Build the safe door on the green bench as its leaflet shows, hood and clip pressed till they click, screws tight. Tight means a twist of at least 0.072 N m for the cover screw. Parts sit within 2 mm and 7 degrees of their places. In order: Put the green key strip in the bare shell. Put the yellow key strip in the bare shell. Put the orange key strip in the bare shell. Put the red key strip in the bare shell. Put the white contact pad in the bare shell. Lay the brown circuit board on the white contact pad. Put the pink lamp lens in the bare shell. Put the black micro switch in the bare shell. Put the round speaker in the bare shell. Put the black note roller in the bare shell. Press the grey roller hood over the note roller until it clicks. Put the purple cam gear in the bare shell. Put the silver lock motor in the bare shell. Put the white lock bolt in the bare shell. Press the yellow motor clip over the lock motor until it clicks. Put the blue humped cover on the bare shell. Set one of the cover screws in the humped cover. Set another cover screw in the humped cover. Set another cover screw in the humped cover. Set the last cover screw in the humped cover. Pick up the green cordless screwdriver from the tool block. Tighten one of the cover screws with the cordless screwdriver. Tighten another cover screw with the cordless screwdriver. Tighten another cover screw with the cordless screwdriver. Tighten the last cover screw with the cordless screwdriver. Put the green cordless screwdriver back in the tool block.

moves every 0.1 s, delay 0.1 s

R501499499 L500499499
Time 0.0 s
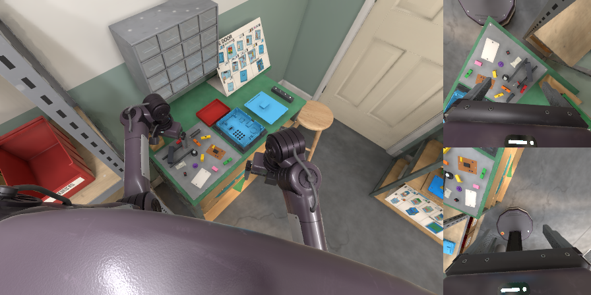C559 R535645308500600500597500476110e549622224 L449671359500600500403500524110e451618277

B501498502
B504494507
R501500499 B507488514
B511481521
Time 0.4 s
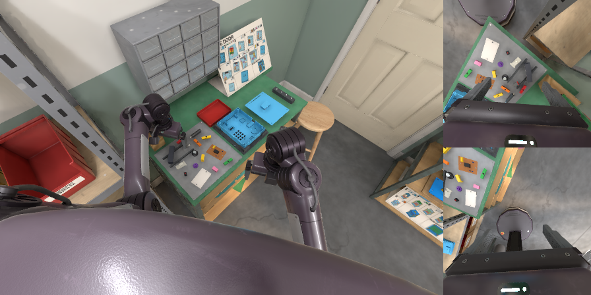C559 R535645308500600500597500476110e550622225 L450671359500600500403500524110e452618277

B515475528
B519470534
L502499499 B522464539
B525460545
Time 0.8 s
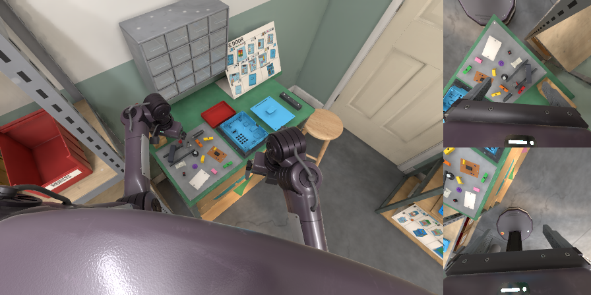C559 R535645308500600500597500476110e549622225 L450671359500600500403500524110e451618277

B528456550
B530452555
B533449559
B535447561
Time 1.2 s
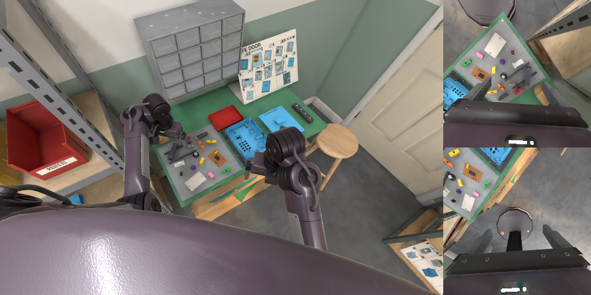C559 R535645309500600500597500476110e549622225 L450671359500600500403500524110e451618277

R501500499 B536445564
B537443566
B538442567
B538442567
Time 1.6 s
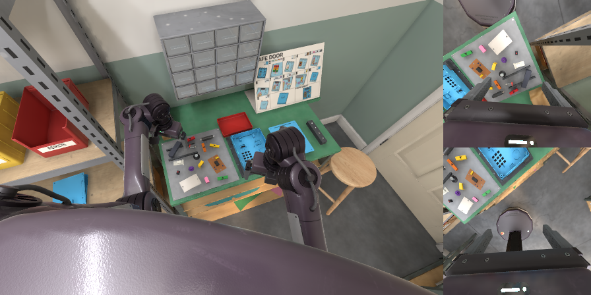C559 R535645308500600500597500476110e549622225 L449671359500600500403500524110e451618277

B538442567
B538443566
B537444564
B535446562
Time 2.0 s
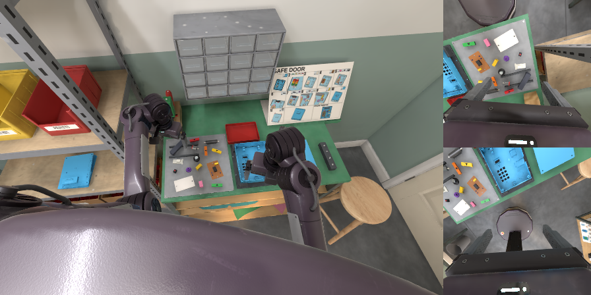C559 R535645308500600500597500476110e548622225 L449671359500600500403500524110e450618277

B533449558
B530453554
B528456550
B525460545
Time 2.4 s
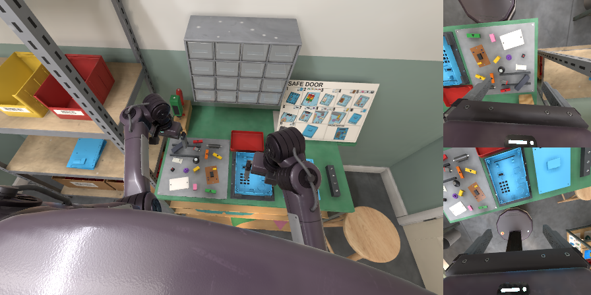C559 R534645308500600500597500476110e548622225 L449671359500600500403500524110e450618277

B522465540
B518470534
B515475528
B511481521
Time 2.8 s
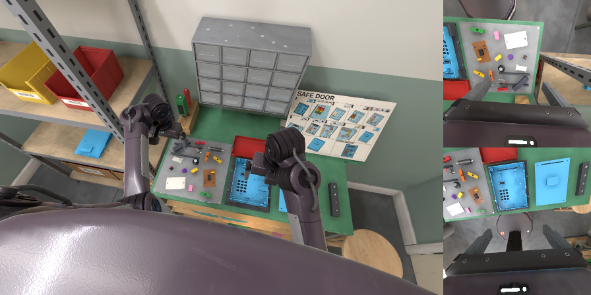C559 R534645308500600500597500476110e548622224 L449671359500600500403500524110e450618276

B507488515
B504494508
hold
hold
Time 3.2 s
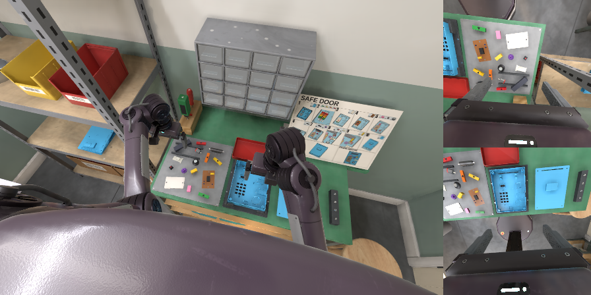C559 R535645308500600500597500476110e548622224 L449671358500600500403500524110e451618276

hold
hold
hold
hold
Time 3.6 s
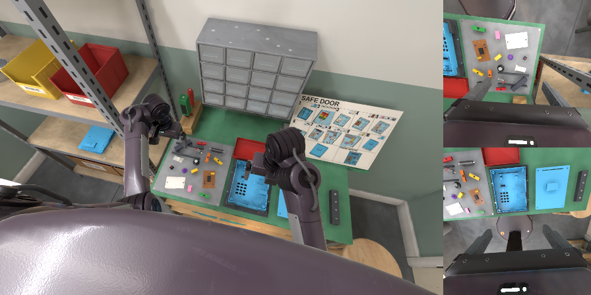C559 R535645308500600500597500476110e549622225 L450671359500600500403500524110e451618277

hold
R502500500501499499500
R505500502503497497500
R508500504504495496500
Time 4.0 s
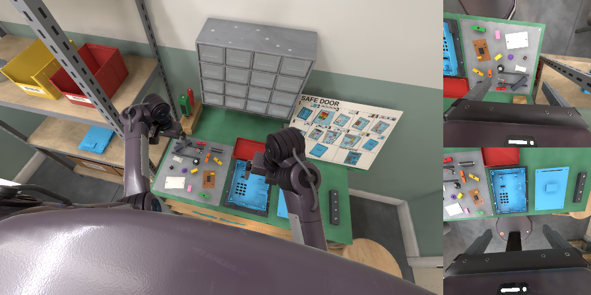C559 R536645309502600502598498478110e551622225 L449671359500600500403500524110e451618277

R510500506504494495500
R512500508505492494500
R514501509507491492500
R515500511507489491500e530499505
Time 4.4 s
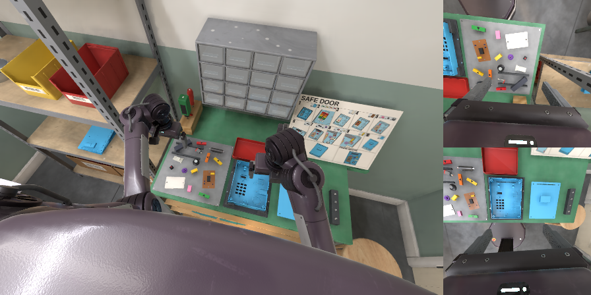C559 R541646313512599511599490489110e558622225 L449671359500600500403500524110e451618277

R516499513507486490500e532497507
R516497517509482489500e534495509
R512494524510473486500e537492513
R504488532510461483500e539489521
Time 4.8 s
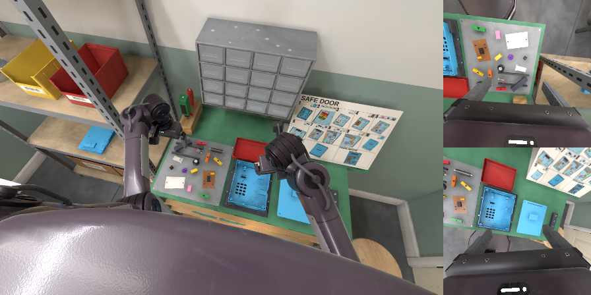C559 R547644321523593529594471517110e574620230 L449671359500600500403500524110e451618277

R495483537509452481500e537486526
R489482536508449478500e532483527
R486483531506448476500e530480527
R485485525504448473500e529477525
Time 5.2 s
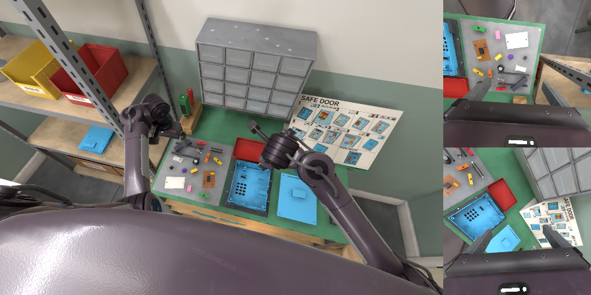C559 R543637337519580556543441569110e590612241 L449671359500600500403500524110e451618276

R488489520503448471500
R494494515501448469500 L500499498
R500499510499450467500e528469519
R507503505498451466500
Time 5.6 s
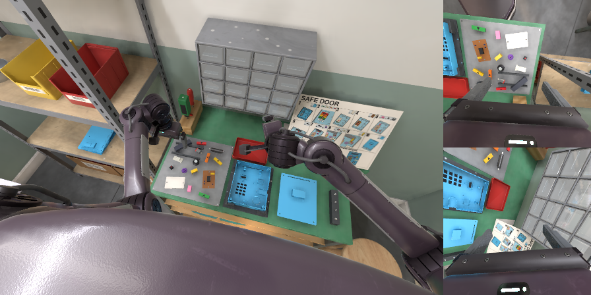C559 R540635345506573568454442567110e603599251 L449671359500600500403500524110e451618276

R515506500496452466500
R524508496494455466500
R531509492492457467500e522464507
R538509488490459469500e521461505
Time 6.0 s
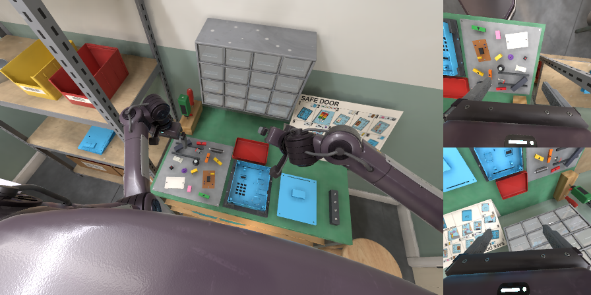C559 R550638344499578562402487515110e615583255 L449671358500600500403500524110e451618276

R545507484488462472500e519463499
R549505480487465474500e517464495
R550503477486468477500e514468493
R550500474485470481500e511471491
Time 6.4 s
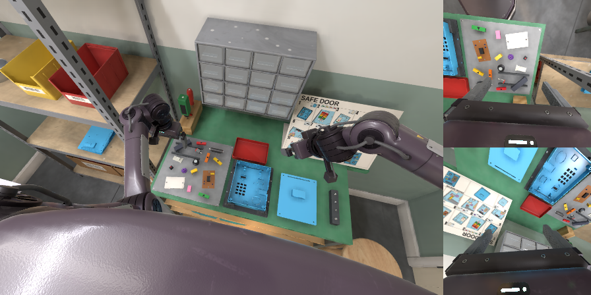C559 R571641336503589546412524460110e623567252 L449671358500600500403500524110e451618276

R549497472484473485500e511472489
R546495470485476488500e508476488
R541494469486478491500e506480487
R536493469486480494500e506481487
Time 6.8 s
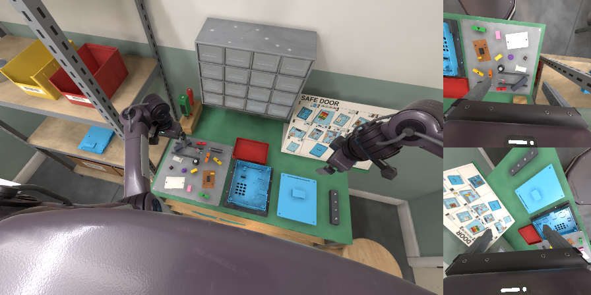C559 R592640323506596526440525424110e627555245 L449671358500600500403500524110e451618276

R531492469487482496500e505484487
R526491471489485498500e503489488
R521492473490487500500e502490491
R516493476491489501500e502491492
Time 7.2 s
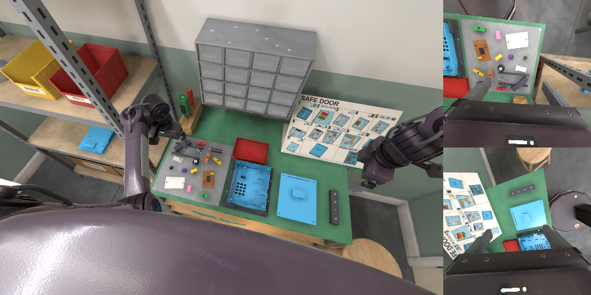C559 R604637310505599510461511408110e629549238 L449671359500600500403500524110e450618277

R512493479493491501500e502494493
R509494482494492502500e501495494
R506495485496494502500e501497495
R504496489497496501500e500496497
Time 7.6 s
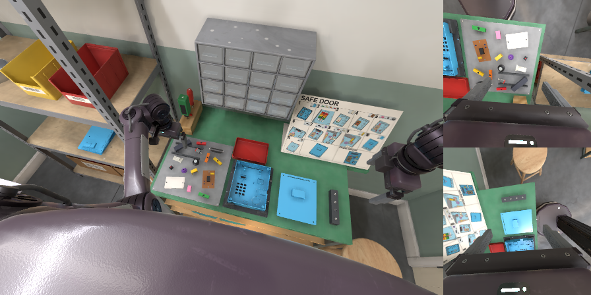C559 R609634302501600502473502404110e630547233 L449671359500600500403500524110e450618276

R502498493498498501500e500498501
R500498497
hold
hold
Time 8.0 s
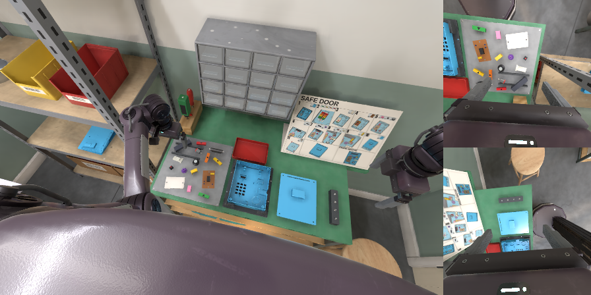C559 R610634300500600500475500403110e630547232 L449671359500600500403500524110e450618276

hold
R499499499500499500500
L500499497
L504499491
L506500489
R499499499 L504500493
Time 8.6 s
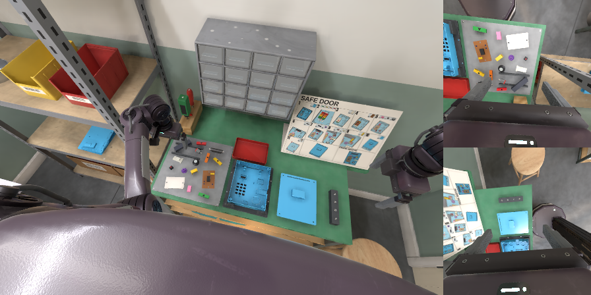C559 R610634300500600500476500403110e630547232 L451671356500600500403500524110e452619274

hold
hold
hold
hold
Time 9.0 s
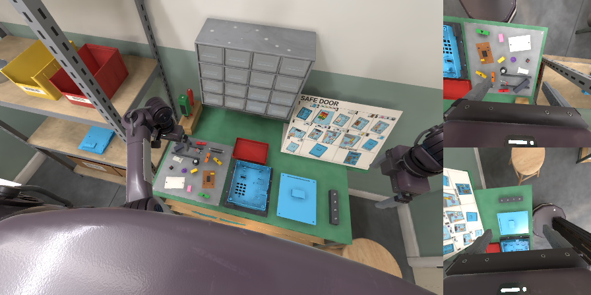C559 R610634301500600500476500403110e630547232 L451671356500600500403500524110e452619274

hold
L498498498
hold
L498500498
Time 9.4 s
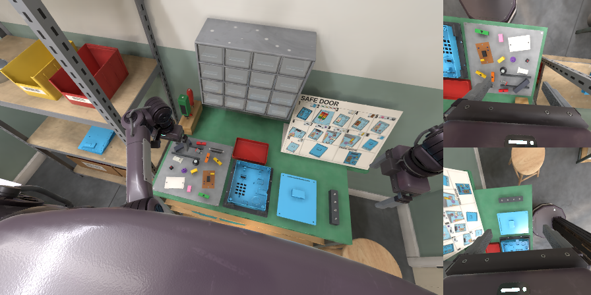C559 R610634300500600500476500403110e630547232 L451671355500600500403500524110e452619274

L498500499
hold
hold
L500498501501501500500
L504496505502504499500
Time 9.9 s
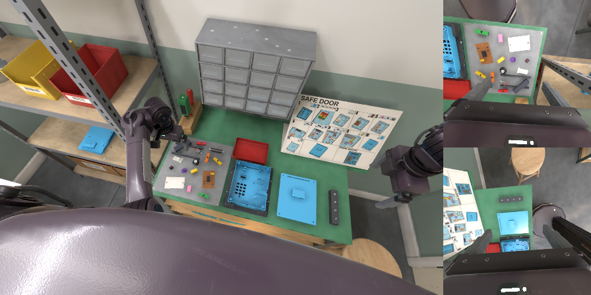C559 R610634300500600500476500403110e630547232 L451671355500600500403500524110e452619274

L508493510504507499500
L513490515507511499500
L518486518509515498500
L523483521510518498500e495499507
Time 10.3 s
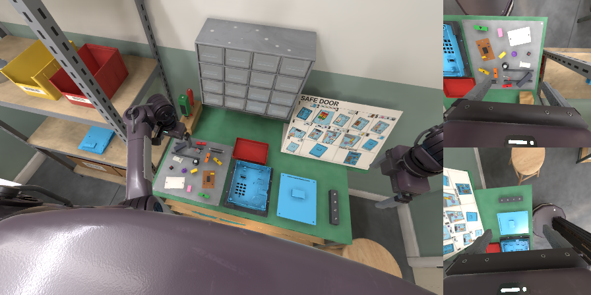C559 R610634300500600500476500403110e630547232 L456667361502600508407499537110e451618276

L529479523512521498500
L535477523514525498500
L541474522515529498500e489496512
L547473518516533498500e490495511
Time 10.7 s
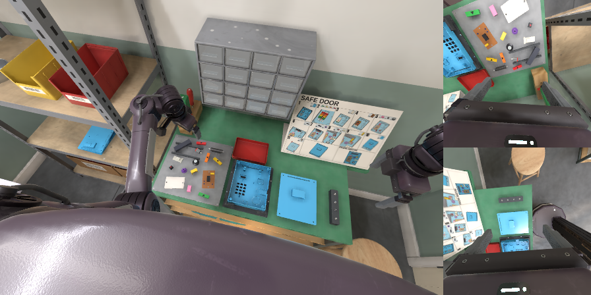C559 R610634300500600500476500403110e630546232 L470658372510596525426491567110e447617280

L553473512517536498500
L558474503517539499500
L561476493517541500500
L563479483517544500500e486493515
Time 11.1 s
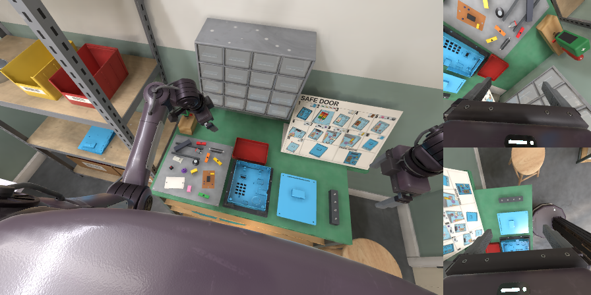C559 R610634300500600500476500403110e630546232 L496646375530588537473471592110e443615284

L563483472517546500500e484491516
L560487461516546499500e486490516
L557488452515546499500e489489517
L552488446513543499500e492486520
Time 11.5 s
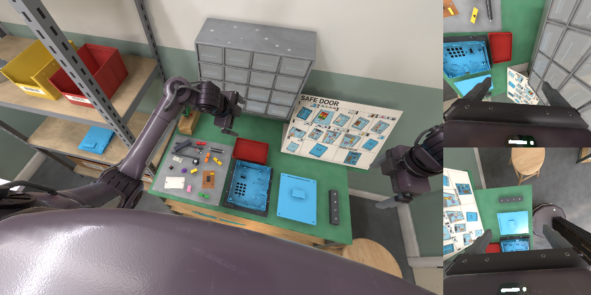C559 R610634300500600500476500403110e630546232 L523640362553580528536448578110e436611291

L547486443512540499500e495483523
L541483443510536499500e499480526
L534481444509532500500e504476530
L527481447508528502500e507472532
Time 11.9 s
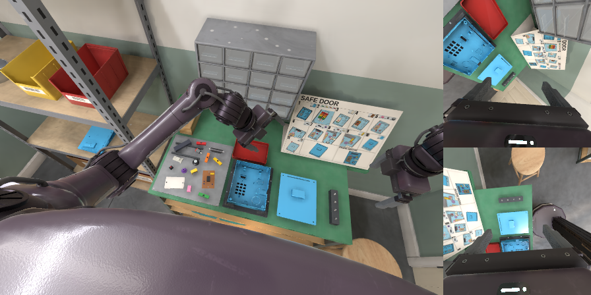C559 R610634300500600500476500403110e630547232 L544633337565576507570438535110e436602302

L518485450507524504500e509468532
L508490454506521506500e509466530
L498496459506519508500e509464527
L489502464506517510500e509463524
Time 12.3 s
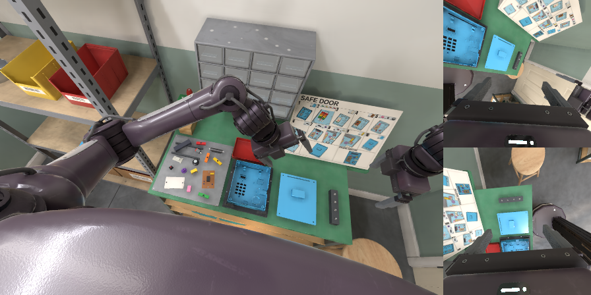C559 R610634300500600500476500403110e630546232 L551628316558581493581442501110e439588315

L481508470506514512500e508463521
L474512477505512513500e507464518
L469513484505511513500e505464515
L466514490505508513500e504465512
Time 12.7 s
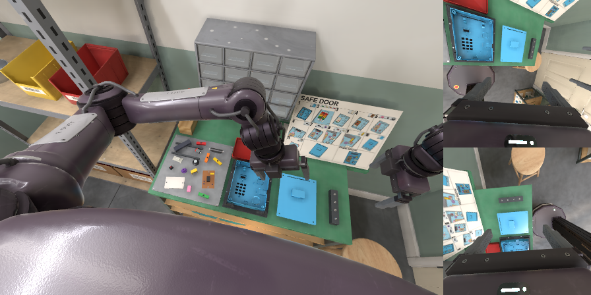C559 R610634300500600500476500403110e630546232 L542633304540591491588459478110e441571323

L463513494504506514500e504467510
L462512498504505514500e504469508
L463510501504504512500e503473505
L465508503503503511500e503476503
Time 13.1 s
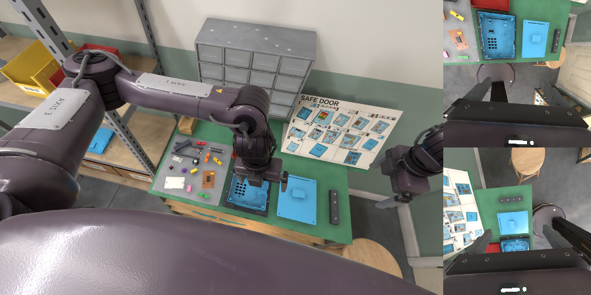C559 R610633300500600500476500403110e630546232 L526639303520598494592479468110e442558327

L467506505503502510500e502478502
L471504505502501509500e502481501
L476503504502500508500e503486501
L481502503502500506500e501489501
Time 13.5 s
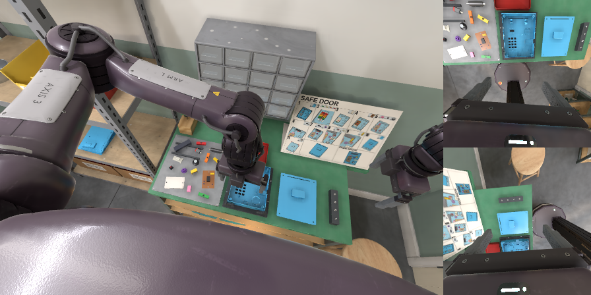C559 R610634300500600500476500403110e630547232 L512642305505600498593494465110e442550327

L486501502501500504500e501491501
L491500502501500502500
hold
hold
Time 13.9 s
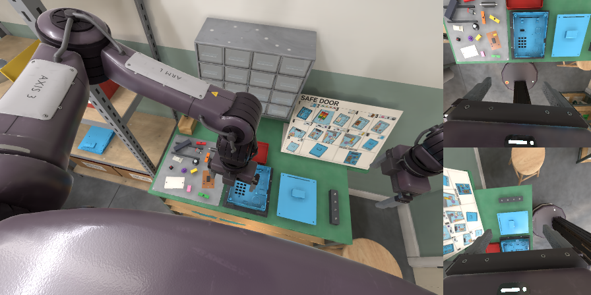C559 R610633300500600500476500403110e630546232 L507642306500600500594500465110e442547327

hold
R498500499 L499500499
R499503499e500503504 L499504499e502505500
R499508499e500509504 L499509499e502511501
R499514499e500515503 L498514499e501515500
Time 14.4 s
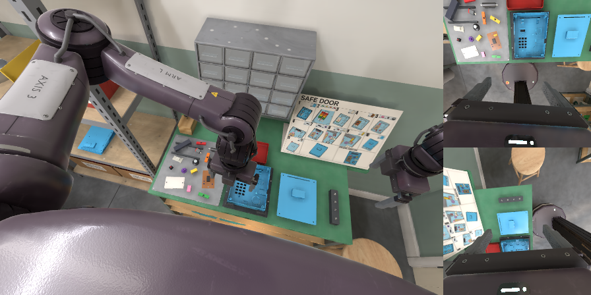C559 R610634300500600500476500403110e630548232 L508643307500600500594500465110e442548327

R498518500e500517504 L498518499e501518500
R499520500e500517504 L499521499e502519500
R499518499e500518503 L499519499e502519500
R499517498e500518503 L499517499500500500500e501519501
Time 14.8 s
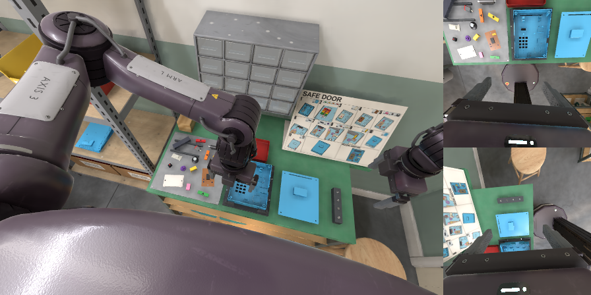C559 R610636301500600500476500403110e630548233 L507644306500600500594500465110e442549327

R498518498e500519503 L499518499e501519500
R498517499e500519503 L499518499e501519500
R499516499e500518503 L498517499e501518500
R499516499e500518503 L498516499e501517500
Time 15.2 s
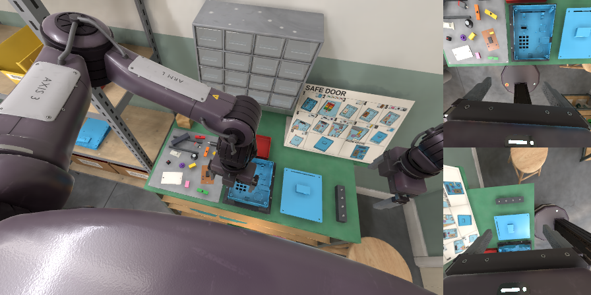C559 R610636300500600500476500403110e630548233 L508644307500600500594500465110e442549327

R499516499e500518503 L499516499e501517500
R499516499e500517503 L499517499e501518500
R499515499e500516503 L499516499e501517500
R498514499e500515503 L499514499e501516500
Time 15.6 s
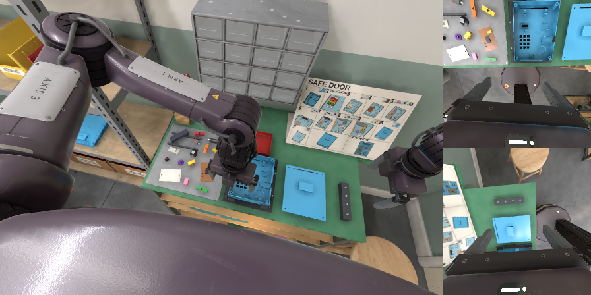C559 R610636300500600500476500403110e630548233 L507644306500600500594500465110e442549327

R498515499e500515504 L499515499e501516500
R499515500e500515504 L498515499e501515500
R499513499e500516503 L498514500e500515500
R499514499e500516503 L499514500e501516500
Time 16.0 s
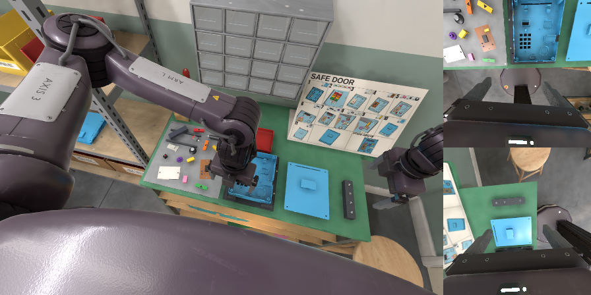C559 R610636301500600500476500403110e630548233 L507644306500600500594500465110e442549327

R499514499e500516503 L499514499e501516500
R499514499e500516503 L499515499e501516500
R498514499e500515503 L499515499e501515500
R498514499e500514503 L499515499e501515500
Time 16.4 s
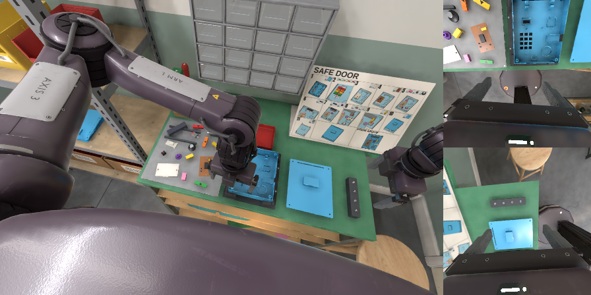C559 R610636300500600500476500403110e630548233 L508644307500600500594500465110e442549327

R499513499e500514503 L499513499e501514500
R499512499e500514503 L499512499e501514501
R499515499e500517503 L499516499e501517500
R499517499e500519503 L498517499e500518500
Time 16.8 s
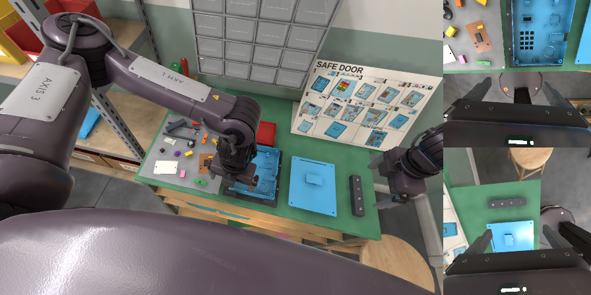C559 R610635301500600500476500403110e630548233 L508644307500600500594500465110e443549328

R499516499e500517503 L498516500e500517500
R499512500e500515503 L499513500e501515500
R499509499e500514502 L499509499e501513501
R499504499e500509502 L499504499
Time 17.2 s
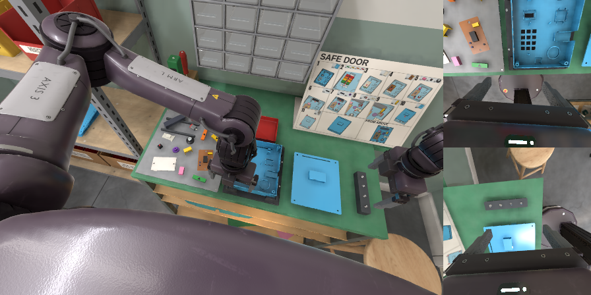C559 R610635300500600500476500403110e630548232 L508643307500600500594500465110e442548327

hold
L499500499
hold
hold
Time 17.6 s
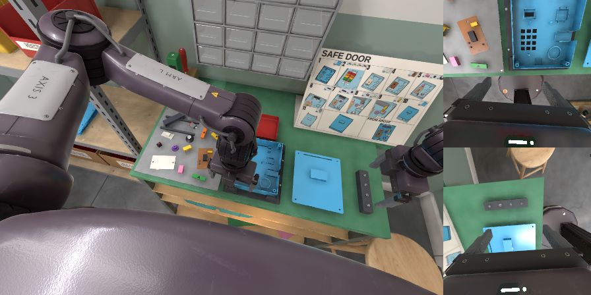C559 R610634301500600500476500403110e630547232 L508643307500600500594500465110e442547328

L489502504500500500490e493493499
L477505509500500500473e483489498
L468506515e471493496
L462507518500500500462e464496494
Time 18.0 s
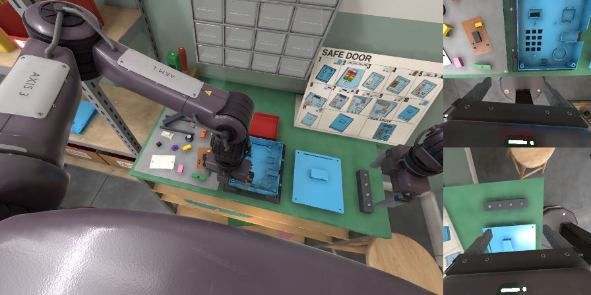C559 R610633300500600500476500403110e630547232 L501643310500600500594500465097e434543327

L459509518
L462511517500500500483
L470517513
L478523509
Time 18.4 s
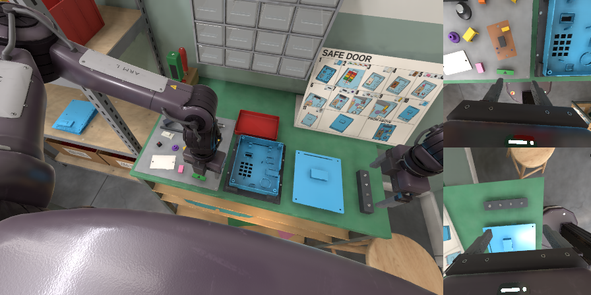C559 R610633301500600500476500403110e630547232 L485648318500600500594500465059e419545323

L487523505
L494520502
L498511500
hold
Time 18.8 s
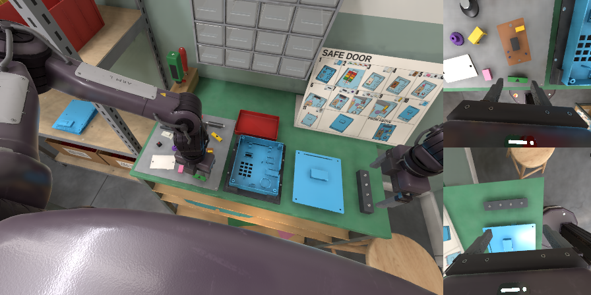C559 R610634300500600500476500403110e630547232 L480658320499600500594500465059e418549322

hold
L503496497
L507493496501499499500
L508498496
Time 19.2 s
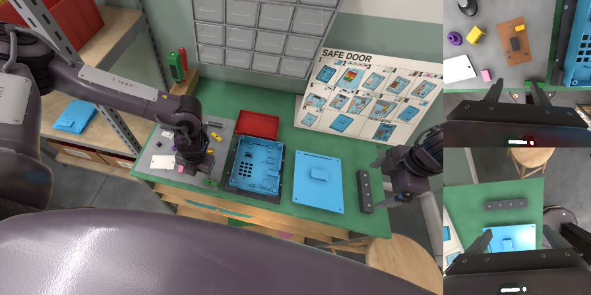C559 R610634300500600500476500403110e630547232 L481657319500600500594500465059e418548322

L507505496
hold
L500501499
hold
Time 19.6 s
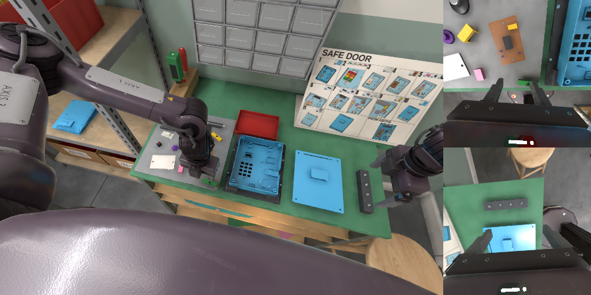C559 R610634300500600500476500403110e630547232 L484658318500600501594500466059e420550323

hold
L504492497500501500500
L509485494e509491504
L513489491499501500500
L514497491499502500500
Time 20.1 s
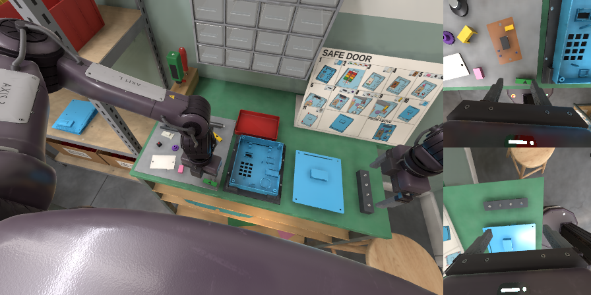C559 R610633300500600500476500403110e630547232 L487654317500600500594500465059e424547324

L509500494
hold
hold
hold
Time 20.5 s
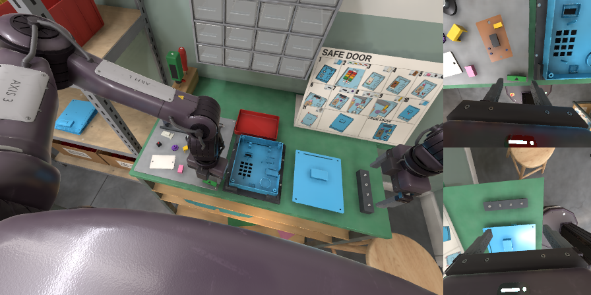C559 R610633300500600500476500403110e630547232 L490654315500600500593500463059e426548325

L499505499
L499510499501500500500
L499512499
L499511499
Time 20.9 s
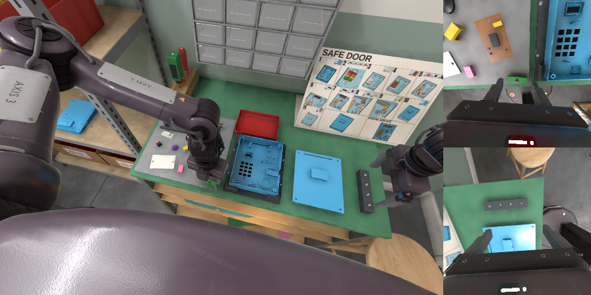C559 R610633301500600500476500403110e630547232 L490657315500600500593500463059e427550325

L498510499
L498509500
L499509499
L500509499
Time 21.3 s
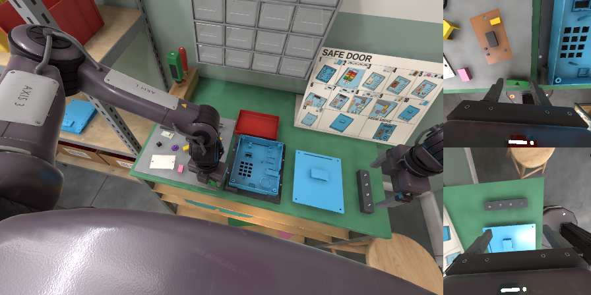C559 R610633300500600500476500403110e630547232 L490661315500600500593500463059e428553325

hold
L499501499
L499500499500500500479
hold
hold
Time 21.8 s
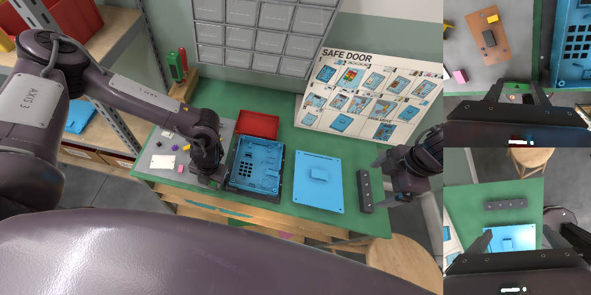C559 R610633300500600500476500403110e630547232 L490663315500600500593500463059e429554325

hold
hold
hold
hold
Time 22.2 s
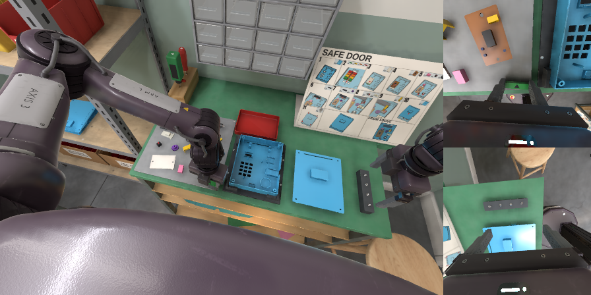C559 R610633300500600500476500403110e630547232 L490663315500600500593500463049e429554325

hold
L499486500
L500473500
L505468500500499500500
L513470502500498500500e510483503
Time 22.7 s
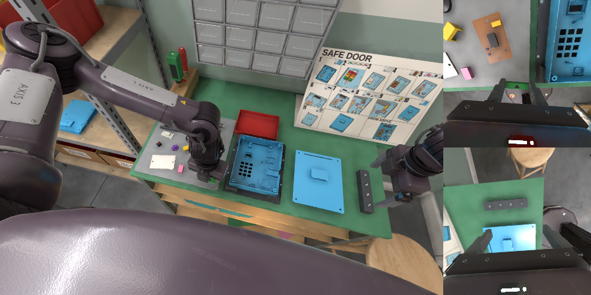C559 R610633300500600500476500403110e630547232 L491654315500600501593500464049e427549325

L528481506500497500500e527490506
L543493510500495500500e542500507
L549499511500494500500
L548501510500494500500
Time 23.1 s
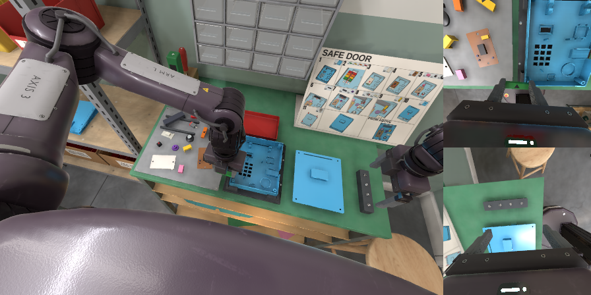C559 R610634301500600500476500403110e630547232 L508649319500600500596500471049e443547327

L537509507500496500500
L523517504500497499500
L510521502
L502520501
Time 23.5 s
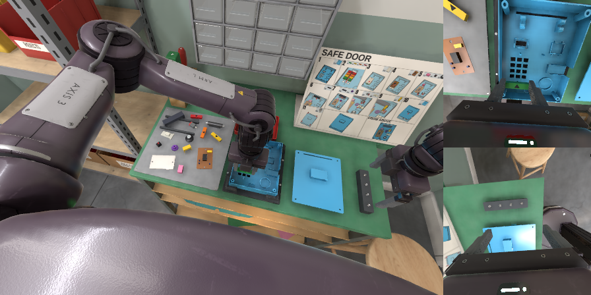C559 R609634300500600500476500403110e630547232 L520656321500600500597500475049e454553327

L499512500
hold
hold
L499499499
hold
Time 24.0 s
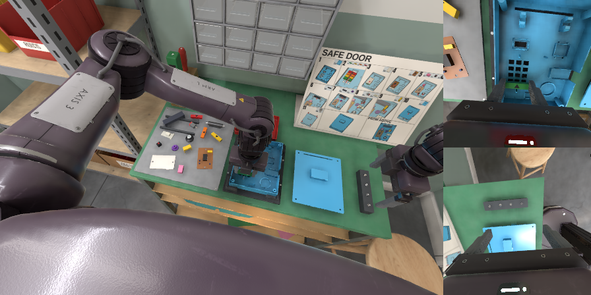C559 R610633300500600500476500403110e630547232 L520659322500600500597500475049e455555327

L499501500501500500500
L499503500
L499504499501500500500
L499504499
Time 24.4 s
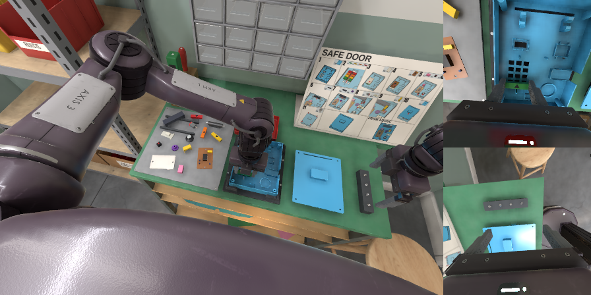C559 R610633300500600500476500403110e630547232 L520660322500600501597500475049e456555326

L499504500
L499505500
L499504499
hold
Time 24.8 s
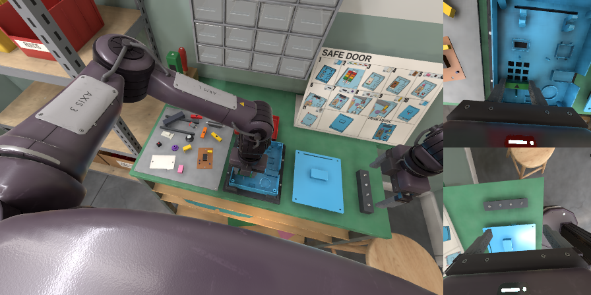C559 R610633300500600500476500403110e630547232 L520662322500600501597500475049e456556326

hold
L499500499500500500510
L499500499500500500508
hold
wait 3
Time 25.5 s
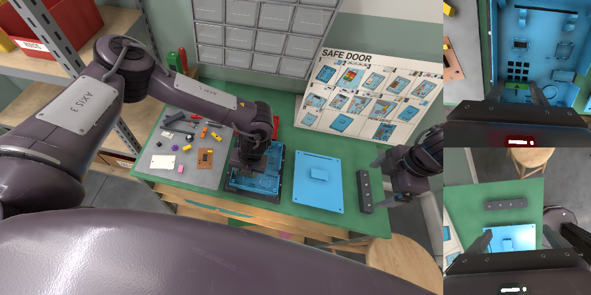C559 R610634300500600500476500403110e630547232 L520663322500600501597500475057e456557326

L498493499
L498481499
L497473502499495500500
L495472506499487500500
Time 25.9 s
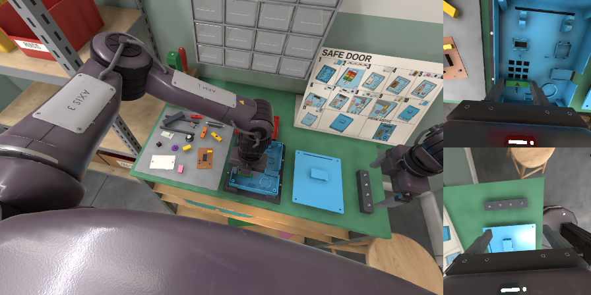C559 R610633300500600500476500403110e630547232 L520657322500600501597500476057e454553327

L491480511499478500500e491491502
Re500499503 L488491515500470500500
L488497517500467500500
L487499518500466500500
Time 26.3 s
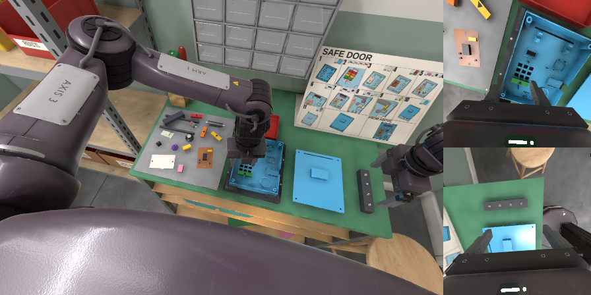C559 R610633301500600500476500403110e630547232 L516650328500600501599500514057e448551327

L486500516500466500500
L488499517500466500500
L487500517500466500500
L488500517500466500500
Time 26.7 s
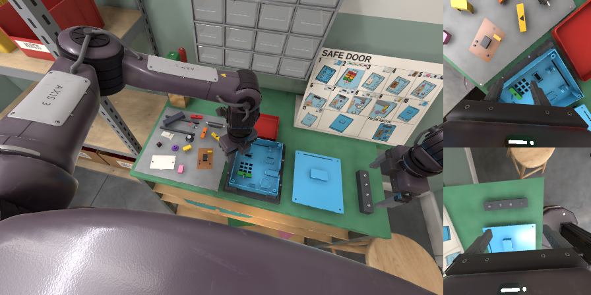C559 R610634300500600500476500403110e630547232 L511651335500600500578500562057e443555327

L487500517500466500500
L487499517500466500500e495500500
L487499517500466500500e495496500
L488499517500466500500e497499500
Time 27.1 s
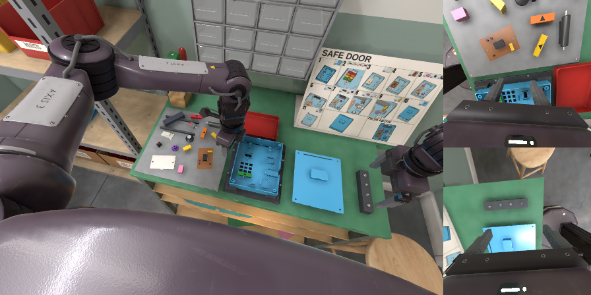C559 R610634300500600500476500403110e630547232 L506650344500600500535500594057e439555327

L487499516500466500500
L487499516500466500500
L487500517500466500500
L487500517500466500500e499500500
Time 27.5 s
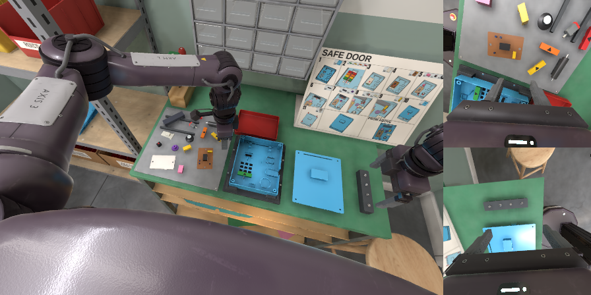C559 R610634300500600500476500403110e630547232 L501650351500600500483500598057e436557326

L487502517500467500500e501495501
L488505517500467500500
L490512513500473500500
L493518508501483500500
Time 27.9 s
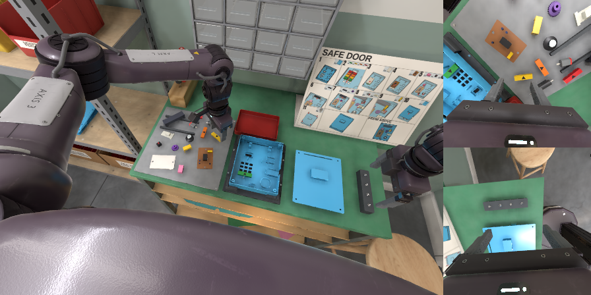C559 R610633300500600500476500403110e630547232 L496652359500600499437501577057e435557326

L496516503501491500500
L498507500
hold
hold
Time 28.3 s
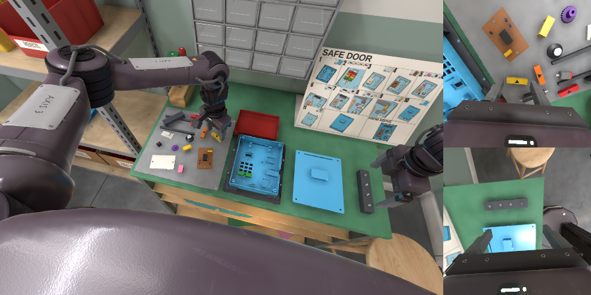C559 R610633300500600500476500403110e630547232 L495658361500600500428500569057e436560325

hold
L498506500
L498512500
L499513499
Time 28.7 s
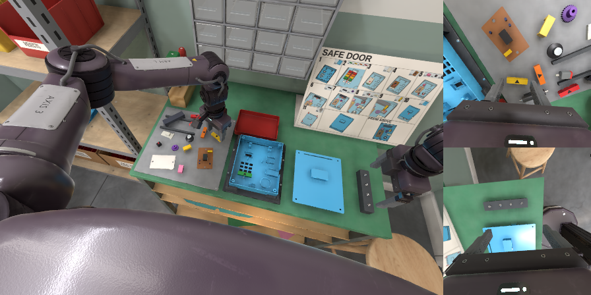C559 R610633300500600500476500403110e630547232 L494659361500600500428500569057e436562325

L500510499
L499505499
hold
hold
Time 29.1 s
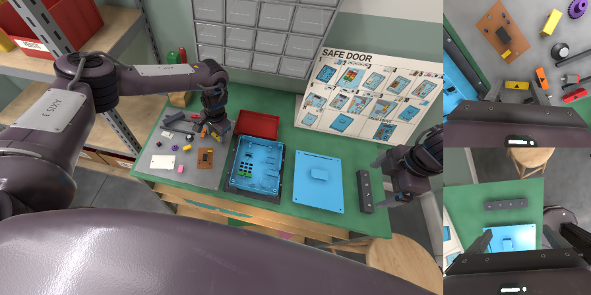C559 R610633300500600500476500403110e630547232 L494663361500600500428500569057e437563325

L499499499500500500481
hold
hold
hold
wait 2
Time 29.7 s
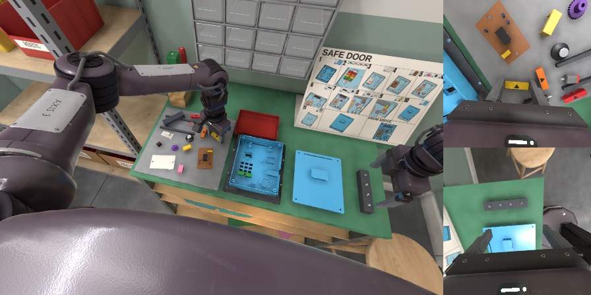C559 R610633300500600500476500403110e630547232 L494663361500600500428500569049e437563325

hold
hold
L499487499
L500475499500501500500
L501469497500506500500
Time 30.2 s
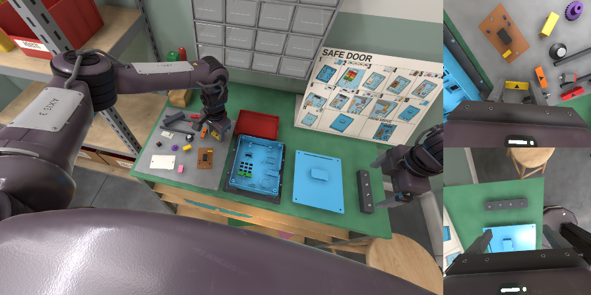C559 R610633300500600500476500403110e630547232 L495658361500600500428500570049e436561325

L503471493500513500500
L507480488500522500500e502485502
L510491485500530500500e506488502
L511497484500533500500e509493502
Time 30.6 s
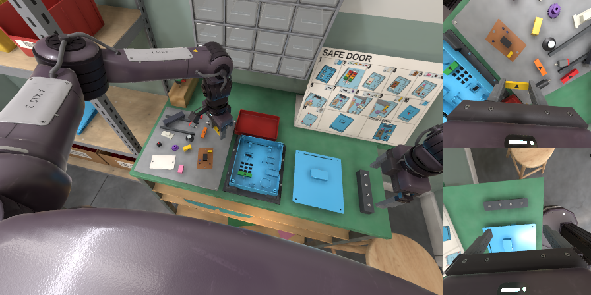C559 R610633300500600500476500403110e630547232 L498649357500600500455500589049e436554326

L511499483499534500500e511495502
L510500483500533500500
L511500484500533499500
L511499484500533500500
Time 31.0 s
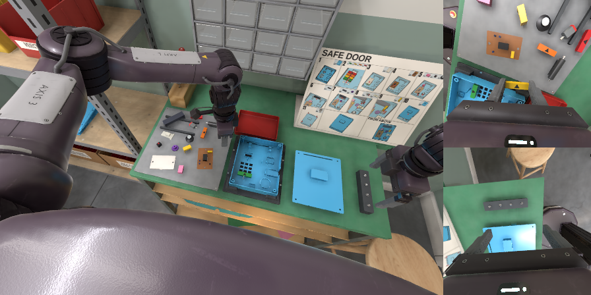C559 R610634300500600500476500403110e630547232 L503650349500600500505500600049e439552327

L511499483500534500500
L511500483500534500500
L511499484500533500500e514491501
L511499484500533499500
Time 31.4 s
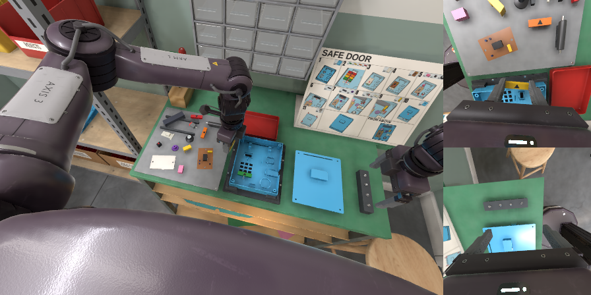C559 R610634300500600500476500403110e630547232 L509650342499600500555500584049e443550327

L511499483500533499500
L511500483500533500500
L511499484500534500500
L511499484500534500500
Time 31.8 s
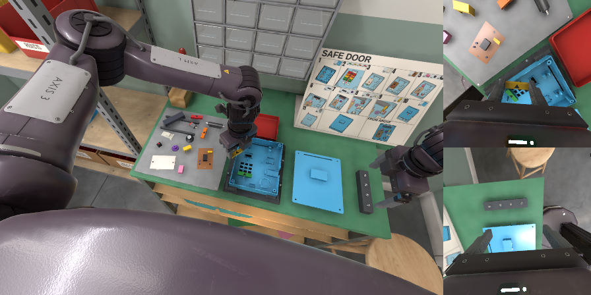C559 R610634300500600500476500403110e630547232 L514650335499600500589501545049e449547327

L511499484500533499500e515490499
L511500483500533499500e517490498
L510502484500532500500e517495498
L508510486500527500500
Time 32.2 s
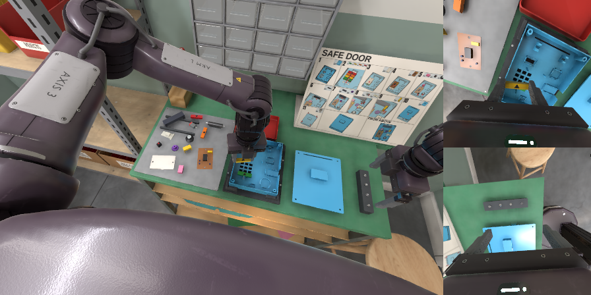C559 R610634300500600500476500403110e630547232 L519650328500600500600500495049e455543327

L506516490500520499500
L503520494500511499500
L500519498
L499511500
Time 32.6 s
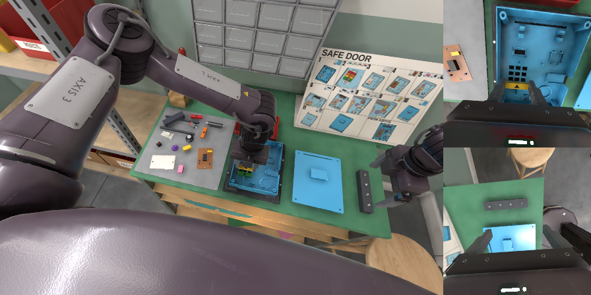C559 R610634300500600500476500403110e630547232 L521658326500600500597500476049e459547326

L499503499500500500500
hold
hold
hold
L499501500501500500500
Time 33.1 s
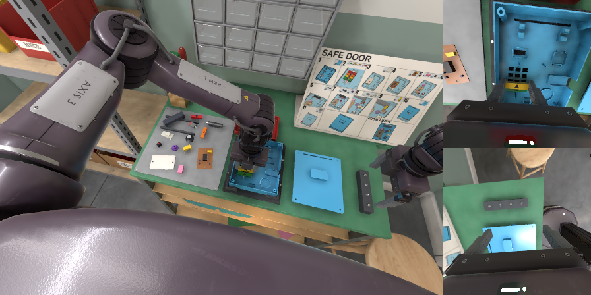C559 R610634300500600500476500403110e630547232 L521659326500600500597500476049e460548326

L499503499
L499505499
L499505499
L499505499
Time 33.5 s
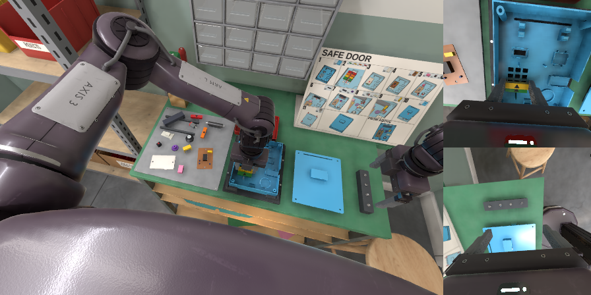C559 R610634300500600500476500403110e630547232 L521661326500600501597500476049e460549326

L498504499
L498502499
L499501499
hold
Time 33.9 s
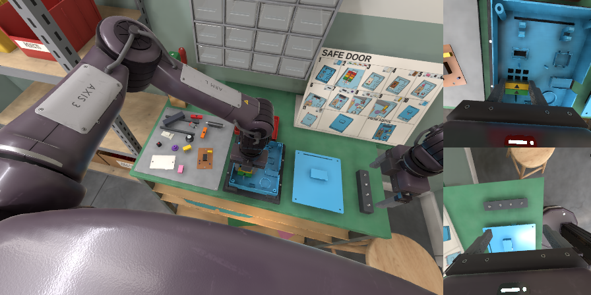C559 R610634301500600500476500403110e630547232 L521662326500600501597500476049e461550326

hold
L499499500
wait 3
L499500499500500500510
L499500499500500500508
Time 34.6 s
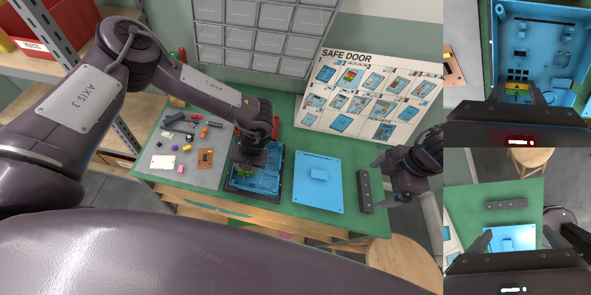C559 R610634300500600500476500403110e630547232 L521662326500600501597500476049e460550326

hold
hold
L499499499
L499490499
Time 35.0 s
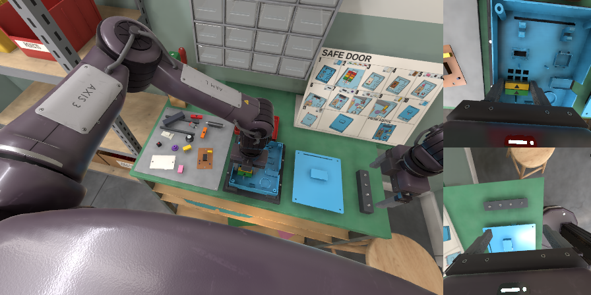C559 R610634300500600500476500403110e630547232 L521662326500600501597500476057e460550326

L498478499
L493473505500494500500
L485474513500485500500
L477483522499476500500
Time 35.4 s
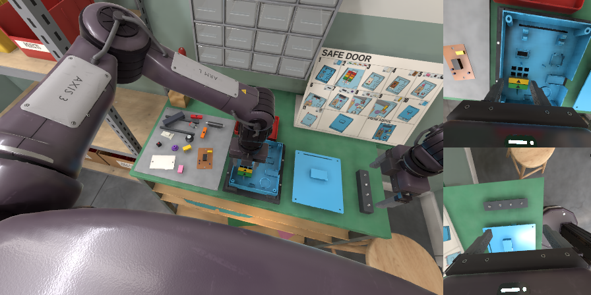C559 R609634300500600500476500403110e630547232 L518652329500600501599500486057e454544327

L471493529499469500500
L467499532500466500500
L467500532500465500500e475503500
L468500531500465500500
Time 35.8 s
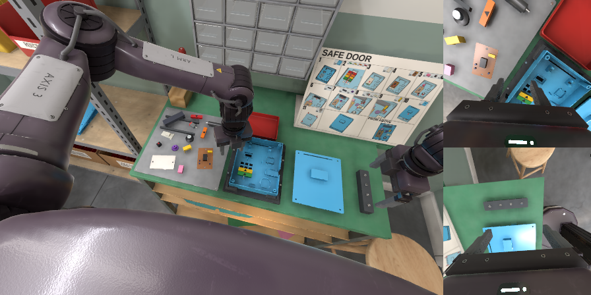C559 R610634300500600500476500403110e630547232 L505651342500600500593500537057e442545327

L468499532500465500500
L467500532500465501500
L468500532500465500500
L468502531501466500500
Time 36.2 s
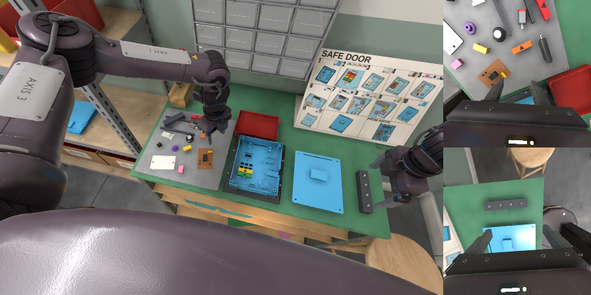C559 R610634300500600500476500403110e630547232 L491651357500600499560501580057e432549326

L469506529501467500500
L478513521500476500500
L488519511500487500500
L496515504
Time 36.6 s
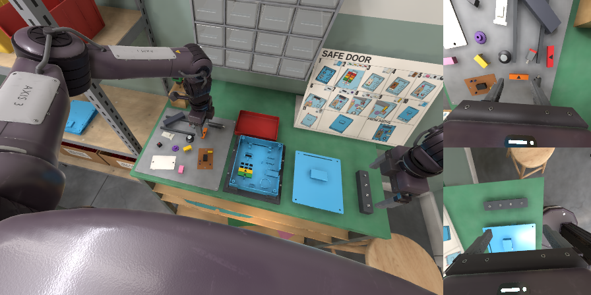C559 R610634300500600500476500403110e630547232 L482657367500600500527500596057e430554325

L498506500
L500500499500500500500
hold
hold
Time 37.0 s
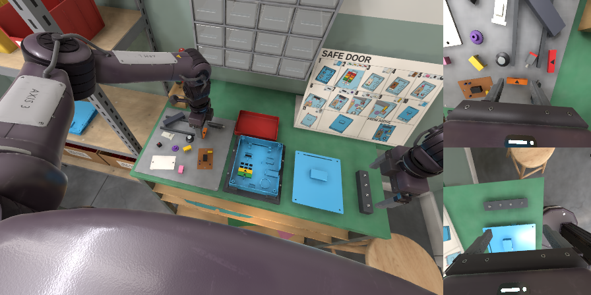C559 R610634300500600500476500403110e630547232 L481659367500600499526501597057e431555325

hold
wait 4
L499505499
L499511499
L499513499
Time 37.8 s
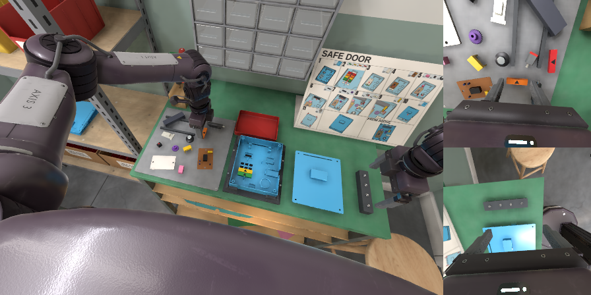C559 R610634300500600500476500403110e630547232 L481661367500600499526501597057e431556325

L499510499
L499505499501500500500
L499501499
hold
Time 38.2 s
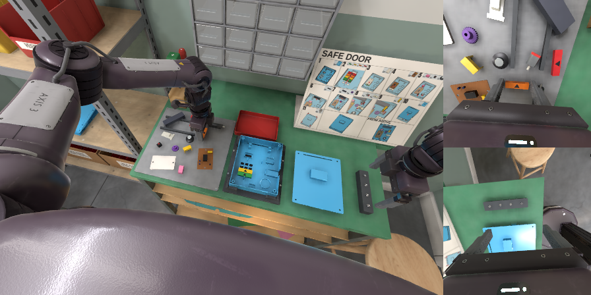C559 R610634300500600500476500403110e630547232 L481664367500600500526500597057e432558325

L499499499500500500481
hold
hold
hold
hold
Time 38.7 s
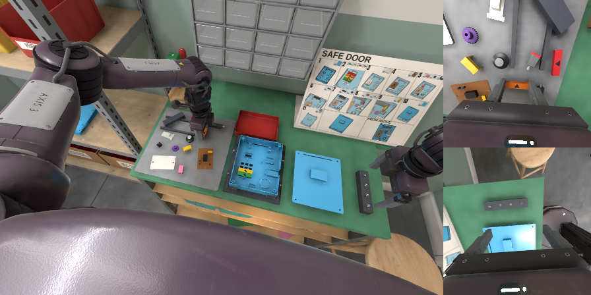C559 R610634300500600500476500403110e630547232 L481664367499600500526500597049e432558325

hold
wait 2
L499487499e501491502
L500474499500501499500
L503468495500505500500
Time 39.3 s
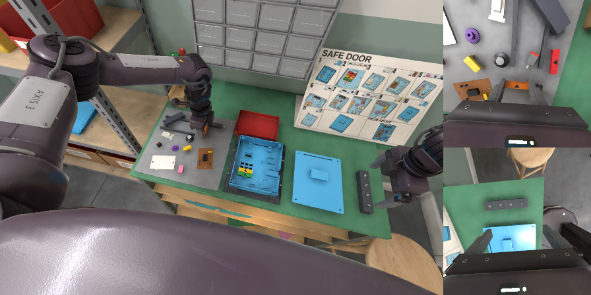C559 R610634300500600500476500403110e630547232 L482658367500600500527500596049e430553325

L508470489500511500500
L518481481500521500500
L527493473499530500500
L531499470500534500500
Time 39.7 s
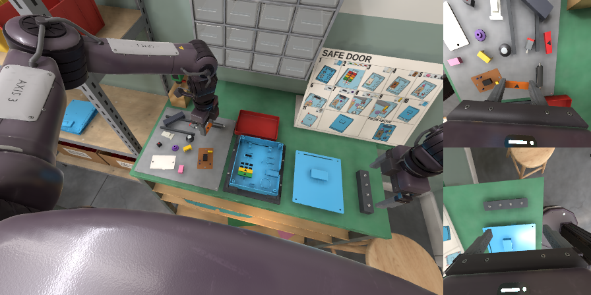C559 R610634300500600500476500403110e630547232 L490650359500600500555500584049e432548326

L531500470500534500500e522493504
L530499470500534500500
L530499470500534500500
L531499470500534499500
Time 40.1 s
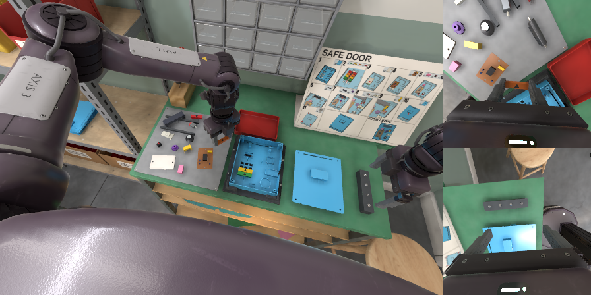C559 R610634300500600500476500403110e630547232 L504649346500600500590500544049e441545327

L530500470500534499500
L529500470500534500500
L529501471500532500500e532494498
L524508476500526500500
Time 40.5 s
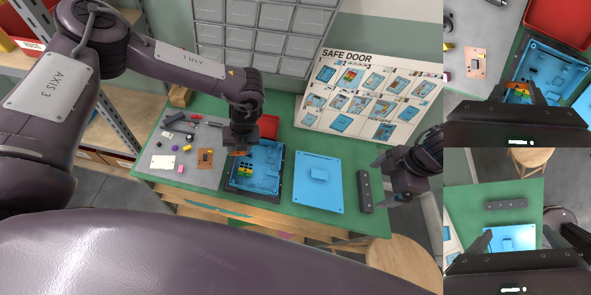C559 R610634300500600500476500403110e630547232 L518650333500600500600500493049e454543327

L516517483500519500500
L507521491500510499500
L501519498
L499511500
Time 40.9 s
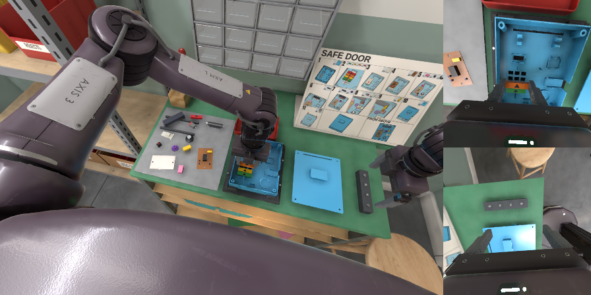C559 R609634300500600500476500403110e630547232 L522659329500600500597500475049e460547326

L499503499
hold
hold
hold
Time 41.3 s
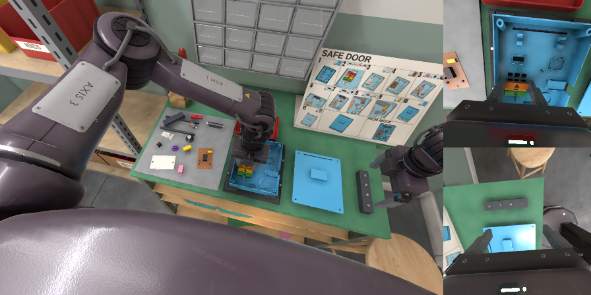C559 R610634300500600500476500403110e630547232 L522660329500600500597500475049e460548326

L498501500
L498504500
L499505500
L499504499
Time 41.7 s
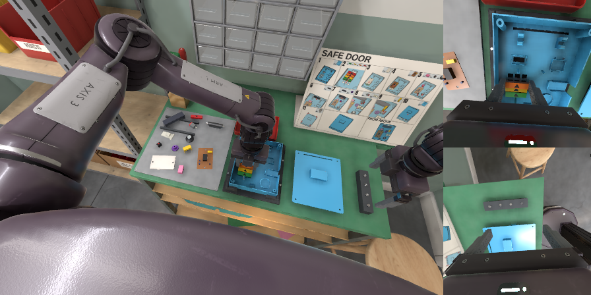C559 R610634300500600500476500403110e630547232 L522661329500600500597500475049e461549326

L499504499
L499504500
hold
hold
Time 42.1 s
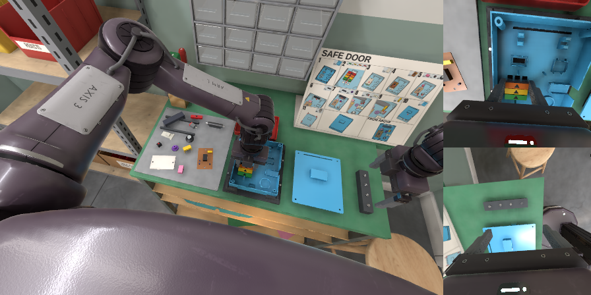C559 R610634300500600500476500403110e630547232 L522663329500600500597500475049e461550326

hold
L499500499500500500510
L499500499500500500508
hold
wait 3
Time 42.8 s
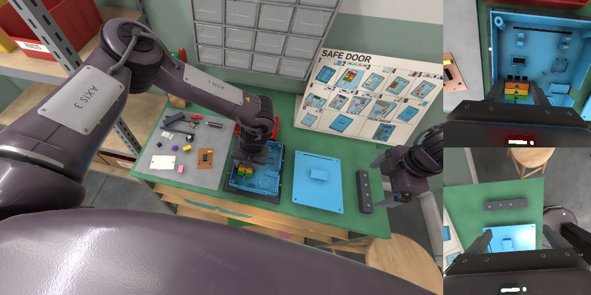C559 R610634300500600500476500403110e630547232 L522663329500600500597500475057e461550326

L499492499
L499480499
L496473503500494500500
L491473508500485500500
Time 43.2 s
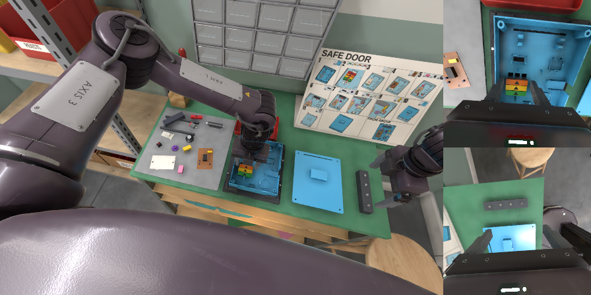C559 R610634300500600500476500403110e630547232 L522656329500600500598500479057e459546326

L486481515499476500500
L482491519499469500500
L481498521500465500500e484505501
L481500521500464500500e485505502
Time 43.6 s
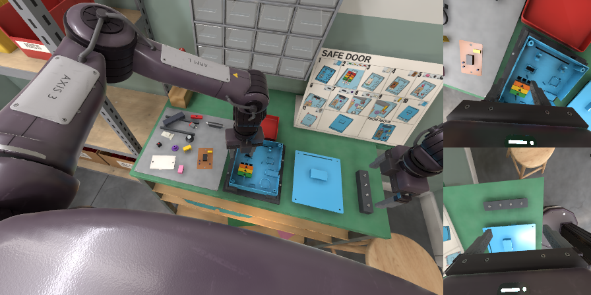C559 R610634300500600500476500403110e630547232 L515650338500600500597500524057e450545327

L481499520500465500500
L481499520500465500500
L480500520500465500500
L480500522500464500500
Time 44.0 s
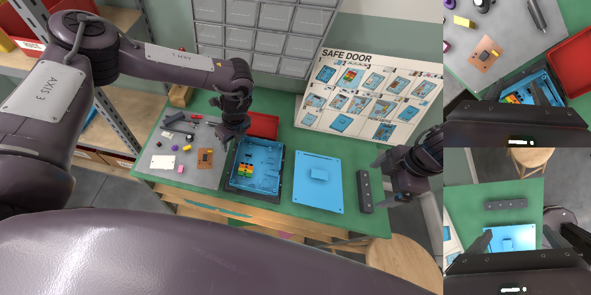C559 R610634300500600500476500403110e630547232 L507650347500600500570500571057e442549327

L481500521500464501500
L481499521500465501500
L481499520500465500500e491504498
L480500521500465500500e494504499
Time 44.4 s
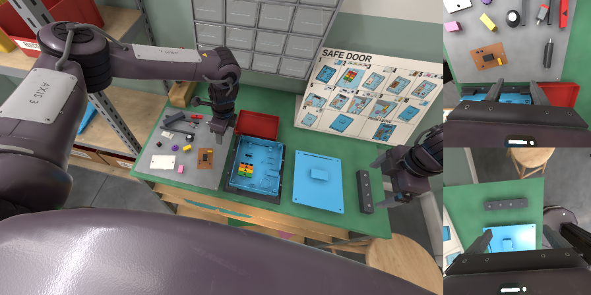C559 R610634300500600500476500403110e630547232 L498650357500600500522500598057e437552327

L481499521500465500500
L481499520500465500500
L480500521501465500500
L481500521501465500500
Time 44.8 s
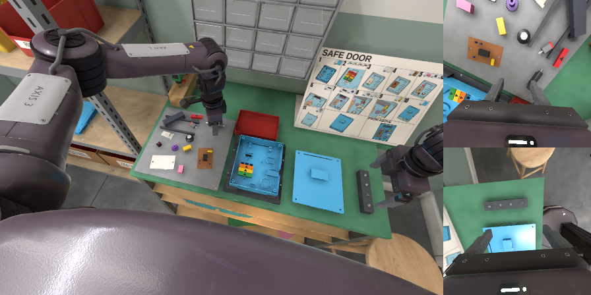C559 R610634300500600500476500403110e630547232 L490650367500600500467500595057e434554326

L481499520500464500500
L480499520500464500500e504503501
L480500521500465500500e506499501
L481499521500465500500e508499501
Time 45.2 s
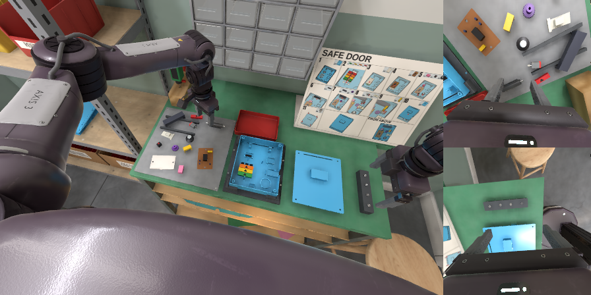C559 R610634300500600500476500403110e630547232 L482651376500600500422500563057e434556326

L481501520500465500500
L482504520501466500500
L485512516500472500500
L490519509500482500500
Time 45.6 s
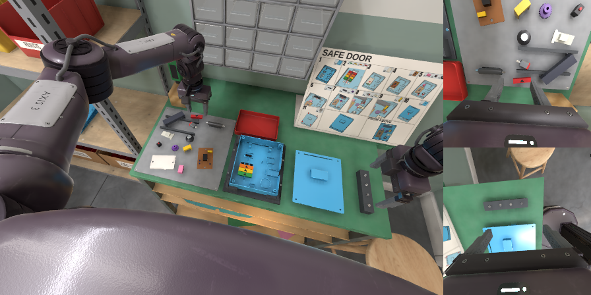C559 R610633300500600500476500403110e630547232 L475653385500600500402500517057e438559326

L495517503501492500500
L497507500501498500500
L499500499
hold
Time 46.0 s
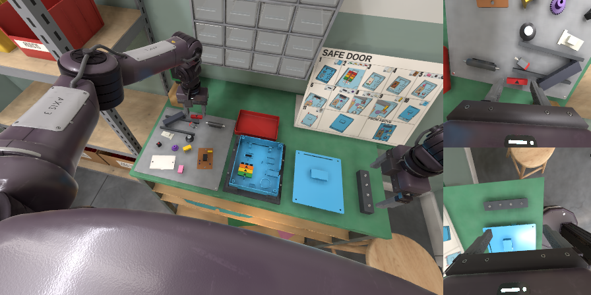C559 R610633300500600500476500403110e630547232 L474658386500600500400500510057e440562326

L499499499500500500500
hold
hold
L499506499
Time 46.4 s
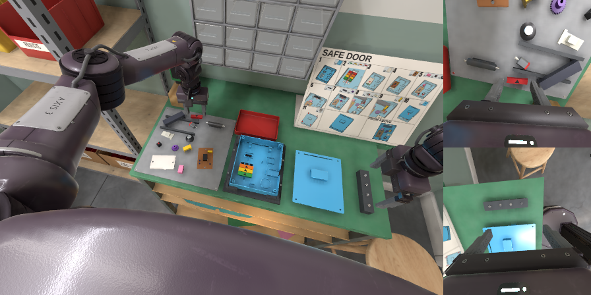C559 R610634300500600500476500403110e630547232 L474658387500600500400500510057e441562326

L498511499
L498512498
L499510498
L499506498
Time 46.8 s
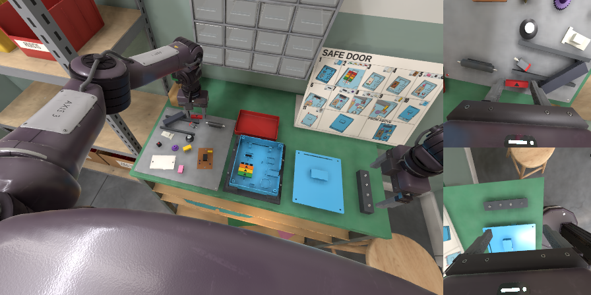C559 R610633300500600500476500403110e630547232 L474663387500600500400500510057e444565325

hold
hold
L499499498500501500481
hold
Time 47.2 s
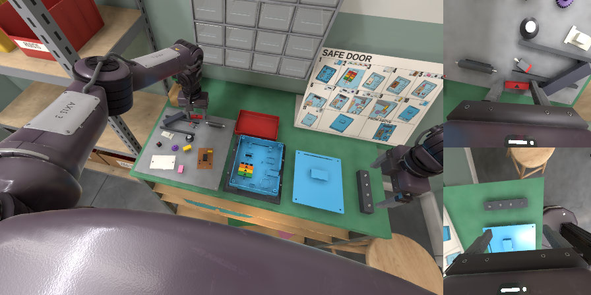C559 R610633300500600500476500403110e630547232 L474664387500600500401500510057e444565325

hold
hold
hold
hold
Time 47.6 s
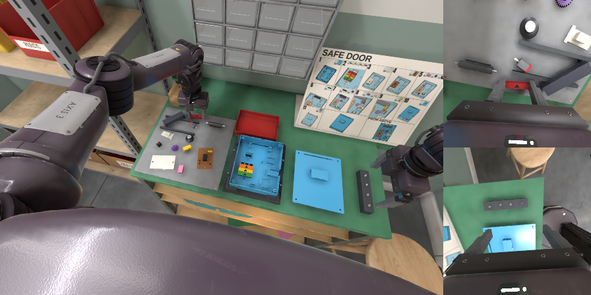C559 R610633300500600500476500403110e630547232 L474664387500600500401500511049e444565325

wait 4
L498499497
hold
hold
hold
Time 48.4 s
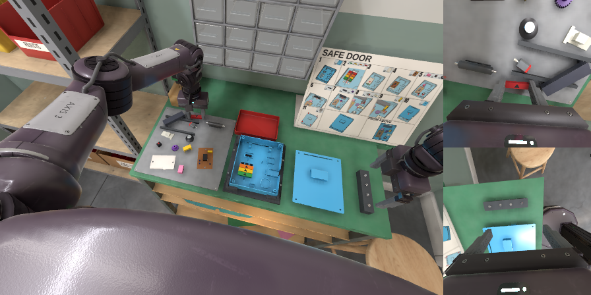C559 R610633300500600500476500403110e630547232 L473664387500600500401500511049e444565325

L499486498
L499473498
L502468495500506500500
L506470489500514500500
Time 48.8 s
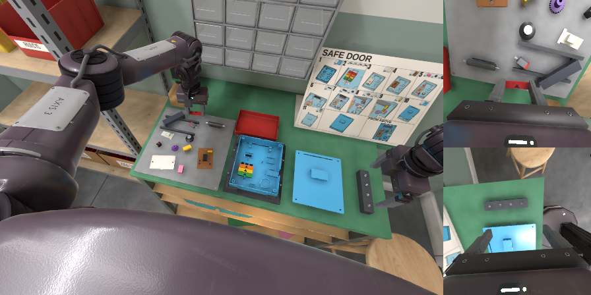C559 R610633300500600500476500403110e630547232 L474654386500600500401500515049e439560326

L512480484500524500500e493484501
L516493480500532500500
L518499479500534500500
L517500479499534500500
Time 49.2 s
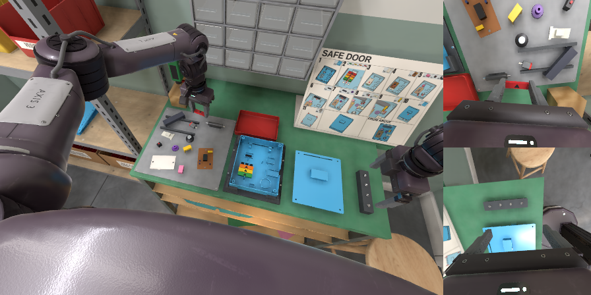C559 R610634300500600500476500403110e630547232 L481650378500600501417499556049e435555326

L517499479499535500500
L517499479500535499500
L518499479500535499500e507491502
L518499479500535500500e510491502
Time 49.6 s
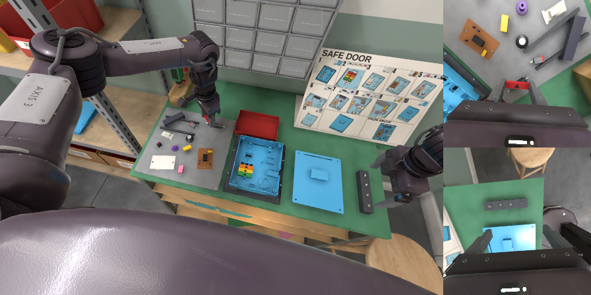C559 R610634300500600500476500403110e630547232 L489650369500600500458500591049e436552326

L518499479500534500500
L517500479500534500500
L517499479500535500500
L517499479500535499500
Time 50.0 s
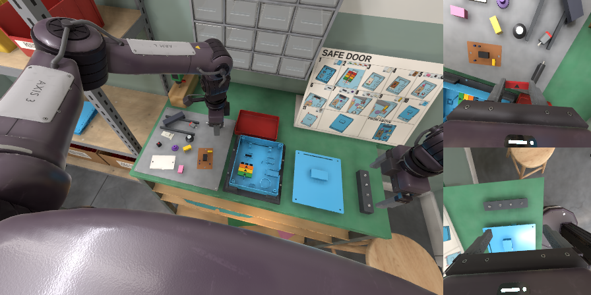C559 R610634300500600500476500403110e630547232 L497649360500600500511500599049e439549327

L517499479500535499500
L518499479500535500500e516493502
L518500479500535500500e518491501
L518499479500534500500e518493500
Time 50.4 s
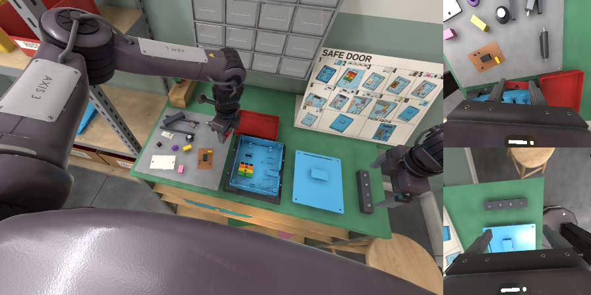C559 R610634300500600500476500403110e630547232 L506649351500600500562500579049e444546327

L517499479500534500500e517493500
L517499480500535499500e518492499
L517500479500535499500
L517500479500535500500
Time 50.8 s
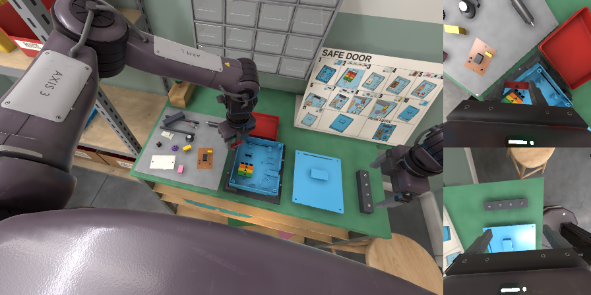C559 R610634300500600500476500403110e630547232 L514649342500600500594500535049e451542327

L517499480500535500500
L517501480500533500500
L514509483500528499500
L510517487500521499500
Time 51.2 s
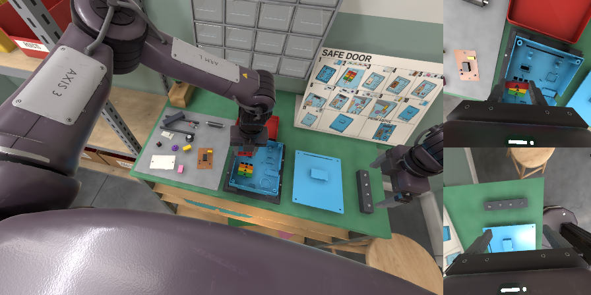C559 R610634300500600500476500403110e630547232 L522651334500600500599500486049e460541326

L504520493500511500500
L501519497
L499512499
hold
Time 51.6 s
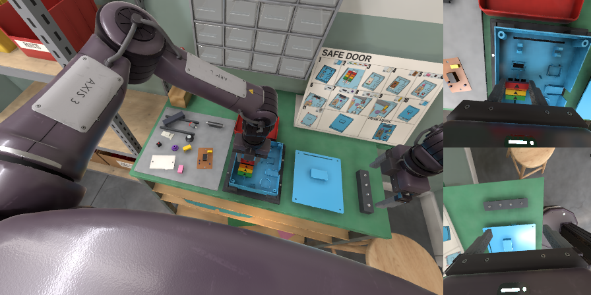C559 R609634300500600500476500403110e630547232 L523659332499600500597500476049e463545325

hold
hold
hold
L499500500
L499500501
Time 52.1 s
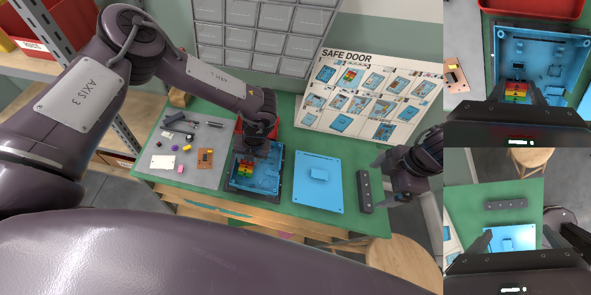C559 R610634300500600500476500403110e630547232 L523659332500600500597500476049e463545325

L499499501
hold
hold
hold
L499500499501501499500
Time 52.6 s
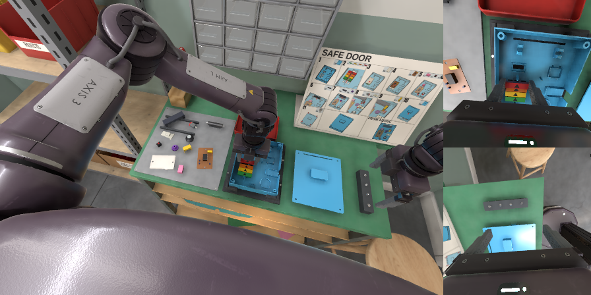C559 R610634300500600500476500403110e630547232 L523659333500600500597500476049e463545325

L498502498
L498504499501501500500
L499505499
L499504499
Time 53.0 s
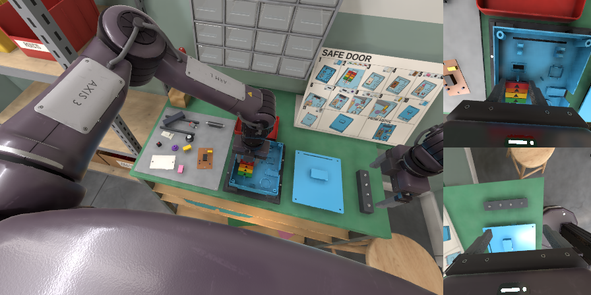C559 R610634300500600500476500403110e630547232 L523661333500600501597500475049e464546325

L499504499
L499503499
hold
L499500499
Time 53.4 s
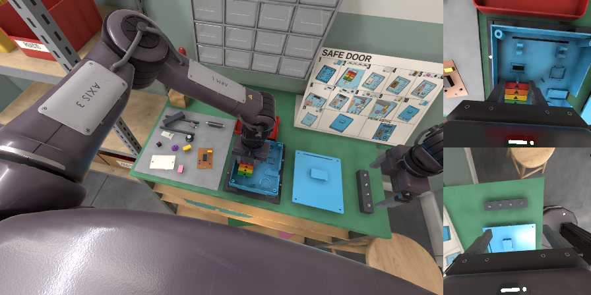C559 R610634300500600500476500403110e630547232 L523662333500600501597500475049e464547325

hold
hold
L499500499500500500510
L499500499500500500508
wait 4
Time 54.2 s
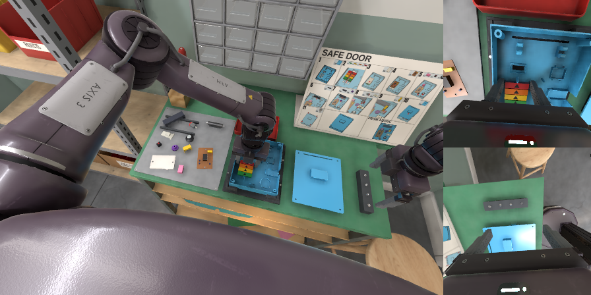C559 R610634300500600500476500403110e630547232 L523663332500600501597500475057e464547325

L498492500e501493500
L498479500
L492472499500503500500
L481473499499509500500
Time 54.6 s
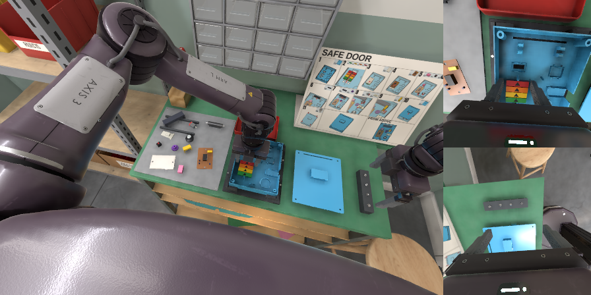C559 R609634300500600500476500403110e630547232 L523657333500600501597500474057e461541326

L467480500499516500503
L454491501500522500500
L447498501500526500500e456493501
L446500501499527500500e447506500
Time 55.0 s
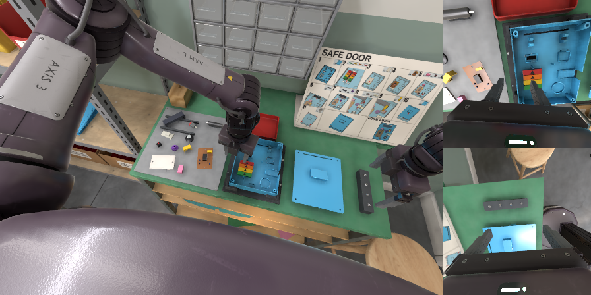C559 R609633300500600500476500403110e630547232 L506650333500600501586500448057e445534326

L446500501500526500500e447507496
L446500501500526500500e446506490
L446500500500527500500e444512485
L447499500500527500500e444515480
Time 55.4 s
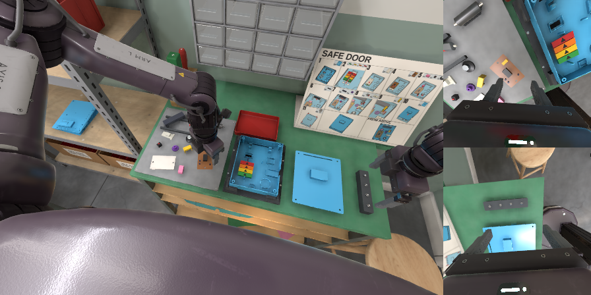C559 R610633300500600500476500403110e630547232 L483650334501600500558500418060e419538322

L447500501500526500503e449517476
L446500501500526500500e453513472
L447502501500526500504e460509471
L450506501500525501500e465512471
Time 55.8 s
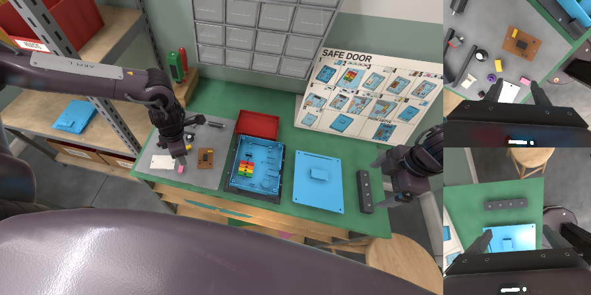C559 R610634300500600500476500403110e630547232 L459650334501600500521500402060e397544309

L461512500500519501500
L479518500500511500500
L492517500500505500500
L498508500
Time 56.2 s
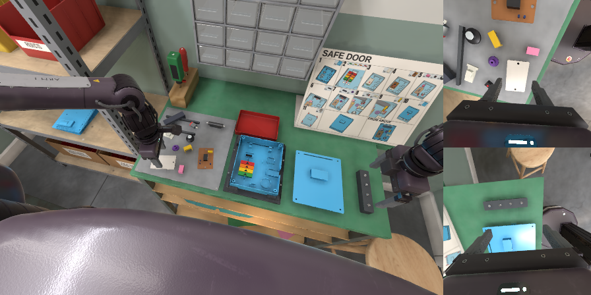C559 R610634301500600500476500403110e631547233 L446657335500600499497499400064e391548304

hold
L500499499
hold
hold
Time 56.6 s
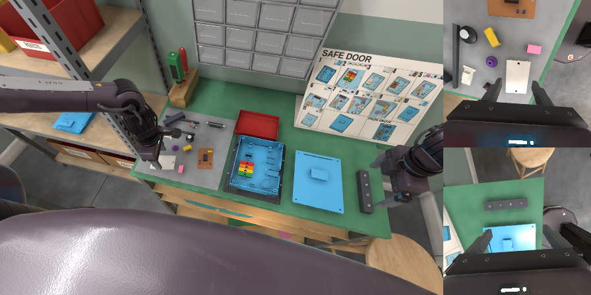C559 R610634300500600500476500403110e630547232 L445658335500600500496500400064e391548304

hold
L501500499
hold
hold
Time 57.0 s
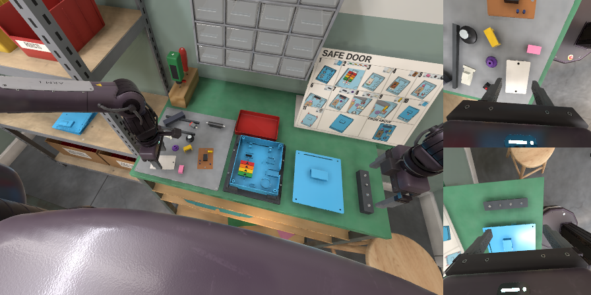C559 R610634301500600500476500403110e630547232 L445658335500600500496500400064e391548304

hold
L499505499
L499510499
L500511499501500500500
L500510499
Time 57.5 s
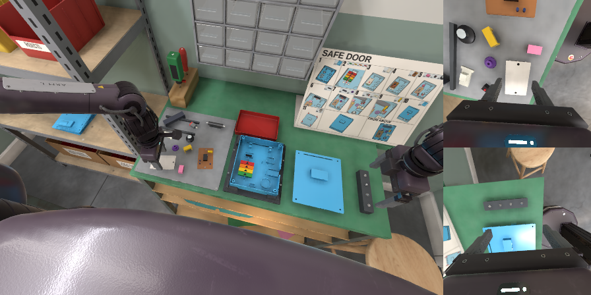C559 R610634301500600500476500403110e630547232 L445661335500600500496500400064e392549305

L500509499e502510501
L499508499
L499505499500499500500
hold
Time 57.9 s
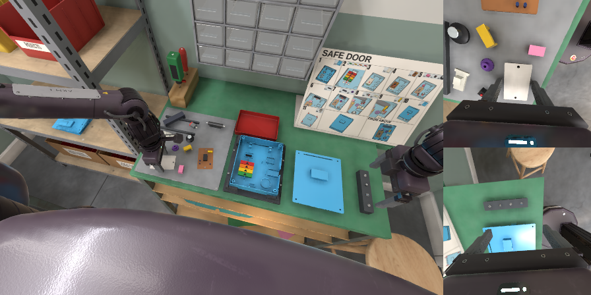C559 R610634301500600500476500403110e630547232 L445665335500600500496500400064e393552305

hold
L499499499500500500480
hold
hold
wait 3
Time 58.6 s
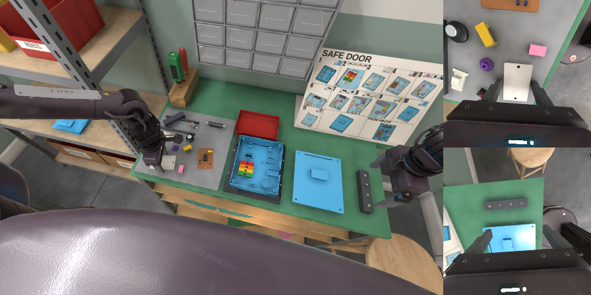C559 R610634301500600500476500403110e630547232 L445665335500600500497500400064e393552305

hold
hold
hold
hold
L500487499
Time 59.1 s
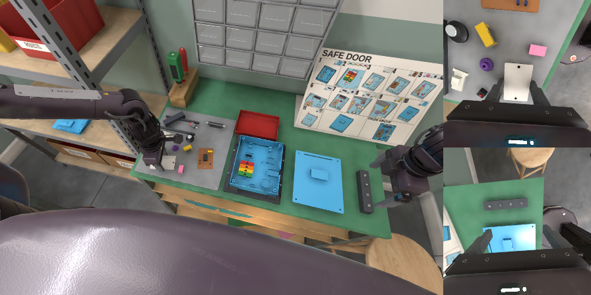C559 R610634301500600500476500403110e630547232 L445665335500600500497500400055e393552305

L501473499
L507467499500497500500
L515469497500492500500
L530481496500484500500
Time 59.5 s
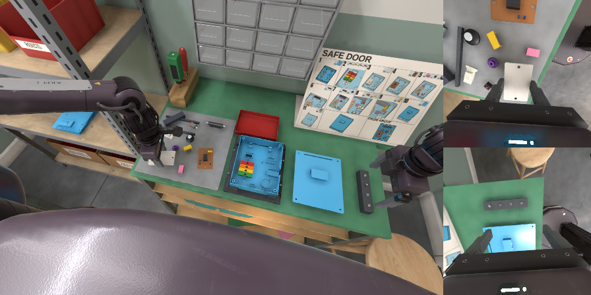C559 R610634301500600500476500403110e631547233 L449652334500600500503500400055e391548303

L545494495500477500500
L552499494499475500500
L553500494500474500500e543505531
L551500493500473500500
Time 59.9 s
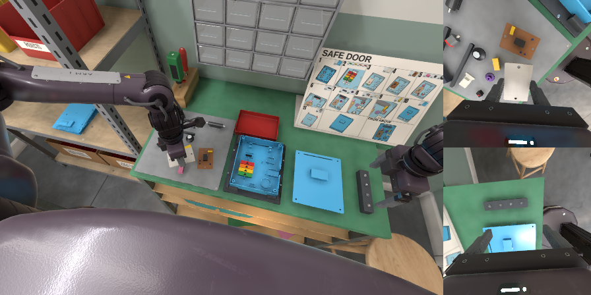C559 R610634300500600500476500403110e630547232 L470651332500600500539500408055e406550316

L551499493500473500500
L551499493500473500500
L551499494501473499500
L551499494501474499500e548508512
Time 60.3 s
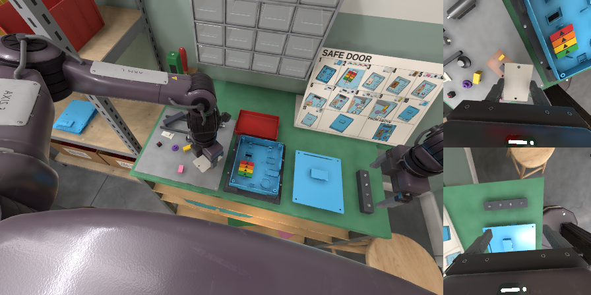C559 R610634300500600500476500403110e630547232 L494651329500600500573500432055e425555324

L551500493500474500500e552501510
L551500494500473500500e553501506
L547501494500475500500e550500502
L533508495500482499500e538502499
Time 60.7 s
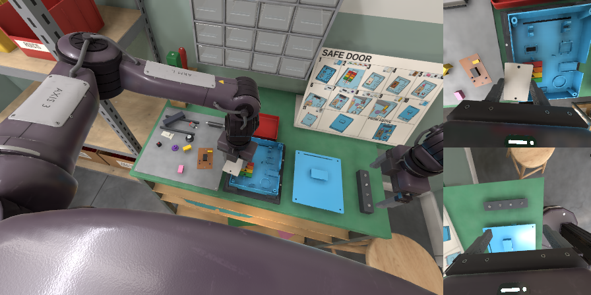C559 R610633300500600500476500403110e630547232 L516651327499600500594501466055e448555327

L518514498501490499500e523504498
L507511499500495499500e512506498
hold
L499499499
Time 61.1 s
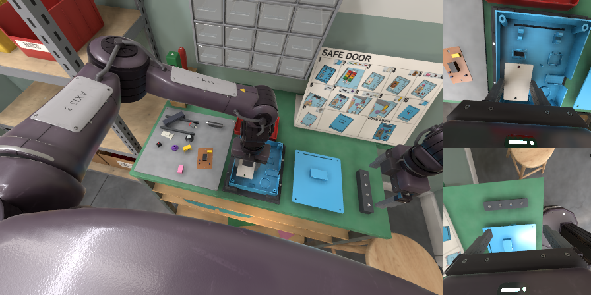C559 R609634300500600500476500403110e630547232 L522656326500600500597500476055e454557326

hold
hold
hold
hold
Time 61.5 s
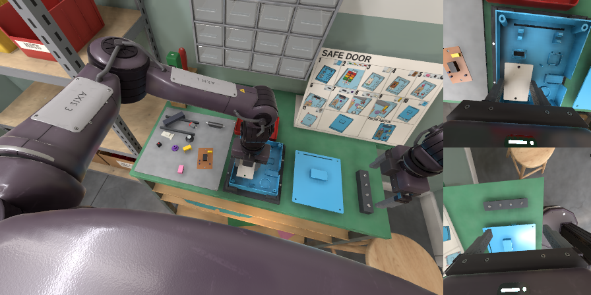C559 R610634300500600500476500403110e630547232 L522656326500600500597500475055e454557326

L498499500
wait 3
L499500499
L498503499
L498505499
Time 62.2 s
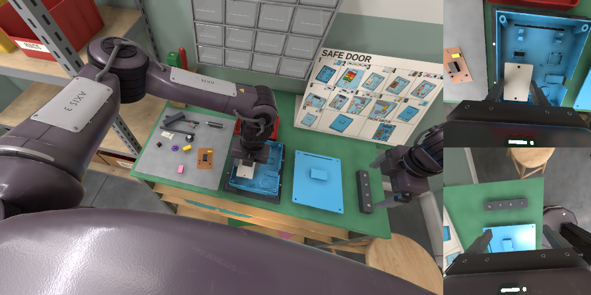C559 R610634300500600500476500403110e630547232 L522656326500600500597500475055e454557326

L499505499
L499504499
L499504499
L499505500
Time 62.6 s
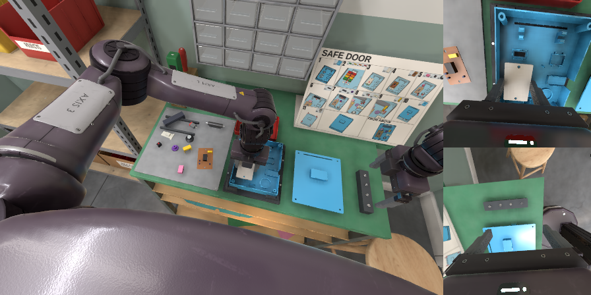C559 R610634300500600500476500403110e630547232 L521659326500600500597500475055e454559326

L499505500
L499503499
hold
hold
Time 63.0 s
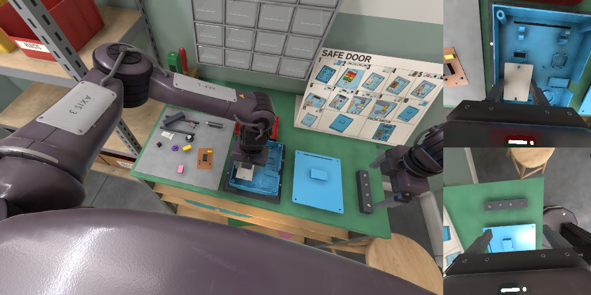C559 R610634300500600500476500403110e630547232 L521661326500600500597500475055e455560326

L498500499500500500510
L499500499500500500508
hold
L499500499
hold
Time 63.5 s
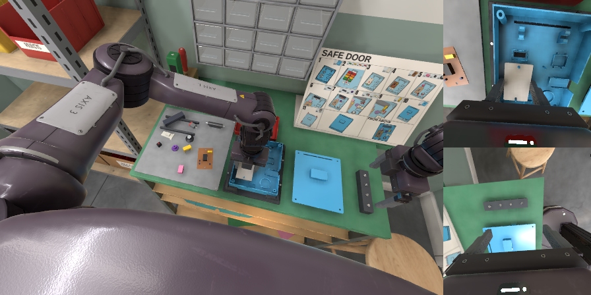C559 R610634300500600500476500403110e630547232 L521661326500600500597500475063e455560326

hold
L499498500
L499489499
L497478500500499500493
L486476504500497500500
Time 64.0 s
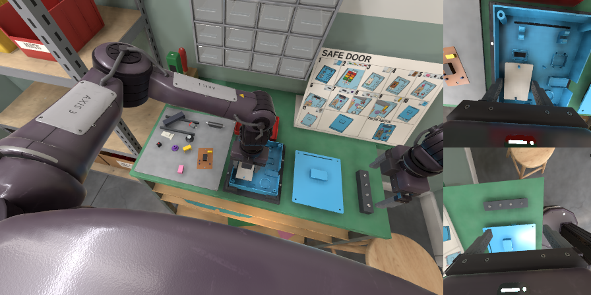C559 R610634300500600500476500403110e630547232 L521658326500600500597500475056e453557326

L474480509500495500489
L462488513500494500500
L456496515500493500489
L453500516500492500500
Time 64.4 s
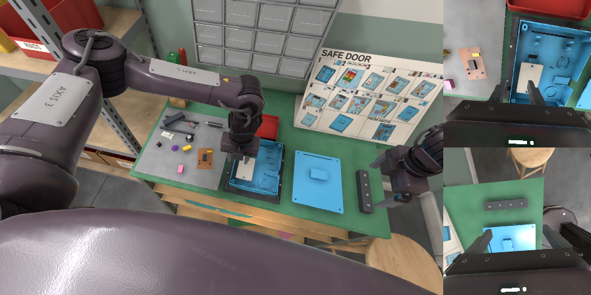C559 R610634300500600500476500403110e630547232 L509651331500600500599500483038e438554327

L454500516500492500492
L457503515500492500500e468496493
L461509513500493500500
L474515508500496500500
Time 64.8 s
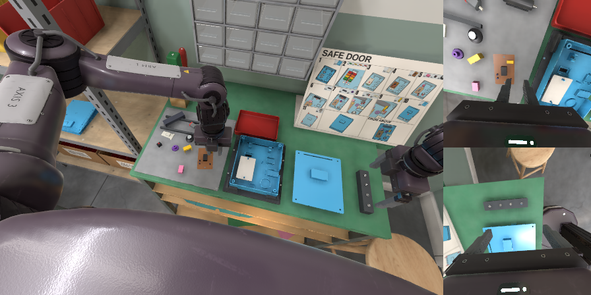C559 R610634300500600500476500403110e630547232 L489652338500600500600500496025e422552323

L487519503500498500500
L496513501
hold
L500500499
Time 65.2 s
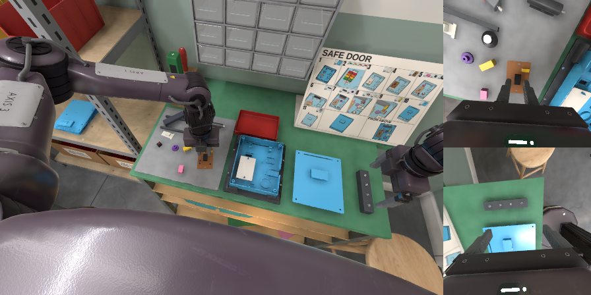C559 R610634300500600500476500403110e630547232 L484658340500600500600500499025e421555323

hold
hold
L499504499
L500509499
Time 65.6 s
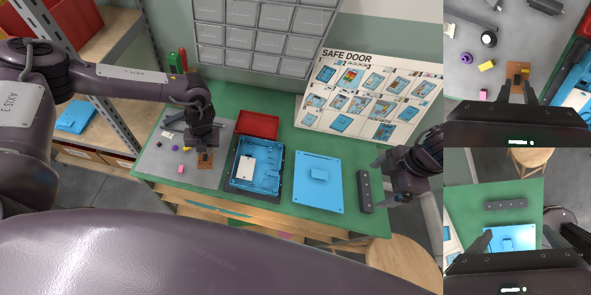C559 R610634300500600500476500403110e630547232 L484658340500600500600500499025e421555323

L499510499
L499509499
L499509499
L499508499
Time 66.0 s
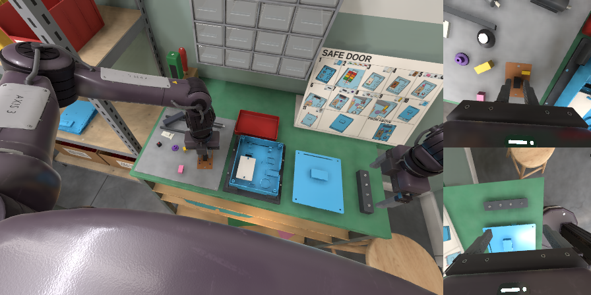C559 R610634300500600500476500403110e630547232 L485663340500600500600500499025e422558323

hold
L499501500
L499500500500500500481
hold
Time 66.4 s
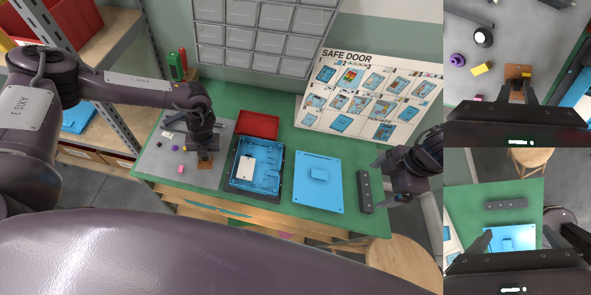C559 R610634300500600500476500403110e630547232 L484665340500600500600500499025e422558323

hold
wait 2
L499499499
hold
hold
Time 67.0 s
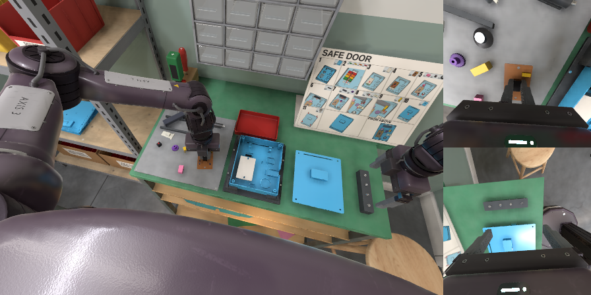C559 R610634300500600500476500403110e630547232 L484665340500600500600500499015e422558323

L499487499
L500474499
L504468498500501500500
L511469495500502500500
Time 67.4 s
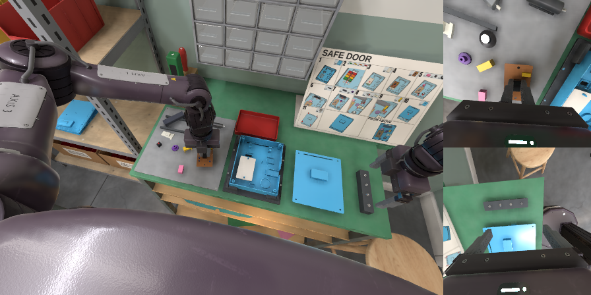C559 R610634300500600500476500403110e630547232 L486655340500600500600500498015e421554323

L526480490500505500500e523491508
L541493485500508501500
L547499484500508501500
L548499483500508500500
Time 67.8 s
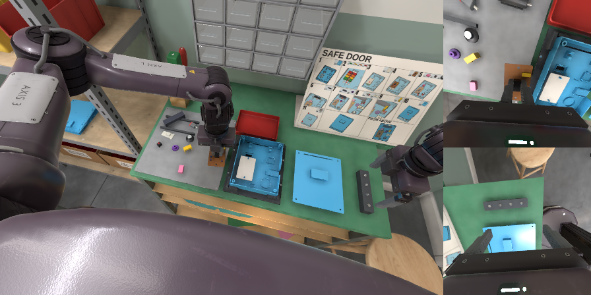C559 R610634300500600500476500403110e630547232 L502650334499600500599501488015e435553326

L546500482500509499500
L543502483500508499500
L530508488500506499500
L516514493
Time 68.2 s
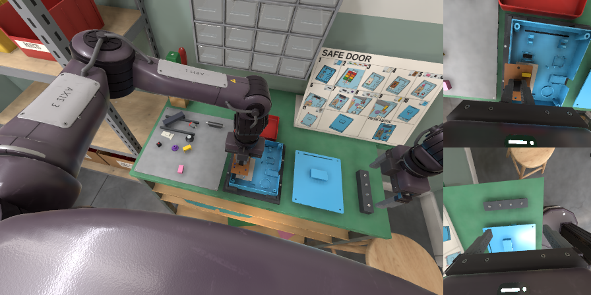C559 R610634300500600500476500403110e630547232 L520652328499600500597501477015e451556327

L506511497500501499500
hold
hold
hold
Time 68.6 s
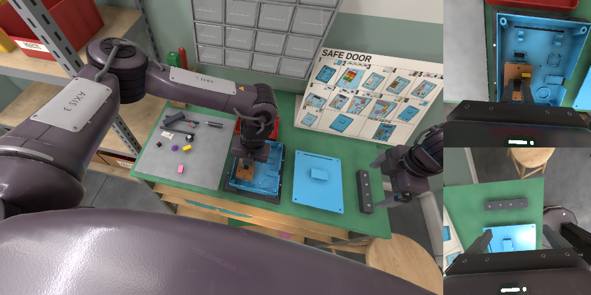C559 R610634300500600500476500403110e630547232 L522655327500600500597500476015e454557326

hold
L499502500
L499504500
L499505499
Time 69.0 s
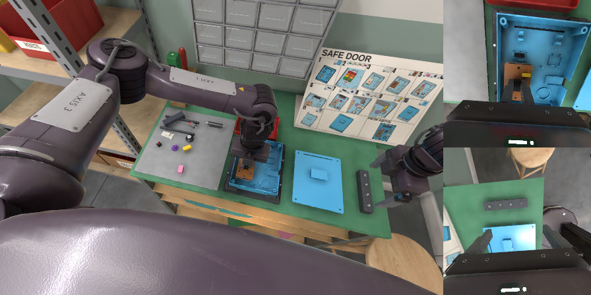C559 R610634300500600500476500403110e630547232 L522656327500600500597500476015e454558326

L499504499
L499504499
L499504499
hold
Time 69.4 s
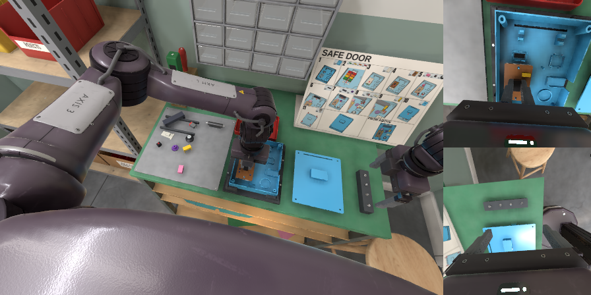C559 R610634300500600500476500403110e630547232 L522658327500600500597500476015e454559326

L498501500
hold
hold
L499500499500500501510
L499500499500500501508
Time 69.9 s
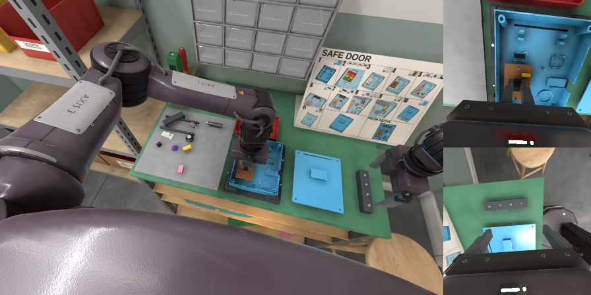C559 R610634301500600500476500403110e630547232 L522659327499600500597501476015e455559326

hold
hold
L499498500
L498490500500501499500
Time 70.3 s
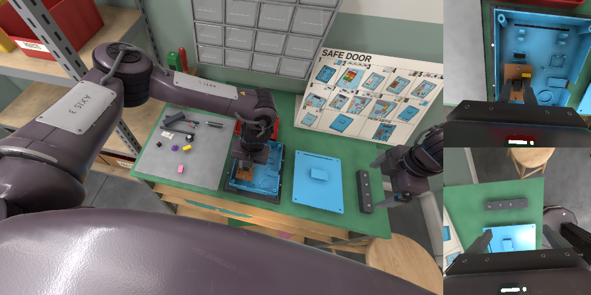C559 R610634300500600500476500403110e630547232 L522659327499600500597501476023e455559326

L496480499500502499500
L484479499501510500500e485484503
L469485499501521500504e475482503
L459492499500528500500e467483502
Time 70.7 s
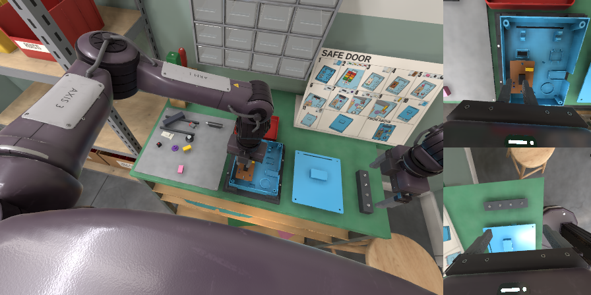C559 R609634300500600500476500403110e630547232 L515652327500600501591501459023e447553327

Re500502503 L454497499499530500507
L454499499500531500500
L455499499500532500508
L454501498500532500500
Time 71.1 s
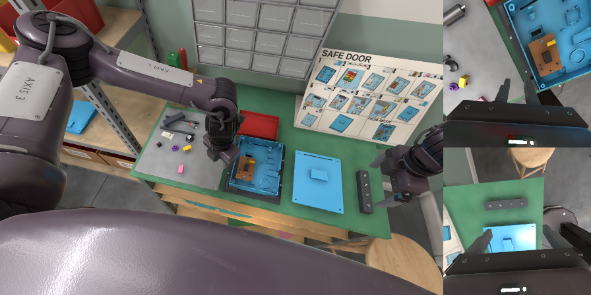C559 R610634300500600500476500403110e630547232 L495651327500600501562501422032e430546326

L454500499500531500500
L454499499500531500500
L454500499500531500504
L457504499500530500500e464503481
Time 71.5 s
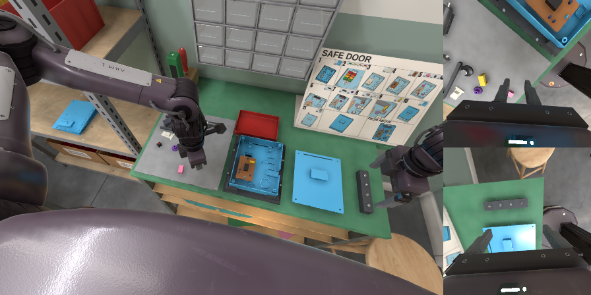C559 R610634300500600500476500403110e630547232 L474651327500600501519501402036e412542319

L462509499500527500500e467513481
Re500499504 L473515499500518500500e478517486
Re500499504 L487518500500509500500e493515495
L496513500
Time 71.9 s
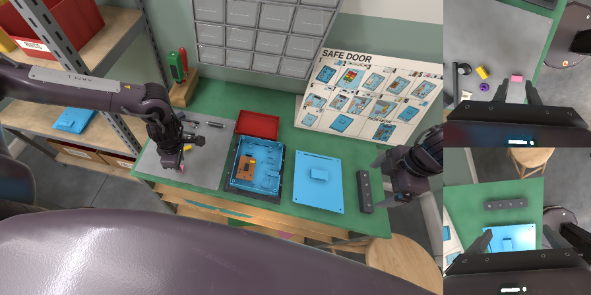C559 R610633301500600500476500403110e631547233 L463657327501600500490500401036e402548313

L499504500
hold
hold
L500505499
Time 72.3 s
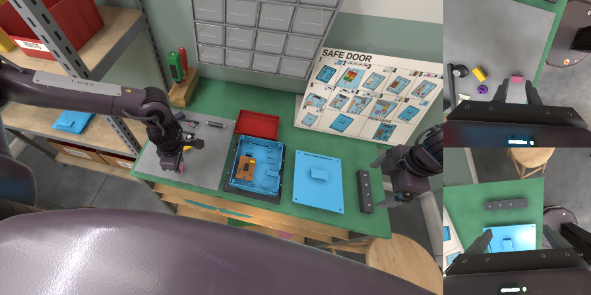C559 R610633301500600500476500403110e630547232 L463658327501600500489500401036e401548313

L500512499500500501500
L500513499
L500510499
L499505500
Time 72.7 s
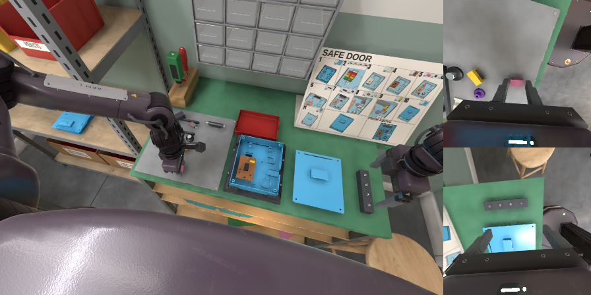C559 R610633300500600500476500403110e630547232 L463663327499600500489500401036e403551314

hold
hold
L500500499500500500480
hold
hold
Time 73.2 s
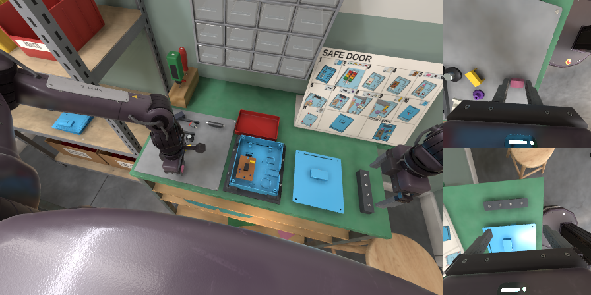C559 R610633300500600500476500403110e630547232 L463663327499600500489500401036e404551314

hold
L499499499
hold
hold
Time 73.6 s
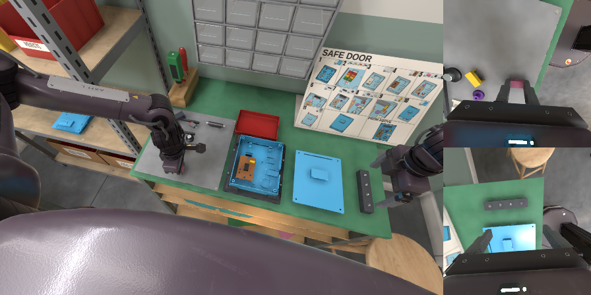C559 R610633301500600500476500403110e630547232 L463663327499600500489500401027e404551314

hold
L500488499
L500475500500499499500
L503469501500497500500
L510470501500493500500
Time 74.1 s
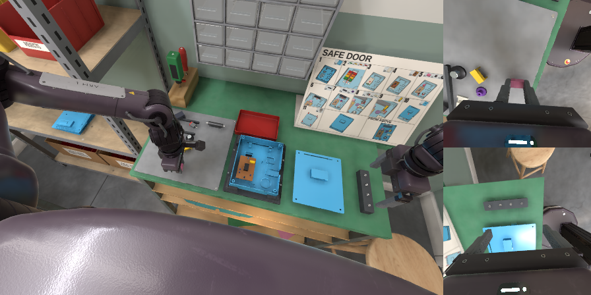C559 R610633300500600500476500403110e630547232 L463656327500600500491500400027e401547313

L526480505500483500500
L540492508499473500500
L547498510499469501500e544504525
L548500510500469500500e546507521
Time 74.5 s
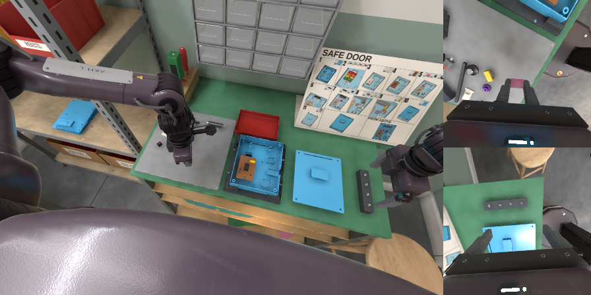C559 R610633301500600500476500403110e630546233 L477649330500600500522500402027e415547321

L547500509501469500500e543510516
L546499509501469500500e545509513
L546499510501468500500
L547499510500468499500
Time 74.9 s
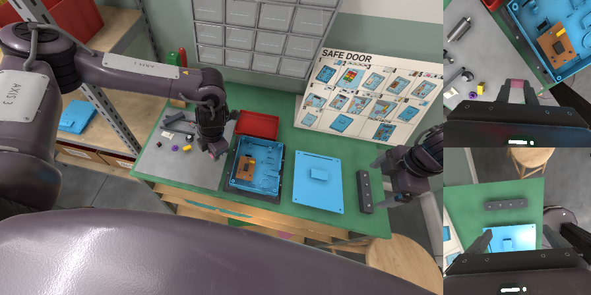C559 R610633300500600500476500403110e630547232 L498649335499600500565500424027e434551326

L547499510500469499500
L545501509500470500500e547506500
L538507508501474500500e546502498
L529513506501480500500
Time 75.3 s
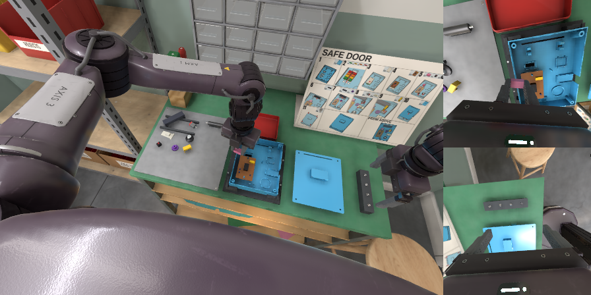C559 R610633300500600500476500403110e630547232 L519650339499600499592500462027e454554327

L515517503501489499500
L503517501
L498511500
L498503499500500500500
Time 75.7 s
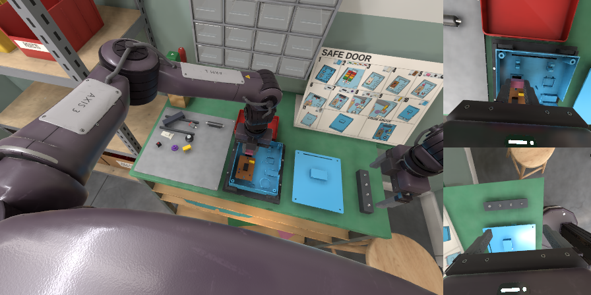C559 R609633300500600500476500403110e630547232 L525657341500600500597500475027e459559325

L499499499
hold
hold
L499501500
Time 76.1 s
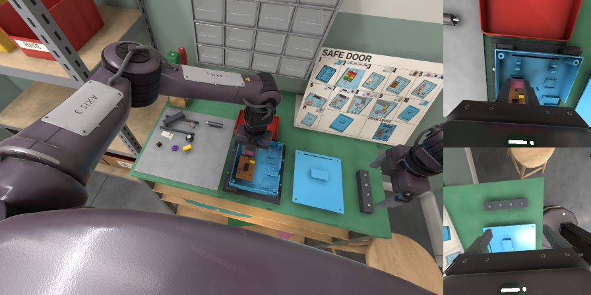C559 R610633300500600500476500403110e630547232 L525658341500600500597500475027e459559325

L499504500
L499505499499499500500
L499504499
L499504499
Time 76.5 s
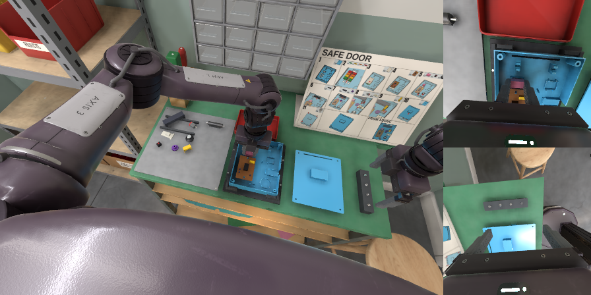C559 R610633300500600500476500403110e630547232 L525659341500600499597500476027e460560325

L498504499
hold
L499500499
hold
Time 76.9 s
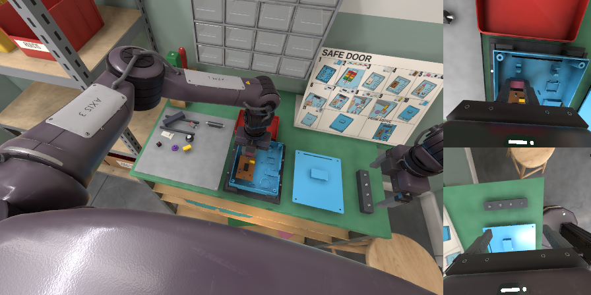C559 R610633300500600500476500403110e630547232 L525661341500600499597500476027e460560325

hold
L499500499500501500510
L499500499500501500508
hold
hold
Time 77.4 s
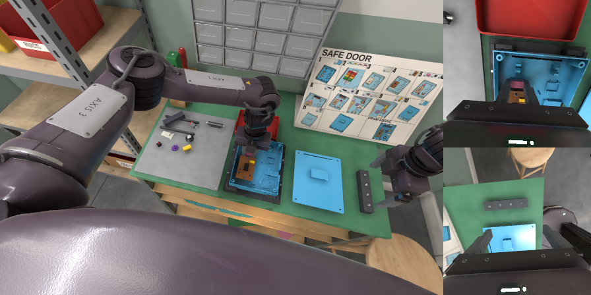C559 R610633300500600500476500403110e630547232 L525661341499600499597500475029e460560325

hold
hold
L499492499
L499480499
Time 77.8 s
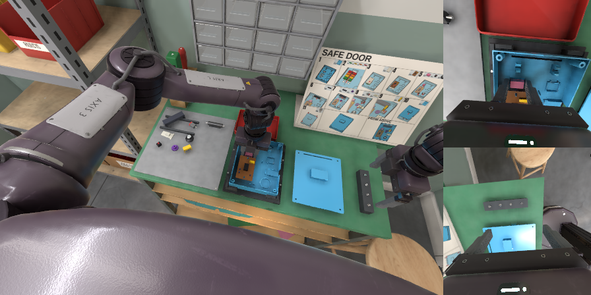C559 R610633300500600500476500403110e630547232 L525660341499600499597500475035e460560325

L491475501501497499500
L477477503501492500500
L463484504500487500497
L454493506500484500500
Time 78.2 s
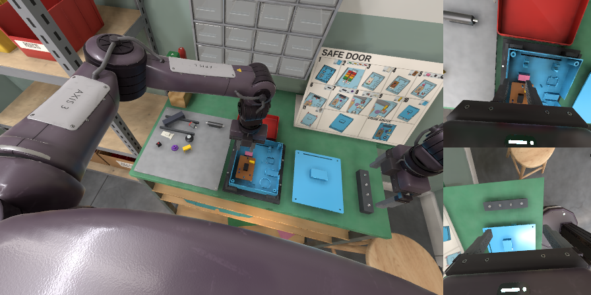C559 R609633300500600500476500403110e630547232 L516651342500600500599500487035e448555327

L449498507500483500500
L449500506499482500500e458497496
L449500506500482500500
L449499506500482500500
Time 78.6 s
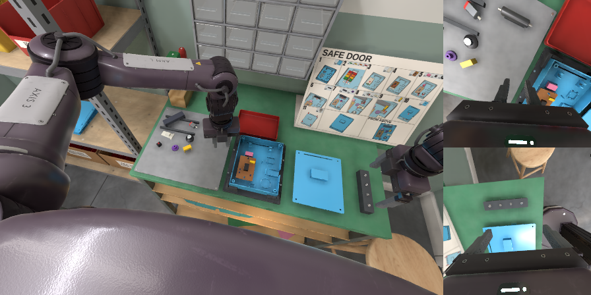C559 R610633300500600500476500403110e630547232 L494650345500600500599500514032e428554325

L449500506500482500496
L449500506500482500500
L448500506500482500500
L448499507500482500500
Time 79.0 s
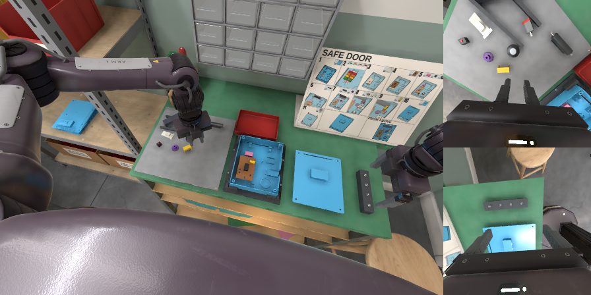C559 R610634300500600500476500403110e630547232 L471650348500600500591500541028e410554318

L450499507499482500500
L450500506499482500500
L451502506500483501496e477495482
L454506505500484501500
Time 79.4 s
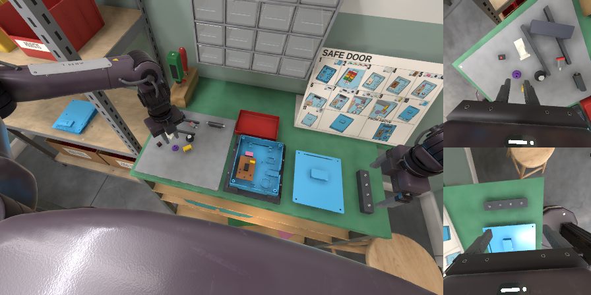C559 R610633300500600500476500403110e630547232 L449651352500600500576500565028e397553309

L465511504500488500500
L480518502500493500500
L492517501
L498508500
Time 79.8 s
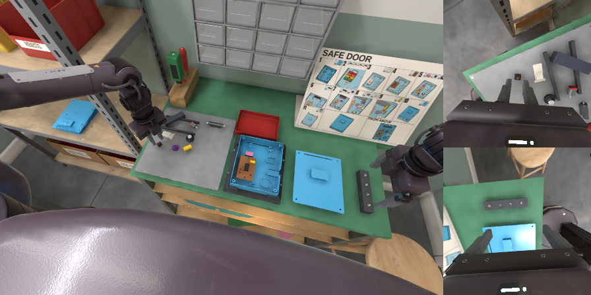C559 R610633300500600500476500403110e631547232 L439658353500600499567501574024e394555306

L500501499501500500500
hold
hold
hold
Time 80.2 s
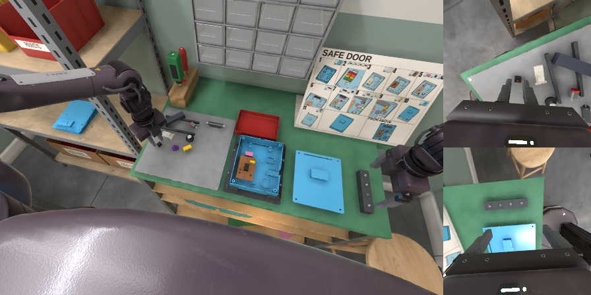C559 R610634300500600500476500403110e630547232 L439658353500600500567500574024e393555305

hold
hold
hold
L501499499
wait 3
L500505500
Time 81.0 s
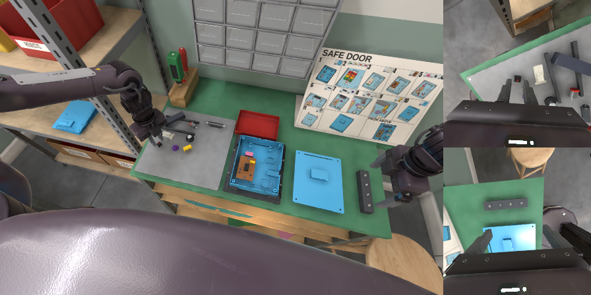C559 R610634300500600500476500403110e630547232 L439658353500600500567500574024e394555305

L501511501500501500500
L500513500
L499511499
hold
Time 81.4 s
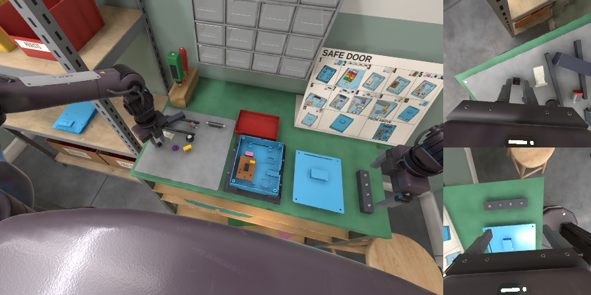C559 R610634300500600500476500403110e630547232 L439663354500600500568500573024e395557307

L500501498
L500500499500500500483
hold
hold
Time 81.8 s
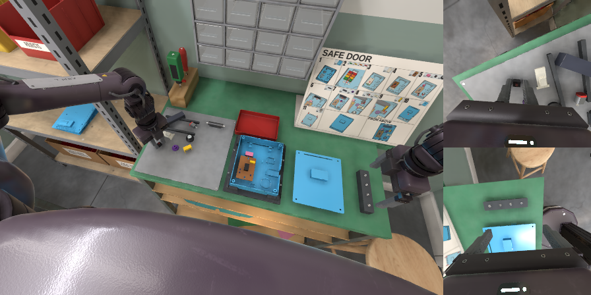C559 R610633300500600500476500403110e630547232 L440664354500600500568500573024e395557307

hold
hold
hold
hold
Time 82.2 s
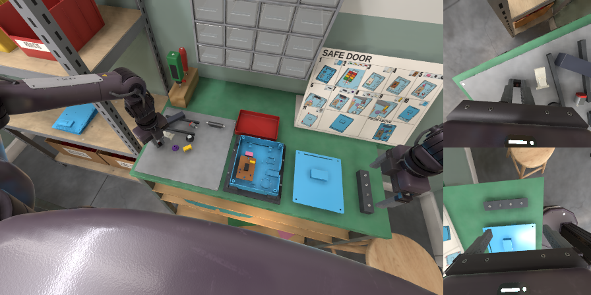C559 R610634300500600500476500403110e630547232 L440664354500600500568500573015e395557307

hold
L499487499
L500475499
L504469497500501500500
L510469493500504500500
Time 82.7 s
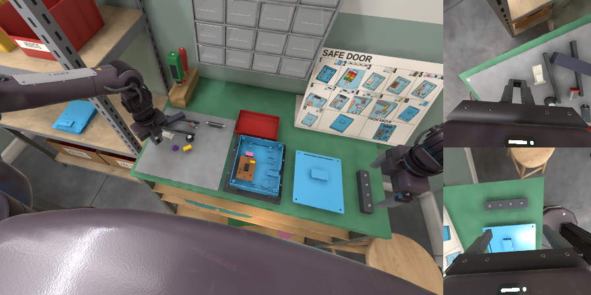C559 R610633300500600500476500403110e630547232 L440655353500600500569500573015e393554305

L524479487500509500500
L537492481500513500500e513496513
L543499478500515500500
L544499478500515500500
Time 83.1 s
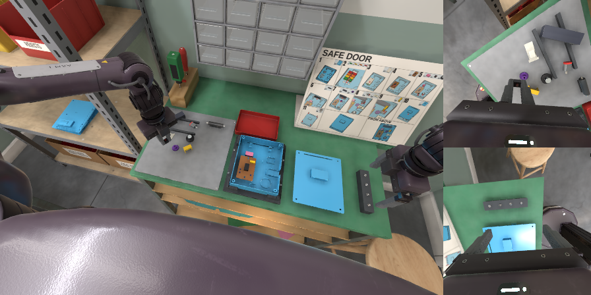C559 R610634301500600500476500403110e630547232 L455649346500600500581500559015e397552309

L544499477500515500500
L543499477500516500500
L543500477500516500500
L543500477500515500500
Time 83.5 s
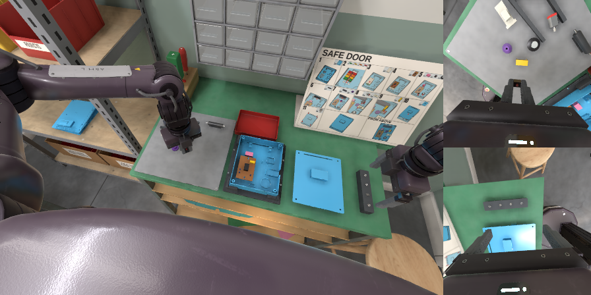C559 R610634300500600500476500403110e630547232 L474649336500600500593500538015e408555317

L544499478500515499500e537501518
L544499478499515499500e541493518
L543499477500516500500e545494516
L543499477500516500500e544500512
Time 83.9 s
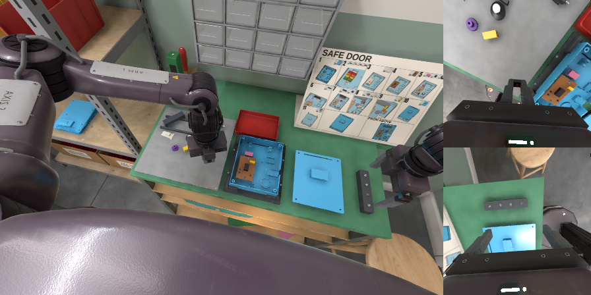C559 R610634300500600500476500403110e630547232 L494649326500600500599500515015e426553325

L543500477500515499500e544501509
L543500478500515499500e548497506
L542499478500515500500e550492503
L541500478500515500500e549496499
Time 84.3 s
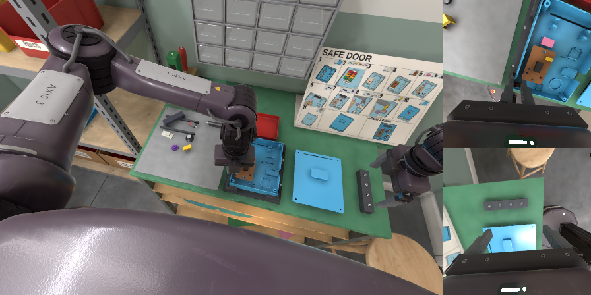C559 R610634300500600500476500403110e630547232 L514650316500600500600500491015e447552327

L535507481500513499500e541505496
L526513486500510499500
L513518492
L503518497
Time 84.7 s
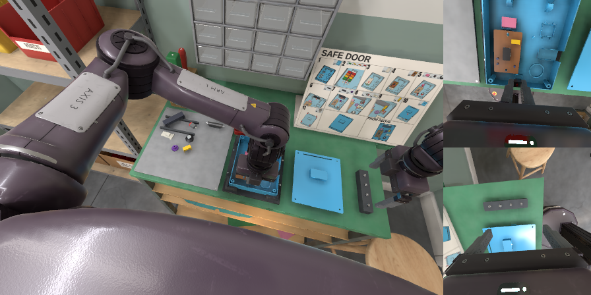C559 R609634301500600500476500403110e629547233 L526655310499600500597500476015e460555326

L499511499
hold
R499499499
hold
hold
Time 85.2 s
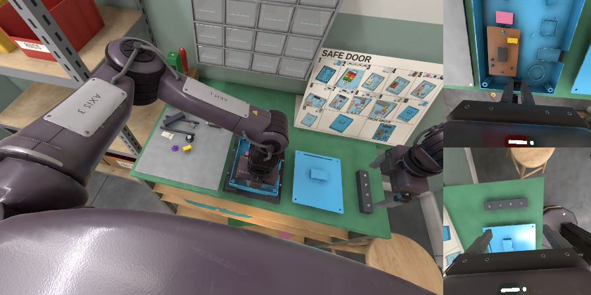C559 R609634301500600500476500403110e630547233 L526658310500600500597500476015e461557325

hold
L498499500
L497499500
hold
hold
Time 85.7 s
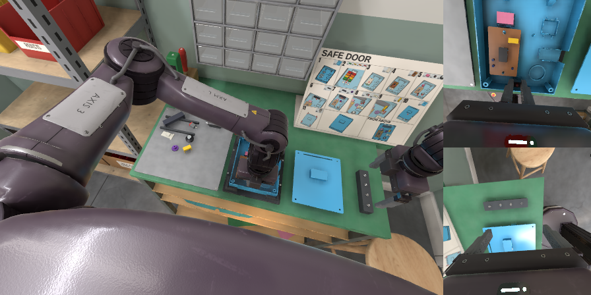C559 R609634301500600500476500403110e630547233 L525658310500600500597500476015e461557325

hold
L499501499500501500500
L499503499
L499504499
L499504499
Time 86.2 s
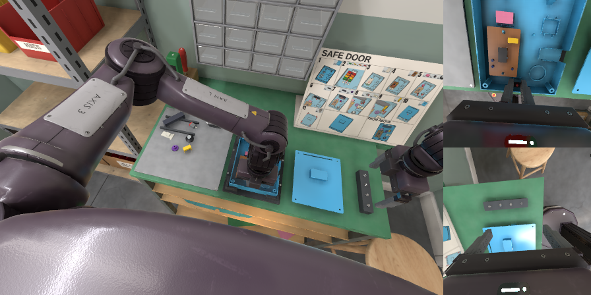C559 R609634301500600500476500403110e630547233 L526659310500600500597500475015e461558325

L499504499
L499504499
L499503499
hold
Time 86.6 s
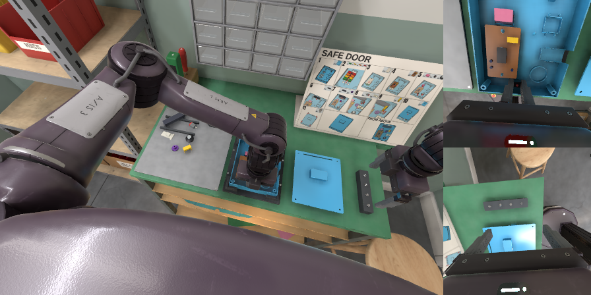C559 R609634301500600500476500403110e630547233 L526661310500600500597500475015e461559325

hold
L499500500500500500510
L499500500500500500508
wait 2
L499500499
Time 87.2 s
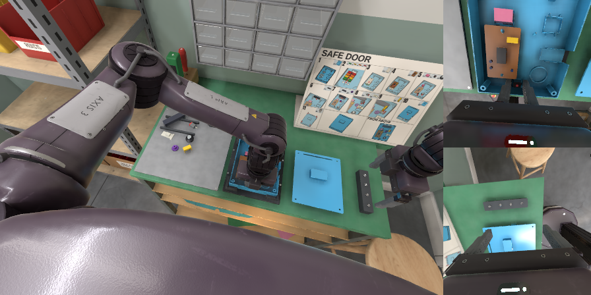C559 R609634301500600500476500403110e630547233 L526662310500600500597500475025e461559325

hold
L499497499
L499486499
L497476501
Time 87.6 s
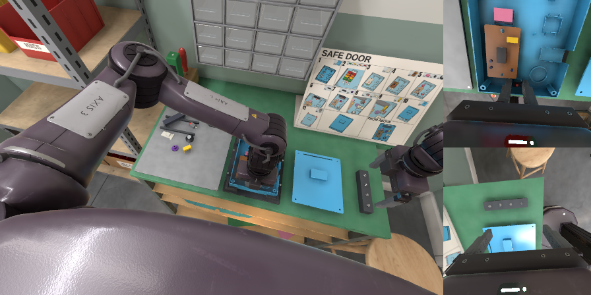C559 R609634301500600500476500403110e630547233 L526659310500600500597500475023e461557325

L488475509
L477480519
L467489527
L462497531
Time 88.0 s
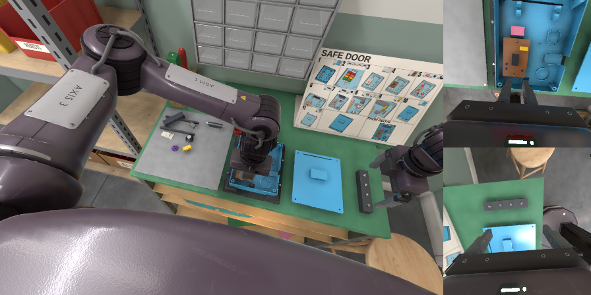C559 R609634301500600500476500403110e630547233 L517651318500600500597500475023e450552327

L461499533e466490501
L461499533501500500500
L461499533
L460499533
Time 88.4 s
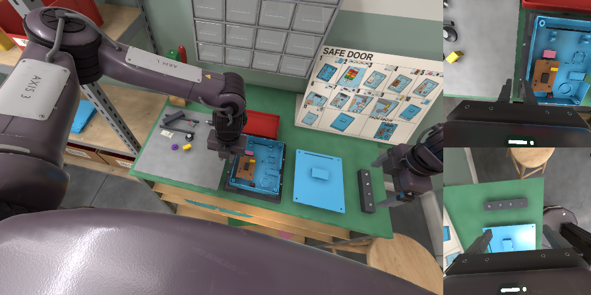C559 R610632300500600500476500403110e630546232 L500649333500600500597500475023e434546327

L460500533
L460500533
L460500534e479495494
L461500533e483494495
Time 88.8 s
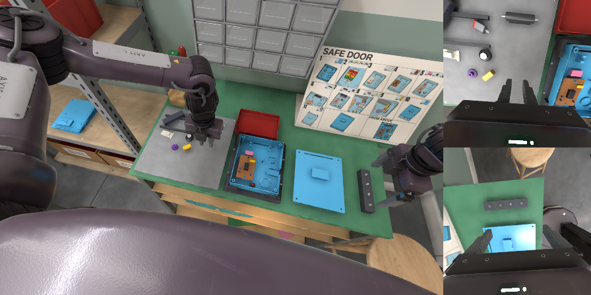C559 R610633300500600500476500403110e630546232 L482650349500600500597500475023e422545323

Re500499504 L463504531
L467509526
L479515517
L490518508
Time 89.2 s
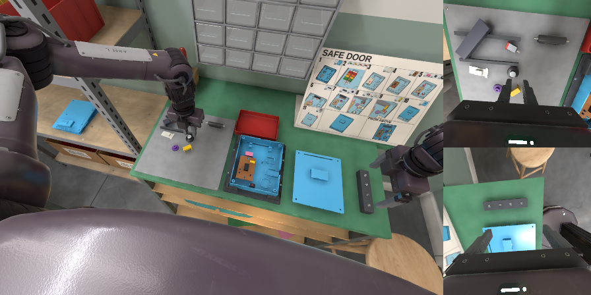C559 R610634300500600500476500403110e630547232 L469655360500600500597500475023e418547322

L497513501
hold
hold
L499499499
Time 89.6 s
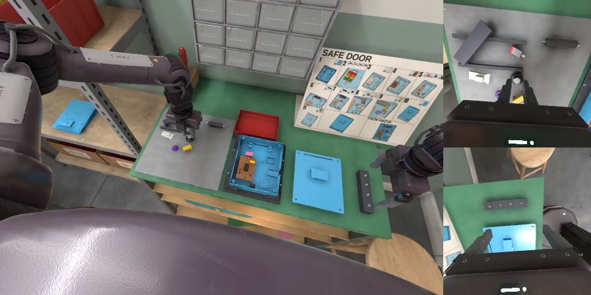C559 R610634300500600500476500403110e630547232 L468658361500600500597500475023e418549322

hold
L499504500
L499509499
L499510499
L500507499
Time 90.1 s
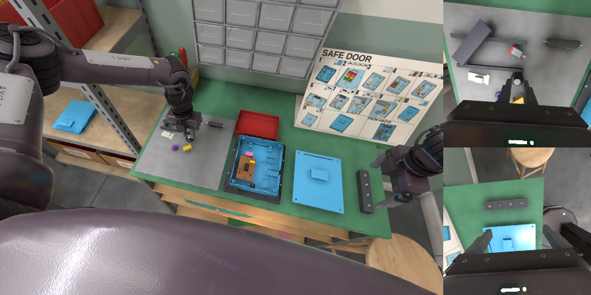C559 R610634300500600500476500403110e630547232 L468661361500600500597500475023e419550322

L500504499
hold
hold
L499499499500500500484
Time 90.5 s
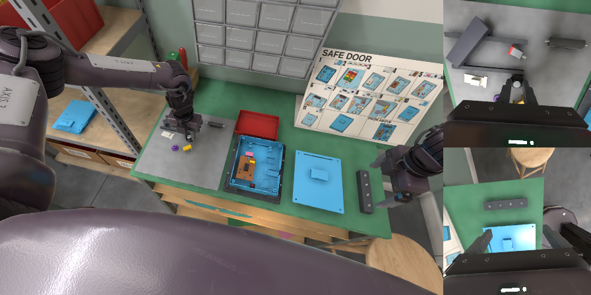C559 R610634300500600500476500403110e630547232 L468662361500600500597500475023e420551322

hold
hold
hold
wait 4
L499486499
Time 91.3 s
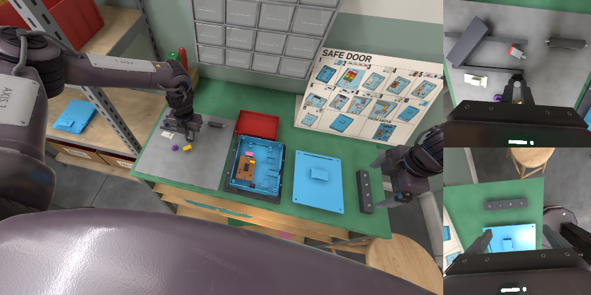C559 R610634300500600500476500403110e630547232 L468662361500600500597500475014e420551322

L500473499
Re500500504 L506467495e498482499
L514470489e502484501
L527481480e510493504
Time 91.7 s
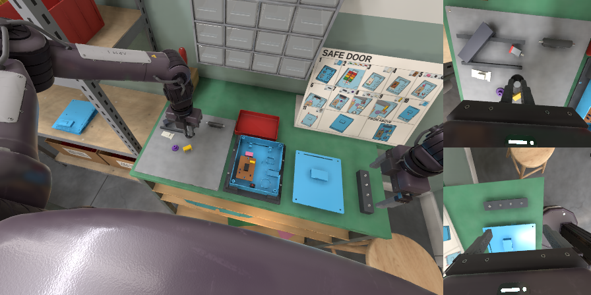C559 R610634300500600500476500403110e630547232 L470651359500600501597500475014e418544322

L539493472e520499508
L543499469
L544500470
L543501468
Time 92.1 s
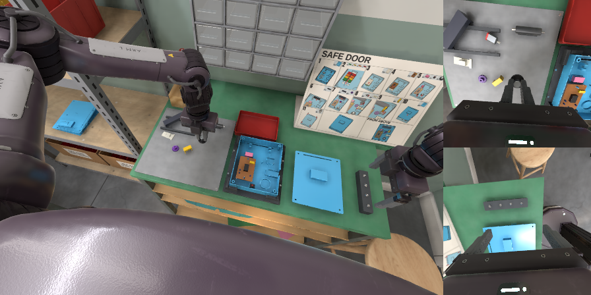C559 R610635300500600500476500403110e630547232 L487649348499600500597501475014e428546325

L543499469500500499500
L543499469
L542499469e539504504
L543500469
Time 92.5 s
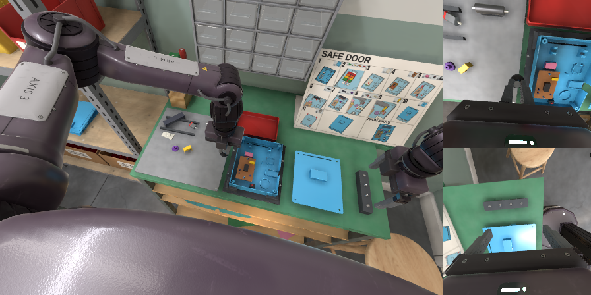C559 R610635300500600500476500403110e630547232 L507649334500600500597500475014e443548327

L543499469
L542499469
L541500470
L537506473
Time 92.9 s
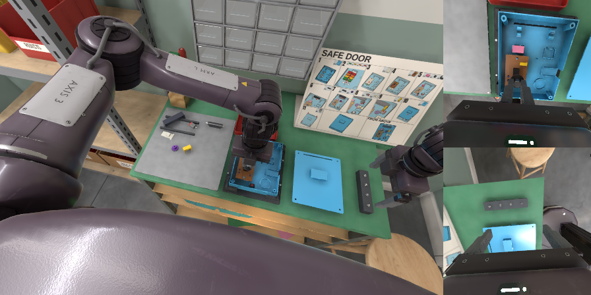C559 R610634300500600500476500403110e630547232 L526649320500600500597500475014e461551326

L530512478
L517517488
L504519496
L499512499
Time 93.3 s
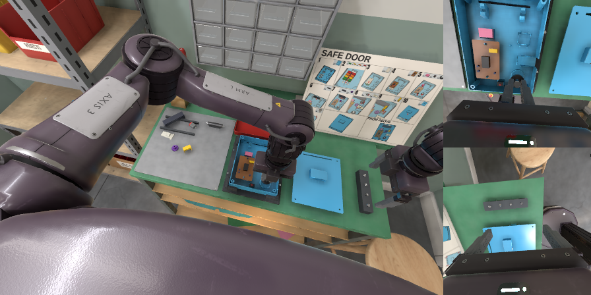C559 R609634301500600500476500403110e629547233 L537655313500600500597500475014e471556323

L498503500
hold
hold
L499500499
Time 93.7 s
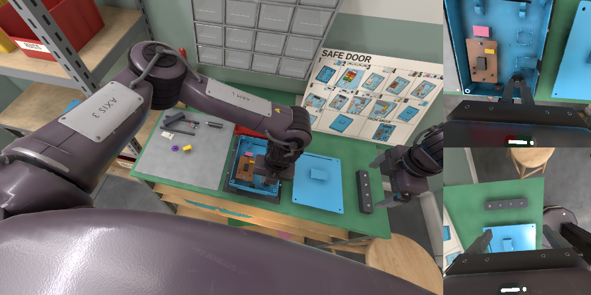C559 R609634301500600500476500403110e630547232 L538657313500600500597500475014e471557322

L499502499
L499503499499500500500
L499504499
L499504499500500500500
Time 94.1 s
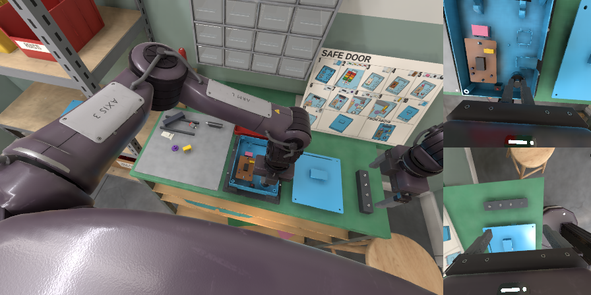C559 R609634301500600500476500403110e630547233 L538658313500600500597500475014e471558322

L499504499
L499504500
hold
hold
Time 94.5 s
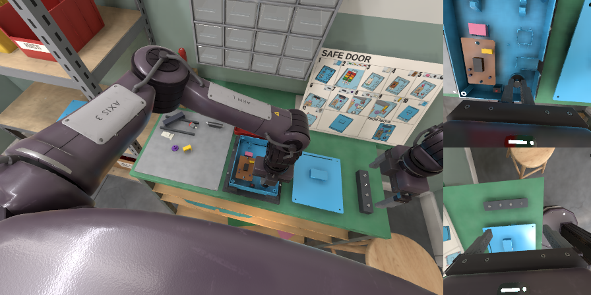C559 R609634301500600500476500403110e630547233 L538660313500600500597500475014e472559322

L498500499500500500510
L498500499500500500509
hold
hold
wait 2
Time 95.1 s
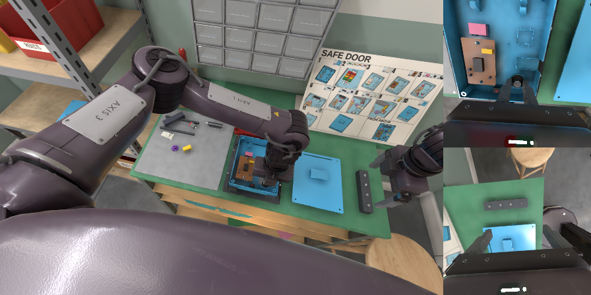C559 R609634301500600500476500403110e630547233 L537660313500600500597500475023e471559322

L499497500
L499487500
L498477502500498500500
L489477514500490500500e488486506
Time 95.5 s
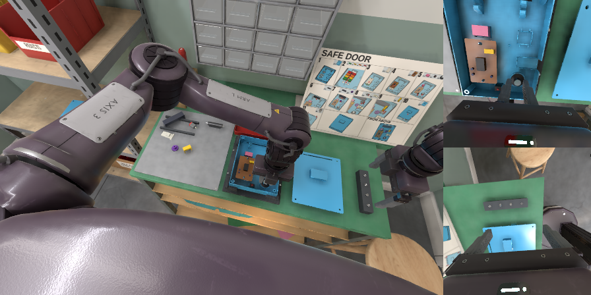C559 R609634301500600500476500403110e630547233 L537655313500600500597500477023e470556323

L479484528500480500500
L473492536500474500500
L470497540500471500500
L470499541500471500500
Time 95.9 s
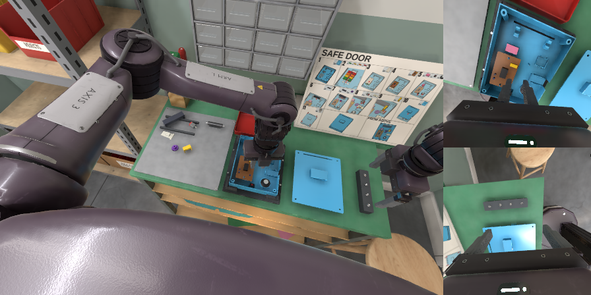C559 R609634301500600500476500403110e630547232 L527651329500600500599500514023e458554326

L471499542500471500500
L471500541500470500500
L470500541500470500500
L469500541500471500500e488496501
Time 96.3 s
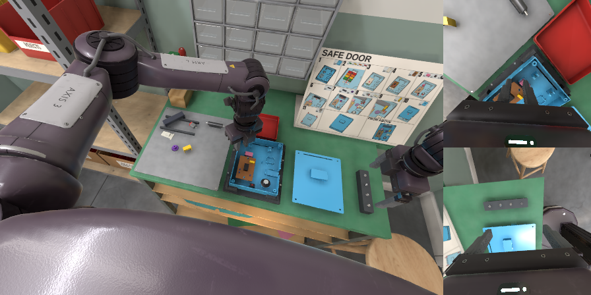C559 R610634300500600500476500403110e630547232 L514651348500600499582500557023e448555327

L469499541501471500500e493493502
L471498541501471500500e496498501
L471499541500471500500e500502500
L472503539500472500500e504507499
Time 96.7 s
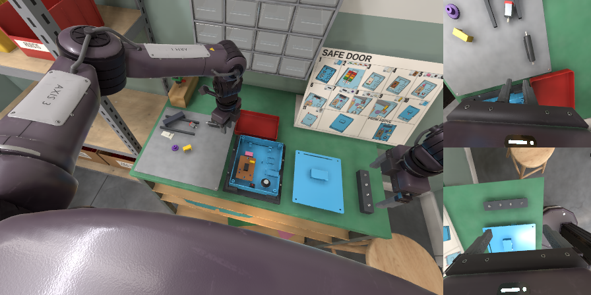C559 R610634300500600500476500403110e630547232 L501650367500600500549500587023e445553327

L474508534500475500500
L483515521500484500500
L492519509501493500500
L497512502
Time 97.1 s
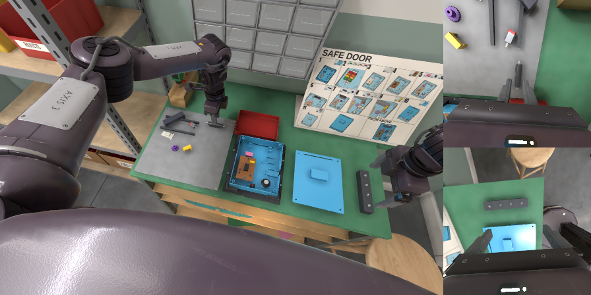C559 R610634300500600500476500403110e630547232 L494657377500600499524501597023e448559326

L499503499
hold
hold
L498506499
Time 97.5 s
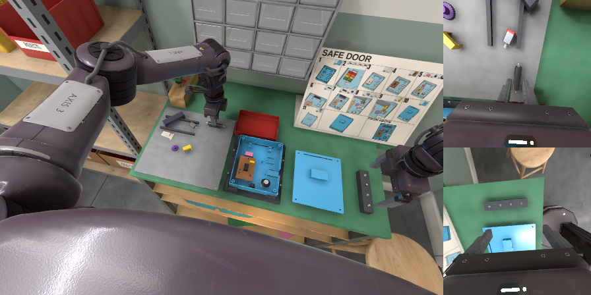C559 R610634300500600500476500403110e630547232 L494658377500600500524500597023e448559326

L498513499
L499514499
L499510499
L499506498
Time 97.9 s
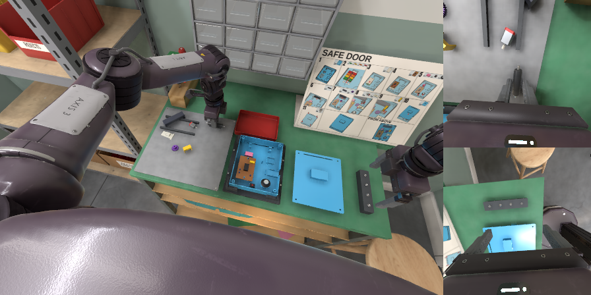C559 R610634300500600500476500403110e630547232 L493663377500600500525500597023e450562326

hold
hold
L499498499500500500484
hold
hold
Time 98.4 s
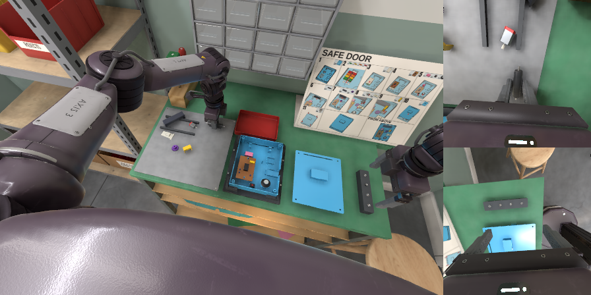C559 R610634300500600500476500403110e630547232 L493664377500600500525500597023e450563326

hold
hold
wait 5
L498500498
hold
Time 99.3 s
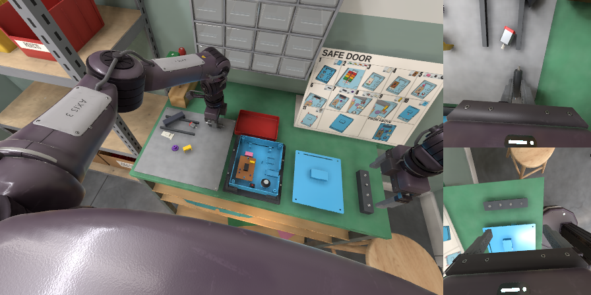C559 R610634300500600500476500403110e630547232 L493664377500600500525500597015e450563326

hold
L499487498
L500474497
L505467494
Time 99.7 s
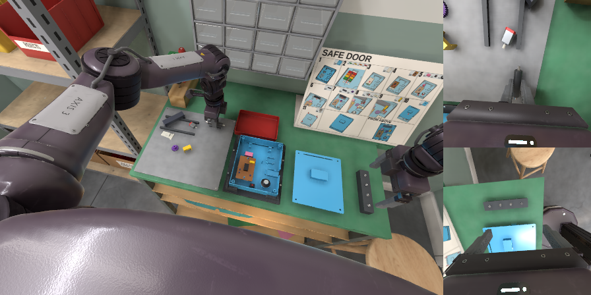C559 R610634300500600500476500403110e630547232 L494658377500600500525500597015e447560326

L514470488
L527481479
L538494472e520497499
L543499469e528496499
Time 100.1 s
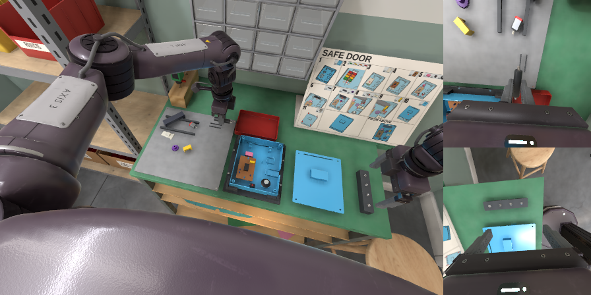C559 R610634300500600500476500403110e630547232 L505650369500600500525500597015e450556327

L543499469e529498497
L542499469e532501496
L542500469e533500493
L540502470e536500492
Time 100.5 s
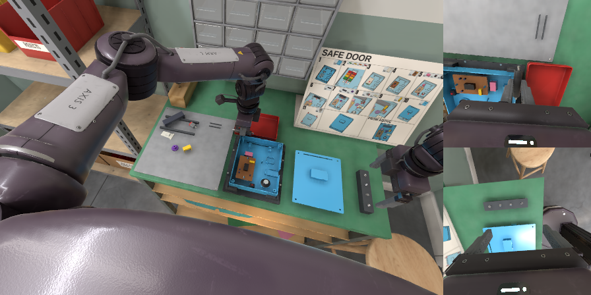C559 R610634300500600500476500403110e630547232 L525650355500600500524500597015e463554325

L536505473e534502490
L523513482
L509518492
L501513498
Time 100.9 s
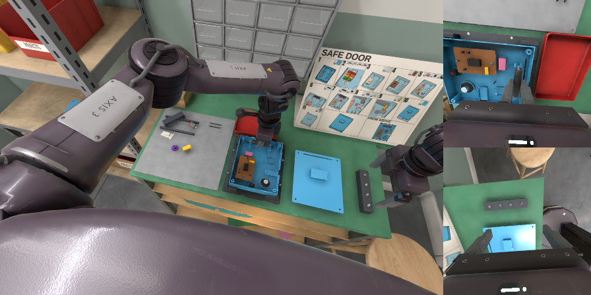C559 R609634301500600500476500403110e629547232 L536656348500600500524500597015e472557322

hold
hold
hold
hold
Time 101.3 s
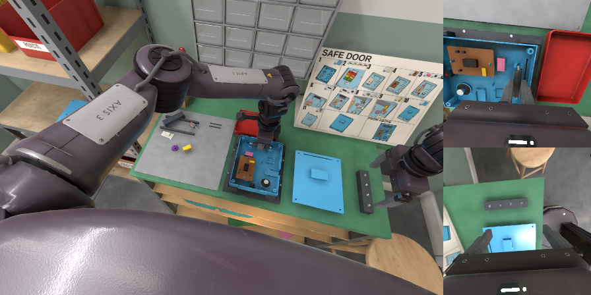C559 R609634300500600500476500403110e630547232 L536657348500600500525500597015e473558321

L498501499
L498503500500499500500
L498504500
L499504499
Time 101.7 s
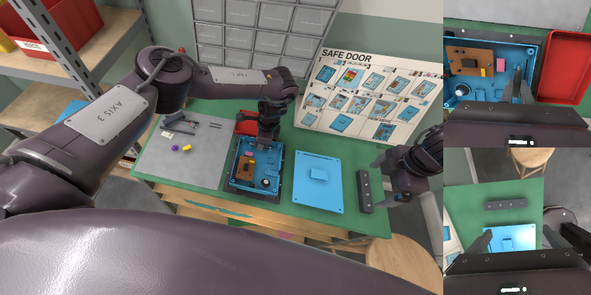C559 R609634300500600500476500403110e630547232 L536658348500600500524500597015e473559321

L499504499
L499503499
L499503499
L498504499
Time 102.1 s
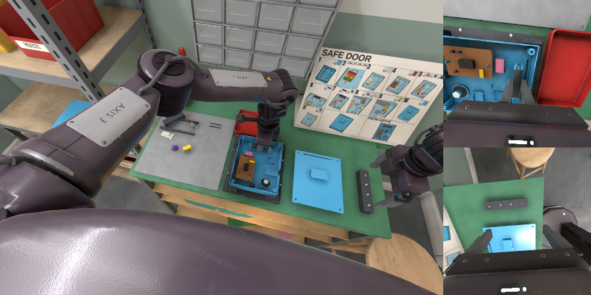C559 R609634300500600500476500403110e630547232 L536660348500600500524500597015e474560321

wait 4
L499500499500500500510
L499500499500500500509
hold
hold
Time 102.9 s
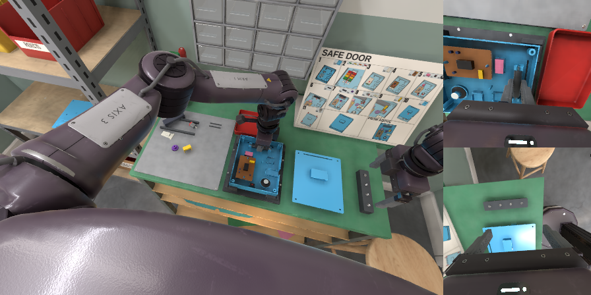C559 R609634300500600500476500403110e630547232 L536661348500600500524500597015e474560321

hold
hold
L498492498
L498479499
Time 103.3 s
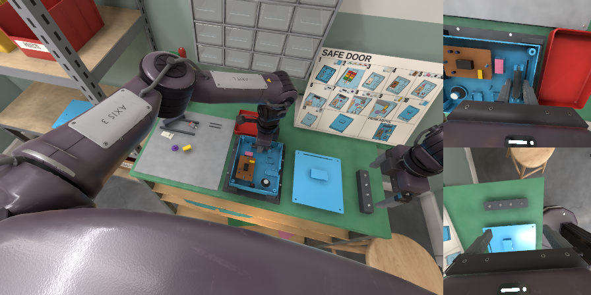C559 R609634300500600500476500403110e630547232 L536660348500600500524500597024e474560321

L490474503500498500500
L475478509500494500500
L462486514500490500500
L453493518500487500500
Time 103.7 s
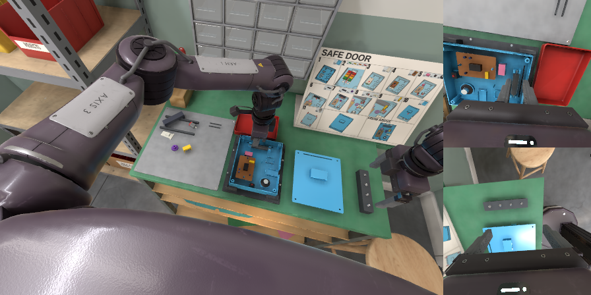C559 R609634300500600500476500403110e629547232 L526651352500600500515500599024e462555325

L450498519500486500503e464497507
L450500519500487500500e465496504
L451499519500487500500
L450499519500486500500
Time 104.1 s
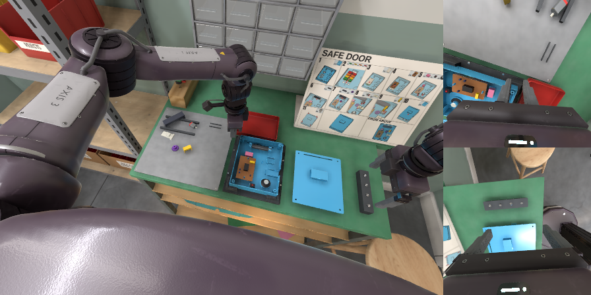C559 R610634300500600500476500403110e630547232 L505651361500600500494500600027e445553327

L450499519500486500500
L450500519500487500500
L450500520500487500500
L450500519500486500500
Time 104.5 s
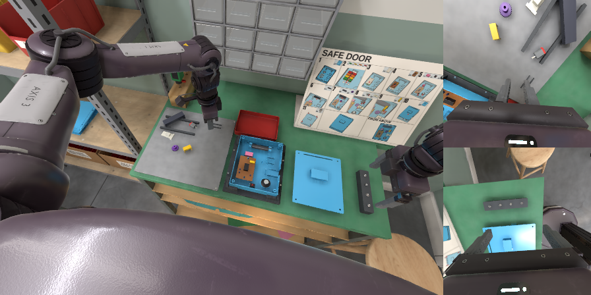C559 R610634300500600500476500403110e630547232 L483651370500600500473500596027e430554325

L450499519500486500504e481498496
L450499519500486500500e484498496
L451500519500487500500e487500495
L453503519500487500500
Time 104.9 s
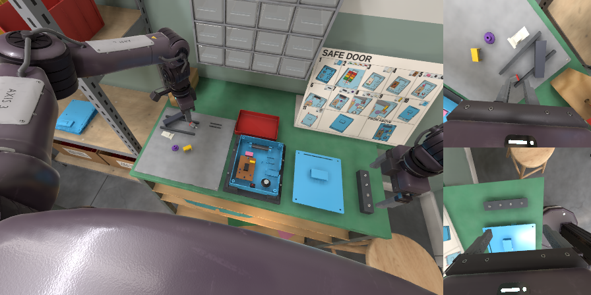C559 R610634300500600500476500403110e630547232 L461651379500600500453500588027e421553323

L462509515500490500500
L478517507500494501500
L491517502
hold
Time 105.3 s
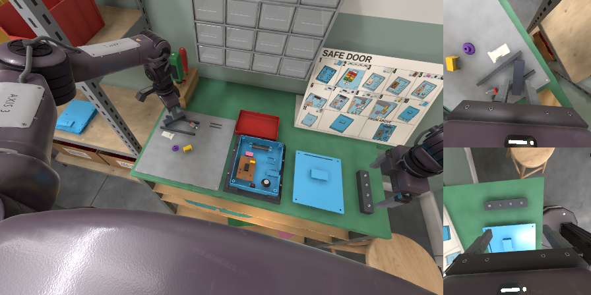C559 R610634300500600500476500403110e630547232 L450657384500600499444500583031e422557322

L499501499501500500500
hold
L499499498
hold
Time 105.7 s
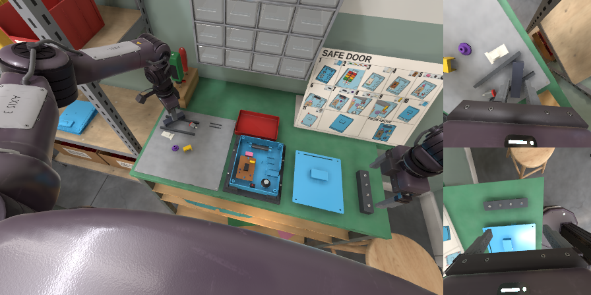C559 R610634300500600500476500403110e630547232 L450657384500600500444500583031e421557322

L500502499
L500506499
L500509498
L500509498
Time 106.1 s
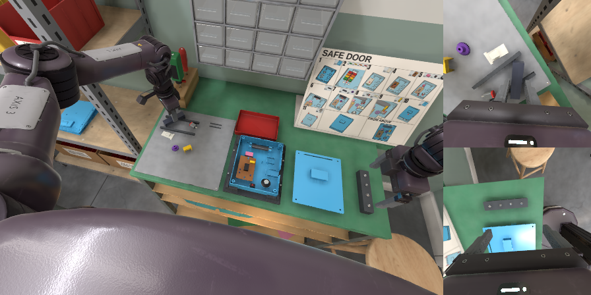C559 R610634300500600500476500403110e630547232 L450660384499600500444500583031e422558322

L499507498
hold
hold
L500499499500500499481
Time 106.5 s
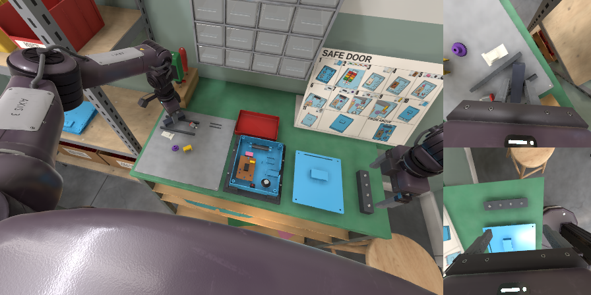C559 R610634300500600500476500403110e630547232 L450662383499600500444500583031e422559322

hold
hold
hold
hold
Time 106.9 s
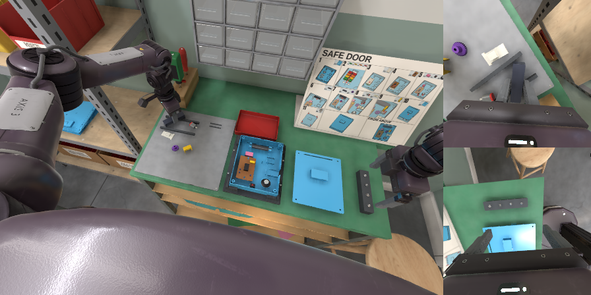C559 R610634300500600500476500403110e630547232 L450662384500600500444500583023e422559322

hold
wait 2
L499487499
L500474498
L504468497500501500500
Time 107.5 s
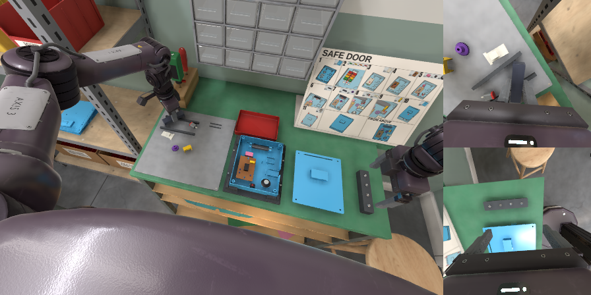C559 R610634300500600500476500403110e630547232 L450656383500600500444500583023e420556322

L511469494500503500500
L526479488500507500500e505487503
L539492482500511501500
L545498480500513501500
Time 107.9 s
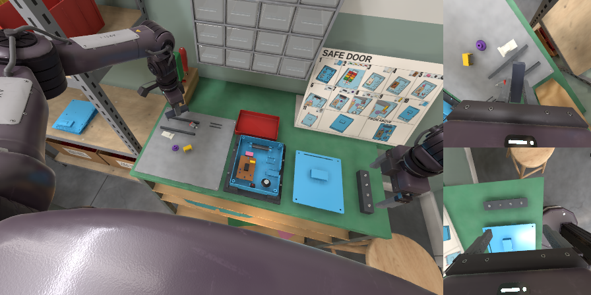C559 R610633300500600500476500403110e630547232 L461647379500600501453499588023e421551323

L546499480499513500500
L546500480499513499500
L546500480500513499500
L545500479500513500500
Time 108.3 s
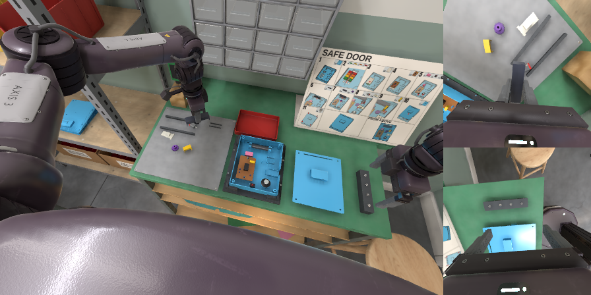C559 R610633300500600500476500403110e630547232 L482647370500600500472500596023e429552325

L545499479500513500500
L546499480500513499500e532499504
L546499480500513499500
L545499480500513500500
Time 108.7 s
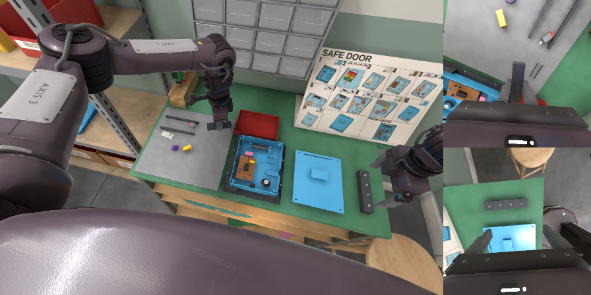C559 R610634300500600500476500403110e630547232 L503647362500600500492500600023e443552327

L545500480500513500500e541497499
L544500480500513500500e542493496
L544499481501513499500e541496495
L544500481501513499500
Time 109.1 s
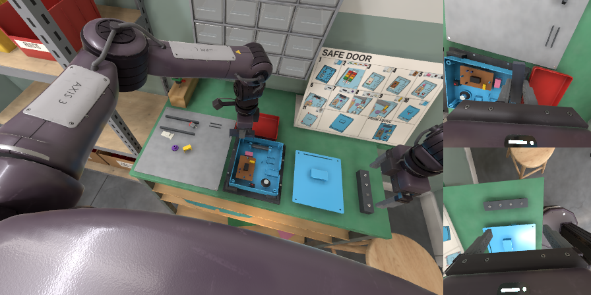C559 R610634300500600500476500403110e630547232 L523647353500600500512500599023e460550326

L540503482500511500500
L526511487500507500500
L512517494500504499500
L503511498
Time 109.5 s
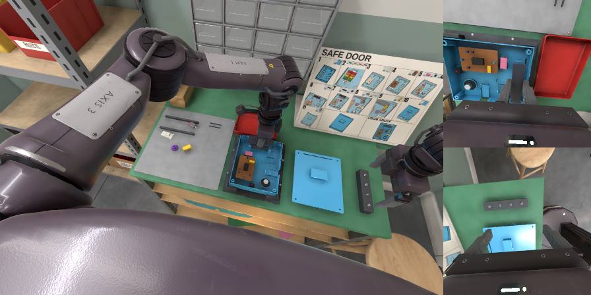C559 R609634300500600500476500403110e629547232 L536652348500600500525500597023e472553322

L499503499
hold
hold
hold
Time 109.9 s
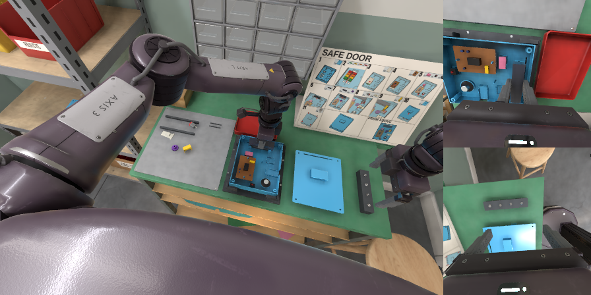C559 R609633300500600500476500403110e630547232 L536653348500600500525500597023e473554322

L498501499
L497503500
L497504500
L498504500
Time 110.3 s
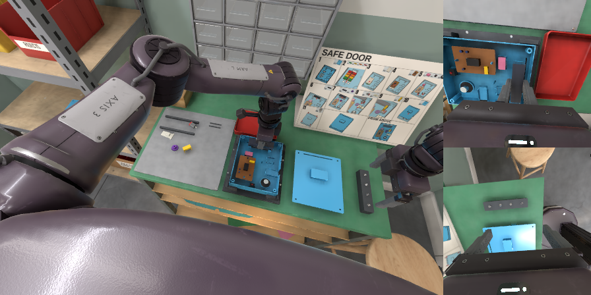C559 R609633300500600500476500403110e630547232 L536654348500600500525500597023e473555322

L499505499
L499505499
L498504499
L498504499
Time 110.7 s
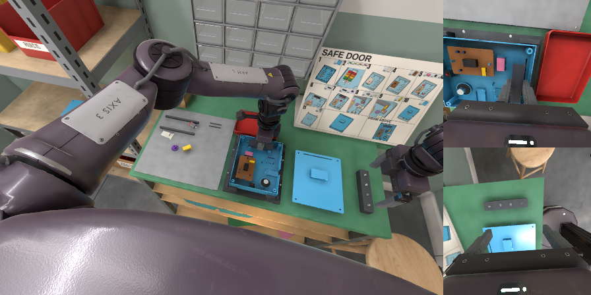C559 R609633300500600500476500403110e630547232 L536657348500600500525500597023e473556321

L499504499
L499504499
hold
hold
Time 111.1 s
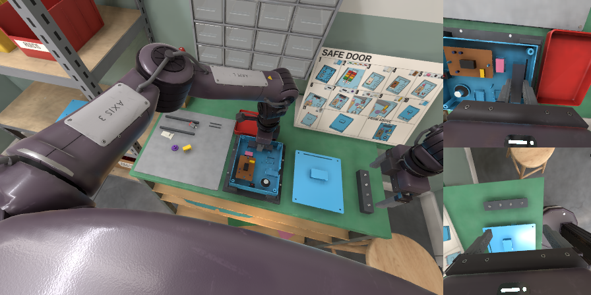C559 R609633300500600500476500403110e630547232 L536659348500600500525500597023e474557321

hold
L499503499
L499507499
L499510499
L498512499
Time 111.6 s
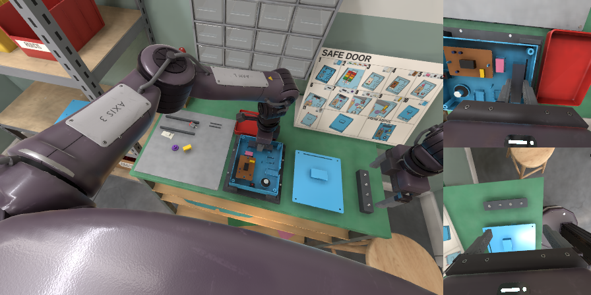C558 R610633301500600500476500403110e630547233 L536659349500600500525500597023e475558322

L498513499
hold
hold
L498506499
L498500499500500500510
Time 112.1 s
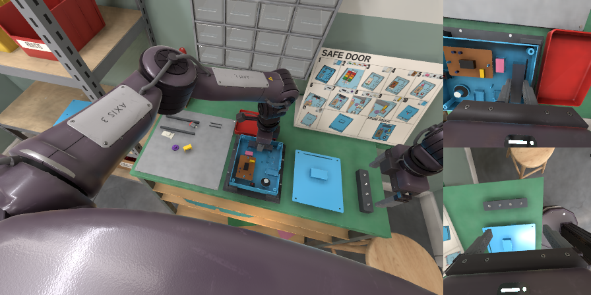C558 R610634301500600500476500403110e630547234 L536659349500600500525500597023e475558322

L498499499500500500508
hold
hold
hold
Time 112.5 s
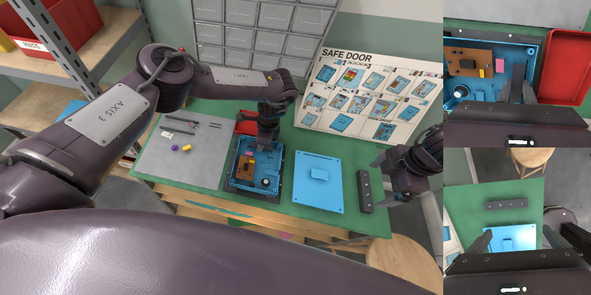C559 R609633300500600500476500403110e630547232 L536659348500600500525500597032e474558321

L499499499
L499497499
L498486499
L493476499500501500500
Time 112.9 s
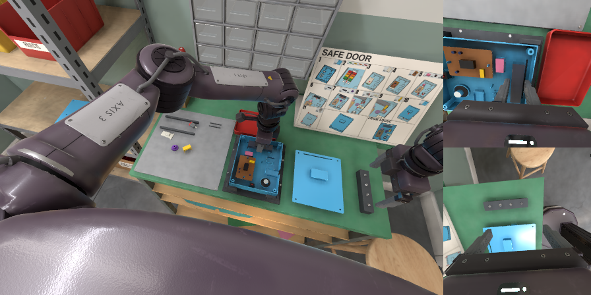C559 R609633300500600500476500403110e630547232 L536658348500600500525500597031e473556322

L476479500500505500500e476481509
L458488500500510500497
L449494501500512500500
L446498500500513500500
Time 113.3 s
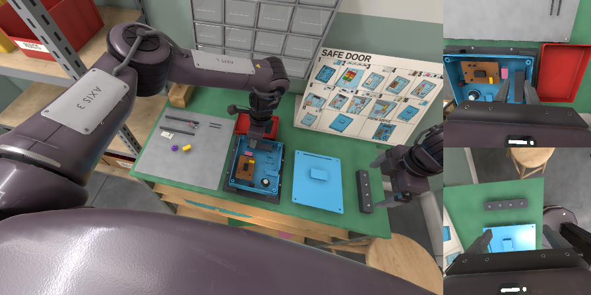C559 R609634300500600500476500403110e629547232 L523650349500600500535500594031e456549327

L447500501500513500500
L448500500500513500497
L447499500500513501500
L446499500500512500500e461489493
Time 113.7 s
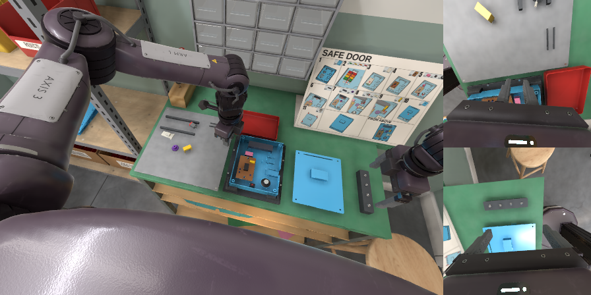C559 R610634300500600500476500403110e630547232 L500650349500600501553499585025e435546327

Re500501504 L447500501500512500500e461489492
L447499501499513500497e461493489
L447499501500513500500e464493487
L448502500500512500500
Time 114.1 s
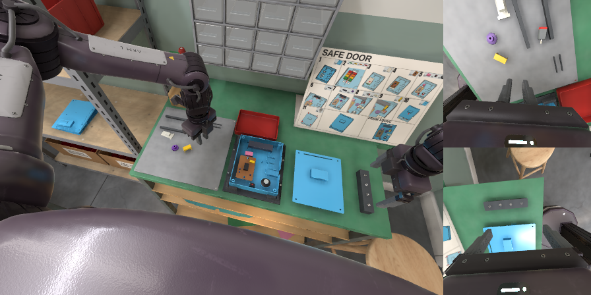C559 R610633300500600500476500403110e630547232 L477650350500600500569500573022e417541321

L450503501500512500500e465505483
L455508500500511500500e470509484
L470516499500507500500e485514491
Re500502504 L486520500500503501500e496517498
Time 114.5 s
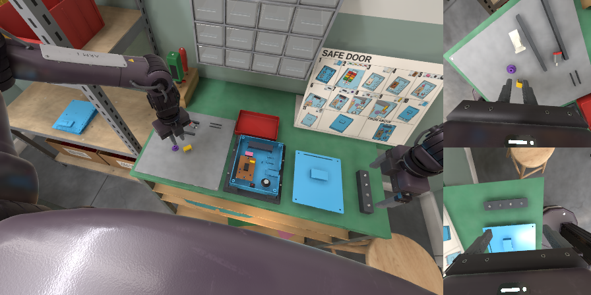C559 R610634301500600500476500403110e630547232 L457654350500600500580500560022e404545315

L496513500
hold
hold
hold
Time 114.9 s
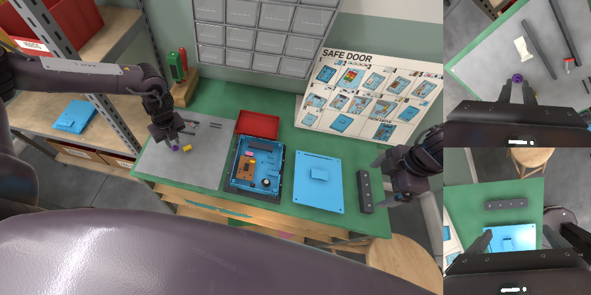C559 R610634300500600500476500403110e630547232 L455658350500600500581501559022e404547315

L500505499
L501511499500500499500
L501513499
L500511498
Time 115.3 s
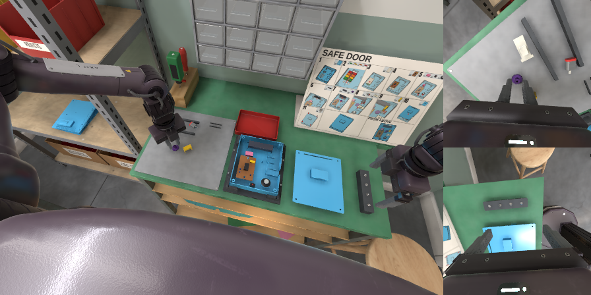C559 R610633300500600500476500403110e630547232 L455661350500600500581500559022e405549315

L499505499
L499501499
L499499499501500500500
L499499499501500500478
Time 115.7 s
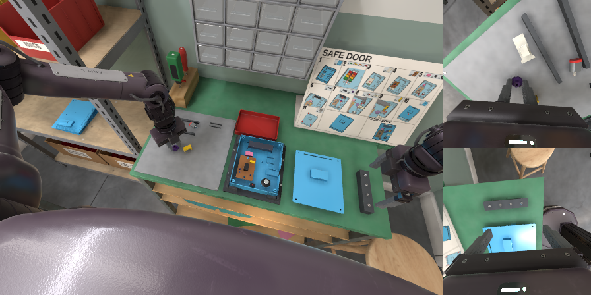C559 R610633300500600500476500403110e630547232 L455663350500600500581500559022e405550315

hold
hold
L500500499
hold
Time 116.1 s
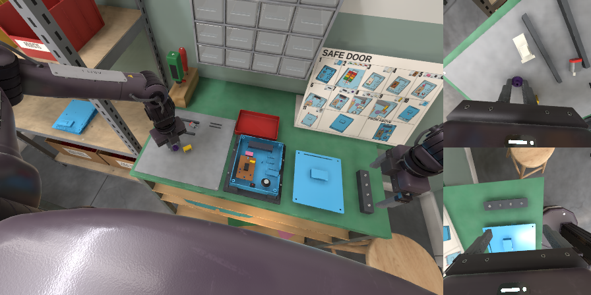C559 R610633300500600500476500403110e630547232 L455663350500600501581499559012e405550315

hold
hold
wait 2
L499487499
L500474499
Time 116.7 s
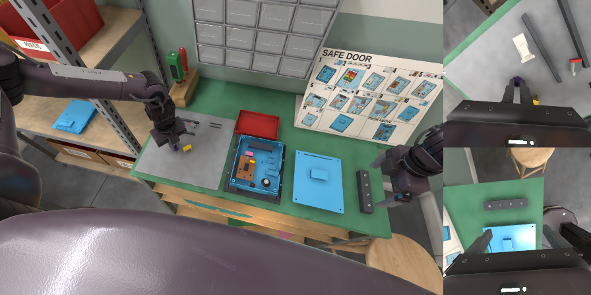C559 R610634300500600500476500403110e630547232 L455661350500600501581499559011e404549315

L506468498
L514469496
L530480493e517491511
L544494490
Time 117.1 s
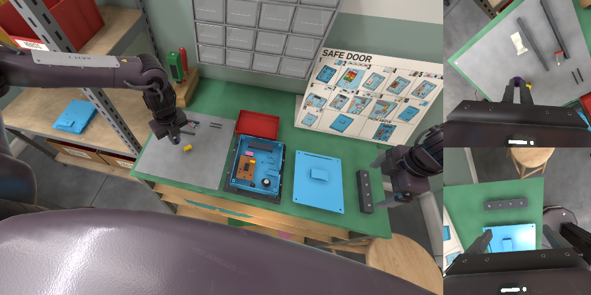C559 R610633301500600500476500403110e631547232 L463649349501600501581499559011e406544316

L550499489
L550500489
L549499489
L549499488e542503514
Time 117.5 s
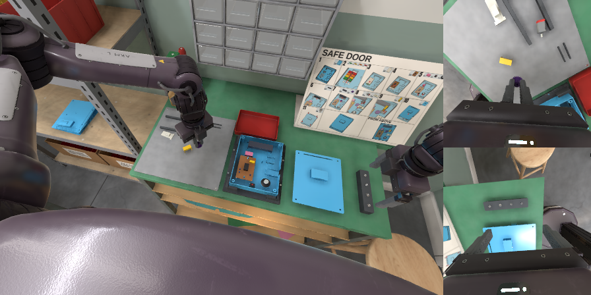C559 R610634300500600500476500403110e630547232 L485649344500600500581500559011e422546323

L549499489
L550500489
L549500489
L549499489
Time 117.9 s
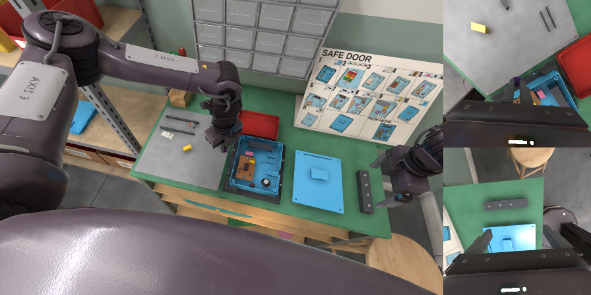C559 R610634300500600500476500403110e630547232 L507649339500600500581500559011e441548327

L549499489
L548500489e549505496
L546502489e549504493
L541506490
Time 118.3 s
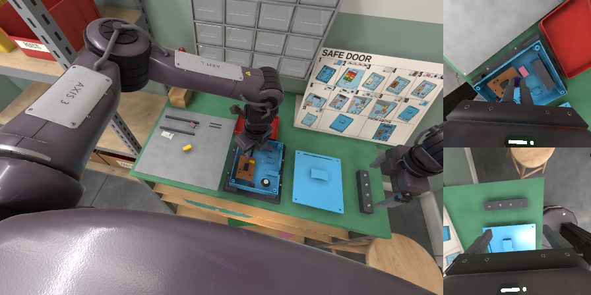C559 R610633300500600500476500403110e630547232 L529650335500600500581500559011e462550326

L526513493
L510517497
L501512500
hold
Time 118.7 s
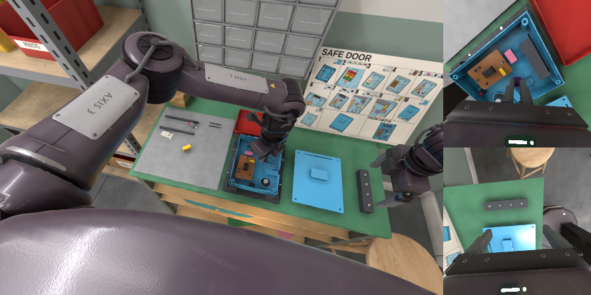C559 R609633300500600500476500403110e630547232 L537656333500600500581500559011e470554323

hold
hold
hold
hold
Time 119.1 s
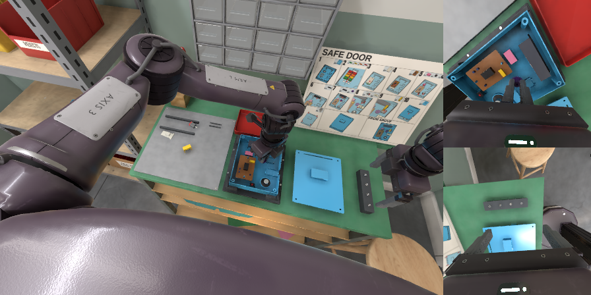C559 R609633300500600500476500403110e630547232 L537656333500600501581499559011e470554323

hold
L498499500
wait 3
L499500499
L499503499499500500500
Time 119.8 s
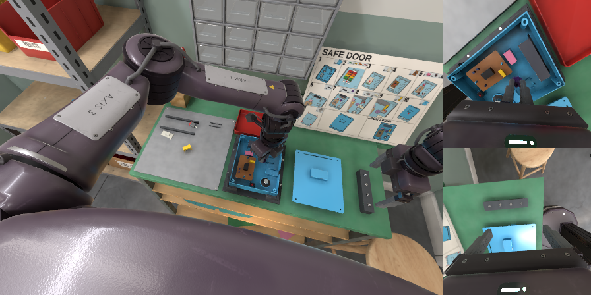C559 R609633300500600500476500403110e630547232 L537656333500600501581499559011e470554323

L499505499
L499505499
L499505499
L499505499
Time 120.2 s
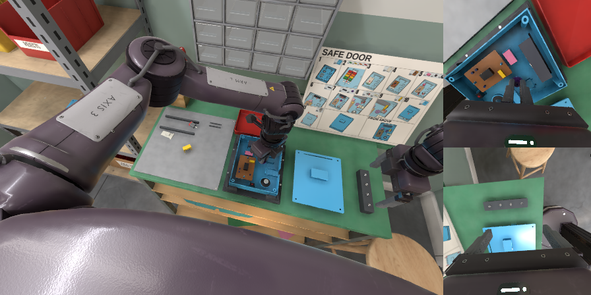C559 R609633300500600500476500403110e630547232 L537658333500600500581500559011e471556323

L499504500
L499504500
L499503499
hold
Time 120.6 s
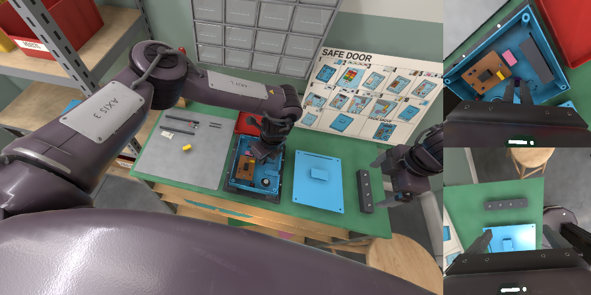C559 R609633301500600500476500403110e630547232 L537660333500600500581500559011e471557322

hold
hold
L499500500500500500510
L499500500500500500509
hold
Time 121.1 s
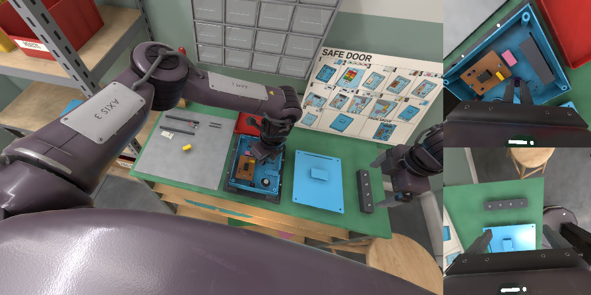C559 R609633301500600500476500403110e630547232 L537660333500600500581500559011e471557322

hold
hold
hold
L498492498
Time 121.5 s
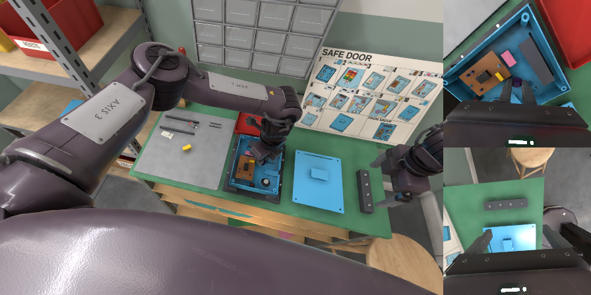C559 R609633300500600500476500403110e630547232 L537660333500600500581500559020e471557322

L498479498
L491474504500499500500
L478477514500497500500
L466485522500496500503
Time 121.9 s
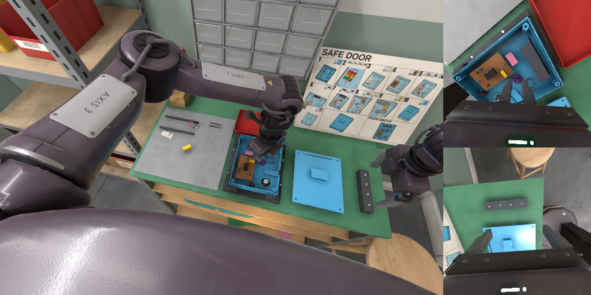C559 R609633301500600500476500403110e629547232 L532651336500600500580500560020e465552325

L458494526500495500500
L455499527500495500500e467494505
L455500528500495500500e469494503
L456499528500495500500e471497502
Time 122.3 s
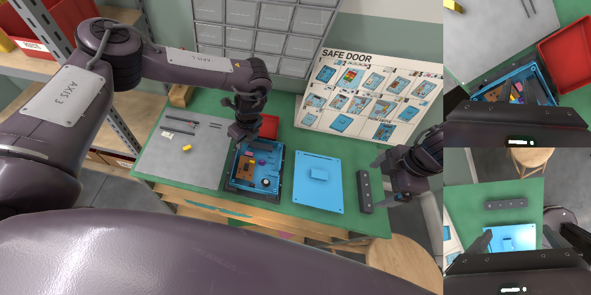C559 R610634300500600500476500403110e630547232 L514651348500600500575500566023e450550327

L454499528500494500500e471498501
L455499528500494500500e474498499
L455500528500495500503e477499498
L454500528500495500500e480498499
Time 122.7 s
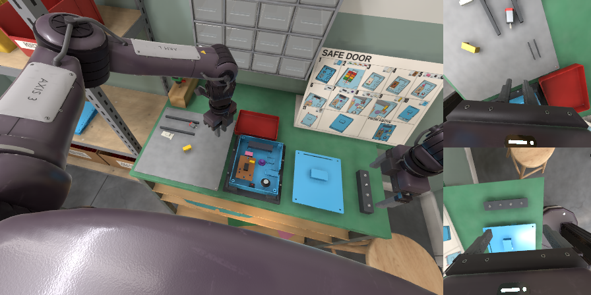C559 R610634300500600500476500403110e630547232 L494650361500600500569500572023e437548327

L455499528500494500500
L457501527500494500505
L459505526501495500500
L468511520501496500500
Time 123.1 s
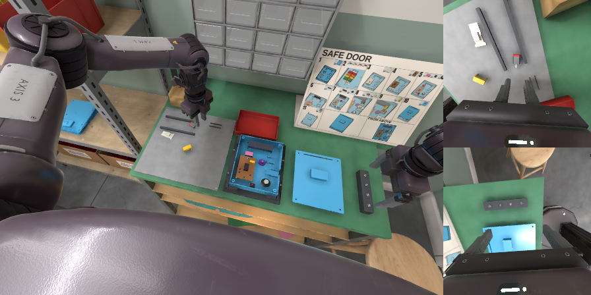C559 R610634300500600500476500403110e630547232 L475651374500600500562500578028e429548325

L481519510
L492517503
L498507500
hold
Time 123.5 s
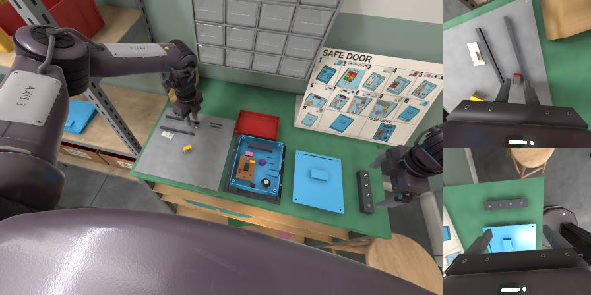C559 R610634300500600500476500403110e630547232 L470658377500600500561500579028e429552325

hold
hold
L499505499500499500500
L500511498
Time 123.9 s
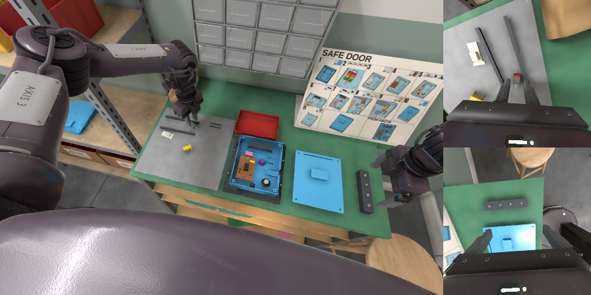C559 R610634300500600500476500403110e630547232 L470659377500600500561500580028e430553325

L500511498500499500500
L499509499
L499505499500500500500
hold
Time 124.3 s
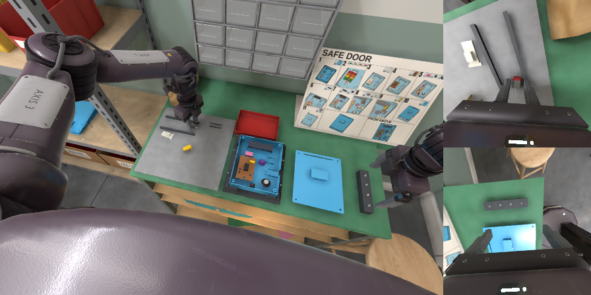C559 R610634300500600500476500403110e630547232 L470663377500600500560500580028e431555325

hold
L499499499500500500481
hold
hold
hold
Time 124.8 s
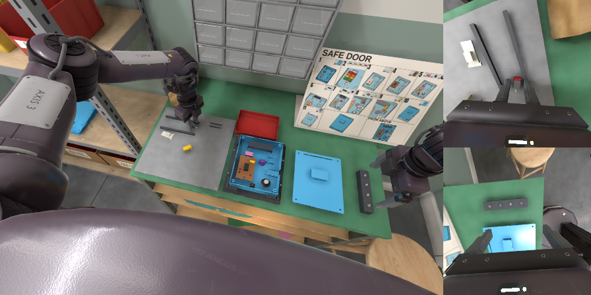C559 R610634300500600500476500403110e630547232 L470663377500600500560500580019e431555325

hold
hold
hold
hold
L499488499
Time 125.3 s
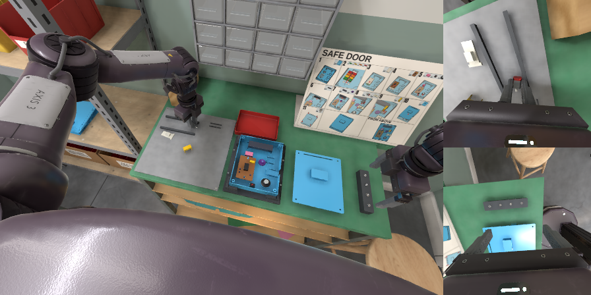C559 R610634300500600500476500403110e630547232 L470663377500600500560501580017e431555326

L500475498500501500500
L504469495500505500500
L506474495500507499500
L503488497500504500500
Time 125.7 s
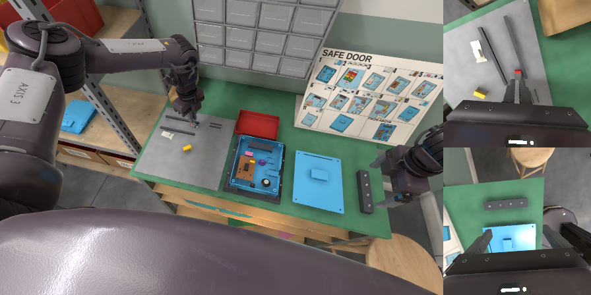C559 R610634300500600500476500403110e630547232 L472651376500600500565500576008e428549325

hold
hold
hold
hold
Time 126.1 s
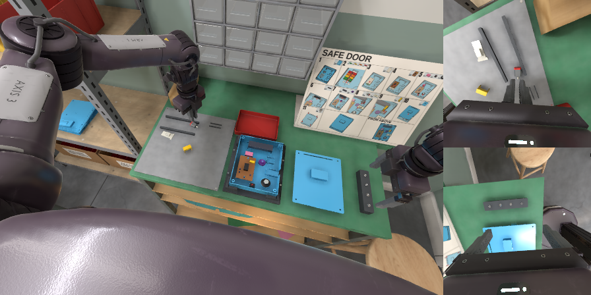C559 R610634300500600500476500403110e630547232 L472651376500600500566500576008e428548325

L499496499500507500500
L499493500500514500505
L499494500500520500500
L498496500500524499508
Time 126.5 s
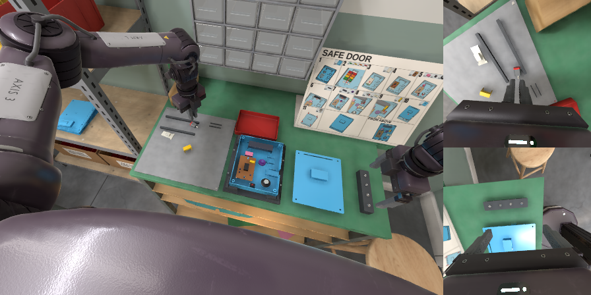C559 R610634300500600500476500403110e630547232 L472649376499600500579501561008e428547325

L498497500500525499500
L498498500500526500511
L498499500500526500500
L498499500500526500503
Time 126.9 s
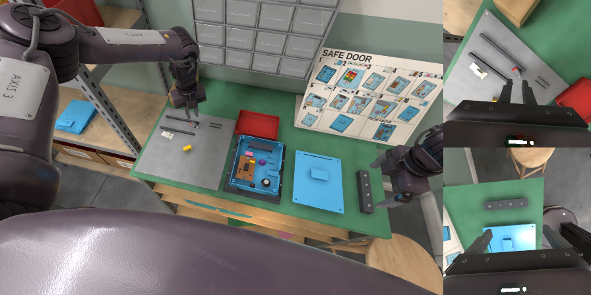C559 R610634300500600500476500403110e630547232 L472648376500600499597500526020e429544325

L498499500500526500500
L498499500501525499504
L498500500500525499500e502501501
L498501500500526500503
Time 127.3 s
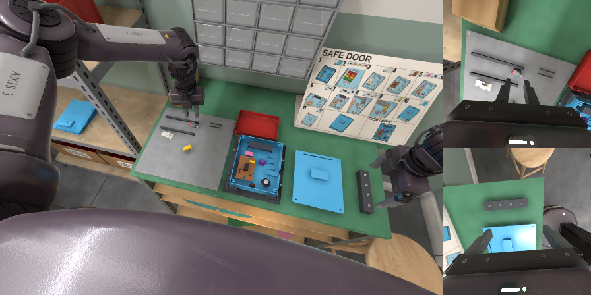C559 R610634300500600500476500403110e630547232 L471648377500600500599500486027e430543325

L498503500500526500500e505506501
L498503500500525500500
L498507500500521500500e504509502
L499510500500516500500e506509502
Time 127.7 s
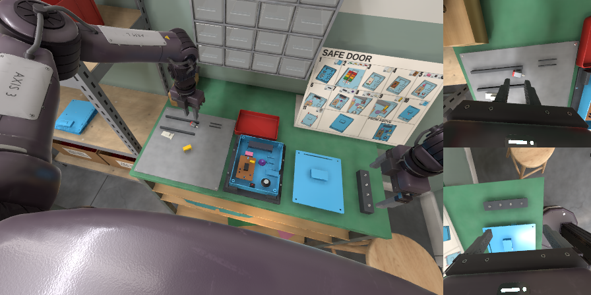C559 R610634300500600500476500403110e630547232 L471650378500600500587500450030e430544326

Re500500504 L498515499500508500500
L499515499500502499503
L499510499
L499505498501500500500
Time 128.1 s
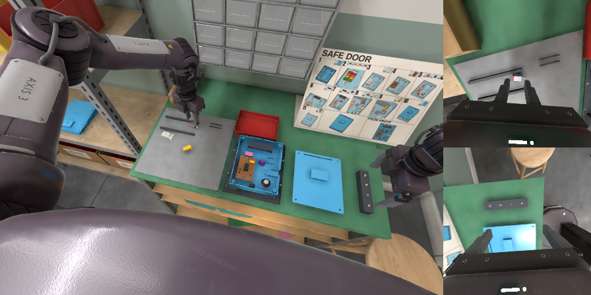C559 R610634300500600500476500403110e630547232 L471657377500600499583499444030e432547326

hold
hold
hold
hold
L498503499
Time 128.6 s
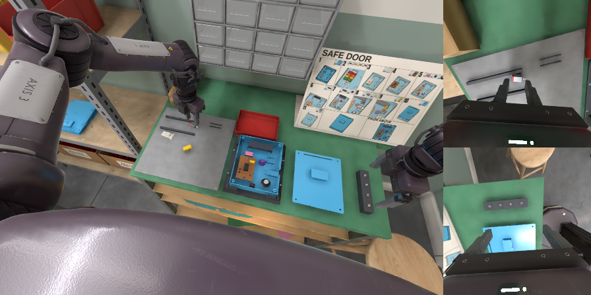C559 R610634300500600500476500403110e630547232 L471657377500600500583500444033e432547326

L498507499500499500500
L499509499
L500508499
L499507499500500500500
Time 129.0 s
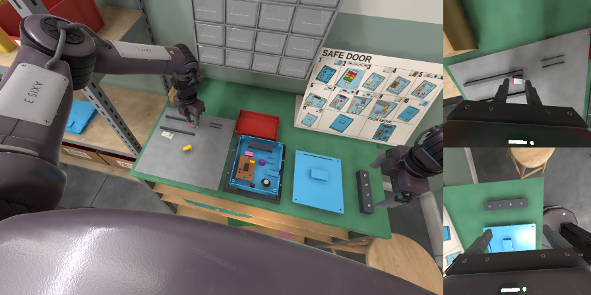C559 R610634300500600500476500403110e630547232 L471661377500600500583500445033e433550326

L498507499
L499504499
hold
hold
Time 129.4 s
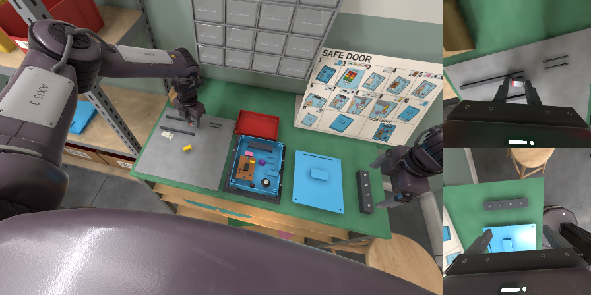C559 R610634300500600500476500403110e630547232 L471663377500600500583500445033e434551326

L499499499500500500479
hold
hold
hold
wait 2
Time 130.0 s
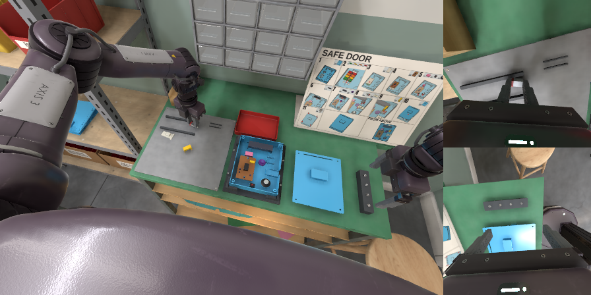C559 R610634300500600500476500403110e630547232 L471663378500600500583500445024e434551326

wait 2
L499490499
L501480498
L509478493
L519483487
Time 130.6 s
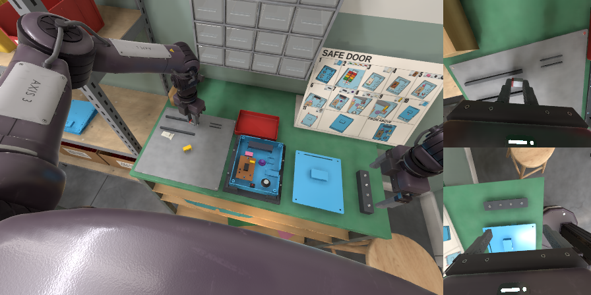C559 R610634300500600500476500403110e630547232 L473656376500600500583500445024e432547326

L525495485
L525507486
L515516491
L504518497
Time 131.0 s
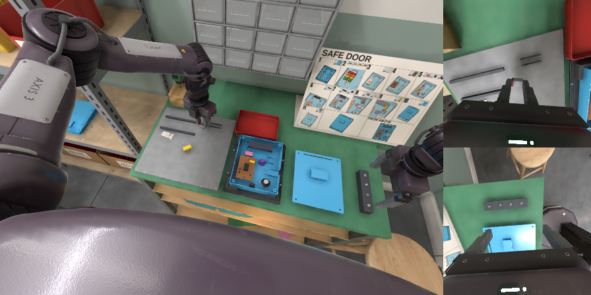C559 R610634300500600500476500403110e630547232 L482658371500600500583500445024e437549327

L498514499
L498508499
hold
hold
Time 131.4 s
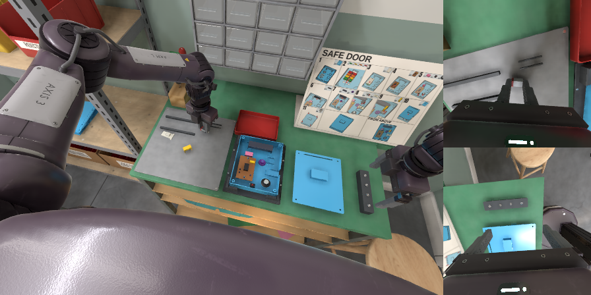C559 R610634300500600500476500403110e630547232 L482663371500600500583500445024e438551327

hold
L499500499500500500510
L499500499500500500509
hold
hold
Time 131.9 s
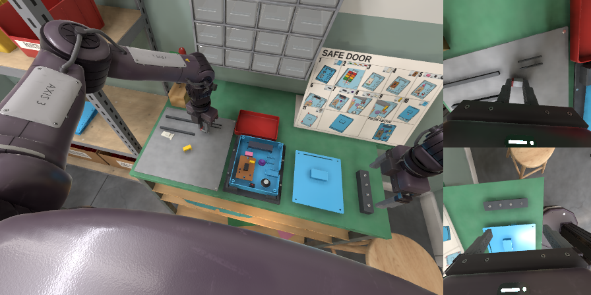C559 R610634300500600500476500403110e630547232 L482663371500600500583500445028e438551327

hold
hold
L499495499
L499489499
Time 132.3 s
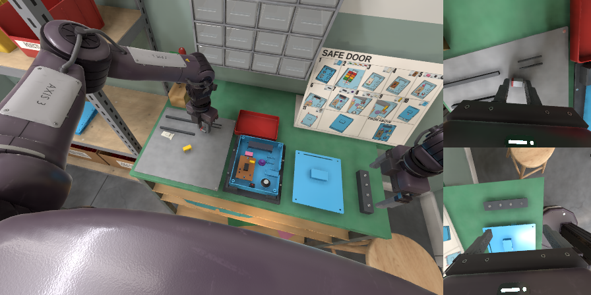C559 R610634300500600500476500403110e630547232 L482662371500600500583500445033e438551327

L499481499500500500510
L499474499
L498473499500500500517
L499478499
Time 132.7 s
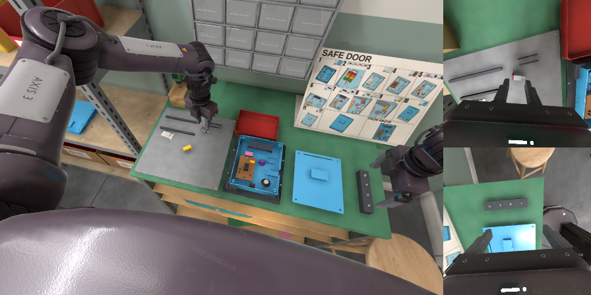C559 R610634300500600500476500403110e630547232 L482652371500600500583500445037e435545326

L499485499
hold
hold
hold
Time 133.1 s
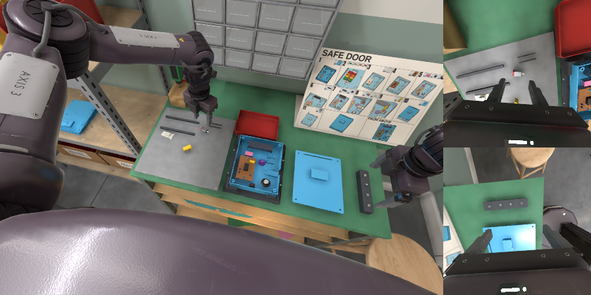C559 R610634300500600500476500403110e630547232 L482648371500600500583500445050e434543326

hold
hold
L499500499500491500497
L499501499500482500494
L499503500500474499500
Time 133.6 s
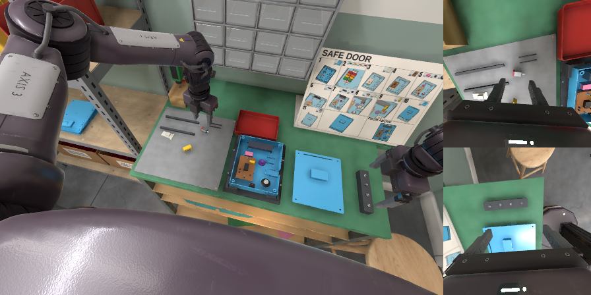C559 R610634300500600500476500403110e630547232 L482649371499600500590500457050e434544326

L499503500500469499491
L498503499500467500500
L499503499500466500496
L499504499500466500500
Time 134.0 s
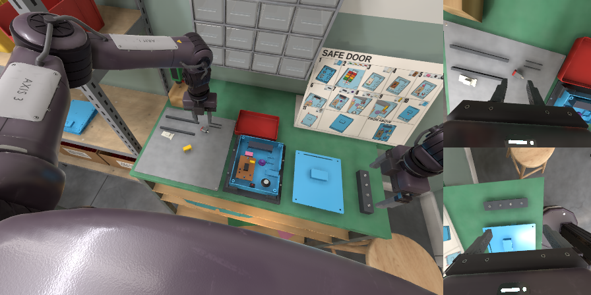C559 R610634300500600500476500403110e630547232 L482650371500600500600500506037e432549326

L499505499500467500496
L499505499500467500500
L499505499500467500497
L499506499500467500500
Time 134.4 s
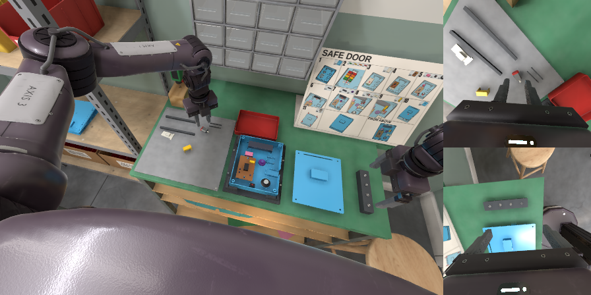C559 R610634300500600500476500403110e630547232 L482653371501600500584500555030e431554326

L499508499500468501500
L499510499500474500500e507508501
L500511499501483500500
L499506499501492500500
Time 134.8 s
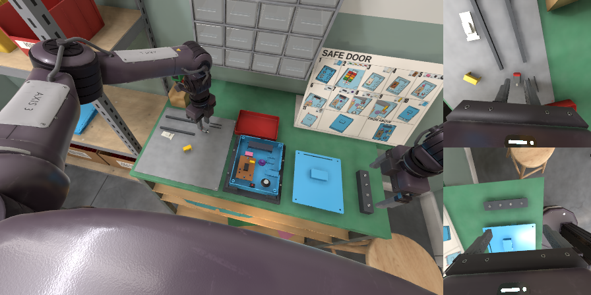C559 R610634300500600500476500403110e630547232 L482658371500600500556500583030e432558325

hold
hold
L499506499500499500500
L499512499
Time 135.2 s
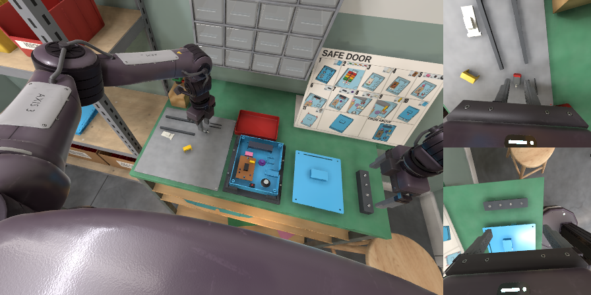C559 R610634300500600500476500403110e630547232 L482659371500600500554500584030e432559325

L499513499
L499510500
L499505499
hold
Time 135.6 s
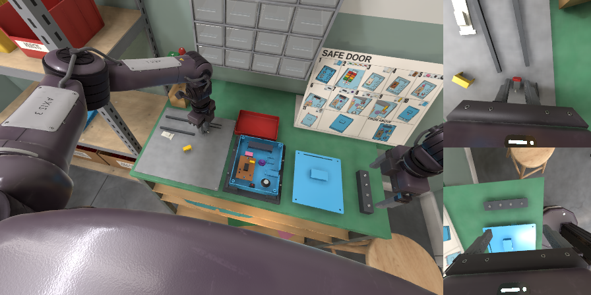C559 R610634300500600500476500403110e630547232 L482664371500600500554500584030e434561325

hold
L498500499500500500479
hold
hold
hold
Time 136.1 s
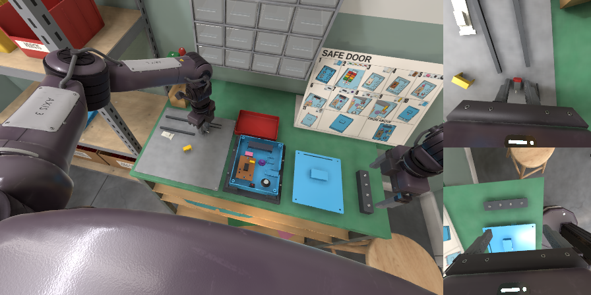C559 R610634300500600500476500403110e630547232 L482664371500600500554500584030e434561325

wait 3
L499499499
hold
hold
L499486499
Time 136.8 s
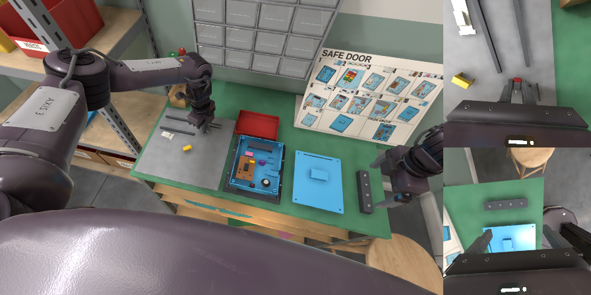C559 R610634300500600500476500403110e630547232 L482664371500600500554500584018e434561325

L500473499500501500500
L504468496500506500500
L510469492500514500500
L518480488500524500500
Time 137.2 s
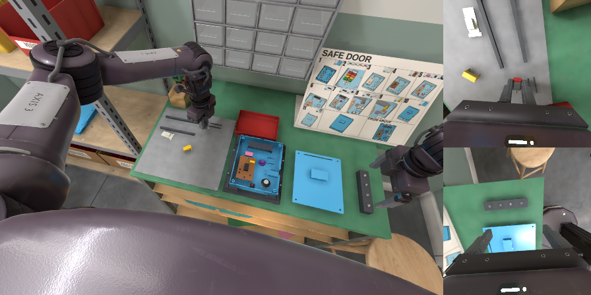C559 R610634300500600500476500403110e630547232 L484653370500600501560499580018e431555325

L524493485499532500500
L527499484499535500500
L527499484500535499500
L526500483500535499500e521492503
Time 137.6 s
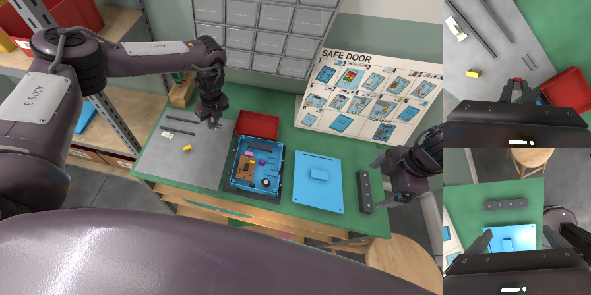C559 R610634300500600500476500403110e630547232 L495650364500600500590500543018e438552327

L526500482500535500500e524492502
L526499483501535500500
L526499483500535499500
L526499484500535499500
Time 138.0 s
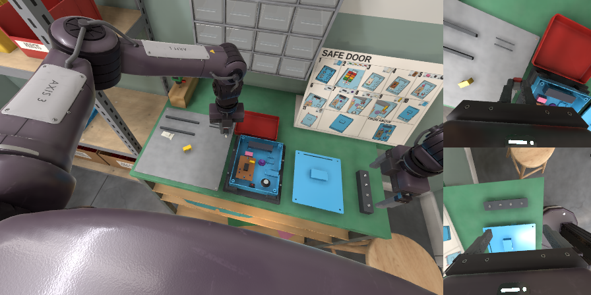C559 R610634300500600500476500403110e630547232 L507650357500600500599500489018e447549327

L526499484500535500500
L526500484500535500500
L527499484500535499500
L526499483500535499500
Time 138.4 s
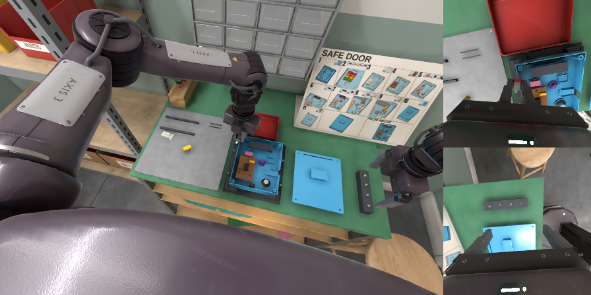C559 R610634300500600500476500403110e630547232 L519650350500600500579500439018e458547326

L526499483500535500500
L526499484501535500500
L526499484500535499500
L526499483500535500500
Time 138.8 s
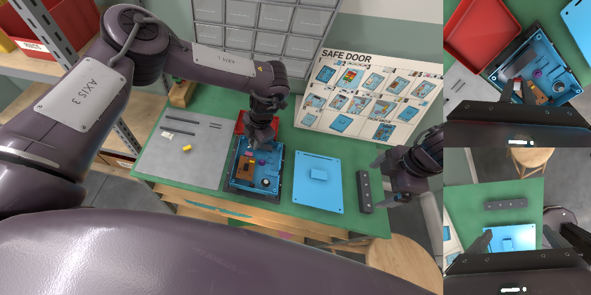C559 R609634300500600500476500403110e630547232 L531650343500600500535500406018e470544323

L525500484500535500500
L524505485500532499500
L519512488500526499500e521513490
L510518492500515500500e513524493
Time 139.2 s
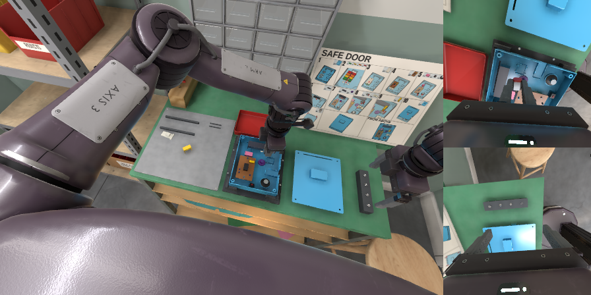C559 R609634300500600500476500403110e630547232 L543652336500600500484500401018e481545319

L502519497500505500500e506525496
L499512499e504516498
hold
hold
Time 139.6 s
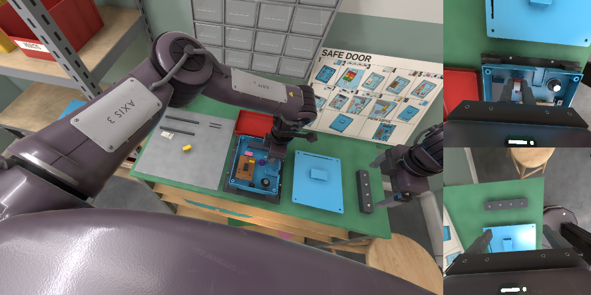C559 R609634300500600500476500403110e630547232 L545658335500600499476499403018e482551318

hold
hold
L499501499
L499503499
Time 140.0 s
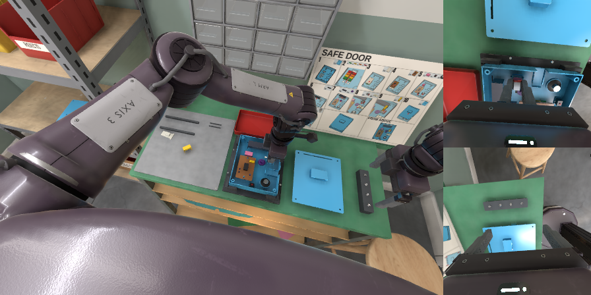C559 R609633300500600500476500403110e630547232 L545658335500600500476500403018e482551318

L499504499
L499504499501501500500
L499504499
L499504499e501510498
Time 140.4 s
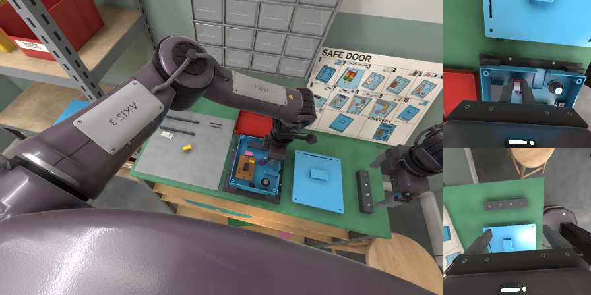C559 R609634300500600500476500403110e630547232 L545660335500600500475500403018e483553317

Le500507498
hold
hold
hold
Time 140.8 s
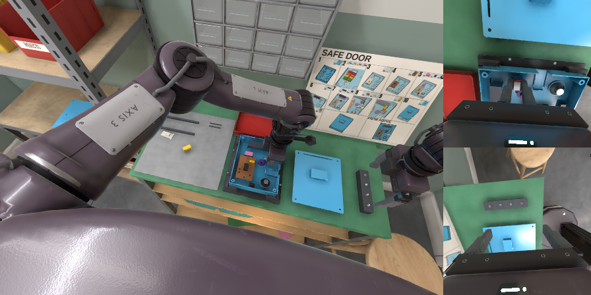C559 R609634301500600500476500403110e630547232 L545661335500600500475500403018e482554318

L499500499500499500510
L499500499500499500508
hold
hold
L498498500
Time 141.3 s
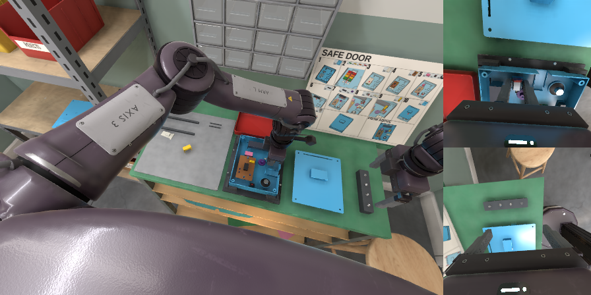C559 R609634301500600500476500403110e630547232 L545661335500600500476500403026e482555317

L498487500
L497475500500499499500
L486473502500489499500
L473479507500478500500
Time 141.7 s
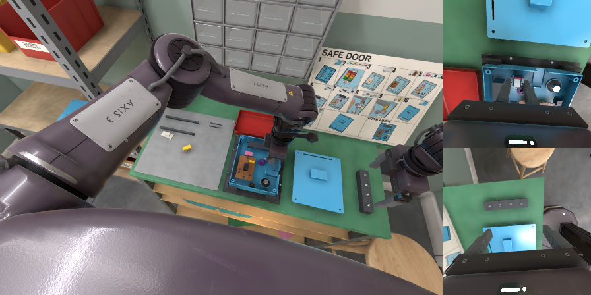C559 R609634300500600500476500403110e629547232 L544654335500600500479500402026e477549320

L464489510500471500500
L459497511499466500500
L458500511499465500500
L459499511500465500500
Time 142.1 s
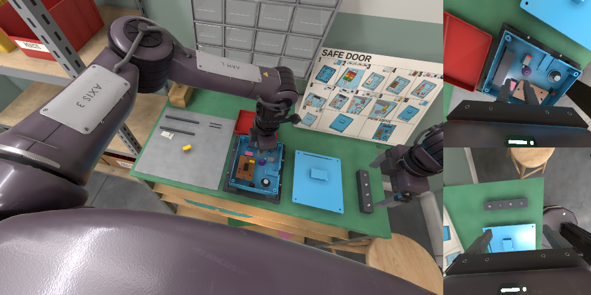C559 R609634300500600500476500403110e630547232 L528650340500600500526500403026e460550326

L459499511500465501500
L458500512500465501497
L458500512500464500497
L458499512500464500500
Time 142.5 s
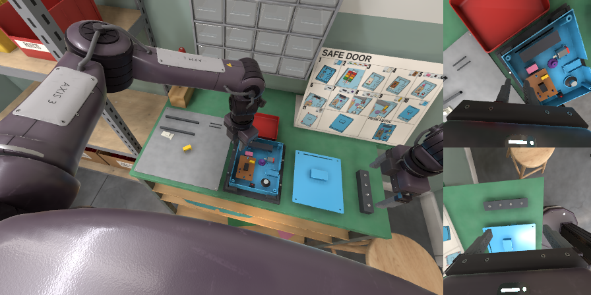C559 R610634300500600500476500403110e630547232 L510650346500600500572500431026e442552327

L458499511500465500500
L458500511500465500500
L458500512500465500500
L459499512500465500500
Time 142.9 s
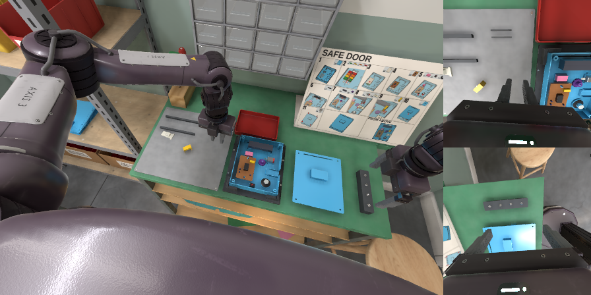C559 R610634300500600500476500403110e630547232 L492650351500600500598500480023e426554324

L459500511500465500500e473500491
L459500511500465500500
L458499512500464500500
L458499512500465500497
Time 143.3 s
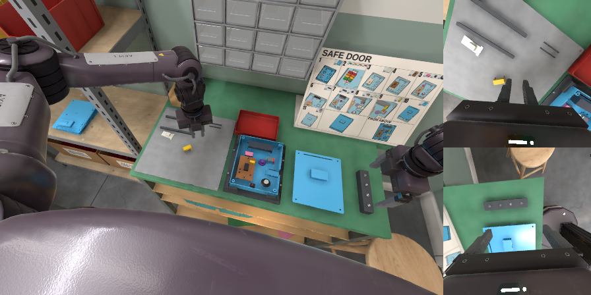C559 R610634300500600500476500403110e630547232 L474650357500600500594500534023e413555320

L458500511500465500500
L459500511500465500497
L460503511500466501500
L464508510500469500500
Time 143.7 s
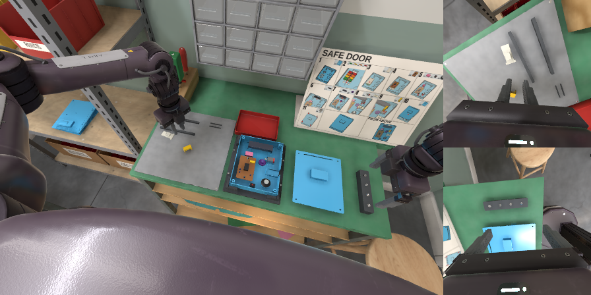C559 R610634300500600500476500403110e630547232 L455651362500600500562500578021e404556314

L476515507500479500500
L487519503500490500500
L496513501500496500500
hold
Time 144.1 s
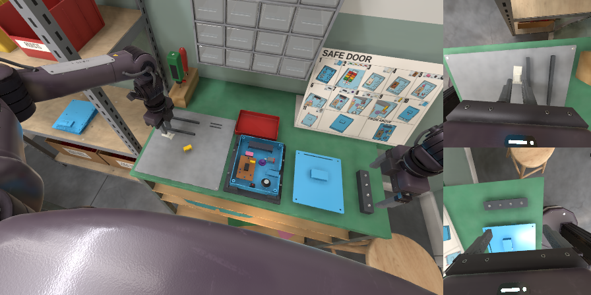C559 R610634300500600500476500403110e630547232 L446658365500600499538500592020e403559313

hold
hold
hold
hold
L500500499
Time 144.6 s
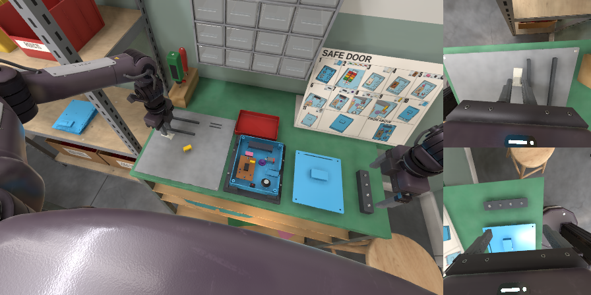C559 R610634300500600500476500403110e630547232 L446658365500600500538500593020e403559313

L501500499
hold
hold
hold
L499505499
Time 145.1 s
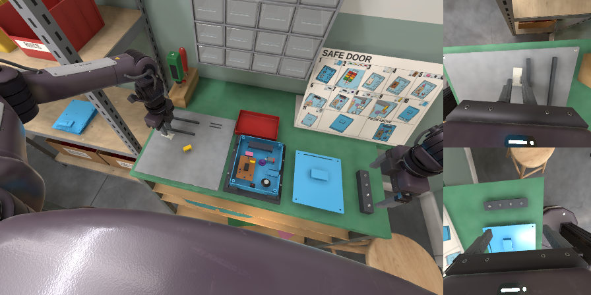C559 R610634300500600500476500403110e630547232 L446658365500600500538500592020e403559313

L499511499
L499513498
L500510498e505502503
L500505499
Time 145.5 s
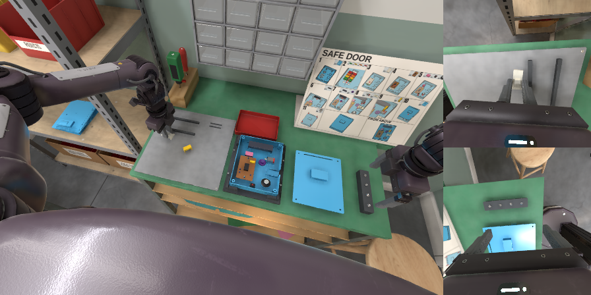C559 R610634300500600500476500403110e630547232 L446663365500600500538500592020e405561313

hold
hold
L500500499501500500480
hold
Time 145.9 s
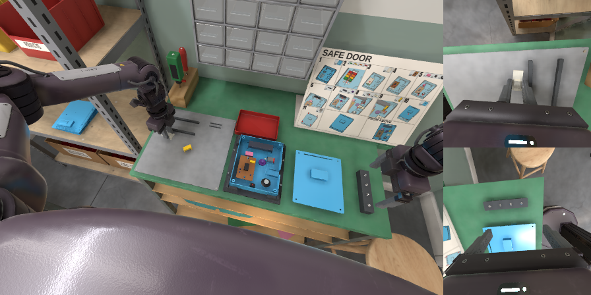C559 R610633300500600500476500403110e630547232 L446663365500600500538500593020e405561313

hold
L499499499
hold
hold
hold
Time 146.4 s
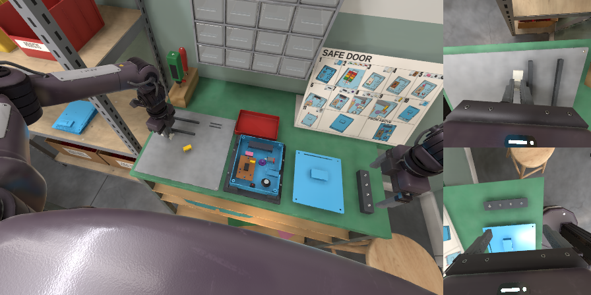C559 R610633300500600500476500403110e630547232 L446663365500600500538500592012e404561313

hold
L500486499
L501473499500501500500
L506467496499506500500
L514469493499513500500
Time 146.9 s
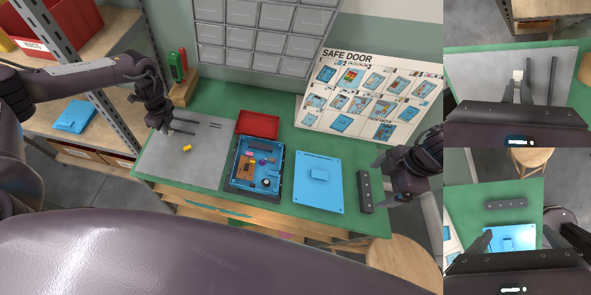C559 R610633300500600500476500403110e630547232 L448654365500600500542500591012e403557313

L526481488500523500500
L536493483500531500500
L540499482500535500500
L540500482500535500500e521497513
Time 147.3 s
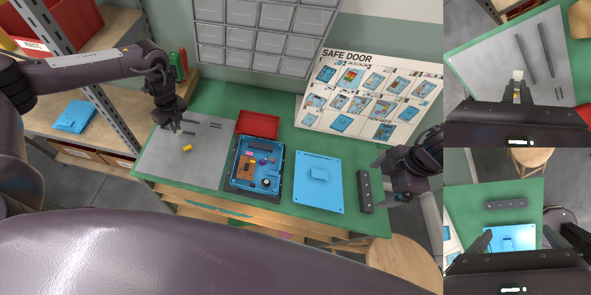C559 R610633300500600500476500403110e630547232 L462649359500600500577500564012e407555316

L540500481500535500500e523496513
L541499481500536500500e526499513
L541499481500536500500e529500513
L540500481500535499500e529498512
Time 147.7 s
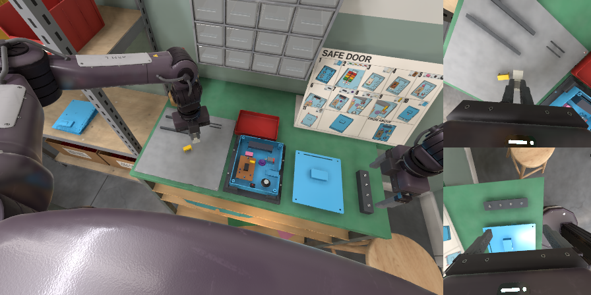C559 R610634300500600500476500403110e630547232 L480649350499600500599501514012e418554322

L540500482500535499500
L539499482500535500500
L539499482500535500500
L540499482500535499500
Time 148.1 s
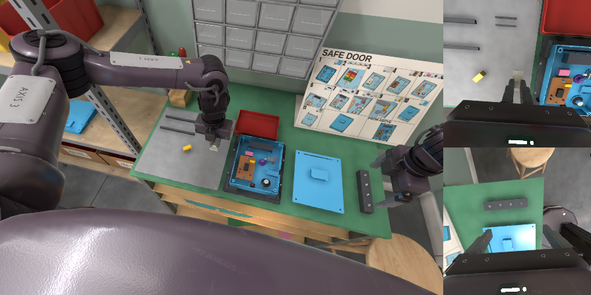C559 R610633300500600500476500403110e630547232 L499649342500600500592500460012e432553326

L540499482500535499500
L539499481500535499500
L539499481500535500500
L540499482501536500500
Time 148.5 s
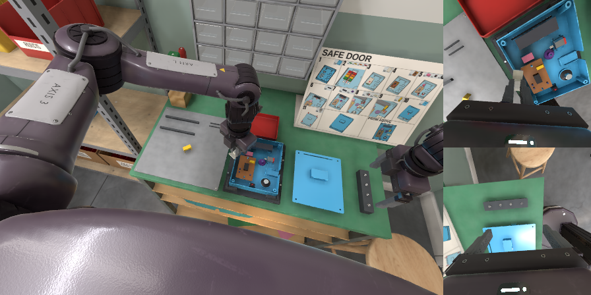C559 R610633300500600500476500403110e630547232 L517649334500600500557500418012e449552327

L540499482500536499500
L539499482500535499500
L539499482500535499500
L537501482500534500500
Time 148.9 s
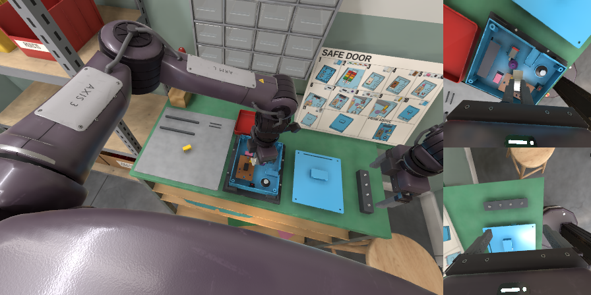C559 R609633300500600500476500403110e630547232 L535649327500600500505500400012e467550324

L529505486501526500500
L519509491501517499500
L508507495500509499500
hold
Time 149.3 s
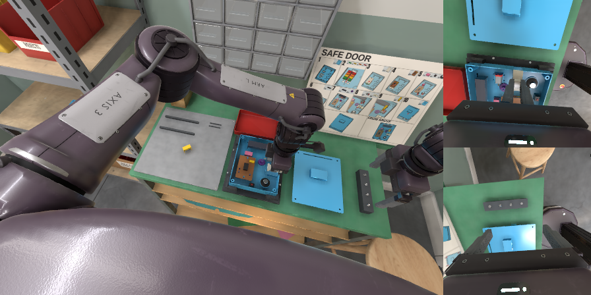C559 R609634301500600500476500403110e629547233 L544652323500600500476500403012e477551320

hold
L499499499
hold
L498501499
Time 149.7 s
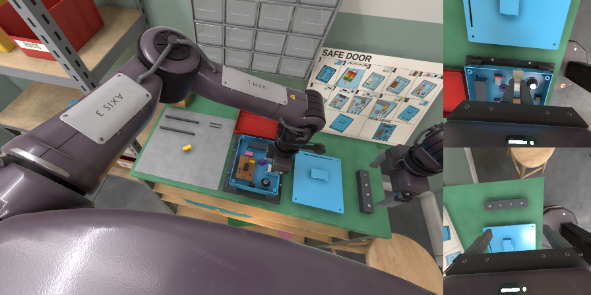C559 R609633301500600500476500403110e630547232 L545652322500600500475500403012e477551320

L497504500
L497505501
L498504500
L499504499500500500500
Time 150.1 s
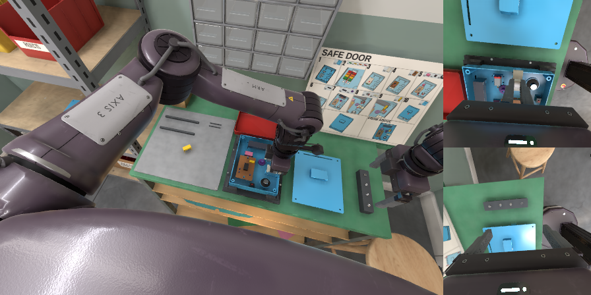C559 R609633300500600500476500403110e630547232 L544654323500600500476500403012e477552320

L499504499
L499504500
L499504499
L499504499
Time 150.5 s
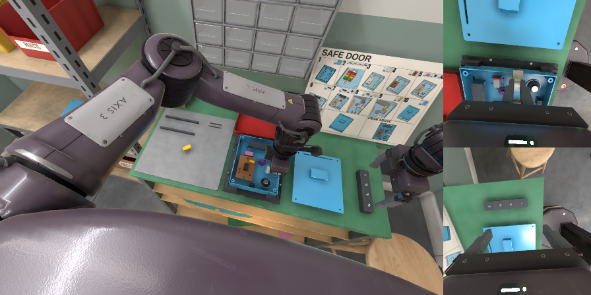C559 R609633301500600500476500403110e630547232 L544657323500600500476500403012e478553320

L498504499
L499504499
L499504499
L499504499
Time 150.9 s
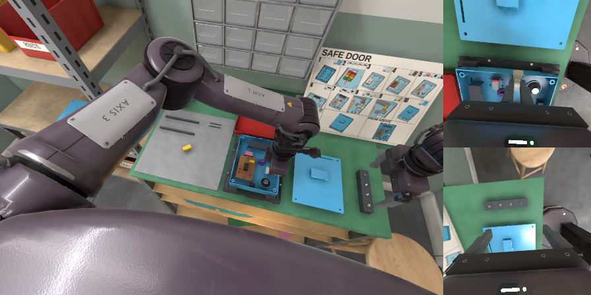C559 R609633301500600500476500403110e630547232 L544659323500600500476500403012e478554320

L499504500
hold
L499500499
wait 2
L498500499500500500510
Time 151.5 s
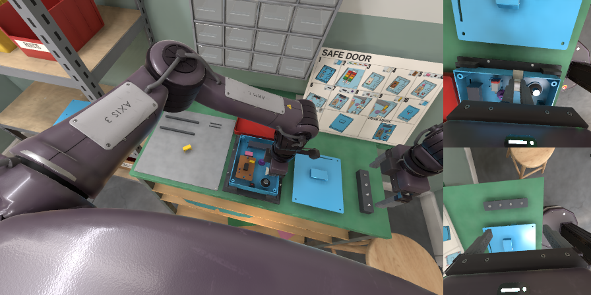C559 R609634301500600500476500403110e630547232 L544660323500600500475500403012e479555319

L498500499500500500508
hold
hold
L499500499
hold
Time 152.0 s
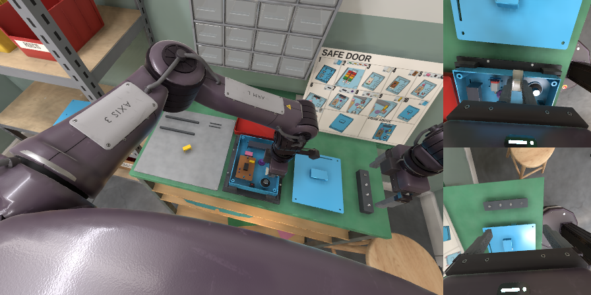C559 R609634301500600500476500403110e630547232 L544660323500600500476500403020e479555319

L499492499
L498479499
L489475503500497500500
L473480508500493500500e475485511
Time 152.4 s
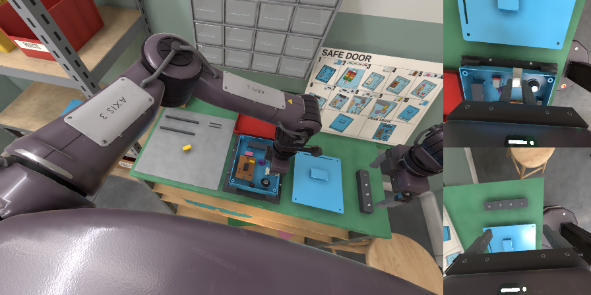C559 R609634301500600500476500403110e629547232 L542653323500600500477500403020e475551321

L459487513500490500500
L452495515500488500500
L450499515499486500500
L449499515500486500500
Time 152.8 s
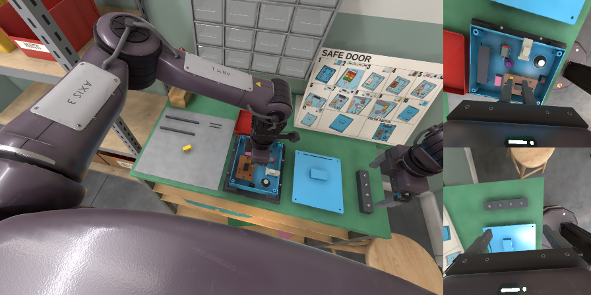C559 R609634300500600500476500403110e630547232 L523651330500600500496500400020e456548327

L449499515500487500500
L449500516500487500500
L449500516500486500500
L449500516500486500500
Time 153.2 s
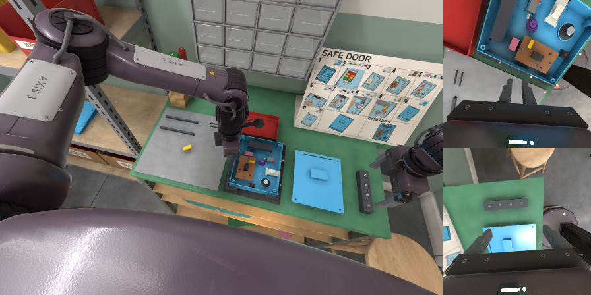C559 R610634300500600500476500403110e630547232 L500651337501600500517500401020e435547327

L449500516500487501503
Re500500502 L449499515500487501500e464495490
L451500515500487500500
L453503515500487500500
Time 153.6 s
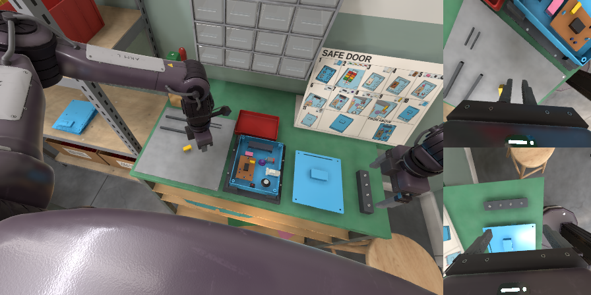C559 R610634300500600500476500403110e630547232 L478651344500600500537500407023e417545322

L461510511500490500500
L477518506500494500500
L491517502
L498508500
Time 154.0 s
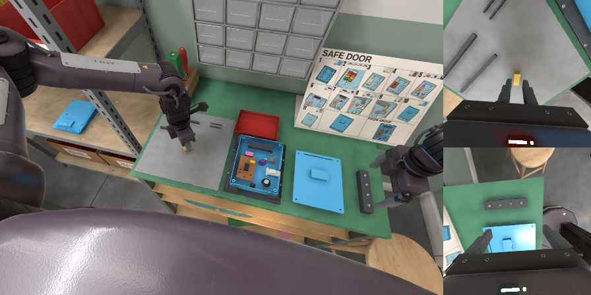C559 R610634300500600500476500403110e631547232 L467657348500600500546500411023e411548319

hold
hold
L499499499
L499502499500499500500
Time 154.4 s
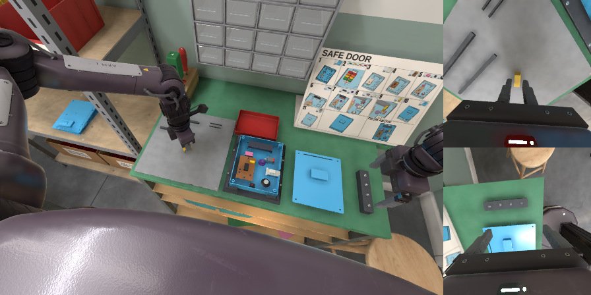C559 R610634300500600500476500403110e630547232 L467657348500600500546500411023e411549319

L500506499
L501508499500499500500
L500508499
L499505499
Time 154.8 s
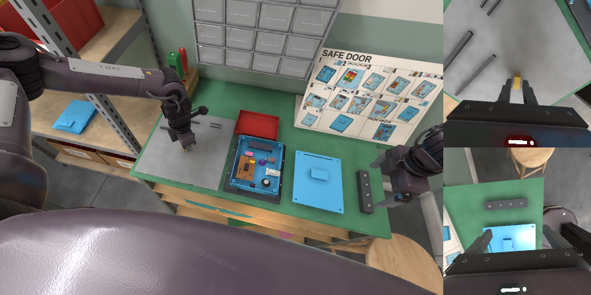C559 R610634300500600500476500403110e630547232 L467661348500600500547500412023e412550319

L499502499
hold
hold
L500499499500500500477
hold
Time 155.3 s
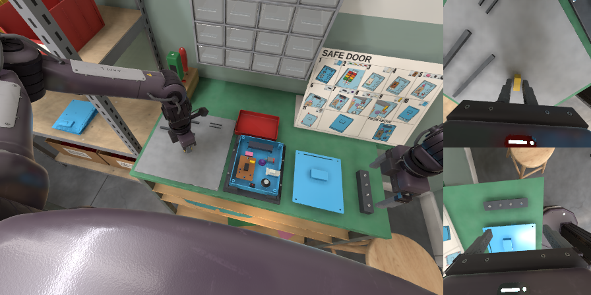C559 R610634300500600500476500403110e630547232 L467661348500600500547500412023e412551319

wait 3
L499500499
hold
hold
L499488499
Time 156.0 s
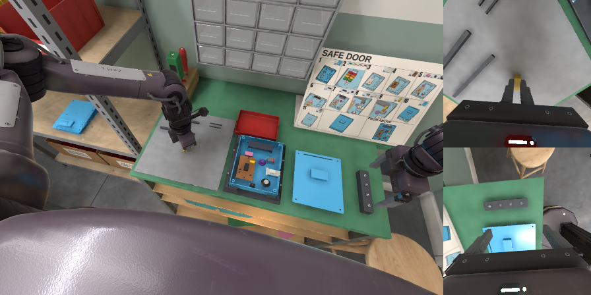C559 R610634300500600500476500403110e630547232 L468661348500600500547500412013e412551319

L500476499
L503469499500499500500
L509469497500497500500
L525479495500492500500e516491508
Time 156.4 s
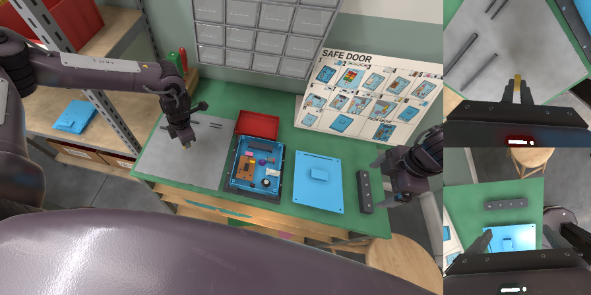C559 R610634300500600500476500403110e630547232 L469651348500600500549500413013e410546318

L539492493500488500500
L546498493500486500500
L548499492500485500500
L547500491500485500500
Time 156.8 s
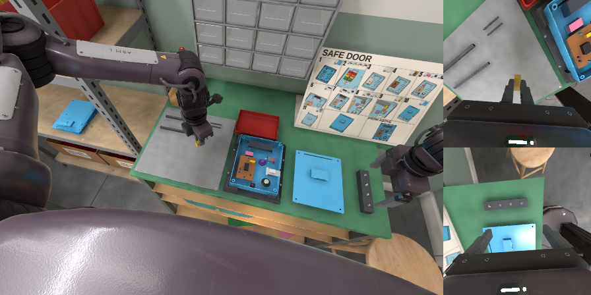C559 R610633300500600500476500403110e630547232 L486647345500600500564500423013e425546324

L547499491500485500500
L546499491500486500500
L547500491500486499500
L547500491501485499500e546499501
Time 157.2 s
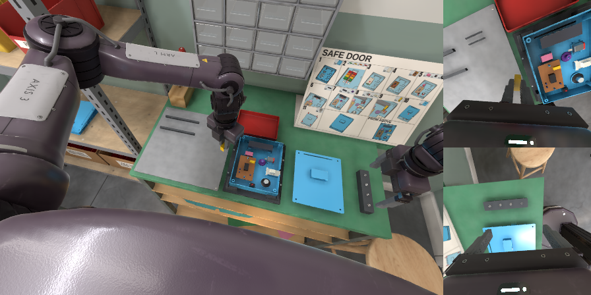C559 R610633300500600500476500403110e630547232 L508647341500600499580500440013e443550327

L546499491501485500500e549496498
L546498492500486500500e547502494
L546500492500486499500e549502492
L545502492500486500500e549501486
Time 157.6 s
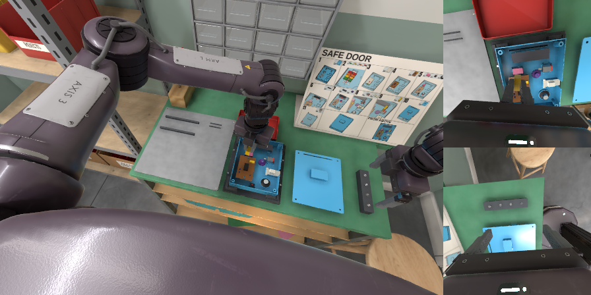C559 R610634300500600500476500403110e630547232 L529647338500600500592500460013e464550325

L540504492500487500500e544506484
L526510495501491499500
L511516497501496499500
L501512499
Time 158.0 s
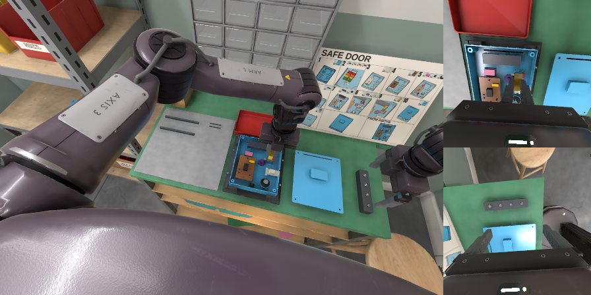C559 R609634301500600500476500403110e629547233 L544651335500600500597500475013e477554320

L498503500
hold
hold
hold
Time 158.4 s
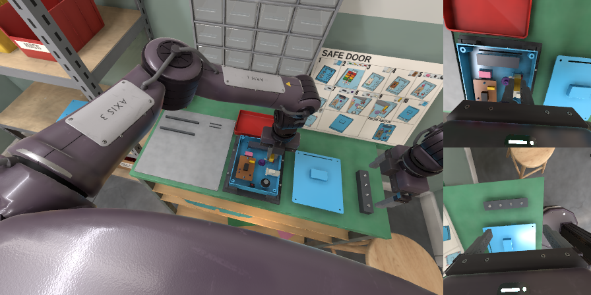C559 R609634300500600500476500403110e630547232 L545653335500600500597500476013e478554320

hold
hold
L497499499
hold
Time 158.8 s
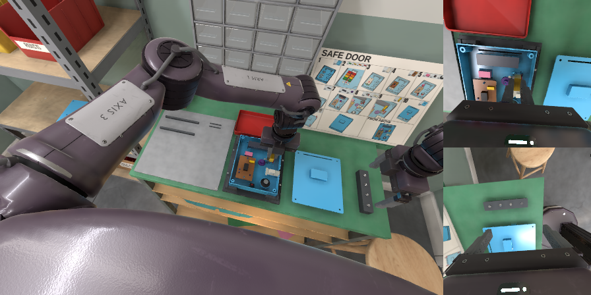C559 R609634300500600500476500403110e630547232 L544653335500600500597500476013e478554320

hold
hold
L499501499
L500502500
L500503499499500500500
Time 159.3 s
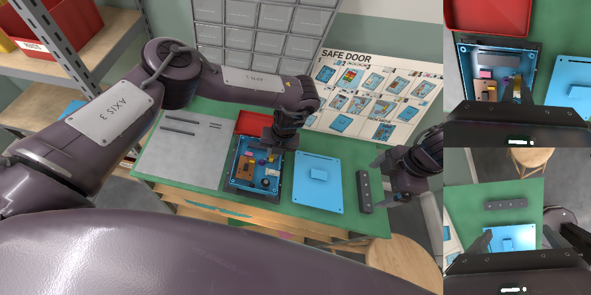C559 R609634300500600500476500403110e630547232 L544654335500600500597500476013e478555320

L499504499
L499505499
L499504499
L499504499
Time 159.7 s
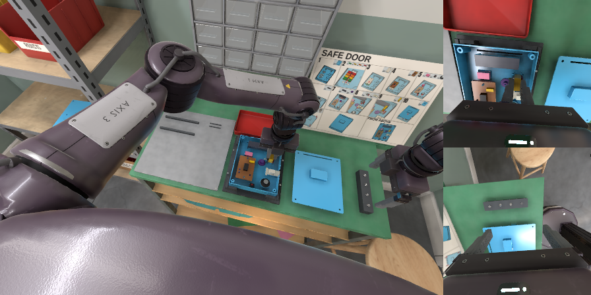C559 R609634300500600500476500403110e630547232 L545656335500600499597500476013e479556319

L499504499
L498504499
L498503499
L498502499
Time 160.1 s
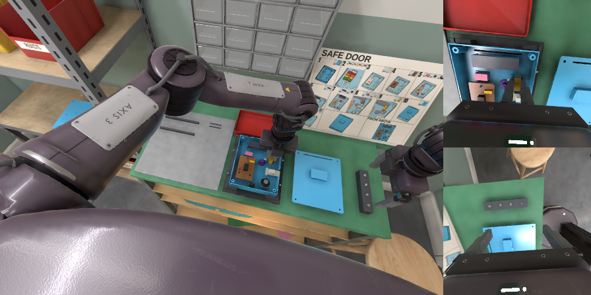C559 R609634300500600500476500403110e630547232 L545658335500600499597500476013e479557319

L498501499
hold
hold
L499502499
L499505499
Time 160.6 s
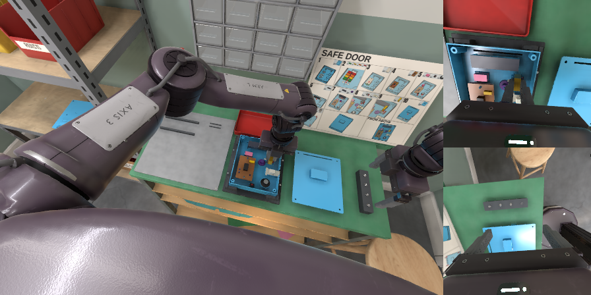C559 R609634300500600500476500403110e630547232 L545658335500600499597500476013e479558319

L499507499
L498509499
hold
hold
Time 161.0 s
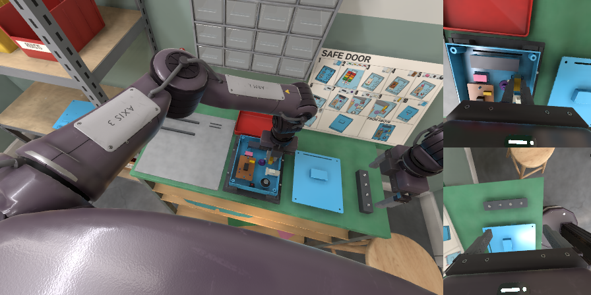C558 R610634301500600500476500403110e630547233 L545659336500600500597500476013e480558319

R490504507500500500487 L498504499
R479509515500500500465 L498500499500500500510
R470512522 L498499499500500500508
R465513525500500500460 L498497499
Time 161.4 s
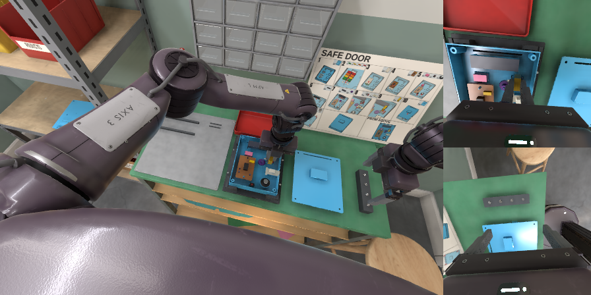C559 R603637305500600500476500403110e628548242 L545659336500600500597500476013e479558319

R463515524500500500460 L498487499
R464517524501500499460 L497476499
R472521519501500499469 L486473498
R480525513500500500482 L473477498
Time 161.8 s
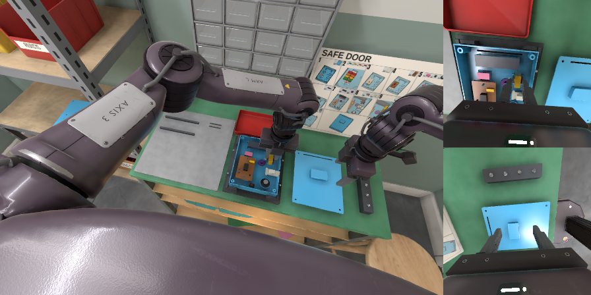C559 R588645316500600500476500403053e622552258 L544652335500600500597500475021e475553321

R488525507 L461484499
R494521503 L453491499
R498512500 L450494498
L450494498e455492506
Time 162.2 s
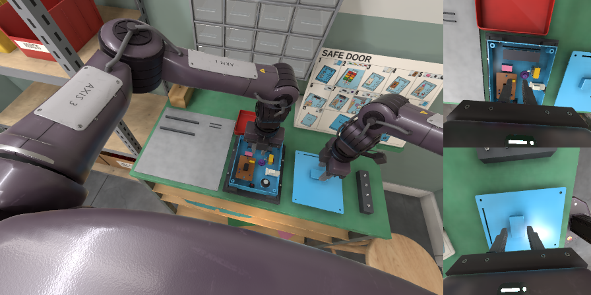C559 R584655319500600499476499403042e620556262 L526646335500600500597500476021e455549327

Re499501502 L450494498e456491502
L450494499e455492499
L450495499
L450495499
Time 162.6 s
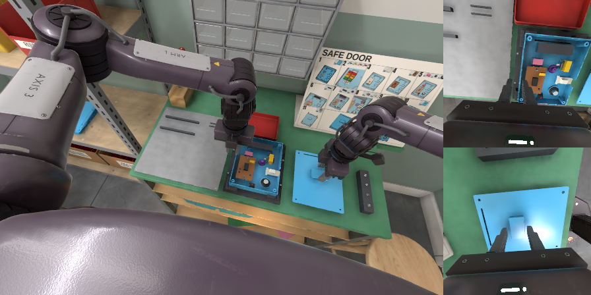C559 R585656319500600500476500403042e620556262 L504644335500600500597500476021e433545326

L450495499
L451494499
L450495498
L450495499
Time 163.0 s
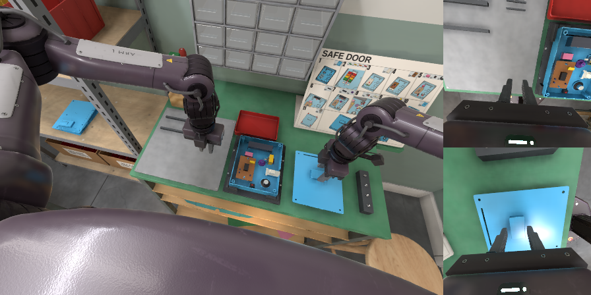C559 R585656319500600500476500403042e620556262 L482642334500600500597500476021e413543319

L451494499
L453495498e465495475
L462496498
L473496499
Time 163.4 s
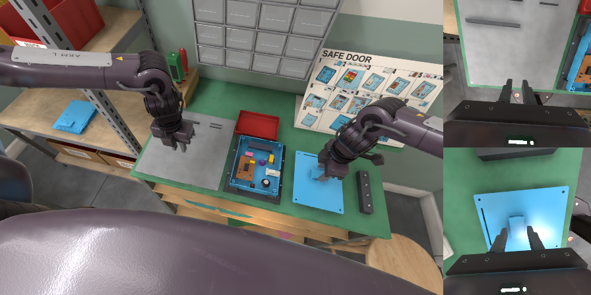C559 R585655319500600500476500403042e621556262 L461639334500600500597499476021e396541308

L486498499
L496499499
hold
hold
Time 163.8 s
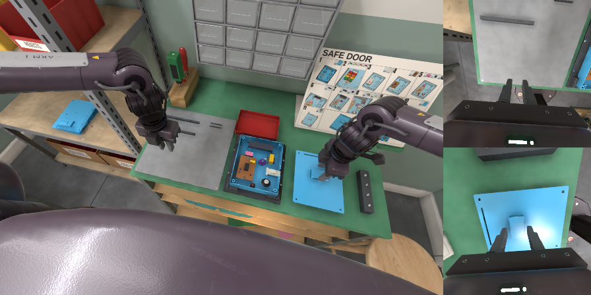C559 R585655319500600500476500403042e621556262 L456638334500600499597500476021e394541306

L500500499
hold
R500499498
R500498498 L501500499
hold
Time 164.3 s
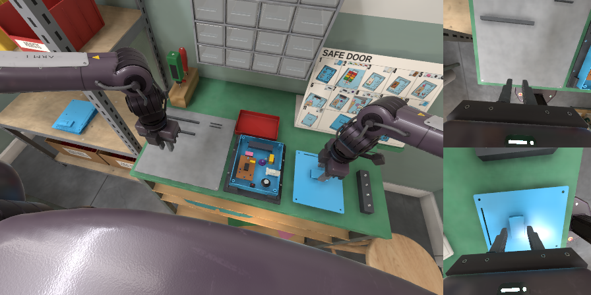C559 R585655319500600500476500403042e621556262 L456638334500600499597500476021e394542306

hold
hold
R500506499
R500511499
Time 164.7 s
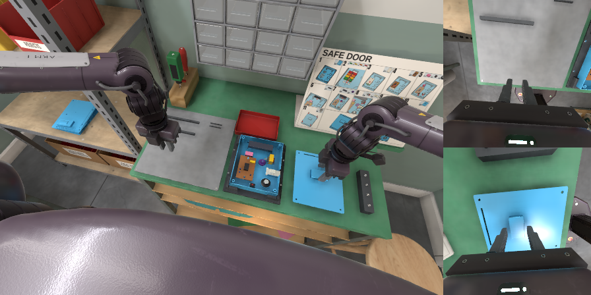C559 R585656319500600500476500403042e621556262 L456638334500600499597500476021e394542306

R500512498
R500509499
R500505499
hold
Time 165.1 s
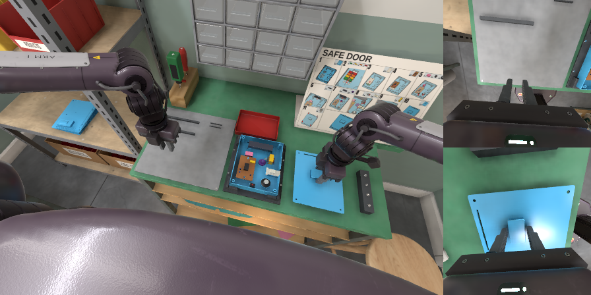C559 R585660319500600500476500403042e620558263 L456639334500600499597500476021e394542306

hold
R500499499501500500480
hold
hold
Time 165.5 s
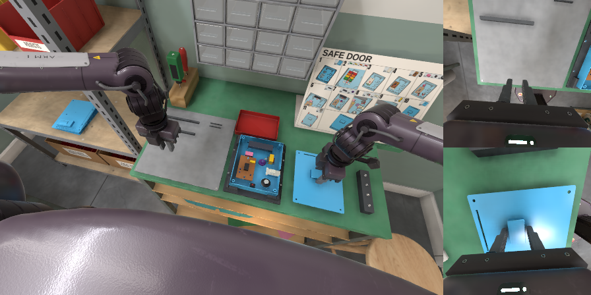C559 R585660319500600500476500403042e620558262 L456638334500600499597500476021e394542306

hold
hold
hold
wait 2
R500488499
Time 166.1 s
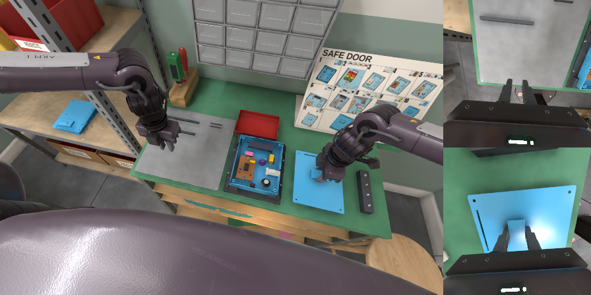C559 R585660319500600500476501403033e620558262 L456638334500600499597500476021e394542306

R500477499
R498470500e502485500
R493469501
R479478505
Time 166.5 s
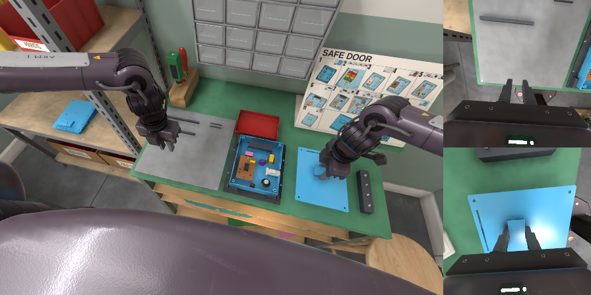C559 R584650319500600501476501403033e621553262 L456638334500600499597500476021e394542306

R464489509
R456496512e478495533
R455499512e473494536
R455498512e472499532
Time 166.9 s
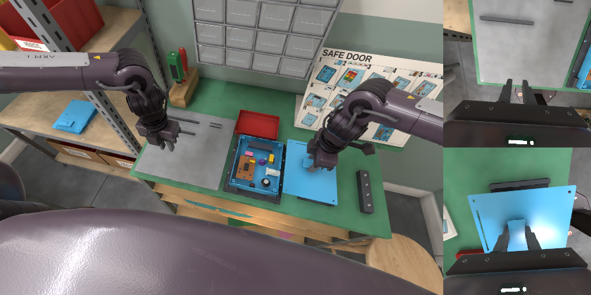C559 R568646324500600500476500403033e613551274 L456638334500600499597500476021e394541306

R455498512500500501500e469495532
R456499512e467495530
R459500510e468501526
R469504507
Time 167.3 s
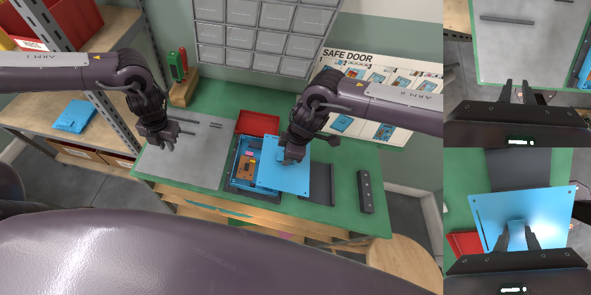C559 R548646329500600500476500403033e599550287 L456638334500600500597500476021e394542306

R481508504
R491504502
R498501499
hold
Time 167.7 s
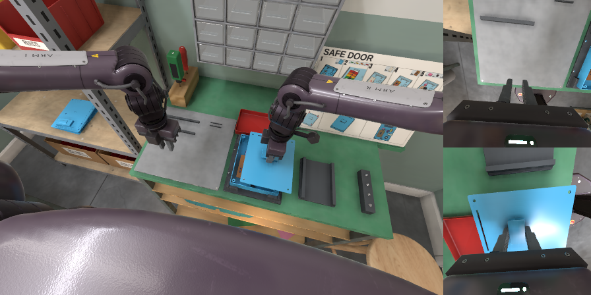C559 R541647331500600500475500403033e595550289 L456637334500600499597500476021e394541305

hold
hold
hold
R501499499
R502499499
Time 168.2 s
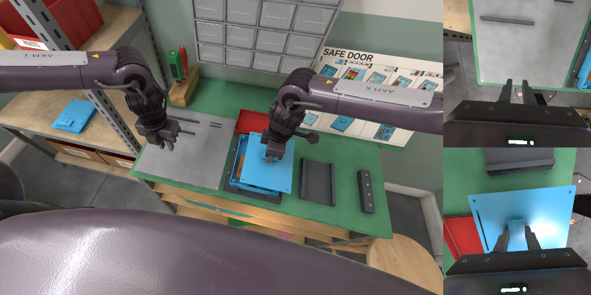C559 R541647331500600500476500403033e595550289 L456638334500600499597500476021e394541306

hold
hold
hold
R492501501
R485502503
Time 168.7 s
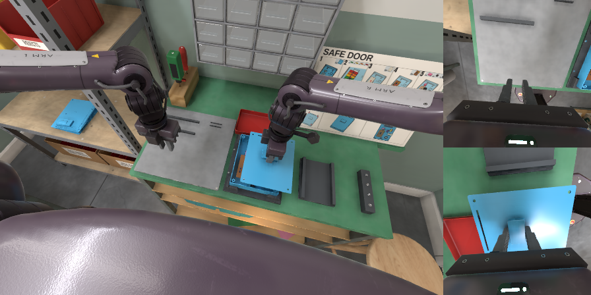C559 R541647332500600500475500403033e594551290 L456638334500600499597500476021e394541306

R483502503500500499500
R484501502
R490501501
hold
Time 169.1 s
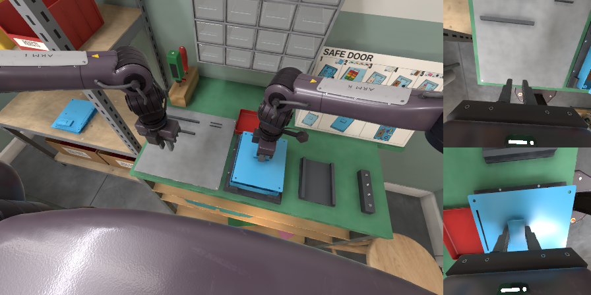C559 R533649333501600500475500403033e588552293 L456638334500600499597500476021e394541305

hold
hold
hold
R500500498
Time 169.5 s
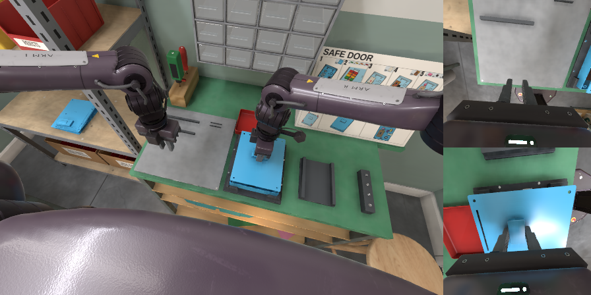C559 R533649333501600500475500403033e588552293 L456637334500600499597500476021e394541306

R501502498
R501504499
R501504499
R501504498
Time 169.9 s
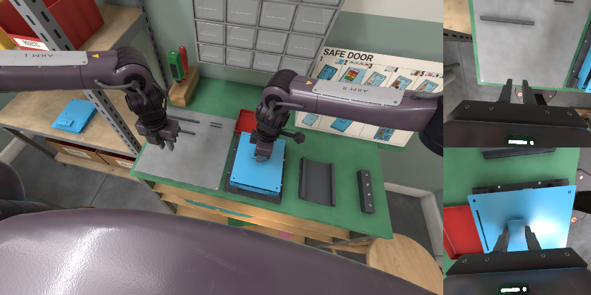C559 R533651333500600500476500403033e588553293 L456638334500600499597500476021e394541306

R501504499
R501503499
R501503499
R501504499
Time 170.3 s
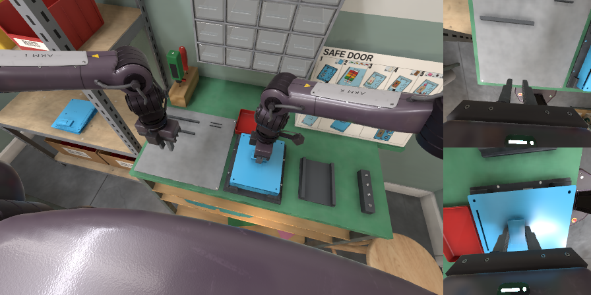C559 R533653333501600500475500403033e588554293 L456638334500600499597500476021e394541306

R501503499
R501501498
hold
hold
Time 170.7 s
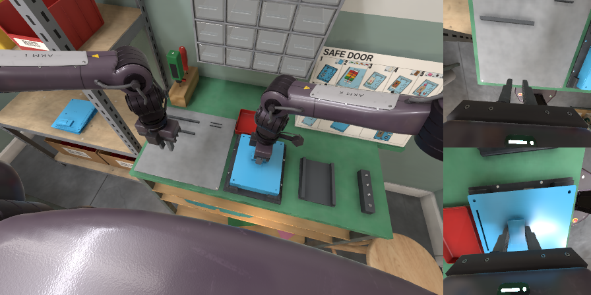C559 R533654333500600500476500403033e588555293 L456638334500600499597500476021e394541306

hold
R501500499500500500510
R501500499500500500508
hold
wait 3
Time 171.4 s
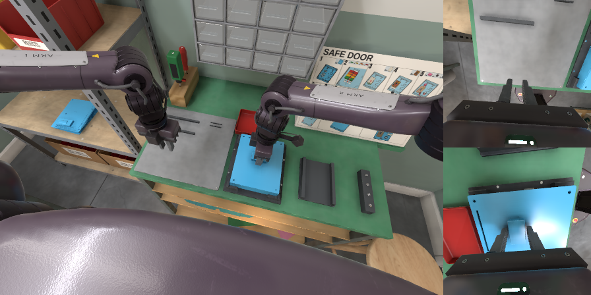C559 R534654333500600500475500403041e588555293 L456638334500600499597500476021e394541306

R502493497
R507483495500501500500
R520482491500502500496
R536491483500504500500
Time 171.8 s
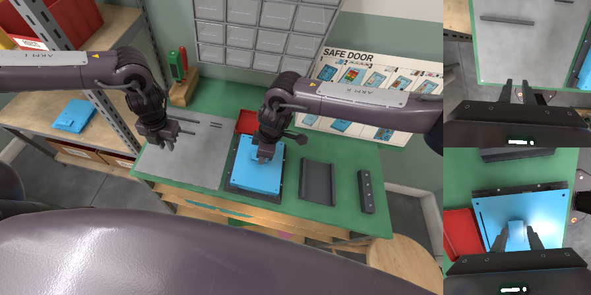C559 R538649331501600500474500403037e593552291 L456638334500600499597500476021e394541305

R546498478500505501497
R548500477500505501500
R548500476500506500497
R548500476500506500500
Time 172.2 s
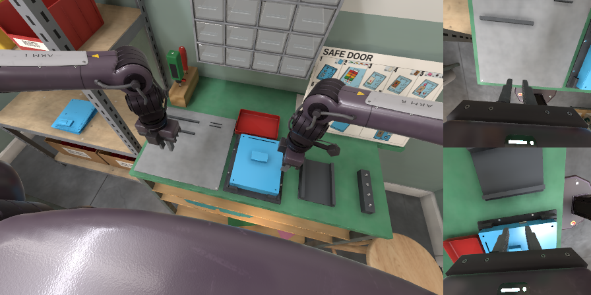C559 R558648322500600501466500406031e610550277 L456637334500600499597500476021e394541306

R547500477500505500497
R547499477500505500500
R548499477499506500500
R548500477499506499500e520495462
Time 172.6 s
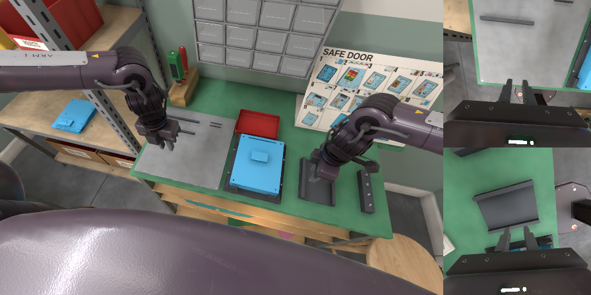C559 R580648312499600500458500409028e623549259 L456637334500600499597500476021e394541306

R547500477500505499495e516494463
R547499477500505500500
R547499478500506500497
R547500477500506500500
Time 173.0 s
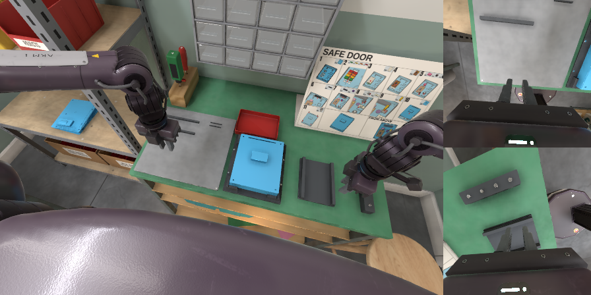C559 R601648302500600500450500413020e629548241 L456638335500600499597500476021e394541306

R545503478500505500497
R541507480500504500500
R531513485500504499500
R516519492
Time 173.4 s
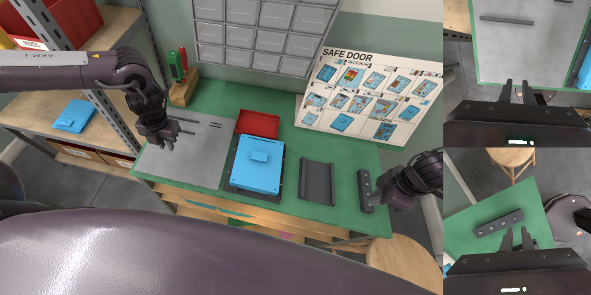C559 R618652294500600500444500417017e630549229 L456637335500600500597500476021e394541306

R505517497
R500508499
R499501499500500500500
hold
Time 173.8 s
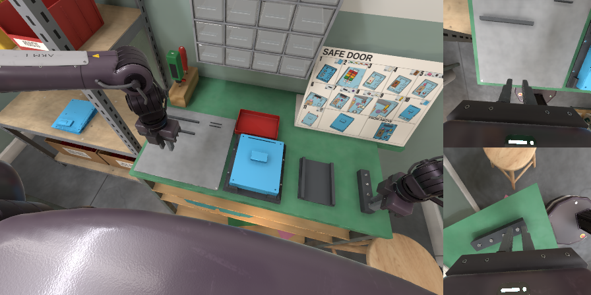C559 R620657293500600500444500417017e630550229 L456638335500600499597500476021e394541306

hold
hold
R499499500
R498498501
hold
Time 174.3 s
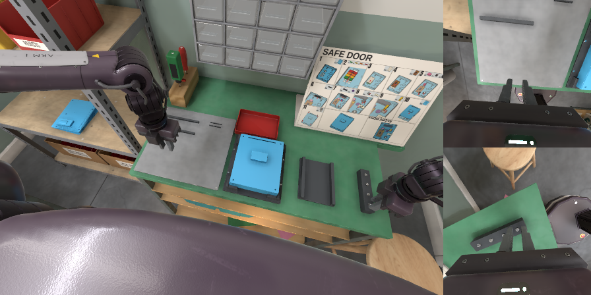C559 R620657293500600500444500417017e630550230 L456637335500600499597500476021e394541306

hold
hold
R499504499
R498508499
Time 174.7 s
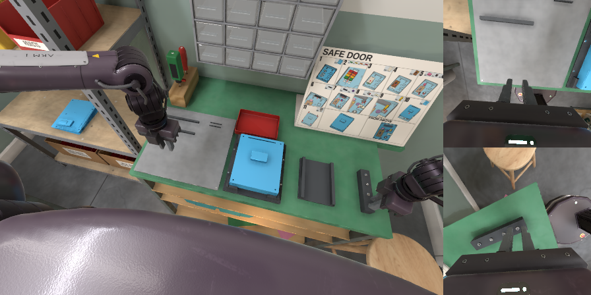C559 R620657293500600500444500417017e630550230 L456637335500600500597500476021e394541306

R498508499
R499505499
hold
R500500499
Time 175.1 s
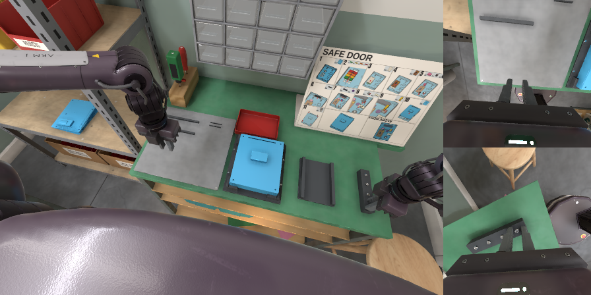C559 R619660293500600500444500417017e630551231 L456638335500600500597500476021e394541306

R500500499500500500483
hold
hold
hold
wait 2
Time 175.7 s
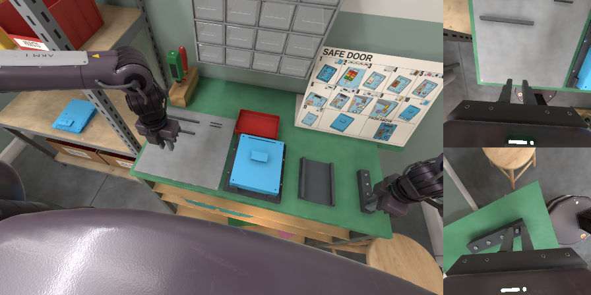C559 R619660293500600500444500417008e630551231 L456638335500600499597500476021e394541306

hold
hold
R499488499
R499477500
R495470501
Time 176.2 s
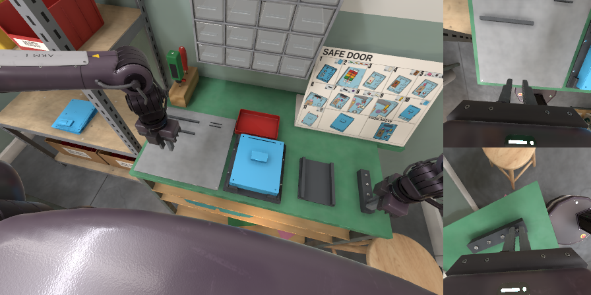C559 R619656293500600500444500417008e630550229 L456638335500600499597500476021e394541306

R489470505
R477479514e499493518 Le501499501
R465490522
R459496526
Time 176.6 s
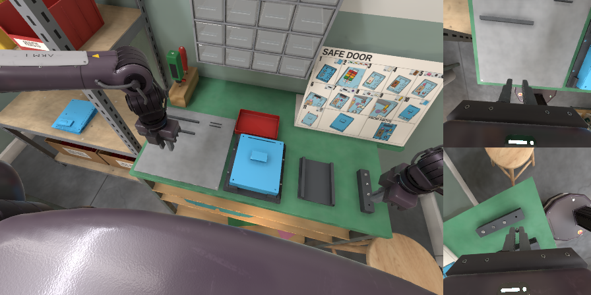C559 R612646298500600500444500417008e630547235 L456637335500600500597500476021e394541307

R457499526
R457499526
R458499526
R458499525
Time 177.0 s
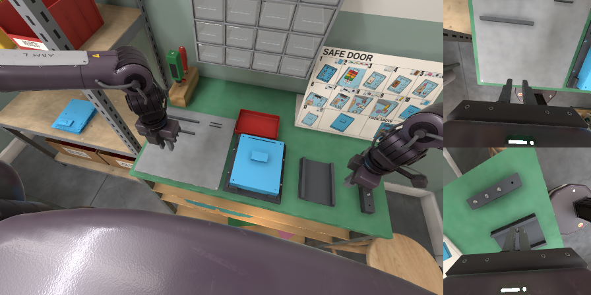C559 R593646310500600500444500417008e626548253 L456637334500600499597500476021e394541306

R458499526e479500544
R458499526
R458499526
R458499525
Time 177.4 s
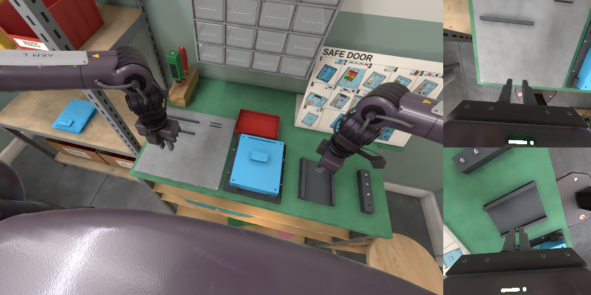C559 R575646322500600500444500417008e616548271 L456638334500600499597500476021e394541306

R458499525
R458499525
R458499526e462501532
R459500526e458493530
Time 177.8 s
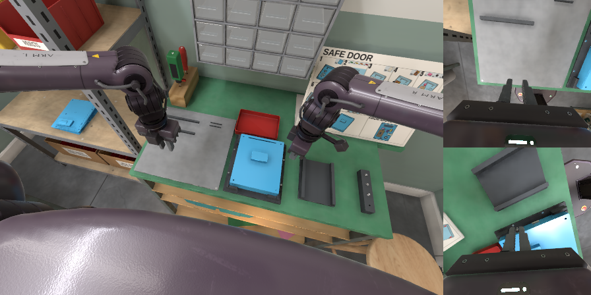C559 R556646334500600500444500417008e601550286 L456638334500600499597500476021e394541306

R459499526e455494529
R459498526
R459499525
R459499525
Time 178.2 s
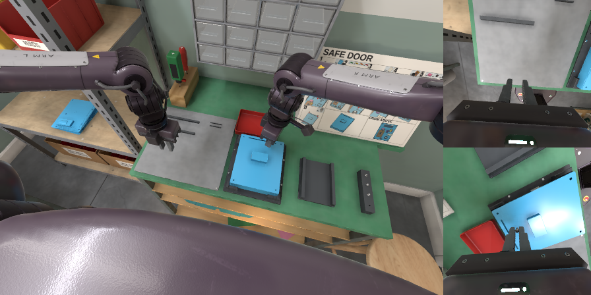C559 R537646346500600500444500417008e581549296 L456638334500600499597500476021e394541306

R461500523
R471505517
R483509510
R494506504
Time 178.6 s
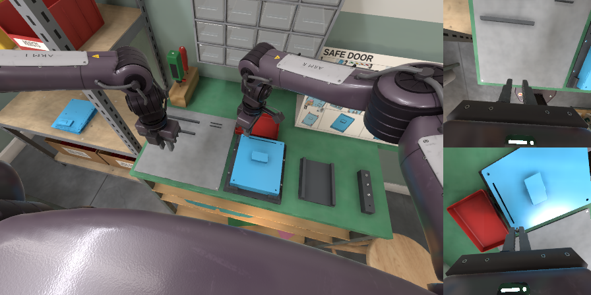C559 R522648355500600499444500417008e563552300 L456638334500600499597500476021e395541306

R500501500
hold
hold
hold
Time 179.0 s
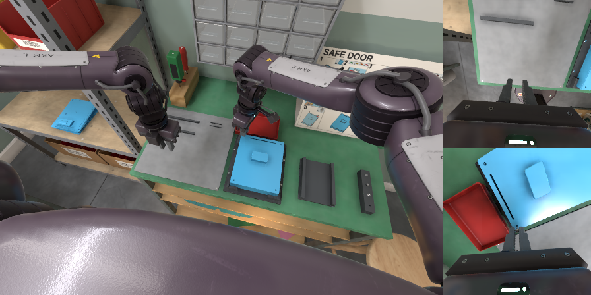C559 R521649356500600500444500417008e562553300 L456638334500600499597500476021e394541306

hold
R502500498
R502500497
hold
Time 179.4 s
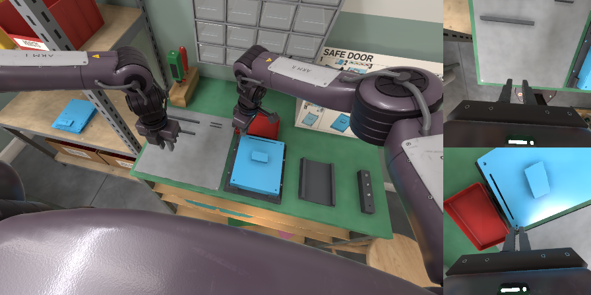C559 R521649356500600500444500417008e563553300 L456638334500600499597500476021e395541306

hold
hold
R501500499
R501502499
R501504499
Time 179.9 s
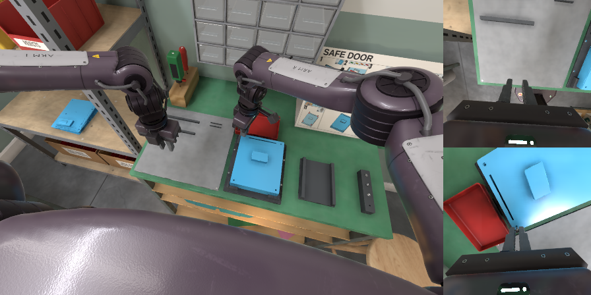C559 R521649356500600500444500417008e562553300 L456638334500600499597500476021e395541306

R501504498
R501504498
R501504499
R500504499
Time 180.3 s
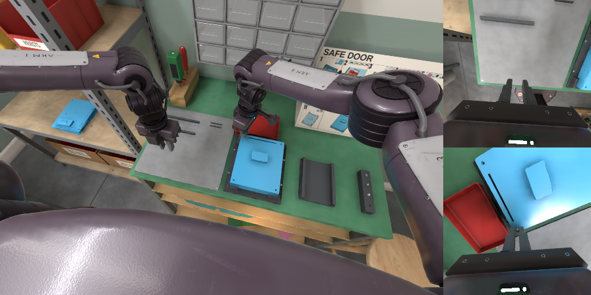C559 R521652356500600500444500417008e562555300 L456638334500600499597500476021e394541306

R501504498
R501503498
hold
hold
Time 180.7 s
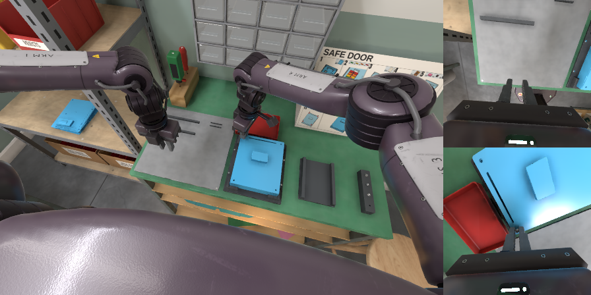C559 R521653356500600500444500417008e561555300 L456638334500600499597500476021e395541306

R501499498500500500510
R501499498500500500509
hold
hold
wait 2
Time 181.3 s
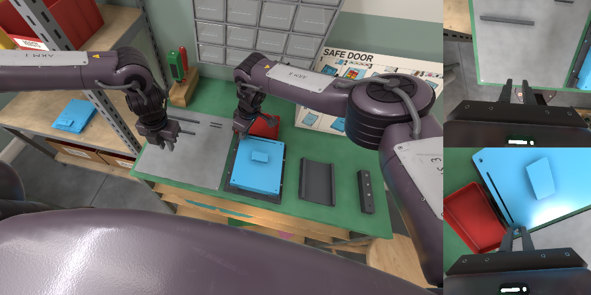C559 R521653356500600500444500417017e561555300 L456638334500600499597500476021e394541306

R502498498
R505490496
R512482492
R527487485
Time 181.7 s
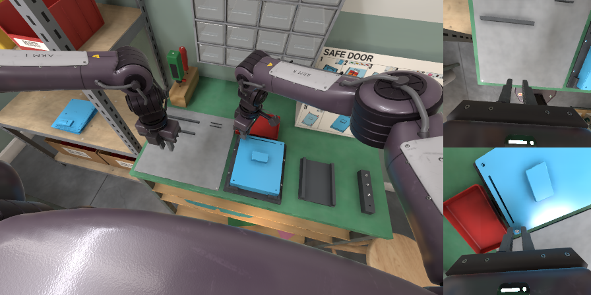C559 R524649355500600500444500417017e566553299 L456638334500600499597500476021e395541305

R540496478
R545499475
R545499474
R545499474
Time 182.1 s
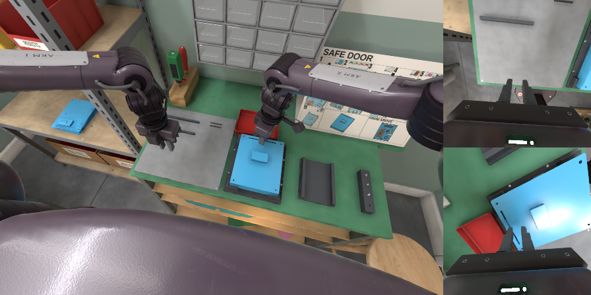C559 R542648345500600500444500417017e588550293 L456638334500600499597500476021e394541306

R544500475
R545500475
R545499475
R545499475
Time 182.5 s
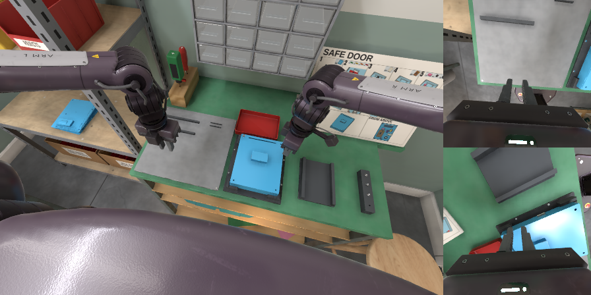C559 R562648334500600500444500417017e605548282 L456638334500600499597500476021e394541306

R545500475
R545500475
R544499475
R544500475e522494468
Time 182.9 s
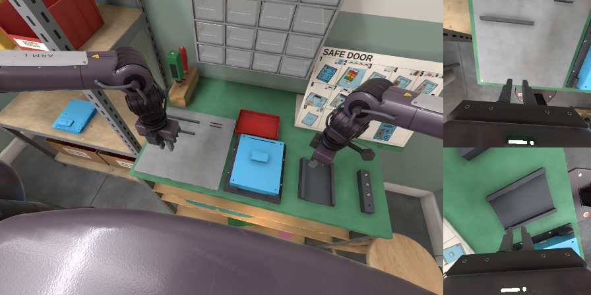C559 R582648323500600500444500417017e618547267 L456638334500600499597500476021e394541306

R545500475
R544499476
R544499475
R544499475
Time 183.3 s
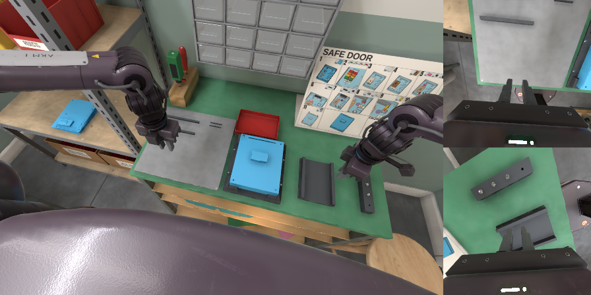C559 R602648313500600500444500417017e626545251 L456638334500600499597500476021e394541306

R544501475
R540505477
R534510481
R521517488
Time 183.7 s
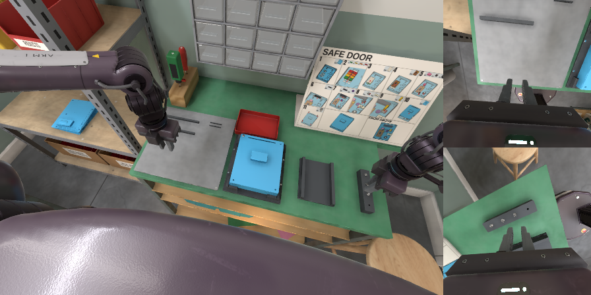C559 R620651303500600500444500417017e630547238 L456638335500600500597500476021e394541306

R508520495
R501512498
R499503499
hold
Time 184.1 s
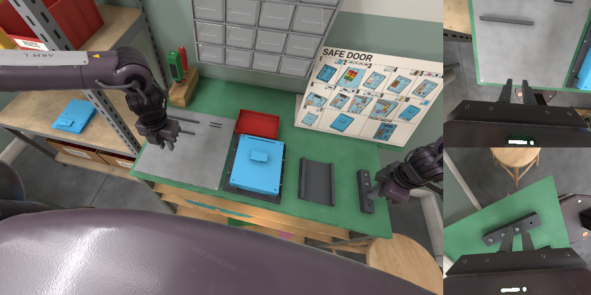C559 R622657301500600500444500417017e629548238 L456638334500600499597500476021e394541306

hold
hold
hold
R499499501
R498498501
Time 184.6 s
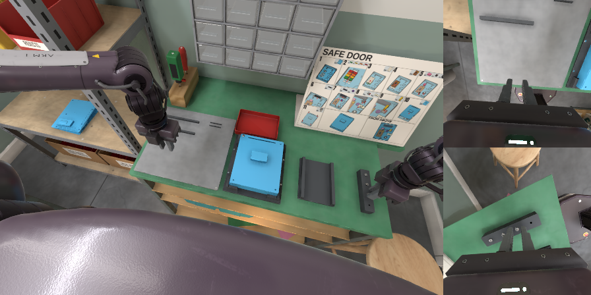C559 R622657302500600500444500417017e629548239 L456638335500600499597500476021e394541306

hold
hold
hold
R500504499
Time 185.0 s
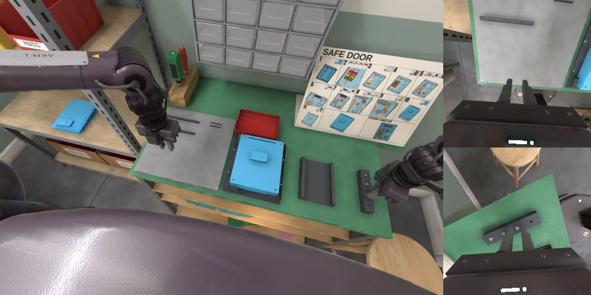C559 R622656302500600500444500417017e629548239 L456638335500600499597500476021e394541306

R500508499
R499508498
R499505498
R499502499
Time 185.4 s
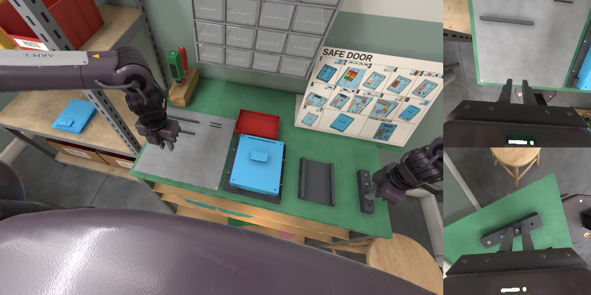C559 R622660302500600500444500417017e629549240 L456638335500600499597500476021e394541306

hold
R499500500500500500483
hold
hold
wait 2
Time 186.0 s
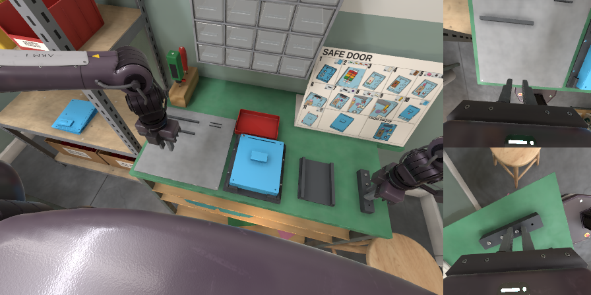C559 R622660302500600500444500417008e629549240 L456638335500600500597500476021e394541306

hold
hold
hold
R500489498e501494499
R499477499
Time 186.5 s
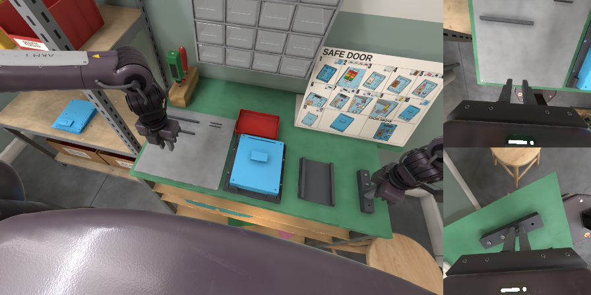C559 R622658302500600500444500417008e629548239 L456638334500600499597500476021e394541306

R496470501
R491470505
R479479513
R467489522
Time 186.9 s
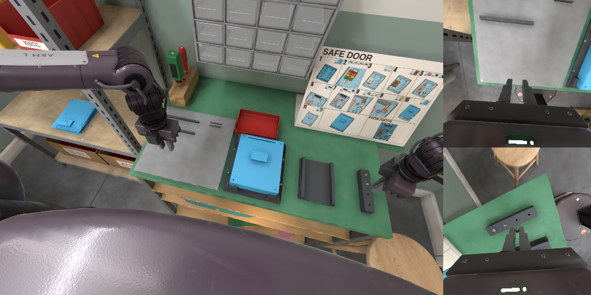C559 R617647305500600500444500417008e629545240 L456637335500600500597500476021e394541306

R461496526
R459498527
R459499526e486497538
R459499526
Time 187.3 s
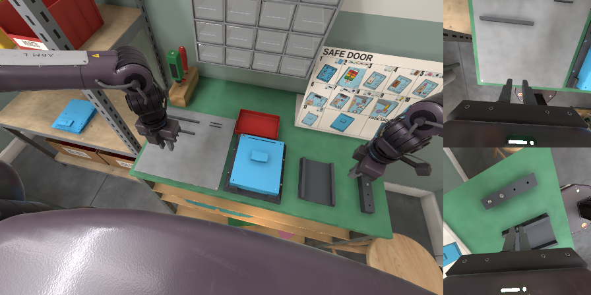C559 R599646317500600500444500417008e624544255 L456637334500600499597500476021e394541306

R460499527
R460499527
R460499526
R460499526
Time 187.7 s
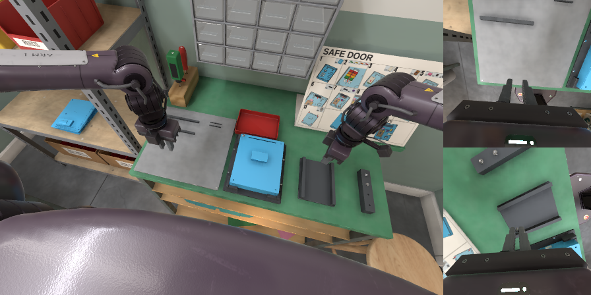C559 R581645329500600499444500417008e615545271 L456637334500600499597500476021e394541306

R460499526
R460500526
R460499527
R462500525
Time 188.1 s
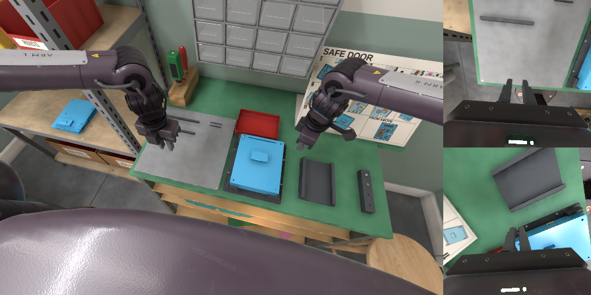C559 R563645342500600499444500417008e601547285 L456637334500600499597500476021e394541306

R472505518
R484509510
R494507503
hold
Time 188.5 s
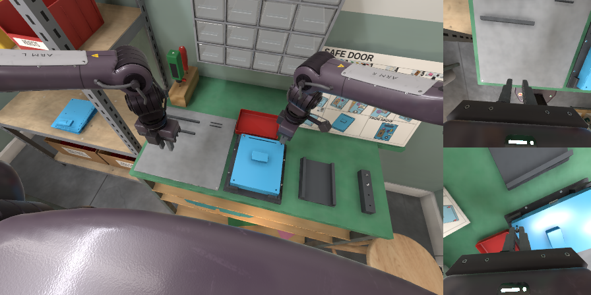C559 R555649347500600500444500417008e593550291 L456637334500600499597500476021e394541305

hold
hold
hold
R500499499
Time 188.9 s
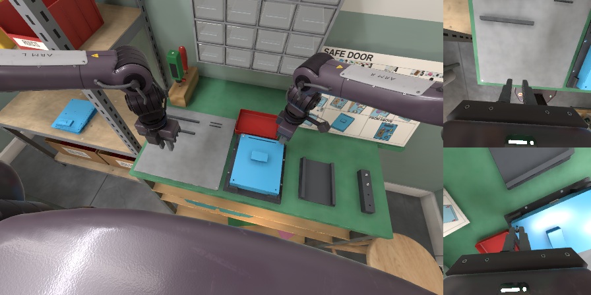C559 R555648348500600500444500417008e593550291 L456637334500600499597500476021e394541305

hold
R501499498
hold
hold
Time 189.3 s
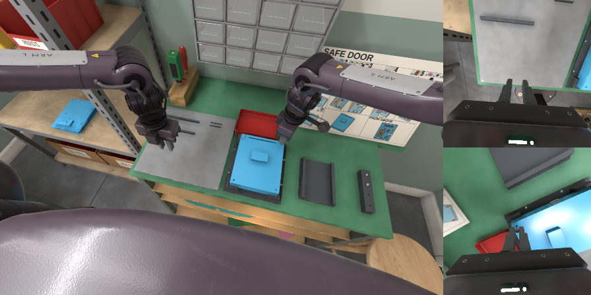C559 R555648347500600500444500417008e593549291 L456637334500600499597500476021e394541305

R501499499
hold
R501501499
R500503499
R500504499
R501504499
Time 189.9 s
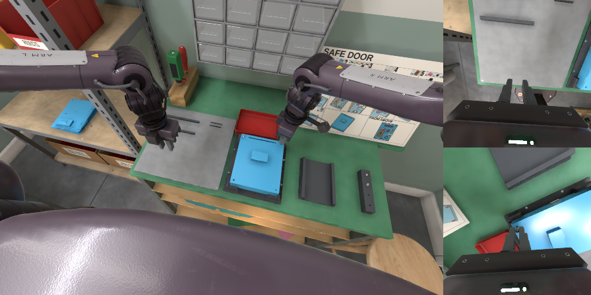C559 R555649348500600500444500417008e592550291 L456637334500600499597500476021e394541305

R501505499
R501505499
R500505498
R500504498
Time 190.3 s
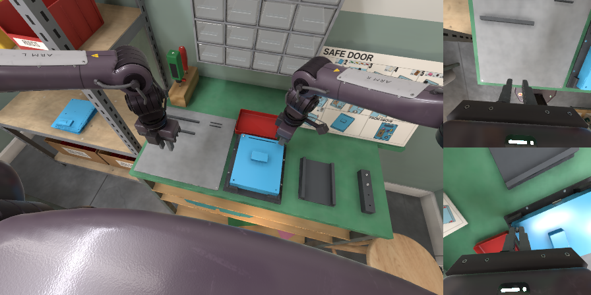C559 R555652348500600500444500417008e592551291 L456637334500600499597500476021e394541305

R501503499
hold
hold
hold
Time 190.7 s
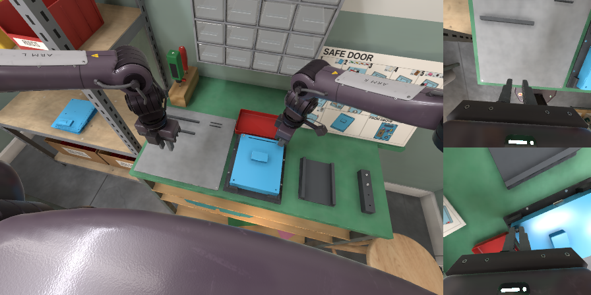C559 R555653348500600500444500417008e592552291 L456637334500600499597500476021e394541306

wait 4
R501500498501500500510
R501500498501500500509
hold
hold
hold
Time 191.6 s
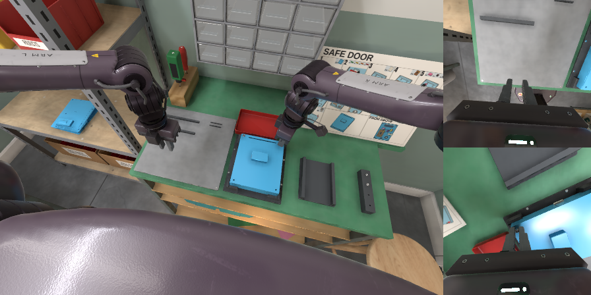C559 R555653348500600501444500417008e592552291 L456637334500600499597500476021e394541306

hold
R503494498
R508485495
R518483490e515487492
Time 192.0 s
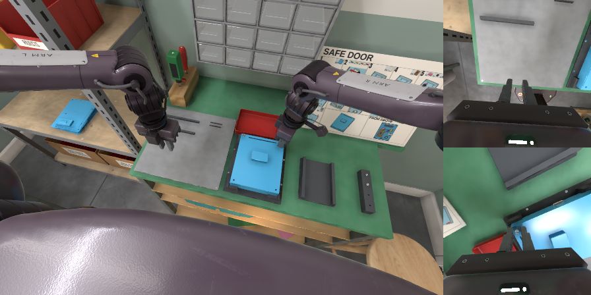C559 R556651347500600500444500417017e594550290 L456637334500600499597500476021e394541305

R532491482
R542498476
R545500475
R544500476
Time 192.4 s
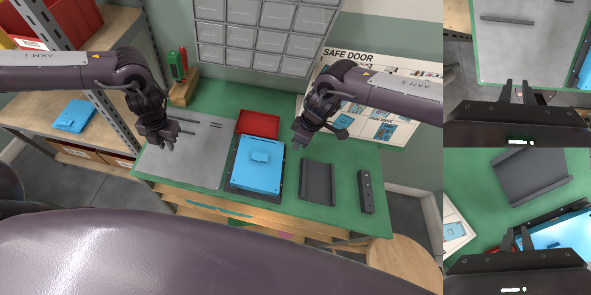C559 R571648339500600501444501417017e608547280 L456638334500600499597500476021e394541306

R543500475
R543499475
R544499476
R544500476
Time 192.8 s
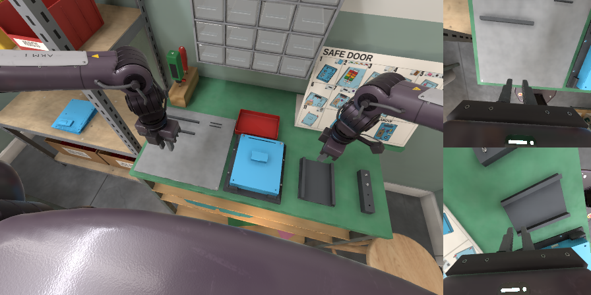C559 R590648329500600501444501417017e619546266 L456638334500600499597500476021e394541306

R543500475
R543499475
R543499476e511496474
R540502478
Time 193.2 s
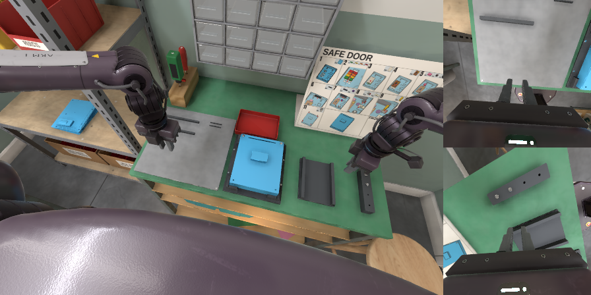C559 R610648318500600501444501417017e626545252 L456638334500600499597500476021e394541306

R536508479
R527515484
R514519492
R504516497
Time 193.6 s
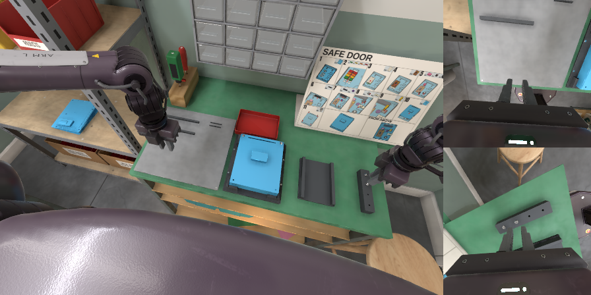C559 R624653311500600501444501417017e628547246 L456637335500600500597500476021e394541306

hold
R499500499
hold
hold
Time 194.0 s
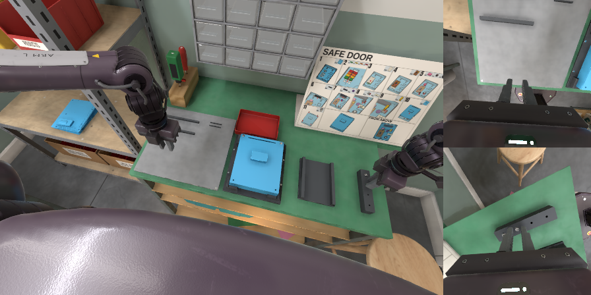C559 R624657310500600501444500417017e628547247 L456638334500600499597500476021e394541306

hold
hold
R498499500
R498499500
hold
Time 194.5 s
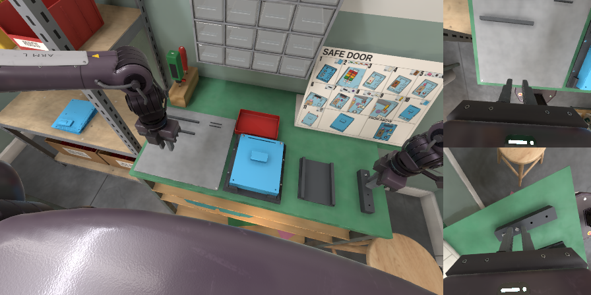C559 R624657310500600501444501417017e627547247 L456638334500600499597500476021e394541306

hold
R499503500
R499507500499500500500
R499507499
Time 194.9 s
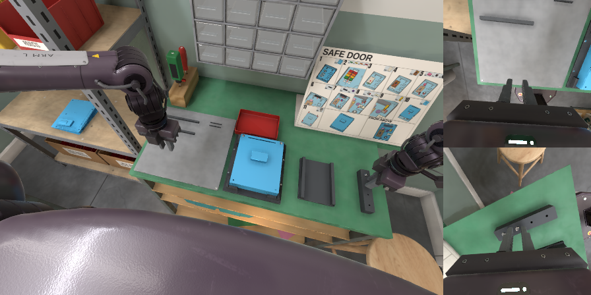C559 R624658311500600500444500417017e627548248 L456637335500600500597500476021e394541306

R499505499
R499502499
R499500499
R499500499500500500483
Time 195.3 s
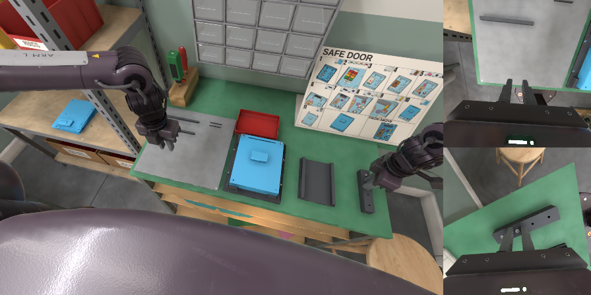C559 R624660311500600500444500417017e627549249 L456638334500600499597500476021e394541306

hold
hold
hold
hold
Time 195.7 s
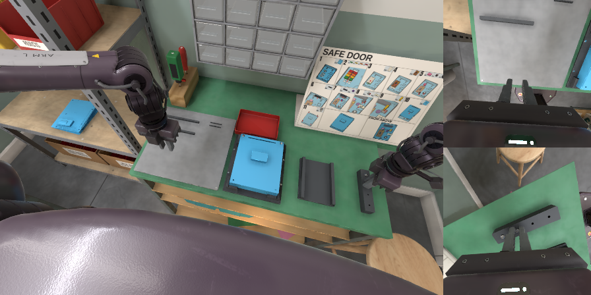C559 R624660311500600500444500417008e627549249 L456638334500600499597500476021e394541306

hold
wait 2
R500488499
R499475499
R493468499
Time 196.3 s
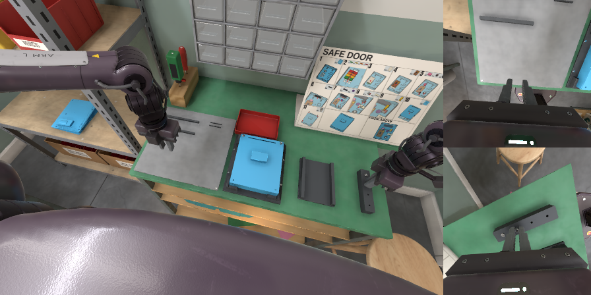C559 R623655311500600500444500417008e627547247 L456638334500600499597500476021e394541306

R484469499
R469480500
R455492501e496495513
R447497501
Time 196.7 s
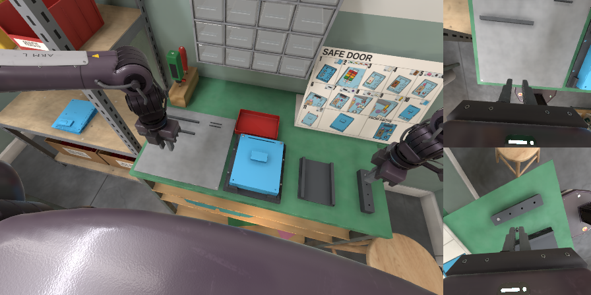C559 R610646311500600500444500417008e627544247 L456637335500600500597500476021e394541306

R447498501
R447500499
R447500500
R447500500
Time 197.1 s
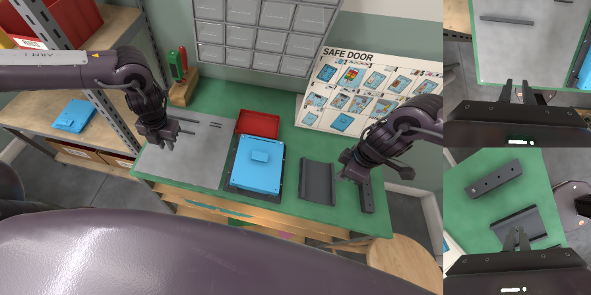C559 R587645311500600499444500417008e624544257 L456637334500600499597500476021e394541306

R447499500e483501532
R447499500e481499533
R447499500
R447500500
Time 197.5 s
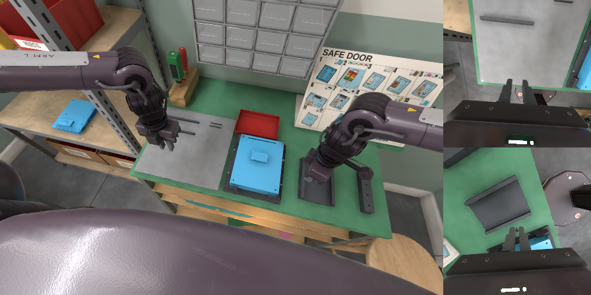C559 R563647312500600499444500417008e616546271 L456638335500600500597500476021e394541306

R448500500
R448499500
R448499500501500500500
R448499500
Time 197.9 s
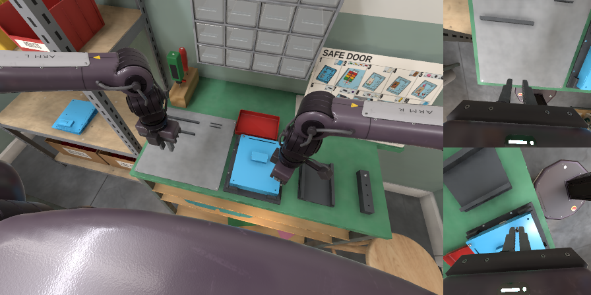C559 R539647312500600500444500417008e601549285 L456639334500600499597500476021e394541306

R448499500e457505527
R448499500e454497525
R451500500e453493522
R463505499e463499514
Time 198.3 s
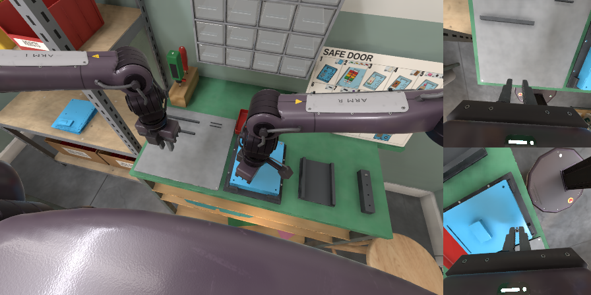C559 R516646313500600500444500417008e582547296 L456637334500600499597500476021e394541306

R478509499
R491507499
R498502499
hold
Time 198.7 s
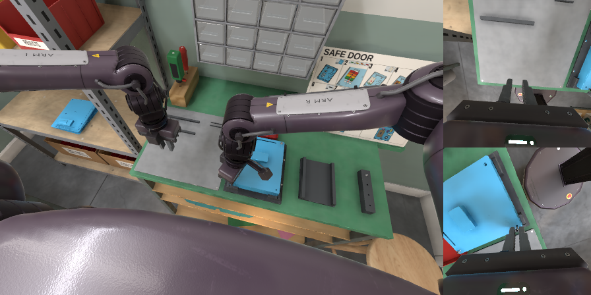C559 R510649313500600500444500417008e575549298 L456637334500600499597500476021e395541306

hold
hold
hold
R502499499
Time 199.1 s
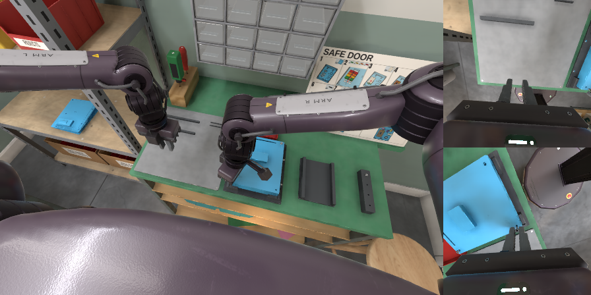C559 R510649313500600500444500417008e576549298 L456637334500600499597500476021e395541306

hold
R502500498
hold
hold
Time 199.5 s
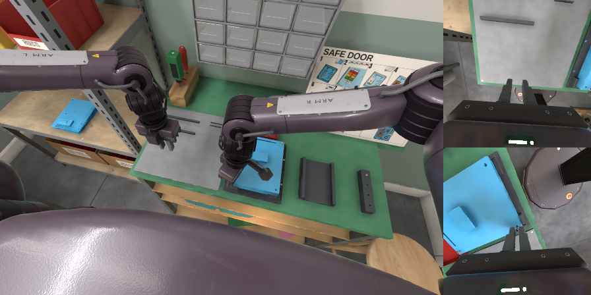C559 R510649312500600500444500417008e576549298 L456637334500600499597500476021e395541306

hold
R500500499
R500502500
R500504500
R500504499
R500504499
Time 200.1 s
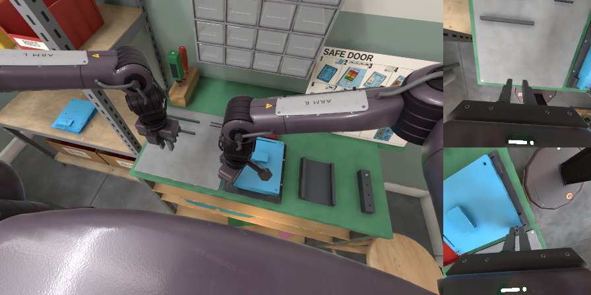C559 R510650313500600500444500417008e575550298 L456637334500600499597500476021e394541306

R500505499
R501505499
R501504499
R501503499
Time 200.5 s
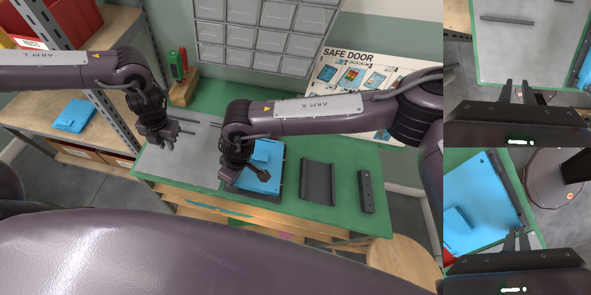C559 R510652313500600500444500417008e575551298 L456637334500600499597500476021e395541306

hold
hold
R500499499500500500510
R500499499500500500509
hold
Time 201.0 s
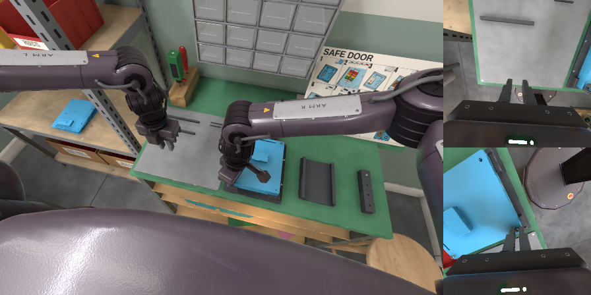C559 R510653313500600500444500417008e575552298 L456637334500600499597500476021e394541306

hold
R502498499
R507490499
R515483500
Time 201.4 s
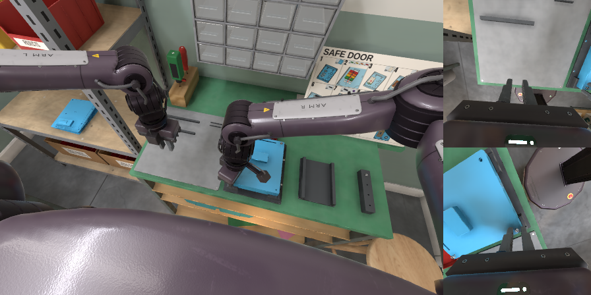C559 R511652313500600500444500417017e576550298 L456637334500600499597500476021e395541306

R531488501500501500500
R545496501500502500500
R551499501500503500500
R552499502
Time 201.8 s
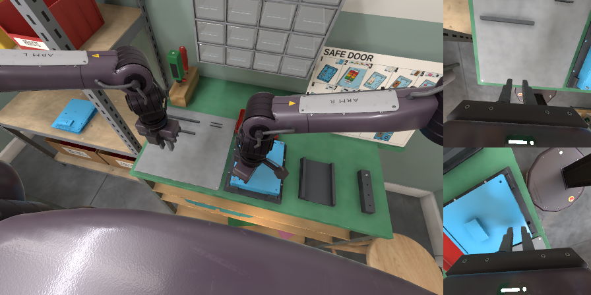C559 R526648314500600500442500418017e591547292 L456637334500600499597500476021e395541306

R551499502500502500500
R551500501500502500500
R551500502500502500500
R551500502500502500500
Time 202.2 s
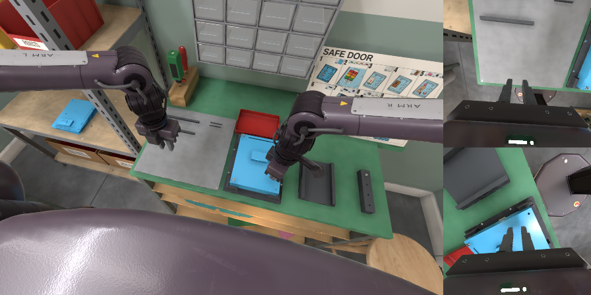C559 R549648315500600500440500420017e607545280 L456637334500600499597500476021e394541306

R552500502500503500500e523494475
R552499502500503500500
R551499502500502500500
R551499502500502499500
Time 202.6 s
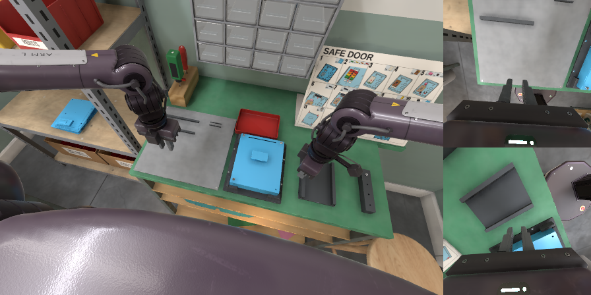C559 R571647316500600500437500423017e618542268 L456637334500600499597500476021e394541306

R551500501500502499500
R551499502500502500500
R551499502500503500500e508497485
R550500502
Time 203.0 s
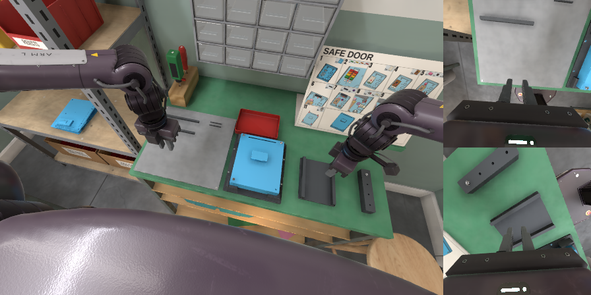C559 R594648318500600500434500425017e623541258 L456637334500600499597500476021e394540306

R550500503500502500500
R550500502500502500500e504507492
R546504502500502499500e502509497
R539511500500502499500
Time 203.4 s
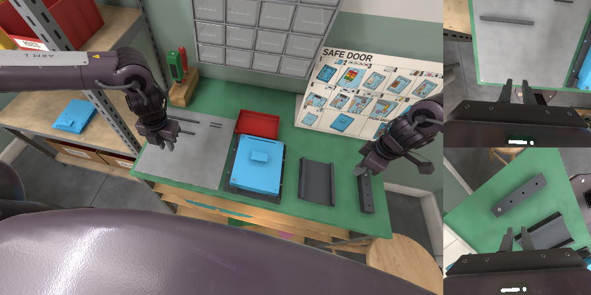C559 R617649319500600500432499427017e625544254 L456638334500600499597500476021e394541306

R524516501
R510518500
R502512499
hold
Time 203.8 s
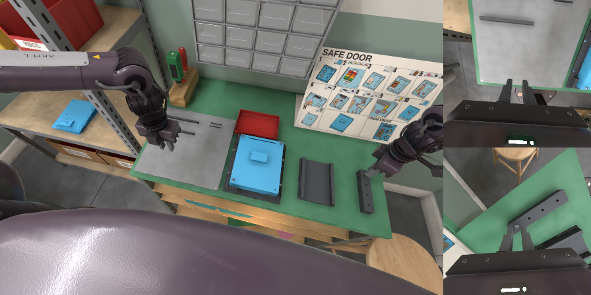C559 R626657319500600499431500428017e624547256 L456638334500600499597500476021e394541306

R499499500
hold
R499500499
R499504499500501500500
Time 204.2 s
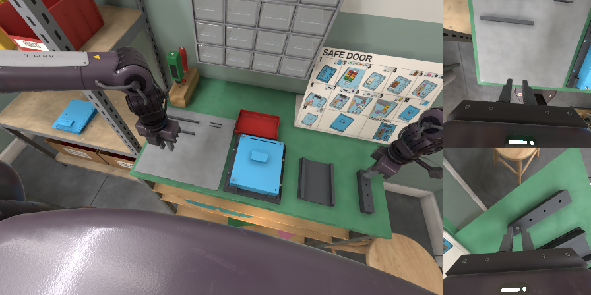C559 R626657319500600500431500428017e624547256 L456638334500600500597500476021e394541306

R499507499
R499507499
R500505499
R500502499501500500500
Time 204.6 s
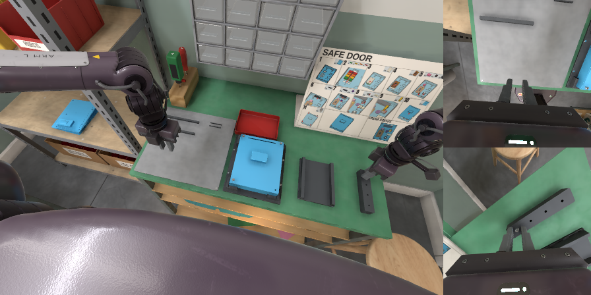C559 R626660319500600500430500428017e624549257 L456638334500600499597500476021e394541306

hold
hold
R500500499500500500483
hold
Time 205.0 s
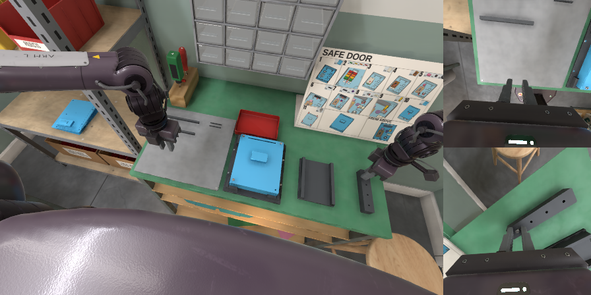C559 R626660319500600500430500428017e624549257 L456638334500600499597500476021e394541306

hold
hold
hold
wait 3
R500488499
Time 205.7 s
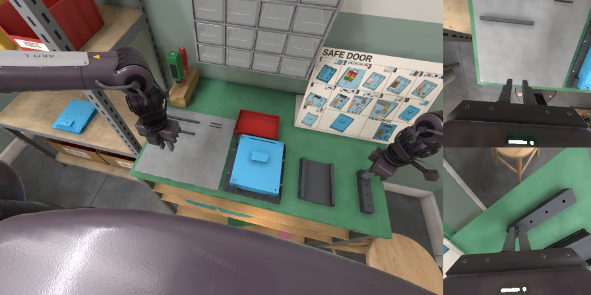C559 R626660319500600500430500428008e624549257 L456638334500600499597500476021e394541306

R499476499
R495470498
R488470496
R473479494
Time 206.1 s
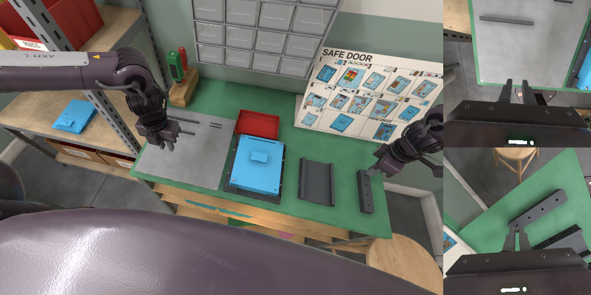C559 R625650319500600501430501428008e626544252 L456638334500600499597500476021e394541306

R459490492
R452496491
R451498490
R450499490e495497512
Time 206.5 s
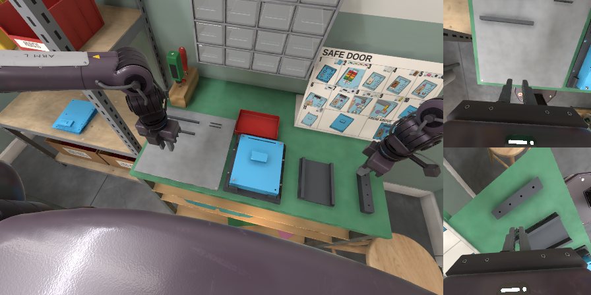C559 R607646316500600501430501428008e626544252 L456638334500600499597500476021e394541306

R450500490e494498515
R451500491e492502518
R451500490e490502521
R451499490
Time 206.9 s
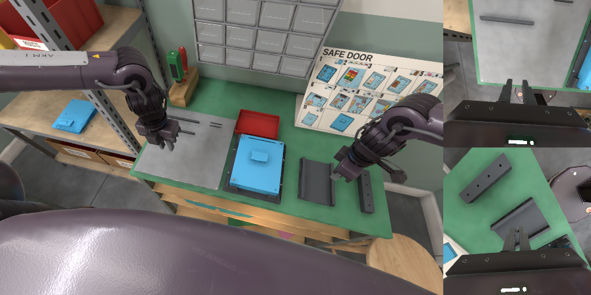C559 R585646312500600500430501428008e623543259 L456637334500600499597500476021e394541306

R451499490
R451499490
R451500490
R452500491
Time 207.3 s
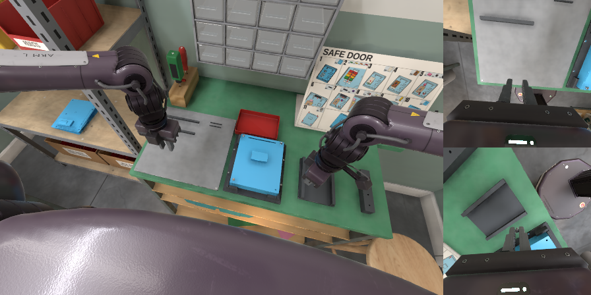C559 R563646308500600500430500428008e616545271 L456638334500600499597500476021e394541306

R454500491
R466505493
R480510495e485505515
R491507497
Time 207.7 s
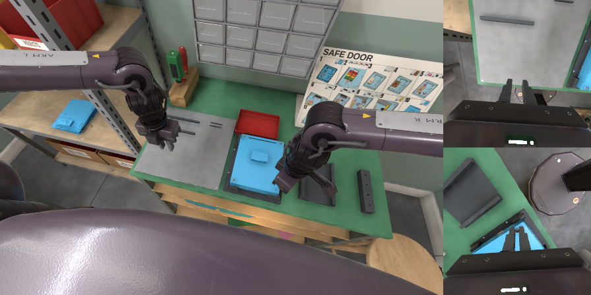C559 R545648304500600500430500428008e607548281 L456638334500600499597500476021e394541306

hold
hold
hold
hold
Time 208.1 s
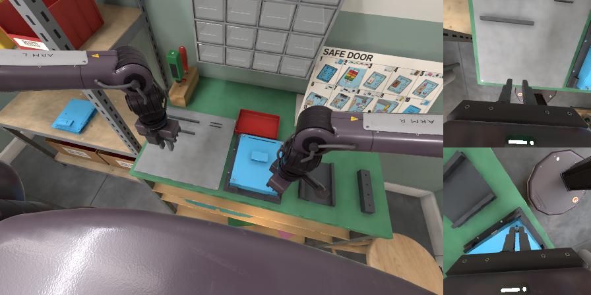C559 R544649304500600500430500428008e606548281 L456637334500600499597500476021e394541306

R501502499
R501504499
R501504499
R500504499
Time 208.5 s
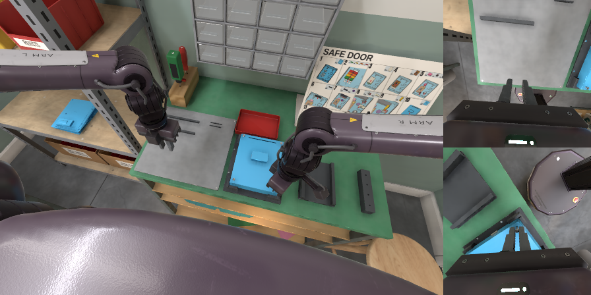C559 R544650304500600500430500429008e606549281 L456637334500600499597500476021e394541306

R500505499
R500505499
R501505499
R501504499
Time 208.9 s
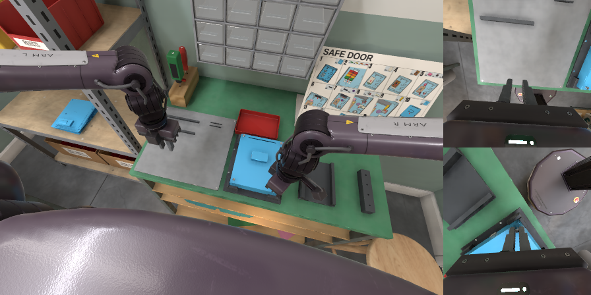C559 R544652304500600500430500428008e606550282 L456637334500600499597500476021e394541306

hold
hold
hold
R500500499500500500510 L500496505502491500503
R500498499 L499493511504481499505
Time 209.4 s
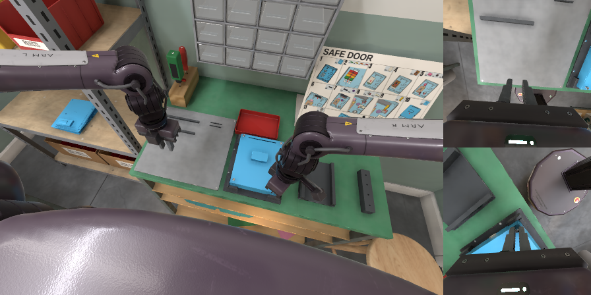C559 R544653304500600500430500428008e606550282 L456637335500600500597500477021e394541306

R501488499 L498492516505473498500
R505478499 L497490519506469497507
R519478498 L497489520507467496500
R534483496 L498489520507466495503
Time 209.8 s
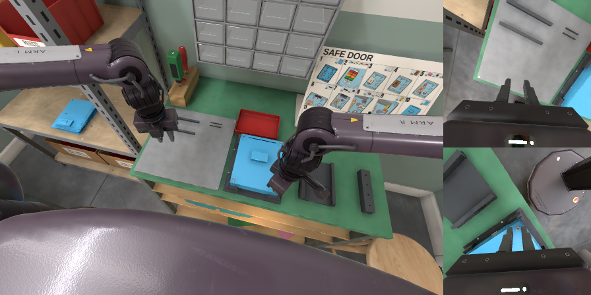C559 R546647304500600500430500428018e610546278 L455633343502600509598496520028e392542303

R543487495 L499489520506466494500
R546489496 L499488520505467493503e497498497
R546490497 L498489521505467492500e498499498
R546491497 L497489521506467492503e498501498
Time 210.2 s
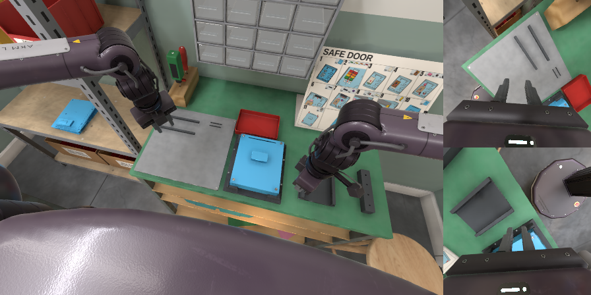C559 R565642303500600500430500428018e621543262 L454629353505598519574483565034e390542302

R546491496 L497489520505468491500e499501499
R546490496 L498488521505468489500e499499498
R546490497 L498489520505468488500
R546490496e508497471 L498488520504468488505
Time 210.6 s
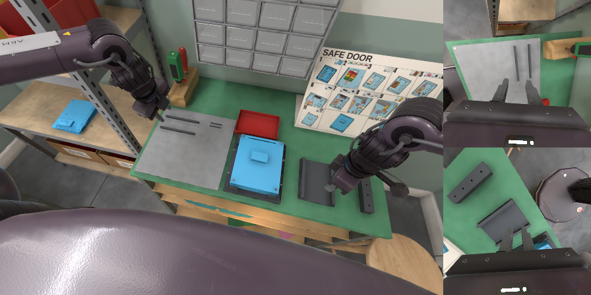C559 R586637302500600500430500428018e628542245 L453624362507595530529469591037e388541300

R546489497 L497488520504468487500
R543491497 L497489521504469486503
R535493497 L497490520504470485500
R525494498 L497488521504470484503
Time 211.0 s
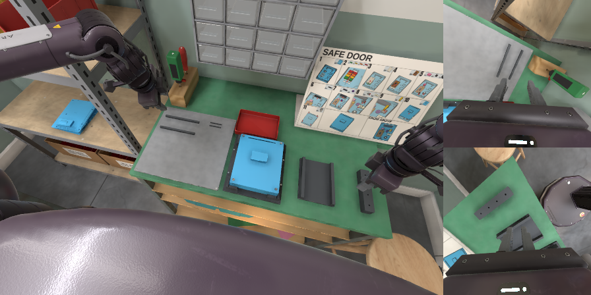C559 R605633301500600500430500428018e630542234 L452620372510591540477463590045e387543299

R512497498 L497488521503470484500
L497489521503470483500
L497489522503471482500
R499499499 L498488524503472481505
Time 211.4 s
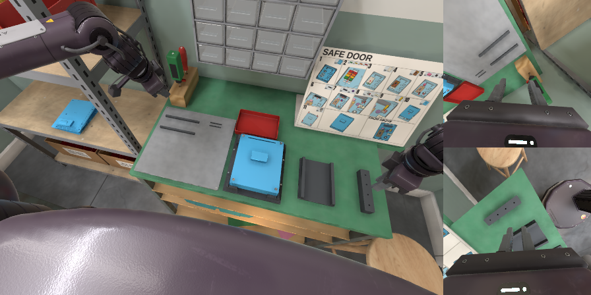C559 R610632300500600500430500428018e630542233 L451615382512586549430472566048e387544299

L500488529503472481500
L501488533503474481500
L504492536502481485500e514500517
L506494536501488490500e519498520
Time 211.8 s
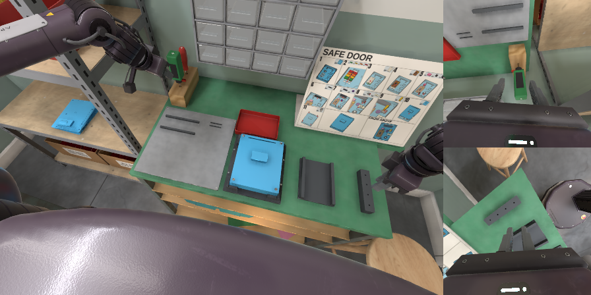C559 R610632300500600500430500428018e630542233 L451610396514580558405494531053e391545303

L507497531501494495500e520499521
L505498524
L503497513
hold
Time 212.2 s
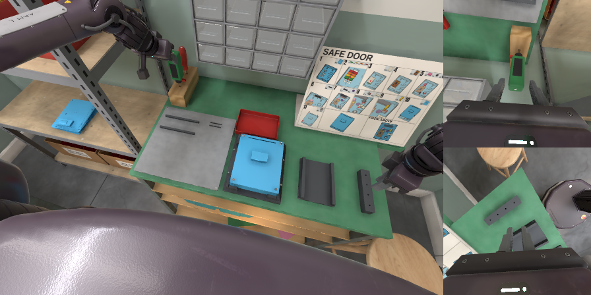C559 R610632300500600500430500428018e630542232 L453609409515579559403501523053e397544309

hold
hold
hold
L500500499
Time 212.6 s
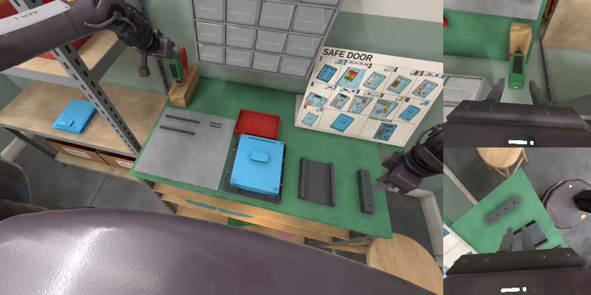C559 R610632300500600500430500428018e630542233 L454609409515579560403500523053e397544309

hold
R499500500
hold
hold
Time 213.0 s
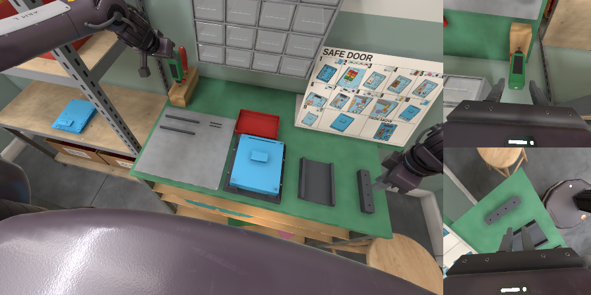C559 R610632301500600500430500428018e630542233 L454609409515579560403500524053e397544309

hold
L501508505500501500500
L503516512501502501500
L504522516
L504523517
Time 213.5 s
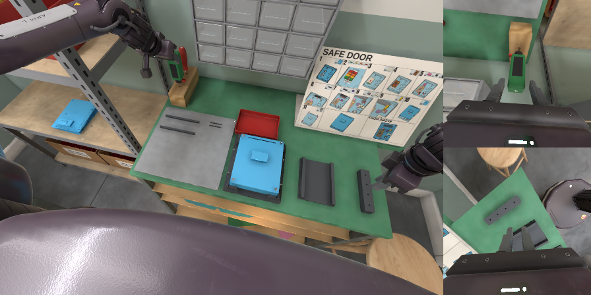C559 R610632301500600500430500428018e630542233 L455614413515579560403499525053e401547312

L504522516
L503519513
L502515510
L502510508
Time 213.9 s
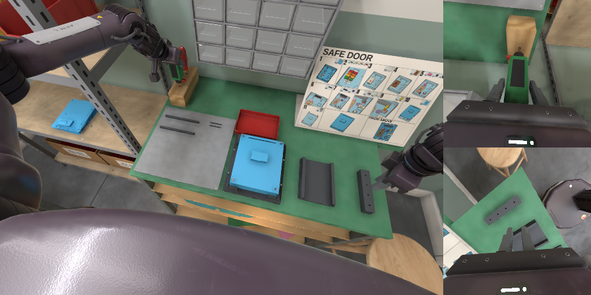C559 R610632300500600500430500428018e630542233 L456624420515579560403499525053e407551316

L501505503
hold
hold
L499499499500500500460
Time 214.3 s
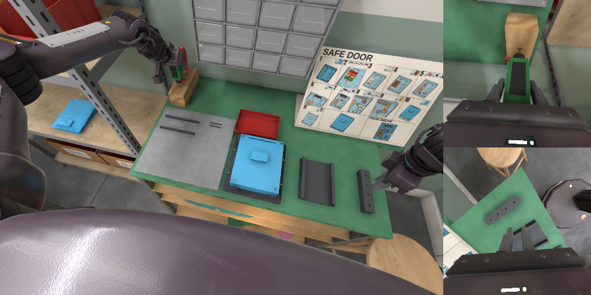C559 R610632300500600500430500428018e630542233 L457626422515579560403499525053e409552317

L500499500500500500460
L500499499500500500460
hold
L499499499500500500460
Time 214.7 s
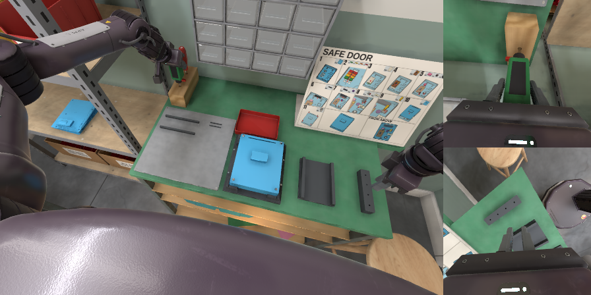C559 R610632301500600500430500428018e630542233 L457626422515579560403499525043e409552317

L500499499500500500490
L500499499500500500490
L500499499500500500490
hold
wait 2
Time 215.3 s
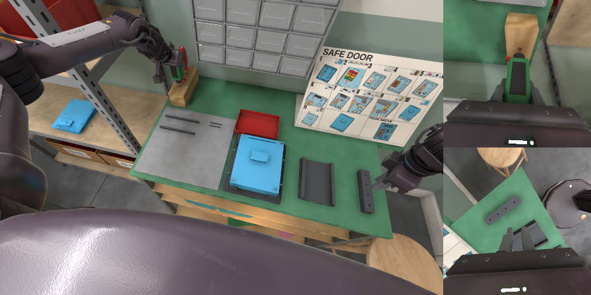C559 R610632300500600500430500428018e630542233 L457626422515579560403499525042e409552317

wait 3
L499498498
hold
hold
L500498499
hold
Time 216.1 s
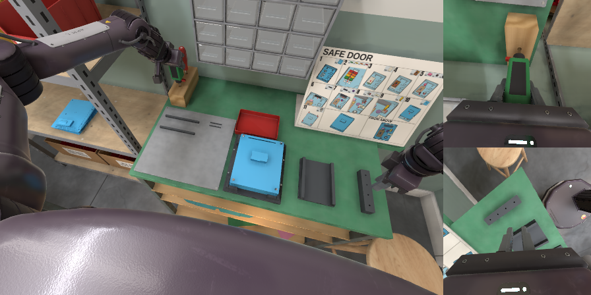C559 R610632300500600500430500428018e630542233 L457626422515579560403499525042e409552317

L500496499
L500485499e500492500
L499473498e500486501
L500466498
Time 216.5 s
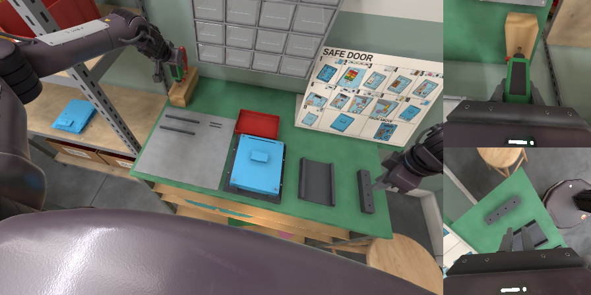C559 R610632300500600500430500428018e630542232 L457622422515579559403499525042e408548317

L499463497
L498462494
L497467487
L493480472
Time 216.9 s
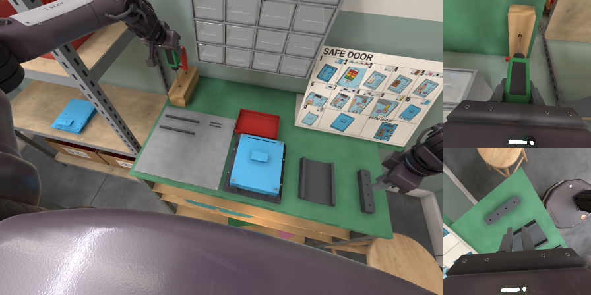C559 R610632300500600500430500428018e630542232 L456606420515579560403499525042e405542315

L490493457
L492499449499502500500e470501475
L499500448498505500500e476499478
L511501451497508502500e485498484
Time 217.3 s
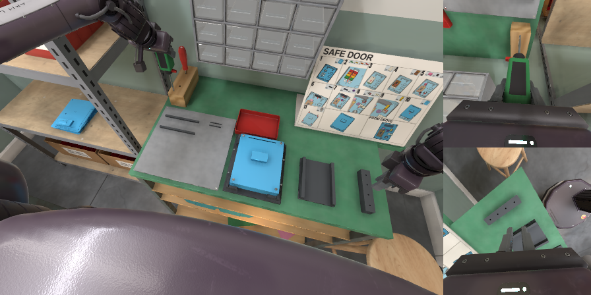C559 R610632300500600500430500428018e630542233 L453604402516579559404499527042e392543303

L522502453496512503500
L531502457495515504500
L537502461495516504500
L540501462495517503500
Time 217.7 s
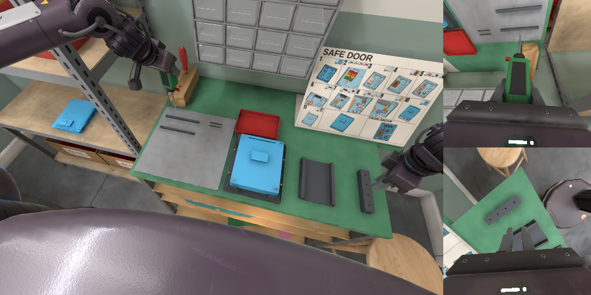C559 R610632301500600500430500428018e630542233 L464605382522584550411497545042e390542302

L540501462495518503500e513495513
L539501463496518502500e512494512
L539501463497518501500e514497513
L538501462497518501500e514498513
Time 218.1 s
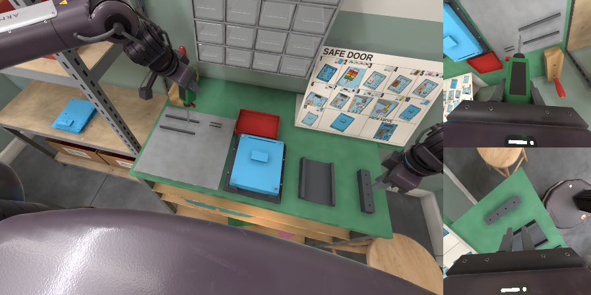C559 R610632301500600500430500428018e630542233 L481606366531587537426497568042e395541307

L538501462497518500500e517499514
L539500463497518499500e517499514
L538500463498518499500e518499514
L537500463499518499500e520498514
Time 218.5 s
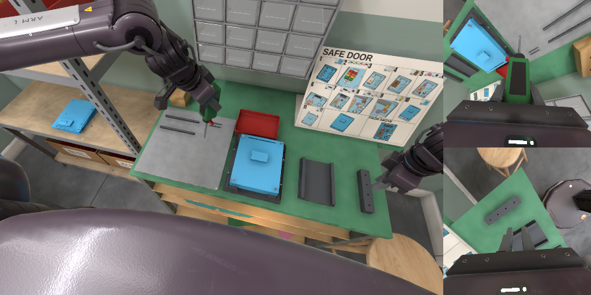C559 R610633301500600500430500428018e630542233 L499607350539589524448500585042e402540313

L538500462499518498500e520499514
L538499462499517497500e522501514
L537499463499517496500e524502513
L537500463500518496500e525504513
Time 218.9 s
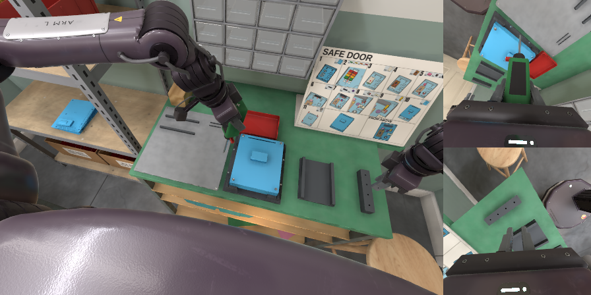C559 R610633301500600500430500428018e630542233 L516607333547588511473503596042e411540319

L537500463500518495500e526503512
L537499464500517494500
L537498464501517494500
L536499463502516494500
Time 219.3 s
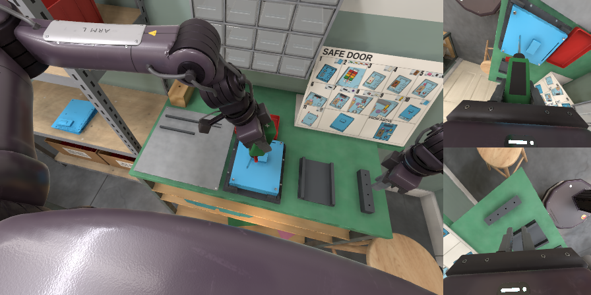C559 R610632301500600500430500428018e630542233 L533608317554584497500503600042e423542324

L534500465502515493500
L525505475501511494500
L514510485500507497500
L504508493500503499500
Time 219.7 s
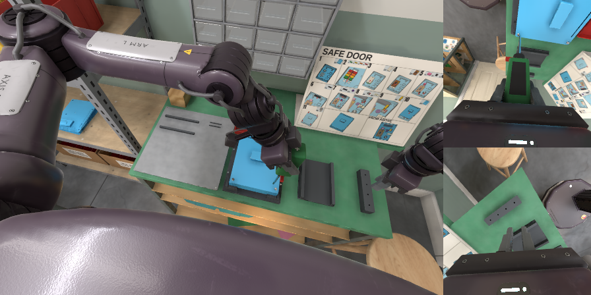C559 R609632301500600500430500428018e629542233 L547610304559579487521500598042e433546327

hold
hold
hold
hold
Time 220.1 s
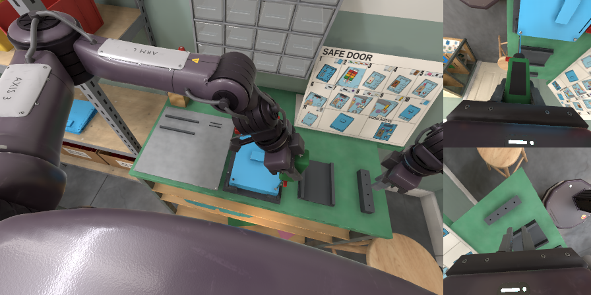C559 R609632301500600500430500428018e630542233 L548611303560579486522500598042e433547327

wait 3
L498498500
Le500497500
hold
hold
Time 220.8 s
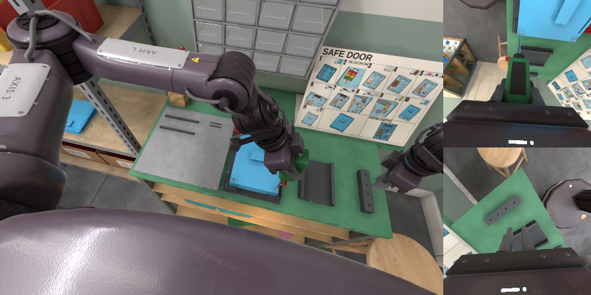C559 R609632301500600500430500428018e630542233 L548611304560579486522500598042e433546326

L498502500500500499500
L498505500
L498506500500500499500
L499505500
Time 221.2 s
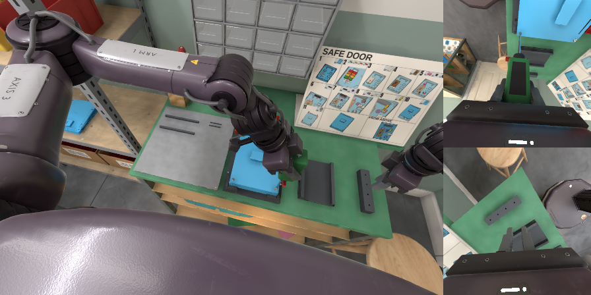C559 R609632301500600500430500428018e630542233 L548613304560579486522500598042e433548326

hold
hold
L498499499
hold
hold
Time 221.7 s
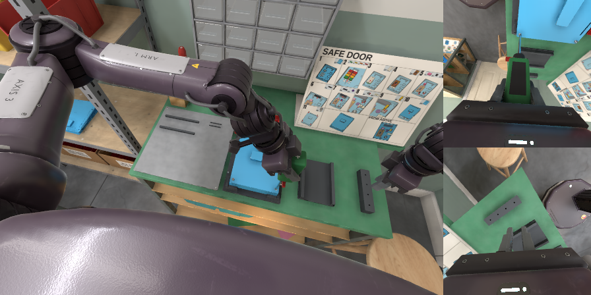C559 R609632301500600500430500428018e630542233 L548614304561578486522500598042e432548326

hold
L499501499
L499503499
L499505499
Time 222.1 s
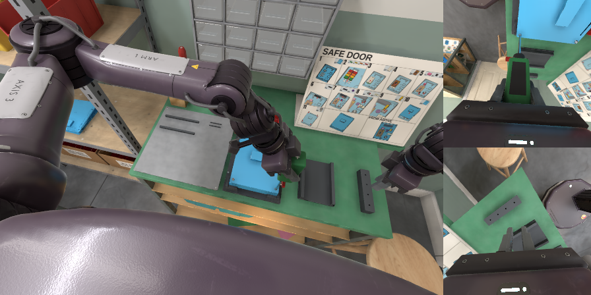C559 R610632301500600500430500428018e630542233 L548615304561578486522500598042e433549326

L499506500
L499507500
hold
hold
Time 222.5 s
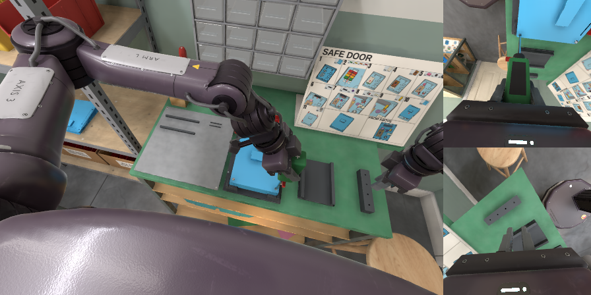C559 R610632301500600500430500428018e630542234 L548615304561578486522500598042e433549327

L498508499
hold
hold
hold
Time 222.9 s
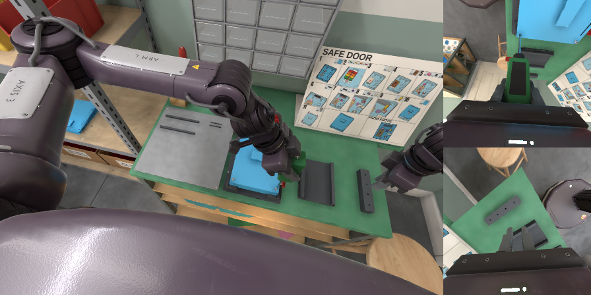C559 R610632301500600500430500428018e630542234 L548615304561578486522500598042e433549327

hold
L499508500
hold
L499508499
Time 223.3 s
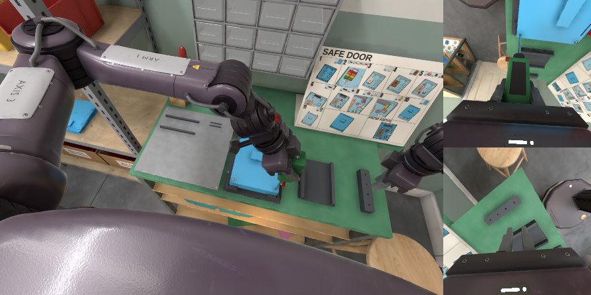C559 R610632301500600500430500428018e630542234 L548615304561578486522501598042e433549327

hold
hold
hold
L499508499
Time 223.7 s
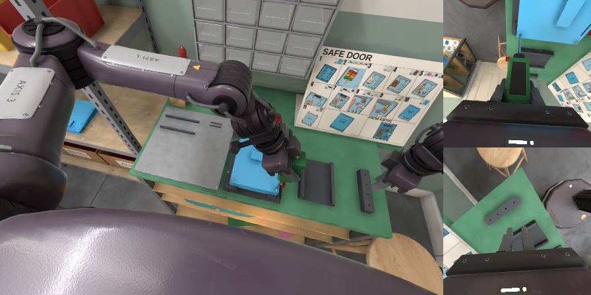C559 R610632301500600500430500428018e630542234 L548615304560578486522500598042e433549327

hold
hold
L498508500
hold
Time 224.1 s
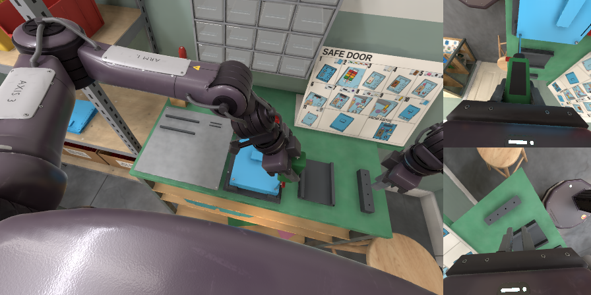C559 R610632301500600500430500428018e630542234 L548615304561578486522500598042e433549327

hold
hold
L499507499
L499507499
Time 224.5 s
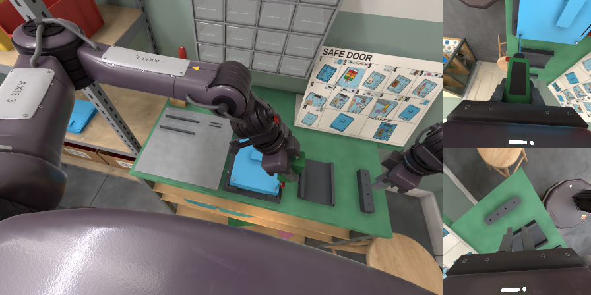C559 R610632301500600500430500428018e630542234 L548616304561578486522500598042e433549327

hold
hold
hold
hold
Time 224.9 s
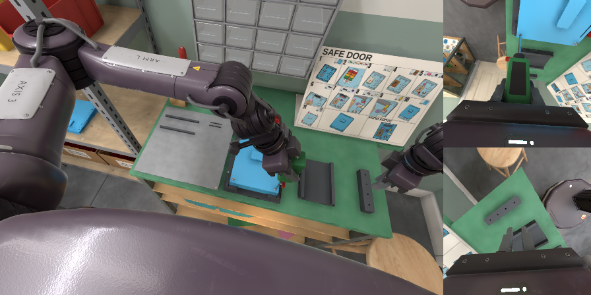C559 R610632301500600500430500428018e630542234 L548616305560579487520501598042e433549327

hold
hold
hold
hold
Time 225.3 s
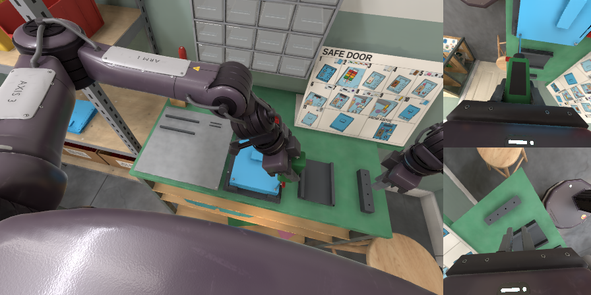C559 R610632301500600500430500428018e630542234 L548616304561578487520501598042e433550327

L498504499501498499500
L498501499501495499500
L499499499501496500500
L499497499
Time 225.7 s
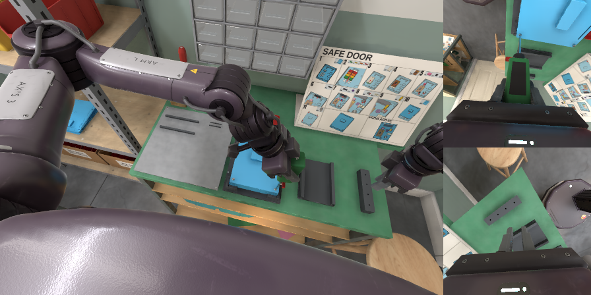C559 R610632301500600500430500428018e630542233 L548615304562578491515500599042e432550326

L498489499
L497480502e499486500
L492481512
L487487526500501500500
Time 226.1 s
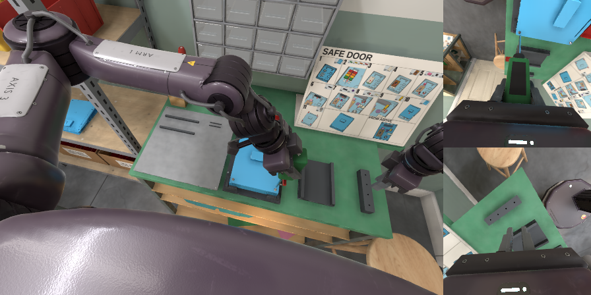C559 R609632301500600500430500428018e630542233 L546610306561578491515499599042e430546326

L482493537
L479497544500502500500
L479499545
L479499544500502500500e488496496
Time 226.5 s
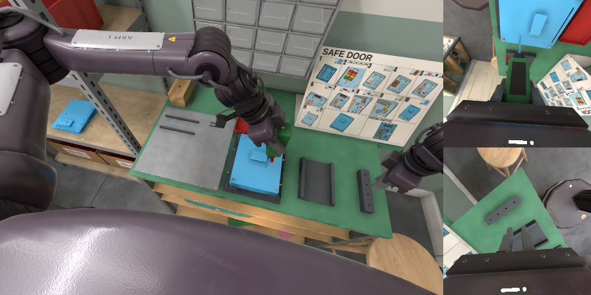C559 R610632301500600500430500428018e630542233 L538608325561579489518500598042e422545323

L479499544e491493497
L479499545500501499500
L479498544501502500500
L479500542501502500500
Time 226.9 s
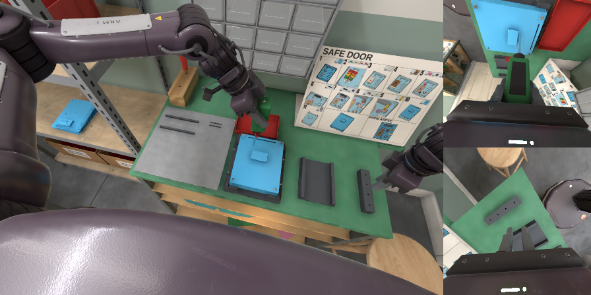C559 R610632301500600500430500428018e630542233 L529608345561578487521500598042e419542322

L484504532
L490509518500500500500
L495506507
hold
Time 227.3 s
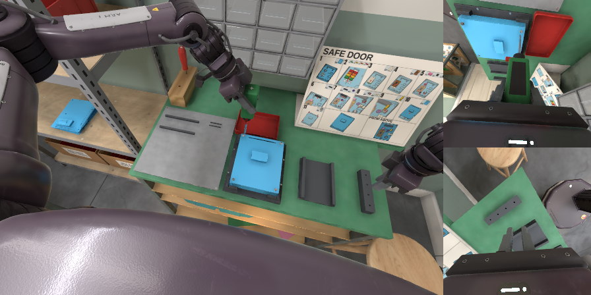C559 R610632300500600500430500428018e630542232 L525611355561578487522500598042e419543322

hold
hold
hold
L499502500
R499499499 L499505500
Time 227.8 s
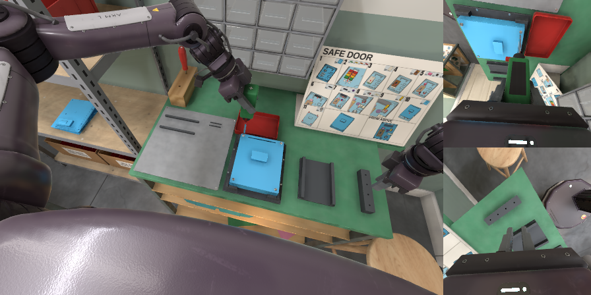C559 R610632301500600500430500428018e630542233 L525611355561578487522500598042e420543323

L499506499
L499505499
hold
L498499499
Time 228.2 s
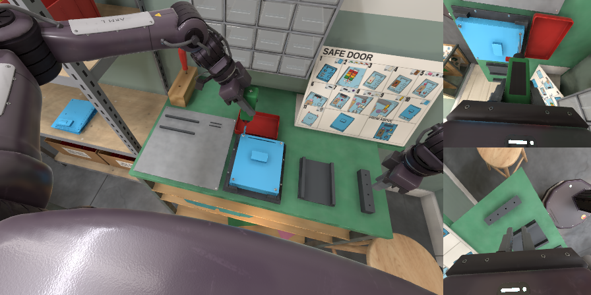C559 R610632300500600500430500428018e630542233 L525614355561579487522500598042e420544323

hold
hold
L499501499
L499503499
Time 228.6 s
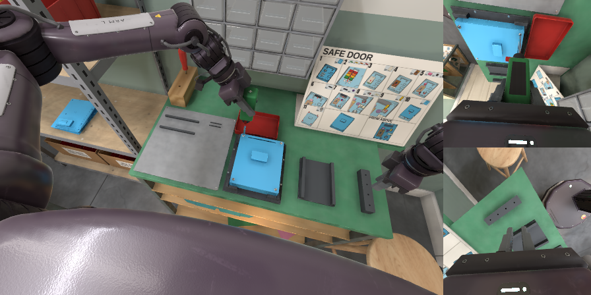C559 R610632300500600500430500428018e630542233 L525614356561578487522500598042e420545323

L499505499
L499507499
L499508499
hold
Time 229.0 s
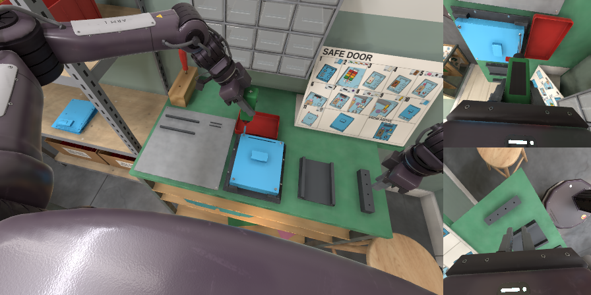C559 R610632301500600500430500428018e630542234 L525614356561578487522500598042e421545324

hold
L499508499
hold
L499509499
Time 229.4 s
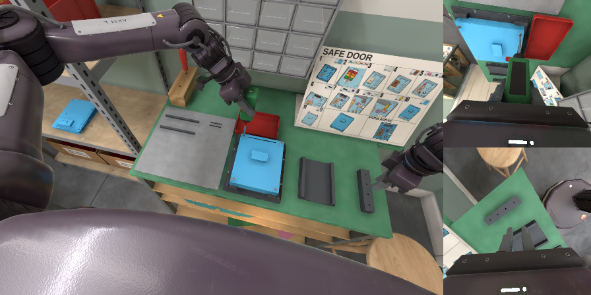C559 R610632301500600500430500428018e630542234 L525614356560578487522500598042e421545324

hold
hold
hold
hold
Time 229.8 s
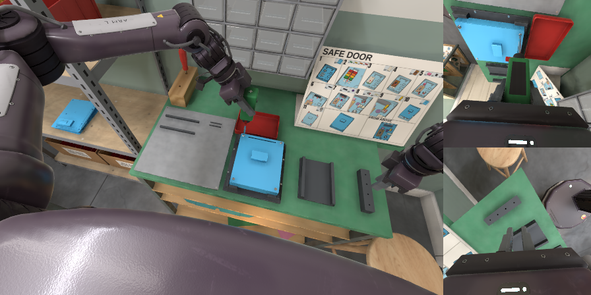C559 R610632301500600500430500428018e630542234 L525615356560579486522500598042e421545324

L498509498
hold
hold
L499509499
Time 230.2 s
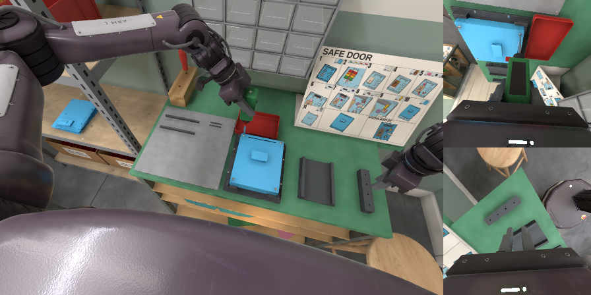C559 R610632301500600500430500428018e630542234 L525615356561578487522500598042e421545324

hold
hold
hold
L499509499
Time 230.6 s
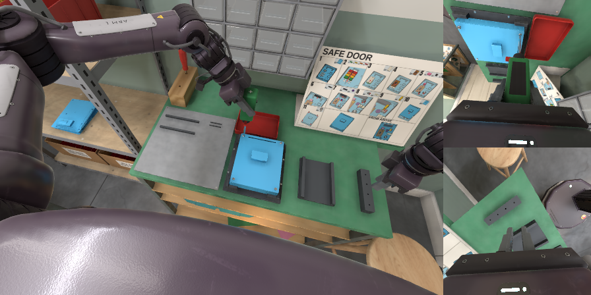C559 R610632301500600500430500428018e630542234 L525615356560578486522500598042e421545324

hold
hold
hold
hold
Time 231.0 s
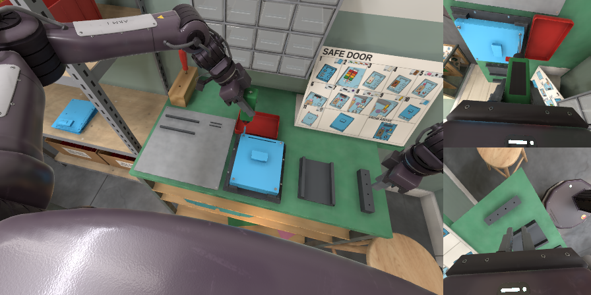C559 R610632301500600500430500428018e630542234 L525615356560579486522500598042e421545324

hold
hold
hold
hold
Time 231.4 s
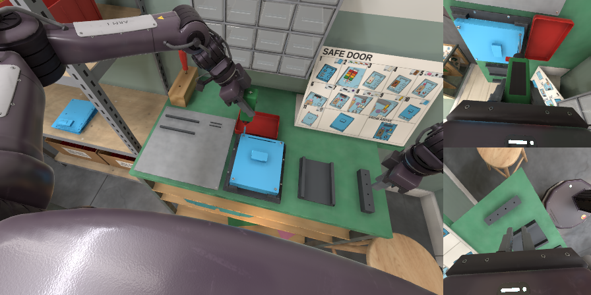C559 R610632301500600500430500428018e630542234 L525615356561578487521500598042e421545324

hold
hold
hold
L498507498
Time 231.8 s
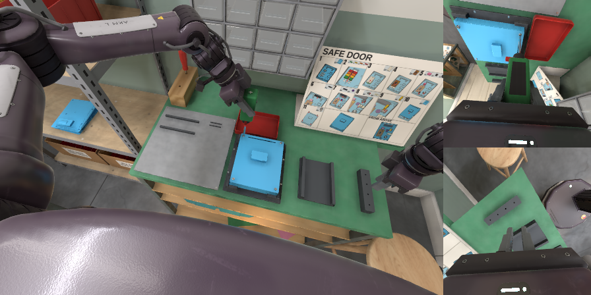C559 R610632301500600500430500428018e630542234 L525615357561579487520500598042e421545324

hold
hold
hold
L498508498
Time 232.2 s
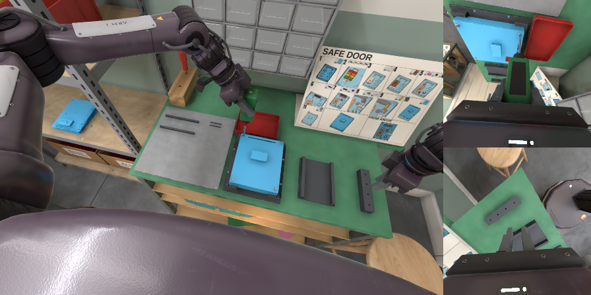C559 R610632301500600500430500428018e630542234 L525615357561578488520500598042e421546324

hold
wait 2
L498504499500499499500
L498501500500495499500
L499499499
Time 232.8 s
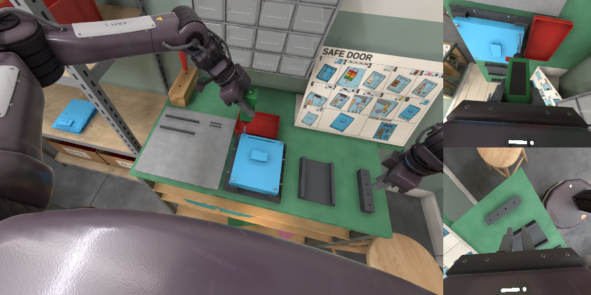C559 R610632301500600500430500428018e630542234 L525615356561578489518500598042e419546323

L499497499501498500500
L499488498e500492500
L498480497
L495481484500501500500
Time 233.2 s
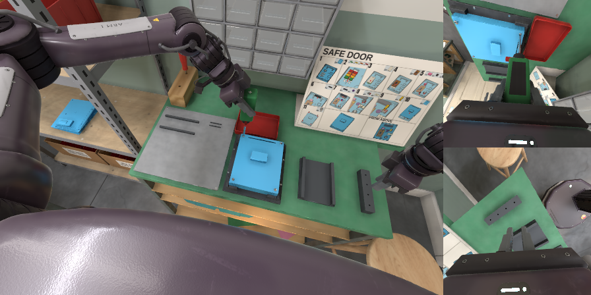C559 R610633301500600500430500428018e630542233 L525613356562578491515500599042e418545322

L491488469500502500500
L489492459500502500500
L487497452500502500500
L487499450500503500500e479501488
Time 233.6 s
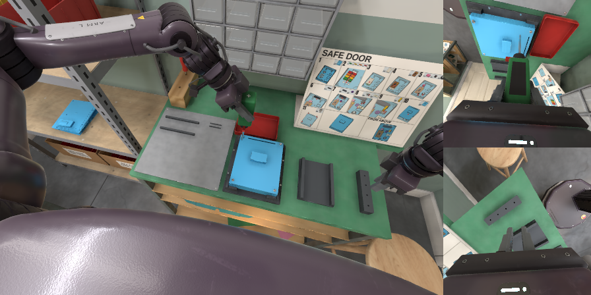C559 R610634300500600500430500428018e630542233 L521609342561578490517500599042e408545317

L487500450499503500500e481499488
L487499450499503500500e481501488
Re500499503 L488499453e484502488
L490505465500502500500e490503492
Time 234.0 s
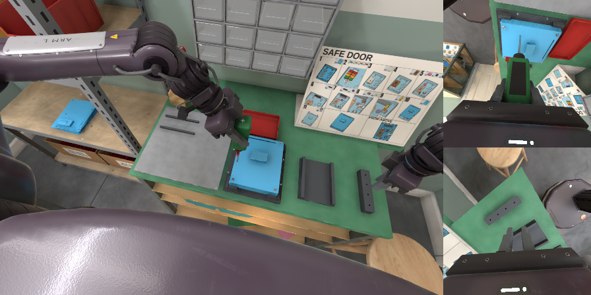C559 R610632301500600500430500428018e630542233 L516608320561578487521500598042e400544311

L494509478
L497507489
hold
hold
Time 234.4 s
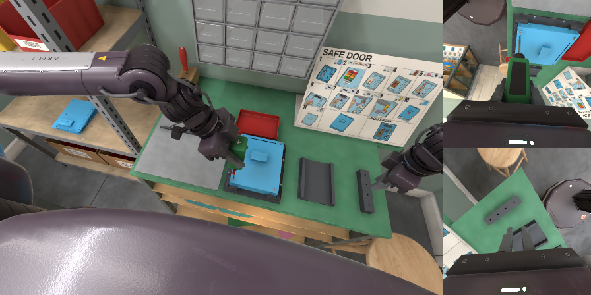C559 R610633301500600500430500428018e630542233 L514612312561578486522500598042e398546310

hold
L498501501
L498505502
L498506501
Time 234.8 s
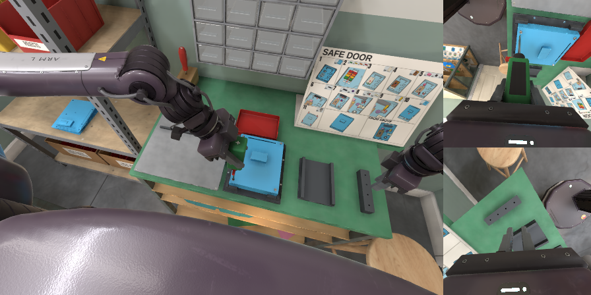C559 R610633301500600500430500428018e630542233 L514612312560578486522500598042e398547311

L499505499
L499503499
L499500499
hold
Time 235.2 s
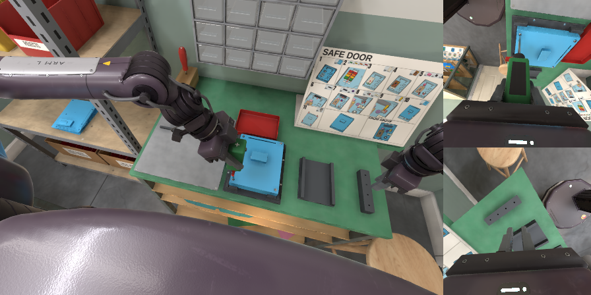C559 R610633301500600500430500428018e630542233 L514615312561578486522500598042e398547311

hold
L499501499
L499503499
L499505499
L499507500
L499508500
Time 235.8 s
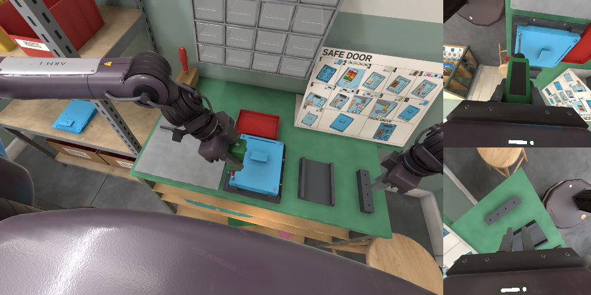C559 R610633301500600500430500428018e630542234 L514615313561578486522500598042e399548311

hold
hold
hold
L499508499
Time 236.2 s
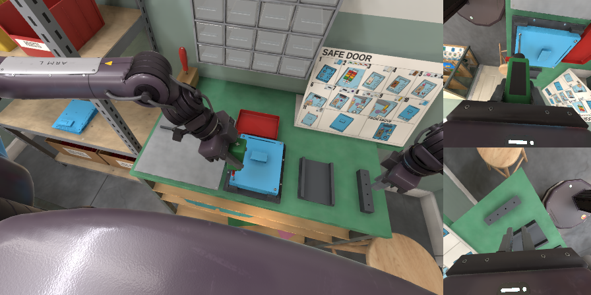C559 R610633301500600500430500428018e630542234 L514615313561578486522500598042e399548311

hold
hold
L499508499
hold
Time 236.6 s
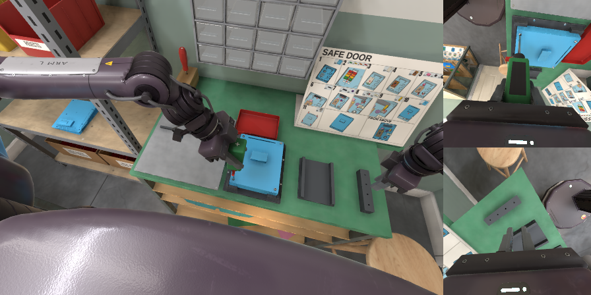C559 R610633301500600500430500428018e630542234 L514615313560578486522500598042e399548311

L499508499
hold
L499508499
L499509499
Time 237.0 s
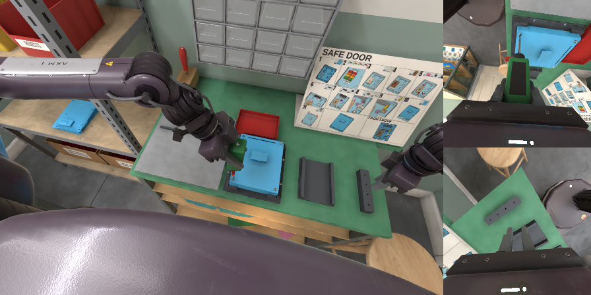C559 R610633301500600500430500428018e630542234 L514615313560578486522500598042e399548311

hold
hold
hold
hold
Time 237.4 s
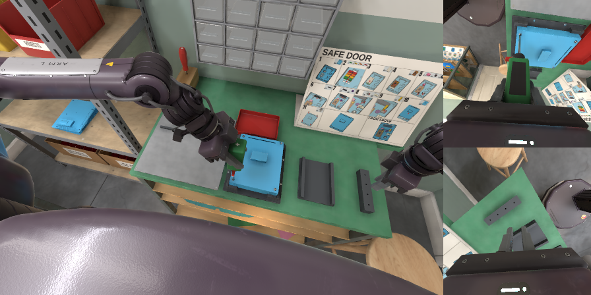C559 R610633301500600500430500428018e630542234 L514616313560578486522500598042e399548312

hold
hold
L498508499
hold
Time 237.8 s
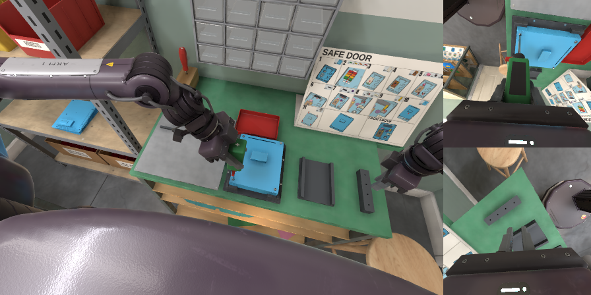C559 R610633301500600500430500428018e630542234 L514616313561578486522500598042e399548311

L499508499
hold
hold
hold
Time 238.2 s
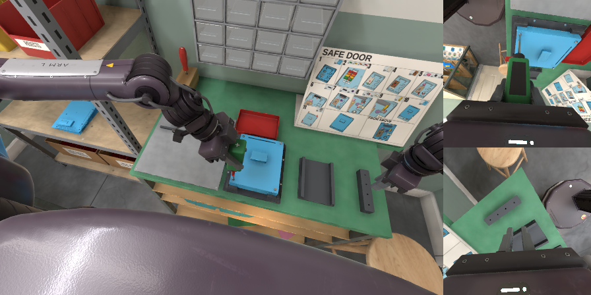C559 R610633301500600500430500428018e630542234 L514616313561578486522500598042e399548311

hold
hold
hold
hold
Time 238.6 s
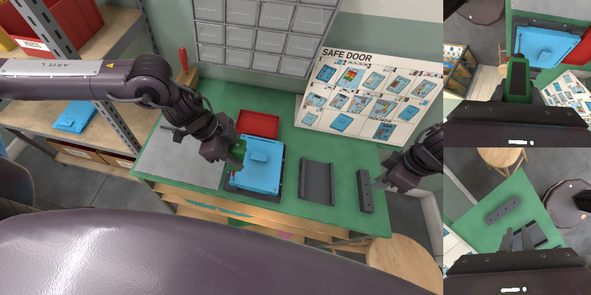C559 R610633301500600500430500428018e630542234 L514616313561578487520501598042e399548311

hold
hold
hold
L498508498
hold
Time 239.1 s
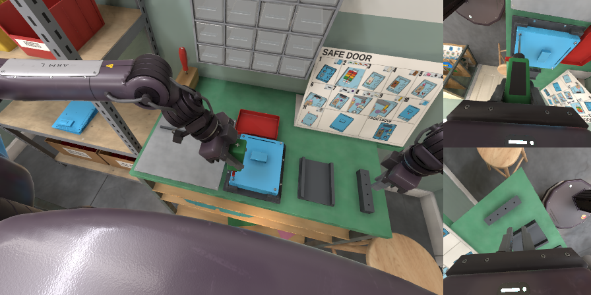C559 R610633301500600500430500428018e630542234 L514616313561578487520500598042e399548311

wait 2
L498504499501498500500
L498501499501495500500
L499499500500496500500
L499496499
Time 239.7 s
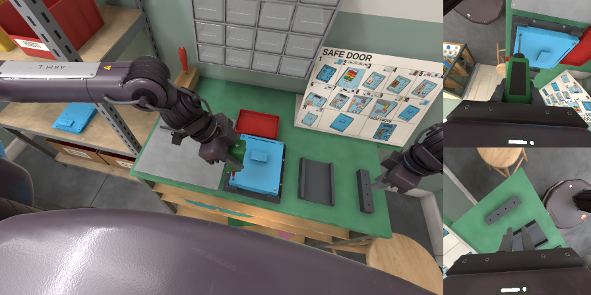C559 R610633301500600500430500428018e630542234 L514616313562578490516500599042e397549310

L499488499
L501481500501500500500
L511482508
L523488516500501500500e524491519
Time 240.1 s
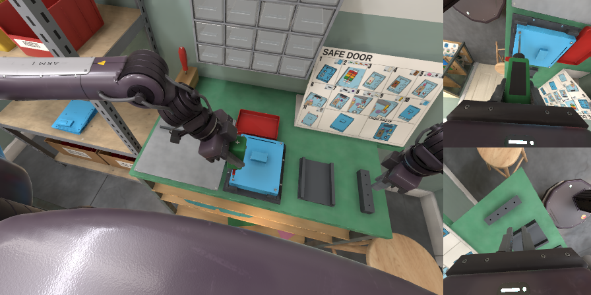C559 R610632301500600500430500428018e630542233 L515611313562578491515500599042e400546311

L532493525500502500500
L537497529
L539499530500501499500
L539498529501502499500
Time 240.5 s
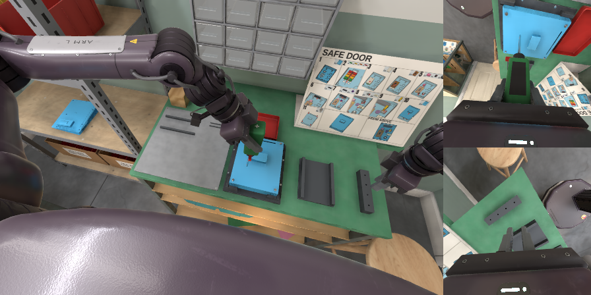C559 R610633301500600500430500428018e630542233 L530609325561578489518500598042e416545321

L538498529501502500500
L537498529e544495512
L538498529500501499500e545497509
L536499529500502499500e547498505
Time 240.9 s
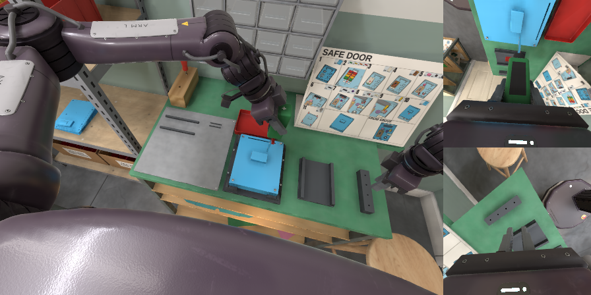C559 R610632300500600500430500428018e630541233 L548608338561578487520500598042e436543327

L526504521
L515508513501500500500
L505505505
hold
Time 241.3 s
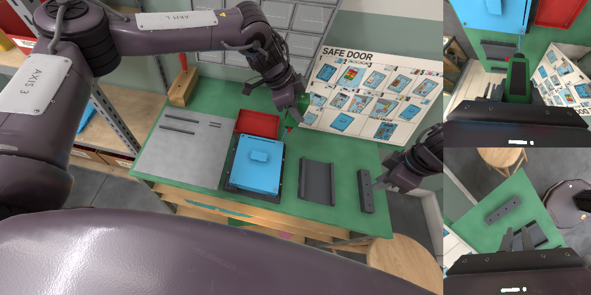C559 R609632300500600500430500428018e629542233 L558611347561578486522500597042e446543327

hold
hold
L498502500
L498505500
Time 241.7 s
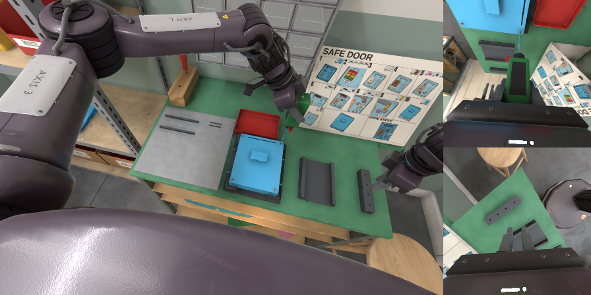C559 R609632301500600500430500428018e630542233 L559611347561578486522500598042e446544327

L498506499
L498505499
hold
hold
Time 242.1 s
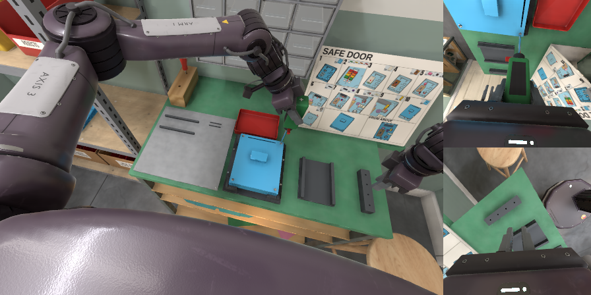C559 R609632300500600500430500428018e630542233 L558614347561578486522500598042e446545327

L498499499
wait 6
L498501499
L498504499
L498506499
L498508499
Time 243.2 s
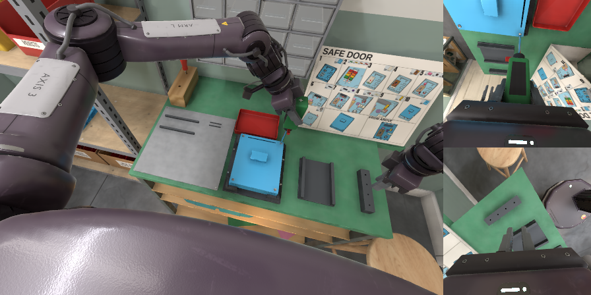C559 R609632301500600500430500428018e630542233 L558614347561578486522500598042e447546328

hold
hold
L498509499
hold
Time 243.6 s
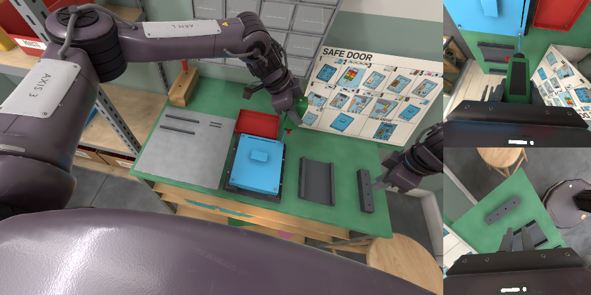C559 R610632301500600500430500428018e630542234 L559614348561578486522500598042e447546328

hold
hold
L498509499
hold
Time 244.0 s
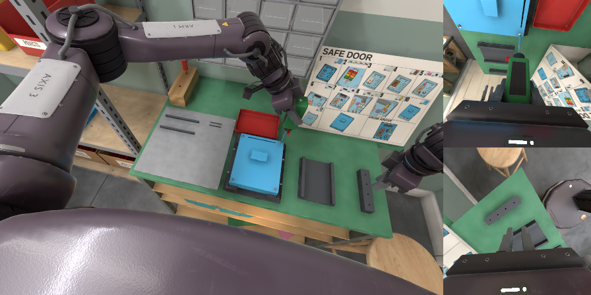C559 R610632301500600500430500428018e630542234 L559614348561578486522500598042e447546328

hold
hold
L498509498
hold
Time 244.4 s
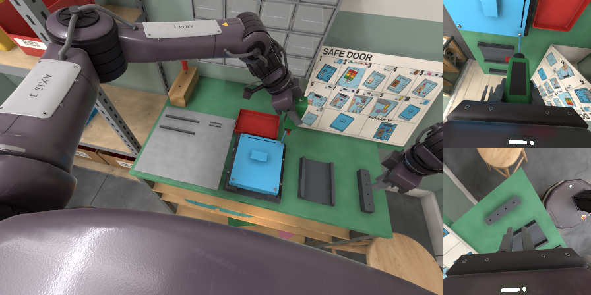C559 R610632301500600500430500428018e630542234 L559615348561578486522500598042e447546328

L498509499
L498509499
hold
hold
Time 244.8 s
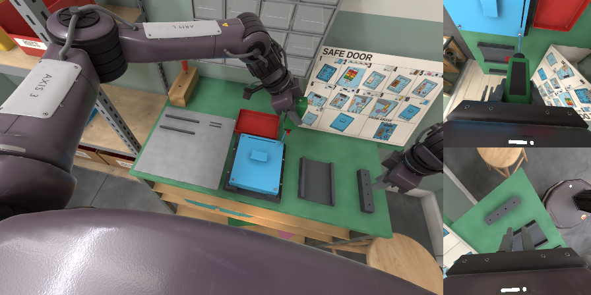C559 R610632301500600500430500428018e630542234 L559615348561578486522500598042e447546328

L498509499
hold
hold
hold
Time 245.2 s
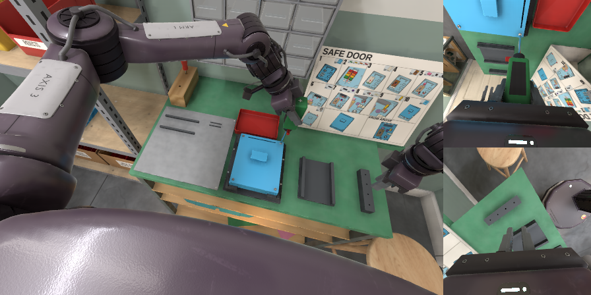C559 R610632301500600500430500428018e630542234 L559615348561578486522500598042e447546328

hold
hold
hold
hold
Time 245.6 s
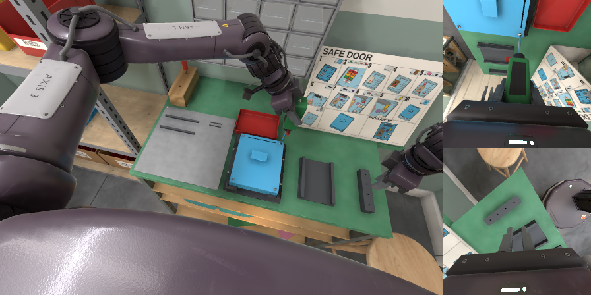C559 R610632301500600500430500428018e630542234 L559615348561578486522500598042e447546328

hold
L498507498
hold
hold
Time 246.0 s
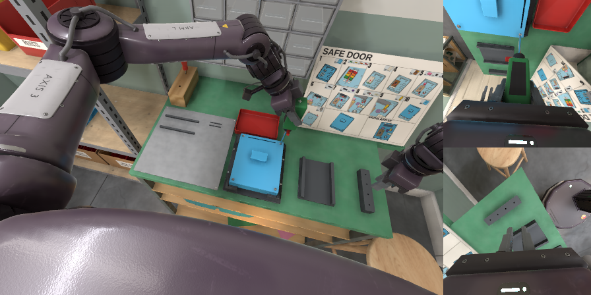C559 R610632301500600500430500428018e630542234 L559615348561578487521500598042e447546328

hold
hold
hold
hold
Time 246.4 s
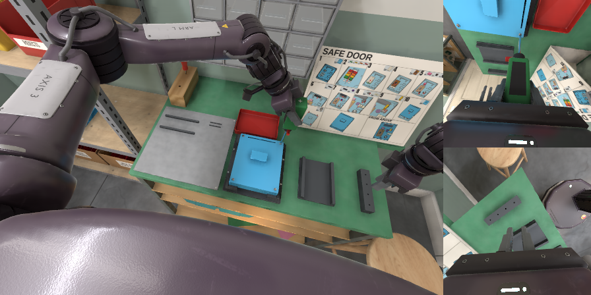C559 R610632301500600500430500428018e630542234 L559615348561578487520500598042e447547328

L497508498
hold
L498508498
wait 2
L498505498501498500500
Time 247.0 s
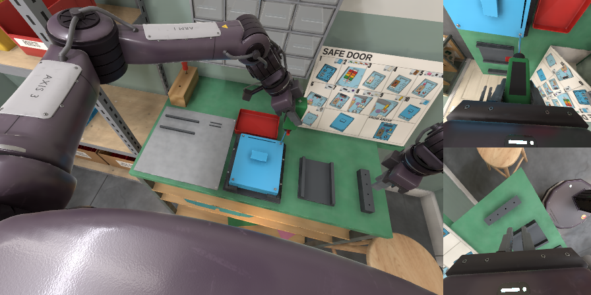C559 R610632301500600500430500428018e630542234 L559615348561578487520500598042e447547328

L499501499501495500500
L499499500500496500500
L499497500
L499488499
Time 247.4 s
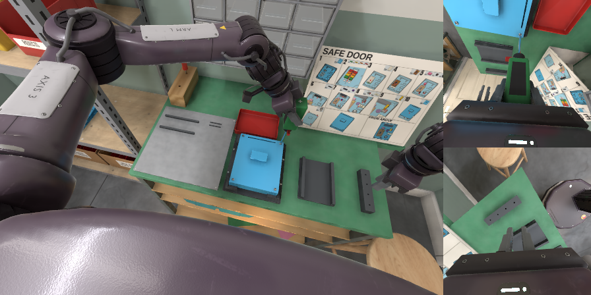C559 R609632301500600500430500428018e630542233 L558615347562578490516500599042e445547327

L497479499501499501500
L487478503500496502500
L475483509499492503500
L462489515498487505500e476489498
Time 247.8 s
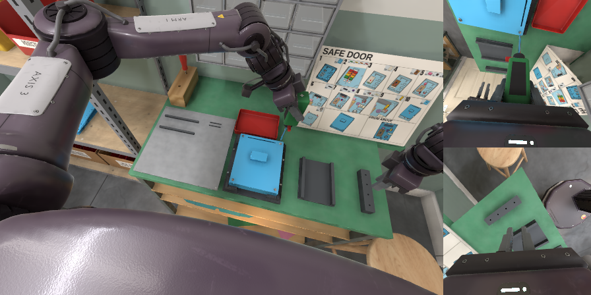C559 R609632300500600500430500428018e629542233 L554608349560579493511500599042e440543327

L453495519498483506500e473491496
L450498521498481506500e471496495
L450498521499481506500e473497494
L450498520500482505500e472496492
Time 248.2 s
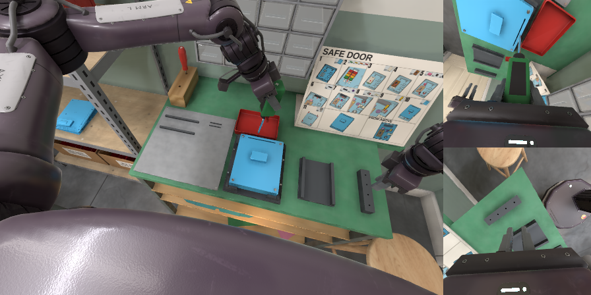C559 R609632301500600500430500428018e630542233 L535607358553584506484503599042e427541325

L450498520500482504500e474496491
L450498520500481503500e475497490
L450497521501480503500
L450498521501480502500
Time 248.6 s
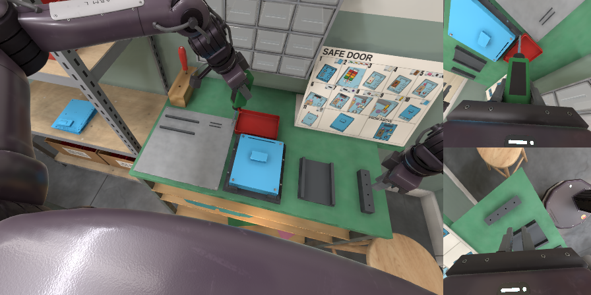C559 R610632300500600500430500428018e630542233 L513606367544587521456501590042e414539320

L450497520502481501500
L450497520502481501500
L451497520502481500500e479499486
L451497520503481499500
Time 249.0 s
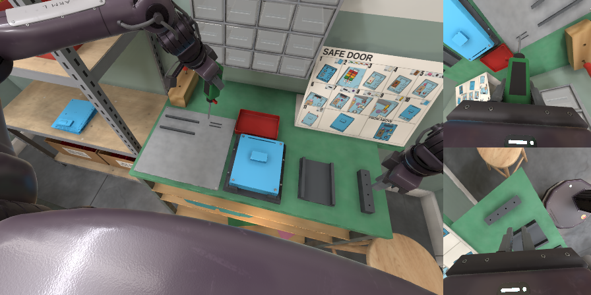C559 R610632300500600500430500428018e630542233 L491606377534587535431498572042e402540313

L450496521504481498500
L450497520505481498500
L451496520505481497500
L454496524505482496500
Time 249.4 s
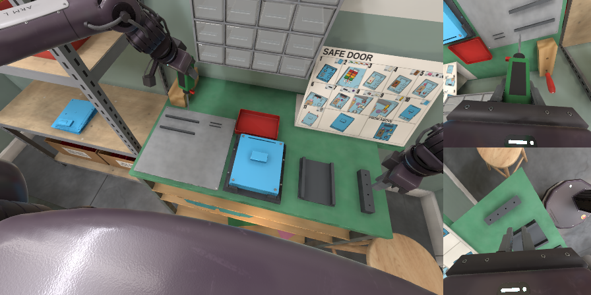C559 R610632300500600500430500428018e630542233 L469605387524584549413497549042e393542305

L458496529505484496500e493501493
L471497537504487497500
L485497545504491498500
L500499548
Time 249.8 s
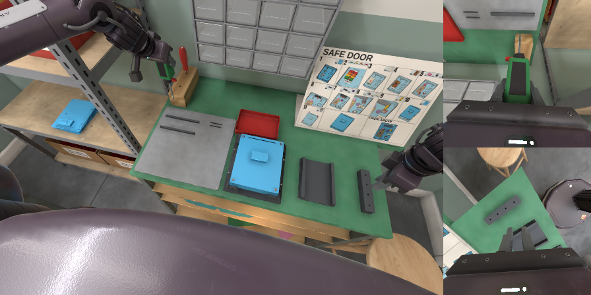C559 R610632301500600500430500428018e631542233 L454604403517579559404500528042e394543306

L509499546501499500500
L511503534
L508506520e523501516
L503504507e513500509
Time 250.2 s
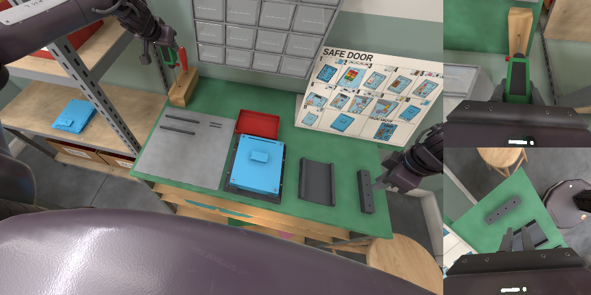C559 R610633300500600500430500428018e630542232 L455606420515578560403500525042e405544315

L501499500e507499505
hold
hold
hold
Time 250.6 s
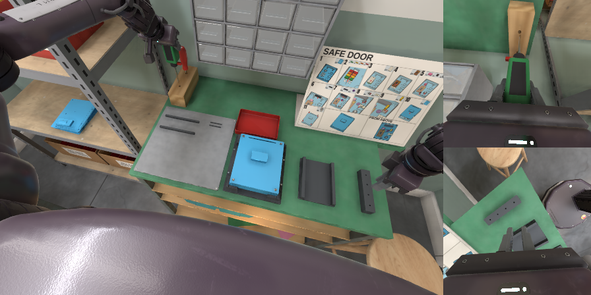C559 R610632300500600500430500428018e630542233 L456606422516578561403499526042e406543316

hold
L501498498
L502498498
hold
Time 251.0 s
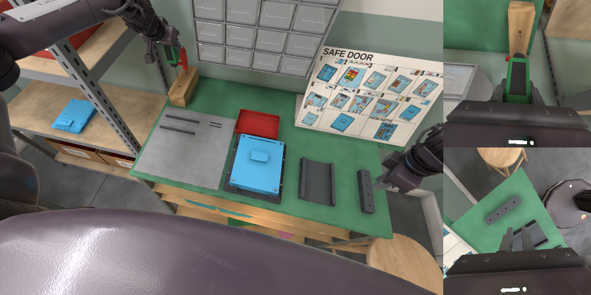C559 R610632300500600500430500428018e630542232 L457606422516578561403499526042e407543316

hold
hold
L499503498
L499509499
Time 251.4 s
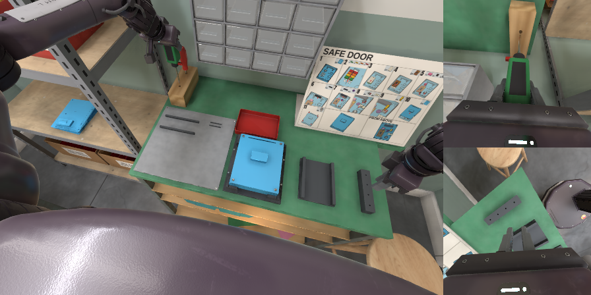C559 R610632300500600500430500428018e630542232 L457607422516578561403499526042e407543316

L499511499
L500512499
L499516498
L500520498501500499500
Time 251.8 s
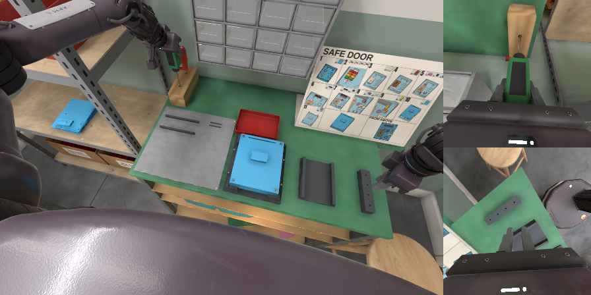C559 R610632300500600500430500428018e630542233 L457614422516578560403499526042e407546316

L500523498
L500521499
L500516499
L500510499
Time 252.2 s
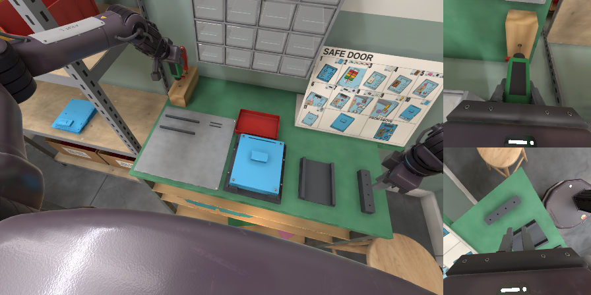C559 R610632300500600500430500428018e630542232 L457624422516578560403500526042e408551317

hold
hold
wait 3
L499497499
hold
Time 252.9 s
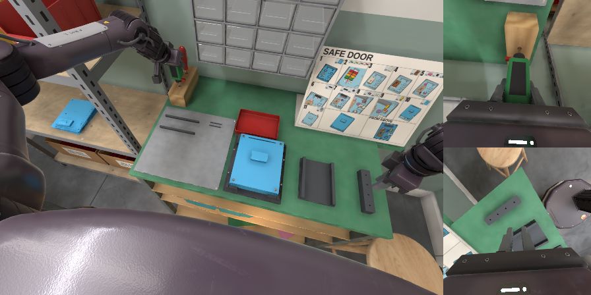C559 R610632300500600500430500428018e630542232 L457625422516578560403500526042e408551317

hold
hold
L500499499500499500512
hold
L500498499501500500500
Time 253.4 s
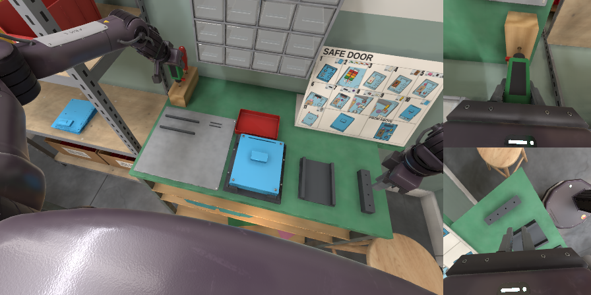C559 R610632300500600500430500428018e630542233 L456625422515578560403500525042e409551317

hold
hold
L499501498
L498496494
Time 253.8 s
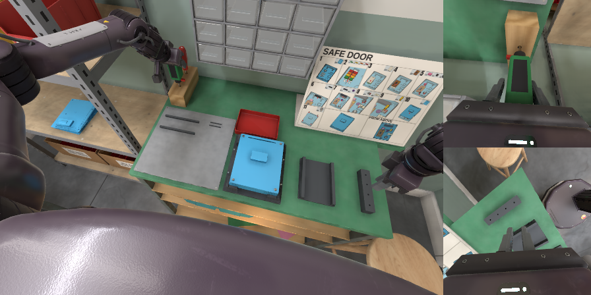C559 R610632301500600500430500428018e630542233 L457625422516578561403500525054e408551317

L497485487
L495476481e485488491
L494472477e483487489
L493471477e484488487
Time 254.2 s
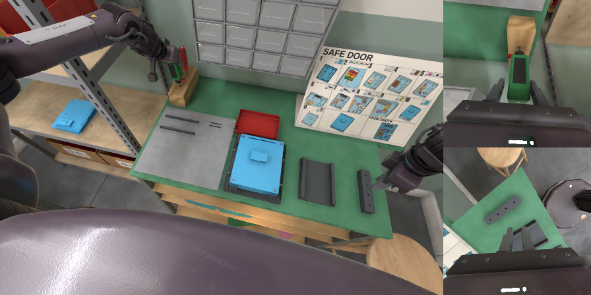C559 R610632300500600500430500428018e630542233 L455616415516578561403500525054e401547312

L494472477
L493476471
L490484461
L488490454
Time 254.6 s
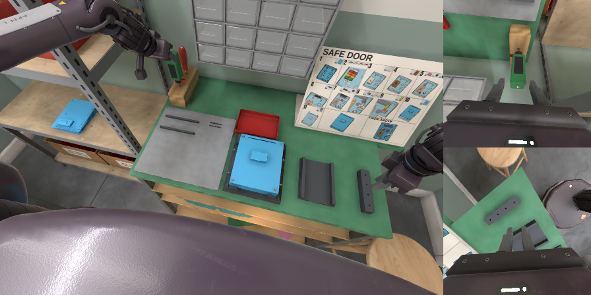C559 R610632300500600500430500428018e630542233 L451606402516578561403500525054e391544303

L487493451
L488495455
L492497465
L495499478
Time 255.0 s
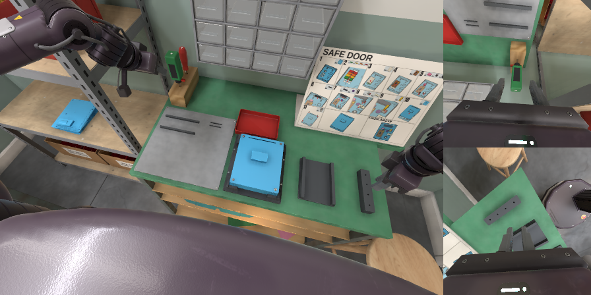C559 R610632301500600500430500428018e630542234 L447604383516577561403500525054e381545290

L498500491
hold
L500499499
hold
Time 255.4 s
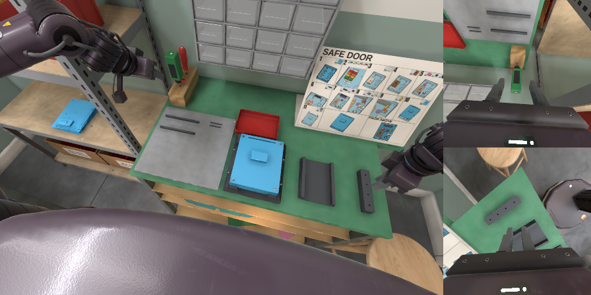C559 R610632301500600500430500428018e630542233 L446604381516578561403500525054e380546288

hold
hold
hold
L500500499
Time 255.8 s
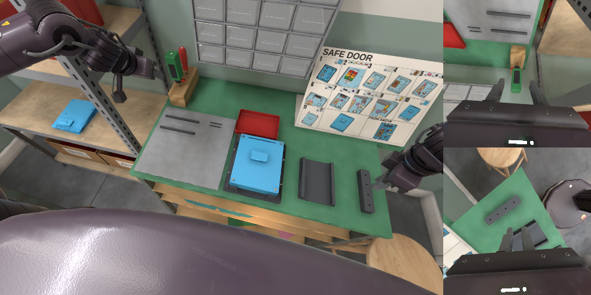C559 R610632301500600500430500428018e630542233 L446604381516578561403500525054e380546288

hold
hold
hold
hold
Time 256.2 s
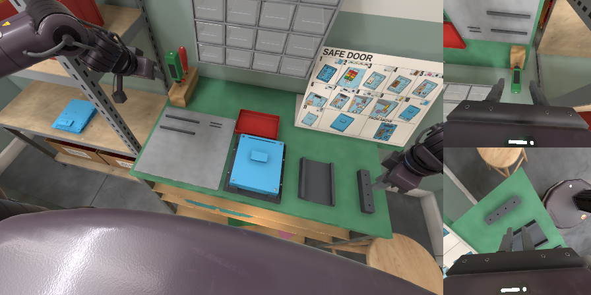C559 R610632301500600500430500428018e630542233 L446604381516578561403500525054e380546288

hold
hold
hold
hold
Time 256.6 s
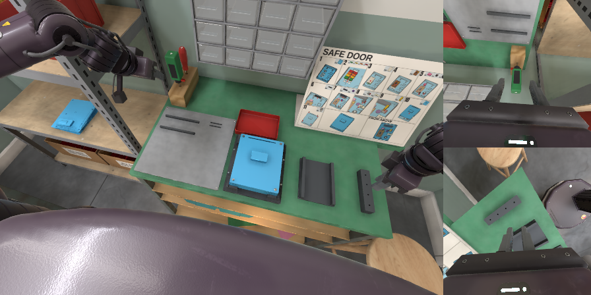C559 R610632301500600500430500428018e630542233 L446604381516578561403500525054e380546288

done
